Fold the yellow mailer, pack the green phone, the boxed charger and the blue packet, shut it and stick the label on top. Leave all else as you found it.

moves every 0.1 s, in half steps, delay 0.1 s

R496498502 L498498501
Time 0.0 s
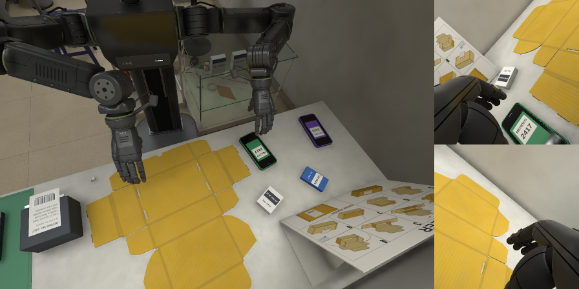C559 R458631311500600500522500402081t513490603i518589604m503590605r489590602l476588586e379578354 L540642358500600500478500598081t513510603i518411604m503410605r489410602l476412586e565608450

R498494501 L498494501
R498486501e502490499 L496486502e499486498
R499474503e502476499 L496472502e499472498
R497460503e502462499 L497458503e499460498
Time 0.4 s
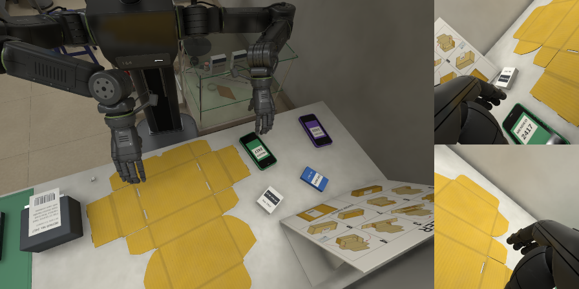C559 R459629311500600500522500402081t513490603i518589604m503590605r489590602l476588586e380578354 L540641358500600500478500598081t513510603i518411604m503410605r489410602l476412586e565607450

R497446503e500454500 L497448503e501454497
R496438502e501448502 L499440503e500448496
R496442502e502450499 L498442501e500448496
R496448502e502450499 L498446501e501448497
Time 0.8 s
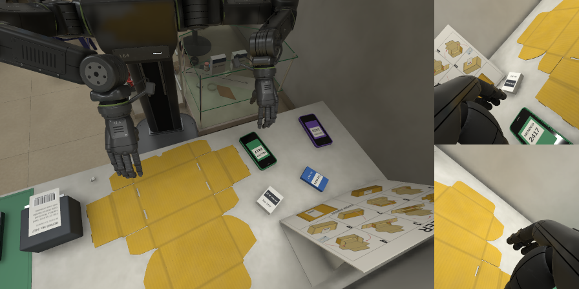C559 R458620311500600500522500402081t513490603i518589604m503590605r489590602l476588586e379570354 L540631358500600500478500598081t513510603i518411604m503410605r489410602l476412586e565600450

R496448502e502450499 L496446502e501448497
R498448501e502450499 L496446502e499448498
R498448501e502452499 L496446502e499446498
R496452502e502454499 L498452501e499450498
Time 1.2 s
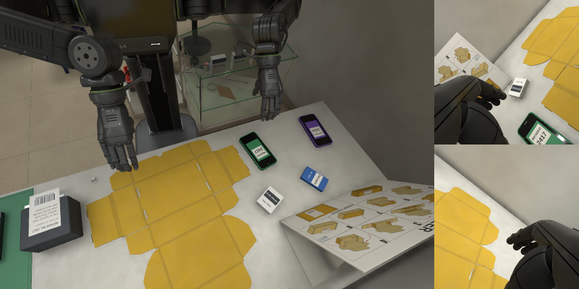C559 R459610311500600500522500402081t513490603i518589604m503590605r489590602l476588586e379560355 L540621358500600500478500598081t513510603i518411604m503410605r489410602l476412586e565590450

R496454502e502456499 L498454501e499452498
R496454502e502456499 L498454501e501454497
R498454501e502456499 L496452502e499452498
R497454503e502456499 L497454503e499454498
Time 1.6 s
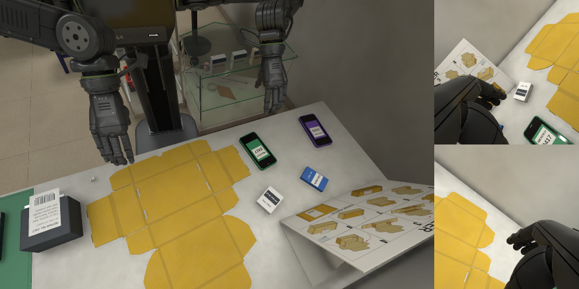C559 R458602311500600500522500402081t513490603i518589604m503590605r489590602l476588586e379551355 L540613358500600500478500598081t513510603i518411604m503410605r489410602l476412586e565581450

R497454503e502456499 L497454503e499454498
R497454503e501456497 L497454503e501454497
R498452501e501454497 L496452502e501450497
R496456502e503454497 L498456501e501450497
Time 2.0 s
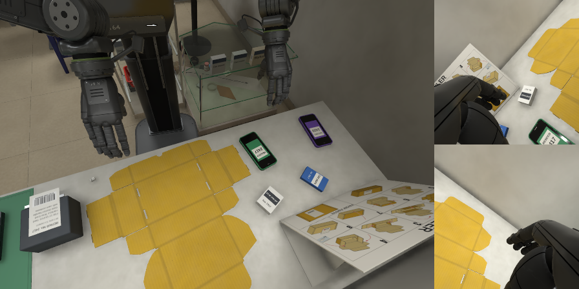C559 R459594312500600500522500402081t513490603i518589604m503590605r489590602l476588586e379543355 L540605358500600500478500598081t513510603i518411604m503410605r489410602l476412586e565573450

R496466502e503460497 L498464501e499456498
R496480502 L498478501e499470498
hold
hold
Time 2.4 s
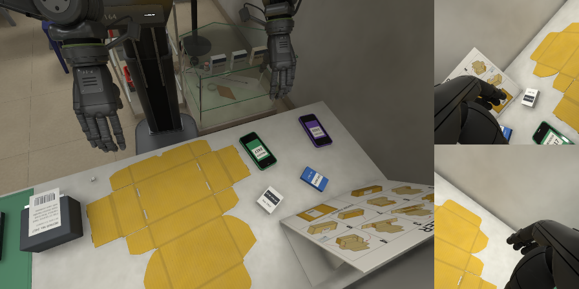C559 R458588311500600500522500402081t513490603i518589604m503590605r489590602l476588586e379536354 L540600358500600500478500598081t513510603i518411604m503410605r489410602l476412586e565565450

hold
L497498503
hold
hold
B504499504
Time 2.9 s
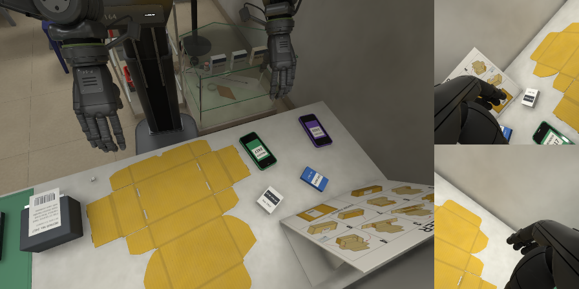C559 R458588311500600500522500402081t513490603i518589604m503590605r489590602l476588586e379536354 L540599358500600500478500598081t513510603i518411604m503410605r489410602l476412586e565565450

B514496513
B527493524
B537490533
B542489537
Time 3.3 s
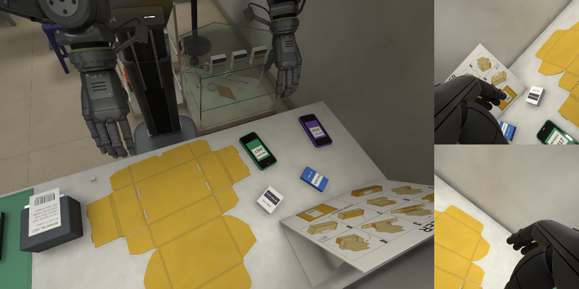C559 R465587306500600500527500404081t513490603i518589604m503590605r489590602l476588586e383536346 L545599357500600500473500596081t513510603i518411604m503410605r489410602l476412586e564565449

B542489537
B536491532
B524494522
B510498510
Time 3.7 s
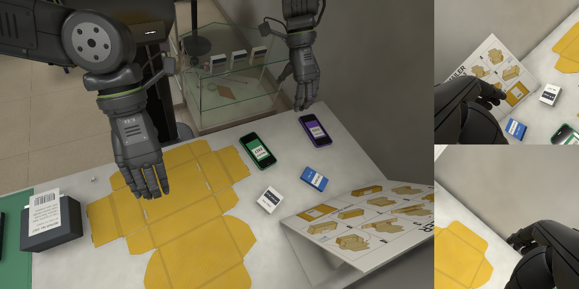C559 R480589290500600501537501407081t513490603i518589604m503590605r489590602l476588586e395536323 L554600348500600501463499593081t513510603i518411604m503410605r489410602l476412586e564565445

hold
hold
hold
hold
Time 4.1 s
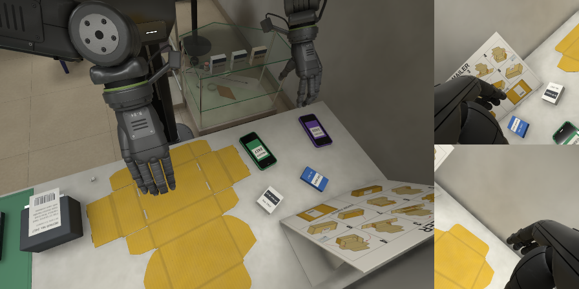C559 R481587292500600500538500407081t513490603i518589604m503590605r489590602l476588586e396535320 L555599352500600499462500593081t513510603i518411604m503410605r489410602l476412586e564566446

hold
hold
hold
hold
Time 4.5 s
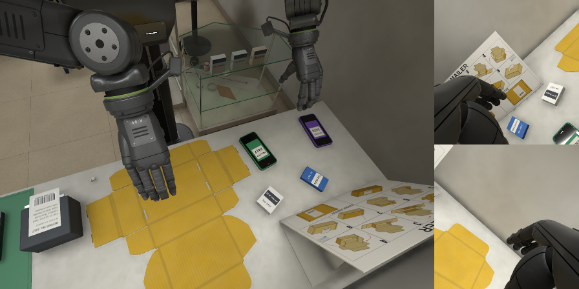C559 R482589290500600500538500407081t513490603i518589604m503590605r489590602l476588586e397536320 L555600349500600500463500593081t513510603i518411604m503410605r489410602l476412586e564565445

R495498504
Li499500500m500510501r500506501l500501500
Li497500500m500537490r500528499l501515506
L497500499i496500500m501549469r501552479l504541500
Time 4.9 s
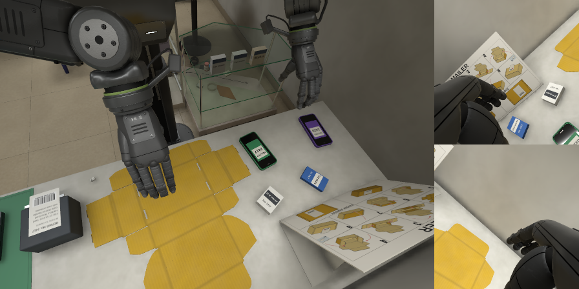C559 R482588291500600500538500407081t513490603i518589604m503590605r489590602l476588586e397536320 L555599350500600500462500593081t513510603i517411604m503418606r489414603l477414586e564565445

Li496500500m502536462r502547457l506552478
Lm501515472r500525460l504536462
Lr501504476
Lm500502494l500500485
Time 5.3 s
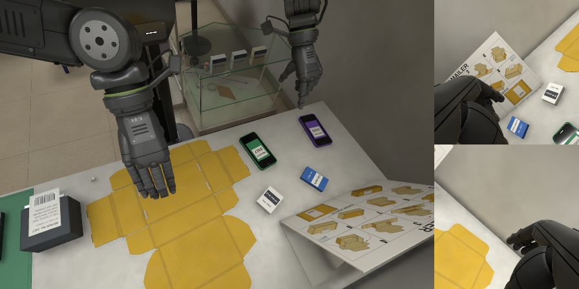C559 R482588291500600500538500407081t513490603i518589604m503590605r489590602l476588586e397536320 L555600350500600500462500593060t513510603i513412604m505463567r491467561l482468561e564565445

Lm500501496r500499497l501500496
Lr500500498
Ri499500500m500490501r500495501l500499500 Ll501500498
Ri497500500m500463490r500472498l501485506
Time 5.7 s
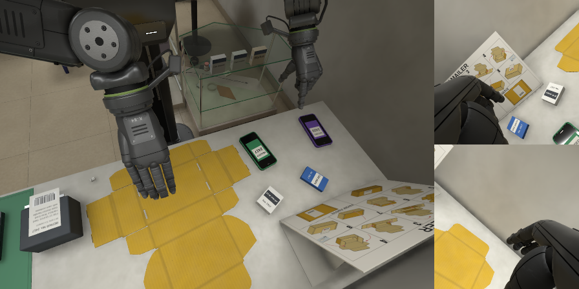C559 R482588290500600500538500407081t513490603i518589604m503589605r489590602l476588586e397536320 L555600350500600500462500593060t513511603i513412604m505464563r491466556l482468553e564565445

Ri496500500m501451469r501448478l504459500
Ri496500500m502464462r502454460l506448478 Ll500500499
Rm501485472r500476459l504465462
Rm501496488r501495476l502487468
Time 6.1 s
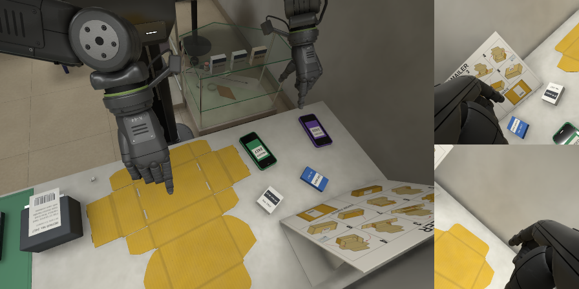C559 R482588291500600500538500407061t513490603i513589604m505539572r491535572l482537576e397536320 L555600350500600500462500593060t513511603i513412604m505464563r492466556l482468551e564565445

Rm500498494r501499494l500500485
Rr501500498l500500494
Rm500500497r500500498l500501497
R501500506505500498500l500500498
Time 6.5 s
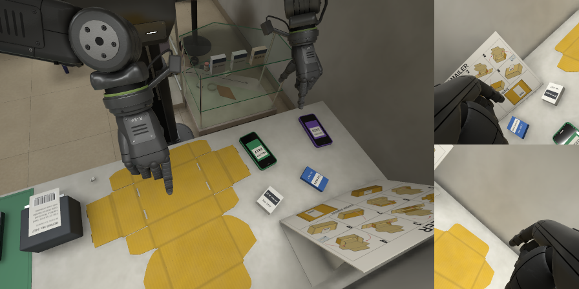C559 R482588291500600500538500407060t513489603i513589604m505536563r492533558l482533551e397536320 L555600350500600500462500593060t513511603i513412604m505464563r492466556l482468551e564565445

R504506514512502492500r500500498
R511510524520502486500e500508496
R518514534531504481500e498508496
R525514546543506474500e498512495
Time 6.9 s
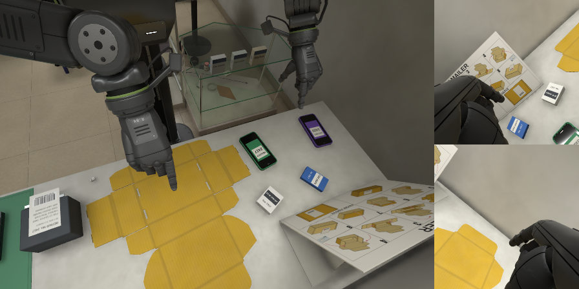C559 R483590294506599509537506407061t513489603i513589604m505537562r492534556l482533550e396537319 L555600350500600500462500593060t513511603i513412604m505464563r492466556l482468551e564565445

R532508556553510467500e494518492
R540498563563514460500e495522489
R548486566573518453500e492526488
R554468566582524448500e490530487
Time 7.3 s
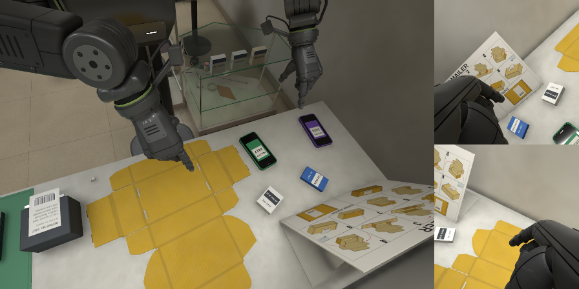C559 R491591305527587540534531411061t513489603i513589604m505537562r492534555l482533550e395539318 L555599350500600500462500593060t513511603i513412604m505464563r492466556l482468551e564565445

R558446555591530443500e487534486
R557426538598538440500e487536486
R554406513605546437500e483540486
R546394479614556437500e483542486
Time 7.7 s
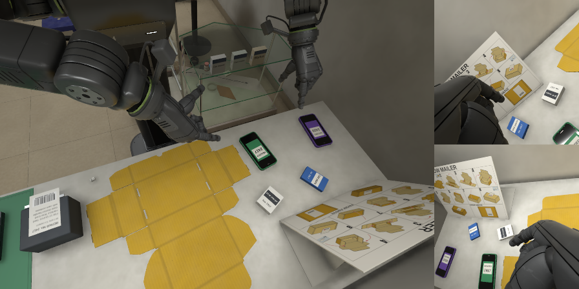C559 R503579315561539569535564432061t513489603i513589604m505537562r492534555l482533550e393544316 L555600350500600500462500593060t513511603i513412604m505464563r492466556l482468551e564565445

R533388443621564438500e481542487
R515396403627570440500e477546488
R493414365631576445500e480546489
R469446336635580449500e478548490
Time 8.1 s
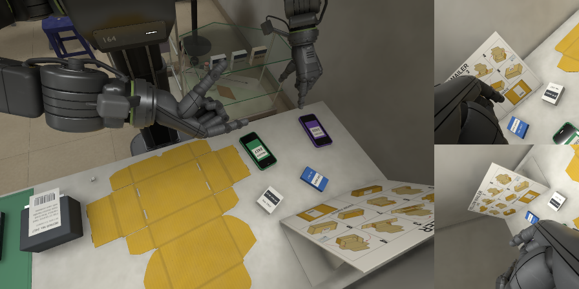C559 R510557302586466538545586475061t513489603i513589604m505537562r492534555l482533550e390550314 L555600350500600500462500593060t513511603i513412604m505464563r492466556l482468551e564565445

R446486318640584456500e481544491
R427532316644584463500
R408578327647582470500
R398616353648578477500e479546497
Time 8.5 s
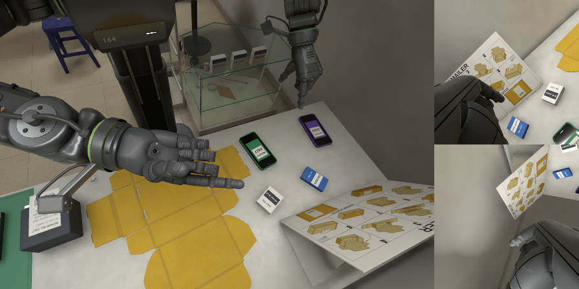C559 R501556267571448452566572520061t513489603i513589604m505537562r492534555l482533550e386558313 L555600350500600500462500593060t513511603i513412604m505464563r492466556l482468551e564565445

R390648389647574481500e477546497
R383670426643570490500e474542501 Le499492498
R367680453633564499500e464534503 Le499492498
R350678474621556504500e457528506 Le501498497
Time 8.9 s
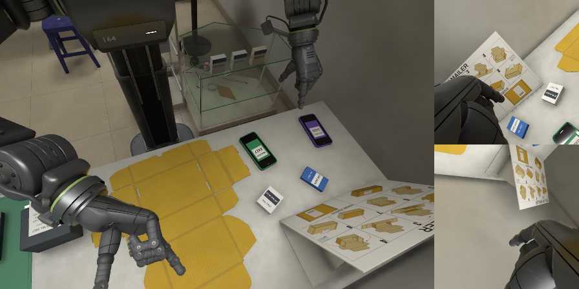C559 R480585245533513407586537535061t513489603i513589604m505537562r492534555l482533550e381566312 L555600350500600500462500593060t513511603i513412604m505464563r492466556l482468551e564565445

R345660498611548507500e450522510
R353640521604542506500e452518511
R369616540596534503500e457514511
R387592551589528497500e461514511
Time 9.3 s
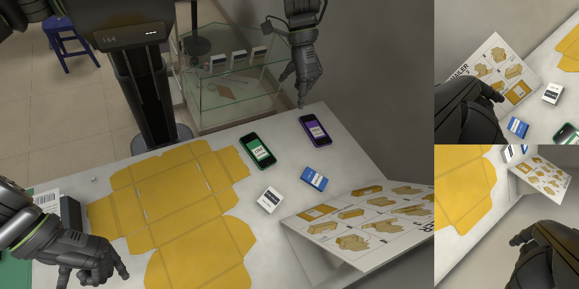C559 R452616246506572431595518527061t513489603i513589604m505537562r492534555l482533550e372570314 L555600350500600500462500593060t513511603i513412604m505464563r492466556l482468551e564565445

R407568557580524492500e461516516
R425548556569520488500e466516513
R438530552560516486500e472512511
R450518545551512486500e476508511
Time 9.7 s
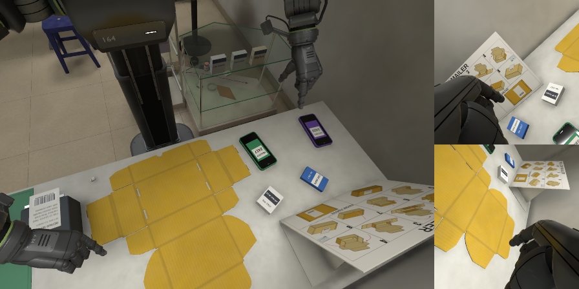C559 R435629257503596473598502518061t513489603i513589604m505537562r492534555l482533550e364573317 L555599350500600500462500593060t513511603i513412604m505464563r492466556l482468551e564565445

R461508535543510487500e485508507
R471504528533506490500e491506504
R479502521523504492500
R486500513513502494500
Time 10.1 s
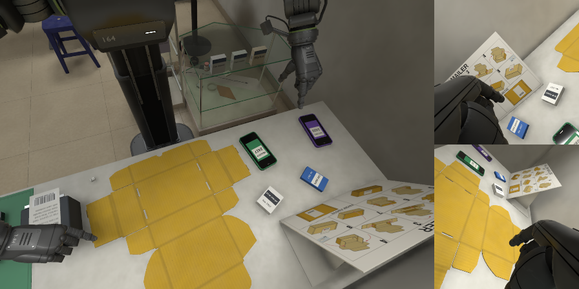C559 R429631264510599497599490511061t513489603i513589604m505537562r492534555l482533550e359574318 L555600350500600500462500593060t513511603i513412604m505464563r492466556l482468551e564565445

R494498507
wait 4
R499498503
R497498503
hold
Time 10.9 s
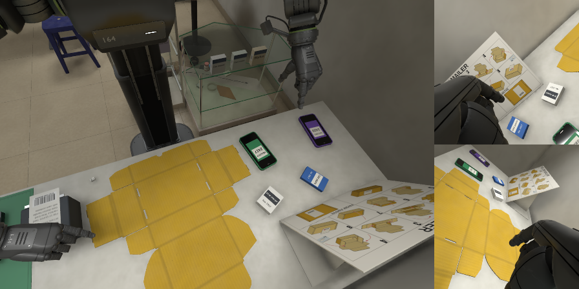C559 R428631265512599501599488510061t513489603i513589604m505537562r492534555l482533550e358575319 L555599350500600500462500593060t513511603i513412604m505464563r492466556l482468551e564565445

R497498503
hold
hold
R499510503t500503501i500493502 L487534482498526501500t500497501i500503501
R499520503t500508501i500488495 L476568462494550501500t500492501i500508499
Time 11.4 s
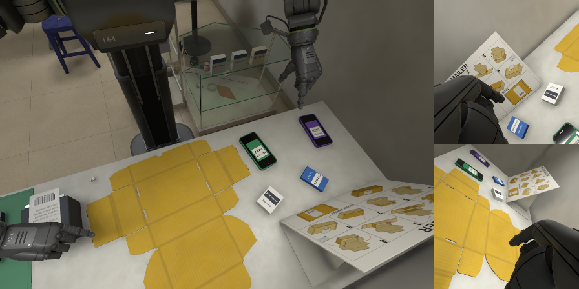C559 R428631266512599501599488510061t513489603i513589604m505537562r492534555l482533550e358575319 L555599350500600500462500593060t513511603i513412604m505464563r492466556l482468551e564565445

R498530501t500510498i500485490 L468594449492566501500t500490498i500512493
R500532500t500511492i500488486 L466598445490570502500t500489492i500512488
R501532502t500511487i500497494 L466598445490572502500t500489487i500508488
R499530503t500509491 L466598445489572500500t500493491i500503494
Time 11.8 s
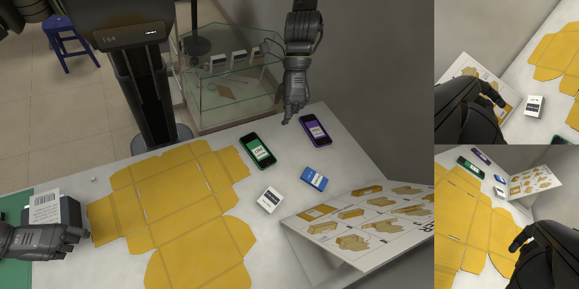C559 R428636265512599501599488510040t513501602i513571595m505537562r492534555l482533550e359577319 L550614342498600497497503600041t513499602i513427598m505464563r492466556l482468551e565564440

R499530503t500509501i501491497m500500499r500500499l501500499 L466598445489572500500t499496494i500501497
R499530503t499498501i500498497m500500501r500501500l501500500 L468600444489572500500t499498500i500503499l500500499
R499532503t500502498i500499500m500500501 L467600442490572502500t500492500i501509498m501500498r500500498l500500498
R498536501t499499495i499504500r500500501e514514496 L468602444490568502500t500499499i500501500m501500500r500499500l500499500
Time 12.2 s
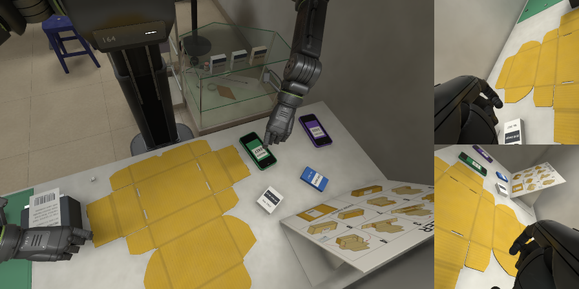C559 R428642266512599501599488510028t513510596i513565591m505536562r492534555l482533550e360580319 L544632331496600494541507591031t512491592i513431591m505464563r492466556l482468550e566566424

R499558503t500500496i500502500e522526495 L474606461492550501500i499497500r500500501
R499586503t500499498e531544497 L484614479494528501500m500500501r500500501l500500501
R497606503e542560496 L491618495i500498500
R497610503 L496614502
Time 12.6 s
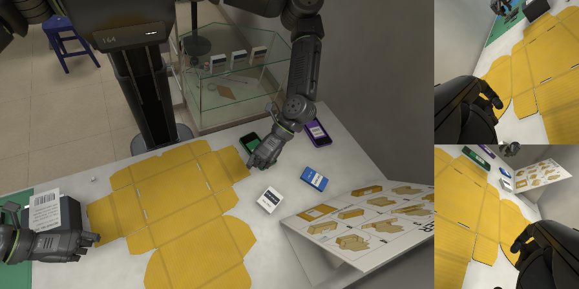C559 R428652265512599501599488510031t513510591i513569592m505537563r492534556l483533550e363585318 L540651323492599492569511572030t512490591i513432591m506464562r492466556l482467550e563578409

R500576504500502500500 L497578503
R500536504 L499536503
L499508503
hold
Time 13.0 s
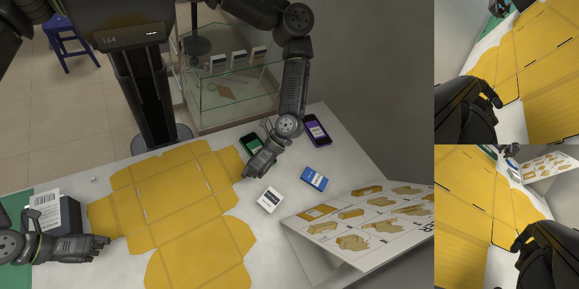C559 R428667265512599502599488510031t513509591i513569592m505537563r492534556l483533550e369594319 L539667323492599491569512571030t513490591i513431591m506464562r492466556l482467550e560588405

R499498503
hold
hold
hold
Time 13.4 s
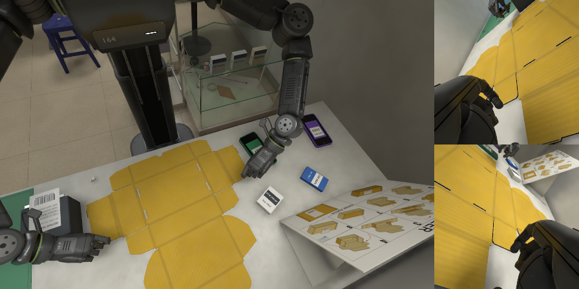C559 R428667266512599501599488509031t513509591i513569592m505537563r492534556l483533550e369594319 L539667323492599491569512571030t513490591i513431591m506464562r492466556l482467550e560588405

L499496503
hold
hold
hold
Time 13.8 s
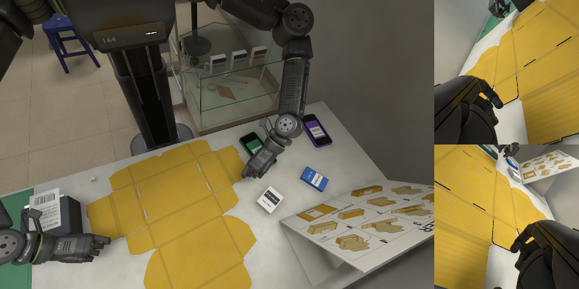C559 R428667266512599501599488509031t513509591i513569592m505537563r492534556l483533550e369594319 L539667323492599491569512571030t513490591i513431591m506464562r492466556l482467550e560588405

R499518503 L495518502
R499536503 L492536501
R499544503 L490544502
R499540503 L492540501
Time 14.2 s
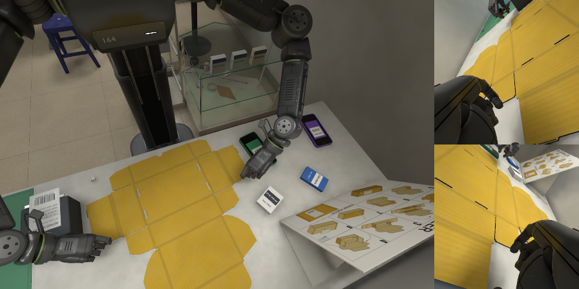C559 R428670266512599501599488510031t513509591i513569592m505537563r492534556l483533550e370596319 L539670323492599491569512571030t513490591i513431591m506464562r492466556l482467550e560590405

R501530502 L495530502
R500522504 L496522502
R500512504 L498512501
hold
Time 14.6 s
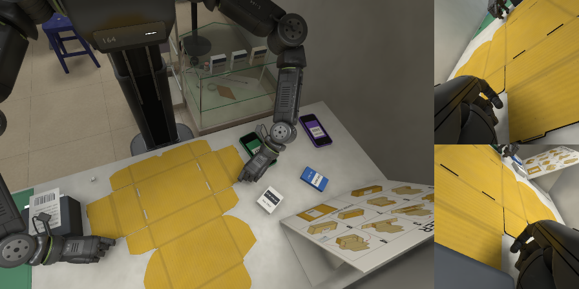C559 R428677265512599501599488509031t513509591i513569592m505537563r492534556l483533550e375600319 L538676323492599491569512571030t513490591i513431591m506464562r492466556l482467550e558594403

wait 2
L498500501
L498502501
hold
L499502503
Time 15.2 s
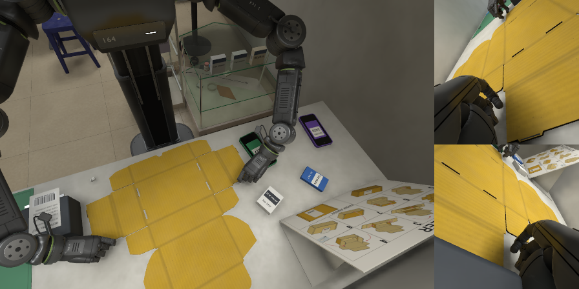C559 R428677266512599501599488509031t513510591i513569592m505537563r492534556l483533550e375601319 L538677323492599491569512571030t512490591i513431591m506464562r492466556l482467550e557595403

hold
Lt500500499
Rt501500500
L498502501
R507500506 L492498497e498496490
R513500509500498500500 L484496494e497494488
R514500511 L484496494t501501500e497496488
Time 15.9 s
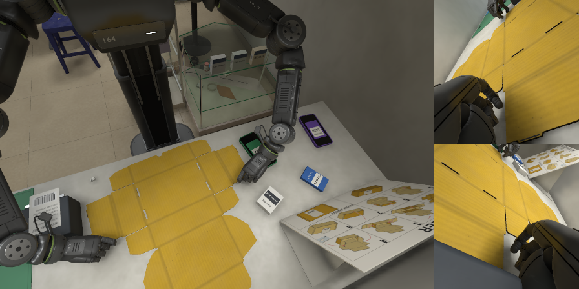C559 R428677266512599501599488509030t513510591i513569592m505537563r492534556l483533550e375601319 L537677323492599491569512571030t512490591i513431591m506464562r492466556l482467550e557595403

R510498508 L489494496
R508494507 L492492497
R507490506 L493488499t502498499
R507486506t502503499 L494484501t502497499
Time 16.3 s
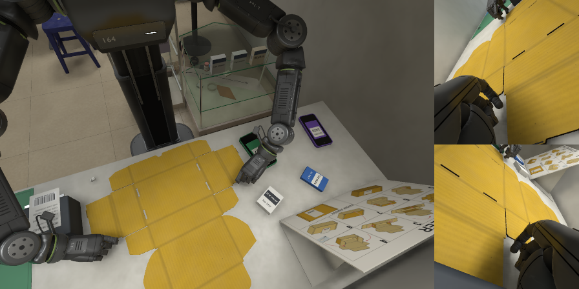C559 R429677266511599501599489510033t512507592i513569592m505537563r492534556l483533550e375600319 L536676322492599491570512571033t512493592i513431591m506464562r492466556l482467550e557594402

R505482506 L494482501t502496498
R506482508t503504498 L493482499
R507482510t503505498 L492482501t503495498
R510488522 L494488511
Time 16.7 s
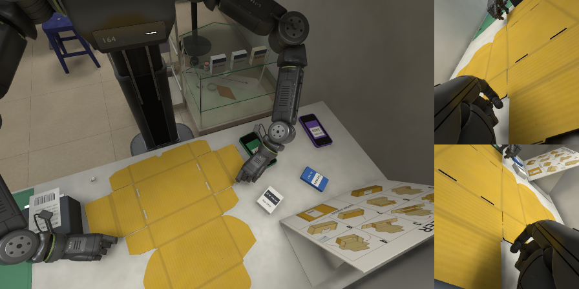C559 R430674267512599501599488510033t512507592i513569592m505537563r492534556l483533550e373598319 L536674322492599491570512571032t512493592i513431591m506464562r492466556l482467550e558592402

R510492537t503506498 L499492527t503495498
R511496554t504506497 L503496540
R512498565t504506497 L503498551t503495497
R515498572 L504500557
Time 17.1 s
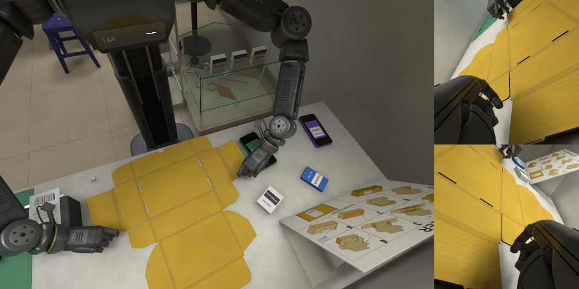C559 R430673272511599501599489510032t511509592i513569592m505537563r492534556l483533550e367596320 L537672327493599491569512571031t512492591i513431591m506464562r492466556l482467550e560590406

R516500574t504505497 L504500557
R515500568 L503500549t504495497
R515498557t505505497 L500498539
R516490539 L493490523e505490515
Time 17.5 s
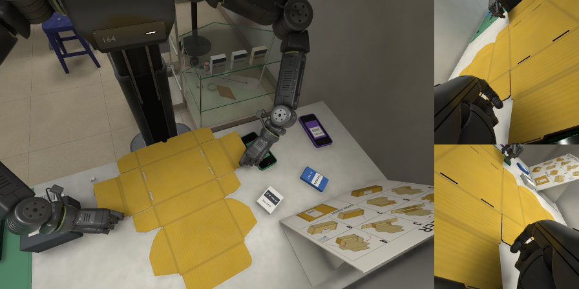C559 R431673283511599500599489510031t511509591i513569592m505537563r492534556l483533550e359594323 L539672337493599491570512571030t512490591i513431591m506464562r492466556l482467550e562589415

R519478527 L485480507e504482505
R527466521t505505496 L473466493e504476494
R537456523 L462456484t504496498e504474489
R550458528 L451456480e502474481
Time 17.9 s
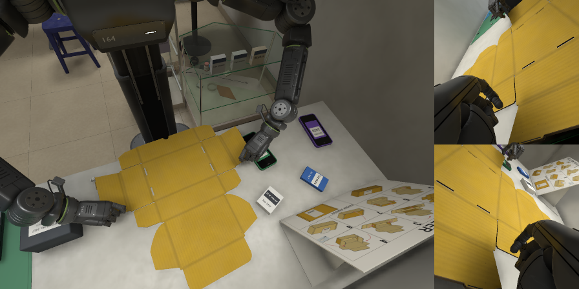C559 R433668287511599500599489510031t511509591i513569592m505537563r492534556l483533550e357591323 L538668338493599491570511571030t512490591i513431591m506464562r492466556l482467550e564586418

R558466531t506505497 L444466477
R561480534 L439478473t505497498
R556492532 L442492474
R522506514t504497499 L476504491t504502499
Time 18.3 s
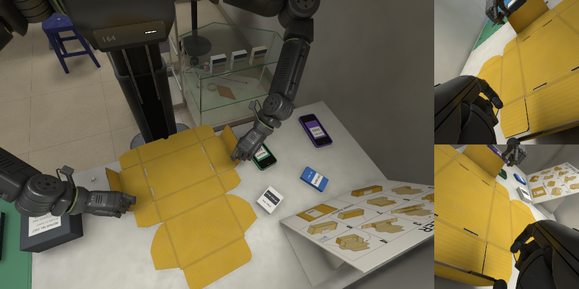C559 R443660291511599501599489511023t514517588i513569592m505537563r492534556l483533550e359586320 L530660334493599491570511571025t514485589i513431591m506464562r492466556l482467550e564580414

R480514496t503494500e492506506 L511516510t502504500
R456522485t501493501e482514513 L538526525t501506501
R451518480t499494500e482514513 L545530530t500507501
R453506479t498495500e483508510 L544520528t500507501
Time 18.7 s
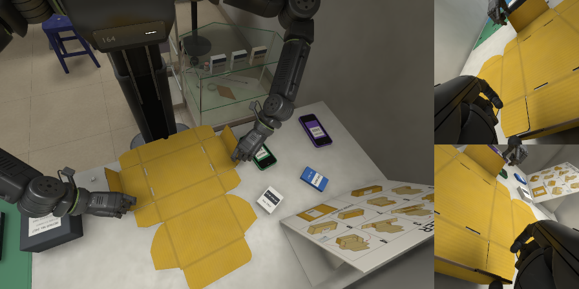C559 R440663291512599501599488510028t517512590i513569592m505537563r492534556l483533550e359587321 L532661335493599492570511571027t515487590i513431591m506464562r492466556l482467550e564580415

R458490480t497496499 L540494521t499505500
R471484489t497498500 L528484514t498501500
Rt498500500 L511490510t498499500
Lt498499500
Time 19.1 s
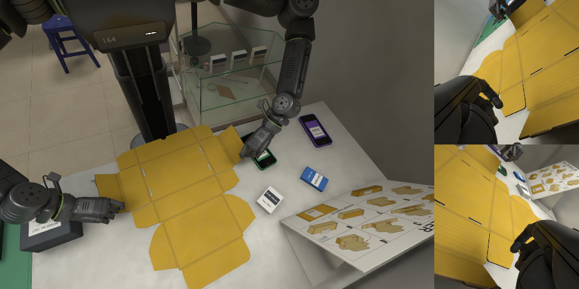C559 R433662287512599501599488510031t514509591i513569592m505537563r492534556l483533550e355587323 L538662339492599491569512571031t514491591i513431591m506464562r492466556l482467550e565582420

R498500501t499500500
hold
R498494505 L502494499
R491468528 L515468493
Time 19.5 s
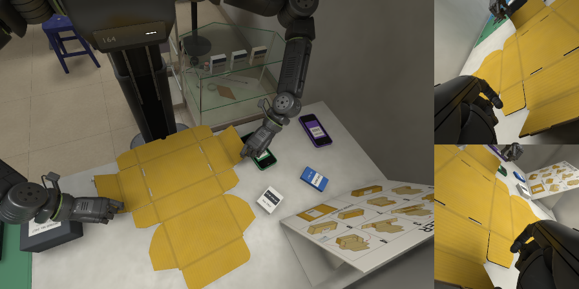C559 R433662287512599501599488510031t513509591i513569592m505537563r492534556l483533550e354587323 L539662339492599491569512571030t513491591i513431591m506464562r492466556l482467550e565582420

R485444555 L527444488
R491452581499506498500 L533454485495498502500
R502482600501512497500 L533482485490498502500
R513508611500516496500e473480517 L530510484487498501500
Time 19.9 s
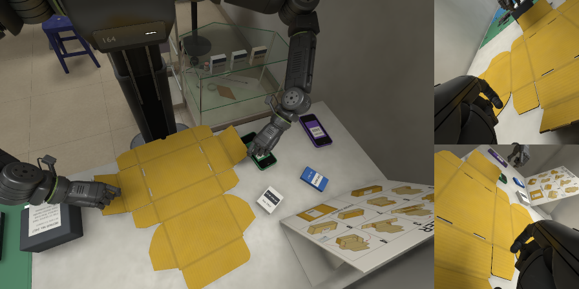C559 R432655297512599500599488508031t513509591i513569592m505537563r492534556l483533550e348582326 L543655336491599489569514571030t513491591i513431591m506464562r492466556l482467550e565580421

R516518612500516496500e487476506 L529520482486498502500
R517518609502516495500e492494506 L526524484486496502500
R518516606504514494500e482528519 L523522487487496501500
R518516608504514494500 L523522487487498501500
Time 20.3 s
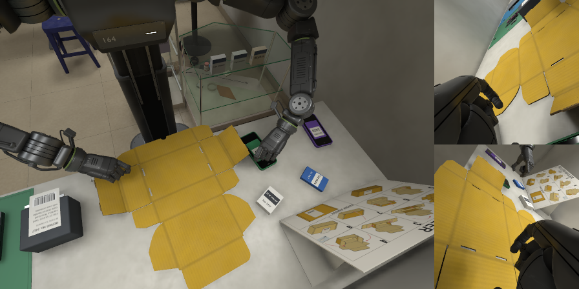C559 R434658316514599499599486498031t513509591i513569592m505537563r492534556l483533550e344579329 L549658333490598481567521571030t513491591i513431591m506464562r492466556l482467550e564584420

R517518611499516494500 L524522485486498502500
R516520612499518494500 L526522484486498502500e488546492
R517520611499520494500 L526524484486496502500e486552493
R518522613499518494500 L528526485486496502500e484550494
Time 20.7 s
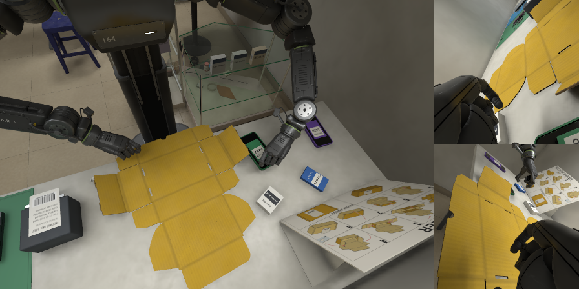C559 R438661336517598498598483488031t513509591i513569592m505537563r492534556l483533550e339592336 L553662329489596473566527570030t513491591i513431591m506464562r492466556l482467550e563590419

R518522613499518494500 L528526485486496502500e482548489
R514514588498514496500 L521518488487498501500e484538490
R505506550498508496500
R500502520499504498500
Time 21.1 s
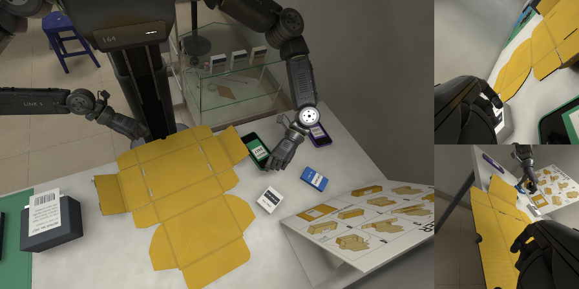C559 R441665354520598495595480478031t513509591i513569592m505537563r492534556l483533550e339606344 L558666327488593465565534568030t513491591i513431591m506464562r492466556l482467550e560598418

L498500501
hold
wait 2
R498500501
hold
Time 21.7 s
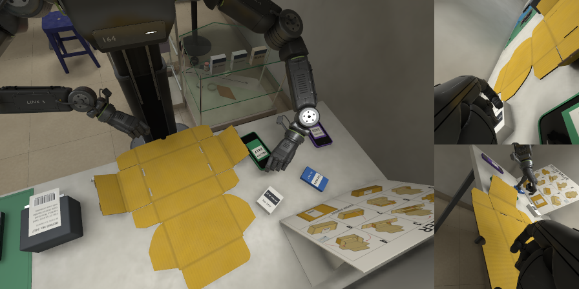C559 R441665355520598495595479477031t513509591i513569592m505537563r492534556l483533550e339607345 L558667326488593465565534568030t513491591i513431591m506464562r492466556l482467550e560599418

hold
R498500501 Lt501500500i500499500
Lt515496503i500491503m499500506r500500501
R498500501 Lt535477501i502475505m498489529r500499517l500501506
Lt543458491i504462499m498451542r497474542l496491527
Lt531445477i506461487m499414519r494429535l488459536
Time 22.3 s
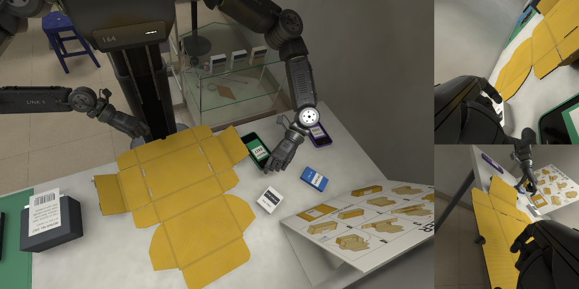C559 R441665355520598495595479477031t513509591i513569592m505537563r492534556l483533550e339607345 L558667326488593465565534568030t539479594i514413596m504460583r492467567l482468555e560599418

Lt504445471i507478489m500425495r494416506l484433515
Lt489460476i506490492m501460483r498444488l487442493
Lt486479487i504496495r500480488l497472487
Lt491493496m500493493r500492493l500491491
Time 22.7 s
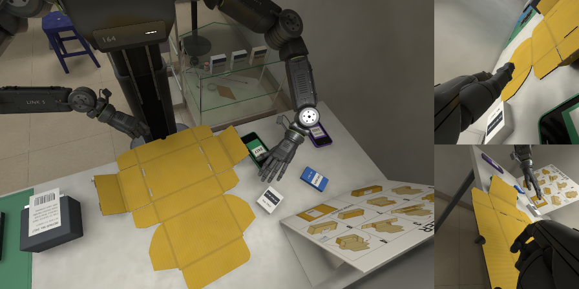C559 R441665355520598495595479477031t513509591i513569592m505537563r492534556l483533550e339607345 L558667326488593465565534568025t555417563i522382584m504377591r486384588l466403578e560599418

Lt494498501i500498498r499495494l500496496
Rt514508503i500507502m500500506r500500501
Rt535524501i502524505m499512529r499499514l500499506
Rt544542491i504538499m498550542r496523541l496508526 Lr500501500
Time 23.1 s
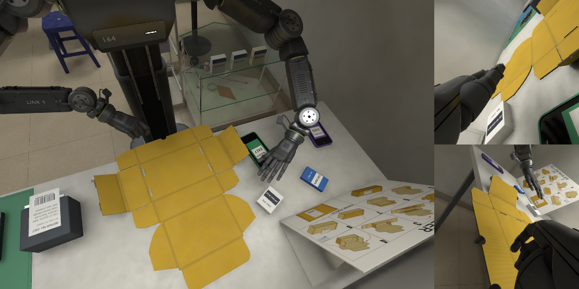C559 R441665355520598495595479477029t521513593i513574593m505536567r492533557l483533550e339607345 L558667326488593465565534568025t547413562i522379581m504371586r485380584l466397572e560599418

Rt531554477i509540488m499585518r494567537l488537536 Lr500501500
Rt504554471i508526486m500574495r494583511l483567515 Lr500497496
Rt488538478i505510492l487560495
Rt488518489i502502497r500524486l492530487
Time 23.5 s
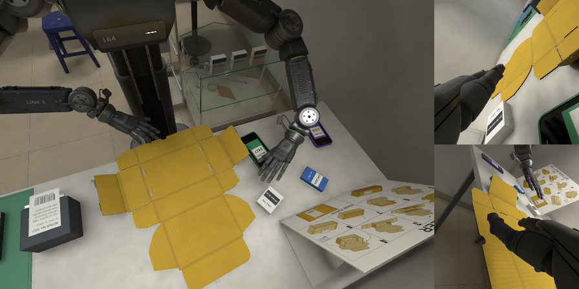C559 R441665355520598495595479477032t560575569i521619584m504619595r485605595l467583586e339607345 L558667326488593465565534568025t546413563i522379581m504371586r485382586l466397572e560599418

Rt492504500i501498502m500493505r501503497l498507494
Rt495494508i502492508m500451515r502474513l500491506
Rt490488513i502480515m501417492r504430505l509459512
Rt482484513i501479515m501426457r505420469l516435489
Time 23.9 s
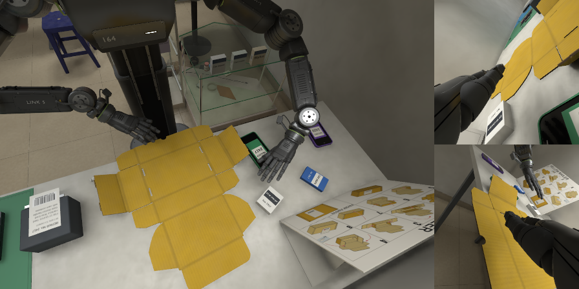C559 R441665355520598495595479477008t547581569i524614589m503591606r487599598l465593580e339607345 L558667326488593465565534568025t546413563i522379581m504371586r485381585l466397572e560599418

Rt483488508i501485509m503462453r504448449l514447466
Rt488494503i500492504m501492473r502484462l511477461
Rt495497500i500495502m499499493
Rt499498501m500500495r500501495
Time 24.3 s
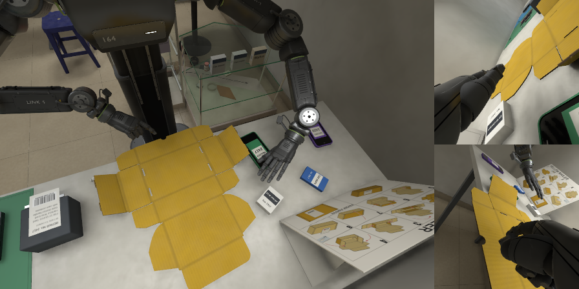C559 R441665355520598495595479477000t528568580i524594601m505533558r492530553l481531550e339607345 L558667326488593465565534568025t546413563i522379581m504371586r485381585l466397572e560599418

R498506501t500498501m500501496l500500497 L498504501
R498530501t500498500 L493524499
R498556501 L488544497e481538487
R498566501 L485550496e475546485
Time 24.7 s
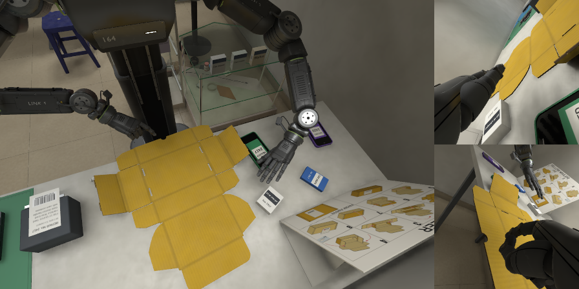C559 R441668355520598495595479477000t528566580i524592602m505534554r492531550l482531546e340608346 L558669326488593465565534568025t546413563i522379581m504371586r485381585l466397572e559600417

R497560503 L488546497r500501500e476544487
R497544503 L490532498r500498497e482532489
R499530503 L493520499e486522493
R498524501 L493514499e489516494
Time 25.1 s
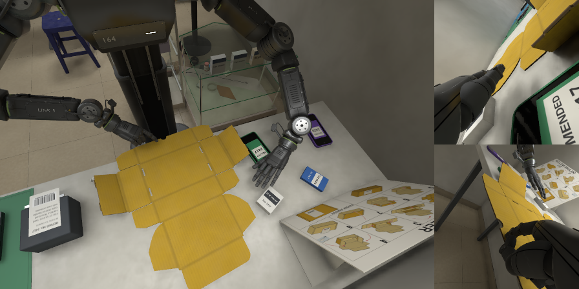C559 R441678355520598495595479477000t528565579i524593602m505534554r492531550l482531546e341613348 L556677325488593465565534568025t546413563i522379581m504371586r486382587l466397572e555607415

R498522501 L496510500e491514495
R498518501 L496508500
R500510500i499497501
Ri499496501
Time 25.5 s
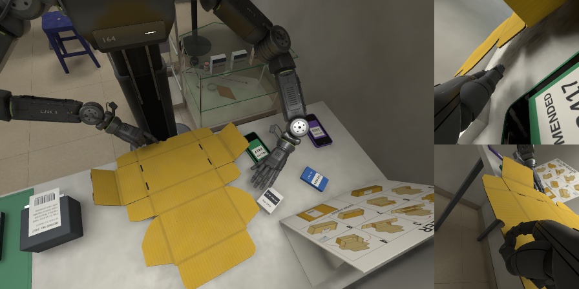C559 R441681355521598495595478477000t528565579i525595601m505534554r492531550l482531546e342614349 L555679325488593465565534568025t546413563i522379581m504371586r486381586l466397572e553610414

Ri499495502
hold
hold
Ri500494502
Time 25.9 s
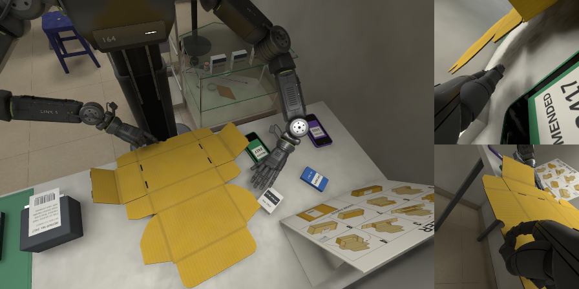C559 R441681355521598495595478477000t528565579i524595601m505534554r492531550l482531546e342614349 L555679325488593465565534568025t546413563i522379581m504371586r486381586l466397572e553610414

L486500493501502502500
Ri499493502 L455500474503510503500
L424502458504518505500
Ri499493503 L406502448504522505500
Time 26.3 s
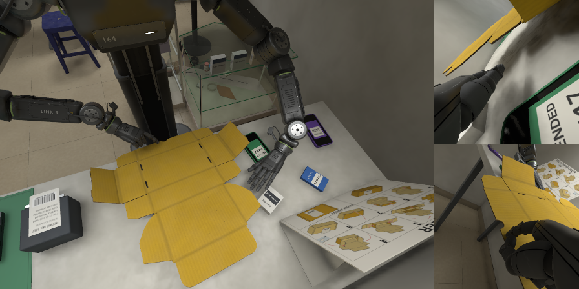C559 R441681355521598495595478477000t528565579i524594601m505534554r492531550l482531546e342614349 L550679322486593466567534566025t546413563i522379581m504371586r486381586l466397572e553611412

L405502446507522506500
Ri499493503 L408502452510520507500
L413502454510520508500e461500428
L415502457510518508500
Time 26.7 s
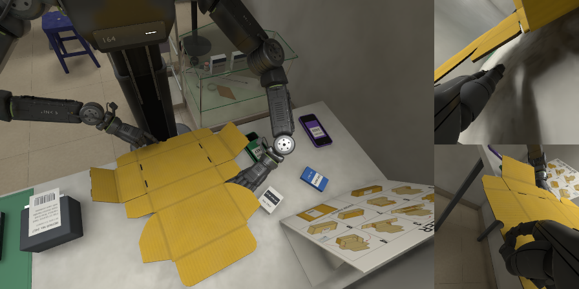C559 R441681355521598495595478477000t528565579i525594602m505534554r492531550l482531546e342614349 L533680313478594473574534558025t546413563i522379581m504371586r486381586l466397572e547613401

R498496501 L426500463510516508500
R498480501 L453500479
R500466500
R506458499500502500500i498495501
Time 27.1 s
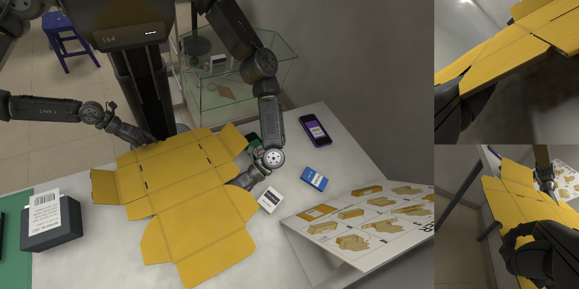C559 R441680355521598495595479477000t528565579i524589603m505534554r492531550l482531546e341614349 L522681307472594481577534554025t546413563i522379581m504371586r486381586l466397572e540613390

R525460497499510498500i500501499
R560474488496524495500i500504498 L501498502
R590488481494534492500i501505498e571576507
R607494475494542487500i501504499e592590518
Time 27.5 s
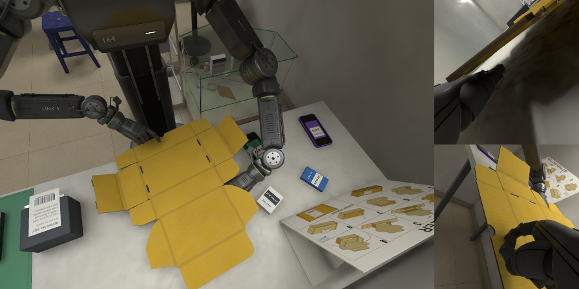C559 R447674353522597492592477469000t528565579i524589603m505534554r492531550l482531546e344615348 L522681307472594481577534554025t546413563i522379581m504371586r486381586l466397572e540613390

R612496475493544485500e602590526
R612496475492544486500i500501500
R596502480492538488500
R560520488495526494500
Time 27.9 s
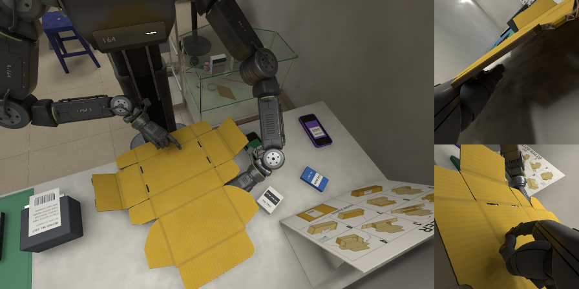C559 R468673348526595482579468447000t528565579i524592602m505534554r492531550l482531546e361631352 L522681307472594480577534554025t546413563i522379581m504371586r486381586l466397572e540613390

R525534497498512496500
R504538500
R498536501
R497534499
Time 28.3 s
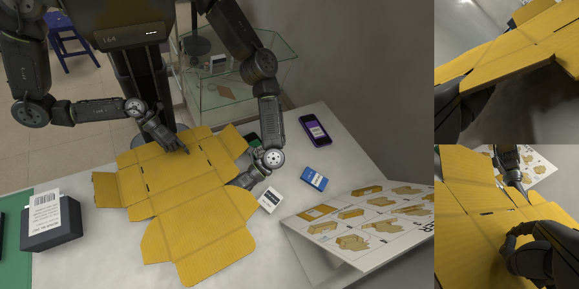C559 R473678347527594479573465441000t528565579i524595601m505534554r492531550l482531546e369637357 L522681307471594480577535554025t546413563i522379581m504371586r486381586l466397572e540613390

R500530500
R500524500i501495502
hold
Ri501490504
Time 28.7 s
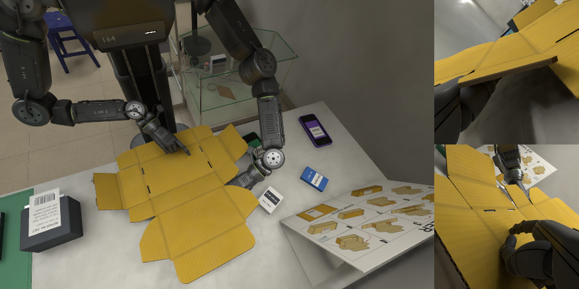C559 R473681347530593478572463442000t528566579i524601598m505534554r492531550l482531546e369638359 L522681307471594481577535554025t546413563i522379581m504371586r486381586l466397572e539614389

Rt500500501i501489505
Ri501488506
Ri501487506 L495490504499504498500
Ri501485506 L490474516500508496500
Ri501485506 L481462531503514492500
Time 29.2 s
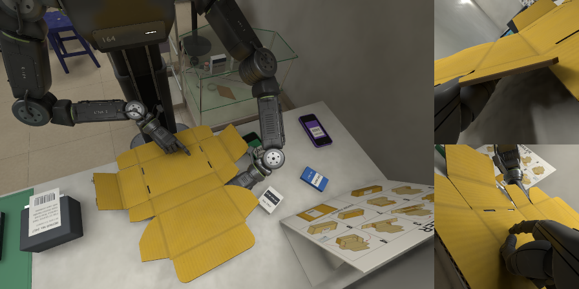C559 R473681347530593477572462442000t528566579i524601598m505534554r492531550l482531546e369638359 L521680308471594481577535553025t546413563i522379581m504371586r486381586l466397572e540614389

Ri501484507 L474460545504518489500
Ri500483507 L470468555508516488500t503500499
Ri500482507 L472482563507510486500e544468544
R500516500i500480507 L473496565507506486500t507501498
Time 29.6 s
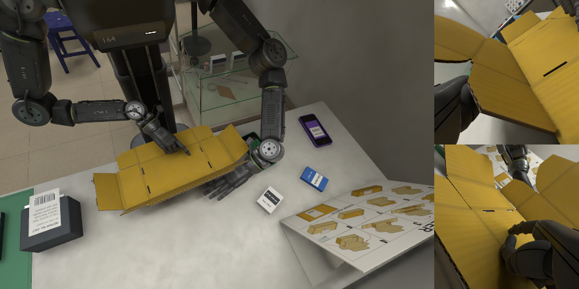C559 R473681347530593477572462442000t528566579i525599599m505534554r492531550l482531546e369638360 L518674315476596487584528547023t539411564i522379581m504371586r486381586l466397572e547609395

Ri500479507 L473508565507502486500t512502497
Ri499480506 L476514557506502489500t513503497
Ri498481505 L484512538t513504498
Rt500498502 Lt512504499
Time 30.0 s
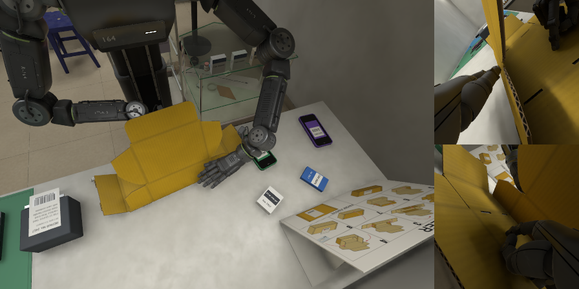C559 R473681347530593478572463442000t528567578i526594601m505534554r492531550l482531546e369638359 L514676325483598491586519547023t543411562i522379581m504371586r486381586l466397572e553605403

Ri497481505
Lt508504500
hold
Rt499498502 L497504503t506503501
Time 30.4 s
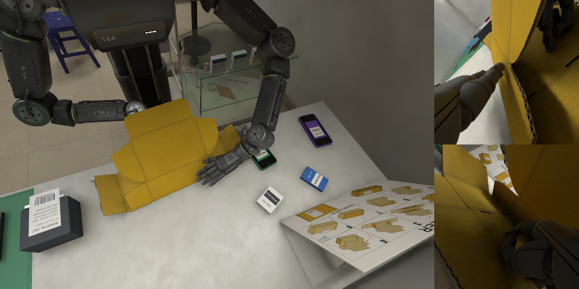C559 R473681347530593478572463442000t528566579i525594602m505534554r492531550l482531546e369638359 L513676326483598491586519547024t548413561i522379581m504371586r486381585l466397572e553605404

L496508506t509504501
Ri497481504 L497512508t508505501
L495516509t504503502
Rt500498502i497480504 L496516511t505504502
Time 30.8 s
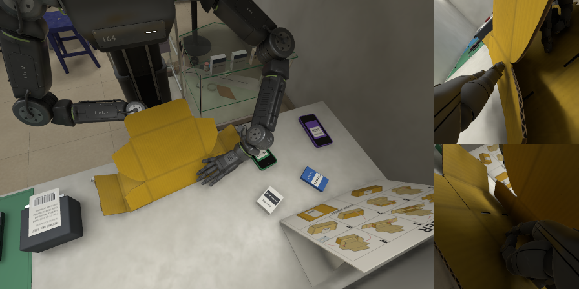C559 R474681347530593478572463442000t527566579i525593602m505534554r492531550l482531546e369638359 L513677327483598491586519547024t548412560i522379581m504371586r486381585l466397572e553605404

L496516511t503503503
Rt500498502 L495516509500502496500
L495518509t506505504
L494518507
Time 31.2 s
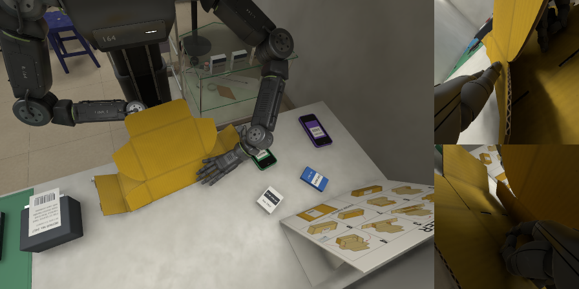C559 R474681347529593478573463442000t527566579i524593601m505534554r492531550l482531546e369638359 L513678328482598492586520547022t546410558i522379581m504371586r486381585l466397572e553606404

L494518507t507506506
Rt501498502i497480505 L494520507t506506507
L494520507t506507508
L494520507t507508509
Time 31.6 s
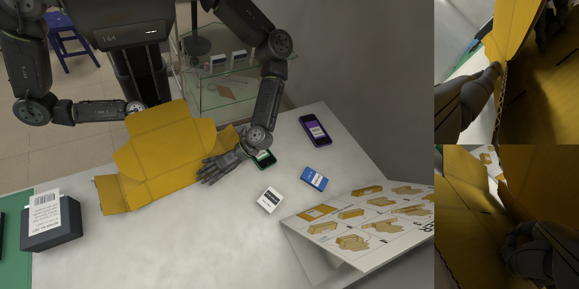C559 R474681347529593478573463442000t527566579i524593602m505534554r492531550l482531546e369638359 L512679328481598492586521547021t545410557i522379581m504371586r486381585l466397572e552607405

L494522507t508509510r500501500
Lt507509511r500498497
L494522507
L494524507t507510512
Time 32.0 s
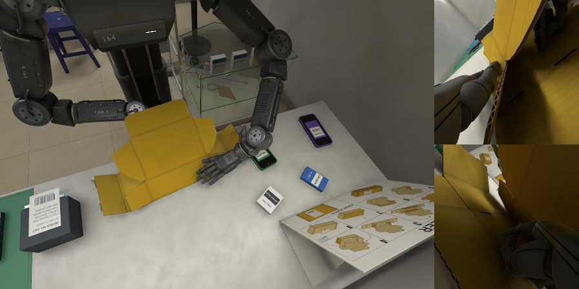C559 R474681347530593478573463442000t527566579i524593602m505534554r492531550l482531546e369638359 L512680329480598492585522547021t545409557i522379581m504371586r486382586l466397572e552608405

L494524507t507511513
Ri497479504 L494524507
Lt506511514
L496524506
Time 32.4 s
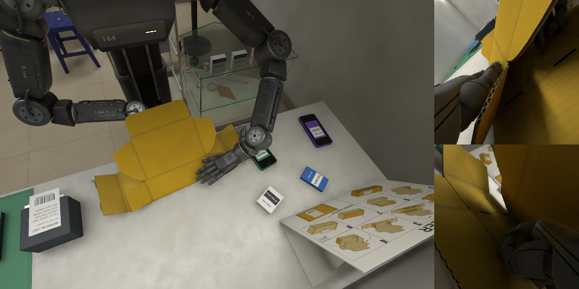C559 R474681347530593478573463442000t527566579i524593602m505534554r492531550l482531546e369638359 L512680329479597492585522547022t545410558i522379581m504371586r486381586l466397572e552608405

Rt501498502 L496526506t506512514
L496526506t507513515
hold
Ri497479505 L497524508t513514513
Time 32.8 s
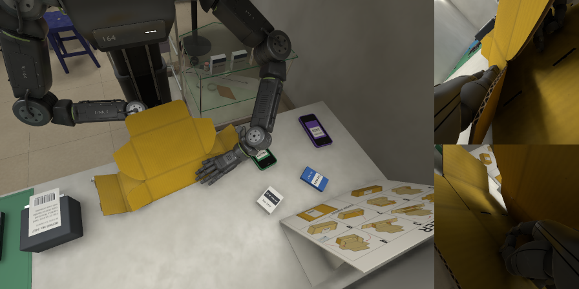C559 R474681347529593478573463442000t528565579i524592602m505534554r492531550l482531546e369638359 L512680329479597492585522547022t540410560i522379581m504371586r486381585l466397572e552608405

Lt515515512
L497526508t517515511
Lt518516510
Lt519517511
Lt519518511
Lt518518511
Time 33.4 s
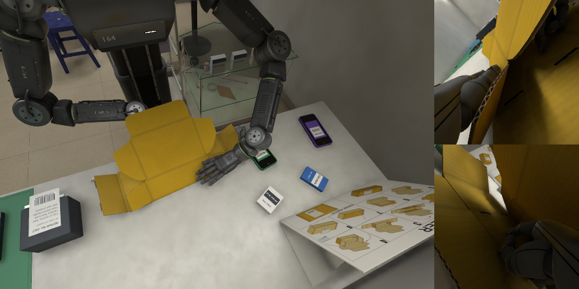C559 R474681347530593478573463442000t528565579i525593602m505534554r492531550l482531546e369638359 L512680328479597492585522548022t541410560i522379581m504371586r486381585l466397572e552608405

Lt516517512
Rt500498502i496479504 Lt516518512
Lt516518513
Lt516519513
Rt500499501 Lr500501500
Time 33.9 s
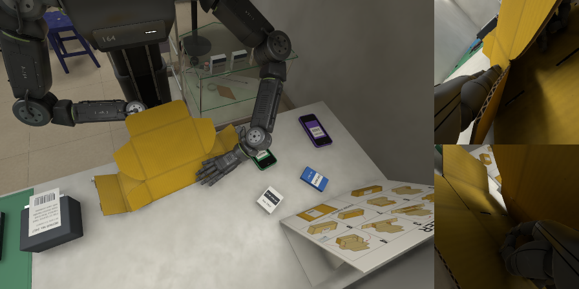C559 R474680347530593478573463442000t528565580i524592602m505534554r492531550l482531546e369638359 L512680328479597492584522549023t542411561i522379581m504371586r486381585l466397572e552608405

Lr499498497
L498526510
Rt499499501
Lt517518512
L497526512r500497496
hold
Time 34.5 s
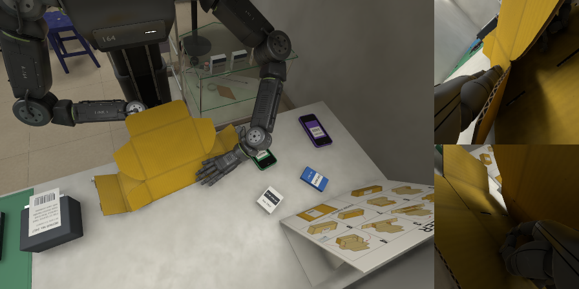C559 R474681347530593478573463442000t527565579i524592602m505534554r492531550l482531546e369638359 L512680328479597492584522549023t543411562i522379581m504371586r485381586l466397572e552608405

L499526512
Rt500499502
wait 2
Ri497478504
hold
Rt500499501 L498526510
Lr500501500
Lr500498497
hold
Lt516518512
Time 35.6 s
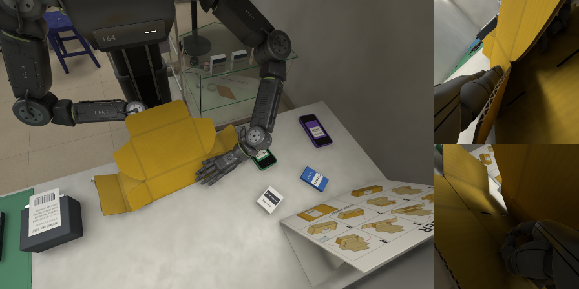C559 R474681347530593478573463442000t527565580i524592602m505534554r492531550l482531546e370638359 L512680328479597492585522549023t543411562i522379581m504371586r486382586l466397572e552608405

Rt500499500i497479505
L501516506496506486500
L506494495494508483500
L514478478492508482500
L525474458490508492500t516516509
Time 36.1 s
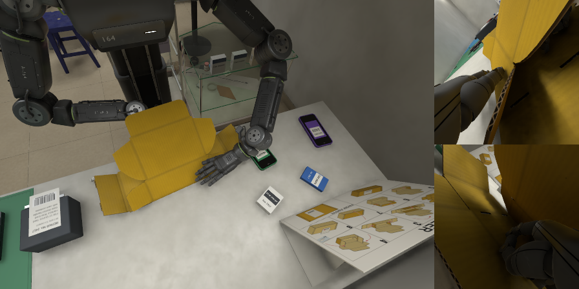C559 R473681347530593478573463442000t528566579i524593602m505534554r492531550l482531546e369638359 L512678327482598492586520547027t545415567i522379581m504371586r486381586l466397572e552607404

L527480444489506500500t514513504
L524492441490502507500t509507501
Ri497478504 L523500450491496509500t508505499
Rt500499501 L530508464493490508500t502499498
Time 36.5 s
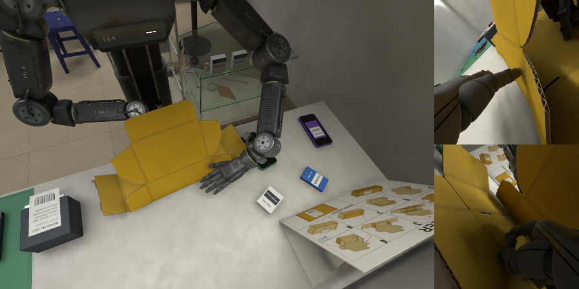C559 R474680347530593478573463442000t527565579i524593602m505534554r492531550l482531546e369638359 L517675317480597487586524544040t559428573i522379581m504371586r486381585l466397572e550608399

L548508485494488507500t497497498
L579504510494484505500t493491495e510500517
Rt500500501 L604496532495480504500t489488493
L616488548496476502500t490489493
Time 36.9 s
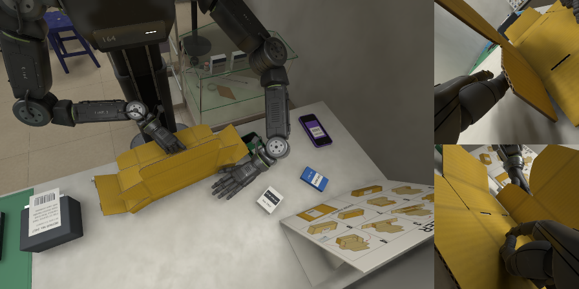C559 R474680347530593478573463442000t527565579i524592602m505534554r492531550l482531546e369638359 L527676315477595481581530550035t557423569i522379581m504371586r486381585l466397572e547610398

L614480558496474502500
L610474562498472501500t496496498
L594474556498474501500t497498499
L558484535499482498500e522480538
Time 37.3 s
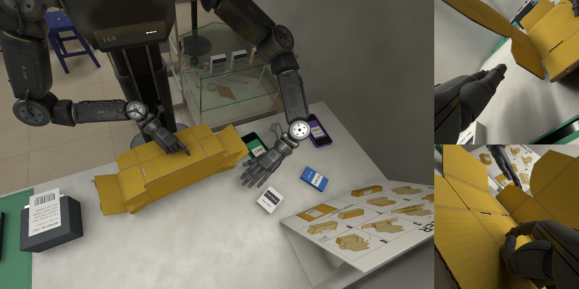C559 R474680347530593478573463442000t527565580i524592602m505534554r492531550l482531546e369638359 L548672325479595476571532562026t548414563i522379581m504371586r486381585l466397572e554607410

Ri497479504
hold
hold
Lr500501500
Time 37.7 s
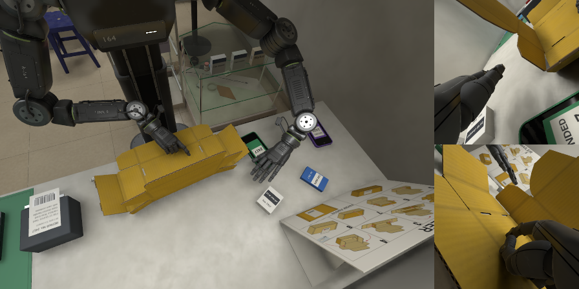C559 R474680347530593478573463442000t527565580i524592602m505534554r492531550l482531546e369638359 L554671328481595474568532566025t546413563i522379581m504371586r486381585l466397572e557604415

Lr500498497
hold
hold
L496500500
hold
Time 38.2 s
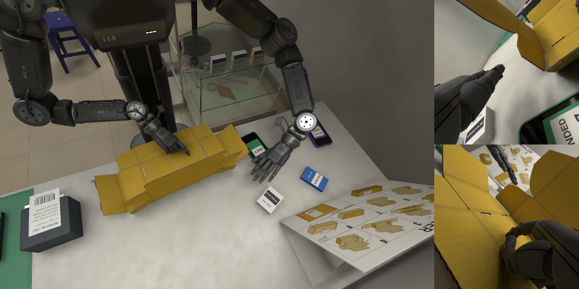C559 R474680347530593478573463442000t527565580i524592602m505534554r492531550l482531546e369638359 L554671328481595474568531566025t546413563i522379581m504371586r486381586l466397572e557604415

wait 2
Li500501501
Lt501504504i501506506m500514512r500501500
Ri498480504 Lt498509510i502512511m500555521r501534516l502513510
Lt492514514i502521516m501587495r504575503l508550514
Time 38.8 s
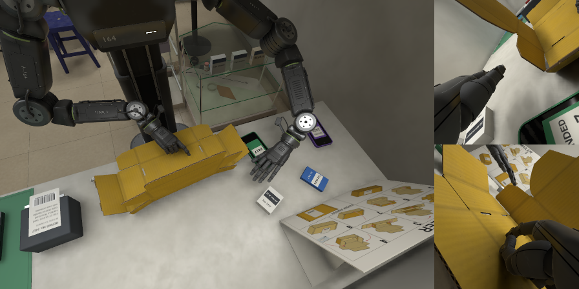C559 R474680347530593478573463442000t527566580i524592602m505534554r492531550l482531546e369638359 L553671328481595474568531566020t546415565i523383585m504381594r486384588l466398573e557604415

Lt483517512i502518512m501575457r506581465l514569488
Rt500499500 Lt484511507i501511507m502538452r505548450l512552463
Lt491506502i500506503l509521465
Li499506503l503501482
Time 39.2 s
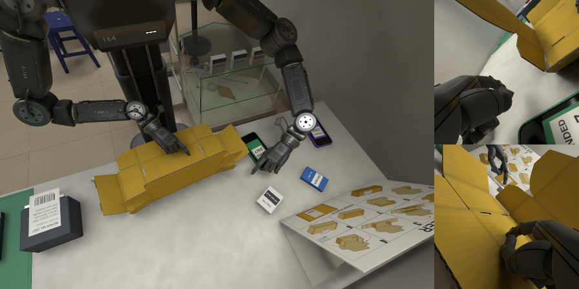C559 R474681347530593478573463442000t528566579i524592602m505534554r492531550l482531546e369638359 L553671328481595474568531566000t529431579i525403599m505467560r492469558l481469557e557604415

Rt500500501 Lt499503501m500499495r500500495l501499494
R494510501 L494490505503502501500r500499496l500499496
R495494502i497479505e504496485 L481470517510502502500t500502500l500500498
R496476502 L469450529514502502500
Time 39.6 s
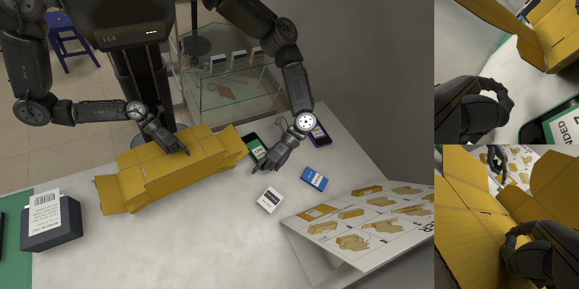C559 R474680347529593478573463442000t528565580i525592602m505534554r492531550l482531546e369638359 L553670329481595476568531566000t528434580i524408602m504466554r492469550l482468546e557604415

R497462503i497482504 L462438537519502502500
R489462514501498502500i498486502 L458440543518502501500
R468476545497494499500i500501500 L453454552514500496500
R444492576496492495500t500500499i502511498e445492534 L450466558509498491500
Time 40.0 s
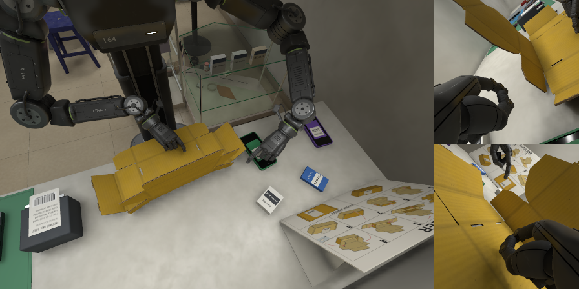C559 R473674348528594479574465442000t528565580i521573607m505534554r492531550l482531546e369637357 L547660336480597486569524568000t528434579i524408602m504466554r492468549l482468546e561596422

R432502592494490492500i502515497e432488544 L449474563506496489500
R430508591494490492500i502512497e430484545 L445476558505496487500
R438514581494488492500i501508498e439482541 L437482544508494488500
R449518563493488490500i501505498e451482531 L425488523511494486500
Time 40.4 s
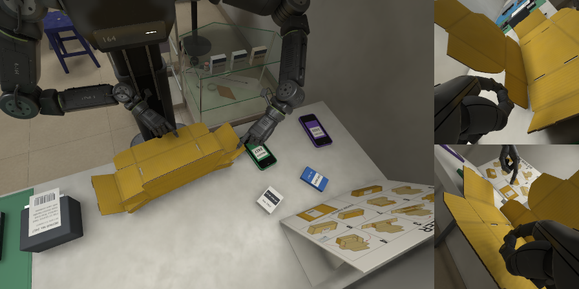C559 R461675364533591477575460448000t528565579i524588604m505534554r492531550l482531546e358635364 L537655346488599490568516571000t528434579i524408602m504466554r492468549l482468546e564588433

R464526536493488490500 L408498496517494484500
R474532516495490489500 L394504474520492482500
R479534507495490489500 L386506462522490481500
R482534504495490489500 L387510459520490482500
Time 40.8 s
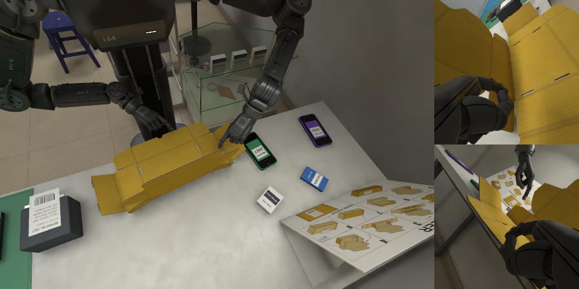C559 R455679370541588476576453455000t528565579i525592602m505534554r492531550l482531546e351632368 L521655346499600500566501575000t528434579i524408602m504466554r492468549l482469546e564587429

R484538503493488490500 L392520461517492484500
R487544500493490490500 L398534465512494488500e465544399
R490552493495490489500 L407552465506496493500
R493550490496492491500i499497501 L425564470
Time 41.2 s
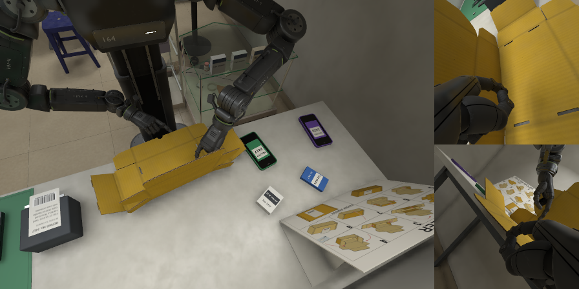C559 R453686370548584475575446462000t528565579i525596600m505534554r492531550l482531546e349631369 L502660339508599511562487577000t528434579i524408602m504466554r492468549l482469546e559595410

R495534494i499496502 L454570481
L481564493
L496550502
R501498502 L502532504
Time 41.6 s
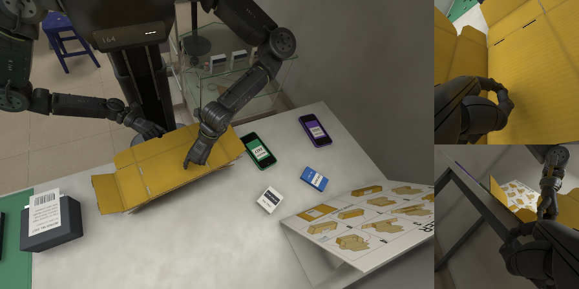C559 R452692369552582476574443465000t528565579i524592602m505534554r492531550l482531546e350632368 L494672335508599511562486577000t528434579i524408602m504466554r492468549l482469546e553604401

L500516504
hold
Li501500500
hold
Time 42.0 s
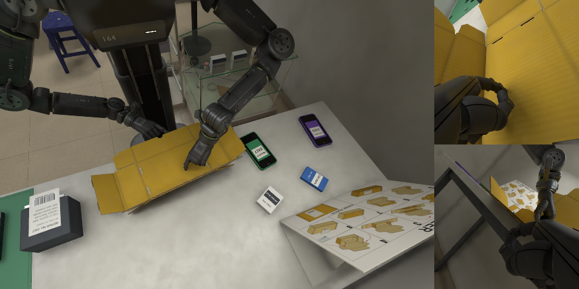C559 R453691369552582475574443465000t528565579i524592602m505534554r492531550l482531546e350632368 L494674335507599509562489578000t528434579i523407602m504466554r492468549l482469546e553605402

Ri500501499
hold
Li501500501
R499500498
R500500496 Li502500500
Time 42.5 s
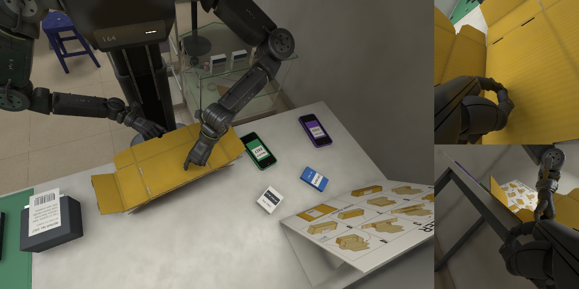C559 R453691369552582475574443465000t528565579i524593602m505534554r492531550l482531546e350632368 L494674335506599509562489578000t528434579i524408602m504466554r492468549l482469546e553605403

Li502501500
hold
Li502500500
L499512503
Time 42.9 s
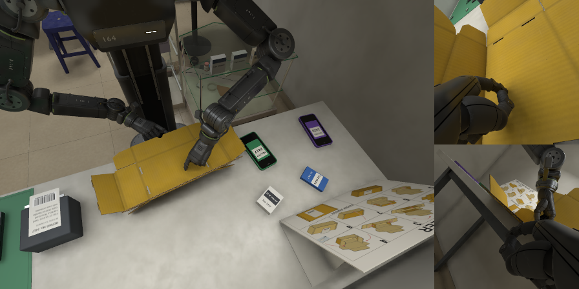C559 R453692369552582475574443465000t528565579i524593602m505534554r492531550l482531546e350632368 L494674335506599509562489578000t528434579i524408602m504466554r492468549l482469546e553605403

R499498498
R508496479
R521490455
R520468456
R511440475e487484477
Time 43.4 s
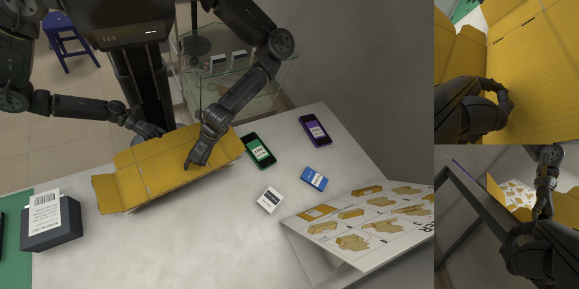C559 R455690364552582475574443465000t528565579i525592602m505534554r492531550l482531546e351632367 L494674335506599509562489578000t528434579i524407602m504466554r492468549l482469546e553605403

R506422484e482478475 Li503502501
R509416481
R512422468498496510500 Li503504501
R512432459493490523500 Li504505502
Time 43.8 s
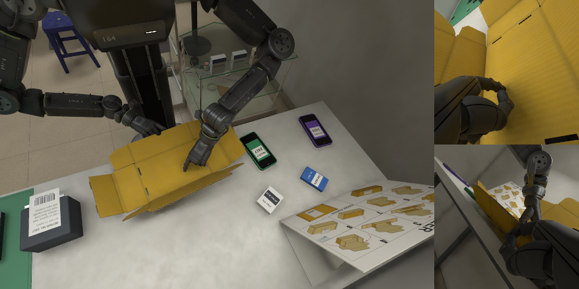C559 R457677361551582475575443465000t528565579i524590603m505534554r492531550l482531546e349629363 L495673335506600508562490578000t528434579i523402600m504466554r492468549l482469546e553605403

R512442455491486533500i500504499 Li504507502
R513448452491484537500
R517456451490484540500i499505498 Li504508503
R520462447490484540500i498505498
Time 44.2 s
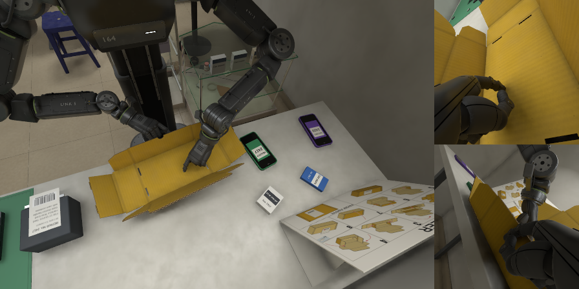C559 R459668352536590474587458474000t528565579i526588604m505534554r492531550l482531545e351624351 L494674335506600508561490578000t528434579i524402599m504466554r492468549l482469546e553605403

R521470444490484540500i498506498 Li504509503
R522478442490484540500i498508498 Li504510504
R525492440490484540500i497508497e571456424 Li503511504
R529502438489486538500i496507497 Li502511504
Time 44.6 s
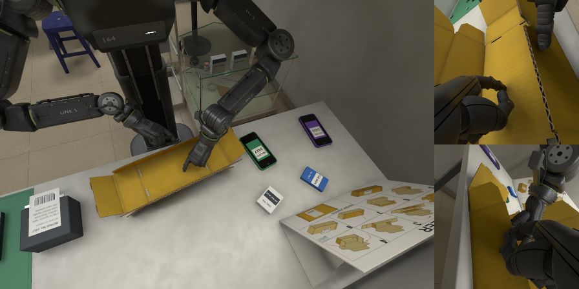C559 R462663343516594471597479487000t528565579i527590603m505534554r492531550l482531546e360617336 L494674335506599509561489578000t528434579i525403600m504466554r492468549l482469546e553605402

R522506452493490527500i496507497 Li502512504
R513504475496496515500i495505498 Li502513504
hold
Li501514504
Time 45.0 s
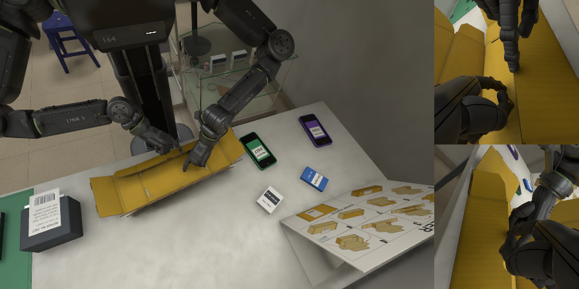C559 R465664335504594467600493494000t528565579i524597600m505534554r492531550l482531546e370612327 L494674335507599509561489578000t528434579i525404600m504466554r492468549l482469546e552605402

hold
Ri498500500 Li501513504
R500508496i498499500 Li501513504
R502514495i499498501 Li500513504
R501518493 Li500514504
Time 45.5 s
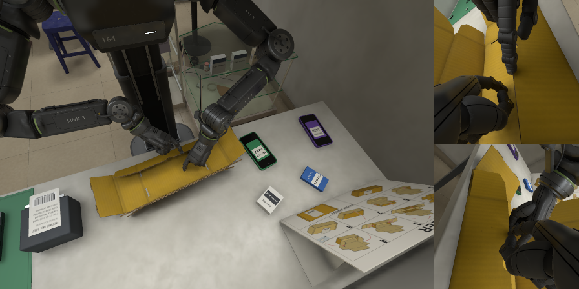C559 R466664335504594467600493494000t528565579i523598599m505534554r492531550l482531546e370612327 L494674335506599509562489578000t528434579i526406601m504466554r492468549l482469546e553605402

R501520493i499497502 Li499514504
R501520493i500496502 Li499514504
R503522492 Li499514504
R503522492i500494503
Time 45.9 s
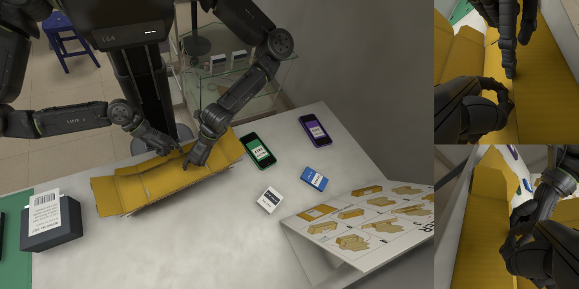C559 R466665335506594467599492494000t528565579i523599599m505534554r492531550l482531546e370612327 L494674335506599509562489578000t528434579i525409602m504466554r492468549l482469546e552605402

R503524492i501493503
R503524492i501492504 Li500511503
R503524492i501489504 Li500509503
R503524492i501488505
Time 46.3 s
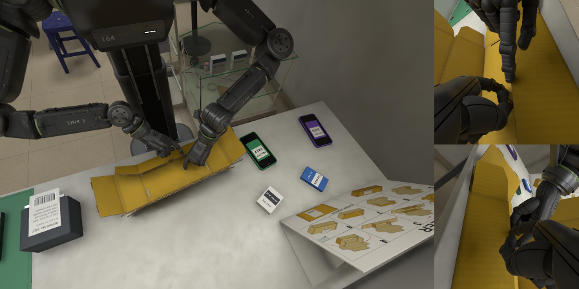C559 R466666334507594467599490494000t528565579i522600599m505534554r492531550l482531546e370613328 L494673335506599508562490578000t528434579i525411603m504466554r492468549l482469546e553605402

R502526490i502487505
R502528490 Li499509502
R502528490i502486505 Li500507502
R502530490 Li500506502
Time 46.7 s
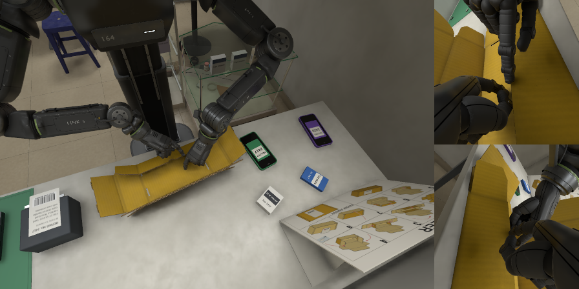C559 R466667334509594467599489494000t528565579i522599599m505534554r492531550l482531546e370613328 L494673335506599508562489578000t528434579i524411603m504466554r492468549l482469546e553605402

R502530490i503484506 Li500508502
R501532488i503483506 Li501505501
Ri503482506 Li501505501
R504532489i503481506 Li501507502
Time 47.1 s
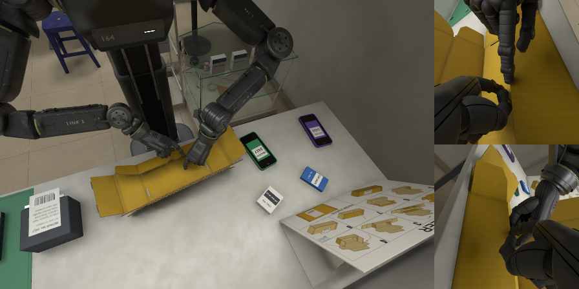C559 R466667334510594467599487495000t528565579i522599599m505534554r492531550l482531546e369613329 L493673336507599508562489578000t528434579i523411603m504466554r492468549l482469546e553605402

R504532489i503480507 Li501505501
Ri503479507
Ri503478507 Li501505501
R503534488i504477507 Li501504501
Ri503475507
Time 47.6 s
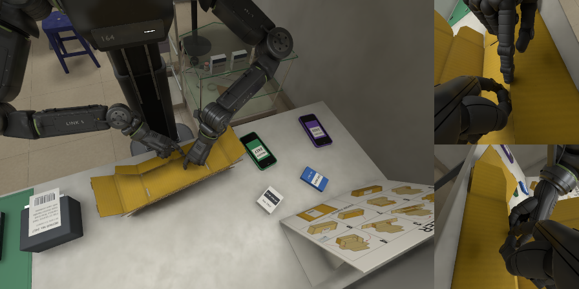C559 R467667334511594468599486495000t528565579i523598600m505534554r492531550l482531546e369614329 L494673336507599509562489578000t528434579i524410602m504466554r492468549l482469546e553605402

Ri503474507
Ri503473506 Li502504502
Ri503472506
Ri502471506 Li502503501
Ri502472506
Ri502471506
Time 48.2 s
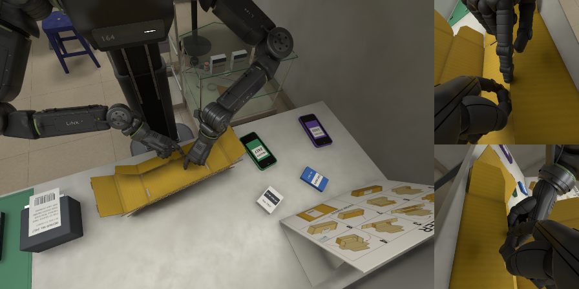C559 R467667334512594468599486495000t528565579i524596600m505534554r492531550l482531546e369614329 L494673336507599509562489578000t528434579i524409602m504466554r492468549l482469546e553605402

Ri502470506 Li502503501
hold
Ri502469506 Li502502501
R499536492i502468506
hold
R498538490i501467505
Li502502500
Ri501467505
R496536491
R496538491i501466505
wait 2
Li502502501
hold
Li501502501
hold
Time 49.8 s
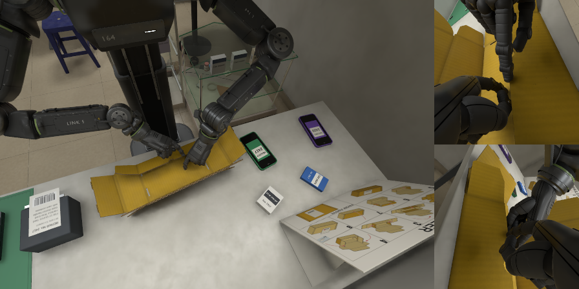C559 R467666334512594468599485494000t528565579i524595601m505534554r492531550l482531546e369614329 L494674336507599509562489578000t528434579i524408602m504466554r492468549l482469546e553605402

hold
Ri502466504 Li501501501
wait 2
R489518500500506529500
R480502514500508533500 Li502500500
R474494529502510523500
R471492542503512503500i496477501
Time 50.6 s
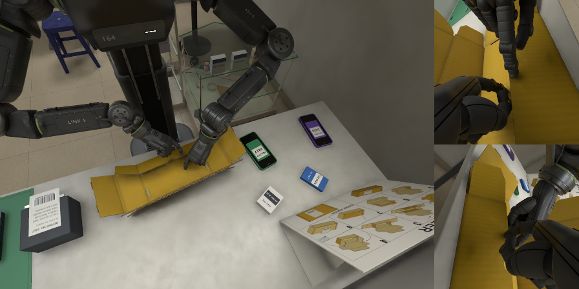C559 R466666335506595468599492492000t528565579i529581604m505534554r492531550l482531546e370613328 L494674336506599509562489578000t528434579i525408602m504466554r492468549l482469546e553605403

R469494552507514481500
R468502556508516470500i498494500 Li499499500
R470514555508518464500t500502499i498498501e440534562 Li499499499
R469522553509518463500i499513500 Li498500499
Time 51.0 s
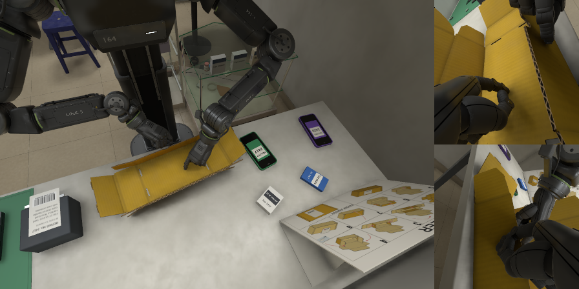C559 R462665343510595471598485484000t527563582i527566605m505534554r492531550l482531546e364617333 L494674335506599509562490578000t528434579i526409603m504466554r492468549l482469546e553605403

R456518544512512468500t500502498i498518498 Li498498499
R434506530515508475500t500502498i498519497 Li498499500
R411490512520502482500i498513497 Li498500500
R400478497521500488500t500501499i499509498 Li498499500
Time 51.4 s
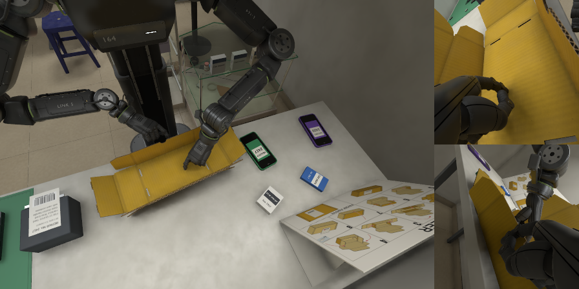C559 R455667352527593476591467474000t527564580i525584604m505534554r492531550l482531546e351619344 L494674336506599509562489577000t528434579i525408602m504466554r492468549l482469546e553605403

R424482493517498494500
Ri500502499 Li498499500
hold
hold
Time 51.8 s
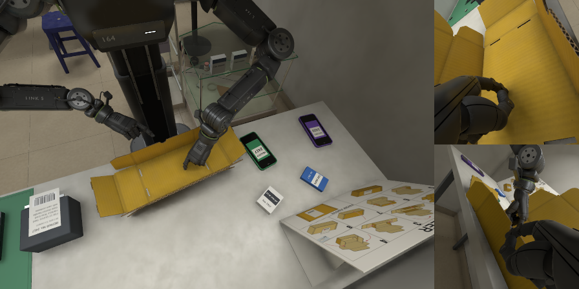C559 R441664352532594486589465471000t527565579i524592602m505534554r492531550l482531546e337607348 L494674336506599509562489577000t528434579i524409602m504466554r492468549l482469546e553605403

hold
hold
Li498499500
hold
R499502498
hold
Li498498500
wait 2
R475488465501488508500
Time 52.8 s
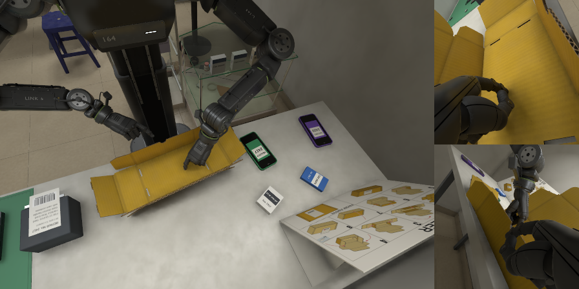C559 R441664352532594486589465471000t527565579i524592602m505534554r492531550l482531546e337607348 L494674336506599509562489577000t528434579i524408602m504466554r492468549l482469546e553605403

R451474430504478518500 Li498497499
R438466412505472522500
R439464414506472519500
R445464422506476517500
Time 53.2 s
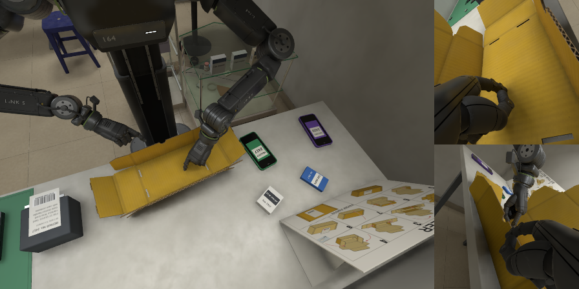C559 R434661342524597491595474481000t527565579i524592602m505534554r492531550l482531546e333594344 L494674335506599509562489577000t528434579i524405601m504466554r492468549l482469546e553605402

R449466427505478515500e500406476 Li498500500
R452470429505480515500e504414476 Li498501500
R455474421504478518500e509438481
R460480408505472520500e515470480
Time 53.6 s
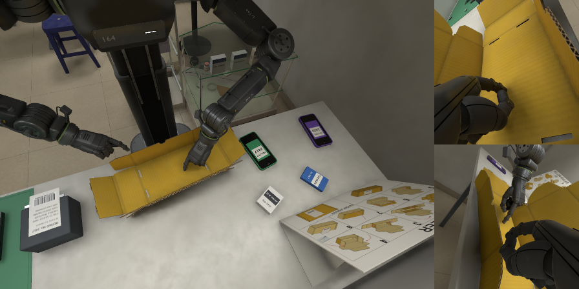C559 R424655329516599497599484494000t527565579i524592602m505534554r492531550l482531546e332577340 L494674335506599509562489577000t528434579i524405601m504466554r492468549l482469546e553605402

R476488399505464520500e534490463 Li498502501
R496498390504460518500
R512508382501458517500 Li499503501
R520514381499460518500 Li499503501
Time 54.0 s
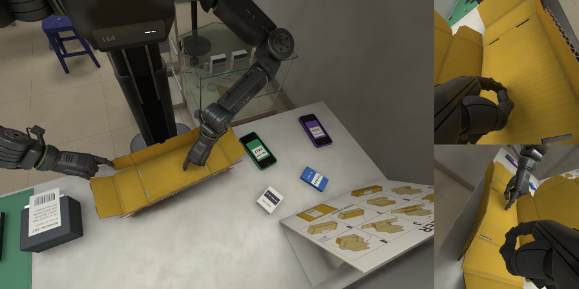C559 R418653311504600501599496514000t527565579i524592602m505534554r492531550l482531546e337573333 L494674335507599509562489577000t528434579i524406601m504466554r492468549l482469546e553605402

R523518382499462516500 Li499503501
R527522385498466514500e613522435 Li499503501
R533530388497476512500e623528442 Li498504502
R543540392494486511500
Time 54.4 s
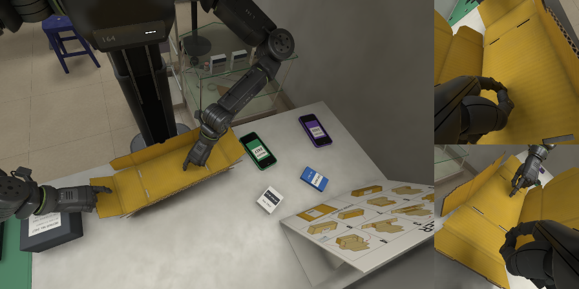C559 R422656289494600501592505538000t527565579i524592602m505534554r492531550l482531546e356577321 L494674335506599509562489577000t528434579i524406601m504466554r492468549l482469546e553605402

R557552408493494510500
R573562429495498509500 Li499505502
R568554456494500507500
R542534481
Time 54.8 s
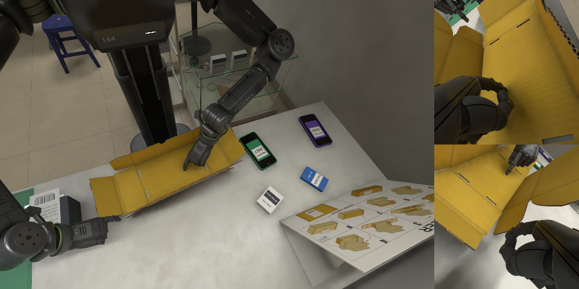C559 R432664272488599499589511544000t527565579i524592602m505534554r492531550l482531546e380586314 L494674335506599509562489577000t528434579i524406601m504466554r492468549l482469546e553605403

hold
Li498506502
hold
Li498507502
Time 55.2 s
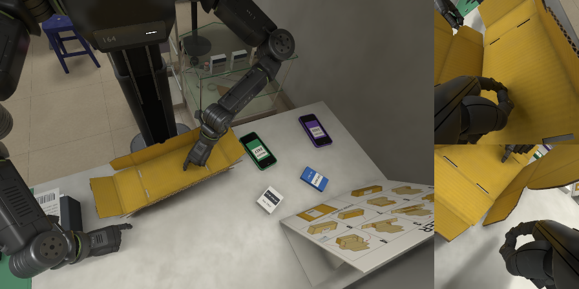C559 R437668269487599497589513543000t527565579i524592602m505534554r492531550l482531546e389590314 L494674335506599509562489578000t528434579i524406601m504466554r492468549l482469546e553605403

hold
hold
R502500504
Li498507503
hold
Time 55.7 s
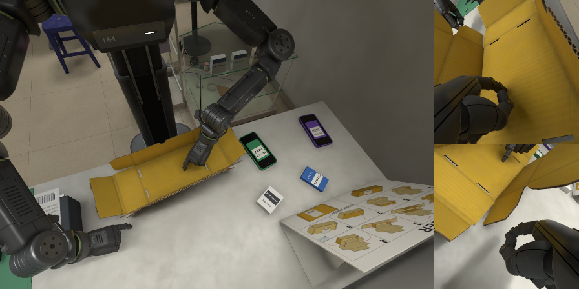C559 R437668269486599497589514543000t527565579i524592602m505534554r492531550l482531546e389590314 L494674335506599509562489578000t528434579i524406601m504466554r492468549l482469546e553605403

Li498508503
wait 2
R514510526502500490500 Li498509503
R521518550502502481500
R502510563501506484500e428490506
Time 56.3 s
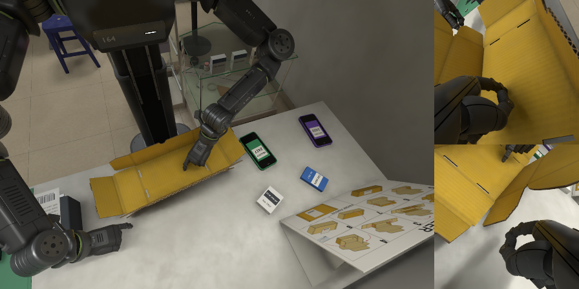C559 R438669270488599497589512543000t527565579i524592602m505534554r492531550l482531546e388590314 L494674335506599509562489578000t528434579i524407602m504466554r492468549l482469546e553605403

R474492564500514491500e406468510 Li498509503
R461480568501524497500e400454512
R465478577501532497500e406452516 Li498509503
R480484582501538497500e424456517
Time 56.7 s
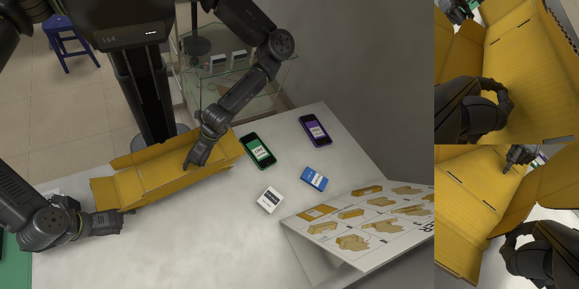C559 R436669282495600498593506536000t527565579i524592602m505534554r492531550l482531546e372586315 L494674335506599509562489578000t528434579i524407602m504466554r492468549l482469546e553605403

R494490584501540497500e442464518 Li498509503
R509500582502542495500e464472512
R520504577501542493500e488472503
R525508565502536495500e514472492 Li498509503
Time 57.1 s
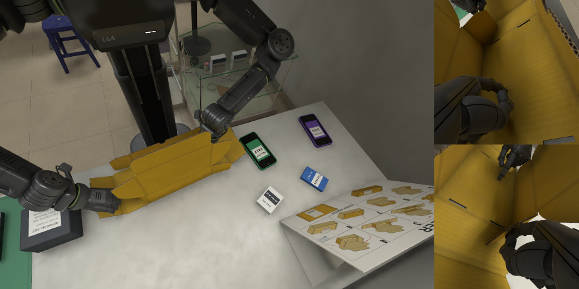C559 R434667296496600499599505511000t527565579i523591602m505534554r492531550l482531546e360578318 L494674335506599509562489578000t528434579i524407602m504466554r492468549l482469546e552605402

R529506555502530495500i501502500e521476488
R533506549505526496500
R543506546503530497500i502501499 Li499510502
R552508538501536497500i502502499 Li499510502
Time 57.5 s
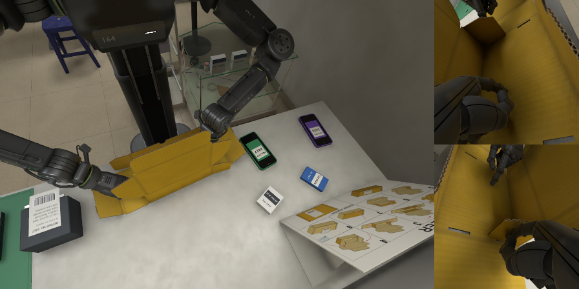C559 R438669306499600500600501491000t527565579i524592603m505534554r492531550l482531546e362575317 L494674335506599508562490578000t528434579i524407602m504466554r492468549l482469546e553606403

R560510521497542499500
R570512508497542499500i501502499 Li498510503
R561512499499532498500
R543510494499520498500i500501499
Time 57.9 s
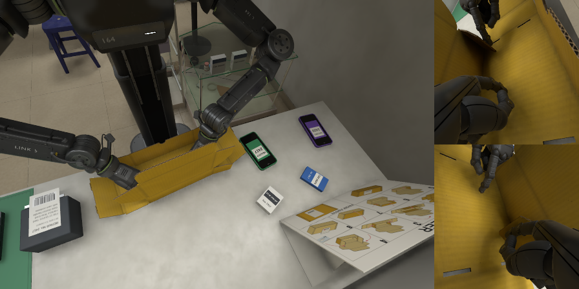C559 R449670312499600501595501468000t527565579i525593602m505534554r492531550l482531546e361591320 L494674335506599509562489578000t528434579i524408601m504466554r492468549l482469546e553606402

R522506495
Ri499501500 Li498511504
hold
Ri499500500
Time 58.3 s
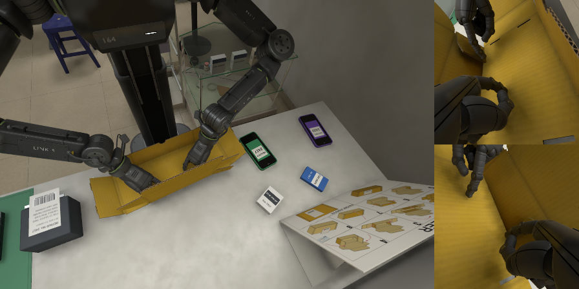C559 R454672311500600501591500459000t527565579i525593601m505534554r492531550l482531546e365595320 L494674335506599509562489578000t528434579i524407601m504466554r492468549l482469546e553606402

Li498511503
Ri499500500
Ri499500500
Li498512503
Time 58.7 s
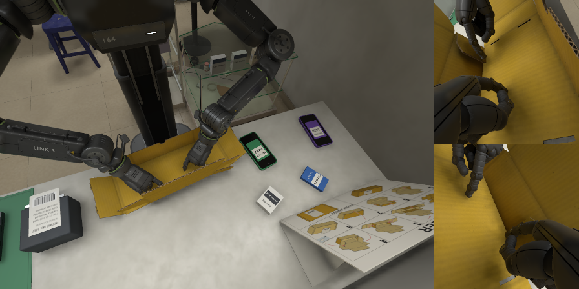C559 R454672311500600500591500460000t527565579i525593602m505534554r492531550l482531546e365596320 L494674335506599509562489578000t528434579i524407602m504466554r492468549l482469546e553606402

hold
hold
R474492505500488500500 Li498512504
R446486507500476500500e460454503
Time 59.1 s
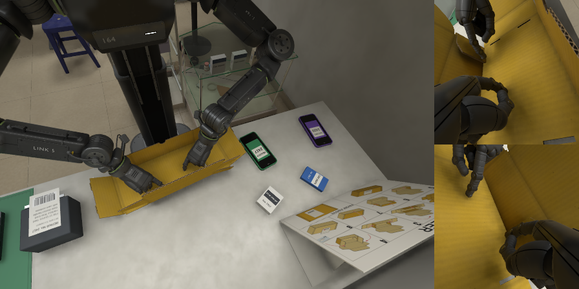C559 R454672311500600500592500460000t527565579i524592602m505534554r492531550l482531546e365596320 L494674335506599509562489578000t528434579i524408602m504466554r492468549l482469546e553606402

R429484499500466500500e458432499
R431488488500462500500
R442490474501462502500e500420485
R453490464501466502500e516426482
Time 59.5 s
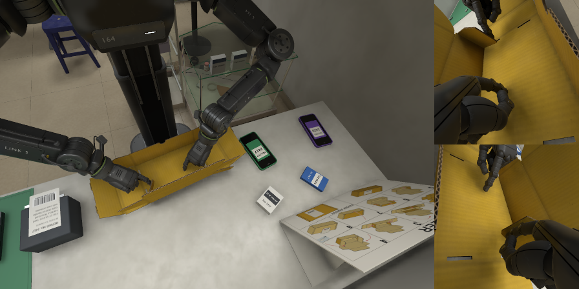C559 R442670310500600500598500480000t527565579i524592602m505534554r492531550l482531546e359586320 L494674335506599509562489578000t528434579i524408602m504466554r492468549l482469546e553605402

R462480460499472503500e503446492
R464460464498480501500e467482515
R470454477499484498500
R480466489 Li498511503
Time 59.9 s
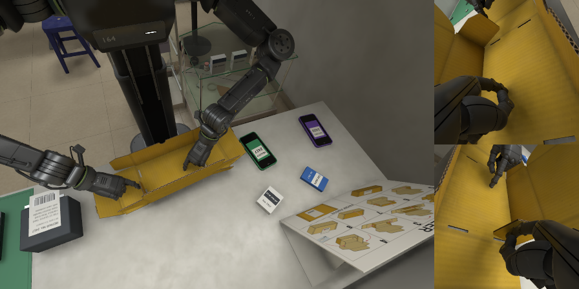C559 R435665303499600500600501497000t527565579i524592602m505534554r492531550l482531546e358576319 L494674335506599509562490578000t528434579i525408602m504466554r492468549l482469546e553605402

R492486497
hold
hold
hold
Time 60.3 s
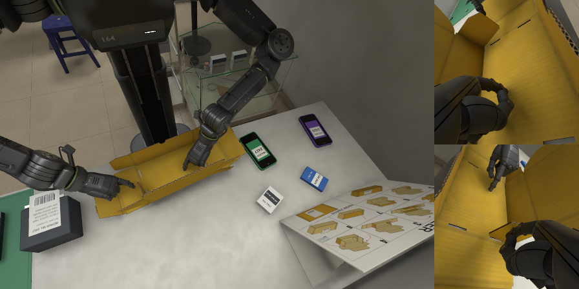C559 R433662302500600500600500500000t527565579i524592602m505534554r492531550l482531546e353576322 L494674335506599509562490578000t528434579i524408602m504466554r492468549l482469546e552605402

R509466505500496500500
R513436514500492500500
R491440539500490500500
R462470566500492500500
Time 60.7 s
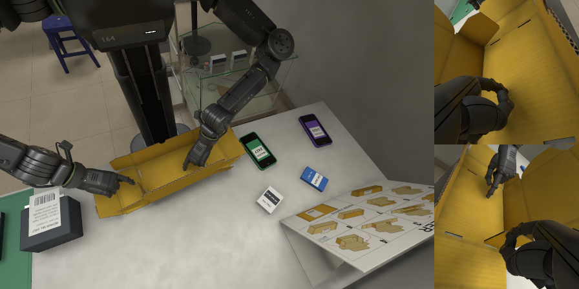C559 R434655304500600500600500503000t527565579i524592602m505534554r492531550l482531546e352574322 L494674335506599509562490578000t528434579i524408602m504466554r492468549l482469546e553605402

R439492583500494500500
R431498589503494501500
R429498590503492501500
R431502589e425520582 Li498511502
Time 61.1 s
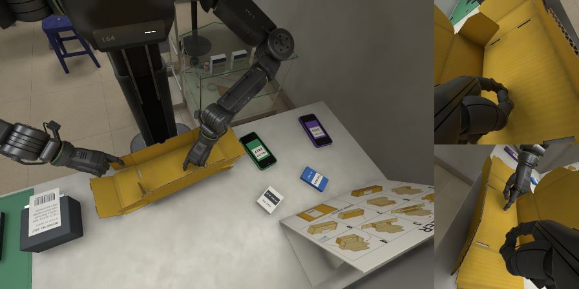C559 R424653318500600500600500507000t527565579i524592602m505534554r492531550l482531546e341573331 L494674335506599509562490578000t528434579i524408602m504466554r492468549l482469546e552605402

R434526576502500504500e440520571
R438552561501508506500e460518553
R454576539500512509500e486520522 Li499512503
R472582521500514509500e504526498
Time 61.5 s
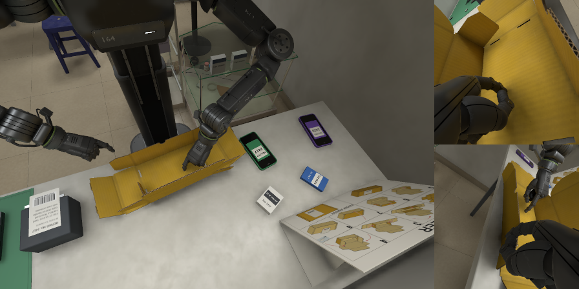C559 R411659331498600500600502506000t527565579i524592602m505534554r492531550l482531546e329576343 L494674335506599509562489578000t528434579i524408601m504466554r492468549l482469546e553605402

R489560509501510506500
hold
R501506502
Li498512504
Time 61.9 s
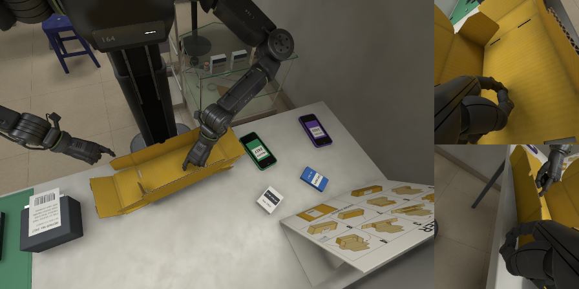C559 R409668332495600500600505500000t527565579i524592602m505534554r492531550l482531546e330580343 L494674335506599509562489578000t528434579i525408601m504466554r492468549l482469546e553605402

hold
R504500498
R518502476
R533502452 Li499511504
R542498433500498500500
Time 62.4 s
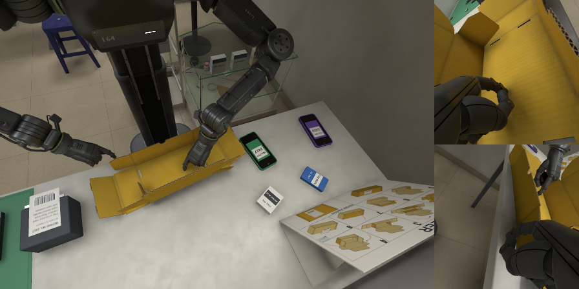C559 R410669330495600500600505500000t527565579i524592602m505534554r492531550l482531546e331580342 L494674335506599509562489578000t528434579i524408602m504466554r492468549l482469546e552605402

R544494427500496500500
R551494433499492498500i501500500 Li499510503
R562500443498488496500 Li498511503
R572508461499486494500e566514448
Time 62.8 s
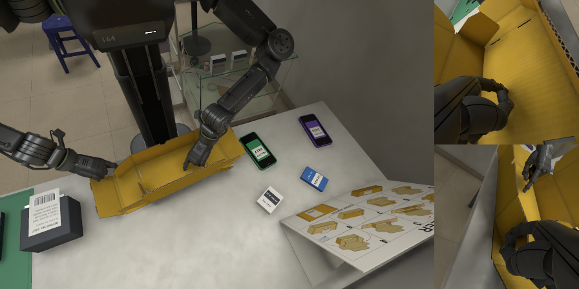C559 R419668317495600501600505504000t527565579i525591602m505534554r492531550l482531546e339581333 L494674335506599508562490578000t528434579i524408602m504466554r492468549l482469546e553605402

R579516475499484494500i499501500
R582516498499480494500
R581516518500476496500i499502500 Li499509502
R571512540498472496500i499502499
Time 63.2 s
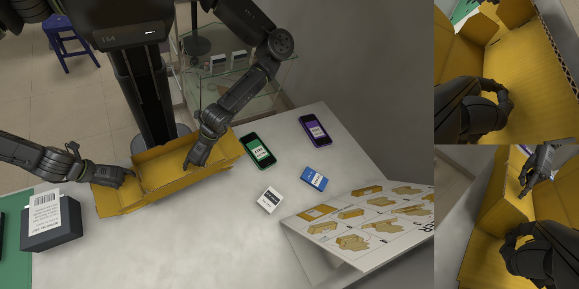C559 R433671314499600501599501515000t527565579i524591603m505534554r492531550l482531546e351584324 L494674335506599509562490578000t528434579i524408603m504466554r492468549l482469546e553605402

R559510557499470498500i500502499
R538506555499474498500i500502499e535508484
R518502545500484500500i501502499 Li498510503
R505500526500492500500i501502499
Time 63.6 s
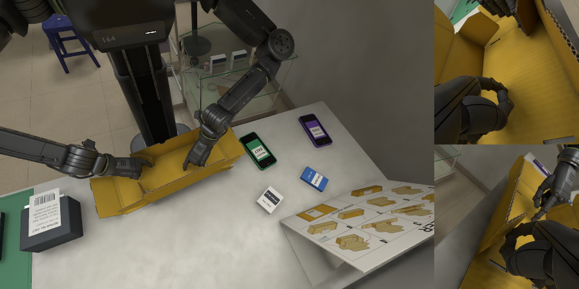C559 R442673322500600500595500532000t527565579i523592602m505534554r492531550l482531546e360588320 L494674335506599509562490578000t528434579i525407602m504466554r492468549l482469546e553605402

hold
hold
hold
R501500502i501501500
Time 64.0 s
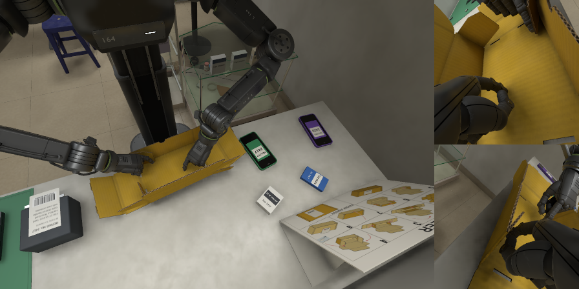C559 R443673324500600500594500534000t527565579i524593602m505534554r492531550l482531546e361587320 L494674335506599509562489578000t528434579i524407602m504466554r492468549l482469546e553605402

Li498511503
Ri501500500
Ri501500500
hold
Ri501500500
hold
R499500498500502500500
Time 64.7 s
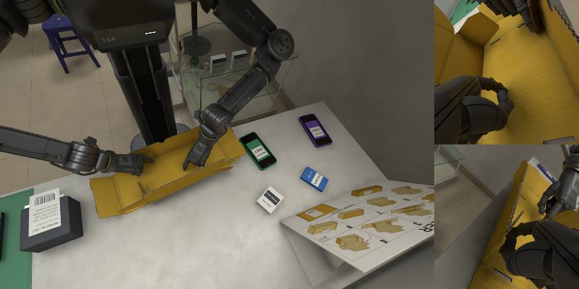C559 R443673324500600500594500534000t527565579i524593602m505534554r492531550l482531546e361588320 L494674335506599509562489578000t528434579i524408602m504466554r492468549l482469546e553605402

R491498476500510500500 Li498511504
R481494454500518500500i501499500
R465494441500526500500
R449492446500528500500i500499500 Li498511503
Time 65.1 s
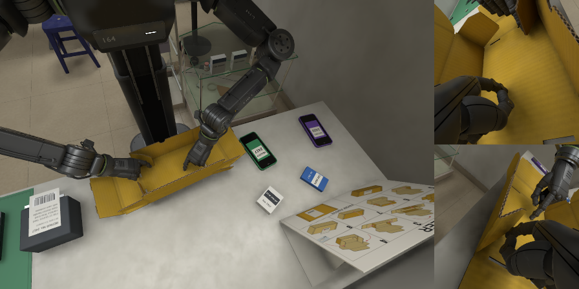C559 R441672319500600500596500527000t527565579i525593602m505534554r492531550l482531546e359587320 L494674335506599509562490578000t528434579i524407602m504466554r492468549l482469546e553605402

R439484462499526503500
R439470477500524504500i499500500
R457444489499522503500e452460524
R480428494499520498500e461456520
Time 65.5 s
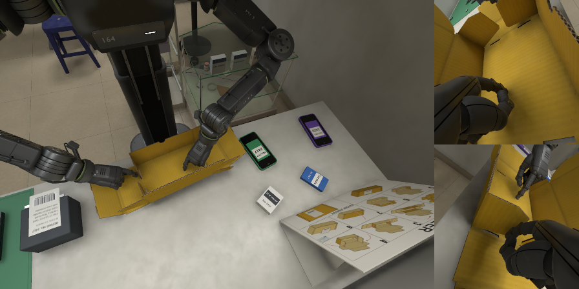C559 R430669312499600501599501511000t527565579i525592602m505534554r492531550l482531546e350584325 L494674335506599509562490578000t528434579i524408602m504466554r492468549l482469546e553605402

R495442498e475470513
R500470500
hold
hold
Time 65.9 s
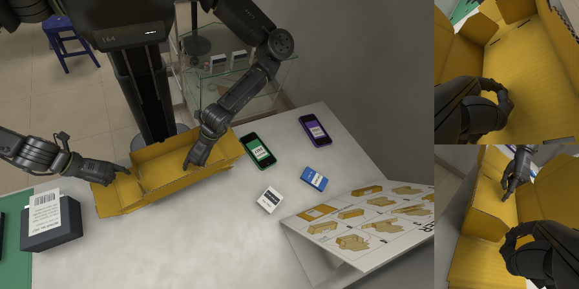C559 R428660312500600500600500504000t527565579i524592602m505534554r492531550l482531546e345579328 L494674335506599509562490578000t528434579i524408602m504466554r492468549l482469546e553605402

hold
R515486504 L504494505
R527472505 L502478504
R535462508500502500500 L499462503i499509502
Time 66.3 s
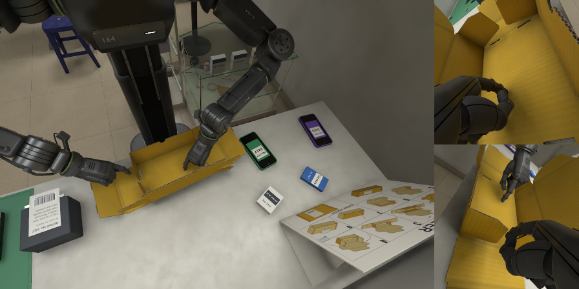C559 R430658312500600500600500504000t527565579i524592602m505534554r492531550l482531546e345578328 L494673335507599509562488578000t528434579i523412604m504466554r492468549l482469546e553605402

R538464511 L500452504i501498499
R550486519500500504500 L508450512500500500500i501492498
R565512523500498509500 L518450516496502502500i501492498
R578530526500498513500 L527452521495504504500i501494498
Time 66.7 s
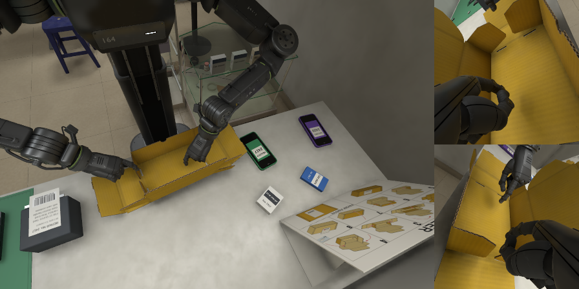C559 R437654314498600500600502503000t527565579i524592602m505534554r492531550l482531546e348577325 L494665336508599510562487577000t528434579i523412603m504466554r492468549l482469546e554602403

R580536527500498515500 L530454522495504504500
R581536529500498513500e601520461 L530454522495502504500
R576536527498498514500 L533456524495504504500
R551544521 L551468530494506507500
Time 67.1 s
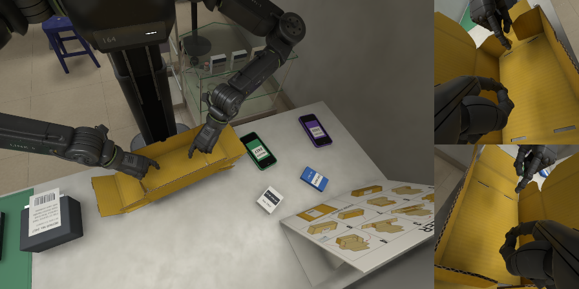C559 R452661318489599500599511505000t527565579i524592602m505534554r492531550l482531546e365581317 L500656339506600507564491577000t528434579i524408602m504466554r492468549l482469546e559597409

R523552512 L570484534491510509500
R504554505 L584496534491512509500
R496550502 L588500530492514506500
R496542502 L587504518497518503500
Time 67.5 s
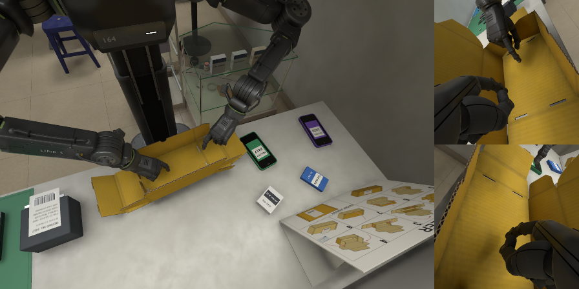C559 R457670320486599500599514505000t527565579i524592602m505534554r492531550l482531546e375586315 L513654345501600501569499573000t528434579i524407602m504466554r492468549l482469546e563590421

R496532502 L578508508499518503500
R498518501 L552506503500514500500
hold
hold
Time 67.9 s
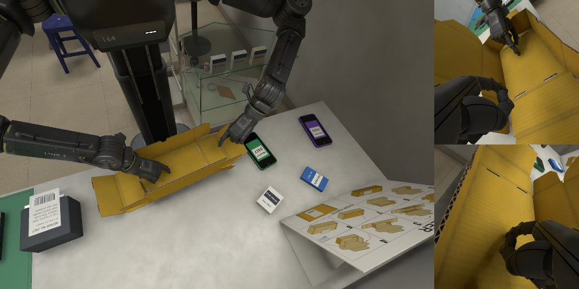C559 R457674320488599500599512505000t527565579i524593602m505534554r492531550l482531546e376589315 L525654347499600500576501566000t528434579i524407602m504466554r492468549l482469546e564587427

L501500497500500500500
Ri500499501
hold
hold
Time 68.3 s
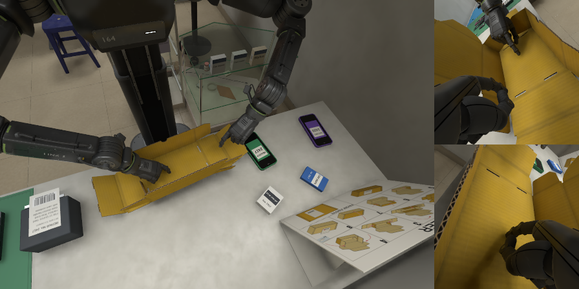C559 R457674320489599500599511505000t527565579i525593601m505534554r492531550l482531546e375589316 L525655347499600500576500565000t528434579i524407602m504466554r492468549l482469546e564587427

L537508499500510500500
L572518494500520500500
L589526477502522499500e496512467
L578532458501522497500e491520442
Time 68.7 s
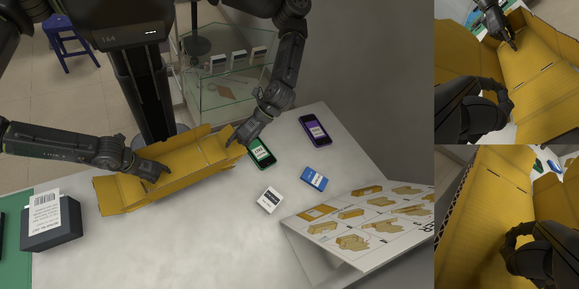C559 R457674320489599500599511505000t527565579i524594601m505534554r492531550l482531546e375590316 L533657346499600500580500560000t528434579i524407602m504466554r492468549l482469546e564588427

Ri499497501 L561536437502518495500
L545542420504514494500
Ri499497501 L518546413503510492500
Ri499496501 L494546415
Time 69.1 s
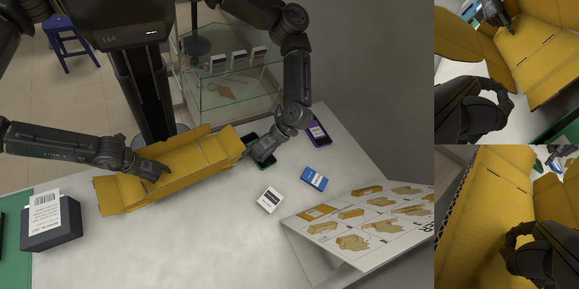C559 R457674320489599500599511505000t527565579i524594601m505534554r492531550l482531546e375590316 L544664334501600502586498551000t528434579i524407602m504466554r492468549l482469546e561593414

Ri499496502 L486532440
L489516472500500496500
R496510502i499495502
Ri499495502
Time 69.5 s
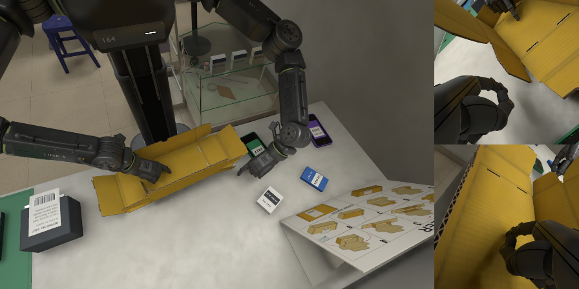C559 R457674320489599500599511505000t527565579i525594601m505534554r492531550l482531546e375590316 L543669325504600503587495549000t528434579i524407602m504466554r492468549l482469546e556598401

hold
Ri499494502
hold
L502500499
Ri499494502
Ri499493502
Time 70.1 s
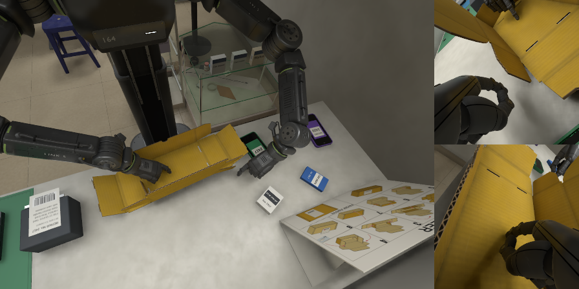C559 R457674320489599500599511505000t527565579i524594601m505534554r492531550l482531546e375590316 L543669325504600503587495549000t528434579i524407602m504466554r492468549l482469546e556598401

hold
hold
Ri499493503 L473504512500498500500
L450508525500496500500
Ri498492503 L449502547500490500500
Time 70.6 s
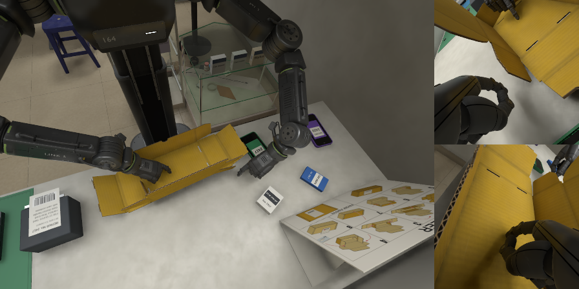C559 R457674320489599500599511505000t527565579i525593601m505534554r492531550l482531546e375590316 L542669325504600503587495549000t528434579i524407602m504466554r492468549l482469546e556598402

L461490564500484500500e528476562
L462484572500474500500
L455484571501468502500
L444490561499462503500
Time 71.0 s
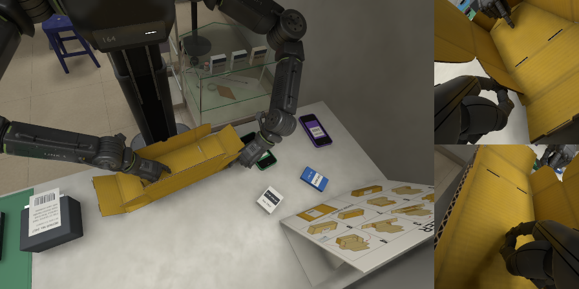C559 R457674320489599500599511505000t527565579i524593602m505534554r492531550l482531546e375590316 L534669335505600503581494558000t528434579i524407602m504466554r492468549l482469546e560595412

Ri499492503 L435496550497460503500
L427504538498458505500i501500500
Ri499491503 L424508526496458506500
Ri499492502 L424510511496458506500
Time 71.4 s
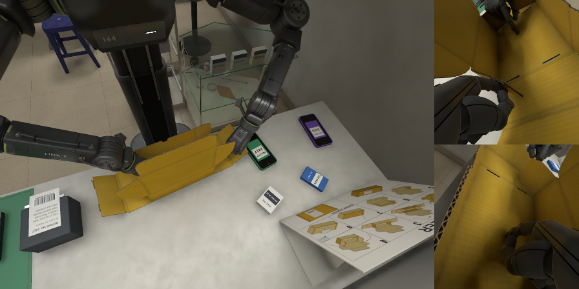C559 R457674320489599500599511505000t527565579i524593602m505534554r492531550l482531546e375590316 L523668345503600503565496576000t528434579i524408602m504466554r492468549l482469546e563592422

L423512500495458504500
Ri499491502 L428510487496458502500
Ri499491503 L433508473498458501500i501499500
L443508456498458501500
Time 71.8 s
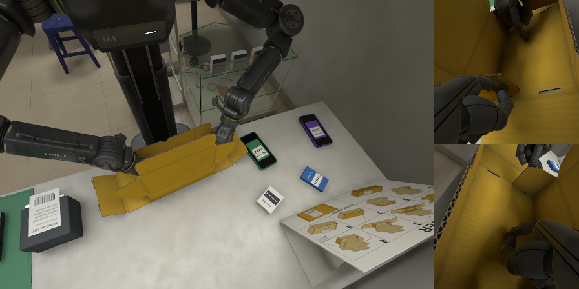C559 R457674320489599500599511505000t527565579i524593601m505534554r492531550l482531546e375590316 L510670345500600501543499590000t528434579i524409602m504466554r492468549l482469546e560599422

L454510446498462501500
L470510454497472499500i500498499
Ri499490503 L486508469499484498500
L495504485
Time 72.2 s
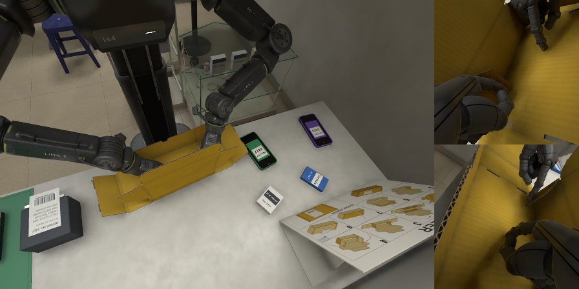C559 R457674320489599500599511505000t527565579i524593602m505534554r492531550l482531546e375590316 L501672337499600500521500598000t528434579i525409602m504466554r492468549l482469546e554610415

hold
hold
Ri498490503
hold
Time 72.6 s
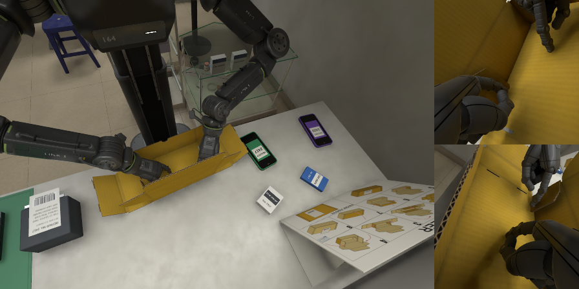C559 R457674320489599500599511505000t527565579i524593602m505534554r492531550l482531546e375590316 L500672335500600500518500598000t528434579i524407602m504466554r492468549l482469546e553611414

hold
Ri498489504
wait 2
Ri499490503 L512494525500512500500
Ri499489503 L525488550500526500500
L542486558500536500500
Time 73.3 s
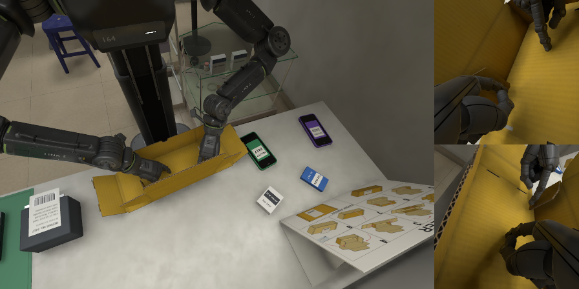C559 R457674320489599500599511505000t527565579i524593602m505534554r492531550l482531546e375590316 L501672338500600500522500598000t528434579i525407602m504466554r492468549l482469546e553610415

Ri498490503 L551488549501540502500
L561490534503542501500i499500500
L564486519502540499500i500501500
L559466513500530500500
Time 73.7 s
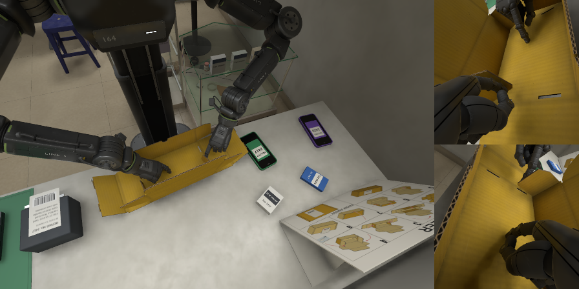C559 R457674320489599500599511505000t527565579i524592602m505534554r492531550l482531546e375590316 L511670346500600501546499589000t528434579i524407602m504466554r492468549l482469546e560599423

L548448509498520501500
Ri499490502 L527454507
hold
L501494502500502500500
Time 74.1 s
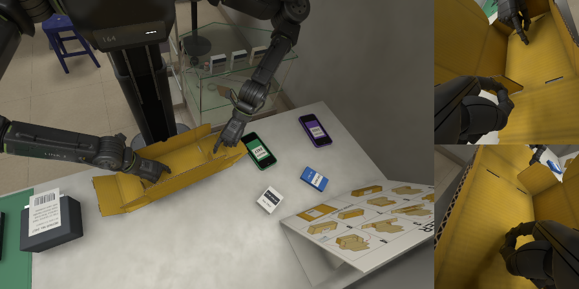C559 R457674320489599500599511505000t527565579i524592602m505534554r492531550l482531546e375590316 L519662348500600500556500583000t528434579i524408602m504466554r492468549l482469546e563590427

Ri499489503
Ri499490503
hold
L497494499
Ri499489504 L490466493500504500500e503486492
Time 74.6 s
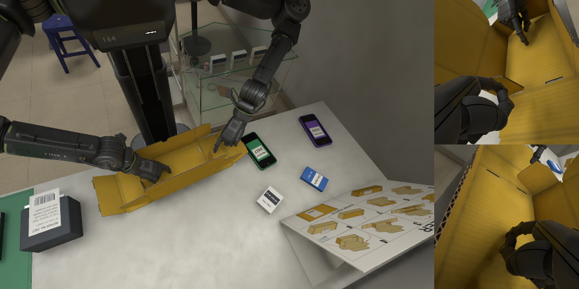C559 R457674320489599500599511505000t527565579i524592601m505534554r492531550l482531546e375590316 L519662348500600500556500583000t528434579i524408602m504466554r492468549l482469546e563589427

L482438495500508500500e506472495
L473444528500510500500e507470521
L470470569502508499500
Ri498489503 L468490598502508499500
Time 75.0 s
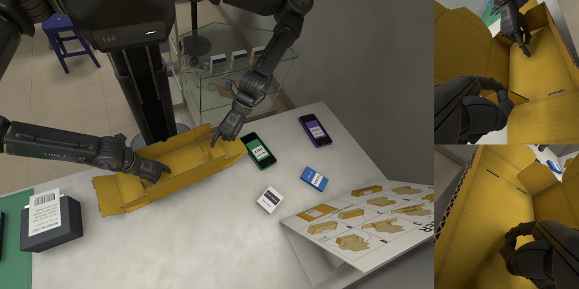C559 R457674320489599500599511505000t527565579i525592602m505534554r492531550l482531546e375590316 L516654350500600500560500580000t528434579i524408602m504466554r492468549l482469546e564586428

L468496609501508502500
L468498609501508502500
L467502607
L475526599504500498500
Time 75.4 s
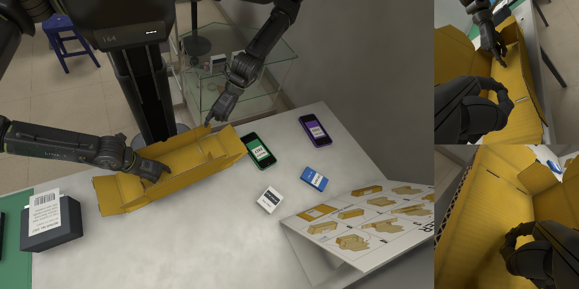C559 R457674320489599500599511505000t527565579i524592602m505534554r492531550l482531546e375590316 L511653369500600500564500577000t528434579i524408602m504466554r492468549l482469546e564581441

L485550584505492498500
L494574560507486497500
L498582534507486497500
Ri499490503 L499560516505490496500
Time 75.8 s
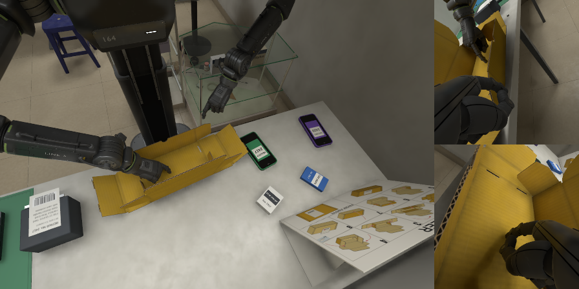C559 R457674320489599500599511505000t527565579i524592602m505534554r492531550l482531546e375590316 L508663383501600503559497580000t528434579i524408602m504466554r492468549l482469546e562579449

L498530505
hold
L498500501
hold
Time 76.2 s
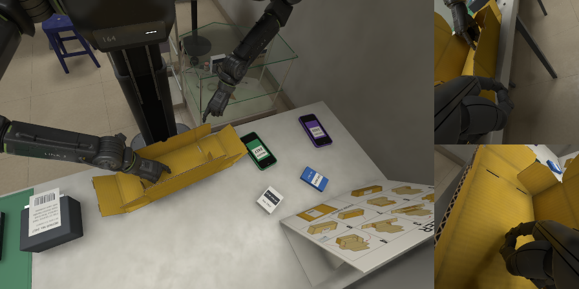C559 R457674320489599500599511505000t527565579i524592602m505534554r492531550l482531546e375590316 L508668385503600504557495582000t528434579i524408602m504466554r492468549l482469546e562582447

L500500496
L509502472
L520504447500502500500
L531498429
L535492423500504500500
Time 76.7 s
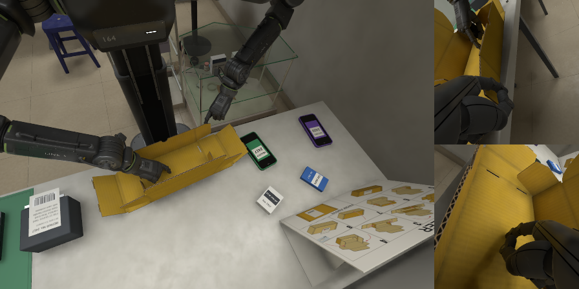C559 R457674320489599500599511505000t527565579i524592602m505534554r492531550l482531546e375590316 L511669379503600504557495582000t528434579i524408602m504466554r492468549l482469546e563584445

Ri499490502 L525492420498508501500
L511498418498512501500e505516438
L491506418496514502500i499500500e501522425
Ri499489503 L473512422495516502500
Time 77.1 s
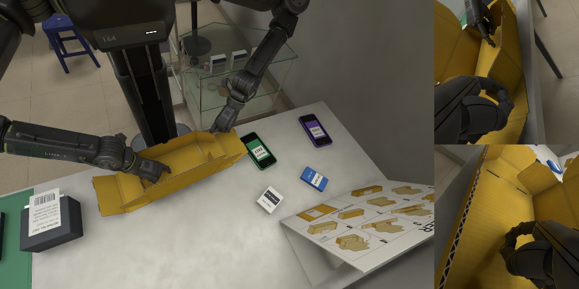C559 R457674320489599500599511505000t527565579i524592602m505534554r492531550l482531546e375590316 L515668364502600504562496579000t528434579i525409602m504466554r492468549l482469546e564586436

L453516431494520505500i499498500
Ri499489503 L438514445495524504500
L425512466496528502500
L421510485498530501500i500498499
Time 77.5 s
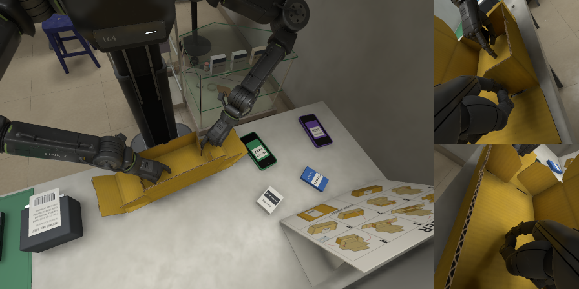C559 R457674320489599500599511505000t527565579i524592602m505534554r492531550l482531546e375590316 L507671352500600501572500570000t528434579i524409603m504466554r492468549l482469546e563592422

Ri499489504 L435508501500526500500
L454504510500518500500i501498499
L476502509
Ri499490503
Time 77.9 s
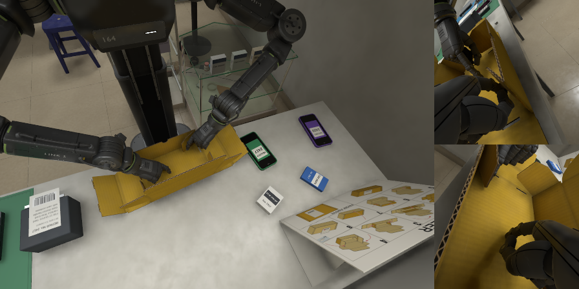C559 R457674320489599500599511505000t527565579i524592602m505534554r492531550l482531546e375589316 L496673352500600500581500558000t528434579i523408602m504466554r492468549l482469546e560596413

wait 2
Li501499500
hold
Ri499491503
hold
Li501499499
Li501498499
Ri499491502 Li501499499
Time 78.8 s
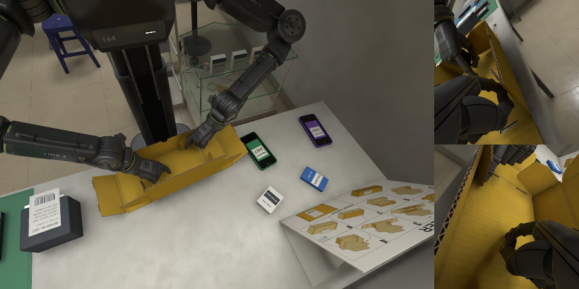C559 R457674320489599500599511505000t527565579i524592602m505534554r492531550l482531546e375589316 L495673352500600500581500558000t528434579i524407602m504466554r492468549l482469546e560596413

Ri499492502 Li501500500
Ri499491502 L504498500500498500500
L532494494500486500500
L565490493500474500500i501501500
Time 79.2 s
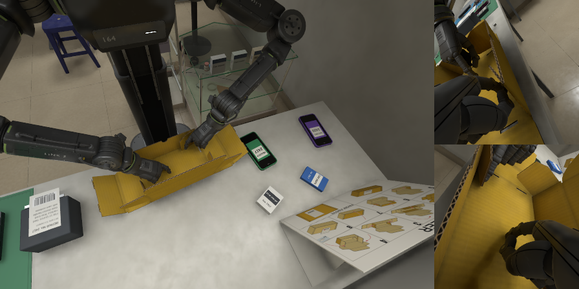C559 R457674320489599500599511505000t527565579i524592602m505534554r492531550l482531546e375590316 L496673352500600500581500558000t528434579i525406601m504466554r492468549l482469546e560596413

L584488510501468497500
L585480532501466497500i500501500
Ri499490503 L564450535500468500500i499500500
L539422524498472501500
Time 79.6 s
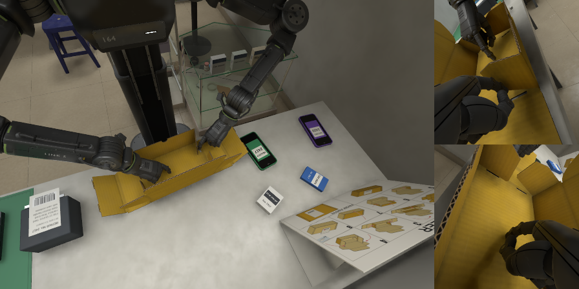C559 R457674320489599500599511505000t527565579i524592602m505534554r492531550l482531546e375590316 L509670354500600501570499572000t528434579i525408602m504466554r492468549l482469546e563592423

Ri499490503 L518434510498482501500
L503466503500492500500
hold
hold
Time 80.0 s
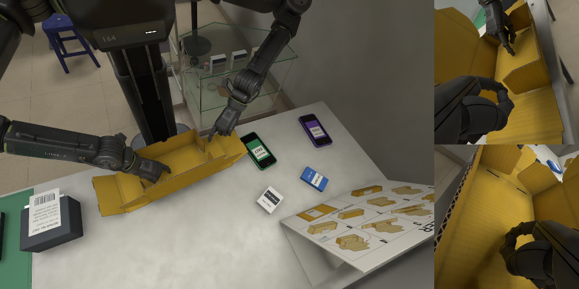C559 R457674320489599500599511505000t527565579i524592602m505534554r492531550l482531546e375590316 L514660357500600500560500580000t528434579i524407602m504466554r492468549l482469546e564585432

hold
Ri499490504 L533498533503488503500
L568494568507476506500
Ri498491503 L592492592510466507500
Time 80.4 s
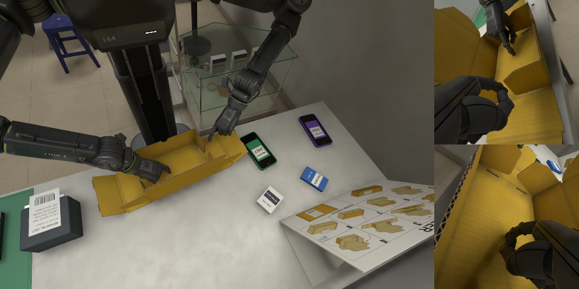C559 R457674320489599500599511505000t527565579i524592602m505534554r492531550l482531546e375589316 L515660358499600501558500581000t528434579i524407602m504466554r492468549l482469546e564585434

Ri498492503 L598494598510464507500
L597494597511464506500
L592494590511468506500
Ri500493502 L563496561509478505500
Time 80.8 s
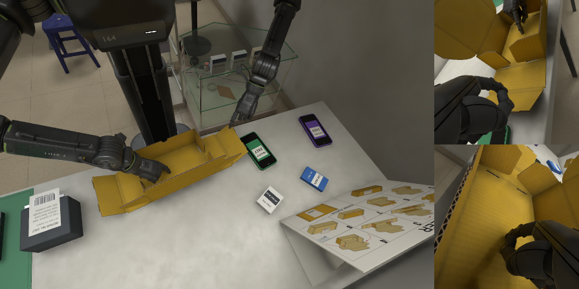C559 R457674320489599500599511505000t527565579i523592603m505534554r492531550l482531546e375589316 L533658375494600506539497592000t528434579i524407602m504466554r492468549l482469546e561573453

hold
hold
Ri500492502
hold
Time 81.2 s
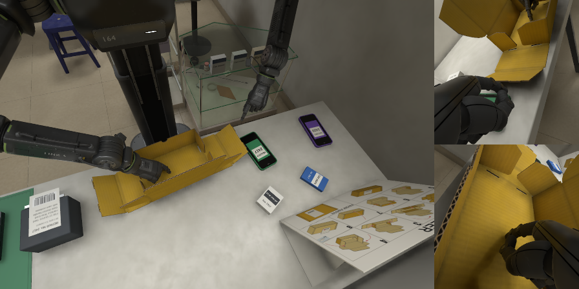C559 R457674320489599500599511505000t527565579i524592603m505534554r492531550l482531546e375589316 L541658383491599508530495595000t528434579i524407602m504466554r492468549l482469546e559569460

L498498501
Ri499492502 Lt500507509i499497499m500500504r500500501
Lt499533525i497491496m500494524r500501513l500502503
Lt495568524i495486491m499467541r498483539l500497526
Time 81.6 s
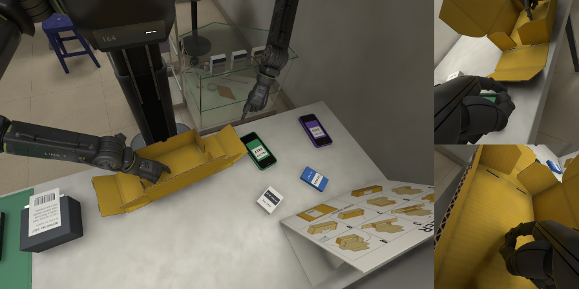C559 R457674320489599500599511505000t527565579i524592602m505534554r492531550l482531546e375589316 L541658383491599509530494595000t528438585i524406601m505466557r492469550l482469546e559569460

Ri499493502 Lt487579505i495487490m499437535r497443544l496469542
Lt486565486i496491492m499430511r497427524l491432525
Lt492536483r500444501l493434501
Ri499493502 Lt496515490l496458482
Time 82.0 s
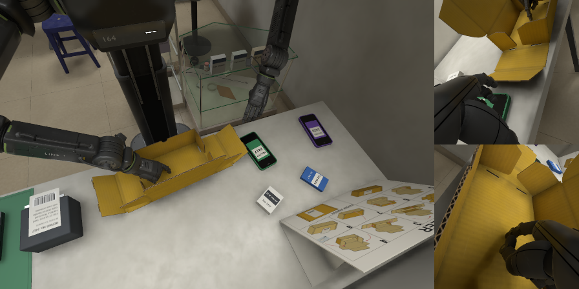C559 R457674320489599500599511505000t527565579i524592602m505534554r492531550l482531546e375589316 L541658383491599509530494595081t516522596i518391590m503400596r489409597l475422589e559569460

Lr501487493l500485487
Lt499502498l501493493
Lt499501499
Lt500500499
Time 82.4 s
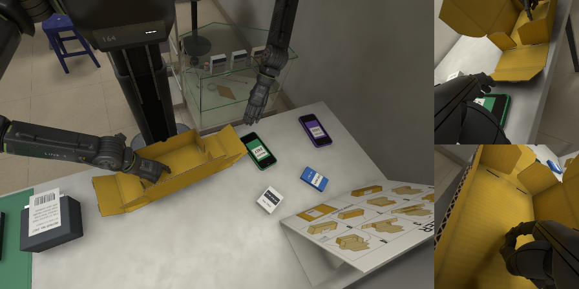C559 R457674320489599500599511505000t527565579i524592602m505534554r492531550l482531546e375589316 L541658383491599509530494595081t513531590i517390589m503390591r490390588l474395570e559569460

L497508497499502498500t499500499
L489546490497510493500
L478578481495518489500
L465580472494520487500
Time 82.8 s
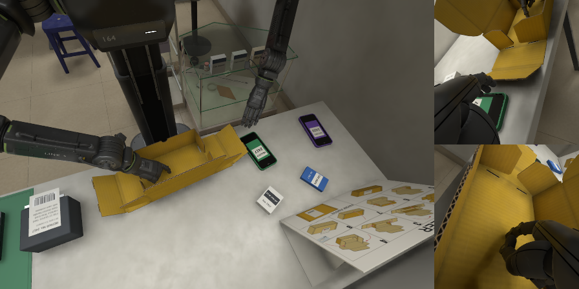C559 R457674320489599500599511505000t527565579i524592602m505534554r492531550l482531546e375590316 L540663382494599508533495594081t512531589i517390589m503390591r490389588l474395571e560570458

L455562470495518489500
L452542471496514491500
Ri499492503 L454530472497510493500i501500500
L460520474498508496500
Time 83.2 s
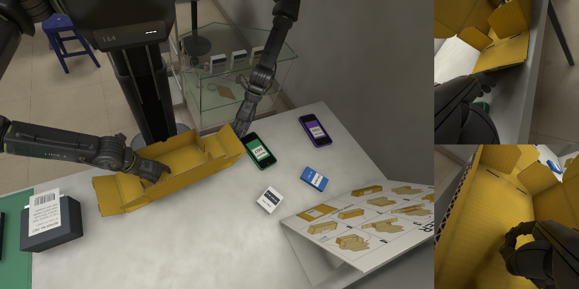C559 R457674320489599500599511505000t527565579i524592602m505534554r492531550l482531546e375589316 L533674377501600506543495590081t512531589i517390589m503390591r490389588l474395571e563579448

Ri499493503 L465514476497508499500t500497503i500503503m500503503r500503503l501503504e505520467
L470500478495508502500t500495504i500505504m500505504r500505504
Ri499493502 L476486480493510503500i500505504m500505504r500505504
Ri499494502 L483480486489510505500t500497502
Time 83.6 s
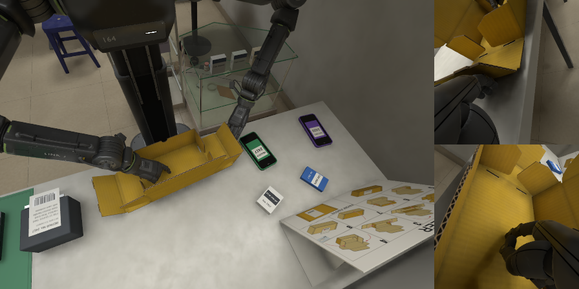C559 R457674320489599500599511505000t527565579i524592602m505534554r492531550l482531546e375590316 L527676373501600503547497588081t512528592i518394593m503393594r490393591l475398574e563584442

L490482487487510506500t500495504i500504504m501504504r500505504l501503503
L494484487488510508500t500494505i501504503m501505503l501505505
L496484486488510508500t500498501i501504503m500505503r500505504
L494482487488510508500t500499501
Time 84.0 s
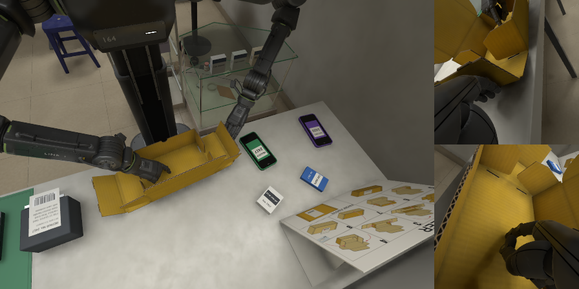C559 R457674320489599500599511505000t527565579i524592602m505534554r492531550l482531546e375590316 L525673370497600496553505585081t512522596i517400598m503399598r490398595l476402578e564583442

Ri499494501 L494482487488510508500t500497502i501504502m500504503r500505503l500504503
L493482485488512508500t500492505i501504503m500504503r500506503l500505504
L493484485490512507500t500493504m500504503r499505503
Ri499493502 L491484484490512507500t500497502i500499500m500499500l500503502
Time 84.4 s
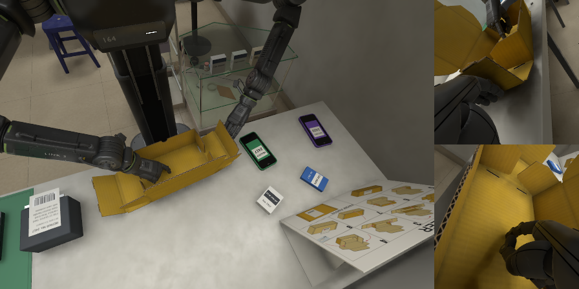C559 R457674320489599500599511505000t527565579i524592601m505534554r492531550l482531546e375590316 L524670367492599489558514581081t512517600i517407602m503405602r490404599l476407582e564581442

Ri499492502 L488484483489512509500t501495501i500503501m500503501r500502501
L485482482489514509500t501482504i500510503m500507502
Ri499492503 L485484482489514509500t500479504i500512504m500510503r500507502l500505503
Ri500493503 L485484482489514509500t501471502i500517504m501512502
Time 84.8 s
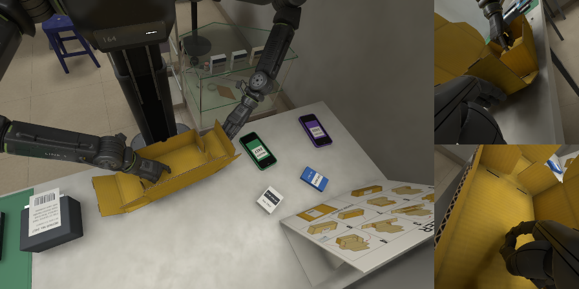C559 R457674320489599500599511505000t527565579i524591601m505534554r492531550l482531546e375590316 L523667364485598484563522575078t513505603i517415605m503413605r490407600l476410584e564583442

L485484482489514509500t501472500i500517503m501510501
L485484482489514509500t501479500m501505500l500501501
Ri499494502 L484486483491514509500t499518500i500492498m500496499r500507500l500505503
L484486483491512509500i500488497m500493499r500506500
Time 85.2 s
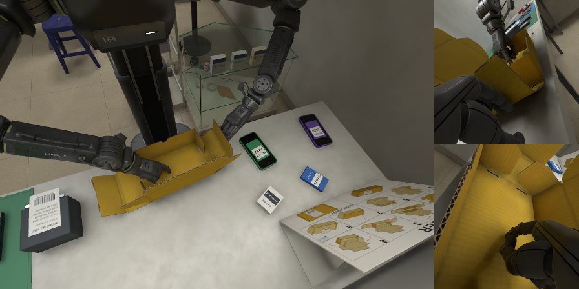C559 R457674320489599500599511505000t527565579i524592602m505534554r492531550l482531546e375590316 L520664361478595479568531567035t514476605i517432608m503425606r489414602l476414587e563585441

L484486483491512509500m500492499r500505500
L482484480491512509500i500493498m500494499
L479484479493514510500t500503499i500494499
L478484477493514510500
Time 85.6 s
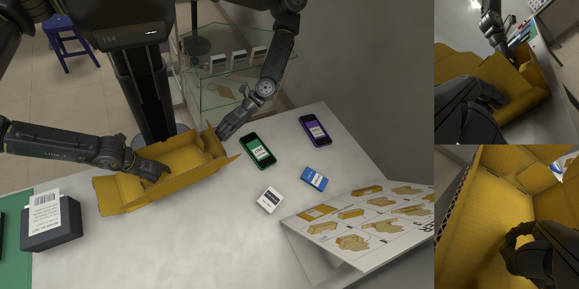C559 R457674320489599500599511505000t527565579i524592602m505534554r492531550l482531546e375590316 L517661358471592476571538559068t512501605i518422605m503418605r489420602l476419589e563587439

Ri500495503 L478484477494512507500t500499499i500502499m500503500r500504500
L475486478494512507500t500496500i500504500m500506501r500505500l500501501
L475486478494514507500t500495500m500506501
Ri499491503 L473488479494514507500t500497500i500501500m500501500l501503501e495524478
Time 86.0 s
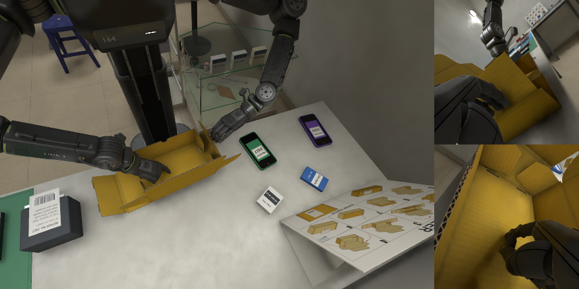C559 R457674320489599500599511505000t527565579i524592603m505534554r492531550l482531546e375590316 L513658354464590475573544552062t512499604i517426605m503422605r489424602l476419589e563590435

Ri499490503 L473488479496514506500t500490500i500505500m500502500r500505500l501507502e494524476
Ri499495501 L469490481498514505500t501479499i500512500m500505500l500506501
L466490478499512503500t502467494i500519498m500510500r500503500
L463494477500510500500t502470492m500511499l499499499
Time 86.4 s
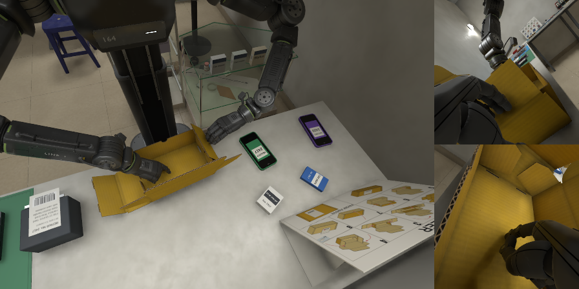C559 R457674320489599500599511505000t527565579i524591603m505534554r492531550l482531546e375589316 L508656350458588476576548544038t513483604i517435605m503428605r489429602l478429593e562594431

L459498477502508495500t499513501i500493500m500502500r500503500l500503500
Ri500496501 L456504476504504489500m500498501l499499499
L457508478507502486500t499522504m500496501l499498499
L468506484i500493501l499496498
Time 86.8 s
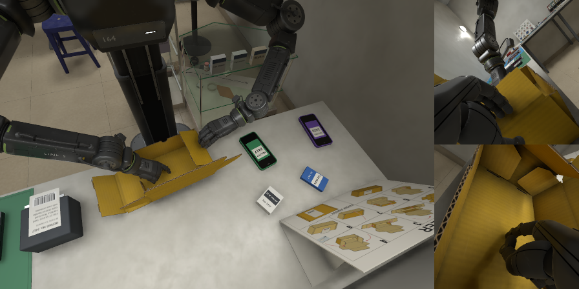C559 R457674320489599500599511505000t527565579i524592602m505534554r492531550l482531546e375590316 L501656346460590480579544541037t513485604i517436605m503434605r489431602l478433594e561596425

L483504492m500496501
Li500499500
Li500501500m500497502
Ll499497499
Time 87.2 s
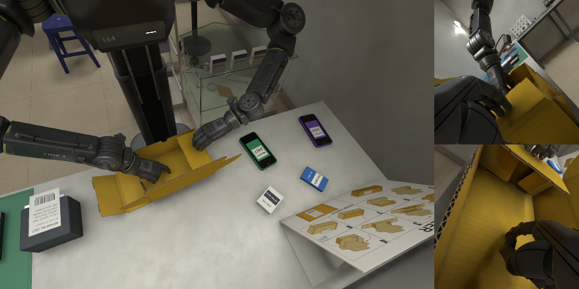C559 R457674320489599500599511505000t527565579i524593602m505534554r492531550l482531546e375590316 L498656344463591481581541542045t513489605i518431605m503432605r490432602l478432594e561596421

R496506502 Ll499497499
R496488502 Ll499497499
R498468501 Ll499497499
R499448503 Ll499497499
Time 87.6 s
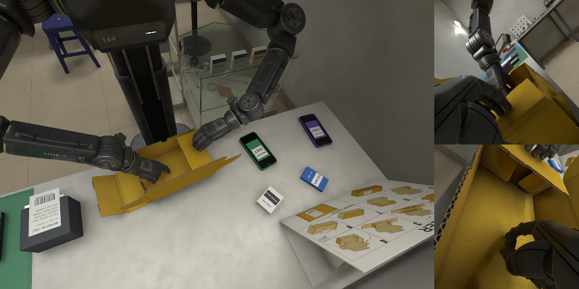C559 R457673320488599500599512505000t527565579i524590603m505534554r492531550l482531546e375589315 L498657344463591481581541542045t513489605i518432606m504430606r490432602l477432594e561596421

R497440503501504502500i500502499e487464495 Ll499497499
R482440504499524498500i500504499e467474504 Lm500501500l500497499
R470442502499544492500
R463446501498558490500 Lm500501499l499497499
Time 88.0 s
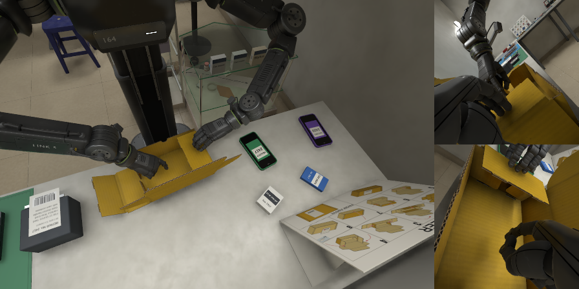C559 R455662320487599500599513496000t527565579i524592602m505534554r492531550l482531546e372584315 L498657344463591481581542542045t513489605i518432606m503430606r490432602l478433594e561596422

R465452501498560490500 Lm500501499l499497499
R477468497498562490500 Ll499497499
R489484496497562493500 Lm500501500l499497499
R497494497495564494500 Ll499497499
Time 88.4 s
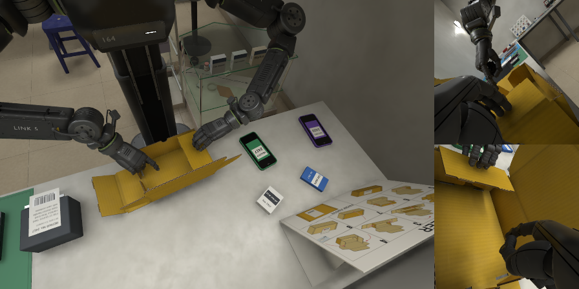C559 R450655320494600502591506459000t527565579i524592602m505534554r492531550l482531546e361586320 L498656344463591481581541542045t513489605i517432606m503431605r490432602l478433594e561596421

R498496496495564494500e512532503 Ll499497499
R498496496495564494500 Ll500497498
R497496497493562494500
R497494499494562496500
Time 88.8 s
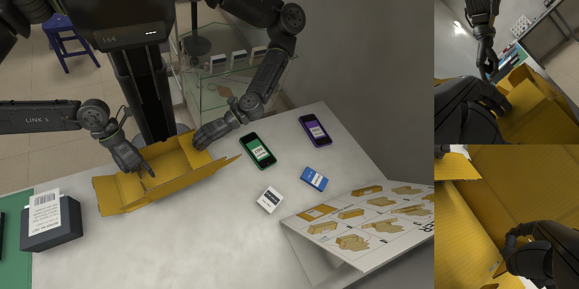C559 R450654319499600501568501427000t527565579i524592602m505534554r492531550l482531546e361592321 L498657344463591481581541542045t513489605i518432606m503431605r490432602l478433594e561596421

R497496499496558495500e544506486 Lm500501501l499497499
R500496500497538497500 Ll499497499
Ll499497499
R498500501 Ll499497499
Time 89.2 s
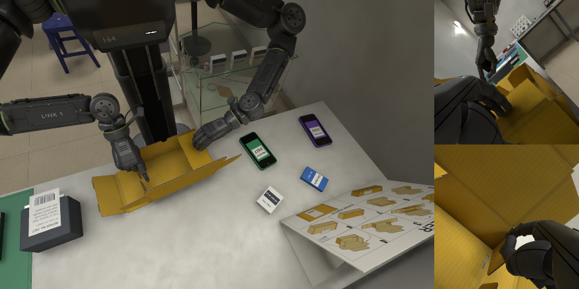C559 R450653318501600498542498409000t527565579i524592602m505534554r492531550l482531546e367595319 L498657344463591481581541542045t513489605i518432606m503431605r490432602l478433594e561596421

Lm500502500l499497499
R498500501500500500500 Ll499497499
Ll499497499
Rt501492510i499503498m500500505r500500501 Ll499497499
Rt498465525i497510494m499508525r500499513l500498506 Ll499497499
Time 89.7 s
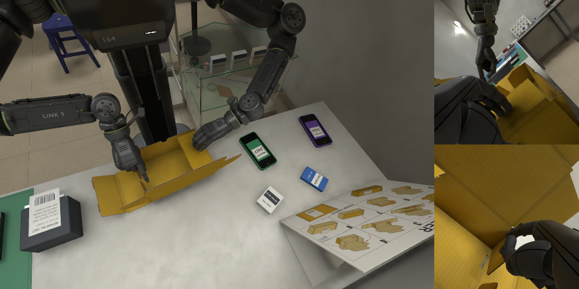C559 R450653318501600498542497409000t527565579i524592602m505534554r492531550l482531546e368595319 L498657344463591481581541542045t513489605i518432606m503432605r490432602l478433594e561596421

Rt493430522i495515490m499536541r498517539l499504528 Ll499497499
Rt490419502i495514490m500567532r495558544l496535542 Ll500497498
Rt488437487m501563512r497577522l490569522
Rt492466484m498539496r500560498l494568494
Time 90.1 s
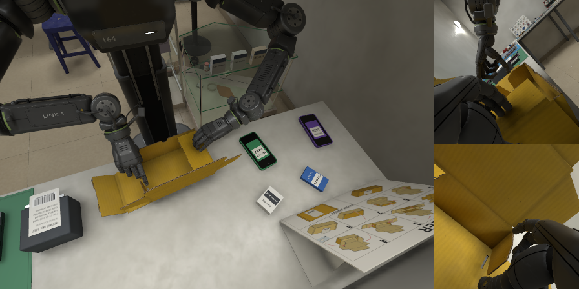C559 R450653318501600498542498409071t522503605i519607593m505567597r490549591l480536576e368595319 L498657344463591481581541542045t513489605i518432606m503432605r490432602l477433594e561596421

Rm499518493l496540481 Ll499497499
Rr501510494l501513488 Ll499497499
Rl501504495 Ll499497499
Ll499497499
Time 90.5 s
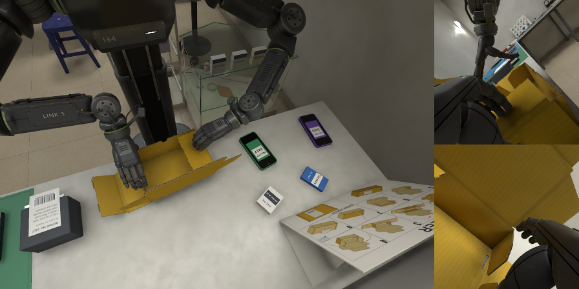C559 R450653318501600498542498409081t514469590i518610590m504609592r489609589l473604571e368595319 L498657344463591481581541542045t513489605i518432606m503432605r490432602l478433594e561596421

Rt501500500 Ll499497499
R501504502503500501500t498500499e506492495 Ll499497499
R505516502506500504500t499500499e519486489 Ll499497499
R508526503511500504500l500500501e526482486 Ll499497499
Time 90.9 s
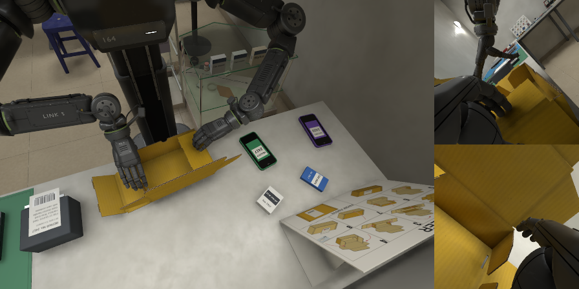C559 R450653318501600498542498409081t514469590i518610590m504610591r489611587l474605569e369594319 L498657344463591481581541542045t513489605i518432606m503432605r490432602l478433594e561596421

R505528502514500507500e523482487 Ll499497499
R501520502513500505500e514486492 Ll499497499
R498510501508500503500e509490496 Ll500497498
Re504496498
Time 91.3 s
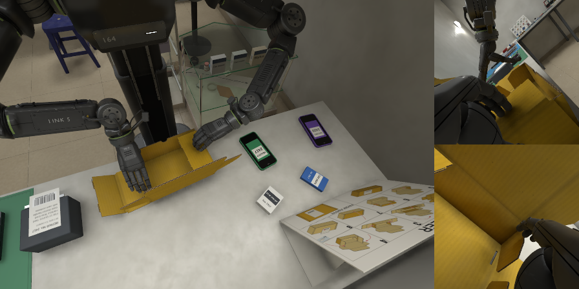C559 R452658319497600506542506409081t513469589i518610590m504610591r489611587l474605570e372591317 L498657344463591481581541542045t513489605i518432606m503432605r490432602l477433594e561596421

R498502501l500500499
Ll499497499
Ll499497499
R498498501m500498502l500500501 Lm500500499l499497499
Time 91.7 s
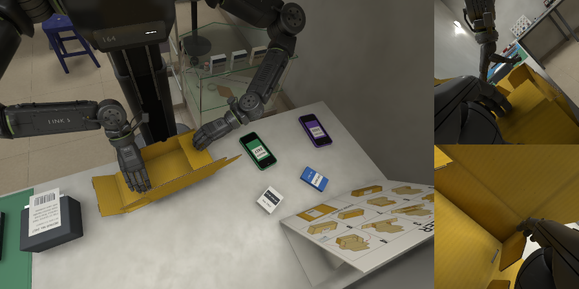C559 R451658319497600506542507409081t513469589i518610590m503612590r489611587l474605570e373591316 L498657344463591481581541542044t513489605i517432606m503432605r490432602l478433594e561596421

R498494501500500500500 Ll499497499
R496492500l500500501e502484495 Ll499497499
R493498499e504480494 Ll499497499
R492506501503500501500l500501499e502484495 Lm500500501l499497499
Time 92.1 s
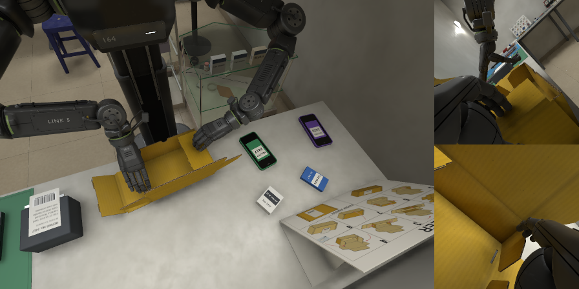C559 R451658318497600506542507409081t513469589i518610590m503610591r489611587l474605570e373590316 L498657344463591481581541542045t513489605i518432606m503432604r490432602l478433594e561596421

R491508509m500501500e499494498 Ll499497499
R488510517503500501500 Ll499497499
R487510519503500503500 Ll499497498
R488514517500500500500t500501502i500498501r500497502l501498502 Ll500497498
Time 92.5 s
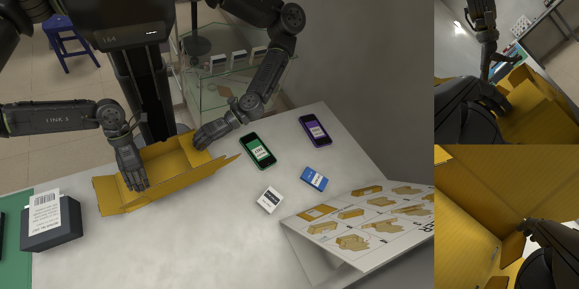C559 R450658319497600507542507409081t513469589i518610590m503613589r489611587l474606569e373588316 L498657344463591481581541542045t513489605i518432606m503432605r490432602l477433594e561596422

R493518510489500496500t500505505i500495503m500495503
R497520503483500492500t500512508i499492505m500492504r500498502
R498514501489500494500t500518510i499490506m501490505 Lm501500501l499497499
Rt500513507i500493503m501492504r500495504l501497504 Ll499497499
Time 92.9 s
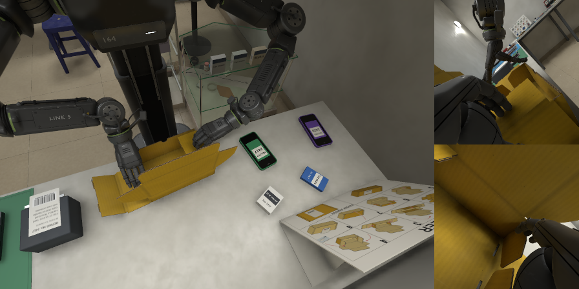C559 R449660321499600500542500409081t513473593i518605593m503613589r489609589l475604571e372591317 L498657344463591481581541542045t513489605i518432606m503432605r490432602l478433594e561596421

R498508501t500507504i500499501m501496503r500495504l501496505 Ll499497499
Rt500497499i500504499m500499502r500495504 Lm500500501l499497499
Rt500495498i500504498 Ll499497499
Rt500497499i500501500m501498503r500498502l501498502 L494502496504500494500t500498500i500501500m500501500r500502500l499496498
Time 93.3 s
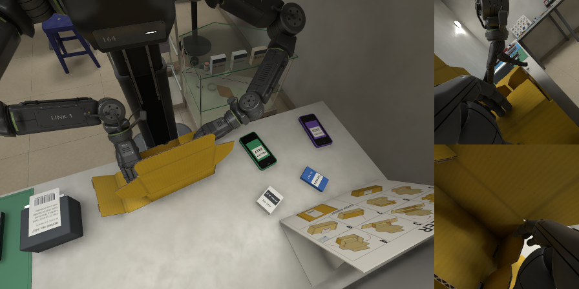C559 R449661321501600498542498409081t513481597i517601596m503608592r489604594l476600576e372592317 L498656344463591481581541542045t513489605i518432606m504432605r490432602l478433594e561596421

Rt500492494i500505496m501501501r500506496l499504496 L486508489509500485500t500493499i500504499m500502499l499499498
Rm501501502r500506495 L480514485513500476500t501487498i500507499m500503499r500506500l499504498
L483512488512500479500t501482497i500509499m500505500r500506500l500506498
Rm502499502 Lt501485497i500509499m500506500
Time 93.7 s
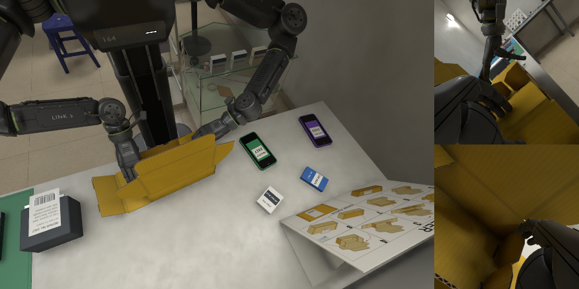C559 R449661321501600497541497409081t513473593i517606593m502609592r489607592l475602573e372592317 L497658343470594485583534544035t513483604i517436605m504434604r490434602l477434593e561594417

R498504501 L497502499502500495500t500493499i500505500r500505500l500504500
Rm502495503 Lt499499500i500501500m500503500
Lm500501500
Rm501495503 Lt499497500i500503500m500503500r500503500l500503500
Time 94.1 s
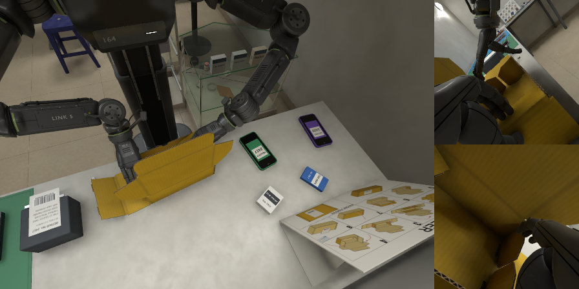C559 R449661321501600498541497409081t513471591i517607591m504611592r489609590l475603572e372592317 L496659342475596488585528545026t514477603i518440605m504438605r490441602l477440592e561592414

R498500501500500500500m501494503 L498500501r500503500
hold
Rm500494503 Lt500495499m500503499r500501500l500502500
Li500503499m500504499
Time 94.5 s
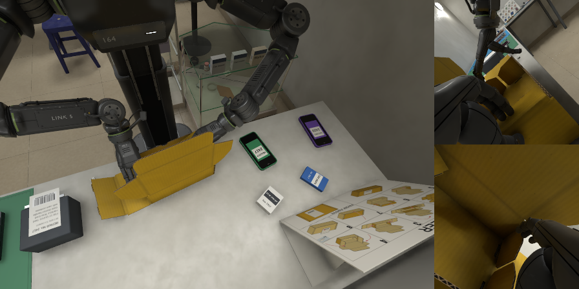C559 R449661321501600497541497409081t513471591i517607591m505609593r489609590l475603572e372592317 L496659342475596488585527545025t513478604i518441605m504439605r490443602l477442592e561592414

Rm499495503
hold
L498500501i500502500r500501500
Rm499496502 Lt499497499i500501500
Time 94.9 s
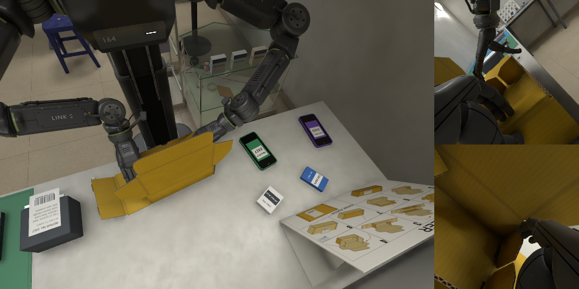C559 R449661321501600497541497409081t513471591i517607591m504608593r489609590l475603572e372592317 L496659342475596488585527545024t513477604i518442605m504440605r490444602l477444592e561592414

R498502501 Lt499498500m500502500
R499504498 Lt499499500i500500501
R501506497 Lt499500500i500499500m500501500
R501508497
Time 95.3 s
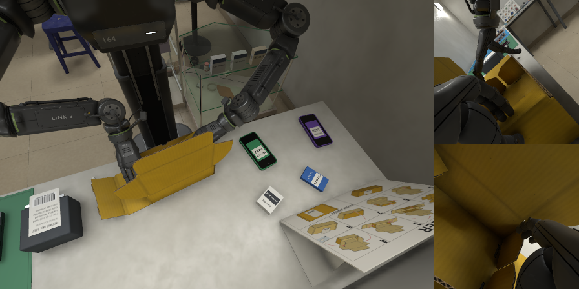C559 R449661321501600497542497409081t513471591i517607591m503608593r489609590l475603572e372592317 L496658342475596488585527545025t513478604i518442605m504440605r490444602l477444592e561592414

L497506497502498495500t499500500
R499508498m501498502 L492516493507496486500
L492524493507496486500t500495499i500503500m500502500r500501500
Rm501499502 L498530496502498495500t501493499
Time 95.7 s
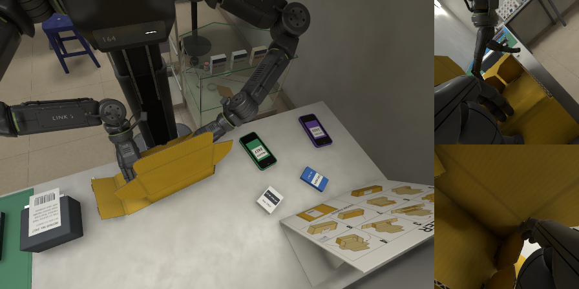C559 R450661320501600496541496409081t513471591i517607591m502606593r489609590l475603572e373592317 L496659342479597489586524546026t513479604i518441605m504441605r490444602l477444592e561591412

L504532500
Rm502498502 L508532503t501493499i500502500m500502500l500501500
L507528501499500503500t500493499i500503500m500502500r500502499l500502500
Rm502498502 L508524499t500493498i500505499m500503499
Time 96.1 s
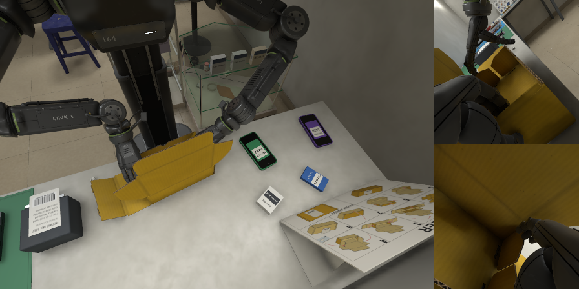C559 R450661320501600496541495409081t513471591i517607591m502608593r489609590l475603572e373592317 L497664342481598490586522547021t513476604i518443605m504442605r490445602l477444592e560593411

L512522497499500503500t500492498i500506498m500504499r500503499l500502500
Rm501498502 L515524495499500503500t500492498i500507498r500502500
L515522495499498503500r500503500
Lt499495499i499505499
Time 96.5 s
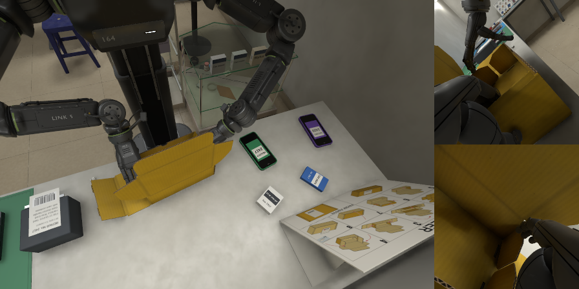C559 R449661320502600496541496409081t513471591i517607591m504609593r489609590l475603572e373592317 L498667341479597489586523546016t514473603i518444605m504444605r489444602l477445592e560596412

Lt499497500i499504500m500502500
Lt499500500i499502500m500501500r500501500
Lt499502500i500501500
Lt498503501m499500500
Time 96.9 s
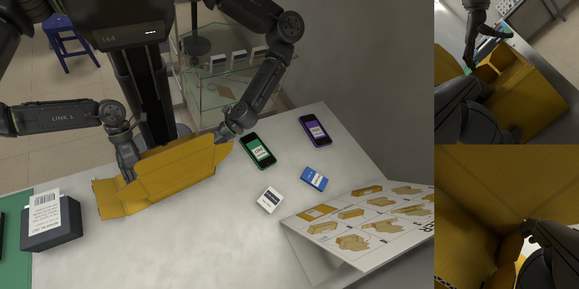C559 R449661320502600496541496409081t513471591i517607591m504609592r489609590l475603572e373592317 L499668341479597488585524546015t513472603i517445605m504444605r489444602l477445592e559597412

Rm500496502 Lt500491498i500508498m500504499r501505498l500503499
Rm500496503 Lt502482494i500510497m500505498r500503499l500502500
Rm500495503 L503504503t503481493i499511497m500507498r500503499
Rm500495503 Lt503481492i499511496l500502500
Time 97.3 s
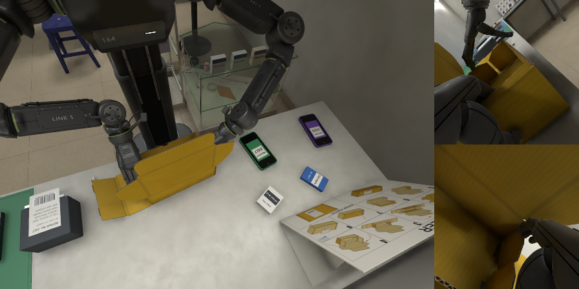C559 R449661320502600496541496409081t513471591i517607591m504609592r489609590l475603572e373592317 L499669341479597488585524547013t512472603i518446605m503445604r490445602l477445592e559597412

L500502500t502481492i499512496m500507498r500503499l500504499
L500502500t503481492i500513496
Rm500494503 Lt503480491m501507498
L502502499t503478491i500513496
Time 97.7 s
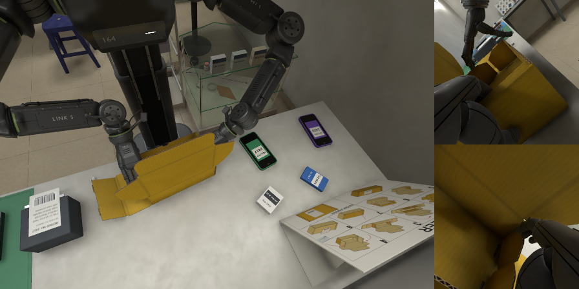C559 R450661320501600496541496409081t513471591i517607591m503609592r489609590l475603572e373592317 L499669341479597488585524547010t512470603i517447604m503447604r489446601l477446592e559597412

Lt503477489i499514495m501508497r501503499
Lt503476489i499515495m500508497
Rm500494504 L499504498t503475488i499515494
Rm500493504
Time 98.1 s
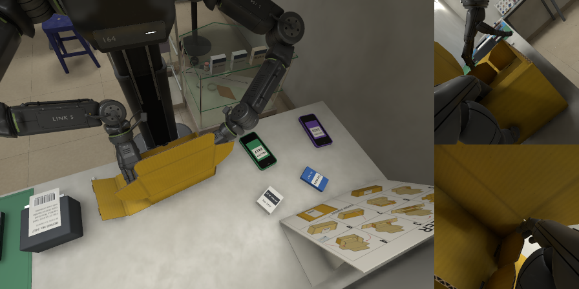C559 R450661320501600496541496409081t513471591i517607591m503609592r489609590l475603572e373592317 L499669341479597489585524547008t513469603i517449605m504448604r490447601l477446592e559597412

Lt503474487i499515494m500508497
Lt504473486i500516494r500503500
hold
Rm500492504 Lt504472485i499516493m501508497l500503500
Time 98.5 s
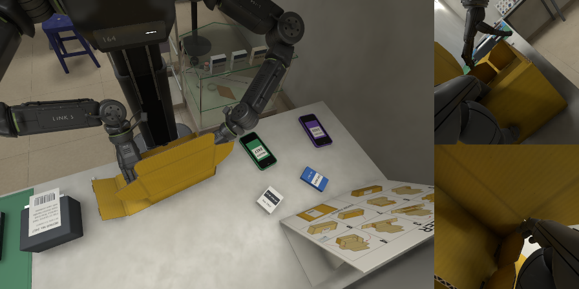C559 R450661320501600496541496409081t513471591i517607591m503609592r489609590l475603572e373592317 L500670341479597489585524547006t513468603i518449605m503449604r490447601l477447591e559598412

L499502498t504471483i497516492r500504499
hold
L499506498t504471484l500504499
L499510498t503477489i502513495m500506498
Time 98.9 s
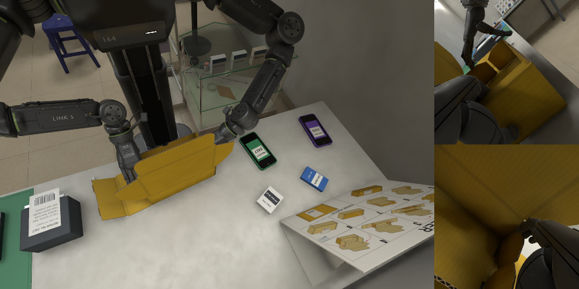C559 R450661320501600496541496409081t513471591i517607591m503609592r489609590l475603572e373592317 L500670341479597489585524546005t512468602i514450604m504450604r490449602l477447592e559598412

Rm501492504 L499516498t503481491i503510496m500504498r500502500
L499520498t502484493i503508497l501503500
L499522498t502486494i501507498m500502499l500501500
Rm500492504 L497524499t502487495i500506498
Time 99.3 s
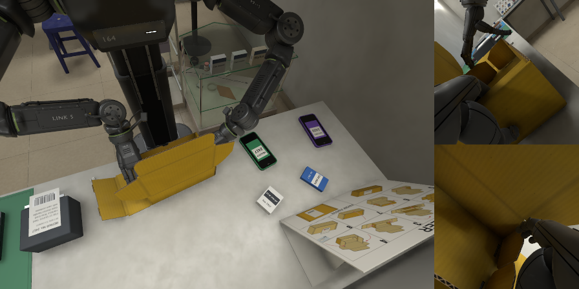C559 R450661320501600496541496409081t513471591i517607591m504609593r489609590l475603572e373592317 L500670341480597488586524546004t513468602i517451604m504450604r490449602l477447591e559598412

L497524499t501489496i499505498l500501500
Rm499492504 L497524499t501490497m500502500l500501500
L497524499i500504499
L497524499t501490497
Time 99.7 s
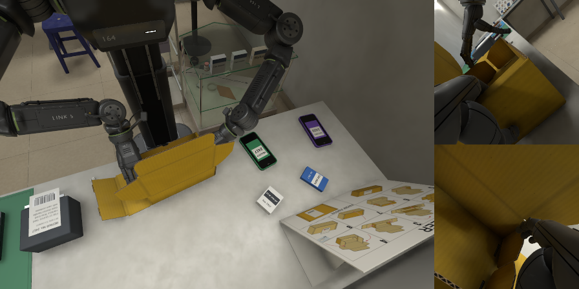C559 R449661320501600496541496409081t513471591i517607591m504608593r489609590l475603572e373592317 L500671340480597487586523546005t513468602i517451604m504450604r490449602l477446592e559598412

L498524501t501490497m500501499l501501500
L498524501
L498524501t501490497
Rm500493503 L498524501l500501500
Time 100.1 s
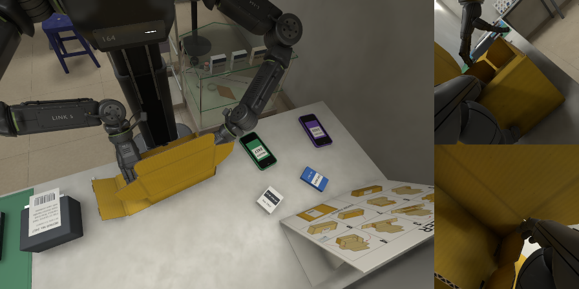C559 R449661320501600496541496409081t513471591i517607591m503608593r489609590l475603572e373592317 L500672340481597487586523546005t513469602i518451604m504451604r490450602l477444592e558599411

L498526501t501490497
Rm500494503
Ll501501500
Rm501495503 L498526501
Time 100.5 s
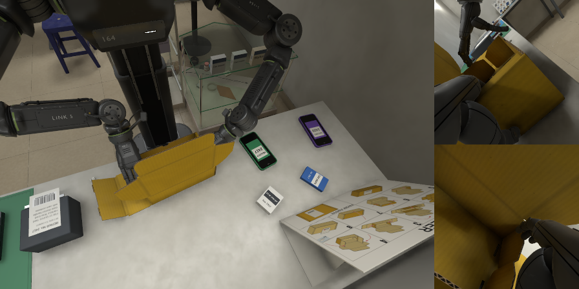C559 R449661320501600496541496409081t513471591i517607591m503607593r489609590l475603572e373592317 L500672340481597487586523545005t513469602i518452604m504451603r490450602l476443592e558599411

hold
Ll501501500
Rm500496503
Lt501490497
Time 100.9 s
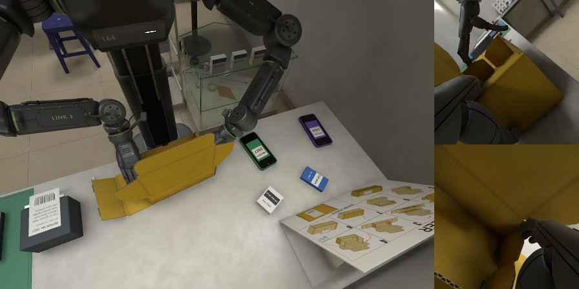C559 R449661320501600496541496409081t513471591i517607591m503607593r489609590l475603572e373592317 L500673340481597487586523545006t513469603i518452604m504451603r490450602l476442592e558599411

Ll501501500
Rm501496503
hold
L499524503t501492498i500501500m500500501l501501500
Lt500493499m500499501
Rm501497502 L499526503t500494499i499500500l501501500
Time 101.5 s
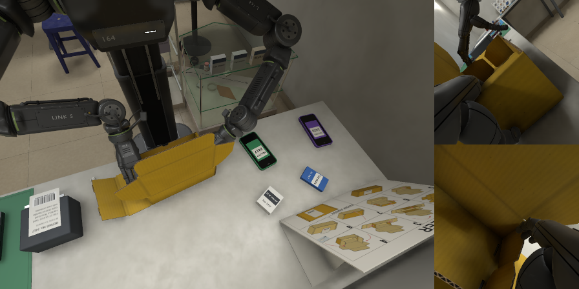C559 R449661320502600496541496409081t513471591i517607591m503607594r489609590l475603572e373592317 L500673340481597487586523546006t513470603i518452604m504450604r490450602l476440592e558600411

L499526503t500494499l501501500
L501526502t501494498
Lt501494498i501500500l501501500
L502526504
L502528504t500495499l501501500
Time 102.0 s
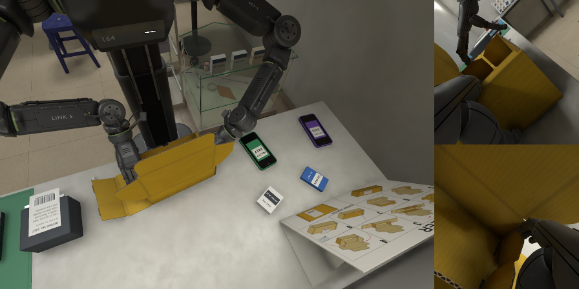C559 R449661320502600496541496409081t513471591i517607591m504608593r489609590l475603572e373592317 L499673340481597486586523545008t513472603i517451604m504450604r490451602l476440592e558600411

Rm500497502
Lm500499500l501501500
hold
Li500499500
hold
Rm500497501
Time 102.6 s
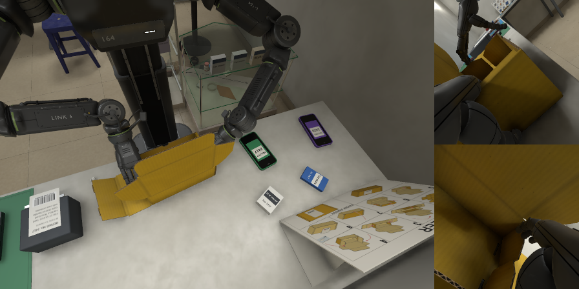C559 R449661320502600496541496409081t513471591i517607591m503608593r489609590l475603572e373592317 L499674340481597486586523545010t513472604i518450604m504449604r490451602l476439592e558600411

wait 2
L502528504t502483494i499506498m500503499r500501500
Lt504469484i499514494m500508497r500503499l501502500
Lt506460474i499519490m500510495r500505498l501503500
Li499517491
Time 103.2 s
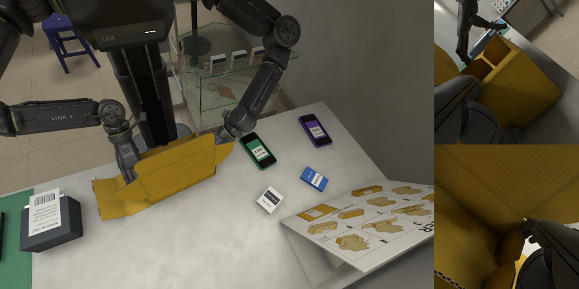C559 R449661320501600496541496409081t513471591i517607591m503608592r489609590l475603572e373592317 L499674340482597486586523545004t513470603i517454603m504453603r490452601l475439592e558600411

Rm500496503 L500530504m500507496
L500528504l502503500
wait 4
Rm501496503
hold
hold
hold
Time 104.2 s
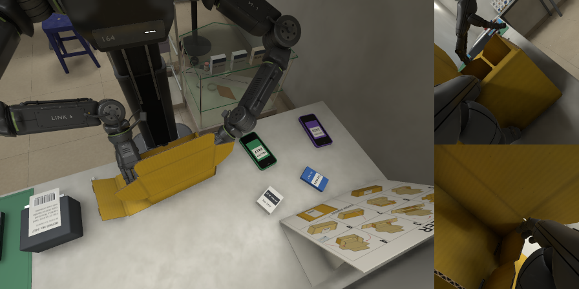C559 R449661320502600496541496409081t513471591i517607591m503608593r489609590l475603572e373592317 L500674340482597486587522545004t513470603i519454603m503453603r489453601l476440591e558600411

L500526504
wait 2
L500520504t504471485i498512495m501505498r501503499l501502500
L502512505508496512500t501491497i499504499m500502500r500501500l500501500
Rm500496502 L503504507t500501500i501500500m500499500r500499500l500499500
L503498507506494513500t500501500i501499500r500499500l500498500
L505492506506494513500t500501499i501498499m500498499r500498500l500498500
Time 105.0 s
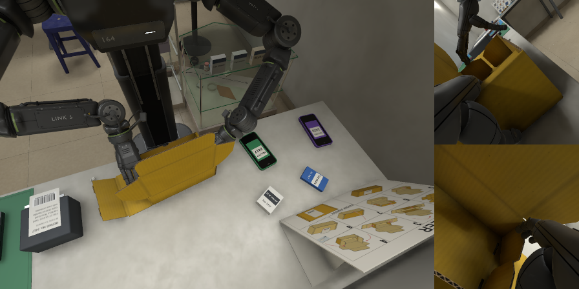C559 R449661320502600496541496409081t513471591i517607591m503608593r489609590l475603572e373592317 L500673340480597488586523546008t513473604i518453604m503452603r489452601l475440591e558600411

L505486506i500498500m500497500r500497500l500497500
R499502503 L502488505t501500499i500498500r500497500
R500500500 L500492504i500499500l500498500
R499500498
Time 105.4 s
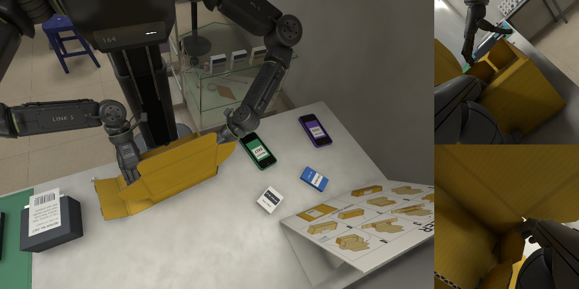C559 R450661320501600496541496409081t513471591i517607591m503608593r489609590l475603572e373592317 L500671341477597490584525548013t513475603i519450604m503449603r489448601l475436591e558600413

R501498497 Ll501499500
hold
Lt500503502i499496502m500496502r500496501l502502500
Lt500498500i499498501m500498501r500502501
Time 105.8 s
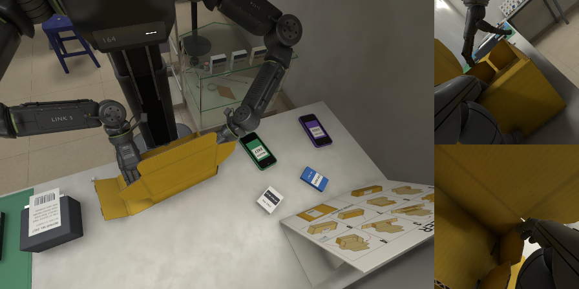C559 R450661319501600497542497409081t513471591i517607591m503606594r489609590l475603572e373592317 L500671341476597490584526548014t513475603i519449604m503448604r489448601l476435591e559600414

Rm500499500 Lt501492498i499502499m500500501r500497500
Lt500501500i500499500m500499500l500506500
Rm501500500 Ll500504500
Lt499503501i500497501r500499500l500505500
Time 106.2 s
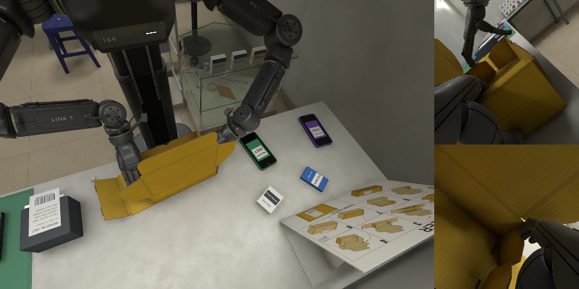C559 R450661319501600497541497409081t513471591i517607591m503606594r489609590l475603572e373592317 L500671341476596490584526548016t513475604i518446605m503446605r489445602l477440591e559600414

Rm500501500 Ll500503500
Ll500503500
L499500503
Rm500501500 Lt500499500i500501500
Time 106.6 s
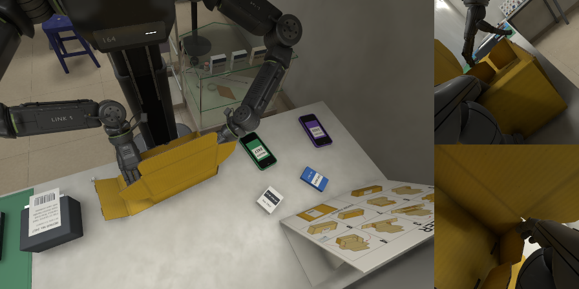C559 R450661319501600497541497409081t513471591i517607591m504607593r489609590l475603572e373592317 L500671341476596490584526548020t512477604i518444605m503445605r489444602l477444591e559600414

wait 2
Ll500500501
R499498503 L501500502t500501500i500499500l500499501
R501494502 L506502504
R502486504 L509504505t500499500i500501500m500501500r500501500
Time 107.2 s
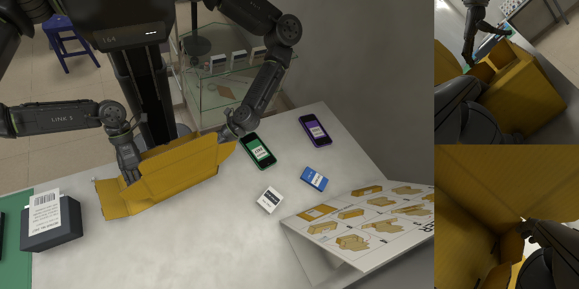C559 R450661319501600497541497409081t513471591i517607591m504608593r489609590l475603572e373592317 L500671341476596490584526548019t512477604i518445606m503445605r489444602l477443592e559600414

R503480503 L509504505501498502500m501500500r500502500l500502499
R502472504 L506504504t501491498i500505499m500502500r500506500
R501464502e503472492 Lt502484495i499509497m500504498
R498464501e504462489 L501502502t502479492i499511496m500505498r500503499l500501500
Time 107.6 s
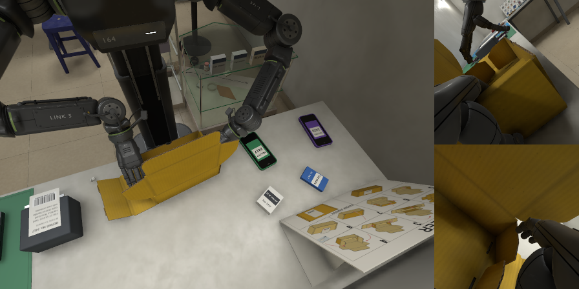C559 R451658319501600498541497409081t513471591i517607591m504608593r489609590l475603572e373590316 L502672342475596490583527549018t513476604i518446605m504445605r489446602l477444592e559600415

R500468500e508462490 L498500501500500500500t502482493r500503499l501502500
R498474501e507468492 L498500501t501486495i500508498m500503500l500501500
R499476503e507468492 Li500509497m500502500l500501500
R498476501e506472495 Lt500486495i500510497m500503500
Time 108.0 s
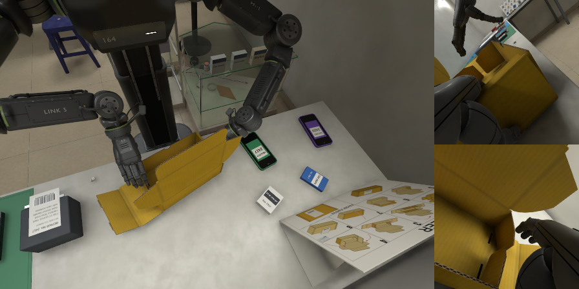C559 R451652319501600498541497409081t513471591i517607591m504608593r489609590l475603572e374584315 L502672342475596490583526549005t514468602i517450604m504450603r489451601l477446592e559600415

R499476503e504470494 Li500511496m500503499l500501500
R498480501e505474496 Lt500485494m500503499
Li499512496m500503499
hold
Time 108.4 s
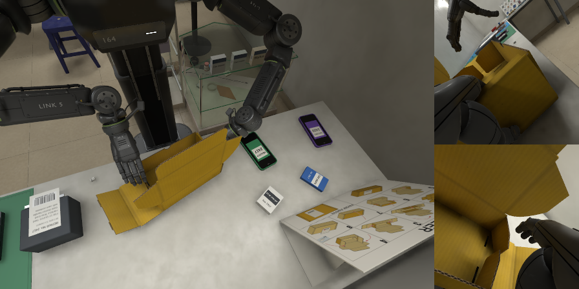C559 R451648319501600498542497409081t513471591i517607591m504608593r489609590l475603572e374579314 L502672342475596490583526549005t514468603i518450604m504451604r489451601l477447592e559600415

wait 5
R498498501 Lt500485494m500504498l500501500
hold
hold
R516494506494492496500t500505504i500496503m500494504r500495504l502495505 L505500502500506500500
R533490509489484490500t500510507i500491507m500488508r500489508l502490509 L512500501500510500500
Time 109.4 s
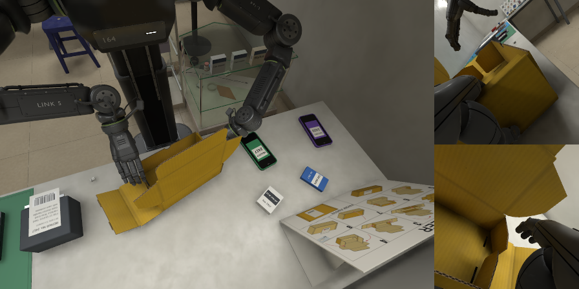C559 R450647319501600498542498409081t513471591i517607591m504608593r489609590l475603572e374578314 L502672342475596490583526549004t513468603i517451605m503451604r489451601l477448592e559600415

R544486511485478487500t500511508i500490508m500488509r500488508l501490509 L516500501498512501500
R546486510485478487500i500490507m500488507r500488508l500490508 L516498501498514501500
R547490512485478487500t500504503i500488507m500489505r500489505l500494505 L515498500498516501500
R544494511484478485500t500503502i500489506m500494503r500495503l500495504e523510498 L517500499498516501500
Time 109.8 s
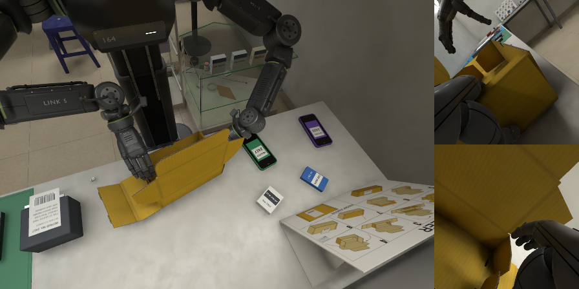C559 R458645320508599490551488415081t513482599i517597600m504595603r489596599l476592582e378579313 L505672342475596492586526543004t513468603i517451605m503451604r489451601l477448592e558601414

R544498511484478485500t500505502i500494503m500496501r500496501l500496502e521510497 L516500497498516501500t499485494i500511496l500501500
R544500511484478485500t500507503i500496501r500497501l500497502e522514499 L517500499500518500500
R544504511484478485500t500505502e520518500 L517500499500518500500
R543506511487478486500t500504502e518518501 L516500497500518500500
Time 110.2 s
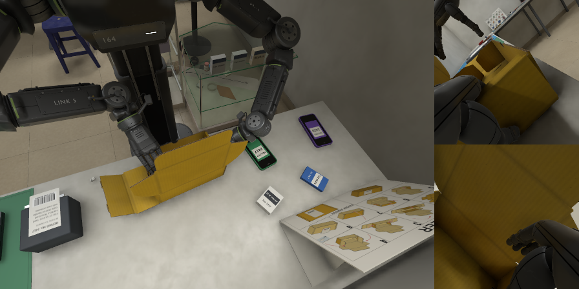C559 R467644322518597483561475425081t513488602i517587605m504587605r489588602l476586586e382581313 L508672341474596494590527533004t513468603i518451605m503451604r489451601l477449592e558602412

R527506507491486491500t500501500i500499500m500499500e513512500 L510500498498512501500
R513502505t500508502i500495502m500497500 L504500500
R501500502499498498500t500502501i500501500m499500500
Rt500499500m500501500
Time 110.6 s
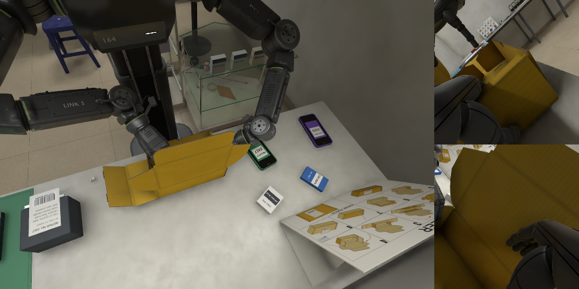C559 R473645323526594479566467433080t513493604i517585605m504586605r490587603l476586587e385583313 L510672341473596496593527526004t513468603i518451605m503451604r489451601l477449591e557602410

Rm500501500
R498504501t500497499i501504499m500502500r500502500l500501499 Lt499481492i499513495m501506497r501501500l500501500
R499532503m500502500 Lt502469482i499520490m501510495r501503499
R500564504e512540508 Lt504465478i499523488m501511494r501504499l501502500
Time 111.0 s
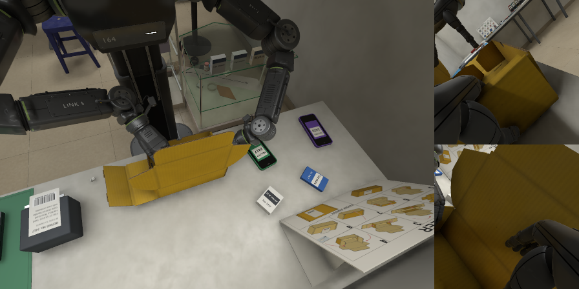C559 R473645323526594479566467433081t513492604i517585606m503587605r489588603l476586587e385584313 L510672341473596496593527526004t513468603i517451605m503451604r489451601l477449592e557602410

R500586504500502500500e517556512 Li499524488m500512494
R500590504i500501500m500501500l500503498e517556514 Lt502472485i500519492m500509496r500502499
R499576503t500497499i500504499m500504499r500503498l500505497 Lt500490496i500506498m500503499r500501500l499500500
R499558503 Lt500501500i500499500m501499500r500499500l499498500
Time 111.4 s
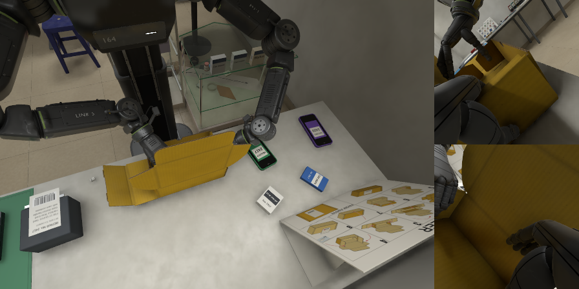C559 R473659323526594479566467432081t513490603i518588605m503589605r489589603l477584588e387592315 L510672341473596496593527526003t513467603i517451605m503452604r490452601l477451592e557602410

R500542500l499505497 Lt500501500i501498500m500498500r500498500l499497500
R502532499t500501500i500499500m500499500r500500501l499502499 Lt500498500i500501500m500501500r500501500l500499500
R501522497t500498499i500501499m500501499r500502500l500502498 L498498501500494500500t500499500i500501500m500501500r500500499
R500516500l500502498 L499496503500486500500t500501499i500498499m500498499r500497500l500497500
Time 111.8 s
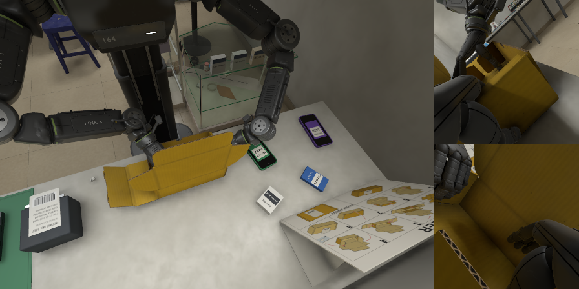C559 R474668323526594479566467432081t513488603i518591603m503592604r489592601l477589585e388598317 L510672341473596496593527526008t513470604i517449605m504450604r490451601l476448592e557602410

R500510500r500501499 L499494503500480500500t499502499i500497499m500496499r500495500l500496500
R501508502t500496497i500503498m500503498r500502498 L502494504500478500500i500497499m500496499l500495500
R502506499t499492495i500506497m500506497r500506496l499507495 L501494502501484502500t499500499i500498500m500497500
R502506499t500491494m500505497e509500500
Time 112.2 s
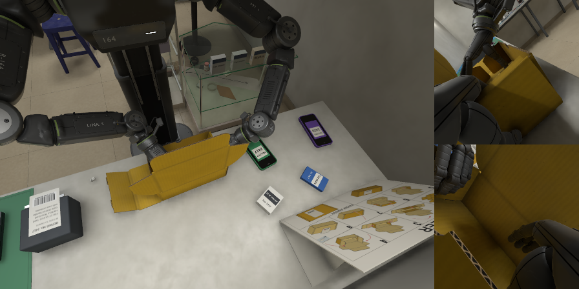C559 R474670323526594479566467432081t512486601i518592602m503593603r489594600l477588585e389600317 L510671341474596493590526535015t513473603i517445605m504446604r490447601l476444592e558601413

R503506497t501491495 Lt500499499m500501500r500501500
R503504497t501493496m500501499l500503497 Lt500502501i501498500m499497501r500499501l501500500
R501502497 Lt501495500i501502500m499499501
R501502497t498498498l500502498 Lt502487497i500507499m500502500r500502500l500501500
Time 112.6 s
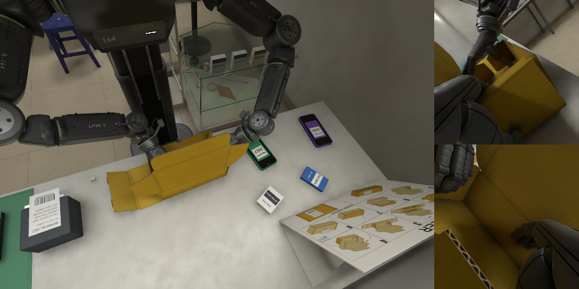C559 R475671322526594479566467432081t513479597i518598600m503598600r489599597l476594581e390599317 L510671341474596493589527538017t512474603i517444605m504444604r490445602l477443592e558601414

Rt501498498l499503498 Lt503479493i500511497m500505499r500504499
Rt499499499 Lt502484495i500508498m500503499
Rt504497499 Lt501490497i500503499m500502500
Rt502498499l500501499 Lt500495499i500499501m500499501l501501500
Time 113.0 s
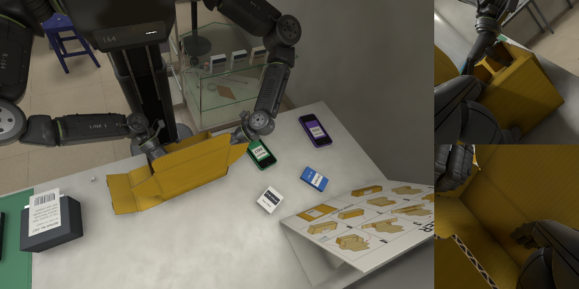C559 R475671321526594479566467432081t511476595i518598600m503599600r489599597l476595580e390599317 L511671341474596493589526538008t513469603i518450604m503447604r490448602l477443592e558601414

Rt503496498 Lt499498499i500497501
Rt504496498 Lt499499500m500498501r500499500
Rt503496498 Lt499500500l499500500
Rt502497498 Lt499500500l499500500
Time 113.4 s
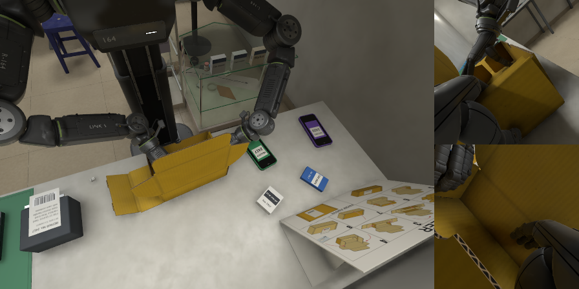C559 R475671321526594479566467432081t514474594i518598600m503599600r489599597l477595580e390599317 L511671341474596493589527538012t513471604i518446605m503446605r490447602l478443592e558601414

Rt502498498 Lt499500500i500499500m500499500
Rt500499499 Lt499500500r500499500
Lt500501500m500499500
hold
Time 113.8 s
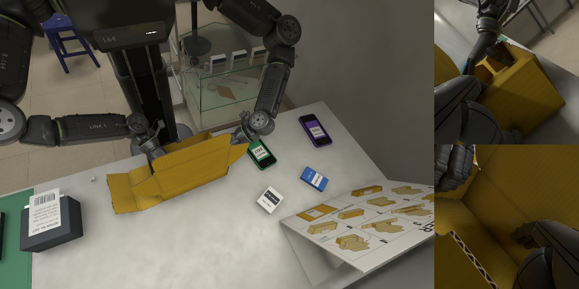C559 R475671321526594479566467432081t516471592i518598600m503599600r489599597l477595580e390599317 L511671341474596493589527538016t512473604i518445605m503445605r490446602l477443592e558601414

hold
hold
hold
Rt500499499
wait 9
Rt500499499
hold
Rt499500500
Rt497507505
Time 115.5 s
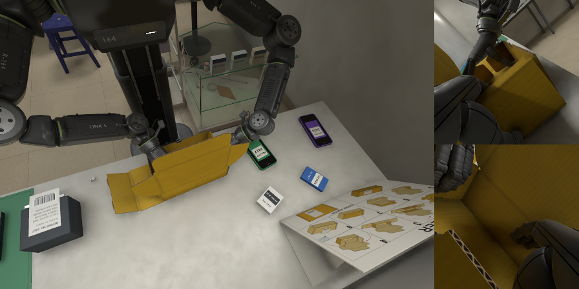C559 R475671321526594479566467432081t516470591i518598600m503599600r489599597l476595580e390599317 L511671341474596493588527538017t512474604i518444605m503444605r490445602l477443592e558601414

Rt499509506
Rt499509505 Lr500499500
Rt501506503
Rt501506502
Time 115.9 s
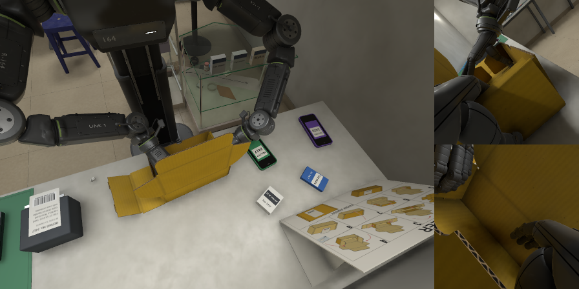C559 R475671322526594479566467432081t513478597i518598600m503599600r489599597l476595580e390599317 L511671341474596493588527538019t512475604i518444605m503444605r490445602l477443592e558601414

Rt502505502 Lt501489497i500505499m500502499r500501500
L498500501499498498500t503474490i499513496m500507498r500503499l500501500
L499498503t506461479i499521492m500511496r500505499l500502500
L497496503499498498500t507460474i499520491m500510496r500505499l500503500
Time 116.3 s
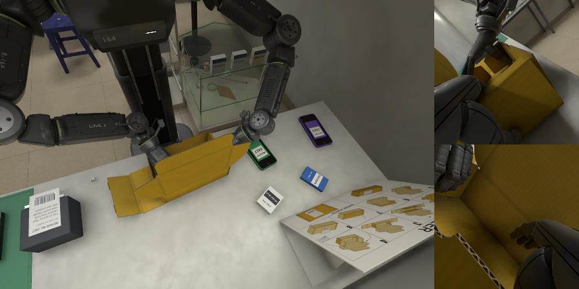C559 R475671322525595480566468432081t513481598i518598600m503599600r489599597l476595580e390599317 L511671341474596493588526539007t512470603i517451604m503449604r490446601l477443592e558601414

R498506501t504502501 Lm501507497r500504499l501504500
L496494502498496501500t506463475i498518492m501507497r500503499
L497494503r500503499l500503500
R500508500t503501500 L499494503499496503500t505463474r500502500
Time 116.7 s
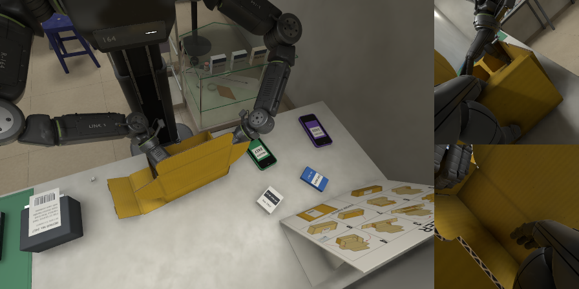C559 R475671322525595480566468432081t513482598i518598600m503599600r489599597l476595580e390599317 L511671342476597492588525540004t514468603i519452604m504452603r490451600l477446592e559600415

Rt502501500
Rt503500500 L500494500r500502500l501503499
Rt504500500
Rt503499500 Lr501503499
Rt504499500
R498508501
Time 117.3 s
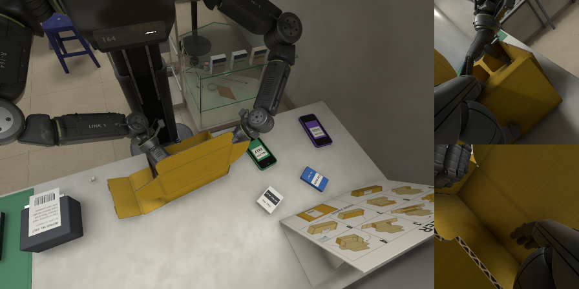C559 R475671321525595480566469432081t513481598i518598600m503599600r489599597l476595580e390599317 L511671342477597492588525540003t513468603i515452604m504452603r490452601l477448591e559600415

Rt503499500 L500498500t504467480i501515493m500506497r500503499l500500501
L500504500t503471484i501512495m500505498r500502499
Rt502499500 L500508500t503474487i502511496m500504499
L498512501t502476488i502509496m500503498r500501500l501502500
L498518501t502478490i500508497m500503499
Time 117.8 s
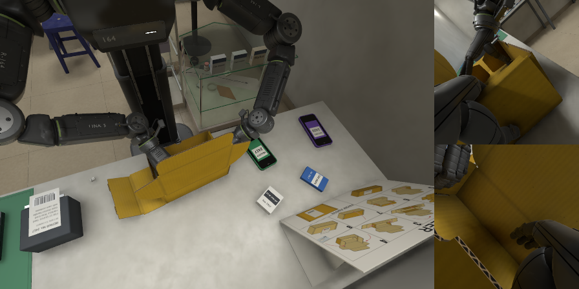C559 R475671321525595480566468432081t513481599i518598600m503599600r489599597l476595580e390599317 L511671342477597492588525540004t513468603i517451604m504452603r490452601l476446592e559600415

L499522503499498503500t501479490i499507497m500502499
L499524503t500480491i499506498
Rt502497499 L499526503t502479491i500509497
L499526503t502480491i500508497m500501499
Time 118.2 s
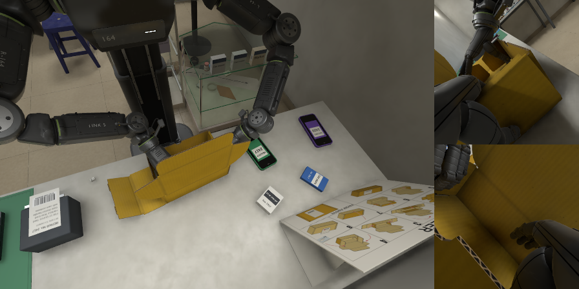C559 R475671322525595480566468432081t513482599i518598600m503599600r489599597l476595580e390599317 L511672342477597491588524540004t513468603i517451604m504451603r490452601l477446592e558601415

L499526503
Rt502496498 L499528503t501481492
Lm500502500
Rt502495498 L497528503
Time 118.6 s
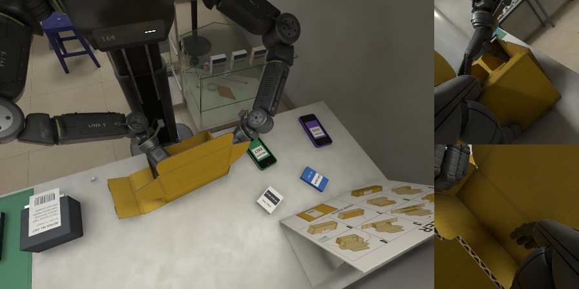C559 R475671322525595480566468432081t513482599i518598600m503599600r489599597l476595580e390599317 L511672342478597491589524540004t514468603i518451604m504451603r490451601l477446592e558601415

Rt503495498
Rt503494497
Rt502494497 L497528503
hold
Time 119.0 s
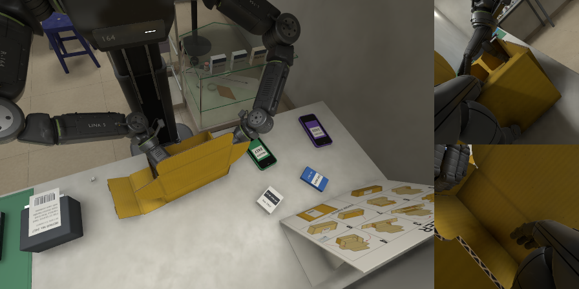C559 R475671322525595480566468432081t514482599i518598600m503599600r489599597l476595580e390599317 L511672342478597491589524540004t514468603i518451604m504451604r490451601l477446592e558601415

Rt501496497
hold
hold
Rt500496497
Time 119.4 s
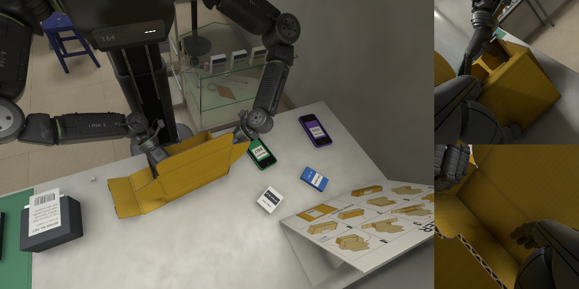C559 R475671322525595480566468432081t514480598i518598600m503599600r489599597l476595580e390599317 L511672342478597491589524540004t514468603i518451604m504451604r490451601l477446592e558601415

Rt499496497
Rt499495497 L497528503502496505500t501484494i499507498m500501500r500501500
Rt499495497 L499530503503496503500t500485494i499506498
Rt502496498 L500528504504498500500t500486495
Rt500496498 L500528504506498499500t500487495i500506498m500501499l500501500
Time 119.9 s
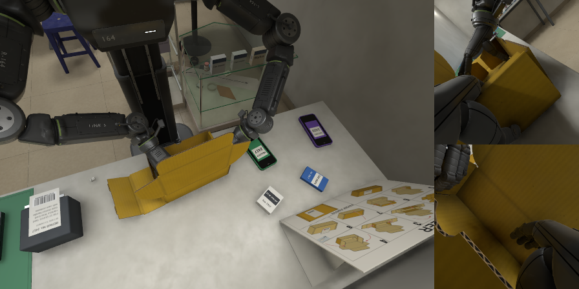C559 R475671322526594479566467432081t513477596i518598600m503599600r489599597l476595580e390599317 L511673342480597491589522540004t515467602i517451604m504450604r490451602l477446592e558601415

L500526504506498499500
Rt500496497 L500526504t500488496i500506498
Rt501495497 L501526506m500501500l501502500
Rt501495497 L501528506t500489496i500505498r500501500
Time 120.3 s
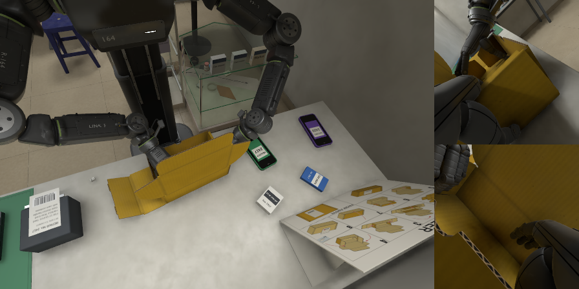C559 R475671321526594479566467432081t513476595i518598600m503599600r489599597l476595580e390599317 L512673342482598492590519540004t515467602i518450604m504450604r490451602l476446592e559600414

Rt501495497
Rt503494496 L501528506
L501528506
Rt500492495 L501528506
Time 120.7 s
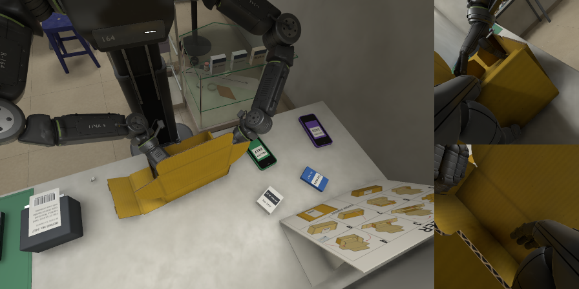C559 R475671321526594479565467432081t515475595i518598600m503599600r489599597l476595580e390599317 L512674342482598492590519540005t515467602i518450604m504450604r490451602l476447592e558600414

Rt499492494 L501528506
Rt499491493
Rt500491492
Rt498490492
Rt501489491
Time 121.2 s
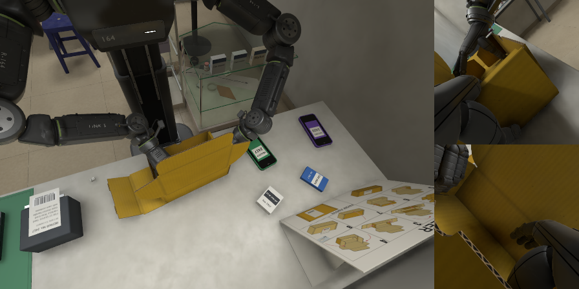C559 R475671321526594479565467432081t515474595i518598600m503599600r489599597l476595580e390599317 L512674342483598492590519540005t515467602i518450604m504450604r490451602l476447592e558600414

Rt497489491
Rt497489490
Rt494488489
Rt495487489
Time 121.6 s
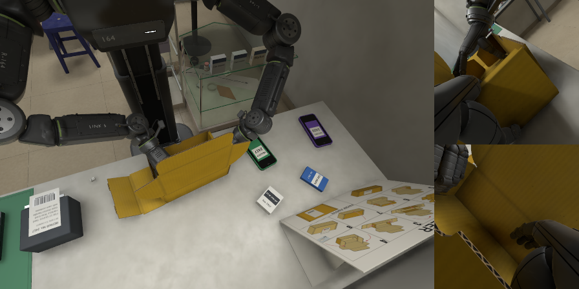C559 R475671321526594479565467432081t514473594i518598600m503599600r489599597l476595580e390600317 L512674342483598492590519540005t515467602i518450604m504450604r490451602l476447592e558600414

hold
Rt495487488
hold
hold
Rt496487489
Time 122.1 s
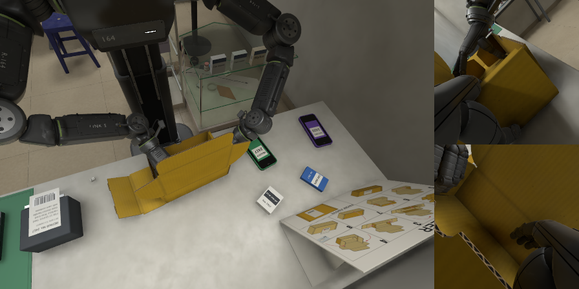C559 R475671321526594479565467432081t512473594i518598600m503599600r489599597l476595580e390600317 L512674342483598492590519540005t515467602i518450604m504450604r490451602l476447592e558600414

hold
Rt497487489
Rt495487488
hold
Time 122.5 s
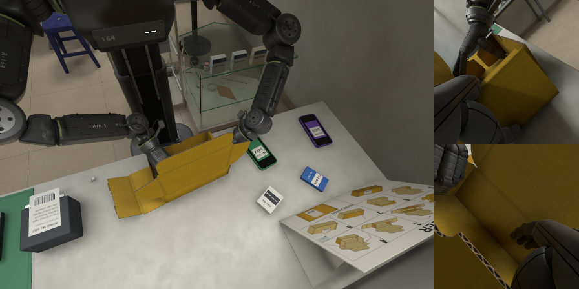C559 R475671321526594479565467432081t513473594i518598600m503599600r489599597l476595580e390600317 L512674342483598492590519540005t515467602i518450604m504450604r490451602l476447592e558600414

hold
Rt496487489
hold
hold
Rt496488489
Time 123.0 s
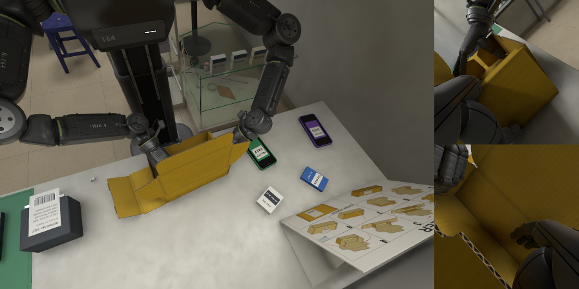C559 R475671321526594479565467432081t512473594i518598600m503599600r489599597l476595580e390600317 L512674342483598492590519540005t515467602i518450604m504450604r490451602l476447592e558600414

hold
hold
Rt497488489
Rt498487490
hold
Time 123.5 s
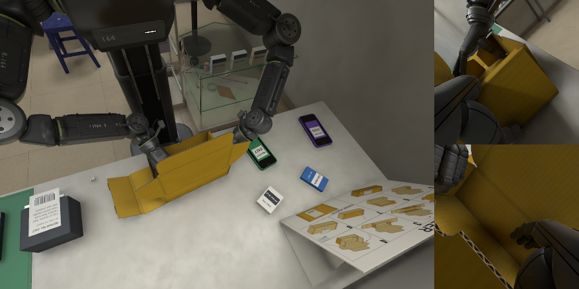C559 R475671321526594479565467432081t512473593i518598600m503599600r489599597l476595580e390600317 L512674342483598492590519540005t515467602i518450604m504450604r490451602l476447592e558600414

Rt497488490
Rt496489489
hold
Rt495489489
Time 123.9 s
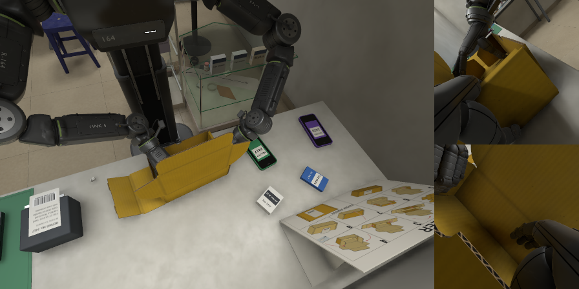C559 R475671321526594479565467432081t513473594i518598600m503599600r489599597l476595580e390600317 L512674342483598492590519540005t515467602i518450604m504450604r490451602l476447592e558600414

Rt496488490
Rt498487490
hold
Rt497488489
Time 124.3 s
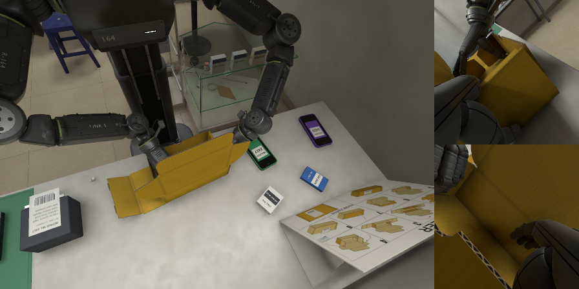C559 R475671321526594479565467432081t512473594i518598600m503599600r489599597l476595580e390600317 L512674342483598492590519540005t515467602i518450604m504450604r490451602l476447592e558600414

hold
hold
hold
Rt499487490
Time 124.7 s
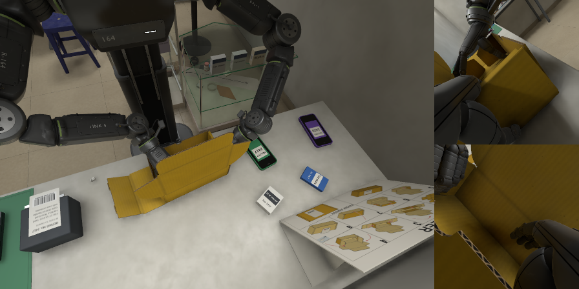C559 R475671321526594479565467432081t512473593i518598600m503599600r489599597l476595580e390600317 L512674342483598492590519540005t515467602i518450604m504450604r490451602l476447592e558600414

hold
Rt500488490
Rt498488490
hold
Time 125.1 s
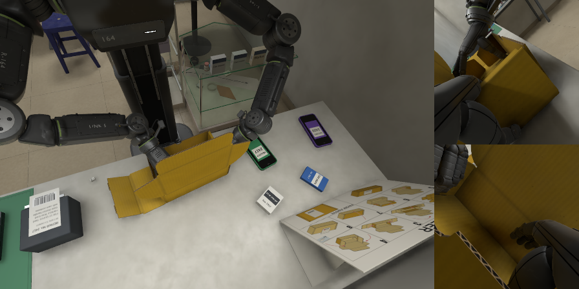C559 R475671321526594479565467432081t513472594i518598600m503599600r489599597l476595580e390599317 L512674342483598492590519540005t515467602i518450604m504450604r490451602l476447592e558600414

hold
Rt497489490
Rt495489490
hold
Rt496489490
hold
Rt496489490
hold
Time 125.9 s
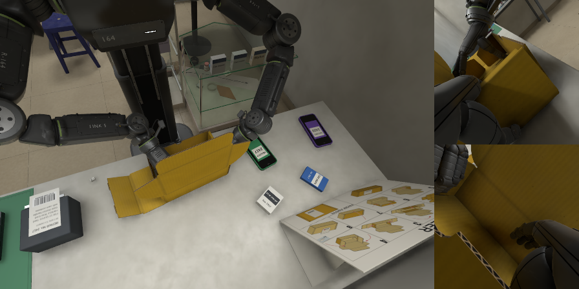C559 R475671321526594479565467432081t512472593i518598600m503599600r489599597l476595580e390600317 L512674342483598492590519540005t515467602i518450604m504450604r490451602l476447592e558600414

hold
Rt496489490
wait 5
Rt496490490
hold
hold
Rt499489490
Rt497489491
Rt499489491
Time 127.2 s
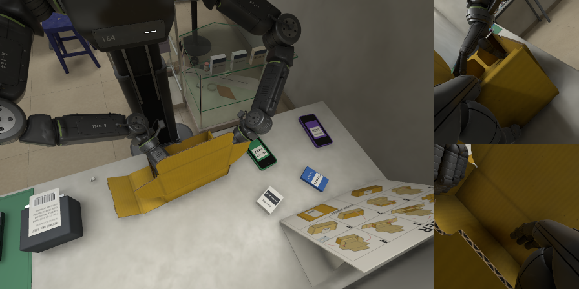C559 R475671321526594479565467432081t511473592i518598600m503599600r489599597l476595580e390600317 L512674342483598492590519540005t515467602i518450604m504450604r490451602l476447592e558600414

hold
Rt497489490
hold
Rt495490490
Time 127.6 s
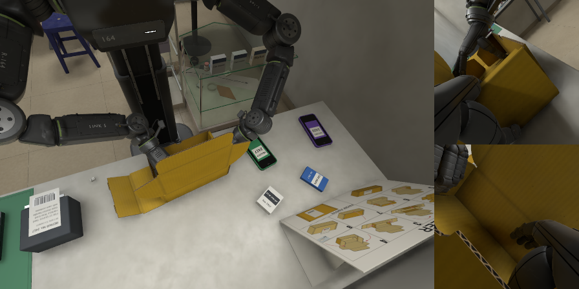C559 R475671321526594479565467432081t512472593i518598600m503599600r489599597l476595580e390600317 L512674342483598492590519540005t515467602i518450604m504450604r490451602l476447592e558600414

hold
Rt496490490
Rt499490490
hold
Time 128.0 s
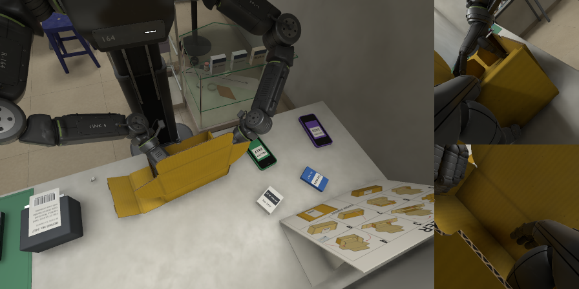C559 R475671321526594479565467432081t510472592i518598600m503599600r489599597l476595580e390600317 L512674342483598492590519540005t515467602i518450604m504450604r490451602l476447592e558600414

Rt498489490
Rt498490490
Rt496491490
Rt497491490
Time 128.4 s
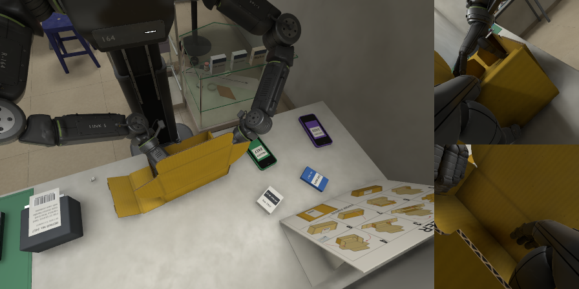C559 R475671321526594479565467432081t510472593i518598600m503599600r489599597l476595580e390600317 L512674342483598492590519540005t515467602i518450604m504450604r490451602l476447592e558600414

hold
Rt499491491
Rt500491490
Rt497491490
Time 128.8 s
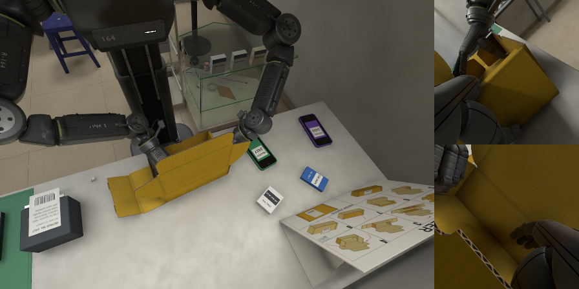C559 R475671321526594479565467432081t509471592i518598600m503599600r489599597l476595580e390600317 L512674342483598492590519540005t515467602i518450604m504450604r490451602l476447592e558600414

Rt499491491
Rt500490491
Rt497492491
Rt498492491
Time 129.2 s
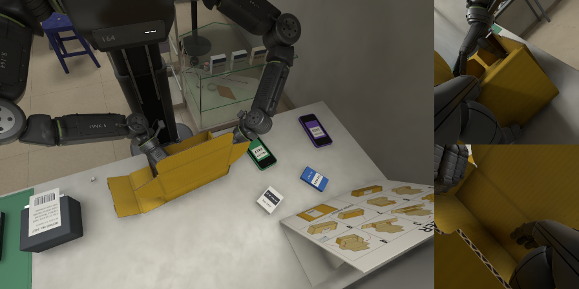C559 R475671321526594479565467432081t510471592i518598600m503599600r489599597l476595580e390600317 L512674342483598492590519540005t515467602i518450604m504450604r490451602l476447592e558600414

Rt499491491
Rt499490491
Rt501490491
Rt500491490
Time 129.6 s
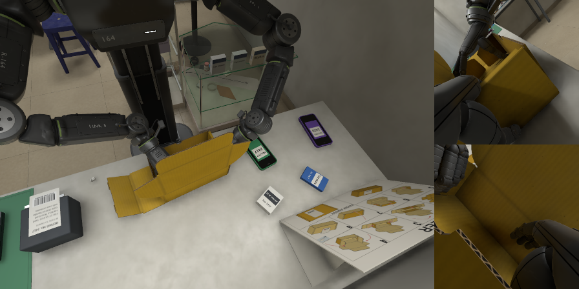C559 R475671321526594479565467432081t509471592i518598600m503599600r489599597l476595580e390600317 L512674342483598492590519540005t515467602i518450604m504450604r490451602l476447592e558600414

Rt501491491
hold
Rt498491491
Rt497491490
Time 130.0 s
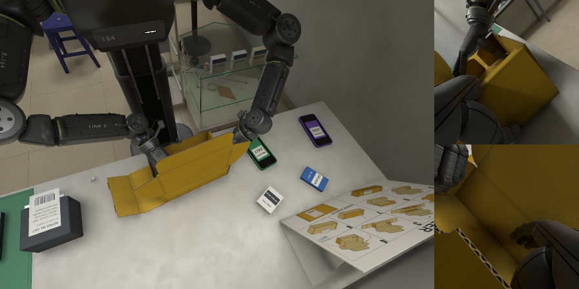C559 R475671321526594479565467432081t510471592i518598600m503599600r489599597l476595580e390600317 L512674342483598492590519539005t515467602i518450604m504450604r490451602l476447592e558600414

Rt498491491
Rt498491492
Rt501491491
Rt498492491
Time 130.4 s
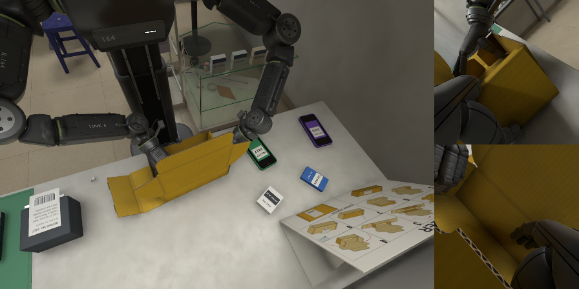C559 R475671321526594479565467432081t508471592i518598600m503599600r489599597l476595580e390600317 L512674342483598492590519540005t515467602i518450604m504450604r490451602l476447592e558600414

Rt499492491
hold
Rt500492492
hold
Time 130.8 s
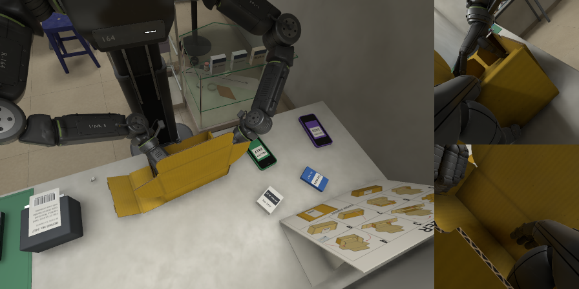C559 R475671321526594479565467432081t508471591i518598600m503599600r489599597l476595580e390600317 L512674342483598492590519540005t515467602i518450604m504450604r490451602l476447592e558600414

Rt500491492
Rt500492492
Rt501492492
Rt500491491
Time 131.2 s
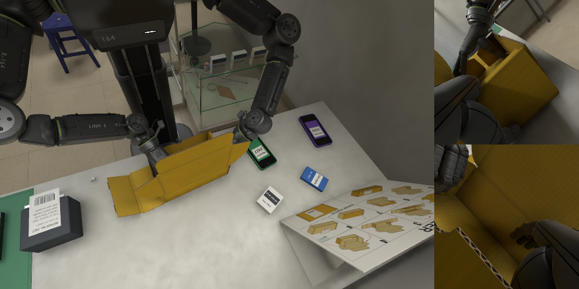C559 R475671321526594479565467432081t508471591i518598600m503599600r489599597l476595580e390600317 L512674342483598492590519540005t515467602i518450604m504450604r490451602l476447592e558600414

Rt500491492
Rt501492492 Lt500489497
Rt499492491 L501524506503494507500t500495499i500502500m500501500l500501500
Rt502491492 L500518509504492509500t500500499i500499500m500499500r500499500l500499500
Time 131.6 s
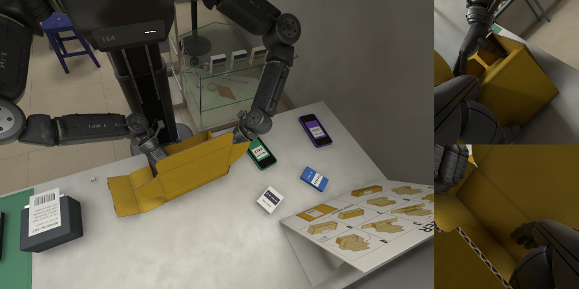C559 R475671321526594479565467432081t508471591i518598600m503599600r489599597l476595580e390600317 L512674342483598492590519540005t515468602i518450604m504450604r490451602l476447592e558600414

Rt500491493 L500514509502490510500t500501500
L500508511502488510500t500501500i500498500m500498500r500498500l500498500
Rt499493492 L501502513500488511500i500497500m500497500r500497500l500498500
Rt500492492 L501498513500488511500t500501499i500496500m500496500r500496500l501497500
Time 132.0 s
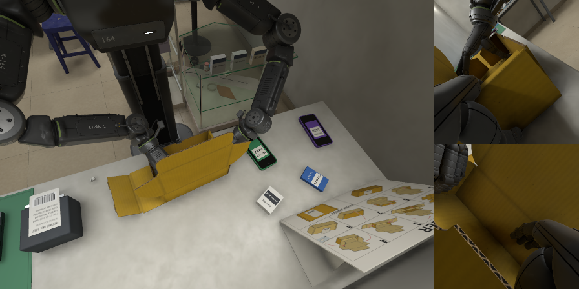C559 R475672321526594479565467432081t509471591i518598600m503599600r489599597l476595580e390600317 L511674342481598491588521543010t514472603i518449604m504449604r490450602l475445592e559600416

Rt500492493 L497500508505490502500t501501499i500498500m500496500r500496500l501497500
Rt499493494 L491502504512494488500
Rt500494494 L486506498518498476500l501499500
Rt502493494 L482506495519500469500t501498499
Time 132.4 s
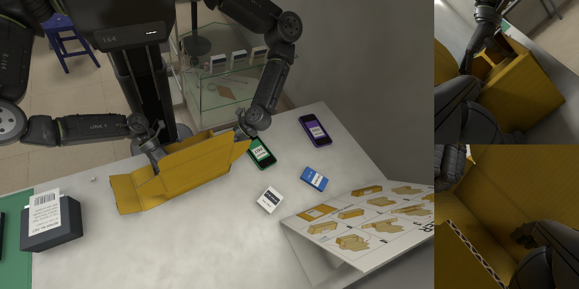C559 R475672321526594479566467432081t510469589i518598600m503599600r489599597l476595580e390600317 L511673343482598492586520548017t514475603i518446604m504444604r490445602l476441592e559599417

R496496502t501493494 L487510495515500475500t501498499
R497488503t498495494 L493516499507500486500
R496464506 L496516502502500495500t501497499l500501500
R498436505t500502501e493462485 Lt501496500m500499501
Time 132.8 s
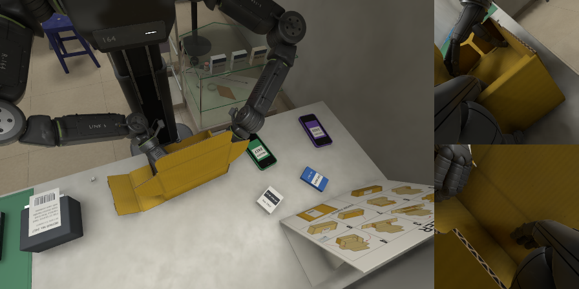C559 R475671322526594479566467432081t511469590i518598600m503599600r489599597l476595580e390599317 L510674342496600501587502549017t515476603i518447604m504445603r490445602l477440592e559596410

R497414503t502502502e489446481 Li500498501
R497404503i499502498m500502499r500502499l500503497e489438481 Lt501494500m500498502
R476424491503492507500t503498500i499512491m500511492r500509494l499507493 Lt501494499i500497502
R443460471513476518500t502497497i500512490m500512491r500508494l497510489 Lt501493499
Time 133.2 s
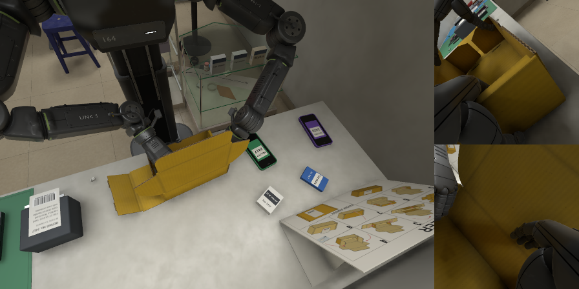C559 R474657323526594479565467432081t511471591i518598599m503599600r489600597l477596580e388591314 L509674342497600501587502549017t515476603i518447603m504446603r490445602l477441592e559596410

R416490455519464527500t501498497r500508493e411404499 Lt501493498i500497502m500497502
R403500447522460529500t500499498i500503497r500505495e405406508 Li500496502m500497502
R402502448525458530500e421414514 Lt501493498e497508497
R402502450525458530500l500501498e446414516 Lt501492498e497502493
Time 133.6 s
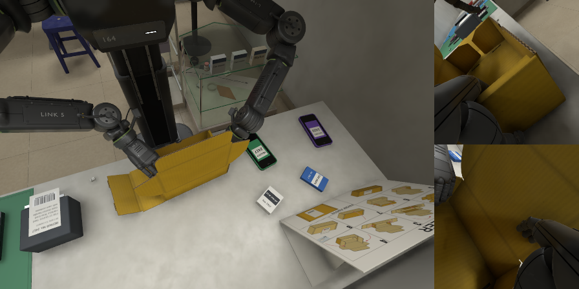C559 R462653317515598491581483444081t512469589i518610590m503611591r490609589l474604571e374576314 L509674342497600501587503549016t515475604i518447604m504445603r490445602l477441592e559596410

R416504455523462527500e483412510 Lm500496502
R433506460517468523500e519414502 Lt500491497i500495501
R446510463514474520500e530434499
R461524467510476522500e532474494 Lt501490497i500494502m500496503
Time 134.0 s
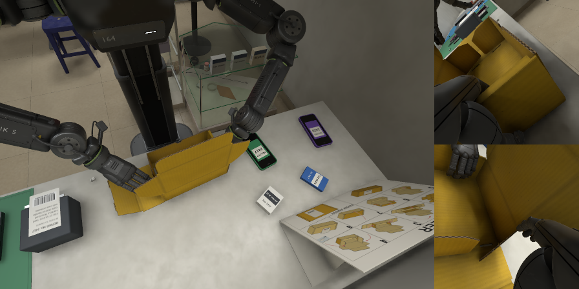C559 R445654309498600507593504464081t512469589i518610589m503611591r489611587l475604572e368561316 L510674342497600501587503549016t515475603i518447604m504445604r490445602l477441592e559596410

R480548476508478523500e538520487 Lm500496503
R500554496507482521500e533546485
R515536513e524542489 Lm500496503
R522514525e506532495 Lt501490497i500494502
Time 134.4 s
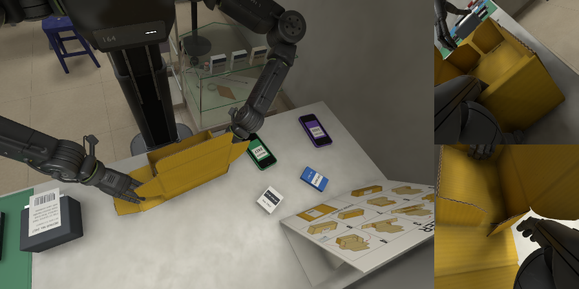C559 R441661305483598511596519478081t512469589i518610589m503611591r489611587l475603572e374561314 L510674342497600501587503549016t515475603i518447604m504445604r490445602l477441592e559596410

R526504528e501528497 Lm500495503
R528502527e499528498 Lt500489497
R530500523e504534498 Li500493502
R518498511e489530500 Lt501489496
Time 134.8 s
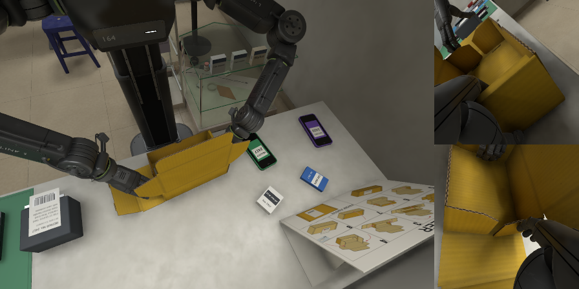C559 R445662310481597512596521480081t512469589i517610589m503611591r489611587l475604572e375566313 L510674342497600501587503549016t515474603i518447604m504445604r490445602l477441592e559595410

R491494495e468524508
R464484475500502496500e439516517
R447468460499504492500e418512527
R429466460499506487500
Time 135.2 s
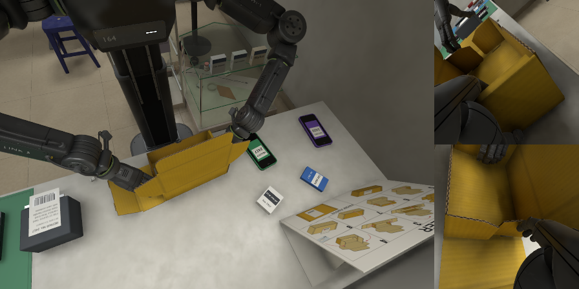C559 R445661310481598512596521479081t512469589i517610590m503611591r489611587l475604571e370571314 L510674342496600501587503549016t515474603i518446604m504444604r490445602l477441592e559596410

R406478472499508487500e390512552
R384492487500508487500e383516566 Lt500489496m499495503
R371504497501506488500
R367508501501506488500 Li500493502
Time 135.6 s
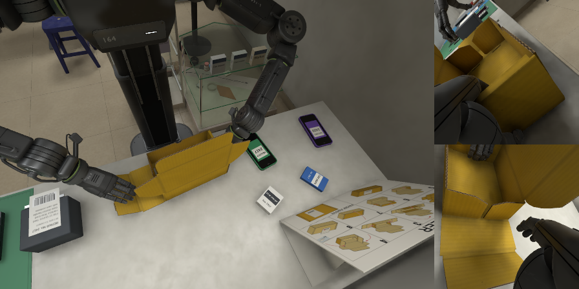C559 R430657304490599511596513475081t512469589i517610590m503611591r489611587l475604571e351573323 L510674342496600501587503549016t515474603i518446604m504444604r490445602l477441592e559596410

R367508503501506488500 Lt501488496m500495503
R393506501500506491500
R436504500 Li500492502
hold
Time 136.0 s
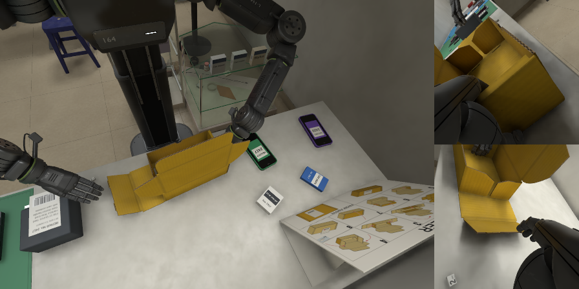C559 R407658305498599512596506471081t512469589i517610590m503611591r489611587l474604571e332575339 L510674342496600501587503549016t514474603i518446604m503444604r490445602l477441592e559596410

Li501492502
hold
hold
Lt501487496m500495503
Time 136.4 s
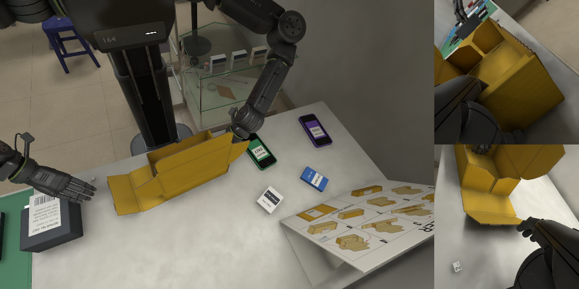C559 R404658305498599512596505471081t512469589i517610590m503611591r489611587l474605571e331575341 L510674342496600501587503549016t515474603i518446604m504444604r490445602l477441592e559596410

hold
R499502498
hold
hold
Li500492501
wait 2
R512538508495490502500
R525572517488482503500
R539580524486480504500 Lt501489495
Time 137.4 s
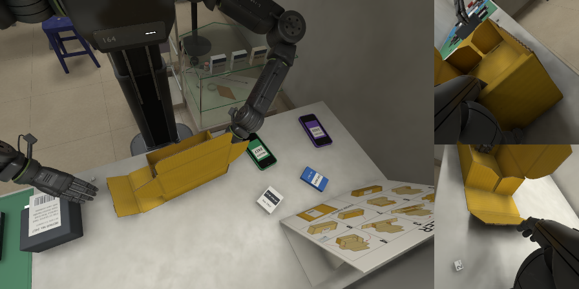C559 R405662305497599510596506474081t512469589i517610590m503611591r489611587l474605571e332576340 L509674342497600500587503549016t515472603i518443604m504443604r490445602l477441592e559596410

R546562523489482505500 Li501496502
R548544522491486504500
R546534519494490505500 Lt501490496i500497502
R541526517497492503500 Lm499497503
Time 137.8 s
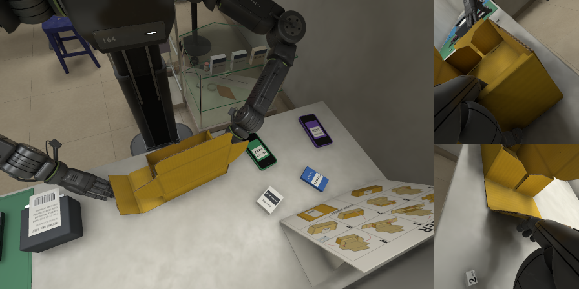C559 R413673309493600503598507484081t512469589i517610590m503611591r489611587l474605571e339580332 L509674342496600500587503549016t515472602i518443605m504443604r490445602l477441592e559596410

R535518515499492503500t500502503i500497503m500497503r500497503l501497504 Li500497501
R531504510498492496500t500505504i500495504m500495504r500495505 Li500498501
R527492507498490490500t500504504i500495504m500495504 Li501498501
R523484503499490483500t500503502r500496503e497502503 Lt500490497
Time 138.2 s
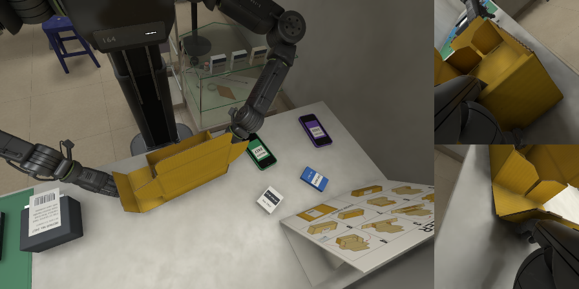C559 R419676311493600501599507489081t512472592i517606593m503607594r489608591l475602574e345583328 L509674342496600500587503549016t515472602i518444605m504444604r490445602l477441592e559596410

R517484499498490481500t500505503i500496503m501496503r500495503l501497503e493504508 Li501498501
R514486496498490481500t500506505i501497503m500495504r500494504l501495504e490510511 Lt500490497i501499501
R514486496499490483500t500502502i501497503m500495504l501496504e490512511
R514484496500490485500t500501501r500497502l500498502e492514510 Lt500490497
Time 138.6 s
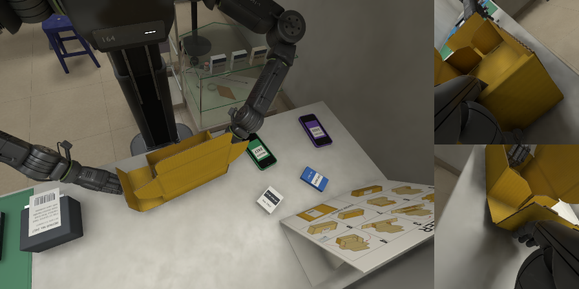C559 R422673311504600501600496495081t512478597i517599598m503601599r489602595l476598578e344583329 L509674342496600500587503549016t515473603i518444605m504444604r490445602l477441592e559596410

R516484497500490485500t500502501i501498501m500496502r500496503l500497503
R516484497500490487500t500508505i501496503m501495503r500495503l500496504 Li501499500
R516484497499490487500t500508504i501497501m501497501r500494503l500495504
R517484499500488487500t501517505i500491503m500494501r500496502 Lt500491496i501500500
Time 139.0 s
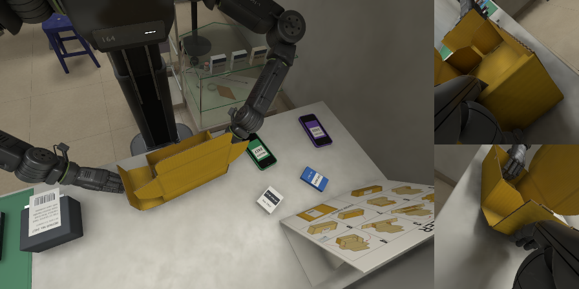C559 R425670310513599501599487501081t512482600i517592602m503594602r489596599l476594581e342586331 L509674342496600500587503549016t515473603i518444605m504444604r490445602l477441592e559596410

R520484500500486487500t501529505i500485504m500491502 Lt500491497
R520484500500486487500t501530504i500484504m500492502
R520484500500486487500t501526501i500484503m501489502r500493502l500494504 Li500501500
R520486500502486486500t500509501i500493502m501495501
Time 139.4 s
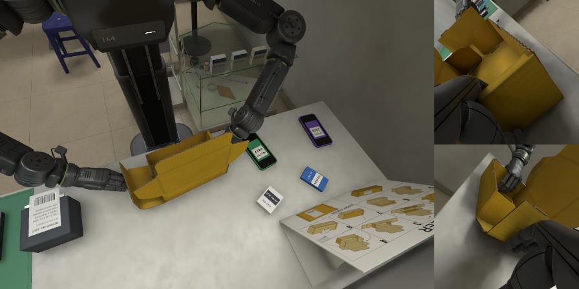C559 R429667310521598503597478510054t513512606i517576607m503582605r490593600l476591584e342589332 L509674342496600500587503549016t515473603i519445604m504444604r490445602l477441592e559596410

R522486501502486486500t500503502i500499501m501499501
R523486503502486486500t499475499i501514498m500509500r500497501l500497501
R523486503502488486500t499480498i501509497m500506499r500493500l500495502
R523486503503488488500i500508497m500505499r500494500 Li499502501
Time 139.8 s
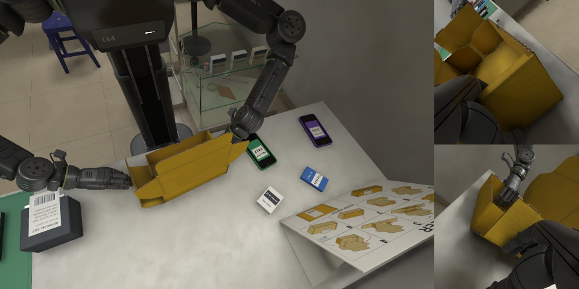C559 R432664310530595507594470518059t513506607i517576608m504581606r490586602l476584588e343592332 L509674342497600500587503549016t515473603i519445604m504444604r490445602l477441592e559596410

R525486502501488488500t500496498i500505497m500501499l500499501
R528486503501488488500i500505498 Li499502500
R530486504502488490500i500505499l500499501 Lt501491497m500495502
R530486504504486489500i500505499m500499500
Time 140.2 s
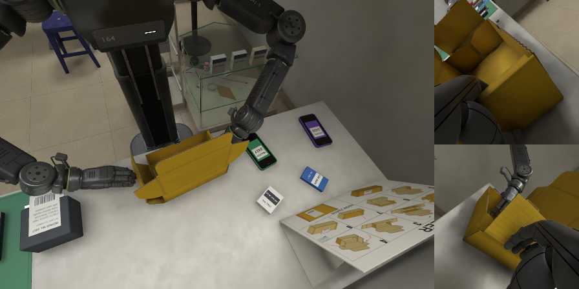C559 R437662311536593510589462524069t513498604i518578605m504582605r490581602l476582589e345595332 L509674342496600501587503549016t514473603i518445605m503445604r490445602l477441592e559596410

R531484506504486489500t500503500i500498500m500497500r500497500
R531486506502486490500t500506500i500496500m500494500r500495500l501496502e524506485 Lm501495502
R532486507503486492500t500505500m500494500r500495500
R535488508503486492500t500504500i500497500m500498500 Li500503500
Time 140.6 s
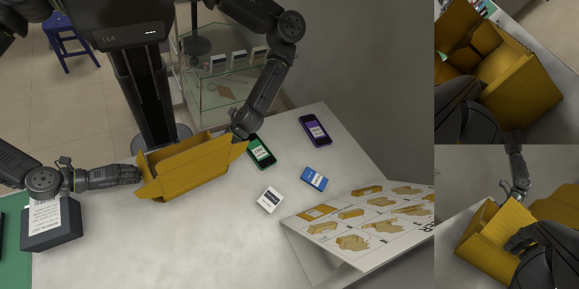C559 R442659312541590516584456531061t513502604i518574605m504578605r490577602l477579590e349597330 L509674342496600501587503549016t514473603i518445604m504444604r490445602l477441592e559596410

R535486510504486494500t500512500i500492500m500497500r500495500l500495501
R536488512502488495500t501524498i500487500m500493500
R537490514501488497500t502534492i500482498m500490499
R539494518500490500500t500493500i500505500m500499501
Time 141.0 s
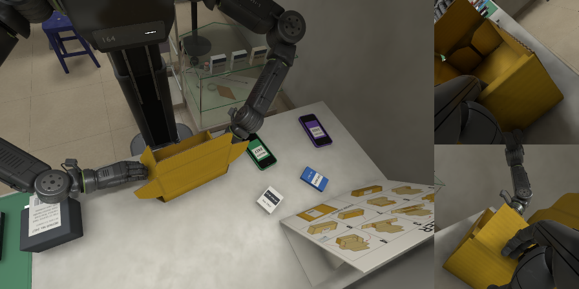C559 R449656314543588521579452537034t513520604i518563605m504570604r490572602l477573592e354599327 L509674342496600501587503549016t515473603i518445604m504444604r490445602l477441592e559596410

R540498519499492503500t499485502i500508501m500500501r500497500l500497500 Li499504499
R545504521495496509500t499482503m500502502
R546506523492498512500i500504500 Lm499496502
R534506517494500511500
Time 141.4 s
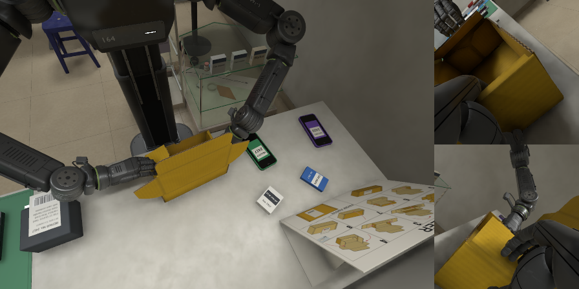C559 R456656317540589522579455542042t513512604i518566605m504567605r490569602l477570592e359600325 L509674342496600501587503549016t515473603i518445604m504444604r490445602l477441592e559596410

R518504510496500506500t500499500i500501500m499501501 Lt501491497
Rm499501500 Lm500496503
Li500505500
Lm500497503
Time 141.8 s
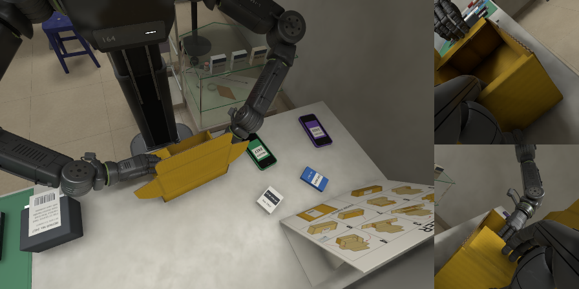C559 R459657319536591520580459543044t512511604i518568605m503568605r490569602l477570592e362599323 L509674342496600501587503549016t514473603i518445604m504444604r490445602l477441592e559596410

Li500505499
R504502500499500503500t500501500i500498500m500499500r500498500l500498500
R514506502494498511500t500505500i500497500
R522512505488498523500t501511499i500495500m500497500r500494500l500495500
R522520505485498531500t501516497i500492499m500495499r500494500l500495500
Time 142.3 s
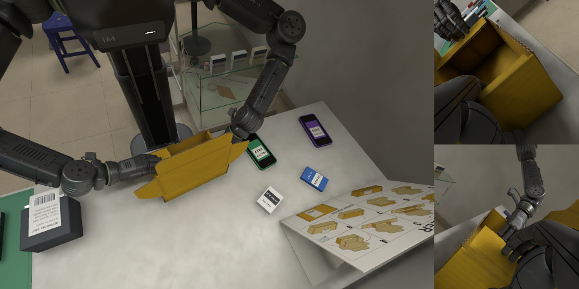C559 R459657319534592519581461543042t513512605i518567605m503567605r490567602l477568592e363598322 L509674342497600500587503549014t515473603i518449603m504444604r490445602l477441592e559596410

R512526503484498532500i500493499m500495500r500494500l500495500 Lt502491497i499500500
R504530500t500505499i500498499m500497500r500496500l500496500 Li500499500
R499534498496500506500t499503500m500499500 Li500498501
R497536497501500497500i500501500
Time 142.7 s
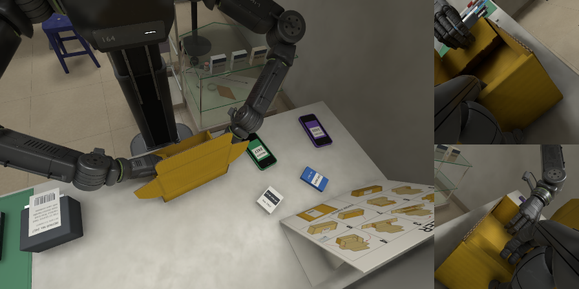C559 R461661319518598511586479547029t513520603i518561604m503563605r490561602l477562592e370593318 L509674342497600500587503549014t515473603i517449603m504444604r490445602l477441592e559596410

R493532494t500505500i500498501m500499500l500498500 Lt501492497i500497501
R492528493503500497500m500498500
R495524489t501505499i500496500m500497500r500499500l500498500 Li500496501m499498503
R496522486501500497500t500506499i500494499m500496500r500498500l500497500 Lt501492498i500495501
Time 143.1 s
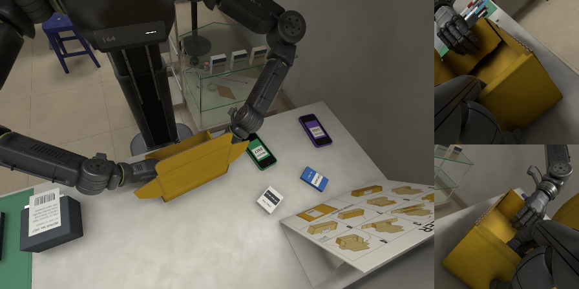C559 R460666318519597511585478547026t513523604i518561605m503562605r490560602l477560592e370597319 L509674342497600500587503549014t515473602i518449604m504443604r490445602l477441592e559596410

R496520486501500497500t500506499i499493499m500496500 Li501495501m499499504
R497516488t500506499i499492499m500496500r500497499 Lt501493498i501495501
Rt500506499i499491499m500495499r500496499 Li501496501
R497508493500502500500t500507498i500491498m500494499
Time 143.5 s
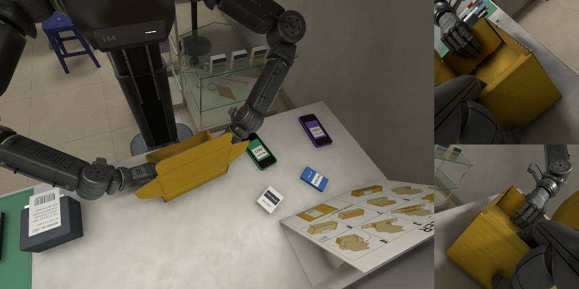C559 R460669317521597512585476547020t514527603i518559605m503560605r490560602l477558592e371600320 L509674342497600500587503549016t514472603i518445604m503443604r490445602l477441592e559596409

Rt500508498i500490498m500494499l500498500 Li500498501m500499503
Rt500509497i499490497m500494498r500497499 Lt502493498
Rt499508498l500498500 Lm500500503
Rt499505499i499493499m500495499 Li500499501
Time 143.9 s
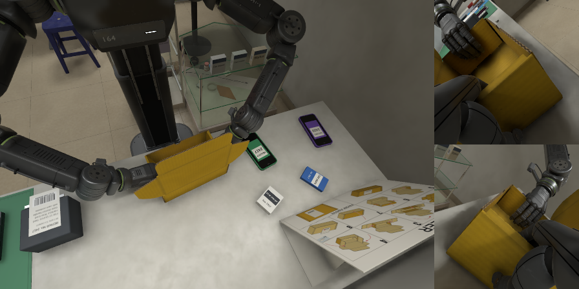C559 R460669317521597512585476547015t514529603i518557605m503557605r490558601l477557592e371600320 L509674342496600500587503548016t515473603i518445604m504443604r490445602l477441592e559596410

Rt500509497i500490497m501494498r500497500l500498500
R500506496t500512496i500488497 Lt502493498i499499500
Rt501514495i500487496m500492498r500496499l500497500
R500506496t501514495r500496499 Lm500500502
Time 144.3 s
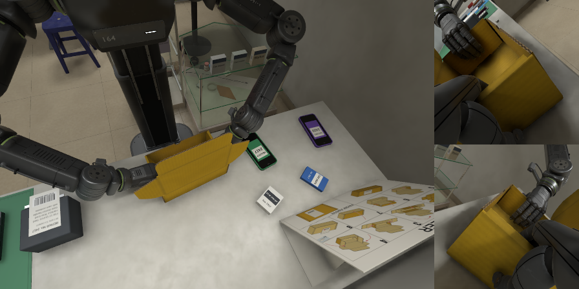C559 R460669317521597512585476547014t514530602i518556605m504556604r490557602l477557592e371600320 L509674342496600500587503548016t515473603i518445605m504444605r490445602l477441592e559596409

R500506496t501515494i499488496m500493498r500496499l500497499 Lt501493498
R500506496t501516494i499487496l500497499
R500508496t501517493i499487496m501493497
hold
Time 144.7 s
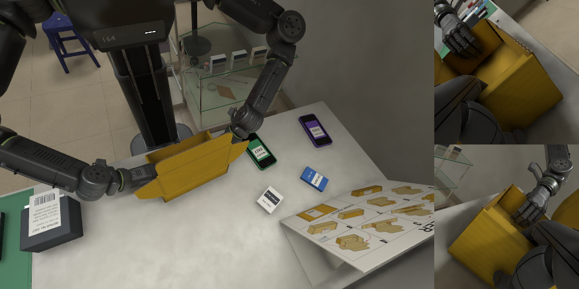C559 R460670316521597512585476547010t514531602i518554604m503554604r490555601l477555591e371600320 L509674342497600500587503549016t515473603i518445604m504444604r490445602l477441592e559596409

Rt501519492i499486495m500492497r500496499 Li501500500
R501508497
Rt501520492i499486495l500497500e504500498 Lt501493497
hold
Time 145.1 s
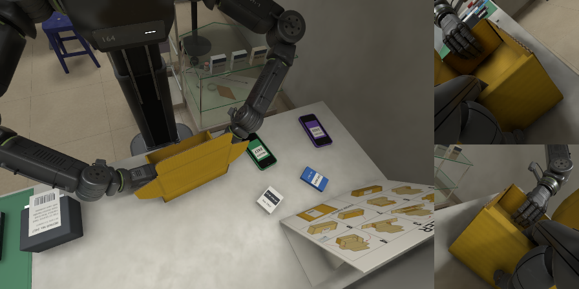C559 R459670316521597512585476547008t514532602i518552604m504553604r490554601l477555591e371600320 L509674342497600500587503549016t515474603i518445604m504444604r490445602l477441592e559596409

R503508497t501521490i499485494m500492497r500496499
hold
Rt502523489i499484494l500496499
Lt501492498
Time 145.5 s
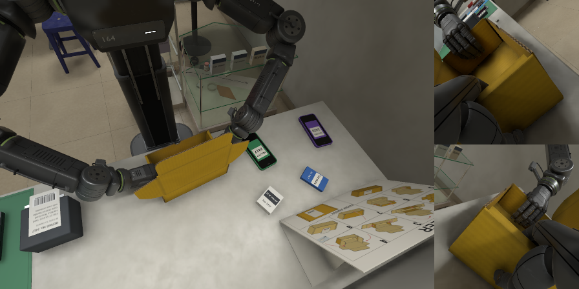C559 R459670316521597512585476547007t514533602i518552604m503552604r489553601l477554592e371600320 L509674342497600500587503549016t515474603i518445604m504444604r490445602l477441592e559596409

Rt502524487i499484493m501492496r501495499 Li499500500
Lm499499502
Rt502526486i499483492m500492496
Li500501500
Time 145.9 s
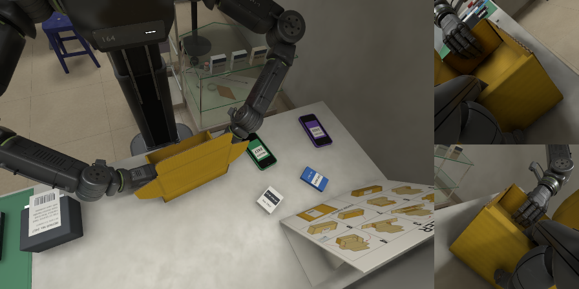C559 R459670316520597512585476547005t514533602i518551604m504552604r490552601l477554591e371600320 L509674342497600500587503549016t515474603i518445604m504444604r490445602l477441592e559596409

Rt502527485m500492496r500495498 Lm500499502
Lt502492498
Rt503528484i498482492m501491496l500496500 Lt502491498
Rt503529483
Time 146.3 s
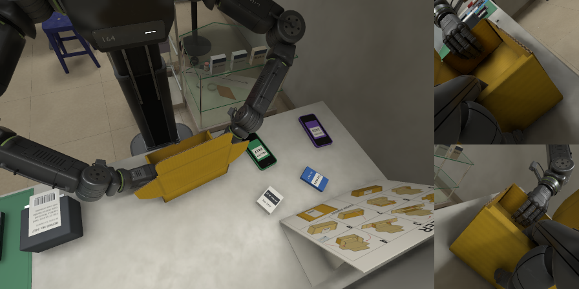C559 R459670316520597512585477547004t514534602i519550604m503551603r490551601l477553591e371600320 L509674342497600500587503549016t514474603i518445604m503444604r490445602l477441592e559596409

Lm500499502
hold
Rt502530482i492484492m500493497r500496499l499496499 Lt502492497
hold
R500508500502502499500i492483491l500496499
Li500502500
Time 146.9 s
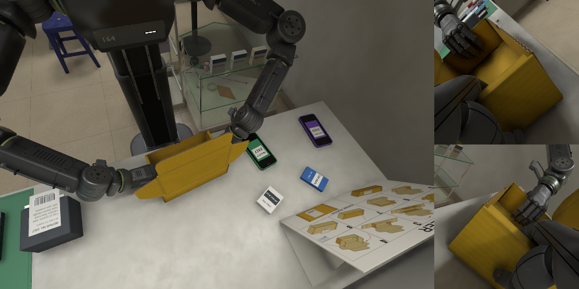C559 R460670316520597511585477547003t515533602i525548604m504549603r490550601l478552591e371599320 L509674342497600500587503549016t515473603i518445604m504444604r490445602l477441592e559596409

hold
R502508499502502499500m500493496r501495498
hold
hold
Rt502527485i498483492l501497499 Li500502500
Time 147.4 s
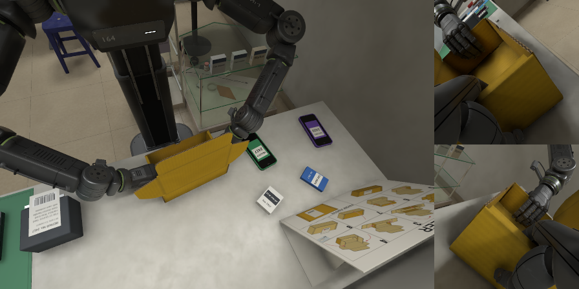C559 R459670316519597511585478548003t514534602i519549604m503550603r490550601l477552591e371599320 L509674342496600500587503549016t515473603i518445604m504444604r490445602l477441592e559596409

R501514497500504500500t500520490i498487494m500495497r500496499 Lm500499502
R501518497t499515494i498490496m500497498r500497499l501498500
R501524497501502502500t499511496i499492497m500497499 Li500503500
R501526497501502502500t501514494i500493498m500499500r500499500l500500501
R501526497t501512495i500494498
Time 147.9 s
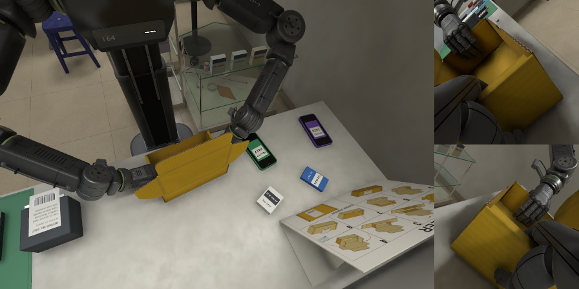C559 R459671316519598510585479548004t514534602i517550604m503551603r490551601l478553591e372599320 L509674342497600500587503549016t515473603i518445604m504444604r490445602l477441592e559596409

R499526498501502502500t501511496i500495498
R499528498t500510497m500499500r500499500
Rt500509497 Lt502491497
R499526498i500495499
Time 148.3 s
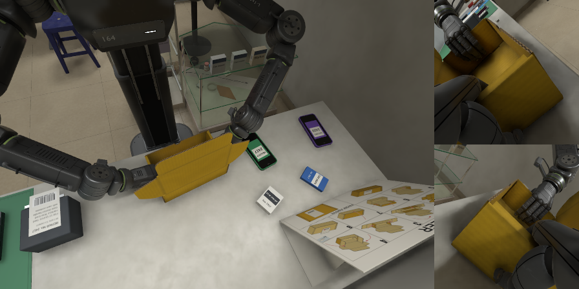C559 R459672316518598508585480549005t514533602i518550604m503551604r490551602l477555592e372599320 L509674342496600500587503549016t515473603i518445605m504444604r490445602l477441592e559596409

R497526499t500509497
R497526499i499496499 Li500504499m500500501
R497528499507504501500
hold
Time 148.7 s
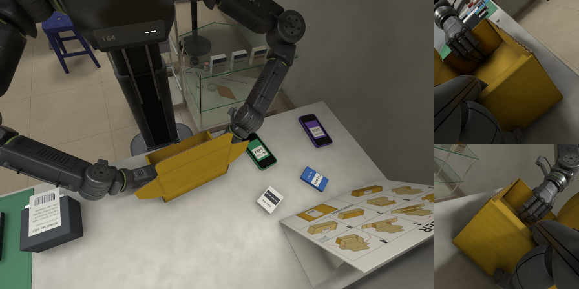C559 R459672316518598507585481549005t514533602i517550604m503551604r490551602l477555592e372599320 L509674342496600500587503549016t515473603i518445605m504444604r490445602l477441592e559596409

R497528499t500509497
Lt501492497
R497528499
Li500505499m500501501
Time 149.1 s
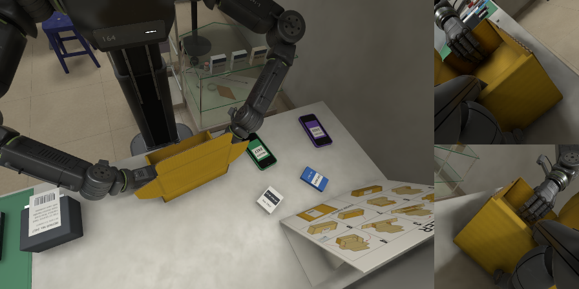C559 R460673316517598507585481549005t514532602i517550604m503551604r490551602l477555592e373600320 L509674342496600500587503549016t515473603i518445604m504444604r490445602l477441592e559596409

R497528497
R495528498 Lt502492498
R495528498
R495528498
R495530498
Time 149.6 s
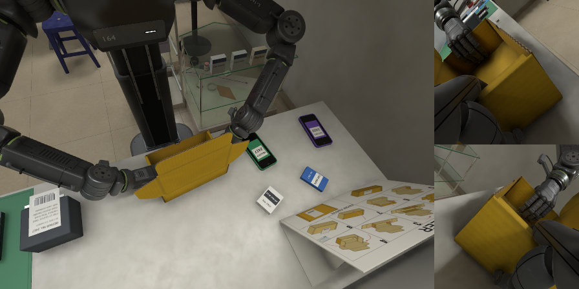C559 R460674316517598507585482549005t514532602i517550604m503551604r490551602l476555592e373600320 L509674342496600500587503549015t515473603i518447604m503443604r490445602l477441592e559596409

Lm501502501
Lt502493498
hold
Li500500499
Lt501494498i500499500m500503502
R495526498t500509497 Li500498501
R495520498i500498499m500501500 L501514502i500497501m500504502
R495512498t500508497 L501512502
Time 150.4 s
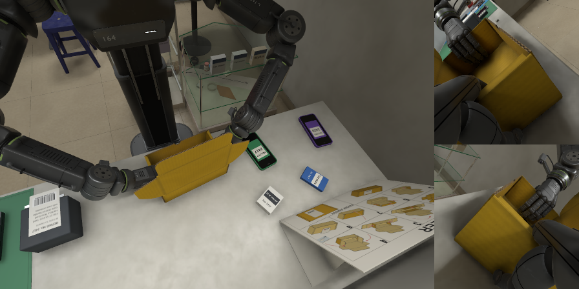C559 R460674316517598507585482550005t514532602i517549604m503551604r490550602l476555592e373600320 L509674342497600500587503549014t515472603i518448604m504443604r490445602l477441592e559596409

R495506498 L501510502
R494500496t500508498 L500508500t501495498
R488500483508506499500 L496508486504502498500m500504501
R483500468505508498500i500497499m500499500 L491508467
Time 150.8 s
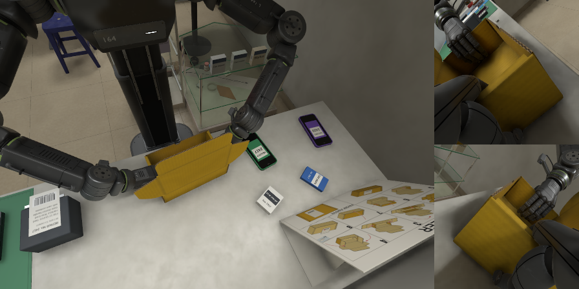C559 R460673316516598508585482549007t514531602i517550604m503551604r490551602l477555592e373600320 L509674342497600500587503549015t515473603i518446604m504444605r490445602l477441592e559596409

R476504452505510498500t500510497i500496499m500498500l499498500 L487510447504504498500m500504500
R471504441505510498500 L483510433502506499500
R468506435505510498500 L482508427502508499500
R468506433505512498500t501511496 L481508425500508500500t500497499m500500501
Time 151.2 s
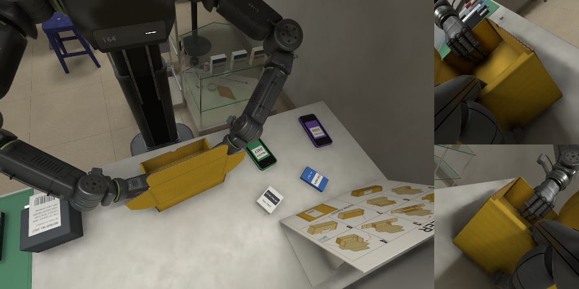C559 R456673307516598508587482546006t514531603i517549604m503550604r490551602l476554592e372600320 L507674332497600501589502546012t516471602i518446604m504447604r490445602l477441592e556598402

R468508433504512498500l500498499e505506502 L480508423500508500500m500499501e455516430
R468508433504512498500e509504500 L481510425500506500500t500498500e451514430
R472508443504510498500 L484510435502506499500m500499501
R476508456l500500501 L488510450m500498501
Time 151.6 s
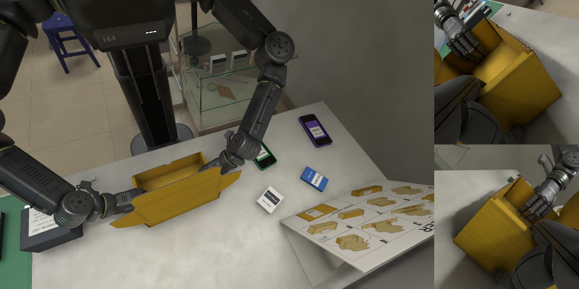C559 R451673296517598507589482542006t514532603i517550604m503550604r490551602l476554591e373600320 L504674318497600501591502541012t516471602i518446604m504446604r490445602l477441592e549600390

R483508473505508498500 L494510472t499499500
Rl500499500 Lm499498502
Rl500497499 L499510498500500500500t499500500m499498502
Lm499497502
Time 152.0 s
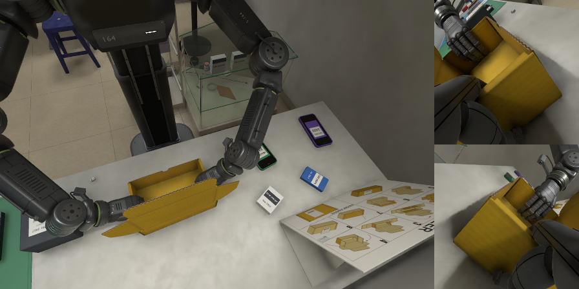C559 R449673292517598507590482540006t514532603i517550604m503550604r490551602l477555592e374601320 L502674313497600502592502540013t515471603i518446604m504446604r490445602l477441592e544601384

Rl500499500 L501510502500500500500t499501500
hold
R499500498500500500500 Lt500501500m500496502
hold
Ri500495499m500498500l499499500 Li500500501
Lt500501500m500495502
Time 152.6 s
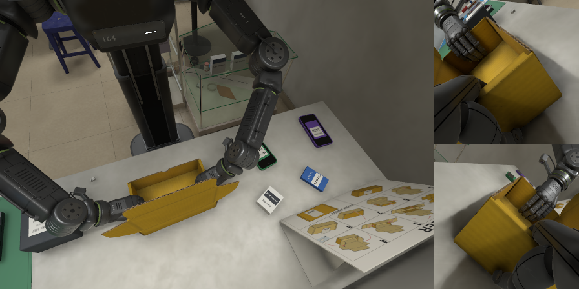C559 R449673292516599506590483541005t514532603i517550604m503550604r490551602l477555592e374600320 L502674313497600502592502540014t514472603i518446604m504446604r490445602l477441592e544601384

Rt501511496 Lm500494502
R500500500500500500500l500499500 L501510502
hold
Ri500494498 Lm500495502
Rm500497499l500499500
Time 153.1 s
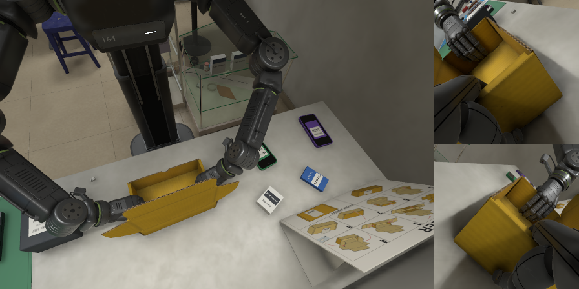C559 R449673292515599506589484542005t514532603i517550605m503550604r490551602l476554592e374600320 L502674313497600502592502540015t514473603i518446604m504445604r490445602l477441592e544601384

Rt500509497i500495499m500498500 Li499499500
R497504499505504496500t500504499i500498500m500499500 L502508504
R495508498510506493500t500499500i500501500m500501500r500501500l500501500 L500508504i499498500
R495508498510508493500i500502500m500502500r500502500l500502500 L500506504
R493506499508506494500t500499500i500503500m500503500r500503500l500502500 L498506505i500499500
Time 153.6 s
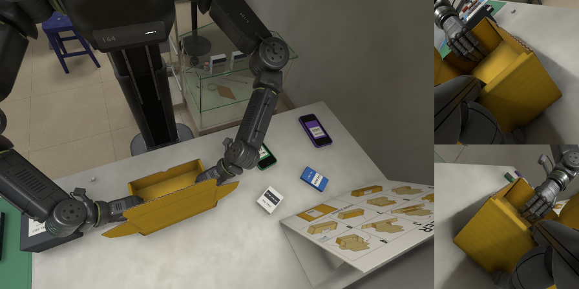C559 R450673292517598507590481540007t514531603i517550605m503550605r490551602l476555592e374601320 L502674313497600501592502540016t514473603i518446604m504444604r490445602l477441592e544601384

R493506499508506494500t500499500i500503500m500503500r500503500l500502500 L496504506502498499500
R493506499508504494500t500496500i500505500m500505500r500505500l500505500 L496504506i501501500
R494504501508504494500t500490500i500508500m500508500r500508500l499507500 L497502508m500498501
R496502500t500495500i500502500m500502500r500502500l500501500 L499500507501500502500t500504501i500498500m500496501r500496500l500496500
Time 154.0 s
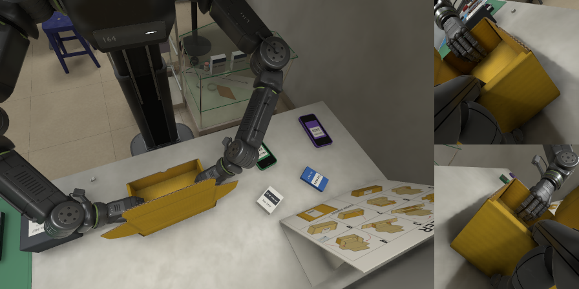C559 R450673292520597510590477538015t513526604i517554605m503554605r490555602l477560592e373602321 L502674313498600502591502541017t514473603i518445604m504441605r490445602l477441592e545601384

R496486500507504497500t499492500i500505500m500505500r500505500l501504500 L504484509497500508500t499507501i500495500m500494501r500493500l500495500
R496468500t499497500i500503500m500503500r500502500l501502500 L510464508493498514500t499506501i500496500m500496501r500495500l500497500
R498444501t499492501i500508501m500508501r500508500l501508499 L515442509490498522500t499510501i500492501m500495500r500492500l500494500
R499428503t500490501i500510501m500510501r500510500l501508499 L512424508489500525500t499513501i500488501m500493499r500490500l500490499
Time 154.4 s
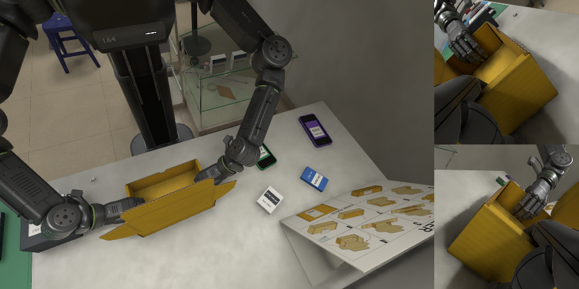C559 R449671291522597513590475536030t513518604i517560605m503560605r490561602l477565592e372602321 L502671314494600500591505541027t514479604i518441604m503436606r490439602l477437592e547601387

R499416503l500505500e476456491 L510412507489500525500
R500412500t500495500e480452489 L506406504489500525500i500495500r500495500
R500436500l499500501 L504430500493500519500
hold
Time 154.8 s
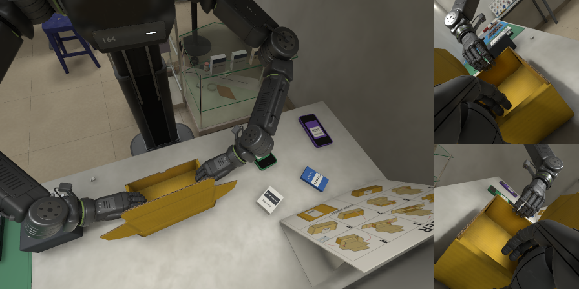C559 R449657291523597513590474535048t513509605i517570606m503570606r490570602l477572591e367594319 L504656315480598493589521540048t513491605i518430605m503430605r490430602l477428591e552598394

L500490500t500501500
hold
hold
R499498503
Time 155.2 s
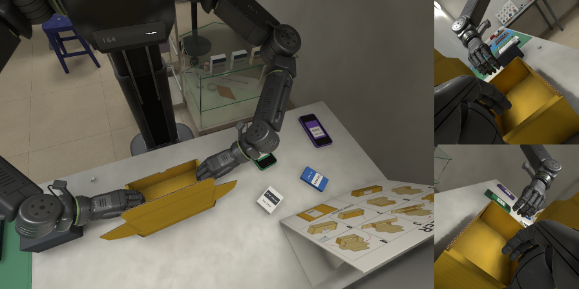C559 R449653291523597513590474535049t513508605i517570606m503570606r490571602l477573592e366592319 L504652314475597492588526540050t513492605i518430605m503429605r490429602l477427591e553598395

hold
R499498503
R498496505
L500498504
L500498504
hold
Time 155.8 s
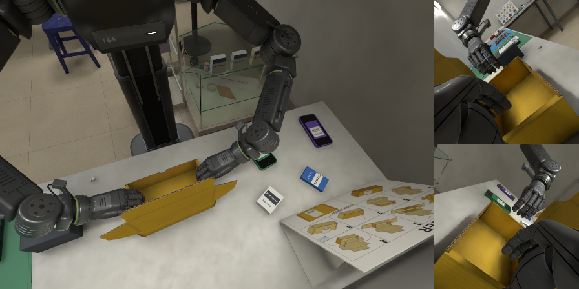C559 R449652291523596513590474535049t513508605i517570606m503570606r490571602l477573592e366592319 L504652315475597492588526540050t513492605i518430605m503429605r490429602l477427591e553598395

hold
R482494495502526504500t500501500m501499500r500499500l500499500 L533502529502498495500t500502500i500497500m500498500r500498500l500498500e517484523
R464488488504552509500t500504500 L567504555504494489500t500508500i500492500m500492500r500492500l500493499
R451482483505570511500t500509499i500497499m500497499 L591504575504492485500t500513500i500487500m500487500r500488500l500489497
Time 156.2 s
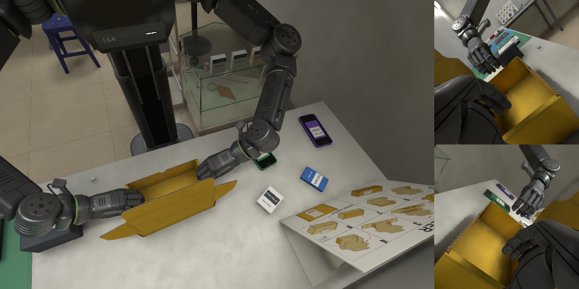C559 R448652291522597513591475531049t513508605i517570606m503570606r490571602l477572592e364591319 L506652316476597493588525540051t513492605i518429605m503429605r490429602l476427591e554597396

R447478485508574512500t500501500i500501500m500500499 L596506581506494484500t500516498i499487499m500484500r500487500l500488495
R449480484508576512500t500497500i500501500m500501500e444442521 L598508581506494484500t500515496i500486496m500485498r500487498l501491495
R451480483508576512500i500501500e458432515 L597508577507494486500r500489498l500493496
R451482483508574512500e473424508 L596508575507494486500i500494498r500493498
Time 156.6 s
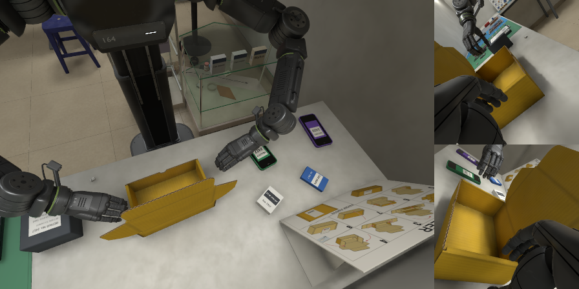C559 R439649287519598507598482487045t513512605i517570606m503569605r490570602l477572592e351583324 L523653330486599494588515545081t513509603i518413604m503411605r490413602l477414587e561592410

R451480485507570510500e472446515 L594508576506494484500l499497498
R452480487507570510500 L594506576506494484500l500497498
R453480484507570510500 L591506575506494484500
R465486485504554509500 L563504552
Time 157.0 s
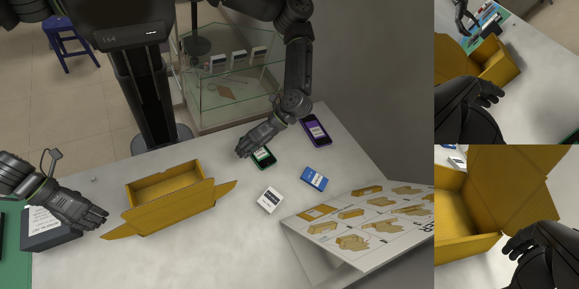C559 R430646284514599504583491445047t513509605i517569605m504570605r490570602l477572592e345573327 L541655343495600497587506549081t512514601i518407602m503407603r489406600l476410584e564587423

L531502525504498494500
hold
R499500498500502500500
L498498501
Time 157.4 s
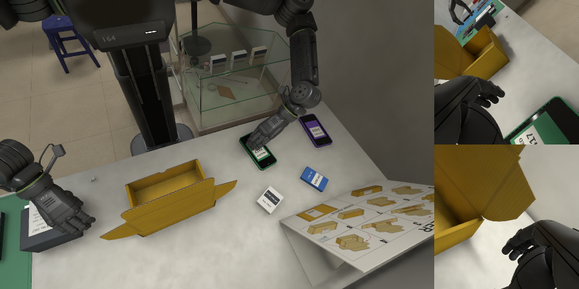C559 R425644282511599503568495427047t513509604i517569605m504570605r490570602l477572592e343573329 L550656350500600500586500551081t512514601i518407602m503407603r489406600l477408583e564585428

hold
hold
hold
L498530501
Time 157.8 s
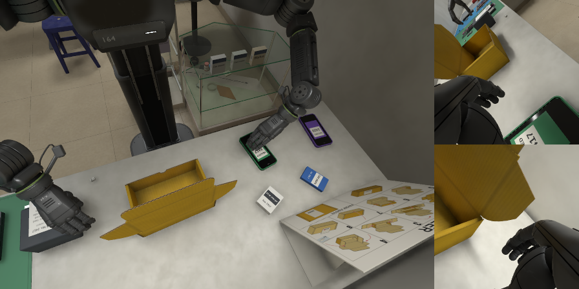C559 R425644282511599503567494426047t513509604i517569605m504570605r490570602l477572592e343573329 L549656350500600500586500551081t512514601i518407602m503407603r489406600l477408583e564585428

L498560501t500498501i500502501m500502501r500502501l500502502
L498576501500498500500i500503501m500501500
L498574501t500493502i500505502m500502500
L496562502t501500500i500501500m501500500e493524479
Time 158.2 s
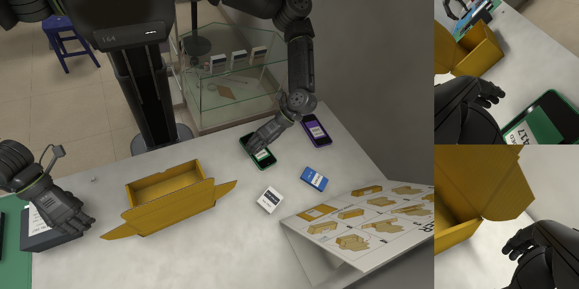C559 R425644282511599503567495426047t513509604i517569605m504570605r490570602l477572592e343574329 L549664350500600500586500551081t512513601i518409603m503408604r489407601l477409584e563589426

L498550501t500496501i500502501m500501501
L499530503t500492502i500504501m500503501
Lt500488503i500506502m500504501
Lt500505499i500497499m500499500
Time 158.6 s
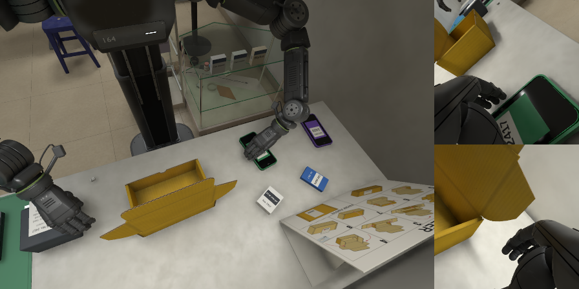C559 R425644282511599503567495426047t513509604i517569605m504570605r490570602l477572592e343574329 L549674350500600500586500552081t513508603i518412604m504409604r490408601l476410584e562593423

Lt500509498
Lt500510497i500495498
Lt500503499
Li500499500
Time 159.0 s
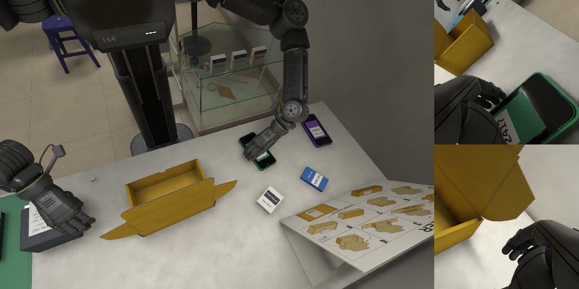C559 R425644282511599503567495426047t513509604i517569605m504570605r490570602l477572592e343574329 L549674350500600500586500552081t513513602i518410603m504409604r490408601l476410584e562593423

hold
L500498500
hold
hold
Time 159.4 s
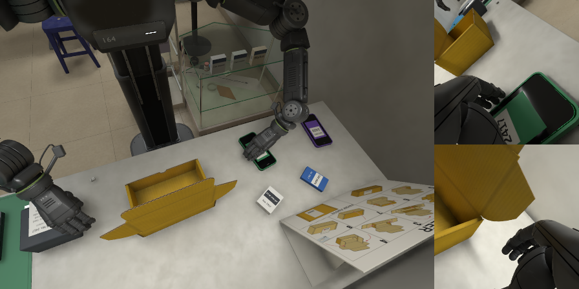C559 R425644282511599503567495426047t513509604i517569605m504570605r490570602l477572592e343574329 L549674350500600500586500552081t513513602i518408603m504409604r490408601l476410584e562593423

hold
Lt500498501i500505502m500503501r500502501l500503502
Lt500493502i500510502m500508501r500508501l500507504
Lt500489503i500513502m500512501r500511501l500509505
Lt500491501i500504500m500506500r500507500l500507504
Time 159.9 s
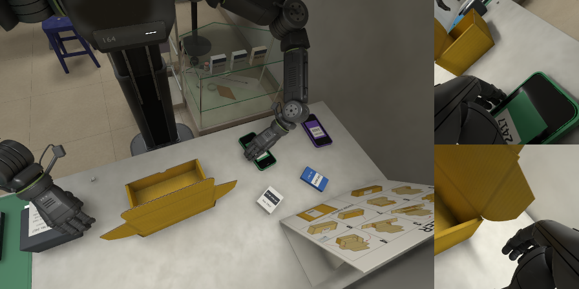C559 R425644282511599503567495426047t513509604i517569605m504570605r490570602l477572592e343574329 L549674350500600500586500552081t513510603i518414605m504412605r490411602l476413586e562593422

Lt500499500i500497500m500505500r500505500
Lt500493502i500503501m500501500r500505500l500504502
Lt500484502i500509501m500504500r500503501
Lt500474502i500513501m500505500r500503501
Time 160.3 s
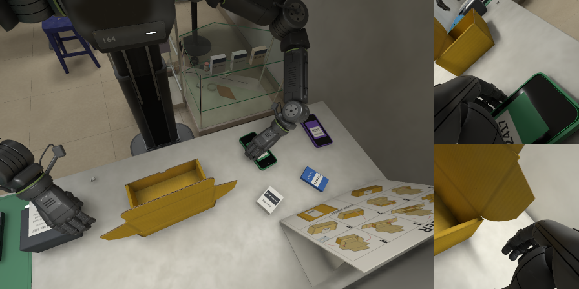C559 R426644282511599503567495426047t513509604i517569605m504570605r490570602l477572592e343574329 L549674350500600500586500552076t513507604i518417606m504418605r489419602l476421590e562593422

Lt500473501i500512501m500506500
Lm500507500
Li499513501
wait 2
L499462503
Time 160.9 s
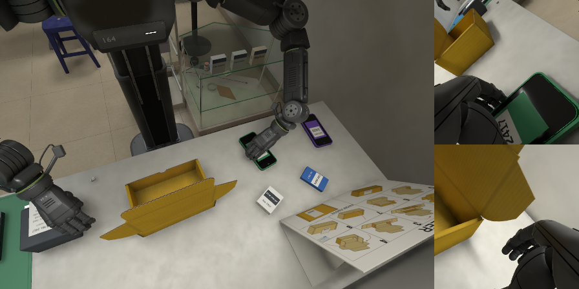C559 R425644282511599503567495426047t513509604i517569605m504570605r490570602l477572592e343574329 L549674350500600500586500552073t513504605i517419605m503418605r489418602l476422591e562593422

L493428499500496500500
L464414479498480501500
L431422459500460500500
L403434441500444500500
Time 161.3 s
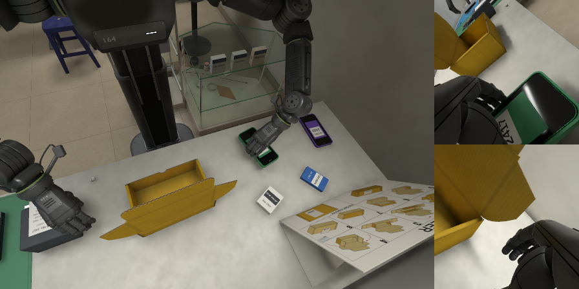C559 R426644282511599503567495426047t513509604i517569605m504570605r490570602l477572592e343574329 L546663348500600500582500558073t513504605i517419605m503418605r489418602l476422591e564589425

L387440431500434500500t498475501i500513501e502480466
L378442426499430503500e498488446
L376442425499428503500e491502427
L375448423496428502500
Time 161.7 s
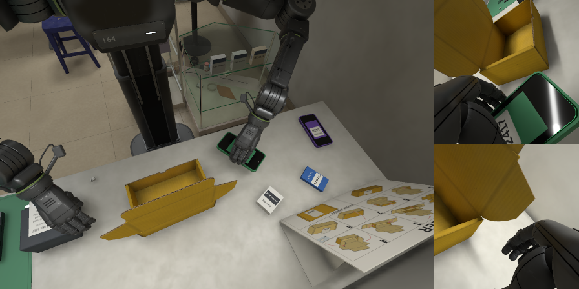C559 R426644282511599503567495426047t513509604i517569605m504570605r490570602l477572592e343574329 L526653335501600501552499585073t512504605i517419605m503418605r489418602l476422591e564585421

L377454422496426502500
L374472421496428502500
L371490420496430502500
L370504421498430501500e397552351
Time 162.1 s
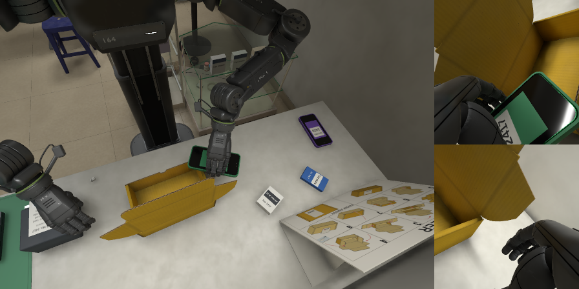C559 R425644282511599503567495426047t513509604i517569605m504570605r490570602l477572592e343574329 L504646320500600501511499599073t512504605i518419605m503418605r489418602l476422591e559591402

L369508424500432500500e381518345
L375514427499436498500t501475501e371488352
L389526434499444498500e369468371
L430558453499462498500e398468410
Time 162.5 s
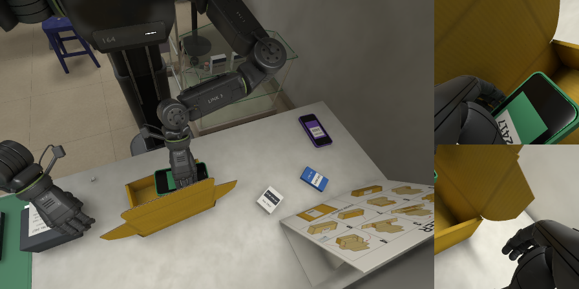C559 R425645281511599503567495426047t513509604i517569605m504570605r490570602l477572592e343574329 L480649306499600500470499595073t512504605i518419605m503418605r489418602l476422591e539596375

L472588473e432488452
L503600488e459518483
L511592495e471536498
L508576499e477538502
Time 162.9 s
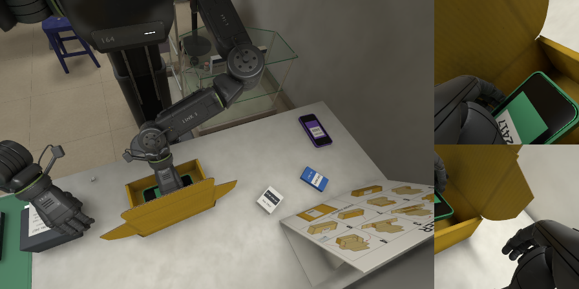C559 R425645281511599503567494426047t513509604i517569605m504570605r490570602l477572592e343574329 L474664300500600500459500591073t512504605i518419605m503418605r489418602l476422591e524594364

L503558503e481530502
L503534503
hold
hold
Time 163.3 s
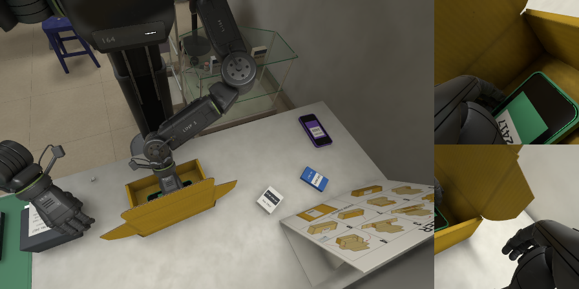C559 R425645281511599503567494426047t513509604i517569605m504570605r490570602l477572592e343574329 L475673300500600500459500591073t512504605i518419605m503418605r489418602l476422591e521599364

hold
L502498504
hold
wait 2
L502498504
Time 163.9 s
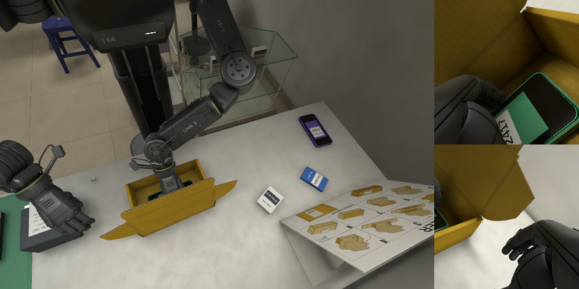C559 R425645281511599503567495426047t513509604i517569605m504570605r490570602l477572592e343574329 L475674300500600500459500591073t512504605i518419605m503418605r489418602l476422591e521599364

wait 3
Lt500488501i500507501m500504500r500502500
Lt501500500i500501500m500501500r500500501
Lt500501500i500499500m500499500r500499500l500499500
Lt500501500i500498500m500498500r500498500l500498499
Lt500501500i500498500m500497500r500497500l500497499
Lt500501500i500497500m500497500r500497500l500496499
Lt500502500i500497500m500496500r500496500l500496498
Li500497500l500494497
Ll500494497
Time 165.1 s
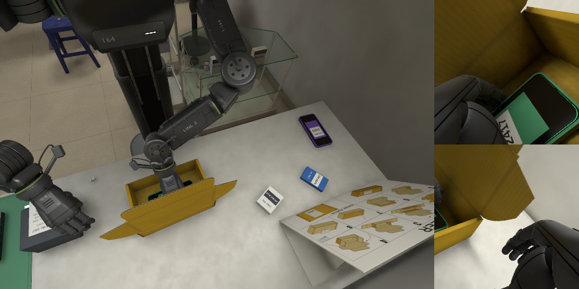C559 R425645281511599503567495426047t513509604i517569605m504570605r490570602l477572592e343574329 L475673300500600500459500591081t513508604i518414605m503414605r489414603l477420590e521599364

Ll500494497
Ll499496498
hold
L500474504l500498499
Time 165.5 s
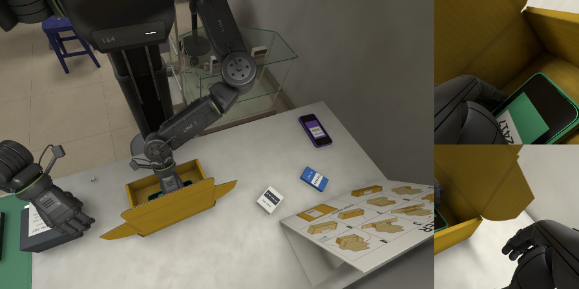C559 R425645281511599503567495426047t513509604i517569605m504570605r490570602l477572592e343574329 L475673300500600500459500591081t513509604i518414605m503412605r489412603l477415587e521599364

L500430504
L500390509e526440490
L496372515e526408484
L495394518e517408484
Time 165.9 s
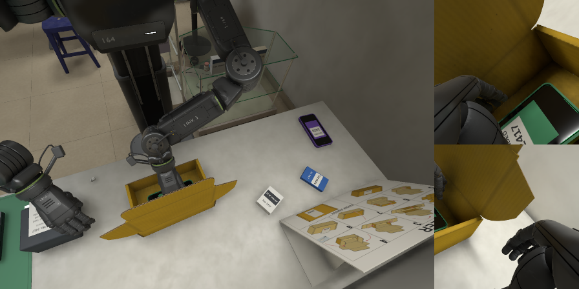C559 R425645281511599503567495426047t513509604i517569605m504570605r490570602l477572592e343574329 L475663300500600500458500591081t513509604i518414605m503412605r489412603l477413586e524594364

L497438512500500500500e506440489
hold
hold
hold
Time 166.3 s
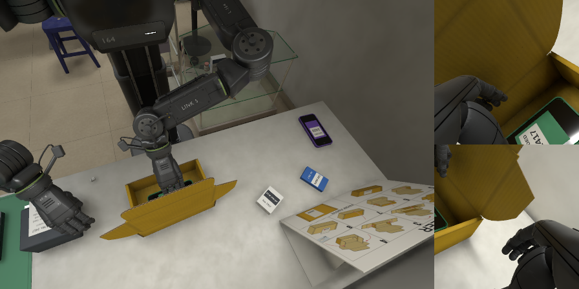C559 R425645282511599503567495426047t513509604i517569605m504570605r490570602l477572592e343574329 L474650302500600499458500591081t513509604i518414605m503412605r489412603l477413586e527582362

hold
L546492529500494500500t500496501i500499500r500503500l500503501e530462513
L593488559500488500500t500490502i500502500m500502500e568446537
L626484579500482500500t500498501i500501500r500501500l500499500e594448563
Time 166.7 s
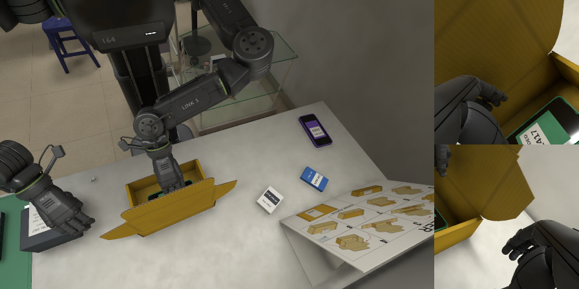C559 R425645281511599503567495426047t513509604i517569605m504570605r490570602l477572592e343574329 L476650303500600500458500591081t513508604i518414605m503412605r489413603l477414587e528580362

L633484585500482500500t500495501i500502500m500502500r500501500l500500501e601468582
L633486585500482500500t500503499i500499500m500502500l500502501e598478594
L633486576502482499500i500499500l500502501e589478600
R499500503 L637490545502482499500e571482593
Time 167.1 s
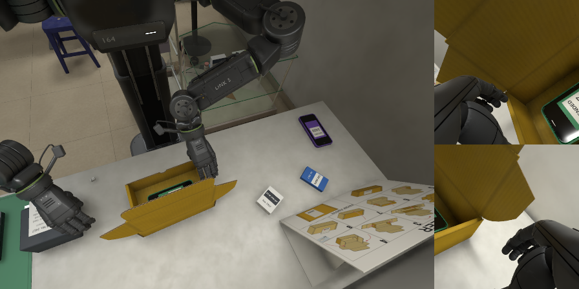C559 R425644282511599503567494426047t513509604i517569605m504570605r490570602l477572592e343574329 L499647317500600499449501586075t513503605i518416605m503415605r489415603l477416588e546573376

L643494510502482499500i500501500e553486579
L647498481502482499500e537490562
L647502466500482500500e525496546
L634514448500482500500e503508512
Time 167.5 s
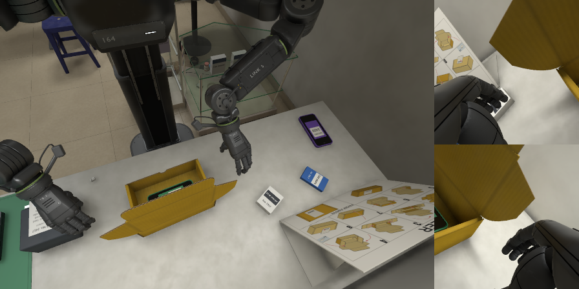C559 R425644282511599503567494426047t513509604i517569605m504570605r490570602l477572592e343574329 L524646321500600500439500580077t513506604i518416605m503415605r489415603l477418589e557570391

L619528428499482498500e487518475
L606542410499482498500e467530442
L594544407499484498500e457538429
L562530434497488499500
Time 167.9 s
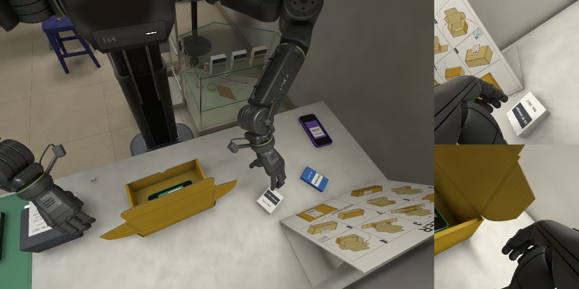C559 R425645282511599503567495426047t513509604i517569605m504570605r490570602l477572592e343574329 L547650309499600500431499572078t513506604i518416605m503415605r489415603l477418589e556572390

L528514470
hold
hold
hold
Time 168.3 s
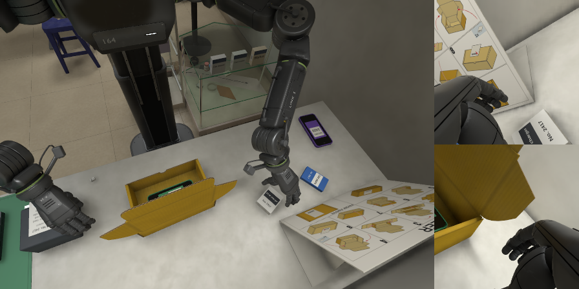C559 R425645281511599503567495426047t513509604i517569605m504570605r490570602l477572592e342574329 L555655300499600500427500568078t513506604i518416605m503415605r489415603l477418589e552576384

hold
hold
L499500498
hold
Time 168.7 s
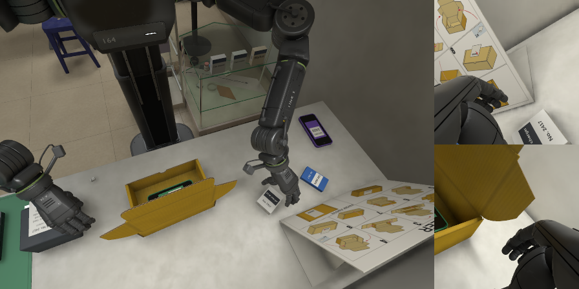C559 R425645282511599503567495426047t513509604i517569605m504570605r490570602l477572592e342574329 L555655300500600499427500569078t513506604i518416605m503415605r489415603l477418589e552576384

hold
hold
L499530498
L498558496500498500500t500498500i500501500r500502500l500499500
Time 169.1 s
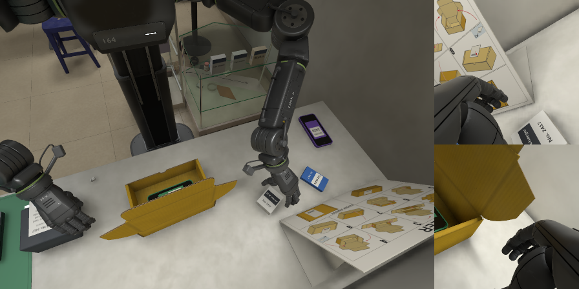C559 R425645282511599503567495426047t513509604i517569605m504570605r490570602l477572592e342574329 L555655300500600499427500569078t513506604i518416605m503415605r489415603l477418589e552576383

L500576496t500493501i500503500m500502500
L498574496500498500500t500499500i500501500r500501500e470546472
L499564498
L498550501499498498500
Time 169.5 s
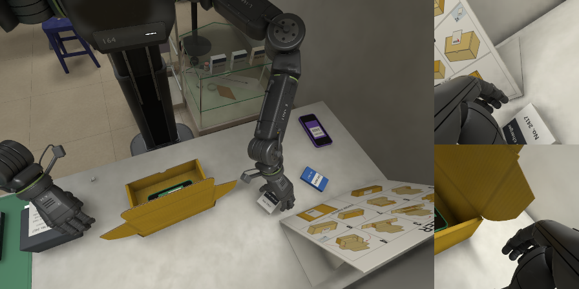C559 R425645281511599503567495426047t513509604i517569605m504570605r490570602l477572592e342574329 L555667299499600500426499568072t513502605i518418605m503417605r489417602l477417588e548584380

L499530503
hold
hold
hold
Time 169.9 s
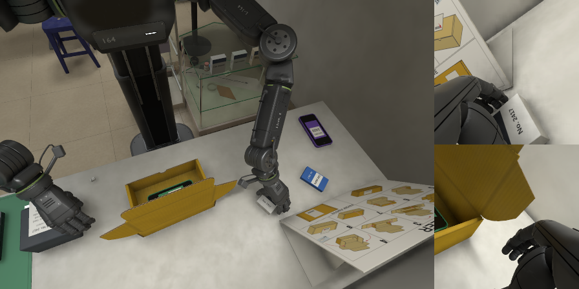C559 R425645282511599503567495426047t513509604i517569605m504570605r490570602l477572592e342574329 L555674299500600500426500567074t513504604i518417605m503417605r489417602l477417588e545588378

hold
hold
L500498504
L500496504
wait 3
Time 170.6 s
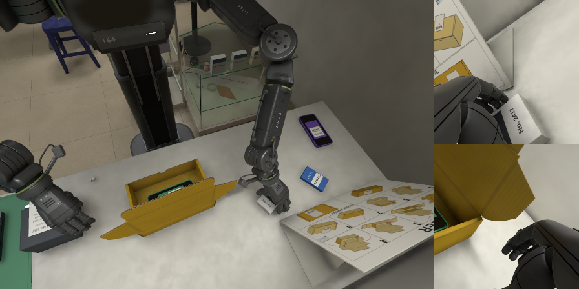C559 R425645282511599503567495426047t513509604i517569605m504570605r490570602l477572592e342574329 L555673299500600500426500567074t513504604i518417605m503417605r489417602l477417588e545588378

Lt500496500i500503500m500503500r500502500
Lt500491500i500508500m500509500r500507500l500505502
Lt500487500i500512500m500512500r500511500l500508503
Lt500496500i500507500m500507500r500507500
Lt500494500i500502500m500501500r500507500l500507501
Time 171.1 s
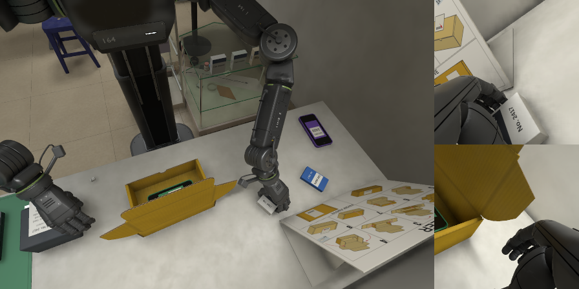C559 R425645282511599503567495426047t513509604i517569605m504570605r490570602l477572592e342574329 L555673299500600500426500567056t513495604i518427605m503426605r489425602l477423591e545588378

Lt500491500i500501500
Lr500501500
Li500503500m500503500l500502500
Lt499492500i500504500
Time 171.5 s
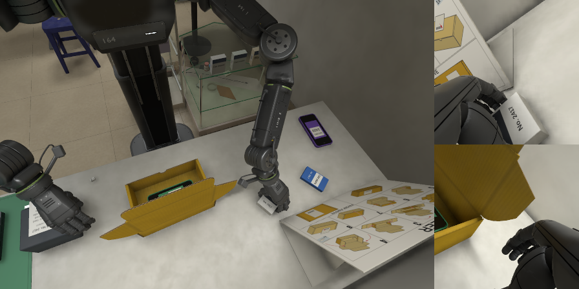C559 R425645282511599503567495426047t513509605i517569605m504570605r490570602l477572592e342574329 L555673299500600500426500567054t514494605i518427605m503427605r489427603l477429591e545588378

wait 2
L500462504
L497428508500502500500
L478406530500506500500e539436533
L455408556500512500500e546436547
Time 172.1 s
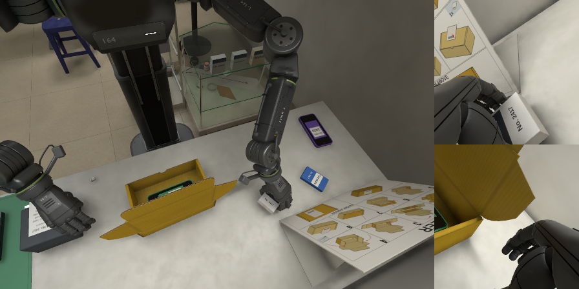C559 R425645281511599503567495426047t513509605i517569605m504570605r490570602l477572592e342574329 L554666299500600500426500568054t513494605i518427605m503427605r489427603l477429591e548584380

L433412579500518500500e549436564
L421418591501520502500e545446565
L403432586501522502500e529460548
L388454573503520501500e513478523
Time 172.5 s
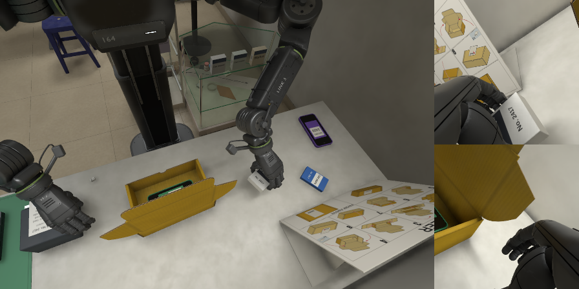C559 R425645282511599503567495426047t513509604i517569605m504570605r490570602l477572592e343573329 L542650313500600499434501575054t513494605i518427605m503427605r489427603l477429591e556572391

L370474557503520501500e496492491
L359490542503518501500e479502459
L356498517501520502500e461506434
L359498489501518502500e444508416
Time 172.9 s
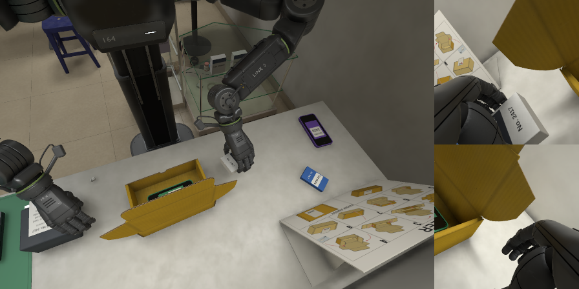C559 R425645282511599503567495426047t513509605i517569605m504570605r490570602l477572592e343574329 L519645322500600499443501582054t513494605i518427605m503427605r489427603l477429591e557570391

L365496460501518502500e428506405
L371496438501518502500t498492499e417508404
L381504431500518500500e412518413
L398520434500516500500e417526428
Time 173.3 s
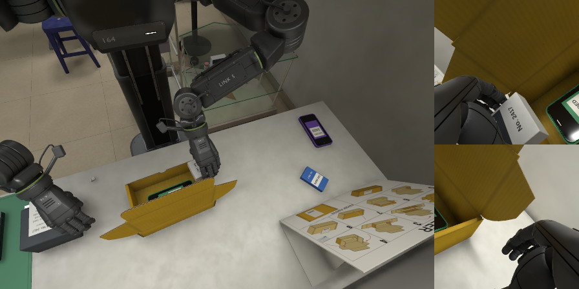C559 R425645282511599503567495426047t513509604i517569605m504570605r490570602l477572592e343574329 L495645314500600500453500588054t513494604i518427605m503427605r489427603l477429591e545571375

L436554452e436540452
L474586472e458558475
L500598487e474562490
L508590494
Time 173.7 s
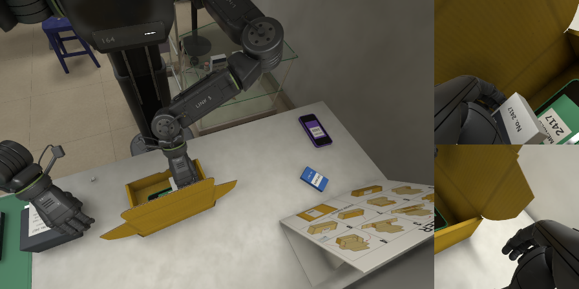C559 R425645281511599503567495426047t513509604i517569605m504570605r490570602l477572592e343574329 L484656305500600500458500591054t512494604i518427605m503427605r489426603l477429591e532578365

L506572499
L503554503t500492500
L503532503
hold
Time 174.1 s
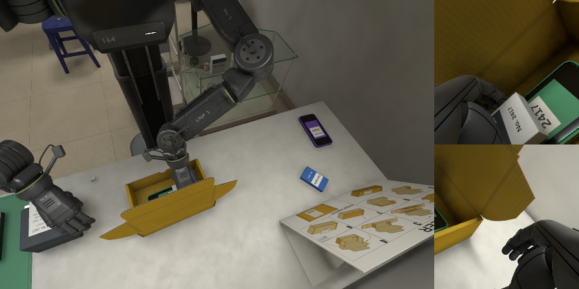C559 R425645282511599503567495426047t513509604i517569605m504570605r490570602l477572592e343574329 L484669304500600500458500591054t512494604i518427605m503427605r489426603l477429591e529587364

hold
L502500504
hold
hold
hold
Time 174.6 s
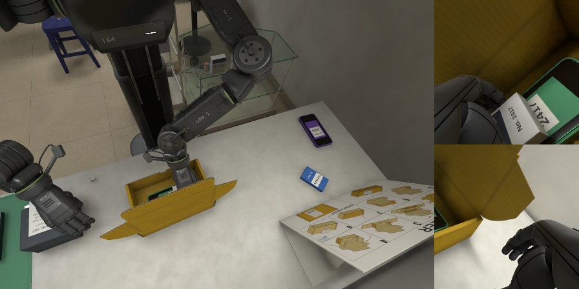C559 R425645282511599503567495426047t513509604i517569605m504570605r490570602l477572592e343574329 L484670304500600500458500591054t512494604i518427605m503427605r489426603l477429591e529588364

Lt500496500i500502500m500501500r500501500
Lt500501500i500501500m500501500r500501500
Li500499500m500499500r500499500l500499500
Lt500501500i500498500m500498500r500498500l500498500
Lt500502500i500497500m500497500r500497500l500497500
Lt500503500i500497500m500497500r500496500l500499500
Lt500505500i500496500m500496500r500496500l500494499
hold
Lt500502500
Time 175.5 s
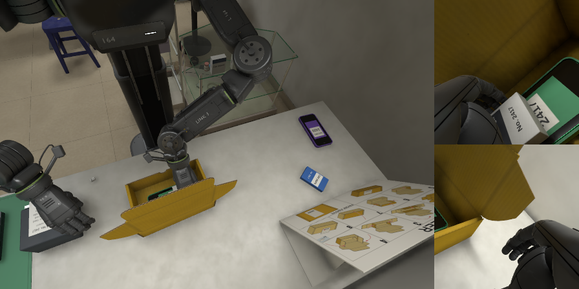C559 R425645282511599503567495426047t513509604i517569605m504570605r490570602l477572592e343574329 L485670304500600500458500591063t512499604i518423605m503423605r489422603l477425591e529588364

Ll500498499
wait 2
L501474502
L500430504l500501501e515454500
L500390509e522432501
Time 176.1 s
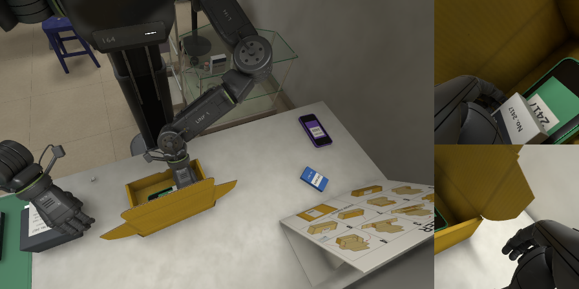C559 R425645281511599503567495426047t513509605i517569605m504570605r490570602l477572592e343574329 L484669304500600500458500591067t512501604i518421605m503421605r489421603l477420589e529588364

L496372515l499500500e527420505
L495394518l500499500e520434506
L497438512
hold
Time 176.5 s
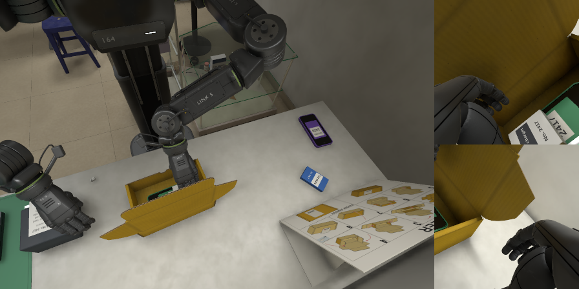C559 R425645282511599503567494426047t513509604i517569605m504570605r490570602l477572592e343574329 L484649306500600499458501591067t512501604i518421605m503421605r489421603l477421590e534575365

hold
hold
hold
L502498504
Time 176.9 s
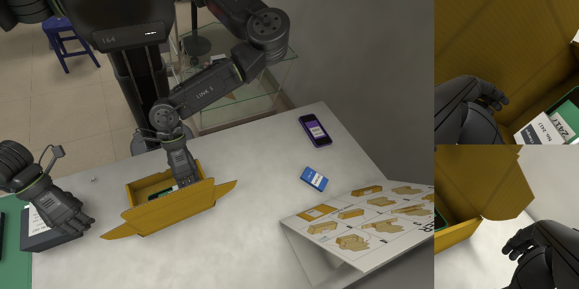C559 R425645281511599503567495426047t513509604i517569605m504570605r490570602l477572592e343574329 L484646306500600500458500591067t512501604i518421605m503421605r489421603l477420590e534573365

hold
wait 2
L545498532500494500500t500505500i500495500m500495500r500495500l500496498
L589498561500488500500t500510499i500492500m500489500r500489500l499492496
L621498581500484500500t500514496i500486496m500485497r500485496l500492495e591490584
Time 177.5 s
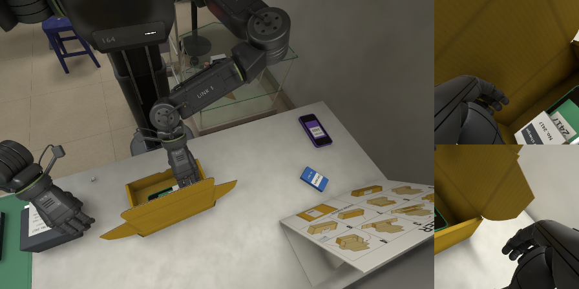C559 R425645281511599503567495426047t513509604i517569605m504570605r490570602l477572592e343574329 L485646308500600500457500590070t512502604i518419605m503420606r489419603l477419589e536573367

L628496583500482500500t501513495i500487494m500487495r501487495l500490493e589484594
L629498562500482500500l500493495e575484593
L631498533500482500500t500504498r500496498l499493495e562490588
L637500501502482499500e543492571
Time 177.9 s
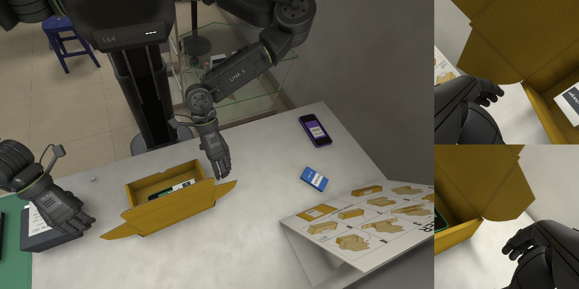C559 R426645282511599503567495426047t513509604i517569605m504570605r490570602l477572592e343574329 L508646321500600499448501586081t513517600i518404600m503404601r490403598l477409583e552571383

L641500482502482499500e533494558
L644502478500482500500e524494548
L645506485500482500500e517496538
L645514495499482498500
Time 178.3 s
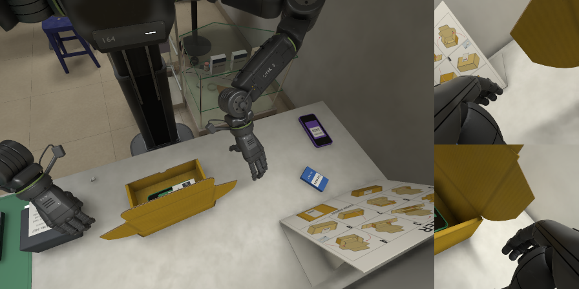C559 R425645281511599503567494426047t513509604i517569605m504570605r490570602l477572592e343574329 L533646319499600500439500579081t513518599i518403599m503402601r489402598l476405580e559569395

L646518502499482498500
L646520506499482498500
L645522509499482498500e506512519
L645522509499482498500e501512502
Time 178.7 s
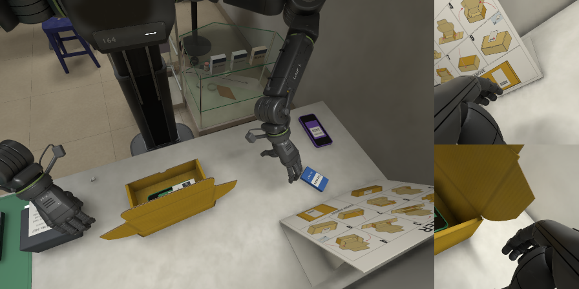C559 R425645282511599503567495426047t513509604i517569605m504570605r490570602l477572592e342574329 L560649319499600500431499572081t513518599i518403599m503402601r489402598l476405580e561571402

L645522509499482498500e497512493
L644522507499482498500
L635522507499484498500
L593514506499488498500
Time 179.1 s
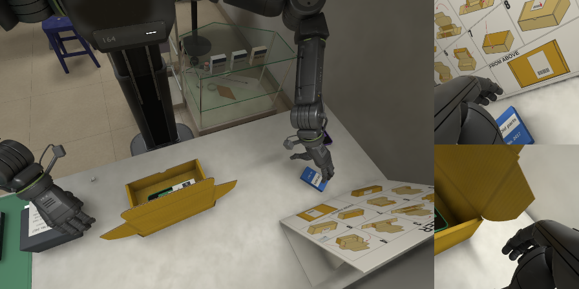C559 R425645282511599503567494426047t513509605i517569605m504570605r490570602l477572592e343574329 L586654320499600500423499564081t513518599i518403599m503402601r489402598l476405580e561573402

hold
hold
hold
hold
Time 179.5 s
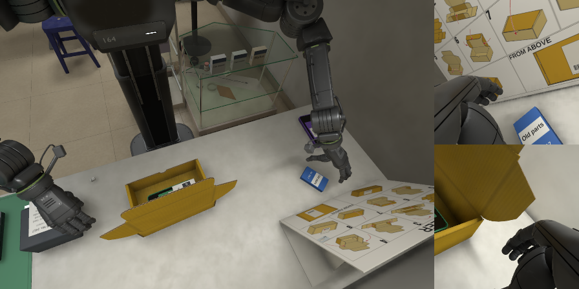C559 R426645282511599503567495426047t513509604i517569605m504570605r490570602l477572592e343574329 L598656321499600500420499560081t513518599i518403599m503402601r489402598l476405580e560576400

L498498501
hold
L498514501
L497544499
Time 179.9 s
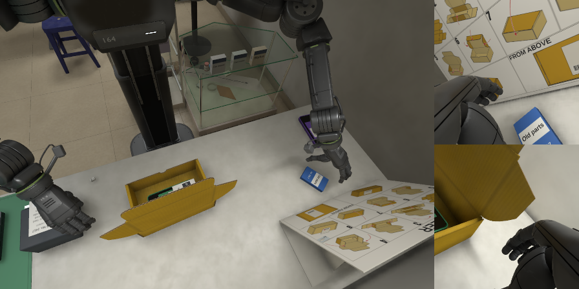C559 R425645282511599503567495426047t513509605i517569605m504570605r490570602l477572592e343574329 L598656321500600500420500560081t513518599i518403599m503402601r489402598l476405580e560576400

L499568498t500497501r500502501l500502501
L499576498t500493502i500503501m500502500
L499568498t500498501i500501500m501500500l500501501
L498558501t500496502i500502501m500501501e475538474
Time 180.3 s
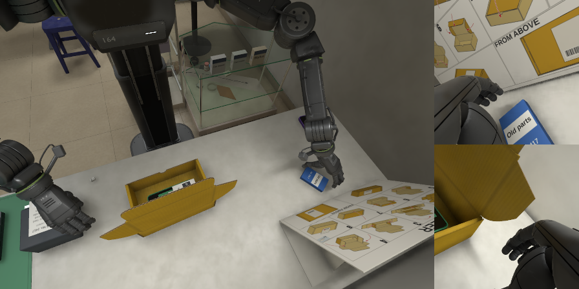C559 R425645282511599503567495426047t513509605i517569605m504570605r490570602l477572592e343574329 L598667320500600500420499560081t513514601i518404600m503403601r489403598l476407581e558583396

L497540503t500496502i500502501e481528478
L496520502e487514486
Lt500504498i500500501
Li500499500
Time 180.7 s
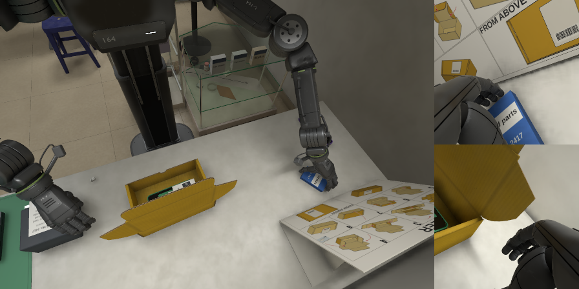C559 R425645282511599503567495426047t513509604i517569605m504570605r490570602l477572592e343574329 L598674320500600500420500560081t512511602i518406601m503404602r489404599l476406582e555588392

hold
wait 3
L496498502
hold
hold
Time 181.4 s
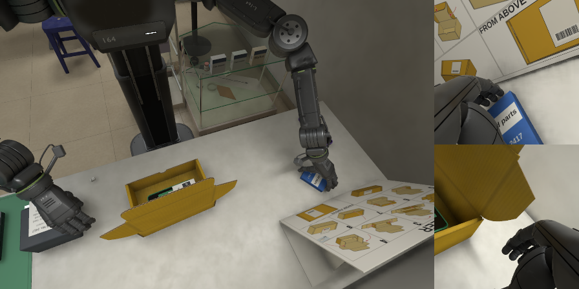C559 R425645282511599503567495426047t513509605i517569605m504570605r490570602l477572592e343574329 L598674320500600500420500560081t513516600i518405601m503404602r489404599l477406582e555588392

hold
Lt500498501i500502501m500503501r500503502l500507505
Lt500492504i500507504m500508504r500508504l500508506
Lt500489504i500511504m500511503r500512503
Lt500490503i500511503m500511502r500511502l500503502
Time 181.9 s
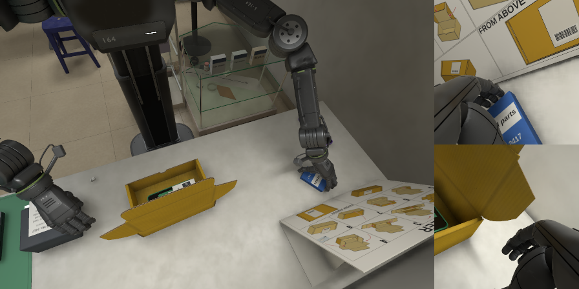C559 R425645282511599503567495426047t513509604i517569605m504570605r490570602l477572592e343574329 L598674320500600500420500560081t513514601i518407602m503407603r489407601l477412586e554588392

Lt500499500i500501500m500499500r500504500l500502501
Lt500495501i500500501m500497500
Lt500493502m500498500
Li500504502m500502501r500502501l500501501
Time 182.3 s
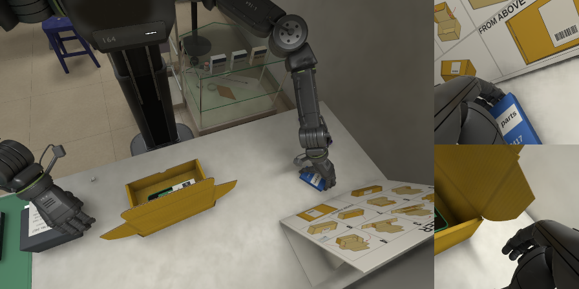C559 R425645282511599503567495426047t513509605i517569605m504570605r490570602l477572592e343574329 L598674320500600500420500560081t513509603i518412604m503412605r489414602l477416588e554588392

Lt500491503i500508502m500506501l500502501
Li500509502l500504502
Lr500501500
Li500505501m500502500
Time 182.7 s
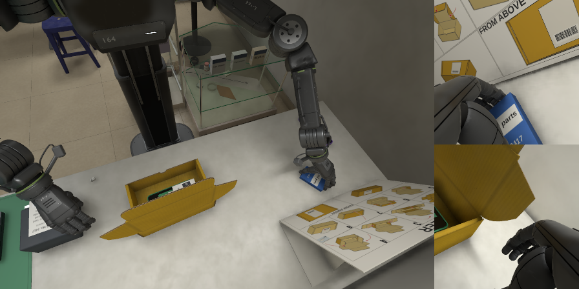C559 R425645282511599503567495426047t513509604i517569605m504570605r490570602l477572592e343574329 L598674320500600500420500560081t513510604i518414605m503415606r489415602l477419589e555588392

L497494503
L499462503
L492428501
L452418502500506500500
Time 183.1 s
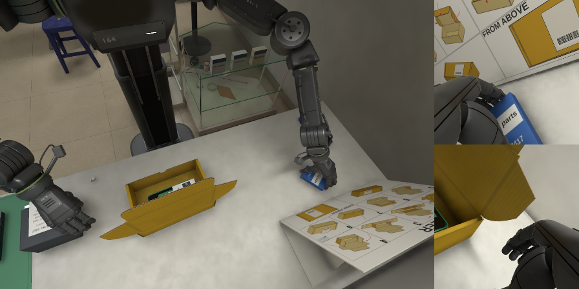C559 R426645282511599503567495426047t513509604i517569605m504570605r490570602l477572592e343574329 L598671320500600500420500560081t513509604i518414605m503414605r489414602l477420590e555587393

L406428501500510500500
L368442499500514500500e517448527
L352448497500516500500
L343454497501518502500
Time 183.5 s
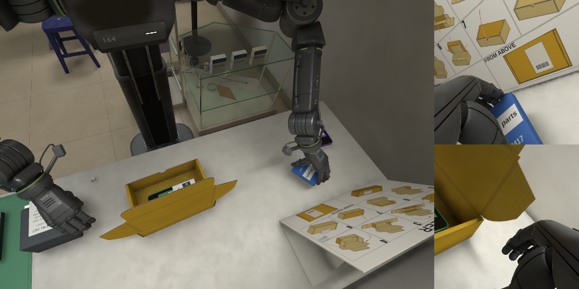C559 R425644282511599503567495426047t513509604i517569605m504570605r490570602l477572592e343574329 L581658319501600500424501565081t513509604i518414605m503414605r489414602l477420590e560576400

L343454499501518502500
L343454499501516502500e494478481
L342456500501516502500e488480468
L340466507501518502500e482482460
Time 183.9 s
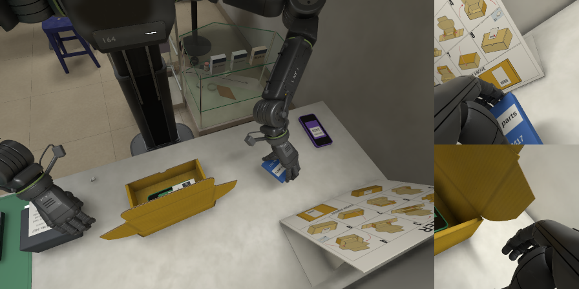C559 R425645282511599503567495426047t513509605i517569605m504570605r490570602l477572592e343574329 L553650318501600499431501572081t513509604i518414605m503414605r489414602l477420590e561572400

L340476516501518502500e479492454
L341486528501516502500e475500450
L342494530501516502500e466502439
L346498513501516502500e450506419
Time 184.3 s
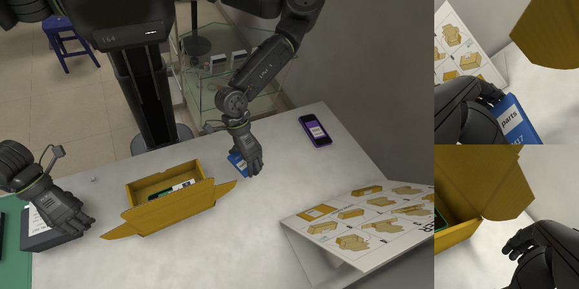C559 R425645282511599503567495426047t513509605i517569605m504570605r490570602l477572592e343573329 L525645321500600499438501579081t513509604i518414605m503414605r489414602l477420590e557569393

L348500485501516502500e428490399
L352500455501516502500e405490387
L356500436500518500500e388478388
L359500426500518500500e383488402
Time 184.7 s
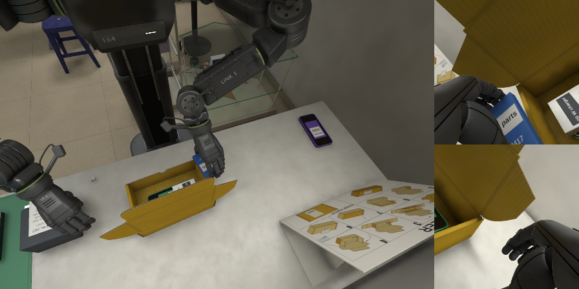C559 R425645282511599503567495426047t513509604i517569605m504570605r490570602l477572592e343574329 L498646317500600500447500584081t513509604i518414605m503414605r489414602l477420590e546568376

L360498425500516500500e378502415
L363498426498516501500e380518429
L374508430499514503500e387528446
L417544448499510503500t499491502m500503500r501502500e416556466
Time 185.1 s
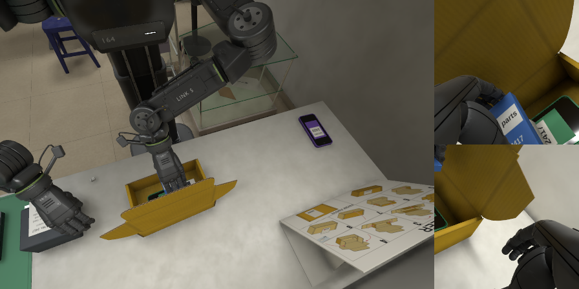C559 R425645281511599503567495426047t513509604i517569605m504570605r490570602l477572592e343574329 L472646303501600500456500590081t513509604i518414605m503414605r489414602l477420590e524568359

L465586467
L497604484
L509600491
L507580497
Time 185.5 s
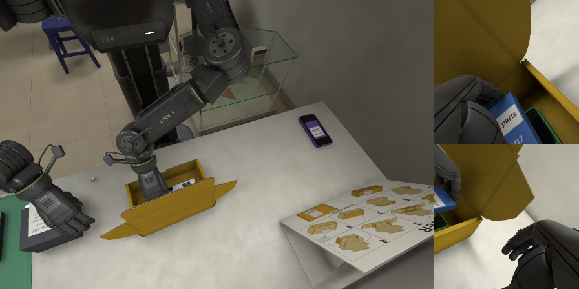C559 R425645281511599503567495426047t513509604i517569605m504570605r490570602l477572592e343573329 L465660296500600501458499591081t513509604i518414605m503414605r490414602l477420590e512579355

L504560500e492560510
L503536503t500491502r500503501e498546510
hold
hold
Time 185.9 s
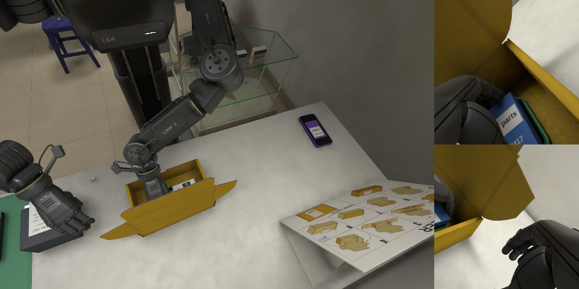C559 R425645282511599503567494426047t513509605i517569605m504570605r490570602l477572592e343574329 L465670295500600500458500591081t513509604i518414605m503415605r490415602l477420590e510590356

Lr500501500
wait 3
L503500503
L506500504
hold
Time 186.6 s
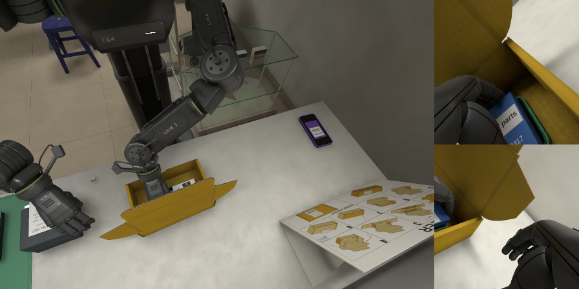C559 R425645282511599503567495426047t513509604i517569605m504570605r490570602l477572592e343574329 L465671296500600500458500591081t513509604i518414605m503415605r490415602l477420590e510590357

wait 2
L501500502t499493502i500503501
Lt500498500i500501500m500501500r500501500
Lt500501500i500499500m500499500r500499500
Li500499500m500498500r500498500l500499499
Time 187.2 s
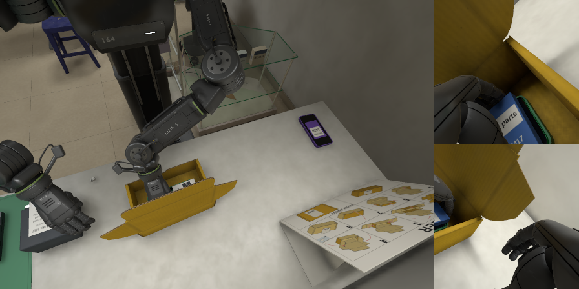C559 R425645282511599503567494426047t513509605i517569605m504570605r490570602l477572592e343574329 L466671296500600500458500591081t513510603i518414605m503415605r490415602l477420590e510590357

Lt500501500i500498500m500498500r500497500l500498499
Lt500501500i500498500m500497500r500497500l500497498
Lt500504498i500495498m500494498r500495499l500494497
Lt500503498i500496498m500496498l499490494
Lt500501499i500498499m500498499r500497499
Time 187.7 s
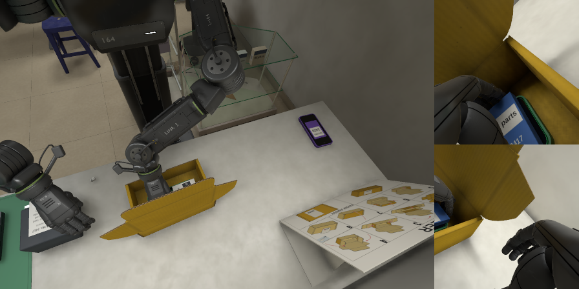C559 R425645282511599503567495426047t513509604i517569605m504570605r490570602l477572592e343574329 L466671296500600500458500591081t513513602i518410604m503410605r490410602l477419589e510591357

Lt499499500
hold
Ll500498499
L502490504
L502452504l499498498
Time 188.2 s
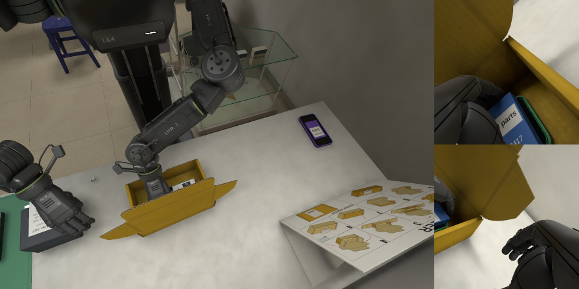C559 R425645282511599503567495426047t513509604i517569605m504570605r490570602l477572592e343574329 L466671296500600500458500591081t512513602i518408603m503408604r489407601l477412586e510591357

L501408506e521444493
L497380512l499498499e525424493
L495378518
L496414515
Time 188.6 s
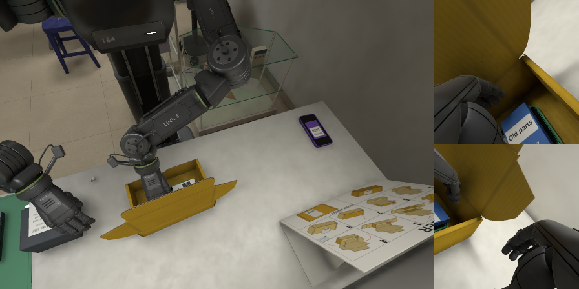C559 R425645281511599503567495426047t513509604i517569605m504570605r490570602l477572592e343574329 L465658296500600500458500591081t512513602i518408603m503408604r489407601l477412585e514582356

L500456509
L500488504
hold
hold
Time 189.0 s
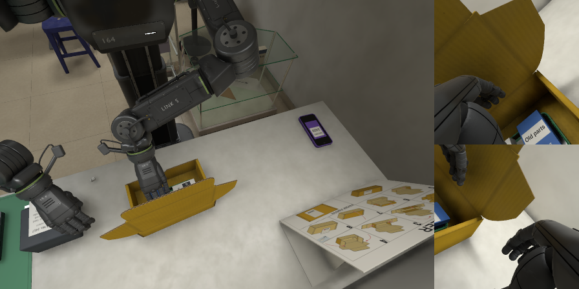C559 R425645282511599503567495426047t513509604i517569605m504570605r490570602l477572592e343574329 L465647298500600500458500591081t512513602i518408603m503408604r489407601l476409584e517576356

R503492497505516482500 L550490519487490515500t500498501i500503501m500502501r500503501l500504503
R502486490511532466500 L602482537471480528500t500493503i500509503m500507502r500509501l501508505e624502565
R502482486514544454500 L639478549463472539500t500489503i500511502m500511501r500512501l501510505e657510598
R504482485515546451500 L645478553461472544500t500490502m500511500r500511500e651514620
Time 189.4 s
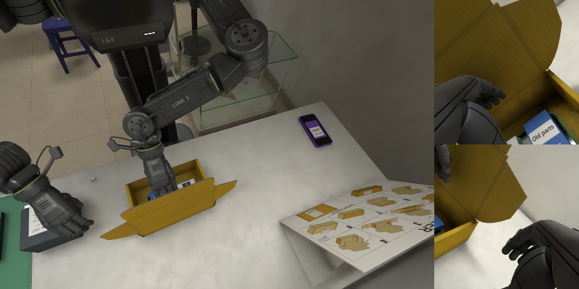C559 R425644280521598505560491421047t513509605i517569605m504570605r490570602l477572592e341575330 L472646300493599492453503588081t512511603i518412604m503411605r490411602l476413587e526576361

R502484486515546451500 L643480554461472544500t500493500i500509500m500512500r500512500l500507503e635524637
R500484485517546451500 L640480553463472543500t500494500i500511500m500511500r500506500l500509502e616526649
R500486485517546451500 L640480551462470542500t500490500i500505500m500505500r500506500e596530658
R501486484517548451500 L640480553462470542500t500495500i500505500m500504500r500504500e576526663
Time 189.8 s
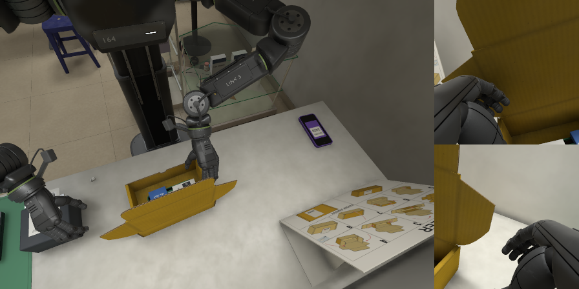C559 R427640277550586504531486406048t513509604i517569605m504570605r490570602l477572592e337580334 L497641308470589465437509577062t512500604i518425605m503426605r490426602l477424591e552579385

R502486486515548451500 L642482552460470542500t500496500e557518659
R504486485515548451500 L636484548460470542500t500501500i500501500m500501500
R506490480507550453500 L604490525461464535500t500495500i500502500m500501500
R507496468499552454500 L565494499462456528500t500498500i500501500e493558538
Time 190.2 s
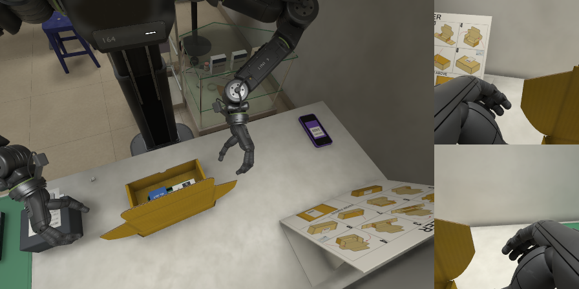C559 R428637274574567493498492400048t513509605i517569605m504570605r490570602l477572592e336588338 L522637316458567439421507561052t513494605i518430605m503430605r490429602l477428591e563583413

R509500461493554455500 L538500476462448524500t500498500i500502500e476588500
R510502458492556458500e544606520 L524502467463444521500t500499500i499500500e466600483
R515500460493554459500e560620525 L519502460466446518500i500499500e453610473
R522502461493550466500e578622526 L515500456470450516500i500499500e439614468
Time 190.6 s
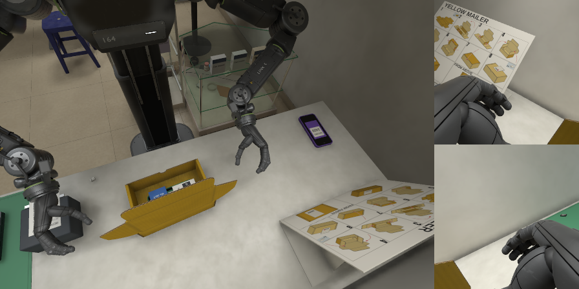C559 R430636266583545466465495407048t513509605i517569605m504570605r490570602l477572592e340602340 L532636313471545415406504534048t513492605i518431605m503430605r490430602l477428591e561596417

R537500457495540478500e595608516 L508502446481460511500e433604458
R551500457498528490500e600580498 L502502437490470507500e433582449
R543500469 L497502451e452552458
R525500487500506500500
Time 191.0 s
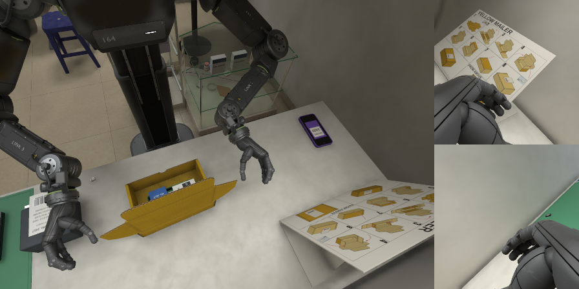C559 R436636258577531444442500419048t513509604i517569605m504570605r490570602l477572592e355621344 L535636303491531405400500509048t513491605i518430605m503430605r490430602l477428591e550613411

hold
hold
hold
R501498502
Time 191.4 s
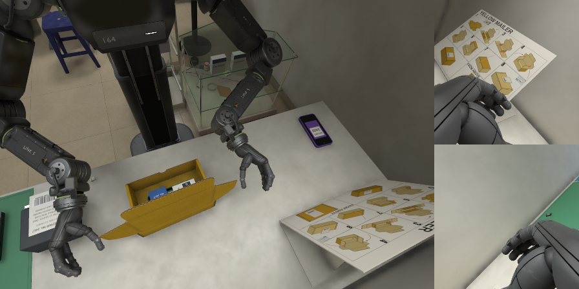C559 R439636256576531442439500420048t513509604i517569605m504570605r490570602l477572592e359623343 L535636299494530405400500506048t513491605i518430605m503430605r490430602l477428591e547616408

hold
R500500500 L499500498
R500500500
hold
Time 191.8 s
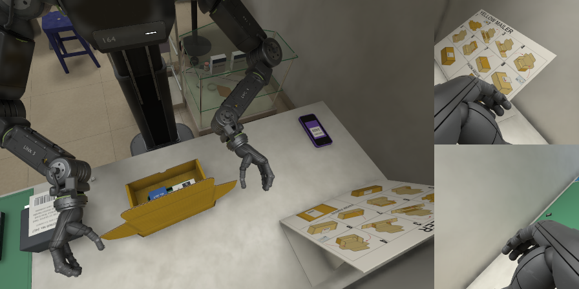C559 R439636255576531442439500420048t513509604i517569605m504570605r490570602l477572592e359623343 L535636299494530405400500506048t513491605i518430605m503430605r490430602l477428591e547616408

hold
hold
R512498501494500496500e519518509 L488498492495500498500e482516490
R522496505489500494500t500501500l500499500e535534519 L477498484491500495500r500501500l500501500e468532488
R524498513i500499500m500499500e537540527 L468500488489500496500t500495500i500503500m500501500e459542492
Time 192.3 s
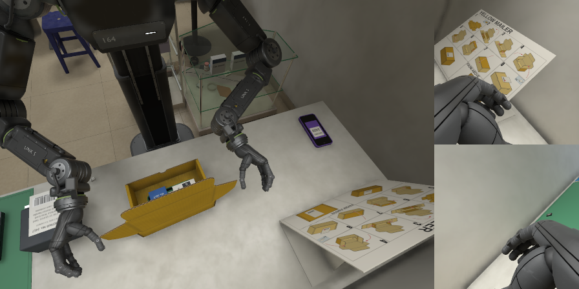C559 R439636255576530442440499420048t513509604i517569605m504570605r490570602l477572592e360624343 L534636298494529405400500506048t513491605i518430605m503430605r490430602l477428591e547617408

R518500525494502496500t500501500i500498500m500498500r500498500 L467500500492500497500t500498500i500502500m500502500r500502500l500501500e461540502
R512500536497500497500l500499500 L465500514e466538513
R511502543497498499500t499493500m500498500 L462502522497502499500t500508500i500501500m500502500r500502500l500501500e469536519
R512502545498494501500t500486501 L457502522499504498500t500513500e470536520
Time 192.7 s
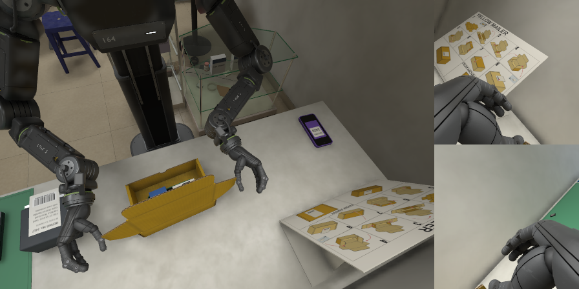C559 R442636258576525440439497421033t513523604i517568605m504568605r490568602l477570592e364629348 L530636298494525403400503506034t512478604i517432605m503432605r490431602l477430591e541624409

R515504544498490501500t500481502i500498500m500498500r500499500l500499500 L455502516499508498500t501517501i500501500l500502500e470532520
R521500537498482501500t500479501i501500500m500501500r500500501l500500499 L461500511501516497500t501516500i500499500l499500500e479524523
R525498530499472503500t500483500i500499500m499500500r500499500l500499500 L464496508501528497500t501511499m500499500r500499500l500499500e491514528
R530494522499460503500t499485499i500502500m500502500r500501500l500502500 L468494501501540497500l500498500e504504529
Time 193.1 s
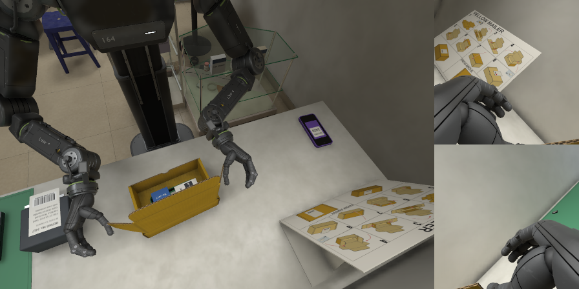C559 R444636265580525445444496417040t513514605i518567605m504567605r490568602l477569592e361630351 L522636301489525404401503513046t513491605i517433605m503433605r490432602l477431591e537629413

R530492513499450503500t500489499 L472492495501548497500e522486523
R527492505497446503500t501494499 L476492487501554497500t501506500m500499500r500499500
R523492503498444505500t501498499 L479492483500556496500
R522492501498442505500t502499500 L481492482500558496500t502504501
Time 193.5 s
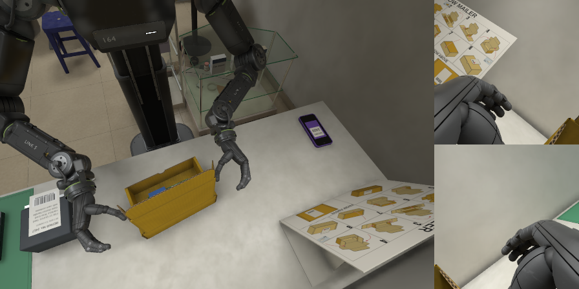C559 R450635269592526470470495405053t511503604i518568605m504569605r490568602l477571592e355623346 L517635300463527411408505540048t511493604i517432605m503432605r490431602l477429591e540627417

R521492502499446503500t502500500 L483492486501554497500t503504501
R512494501499464503500t503501500 L489494490502538499500t503504501
Rt504502500 L495494498500518500500t504503500
R502496504t504502501 Lt503502500
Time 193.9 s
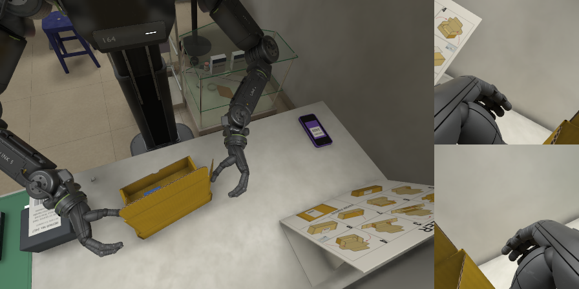C559 R454635269596528500502493400051t511504604i518569605m504569605r490569602l477571592e353612337 L513635298437528428426506567048t512493605i517432605m503431605r490431602l477429591e547619415

R500498504500500500500t503502501 L497498503t502501500
Rt503502501 Lt501500500
R501498502 Lt500499500
Rt502501500 Lt499498500
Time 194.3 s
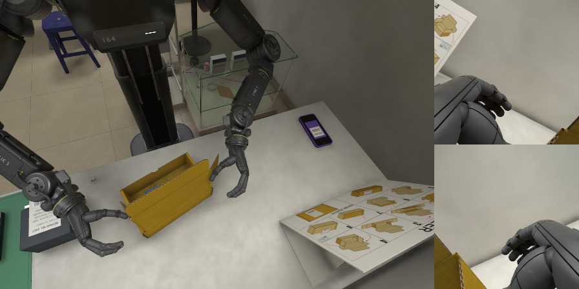C559 R454634270596529502504493400047t513509605i518569605m504569605r490569602l477571592e352611336 L512634298435528429428506569049t514494605i517432605m503431605r490431602l477429591e548618415

Rt501500500 Lt499497500
Lt499497500
Rt500499500 Lt499498500
L503498507500498500500
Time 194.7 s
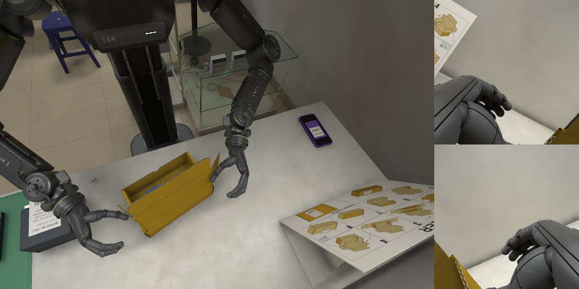C559 R454634269596529502504493400045t514511605i518569605m504569605r490569602l477571592e352611336 L513634297435528429427506569046t513491605i517432605m503431605r490431602l477429591e548618415

L513500518504488500500
Rt500498500 L522500534507476501500e507498525
Rt499498500 L523502547505468502500
L520502553502466504500e481528546
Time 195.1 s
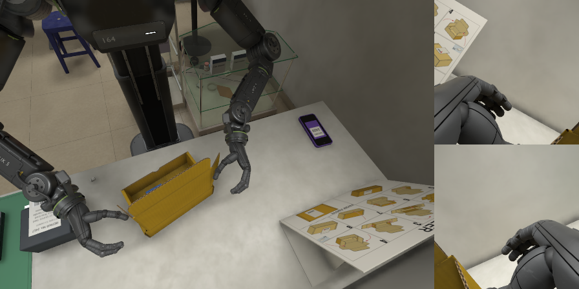C559 R454634269596528502504493400045t514511605i518569605m504569605r490569602l477571592e352611336 L515635301442530424421504562046t513490605i517432605m503431605r490431602l477429591e548618418

L515502557499464503500e468542550
Rt499498500 L513502558498464501500
L513504558498462501500
L511504552498464501500
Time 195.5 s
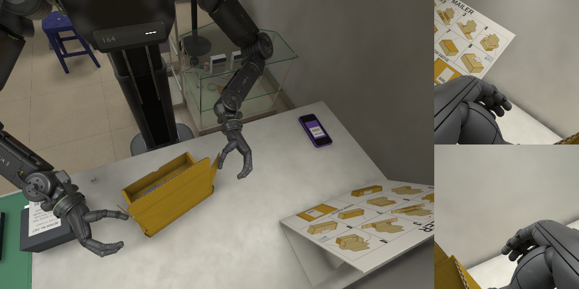C559 R454634269596528502504493400045t513511605i518569605m504569605r490569602l477571592e352611336 L519635311460530413410503543046t513490605i517432605m503431605r490431602l477429591e545623427

Rt499497500 L495502537498470501500
L479502523498478501500
Rt499497500 L472500511498486501500
L469500505
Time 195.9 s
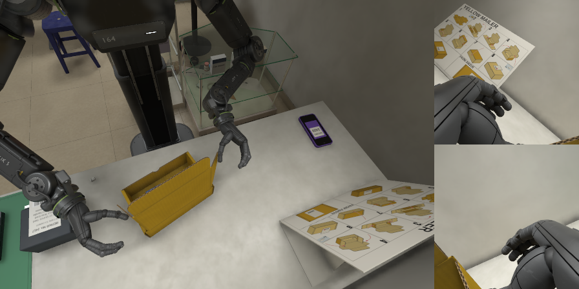C559 R454634269596529502504493400046t513510605i518569605m504569605r490569602l477571592e352611336 L518636317475529407404503527045t513490605i517432605m503431605r490431602l477429591e539629431

L471500500500500500500
L472498495500508500500
L474496490500516500500
L475494485500524500500e522482486
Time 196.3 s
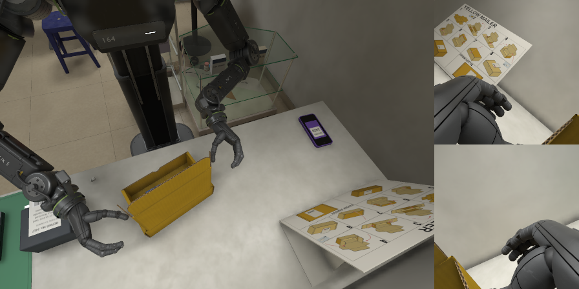C559 R454634269596529502504493400046t513510605i518569605m504569605r490569602l477571592e353611336 L513636316474529408404503528045t512489605i517432605m503431605r490431602l477429591e535632430

L479494483500528500500t501502500
L482492480500532500500t501503500
L483492477502538499500
L486492478501538497500t502504500
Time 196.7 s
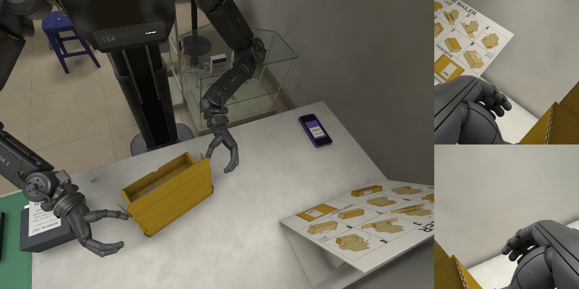C559 R454634269596529502504493400046t512510604i518569605m504569605r490569602l477571592e353611336 L509635313458529414411503545044t511488604i517432605m503431605r490431602l477429591e539629428

L492494486t503504500
L496496495500512500500
Lt504503500
hold
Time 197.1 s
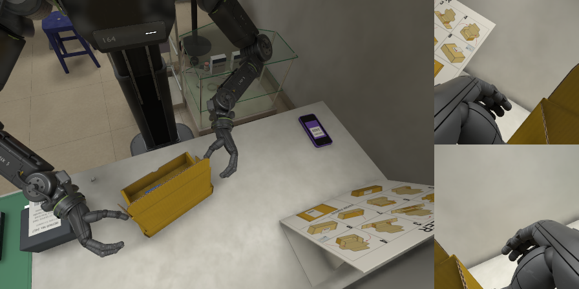C559 R454634269596529502504493400046t512510604i518569605m504569605r490569602l477571592e352611336 L507634310446530421418503557046t512490604i517432605m503431605r490431602l477429591e544624426

hold
R507498501503488501500 L491496495500522500500l500501500
R513498499503476501500 L483496488502544499500t503501501
R516498497505468502500 L479494483502558499500
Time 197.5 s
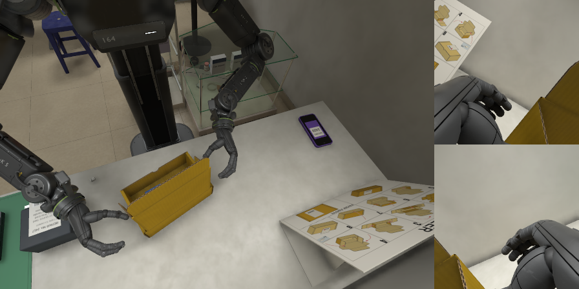C559 R455634270596529506508494401046t512510604i518569605m504569605r490569602l477571592e353610335 L506634310440530426423503564046t513491604i517432605m503431605r490431602l477430591e545623425

R515498495506468504500 L481492482502558499500t501498500i500503500m500503500r500503500l500504500
R510498498503478503500t501498500 L484492485502544499500t499496500i500505500m500505500r500505500l500506500
R504498500501488502500 L488492488502526499500t499495500i500505500m500505500r500505500
L485494491500512500500t500495500m500504500r500504500
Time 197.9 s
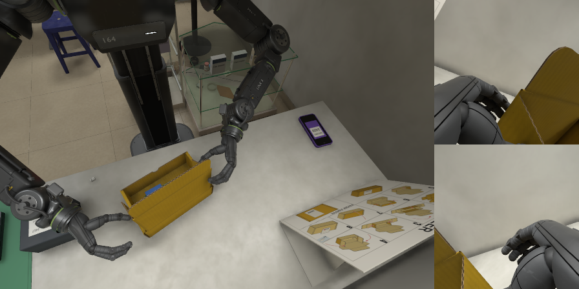C559 R457634269593529523525497403047t512509604i518569605m504569605r490569602l477571592e356602328 L502633307420531449447503585041t513489605i517435605m503435605r490435602l477435591e553611418

Rt501499500 L483494492499506498500t500493500i500505500m500505500r500505500l500503500
R500498504 L485494491t501489500i500505500m500505500r500505500l500506500
Rt502499500 L489496490500498500500t501500500i500501500m500501500r500505500
L491496491500492500500t502493498i500504499m500501499r500504500
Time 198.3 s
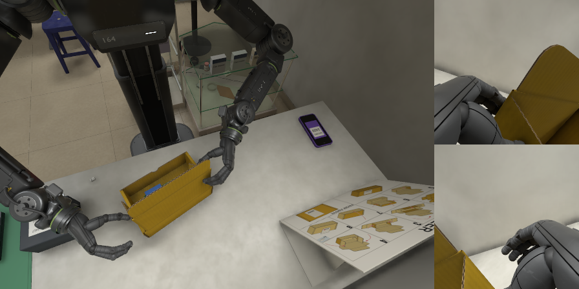C559 R457634269592530524526497404047t511509604i518569605m504569605r490569602l477571592e356601327 L500632305418531452450503587032t511484605i517439606m503440605r490440602l477440591e554608414

Rt502500500l500499500 L492498493500488500500
R502498504500496500500t502500500i500499500m500499500 L492498493500486500500t502491499i500505500m500503500r500501500l500503500e487520495
R504498505500490500500 L494498492498486501500m500503500r500501500e486520493
R510496508500472500500 L497498493498488501500i500504499r500502500e487520495
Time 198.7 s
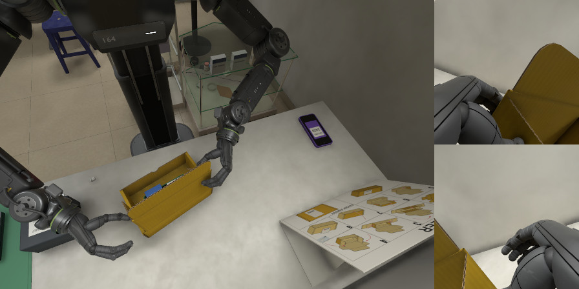C559 R457634269592530526528497404045t512511604i518568605m504568605r490569602l477570592e356601327 L499632303421531447445503583027t511481604i517441605m503441605r490442602l477443591e553611413

R519494513498454501500 L497498493497490499500t502492499i500506499m500504500r500501500l500503500e485520496
R524494518499442503500t502499501 L499498494497490497500t502491498i500506498r500501500e486518498
R524494520499440503500t501502501i500497500m500497500r500497500l500498500 L498498495497492497500t502490498i500506499m500503500r500501500
R524494518499446503500t501505500i500495500m500495500r500495500l500496500 L498498496497492499500t501490498i500506499m500503499l500502500
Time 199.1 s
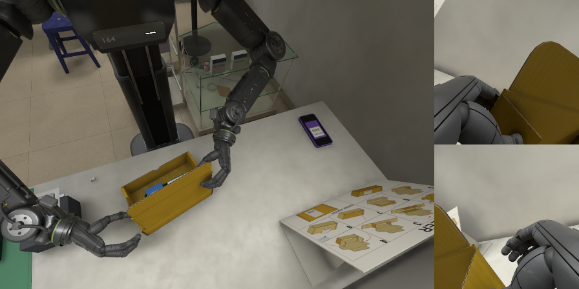C559 R460634272581530550554497416044t512511604i518568605m504568605r490568602l477570592e363598322 L499632301425531441440505579018t512476603i517446604m503445605r490444602l477446591e550614413

R522492519498454501500i500495500m500495500 L499498498497494499500t502491498i500506499m500503499r500502500
R519492518498470501500t502501500i500499500m500499500r500496500l500496500 Lt502492498i500507498m500504499l499503500
R517494519498484501500t502510499i500495499m500498499 Lt502492498i500508498r500502499
R515494518500492500500t503521496i500489498m500495499 L496498502t501492498i500507498m500503500r500502499l500502500
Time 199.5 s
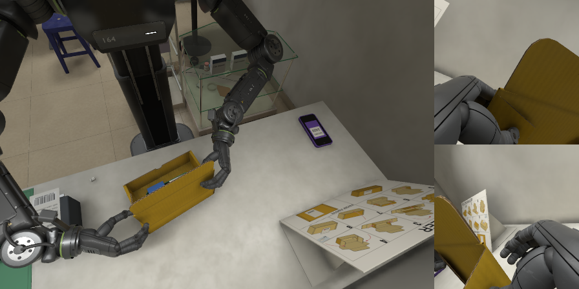C559 R463633275565531569574497432037t511514604i518563605m504563605r490563602l477565592e377596318 L499632301427531439437506577006t512469602i517450604m503449604r490446602l477449591e549616413

R512494517500496500500t504523494i500488497m500494498r500495500l500494500 Lt501492498i500508498m500503500l500502500
R512494512500502500500t504517495i500493498m500495499r500494500 Lt502490497i499510497m500504499l500502500
R512496508500510500500t503506499i500496500m500497500l500495500 Lt502489496i499510497m500505499l500502500
R512496508500514500500t502503500i500496500m500498500r500495500l500495500 Lt502486495i499511496m501505498l500502500
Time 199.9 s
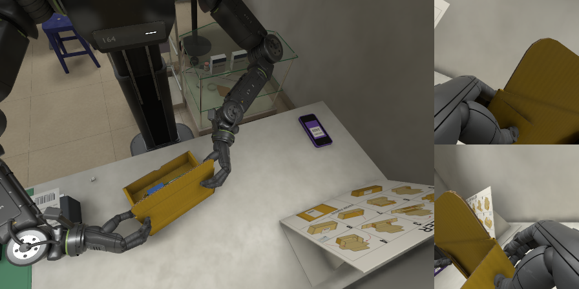C559 R465633277563532570575497434015t511528602i518555603m504557604r490558602l477559592e378596317 L499632301428531438437506577004t512468602i517452604m503451604r490447601l477451591e549616413

R511498506501514497500t502504500i500495500m500498500r500495500l499495500 Lt502485494i500512496m501505498r500501500l500502500
R510498507499514498500t503505499m500497500l500496500 Lt502483493i500512495m500506497l500502500
R511498506499512498500t503507498i500496499m500497500r500497500l500497500 Lt503482493i500513495l501501500
R511496504498512496500t503508498i500496499m500497500r500497500l500497500 Lt503481491i499514494m500507497r500501500l501502500
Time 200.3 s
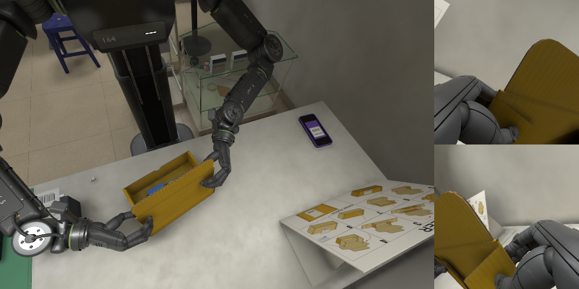C559 R467633277569532565569497428011t510529602i518551604m504554604r490552602l477554592e375596318 L499632301428531438437506577003t511468603i518452604m503452604r490448601l476452592e549616413

R511496504498510496500t503509498i500495499m500497500 Lt503479491
R511498504497510497500t503509498i500494499 Lt503478490i498515494m501508497r500501500
R511498504497510497500t502509497i500493498m500497499r500498500l500498500
Rt502509497i499492497m500496499r500498500l500498500 Lt503476489i499516493r500502500l501502499
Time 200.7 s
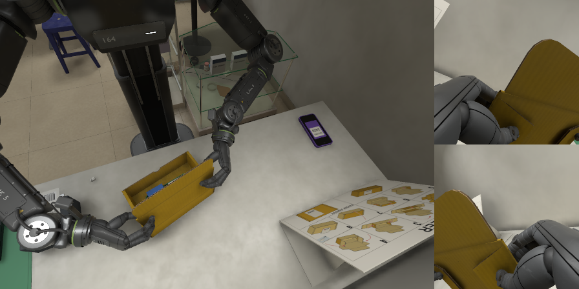C559 R469632277573531560565495424003t511534601i518549604m504551604r490550602l477551592e373597319 L499632301427531438437506577003t512468603i517452605m503452604r490449601l477453592e549616413

Rt502510496i499491497l500498500 Lt504475488i500517492m501509496
Rt503512496m500497499r500498500
Rt503513495i500490497m500497499l500498500 Lt504474486i500518491m500509495r500502500
Rt503515494i500489496m500496499r500496499
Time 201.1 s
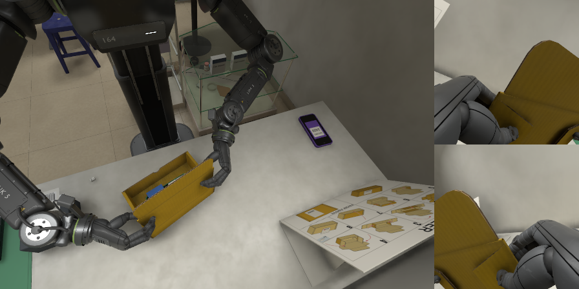C559 R469632277575531559563494423002t510534602i517548604m504549604r490548602l477549592e372598319 L499632301428531438437506577002t511468603i514453604m504453605r490451601l477453592e549616413

R503498507499502498500t504516493i500487495m500495498r500496498l500498500 L497500499500502500500
R505498511499510498500t504517493m500494498r500496498 L505500491500510500500m501509495r500503499l500501500
R507498516500520500500t504519492i499486495 L515500484500520500500
R509498520500528500500t504520491i498486494l500499500 L521500477500528500500
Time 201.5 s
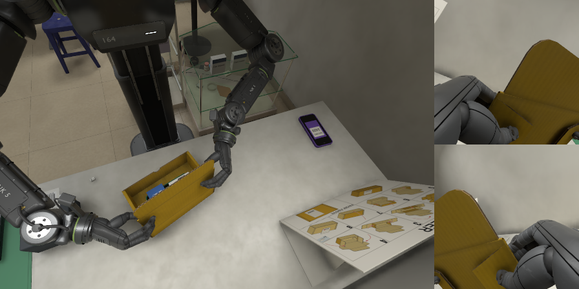C559 R469632277577531556560494420001t511534602i518548604m503548604r489547602l477547592e371598319 L500632300425531441440506580002t511468603i516453604m503453604r490453601l477454592e549615412

R510498522500528500500t504521490i498484493m501493497 L524500476500530500500
R510500522499526498500 L522502477500526500500
R510504522499522498500t505522489i503482492 L520504482499522498500
R509506516499516498500 L512502488499514498500
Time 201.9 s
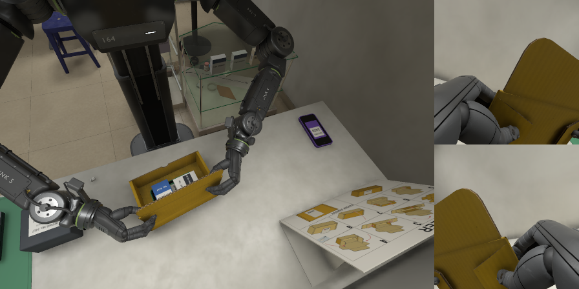C559 R470632279585531542546493411000t510535602i513548604m504548604r489547602l477546592e365599322 L504632296416530454454506589002t512468603i516453604m503454604r490454601l477454592e553607407

Rt505524488i503481491m500492496
R506504508 L499502498500502500500
Lt502474487i501517492l501501500
Rt503523488
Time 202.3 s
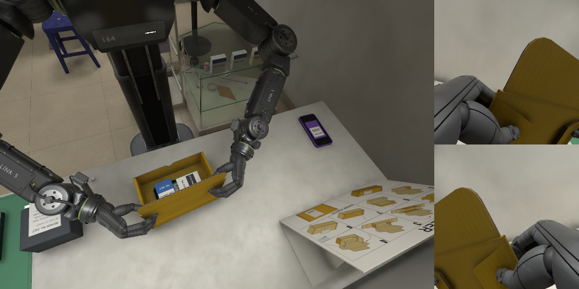C559 R470633279588531537541493409000t511535602i517549605m503548604r489547602l477546592e363601324 L505632296414531458458507591002t512468603i516453604m503454604r490454600l477454592e554603404

R508502507503500501500t502518491i499485493m500494497 L499502498t503470484i501519491m501509495r500501500
R507500501513498505500t500506498i500495498m500498499r500499500 L500504496505500502500t503468481i501521489m501510494r500502500l500501500
R507500492525496511500t500499500i501500500m500501500r500501500l500501500 L502506490509500505500
R507498486531496515500t500499500i501501500r500501500l500502500 L503508488511500506500r501503499
R505496482532498516500l500501500e532426464 L503508488511500504500i499521489l500501500
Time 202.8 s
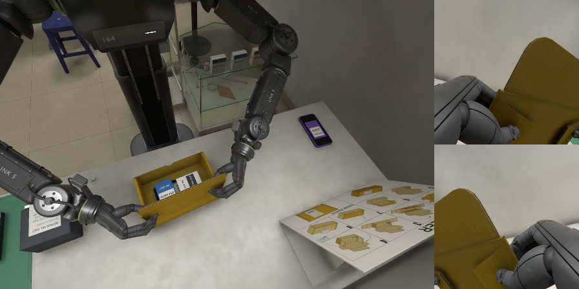C559 R471632279586531540542500409002t511534602i517550605m503549604r489548602l477547592e365598322 L505633295414530459458504591002t512468603i518453605m504454604r489455601l477456592e554602403

R499496487523498512500t501500500i500501500m500501500r500501500l500501500e523440474 L501510493508500503500t502468481m500511494
R490496493t501497500i500504500m500504500r500504500l500504500e511462486 L499514498
R486496498t502488501i500509500m500511500r500512500l499513500 L496516502
R484496499t503493501i500503500m500505500r500507499l501510499 L496518502
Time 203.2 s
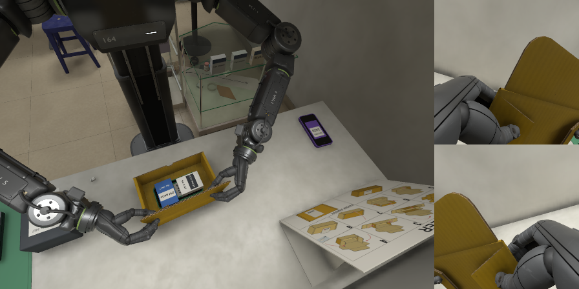C559 R471632277583530547544517412009t510530603i517552605m503551605r489551602l477550592e368587317 L506633293413530461458499591002t513468603i517453605m503454604r490455601l477457592e555599400

R483498497t503489501i500506501m500506501r500508500l501509499 L496520502
R481500491t503491501r500503500 Lt505466478m501509496l500499500
R475502483t502486500i500509500m500508500r500507500l500508500e496490500
R469498475t501493500i500502500m500502500r500501500l499502500
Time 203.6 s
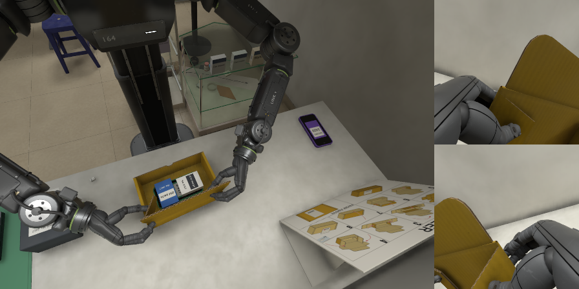C559 R468632276583530546543517411029t513518604i517559606m503560605r489560602l477562591e367586317 L506634294413530461459499591001t516467603i517452605m504454604r490455601l477456592e554600400

R464476459t499497500i500504500m500504500r500504500l499504500
R467450447498500501500t499502500l500502500
R480426452488496503500e510440489 Li499522489l500501500
R500412467475490507500e518432485
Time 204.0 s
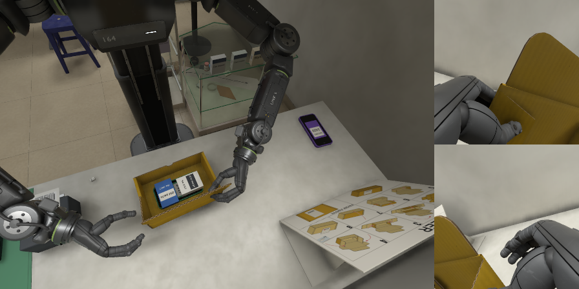C559 R462628269583530547543517411041t513511604i517565606m503565605r489565602l477567592e366582317 L507634293413530460458499591001t517466602i517451605m505453604r490455601l477456592e554600400

R516408486463482510500e514432492 L495512502
R526408499454478514500
R530410508449474514500
R534412513448474515500
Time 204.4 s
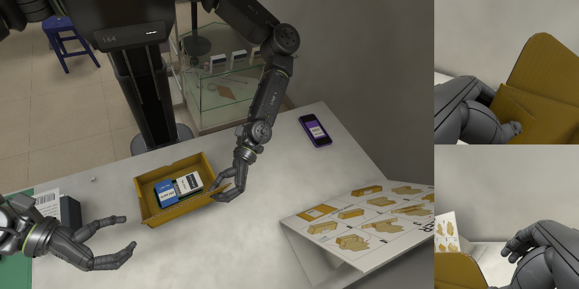C559 R464613265577544546551502414040t513512604i517565606m503565605r489566602l477568592e369570315 L507634293413530460458499591001t518466602i518451605m505453604r490455601l477457592e554600400

R554432526451476513500
R577456540455478512500
R598478552458480510500
R610488558460480509500
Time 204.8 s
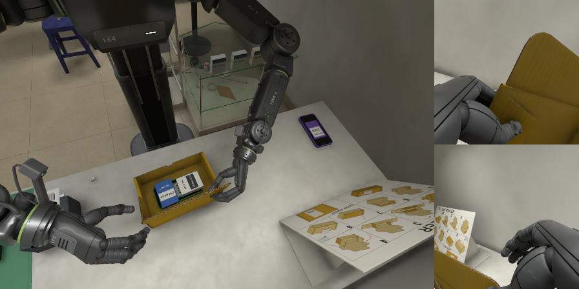C559 R473600269565565540564481426040t513512604i517565606m503565605r489566602l477568592e374560314 L507634293413530460458499591001t518466602i518451605m505453604r490455601l477457592e554600400

R616492562461480511500
R611500561461482511500
R585516551468486508500
R553536540480490505500
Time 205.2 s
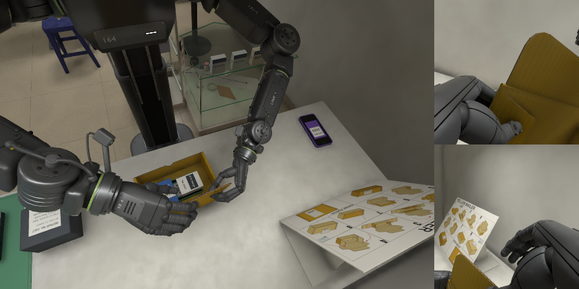C559 R493599280555578530575469441040t513512604i517565606m503565605r489566602l477568592e388554313 L507634293413530460458499591001t518466602i518451605m505453604r490455601l477457592e554600400

R521556528
R502566519496498500500
R493550510
hold
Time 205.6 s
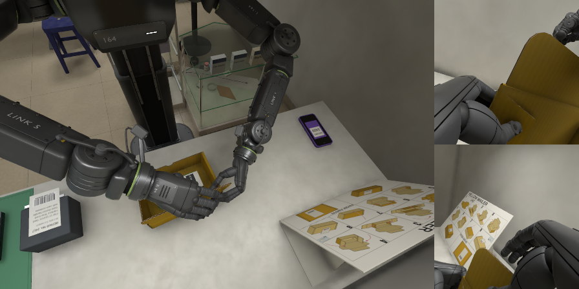C559 R501608286552581525578466447040t513513604i517565606m503565605r489566602l477568592e394557313 L507634293413530460458499591001t518466602i518451605m505453604r490455601l477457592e554600400

hold
R498500501
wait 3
R496498500
hold
R495500498
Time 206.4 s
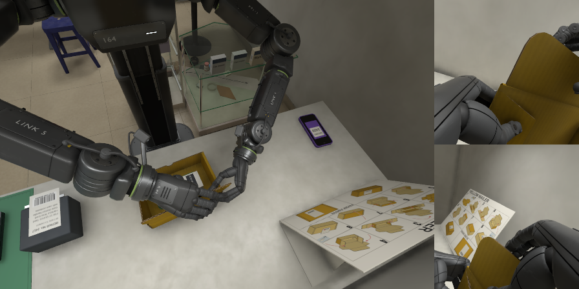C559 R500611286553581524578465448040t513512604i517565606m503565605r489566602l477568592e393559312 L507634293413530460458499591001t518466602i518451605m505453604r490455601l477457592e554600400

hold
hold
hold
R490494518
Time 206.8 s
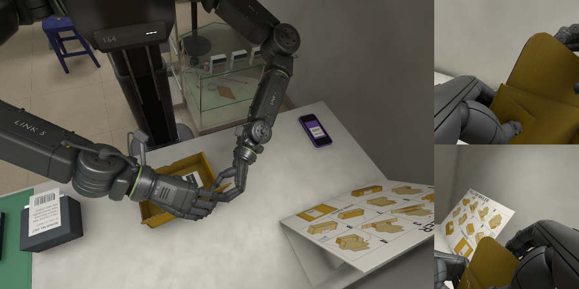C559 R500611286553581524578465448040t513512604i517565606m503565605r489566602l477568592e393559312 L507634293413530460458499591001t518466602i518451605m505453604r490455601l477457592e554600400

R485492535499498498500
R479494547498498495500
R476502548497498493500
R475510547497498493500i502498499
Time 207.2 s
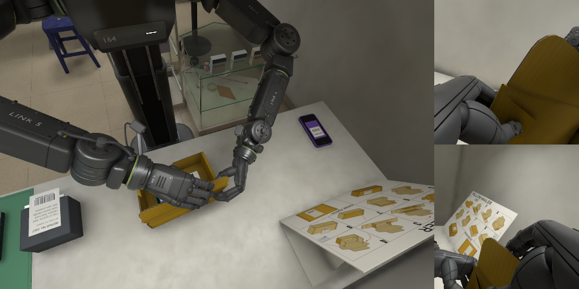C559 R498610292554581523577463448042t513512604i516568606m503565605r489566602l477568592e390558312 L506634294413530461459499591001t518466602i518452605m505453604r490455601l477456592e554600400

R478518543497498493500i502496499
R480526542497498493500i502494499
R481534540497498493500i502493500
R483542534495498494500i502492500
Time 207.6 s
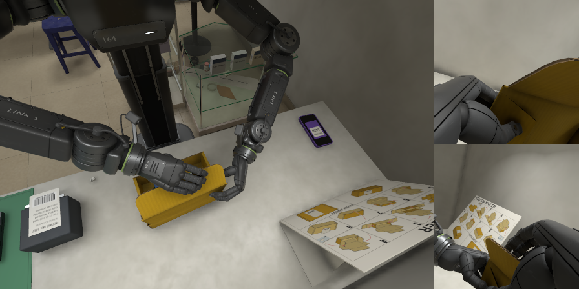C559 R494613299558579521575458449043t513513604i517569605m503566605r489566602l477568592e384561312 L506634294413530461459500591001t517467603i518452605m505454604r490455601l477456592e554600400

R485546529495498494500m501499500
R488552523494498492500i500493499m501498500
R491554515496500491500
R495542509i499501500m500496499r501497500e491554504
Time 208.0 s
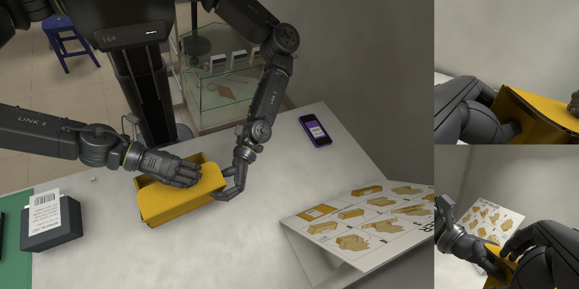C559 R492621304562577518573452451040t513513604i519562605m504568606r489570602l477568592e379570312 L506634294413530461459499591001t518467602i518452605m505453604r490455601l477456592e554600400

Ri499504501m500498500r501495500e501526502
Rr500492500
R498508501m500501500r500491500
Ri500501500r500490500
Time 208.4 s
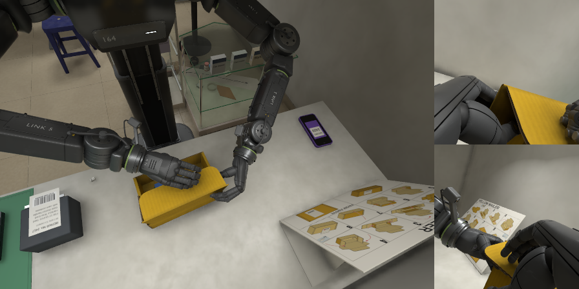C559 R491624305563575517572450452040t513513604i517565605m504565605r490571602l477568592e377577313 L506634294413530461459499591001t518467602i518452605m505453604r490455601l477456592e554600400

Rr500490500
Rr500490499
Rr499491499
Rr499492499
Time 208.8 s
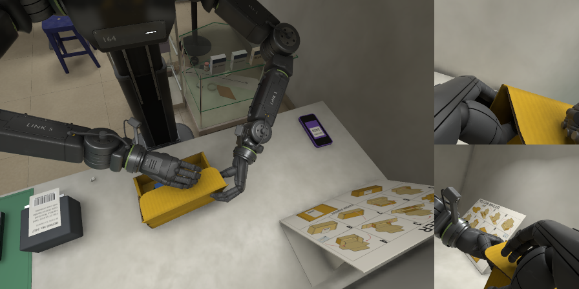C559 R491624305563575517572450452040t513513604i517566605m504566605r490567602l477568592e377577313 L506634294413530461459499591001t518466602i518452605m505453604r490455601l477456592e554600400

Rr499493499
hold
R496506502 L494512501502500499500
R490508516 L490508511490500493500
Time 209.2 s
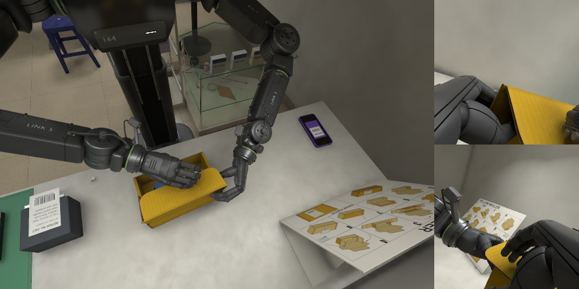C559 R491624305563576517572450452040t513513604i517566605m504566605r490565602l477568592e377577313 L507634294413530461459499591001t518466602i518452605m505453604r490455601l477456592e554600400

R482514532499502498500r499495500 L485504525476500487500
R476520548498502496500r499496500 L481502535466500483500
R472524554498500495500e477524508 L479504540460500481500
R470528555498500495500r500497500e476532511 L478506543460500481500
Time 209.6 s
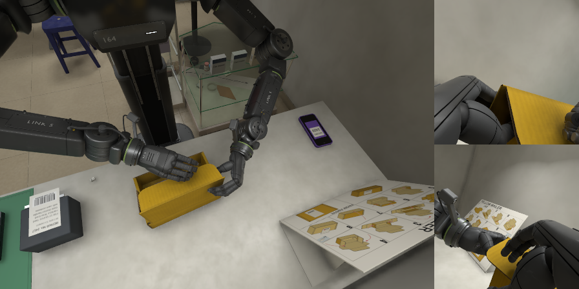C559 R488626311565575516571449452041t513513604i517566605m504566605r489563602l477568592e375578314 L505634298415530456460517590001t517466602i518452605m505453604r490455601l477456592e553608406

R472532554498500495500r500499500e475540513 L478510543460498481500
R473538552497500493500e475554518 L478514543459498481500
R474544549497500493500r500501500e474558521 L478520543459498481500
R475550547497500493500r500503500l498499500e478562523 L480524542458500480500
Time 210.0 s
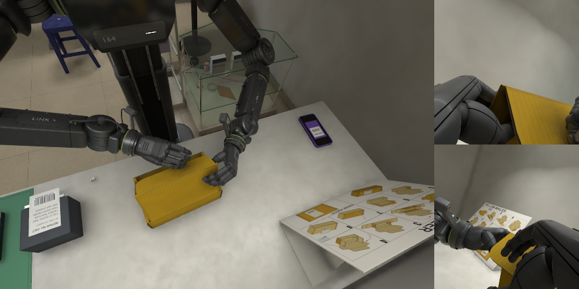C559 R484631320568572513569444453041t513513604i517566605m504566605r489562602l479569591e370585316 L501635305419528448463544582001t517466602i518451605m505453605r490455601l477456592e544622417

R479554545497500493500r500503500e481564526 L481528540460500481500
R481558540497500493500r500503500l497498501e483566530 L482534537460500481500
R483562536497500493500l496498501e485566531 L483536534460498481500
R485560531498500495500 L484540532461498482500
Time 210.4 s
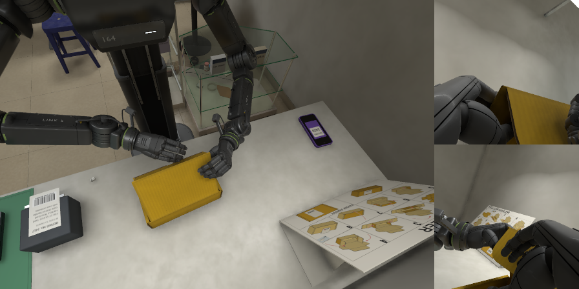C559 R480640328571569511566439455041t513513604i517566605m504566605r489566602l479568591e366596320 L498639312422524442470568567001t517466602i518452605m505453605r490454601l477456592e533633424

R487558525498500495500l495498501 L486540526464500483500
R491552519498500495500 L488538523469500485500
R491548515l496500500 L490536518472500486500
R495544513l496501500 L492538517472500486500
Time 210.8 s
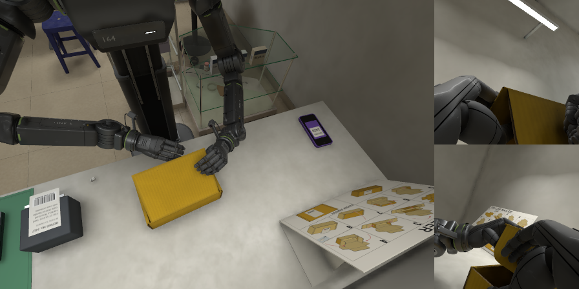C559 R478650333574567509563436457041t513513604i517566605m504566605r489566602l477566592e364606326 L496644316425518436478584550002t516466602i518452605m505452605r490453602l477454592e523639425

R494540511l495502500 L491538515469500485500
R497528508 L494530511478500490500
R499514503l496503499 Lt504468479m499512494r500506498
R500504500
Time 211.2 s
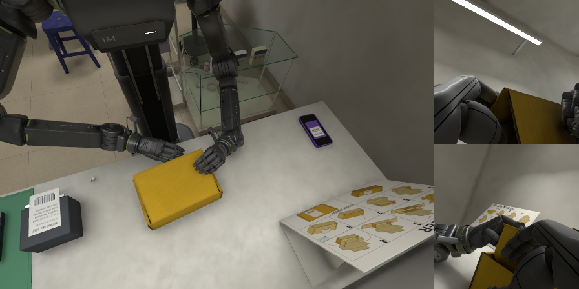C559 R477656335574566510563436456041t513513604i517566605m504566605r489566602l475565593e364611329 L494649318426513434485593534002t516466602i518452605m504452605r490452602l477454592e518642422

Rl498504499
hold
Rl498504500
R499496498l499505500
R492478497501498502500e491478491
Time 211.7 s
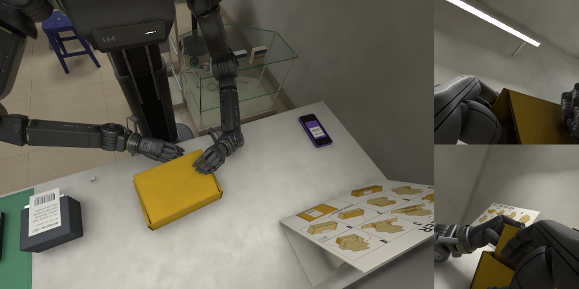C559 R477657335574566510563436456041t513513604i517566605m504566605r489566602l475565592e364611329 L494649318426512434485593534002t515466602i518452605m501452605r489453602l476454592e517642422

R481454491503498507500l499505499e477456484
R474436472508498512500l499504499e470432477
R472428449510498517500l499504499e470416472
R478434433514498520500e483408468 Lt506468479r501507497l500503499
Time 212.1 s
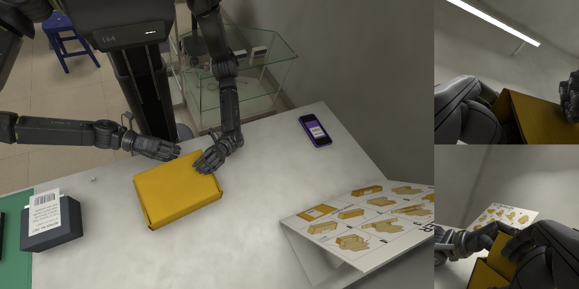C559 R474651333572569512566439456041t513513604i517566605m504566605r489566602l477568592e361605327 L494649318426512434485593534002t515466602i518452605m501452605r489453602l476454592e517642422

R487448427514498522500e497402464
R498480437514498522500
R507514453514498520500l499499501
R510522474509498516500l501497501
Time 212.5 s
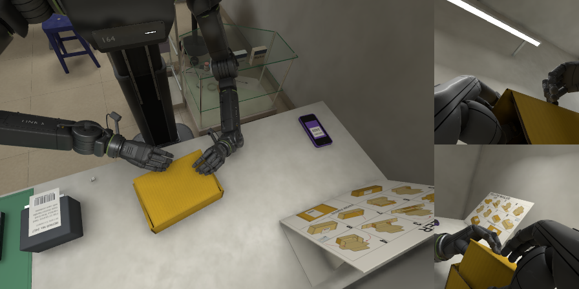C559 R471642321562576519573452452041t513513604i517566605m504566605r490566602l476571591e359589321 L494649318426512433485593534002t515467603i517452605m501452605r489453601l476454592e517642422

hold
hold
R499500503500500500500
hold
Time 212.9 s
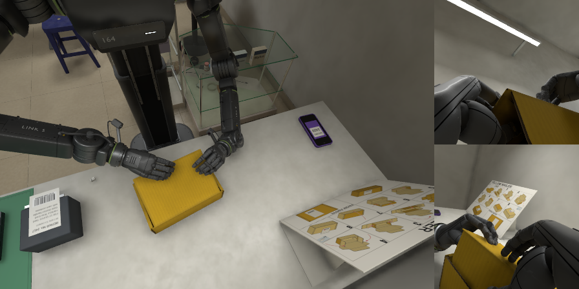C559 R472645318557579523577459451041t513513604i517566605m504566605r489566602l477568592e363586319 L494649318426512433485593534002t515467603i517452605m501452605r489453601l476454592e517642422

Lm503512493r501506498
L502506505505500502500t505472484i499517492m503510494r501505498l499502499
L504502505514498507500t502489496i500507498m501504499r500502499l500501500
L506496508525496513500t499500500i499500500m499500500r500499500l500499500
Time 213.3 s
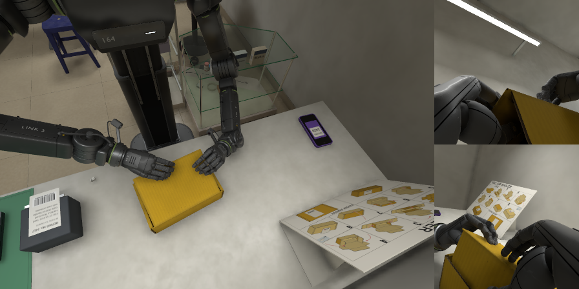C559 R471645318557579523577459451041t513513604i517566605m504566605r489566602l477568592e363587319 L494649318427513433485593534002t516467603i518452605m503452604r489453602l476454592e517642422

L506490508532494518500t500500499i499498500m498499500r500499500
L509488509535492519500t500498499i499500500m499500500r500501500l500501500
L510492508531492515500t501498499i500499500m499500500r500501500l500501500
L512496508524492509500t501499499i500497500m499497500r500498499l499498500
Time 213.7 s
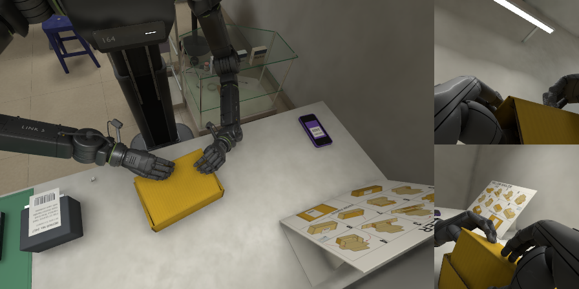C559 R472645318557579523577459451041t513513604i517566605m504566605r489566602l477568592e363587319 L495648319427518433476584548008t514472604i517451605m502451605r489451602l476451593e520641428

L514500507518492505500t501505499i500490500m500491500r500491499l500489498
R501500502m500499500 L515502509517492503500t500501500i500496500m501496500r500495499l500494499
L517500508517492503500t499507500i500493500m501494500r501492500l500489498
L517500508518492501500t499511500i500491500m501491500r501490501l500489499
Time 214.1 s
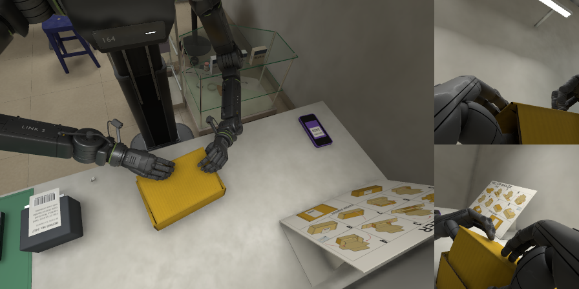C559 R472645318557579523577459451041t513513604i517566605m504567605r489566602l477568592e363587319 L498648320430524433470576558020t514477604i517445605m502445605r489444601l477443592e522640433

Rm499498500 L519498507520490500500t499514500i500489500m501489500r500490501l500490500
L520498506522490499500t499505500i500499500m501498500r500499500l500501500
L527496507524490500500t500506500i500497500m501496500r500497500l500499500
R499502503 L537494509528488498500t500506500i500495500m500494500r500495500l500495500
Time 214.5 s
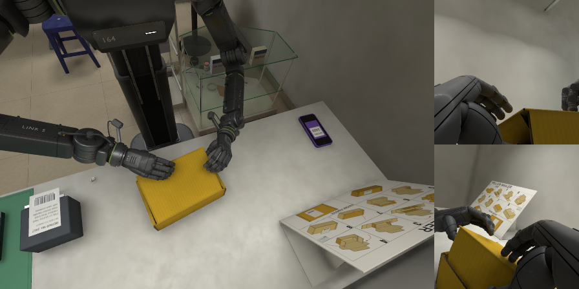C559 R472645318557579523577459451041t513513604i517566605m503566605r489566602l477568592e363587319 L501649321434532432467568565042t512490604i517436605m503436605r489435602l477433592e526637437

R498510505m500498501 L551486512533486496500t500505500r500494500
R495520509 L564476515538484492500t500499500i500496500
R494528511 L567468511537490485500m500499500
R495530513 L561464508536496482500t500496500
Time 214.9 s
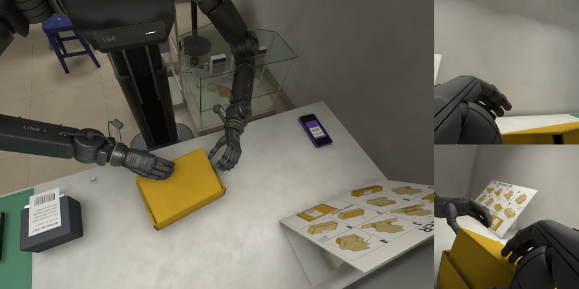C559 R471646318557579523577459451040t513513604i517566605m503566606r489566602l477568592e363588319 L510647323440547435462555575051t512495604i517431605m503431605r489431602l477428592e538628440

R494530511 L548464498532506479500
R496526511m500498499 L537468494529514478500
R495524509 L530470493525516478500
R495524509m501499499 L526474495523516478500
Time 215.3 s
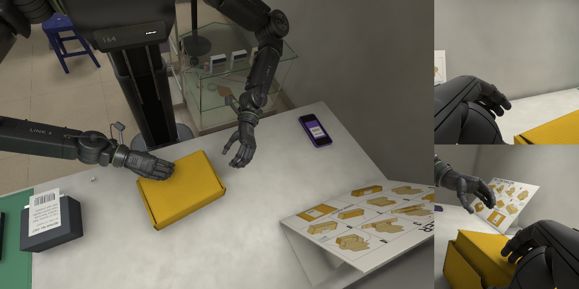C559 R471652320557579522577459451040t513513604i517566605m503565606r489567602l477568592e362593321 L519642323446566448470542585048t512491604i517431605m503430605r489430602l477428592e557605434

R496524506m501501500 L519480498518512485500
R496526506r500498500 L512490501
R498520505m500501500 L503496503
Rr500497500
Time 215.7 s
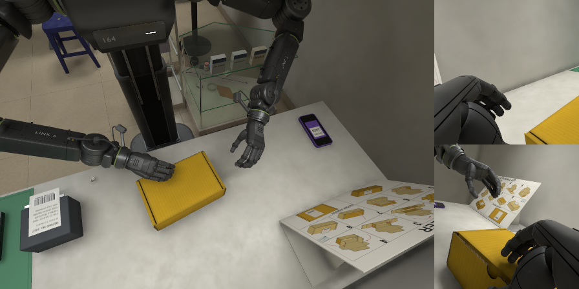C559 R470656321557579523577459451040t513513604i517566605m504565605r489568602l477568592e361598323 L523639322449576460480534592048t512491604i517430605m503430605r489430602l477428592e564588427

Rr500497500
Rr500497500
Rr500496500
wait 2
Rr500496500
L495498502
Rr500495500
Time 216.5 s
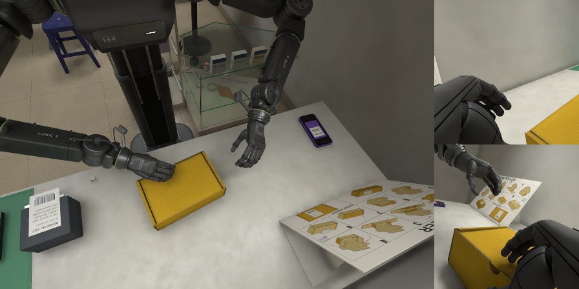C559 R470657321557579522577459451040t513513604i517566605m504565605r490567602l477568592e361599324 L524638322449577461480534592048t512491604i517430605m503430605r489430602l477428592e564587427

hold
hold
R498474501
R498448501
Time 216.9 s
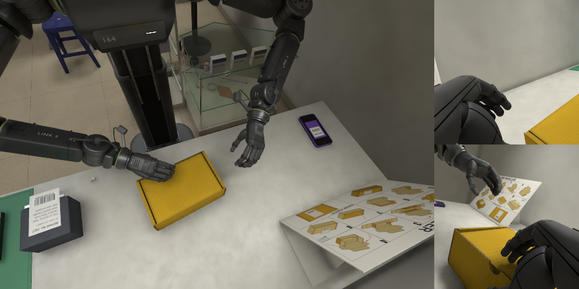C559 R470657321557579522577459451040t513513604i517566605m504565605r490567602l477568592e361599324 L523638322449577461480534592048t512491604i517430605m503430605r489430602l477428592e564587427

R499426498r500499500 L499498503
R500428500r500503500e504426476
R498450501
R499474503
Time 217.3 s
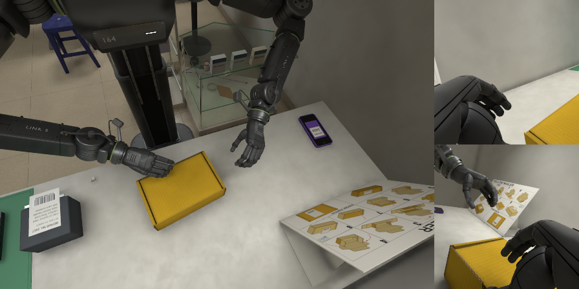C559 R470647321557579522577459451040t513513604i517566605m504565605r490564602l477568592e361589320 L523638322449577461480534592048t512491604i517430605m503430605r489430602l477428592e564587427

R498492501
hold
hold
hold
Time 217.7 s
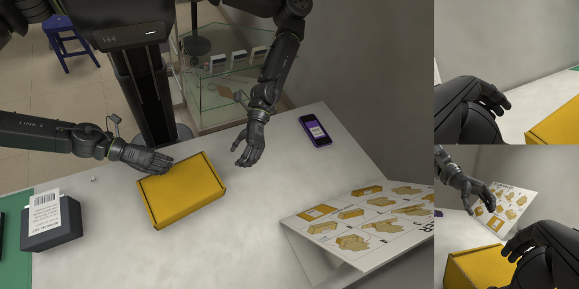C559 R470644321557579523577459451040t513513604i517566605m504565605r490566602l477568592e361585319 L523638322449577461480534592048t512491604i517430605m503430605r489430602l477428592e564587427

hold
R500498504
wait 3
R446492487490514502500t500503500i500497500m500497500r500497500l500498500
R395484471482530504500t500508500i500492500m500495500r500495500l500492500
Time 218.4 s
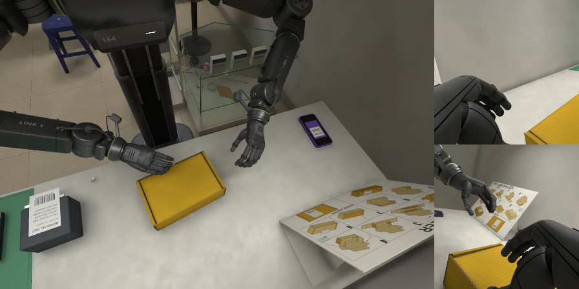C559 R470644321557579523577459451040t513513604i517566605m504565605r490566602l477568592e362585319 L523638322449577461480534592048t512491604i517430605m503430605r489430602l477428592e564587427

R357478462476540506500i500495500r500495500l500490500e381458563
R348476461475542507500t500504500i500495500m500495500r500495500l500496500
R350476460475542507500t500503500i500496500m500495500r500495500l500497500
R354480463475542507500t500503500 L497500499501502497500t500499500r500501500l500502500
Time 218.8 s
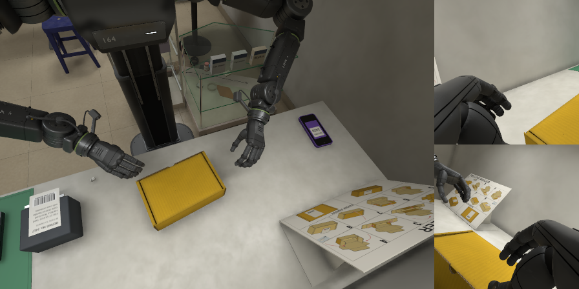C559 R449641314557582500566454441027t513520604i517559605m504560605r490560602l477559592e343579329 L523638323449577461480534592048t512491604i517430605m503430605r489430602l477428592e564587427

R359486476475540507500m500499500 L490500493506512495500t501494500i500503500m500501500
R363494490476538506500t499500500m500499500 L482502489513524490500t500499500i500501500l500501500
R374500503479536507500t500505499i500497499m500499500 L477500484518534485500i500501500
R382504512481534506500t501516496i500491498m500495499 L479500483520540482500
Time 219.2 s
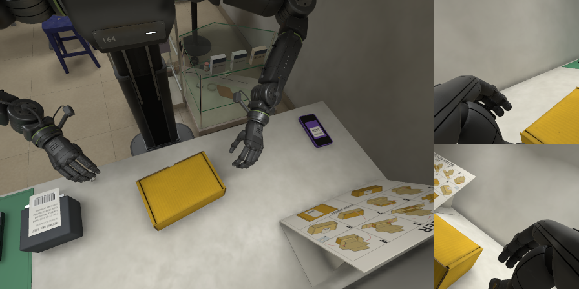C559 R423638308550583474552447433022t513522604i517556605m504557605r490556602l477558592e325577349 L521639322449579467488532594044t513488604i517432605m503431605r489431602l477430592e565582422

R385506517481534506500t500502500i500499500m500499500 L483498481523542478500
R382508521478534505500t499495501i500503501m500501500e475472575 L485496481524546476500e447382379
R378508521478534505500t499492502i500505501e480466562 L480496480526548475500e443420394
R373508520478536505500e487464548 L474502481528550474500e440452402
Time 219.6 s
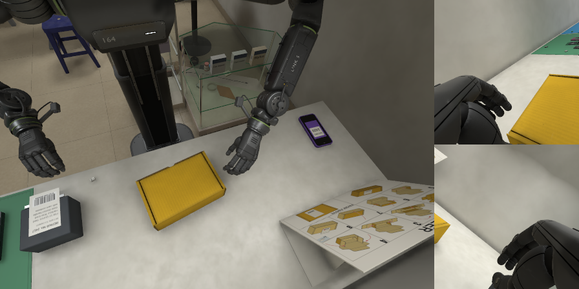C559 R401639310539580454539440430014t513527604i517553605m504555605r490556602l477558592e318573365 L517639318453588490516519597045t513489604i517432605m503431605r489431602l477430592e560560400

R392506518481530506500e493470532 L476504487525542478500e449472422
R435504512489518505500e497482512 L486502493518526485500e468488453
R474502505495508502500 L495500498e487498482
Le495500494
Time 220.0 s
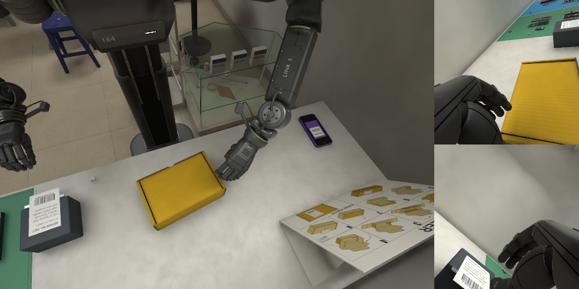C559 R381640312527574439529433431019t512523604i517555605m504556605r490556602l477558592e316567373 L514639316466593515542501591045t513490604i517432605m503431605r489431602l477430592e551553386

hold
hold
hold
R507538486492500497500
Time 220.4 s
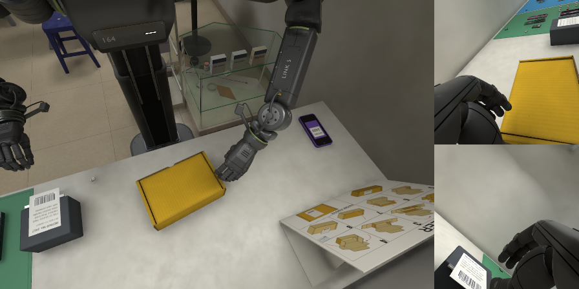C559 R381640312526574438528433432020t512523604i517555605m504556605r490556602l477558592e316567372 L514640316466593517543500590045t513490604i517432605m503431605r489431602l477430592e551553385

R515576469484500494500
R521592455479500492500
R524584452479502492500e556594400
R526556455484502494500e544574438
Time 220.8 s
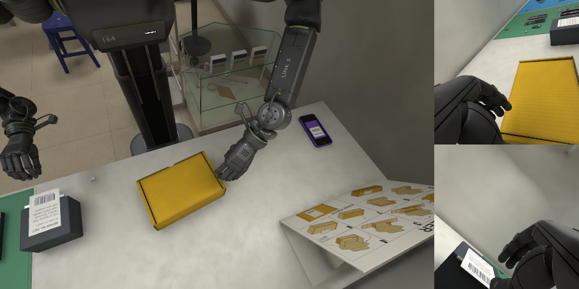C559 R383650307528568432526427437020t512523604i517555605m504556605r490556602l477558592e321577358 L513640316466593517543500590045t513490604i517432605m503431605r489431602l477430592e550553385

R522532461489502496500t500503500i500498500m500498500r500497500l500497500e528552470
R516510467t500505500i500495500m500496500r500495500l500495500e517528484
R512504473t500505500m500496500r500495500l500495500
R508500483t500505500i500495500m500496500r500495500l500494500
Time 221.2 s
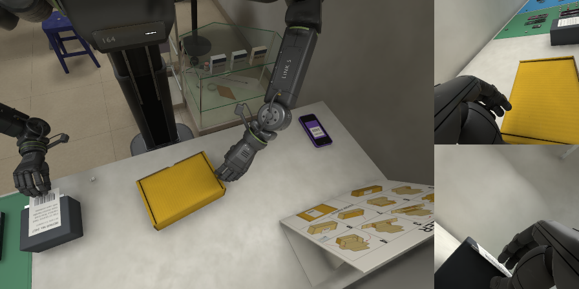C559 R387658299530561427523421443015t512526604i517553605m504554605r490554602l477555592e327587349 L513640316466593516543500590045t513490604i517432605m503431605r489431602l477430592e551553385

Rt500504500i500495500m500496500r500495500l500494500
Rt500504500i500495500m500496500r500495500l500494500
Rt500505500i500499500m500496500r500495500l500494500
Rm499500500r500495500
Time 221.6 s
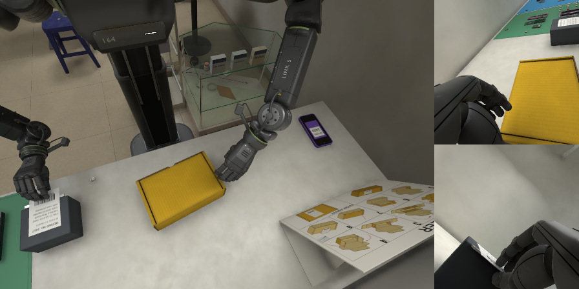C559 R388658297530562427523421443006t512530605i518548606m504549605r490548602l477548592e328588349 L513640316466593517543500590045t513490604i517432605m503431605r489431602l477430592e551553385

Rt500503499i500497499m500499499r500496500
Rt501508497i500493498m500497499r500497499
Rt501509496r500497498
Rt501509497l500499500
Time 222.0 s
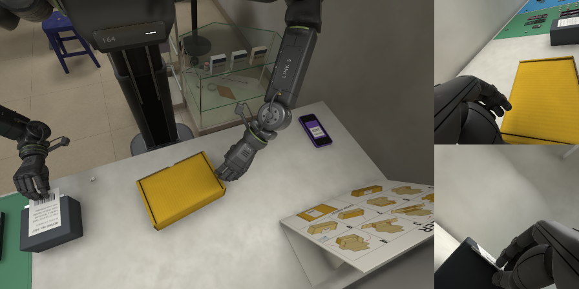C559 R388658297530561427524421443004t512531605i518547606m504548605r489545603l477544592e328588349 L513640316466593517543500590045t513490604i517432605m503431605r489431602l477430592e551553385

Rm500498499r501497499
Ri499494498m500497499r501497499
Rt501508498i499493498
Rt501509497m500496498
Rt501511496i500492497
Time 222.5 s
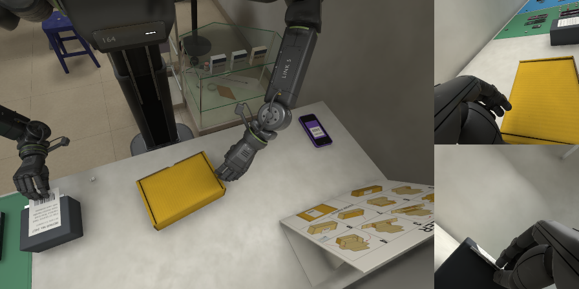C559 R388658297530561427523421444002t512533604i517547606m503548605r489545603l477543592e328588349 L513640316466593517543500590045t513490604i517432605m503431605r489431602l477430592e551553385

R497496508499500498500
R494488516t502512495i499491496m500495498r501496498
R489474529499500498500
R483460545t501509497i499490496
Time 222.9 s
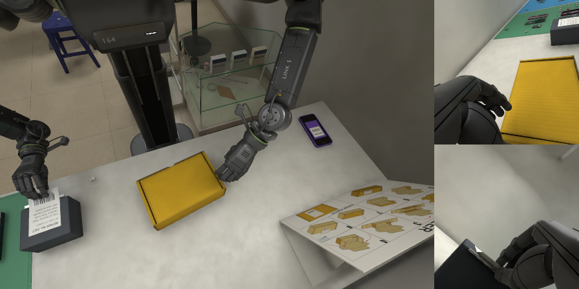C559 R387656297530560426523420444000t513536603i518546605m503547604r490545603l477543592e327588349 L514640316466593517543500590045t513490604i517432605m503431605r489431602l477430592e551553385

R477450556
R478444554
R484430547497500499500r499500500
R490412540
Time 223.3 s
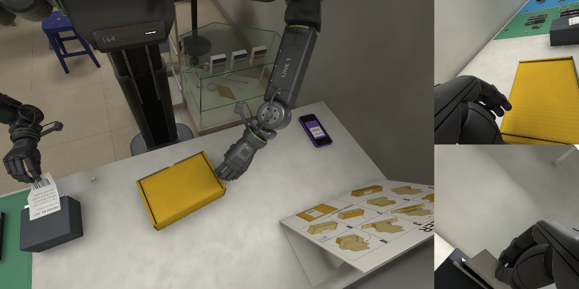C559 R383647307530560426523420444000t513536603i518545605m503545604r490542601l477543592e323580355 L513639316466593516543500590045t513490604i517432605m503431605r489431602l477430592e551553385

R502408530495494498500
R524416520495488498500
R565438497495476498500
R604460477497466497500
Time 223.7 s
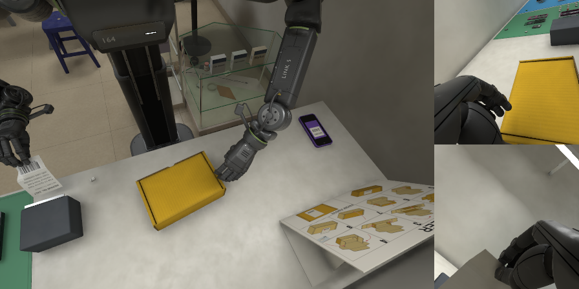C559 R385632311533559426524419447000t513536603i518545605m503545604r489542601l477543592e318569364 L513640316466593517543500590045t513490604i517432605m503431605r489431602l477430592e551553385

R632476466497466497500
R641486467497472497500
R644492474497480497500
R647496481497484497500t500509496m501496498r501500500l500499500
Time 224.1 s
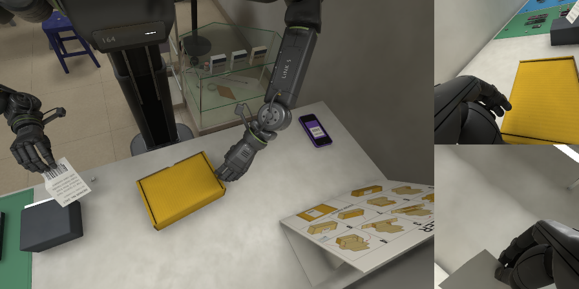C559 R409628305548557433533418454000t513536603i518545605m503545604r489542601l477543592e321575358 L513640316466593517543500590045t513490604i517432605m503431605r489431602l477430592e550553385

R649498485497488497500e577582403
R650498487497492497500e593582405
R650498496497500497500e612582407
R651500508497506497500e629588417
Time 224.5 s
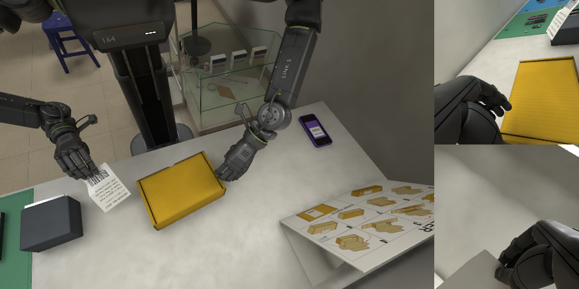C559 R435628302553554435534416458000t513536603i518544605m504545604r490543601l477542592e333590341 L513640316466593517543500590045t513490604i517432605m503431605r489431602l477430592e551553385

R650502522495514498500e644606441
R651502528495518498500e652628477
R651502532495522498500e658644518
R641502530497522497500e654636549
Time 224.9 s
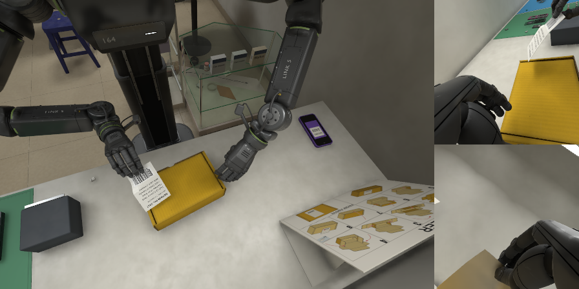C559 R462628305548551429529414458000t513536603i518544605m504545604r490543601l477542592e358608330 L514640316466593517543500590045t513490604i517432605m503431605r489431602l477430592e551553385

R596502522498516496500e608592545
R545500512499508498500t499509497i499492497e554544528
hold
hold
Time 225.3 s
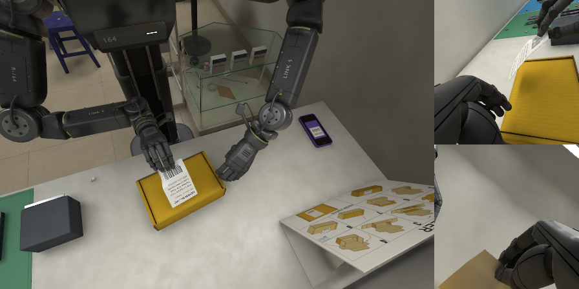C559 R478628308542550424525413457000t513536603i517544605m504545604r490543601l477542592e378626337 L514640316466593516543500590045t513490604i517432605m503431605r489431602l477430592e551553385

hold
R497520503e496512515 L478502490494512492500
R494542505e490524531 L460506481491522480500e474500466
R492554506e489532543 L445508475488530475500e463498453
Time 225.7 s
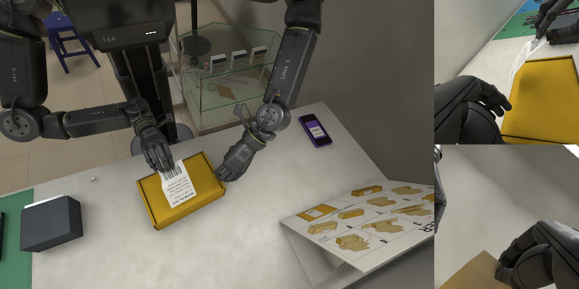C559 R478630308542550424524413457000t512536604i517544605m504545604r490543601l477542592e378627338 L512640315469594516547500588045t513490604i517432605m503431605r489431602l477430592e550553385

R487556506e489530543 L442510474488530473500e458496451
R488550508e492522535 L444510477485530472500e454492453
R488542512 L448514482485528472500
R490534518 L450516486485526472500
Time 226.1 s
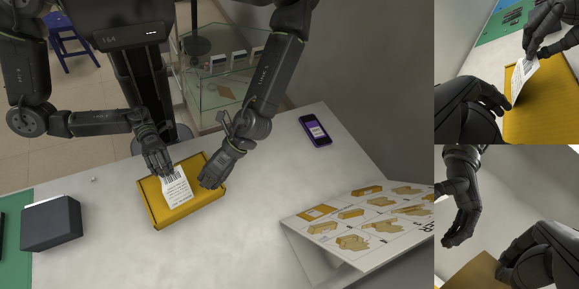C559 R476640309542550424524413457000t512536604i517544605m504545604r490543601l477542592e376632345 L503642310489599512562497578045t513490604i517432605m503431605r489431602l477430592e543551376

R489532520e491514524 L446516487484522474500
R488534521e491520533 L434512490490514483500
R488536521e491518533 L422508494494508492500e443494462
R489536518 L431512498e455504470
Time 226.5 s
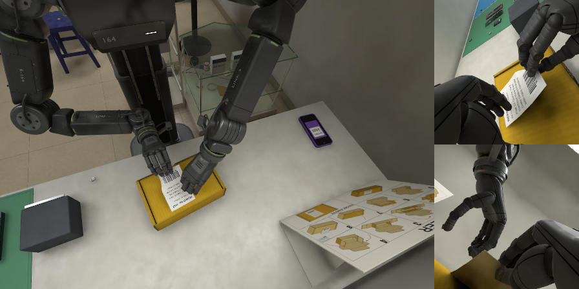C559 R474646312542550424524413457000t512536604i517544605m504545604r490543601l477542592e375635350 L493645307504600505571493570045t513490604i517432605m503431605r489431602l477430592e532548368

R492534517 L452520502e472514477
R495530513 L474528505e486522484
R496526511 L490532507e497530488
L496536506e500532491
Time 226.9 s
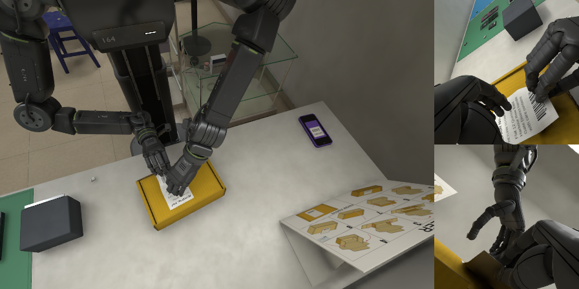C559 R473652315542550424524413457000t512536604i517544605m504545604r490543601l477542592e374637354 L484649307505600505572493570045t513490604i517432605m503431605r489431602l477430592e526549364

R500506504 L498536505e503534492
L498534505e501530493
L498528505e502526495
L500518504e500520496
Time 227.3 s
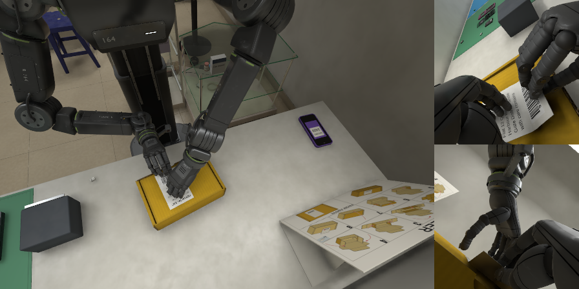C559 R473654315542550424524413457000t512535604i517544605m504545604r490544602l477542592e374637354 L484655307504600504572494570044t513490604i518433605m503432605r489431602l477430592e526554362

Le498514496
Li500498501m501499501
hold
Ri500492497m500498499r500497499 Li501497501
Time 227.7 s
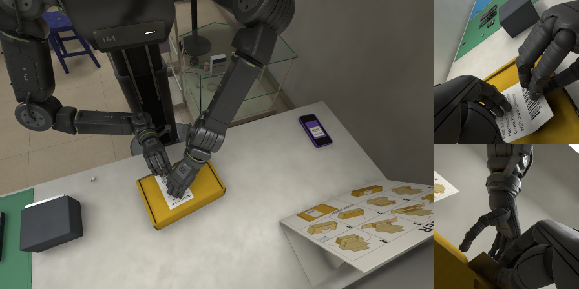C559 R473654315542550424524413457000t512535604i517544605m504544604r490544602l477542592e374637354 L484655307503600503571496570044t512490604i517434605m503433604r489431602l477430592e527556362

Rt500508497i500494498r500498499
Rt500503499i500498499m500499500r500499500
R498496501t500499500i499501500m500501500r500501500l500501500 Li500496501m500498502
Rt500499500i500502500m500502500r500502500l500502500 L502516505505500496500
R498494501t500498500i500502500m500503500r500503500l500503500 Li500495501
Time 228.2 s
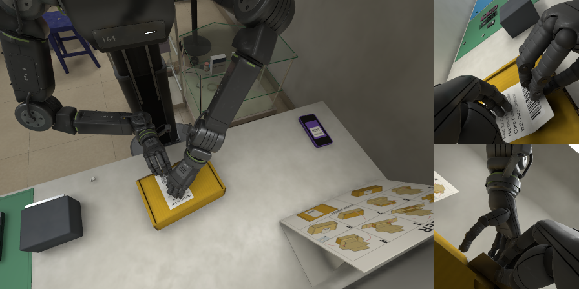C559 R473654315542550424524413457000t512534604i517544605m504545604r490544602l477542592e374637354 L484655307503600503571496570044t512490604i518434605m504433605r489431602l477430592e527556362

Rt500498500i500503500m500503500r500503500l500503500 Lm500498502
R500494500t500495499i500507500m500506500r500507500l500507500
Rt500492499i500508500m500507501r500508500l500509500 Li500495500
R501496502t500492499 Li500494500m500497501
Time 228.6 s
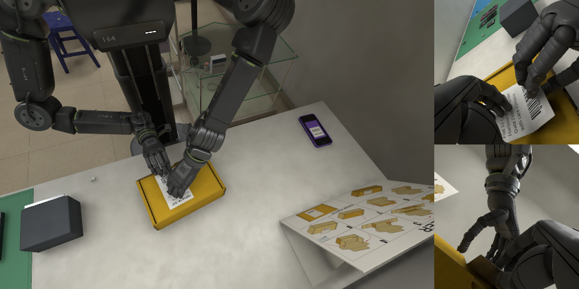C559 R472653315542550424524413457006t512529605i517548605m504549604r490548602l477547592e374637354 L484655307503600503571496570044t512490604i518433605m504432605r489431602l477430592e527555362

R499496503l500506500
R498496505 Lm500497502
R494496511t501499500i500501500r500501500 Li500494501
R490496518t501500500 L500516504i500494501
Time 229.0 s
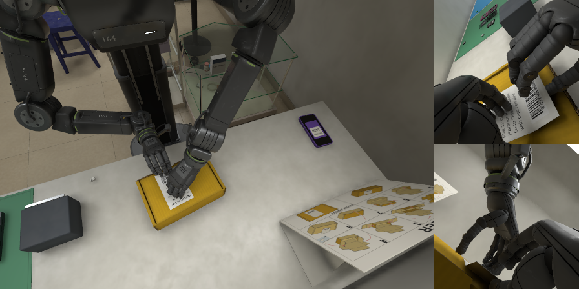C559 R473653315542549424524413457020t512521604i517554605m504554605r490554602l477556592e374637354 L484655307503600503571496570045t512490604i518433605m504432605r489431602l477430592e527555362

R488496523t501502500
R486496526 Li500493501
R483498530t500503499 Lm499496502
R484498527t500502500m499501500e485506520
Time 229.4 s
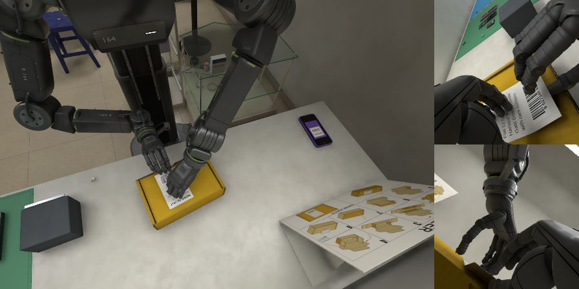C559 R471652318543549424524413457020t513522604i517554605m504554605r490555602l477556592e372637355 L484655307503600503571496570044t512490604i518433606m504433605r489431602l477430592e527555362

R489500518e487508525
R491500515e487508525 Li500493499
R493500510e492504517
hold
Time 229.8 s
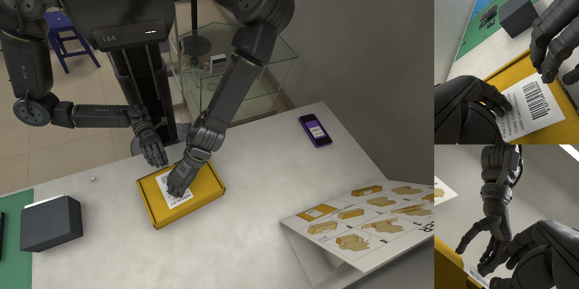C559 R469652322542550424525413457018t513524604i517554605m503555605r490555602l477556592e370638359 L484655308503600503571496570045t512490604i518432606m503432605r489431602l477430592e527556362

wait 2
Li500495500
hold
Lm499496502
R502502499 Li500496501
hold
Li501496501
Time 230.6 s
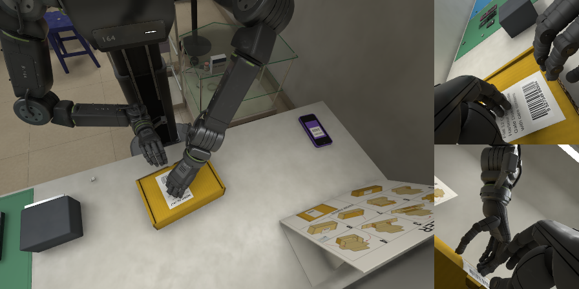C559 R468652323542550424524413457018t513524604i517554605m503555605r490555602l477556592e369639360 L484655308504600503571495570045t512490604i517431605m503432605r489431602l477430592e526555362

hold
Li501497500
Lm500495502
R503492492503498501500
R510478478505496502500
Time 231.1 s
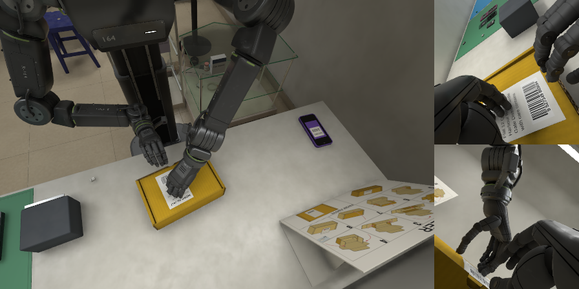C559 R469652323542550424524413457018t513524604i517554605m503555605r490555602l477556592e370639360 L484655307503600503571496570045t512490604i518431605m504432605r489431602l477430592e527556362

R516478468506496504500 Li501498500m499495502
R519496465
R517518470
R512530479
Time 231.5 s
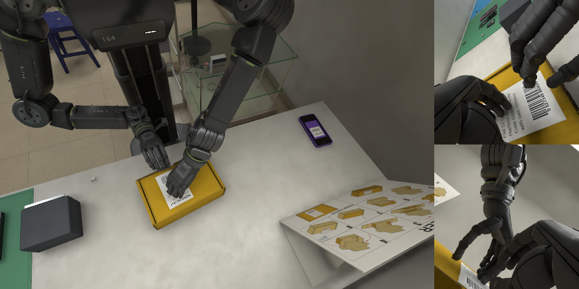C559 R471650317543553427527415455018t513524604i517554605m503555605r490555602l477556592e371638358 L484655307503600503571496570045t512490604i518431605m504433605r489431602l477430592e527555362

R510528482 Lm499494502
R510518482 Li500498501
R511508480 Li500499501
R512504477
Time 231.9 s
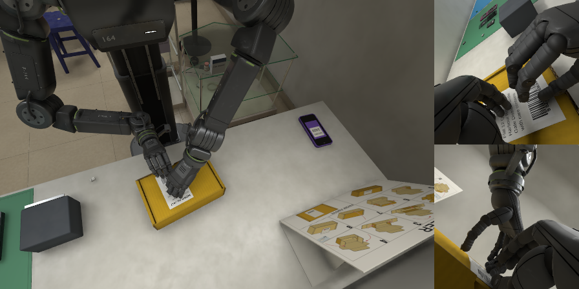C559 R473654314543552427527415455015t513527604i517554605m503555605r490555602l477556592e373638357 L484655308504600503571496570045t512490604i518431605m503432605r489431602l477430592e526555362

R513502476t499496501 Lm499494502
R513502475t499494501 Li501500500
R511504480 L501514502
R507504486t499492502 L501508502503498497500e494500496
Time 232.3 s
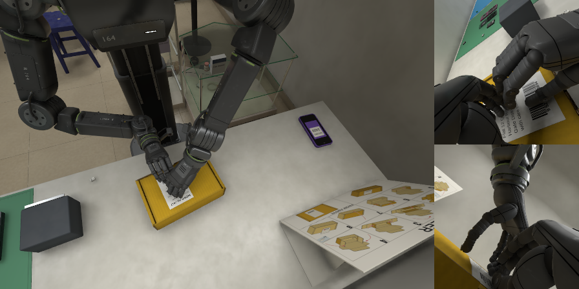C559 R476654310543552427527415455014t513528603i517554605m503555605r490555602l477556592e376638355 L484655308503600503571496570046t512490604i517431605m503432605r489431602l477430592e527556362

R504504494t499491502 L503506497503496497500e497504497
Rt499490502 L509504487i501501500e502510499
Rt499489502 L518506476i500501500e504518498
Rt499488502 L521506469504500498500e506524499
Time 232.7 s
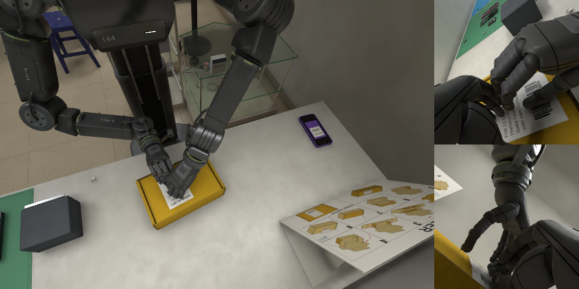C559 R476654309543553427527415455013t513529603i517554605m503555605r490555602l477556592e377638355 L484655306504600503570495571046t512490604i518431605m503431606r489431602l477430592e527556362

Rt499487502 L517506475e506524499
Rt499488502
Rt499487502
Lm499496501
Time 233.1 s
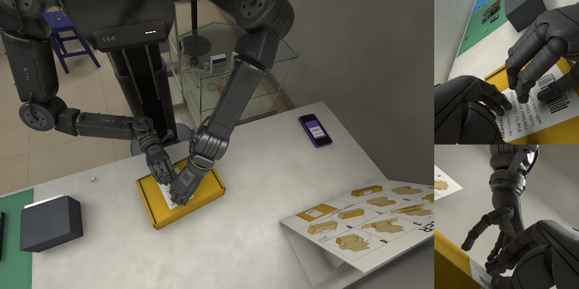C559 R476654309543553427527415455015t513527604i517554605m503555605r490555602l477556592e377638355 L487655302504600504570494571046t512490604i518432605m503430606r489431602l477430592e528559363

Rt499486502
L503506501
R499490503 L501492502m500498500
R498464505t499485502e491494491 L502466504m500499500
R478446501503496501500t499480501i500506501m500506501r500506500l499507500e468482482 L515446518499496503500
R445442490506490504500t500489499e430464472 L543442546497488508500m500503500
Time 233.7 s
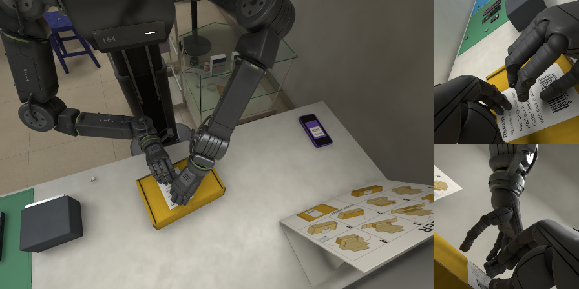C559 R476652309543553427527415454024t512518606i517554605m503555605r490555602l477556592e376638354 L487653302504600505570494571047t512490604i518432605m503428606r489431602l477430592e528557363

R411452479510486507500t501503499i500505500e396442468 L572450575494480516500m500503499
R392462470511482510500t501509499e375418467 L593458594494476520500
R384468463514480511500 L605464600493474523500
R381470460514478511500t500505500 L610468602494472525500m500501500e621522660
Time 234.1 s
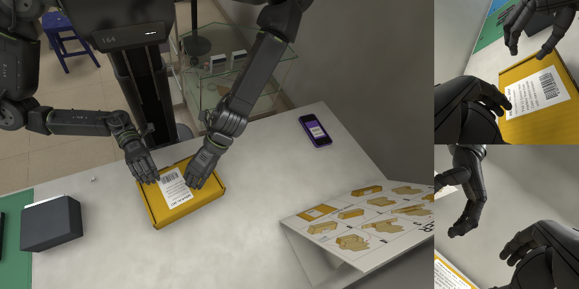C559 R463643306546559433534419452035t513513605i517560605m503561606r490561602l477563592e359628349 L498644313496600501563501578046t512490604i518432605m503431605r489431602l477430592e541549376

R379470461514478511500 L608468602494472525500e611542680
R379468461514478511500 L609466604494472525500
R400474469511484510500 L587472586494476520500
R442486483 L550484552
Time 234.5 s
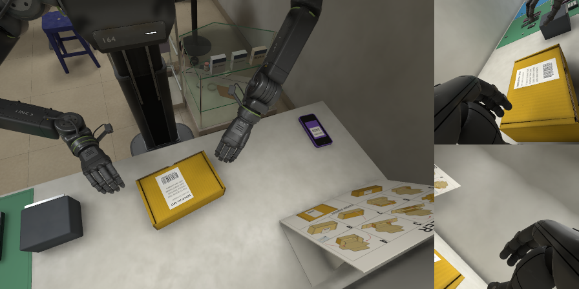C559 R441638298550568446546426451030t513518605i517561605m503561606r490561602l477563592e337606347 L517638331481598494547514587045t512490604i518432605m503432605r489431602l477430592e561553407

R477496493503498503500 L518496520
hold
hold
hold
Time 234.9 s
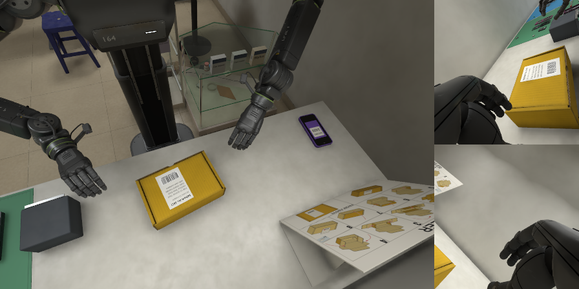C559 R434636296550571450550429450030t513518605i517561605m503561606r490561602l477563592e332598348 L523636337477597491541518590045t512490604i518432605m503432605r489431602l477430592e564558420

L500498504
hold
R498498505
R498498505
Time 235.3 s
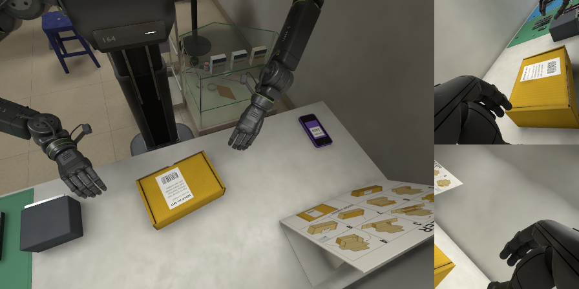C559 R434636296550571450550429450030t513518605i517561605m503561606r490561602l477563592e332598348 L523636337477597491541518590045t512490604i518432605m503432605r489431602l477430592e564558420

hold
hold
hold
L471510465505510491500
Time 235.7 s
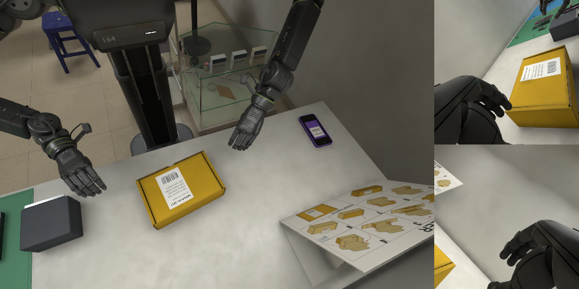C559 R434636297550571450550429450030t513518605i517561605m503561606r490561602l477563592e331597348 L523636337477597492541517590045t512490604i518432605m503432605r489431602l477430592e564558420

L440522426510522482500
L416532398512530479500
L407536393512530479500
L406536404510528478500
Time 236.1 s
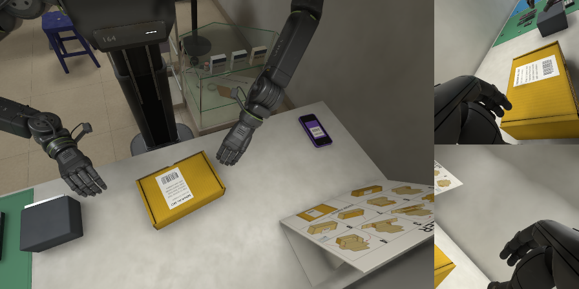C559 R434636297550571450550429450030t513518605i517561605m503561606r490561602l477563592e332598348 L514640324486599500554507584045t512490604i518432605m503432605r489431602l477430592e559554400

L408536419505526478500
L411540431501526478500
L417544439497524479500
L442546460498516486500e439536438
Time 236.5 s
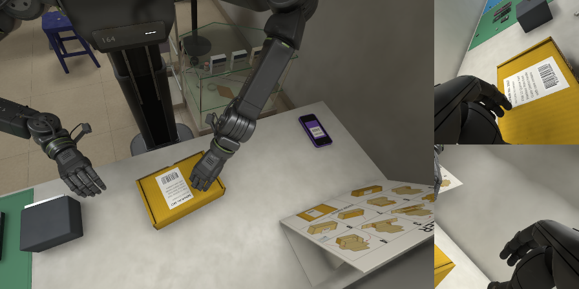C559 R434636297550571450550429450030t513518605i517561605m503561606r490561602l477563592e331597348 L498647309500600506567496574045t512490604i518432605m503432605r489431602l477430592e543555375

L472546482e470540468
L497540497e490532487
L506530504e497528493
L506518504
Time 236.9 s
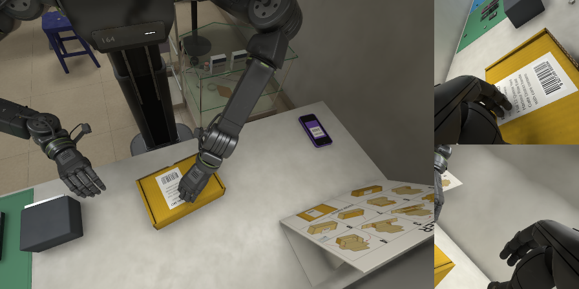C559 R434636297550571450550429450030t513518605i517561605m503561606r490561602l477563592e331597348 L492655304505600505571493570045t512490604i518432605m503432605r489431602l477430592e535561367

L509514505
hold
hold
Li499501500m500500501
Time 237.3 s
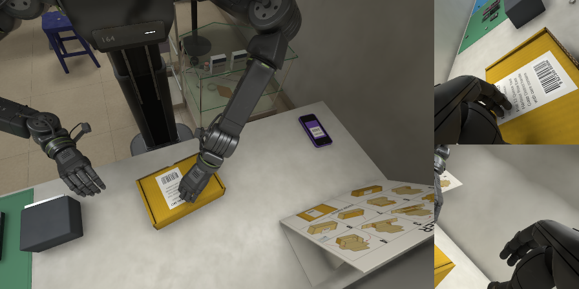C559 R434636297550571450550429450030t513518605i517561605m503561606r490561602l477563592e331598348 L492655304504600504571495570045t512490604i518431605m503432604r489431602l477430592e536563367

hold
hold
L506486504
L510462508502498499500t500503501i498498501m500496502r500497500l500497500
L524444524499494503500t500507500i499493500m500492501r500493500l500495500
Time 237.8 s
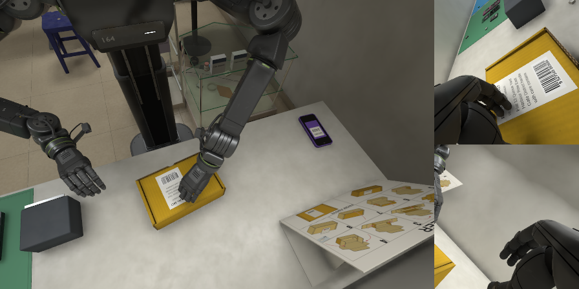C559 R434636297550571450550429450030t513518605i517561605m503561606r490561602l477563592e331598348 L493655305504600504571494570045t512490604i518432605m503431605r489431602l477430592e536562367

L543440546497488508500i500493500m500493500
L565448571494480516500
L584456587493474523500t500502500m500499499l500498499
L594462596492470526500
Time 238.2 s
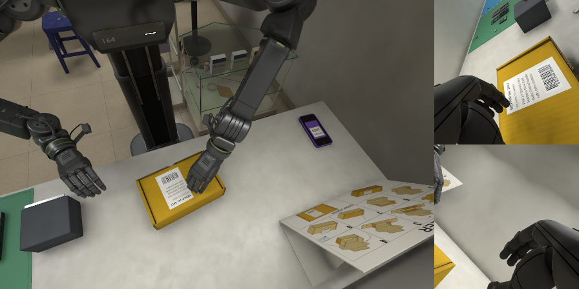C559 R434636297550571450550429450030t513518605i517561605m503561606r490561602l477563592e331597348 L500646311499600502566499575059t512496604i517425605m503424606r489424602l477425592e543553376

L598464598494470525500i501500500
L596464599494470525500
L589466594494472525500l500501501e565548677
L559478568495482518500
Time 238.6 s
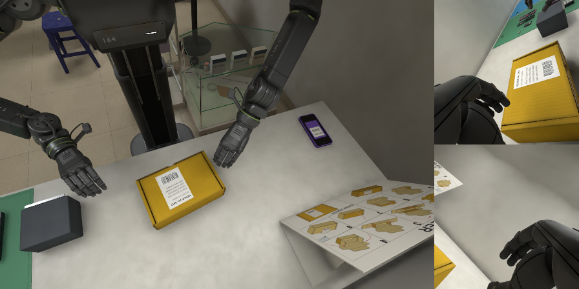C559 R434636297550571450550429450030t513518605i517561605m503561606r490561602l477563592e331598348 L516639328484599495550512586060t512497604i518425605m503424605r489424602l477423591e560553403

Ll500500501
Ll500499500
L500500500
L500498500
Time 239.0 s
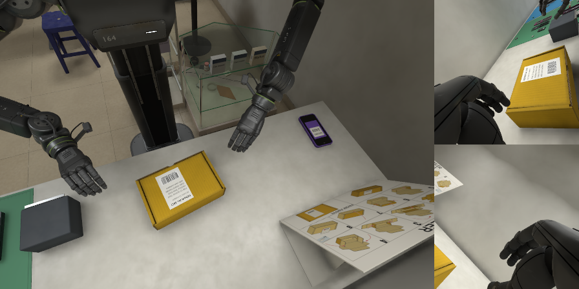C559 R434636297550571450550429450030t513518605i517561605m503561606r490561602l477563592e331598348 L524636336477597491542518589060t512497604i518425605m503424605r489424602l477423591e565559419

hold
hold
hold
hold
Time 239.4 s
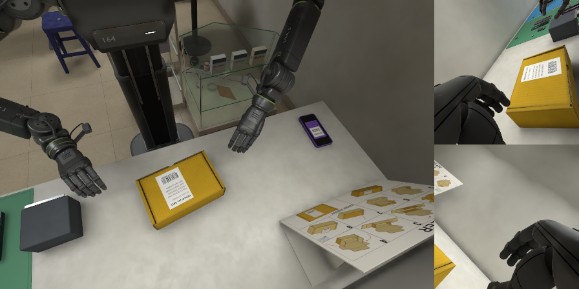C559 R434636297550571450550429450030t513518605i517561605m503561606r490561602l477563592e331597348 L524636336477597492542518589060t512497604i518425605m503424605r489424602l477422591e565559420

hold
hold
hold
hold
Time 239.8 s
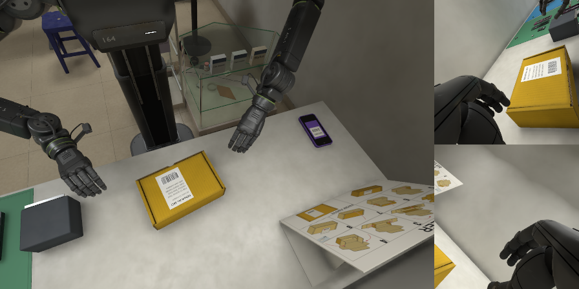C559 R434636297550571450550429450030t513518605i517561605m503561606r490561602l477563592e331597348 L524636336477597492542518589060t512497604i518425605m503424605r489424602l477422591e565559420

hold
hold
hold
hold
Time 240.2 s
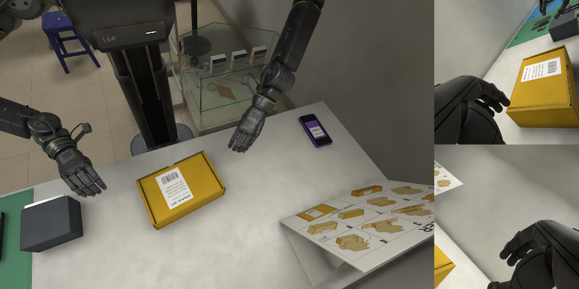C559 R434636297550571450550429450030t513518605i517561605m503561606r490561602l477563592e331597348 L524636336477597492542518589060t512497604i518425605m503424605r489424602l477422591e565559420

hold
hold
hold
hold
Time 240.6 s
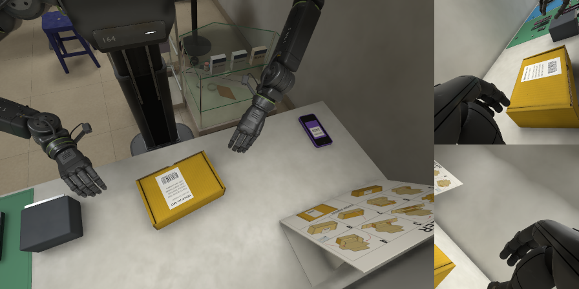C559 R434636297550571450550429450030t513518605i517561605m503561606r490561602l477563592e331597348 L524636336477597492542518589060t512497604i518425605m503424605r489424602l477422591e565559420

done
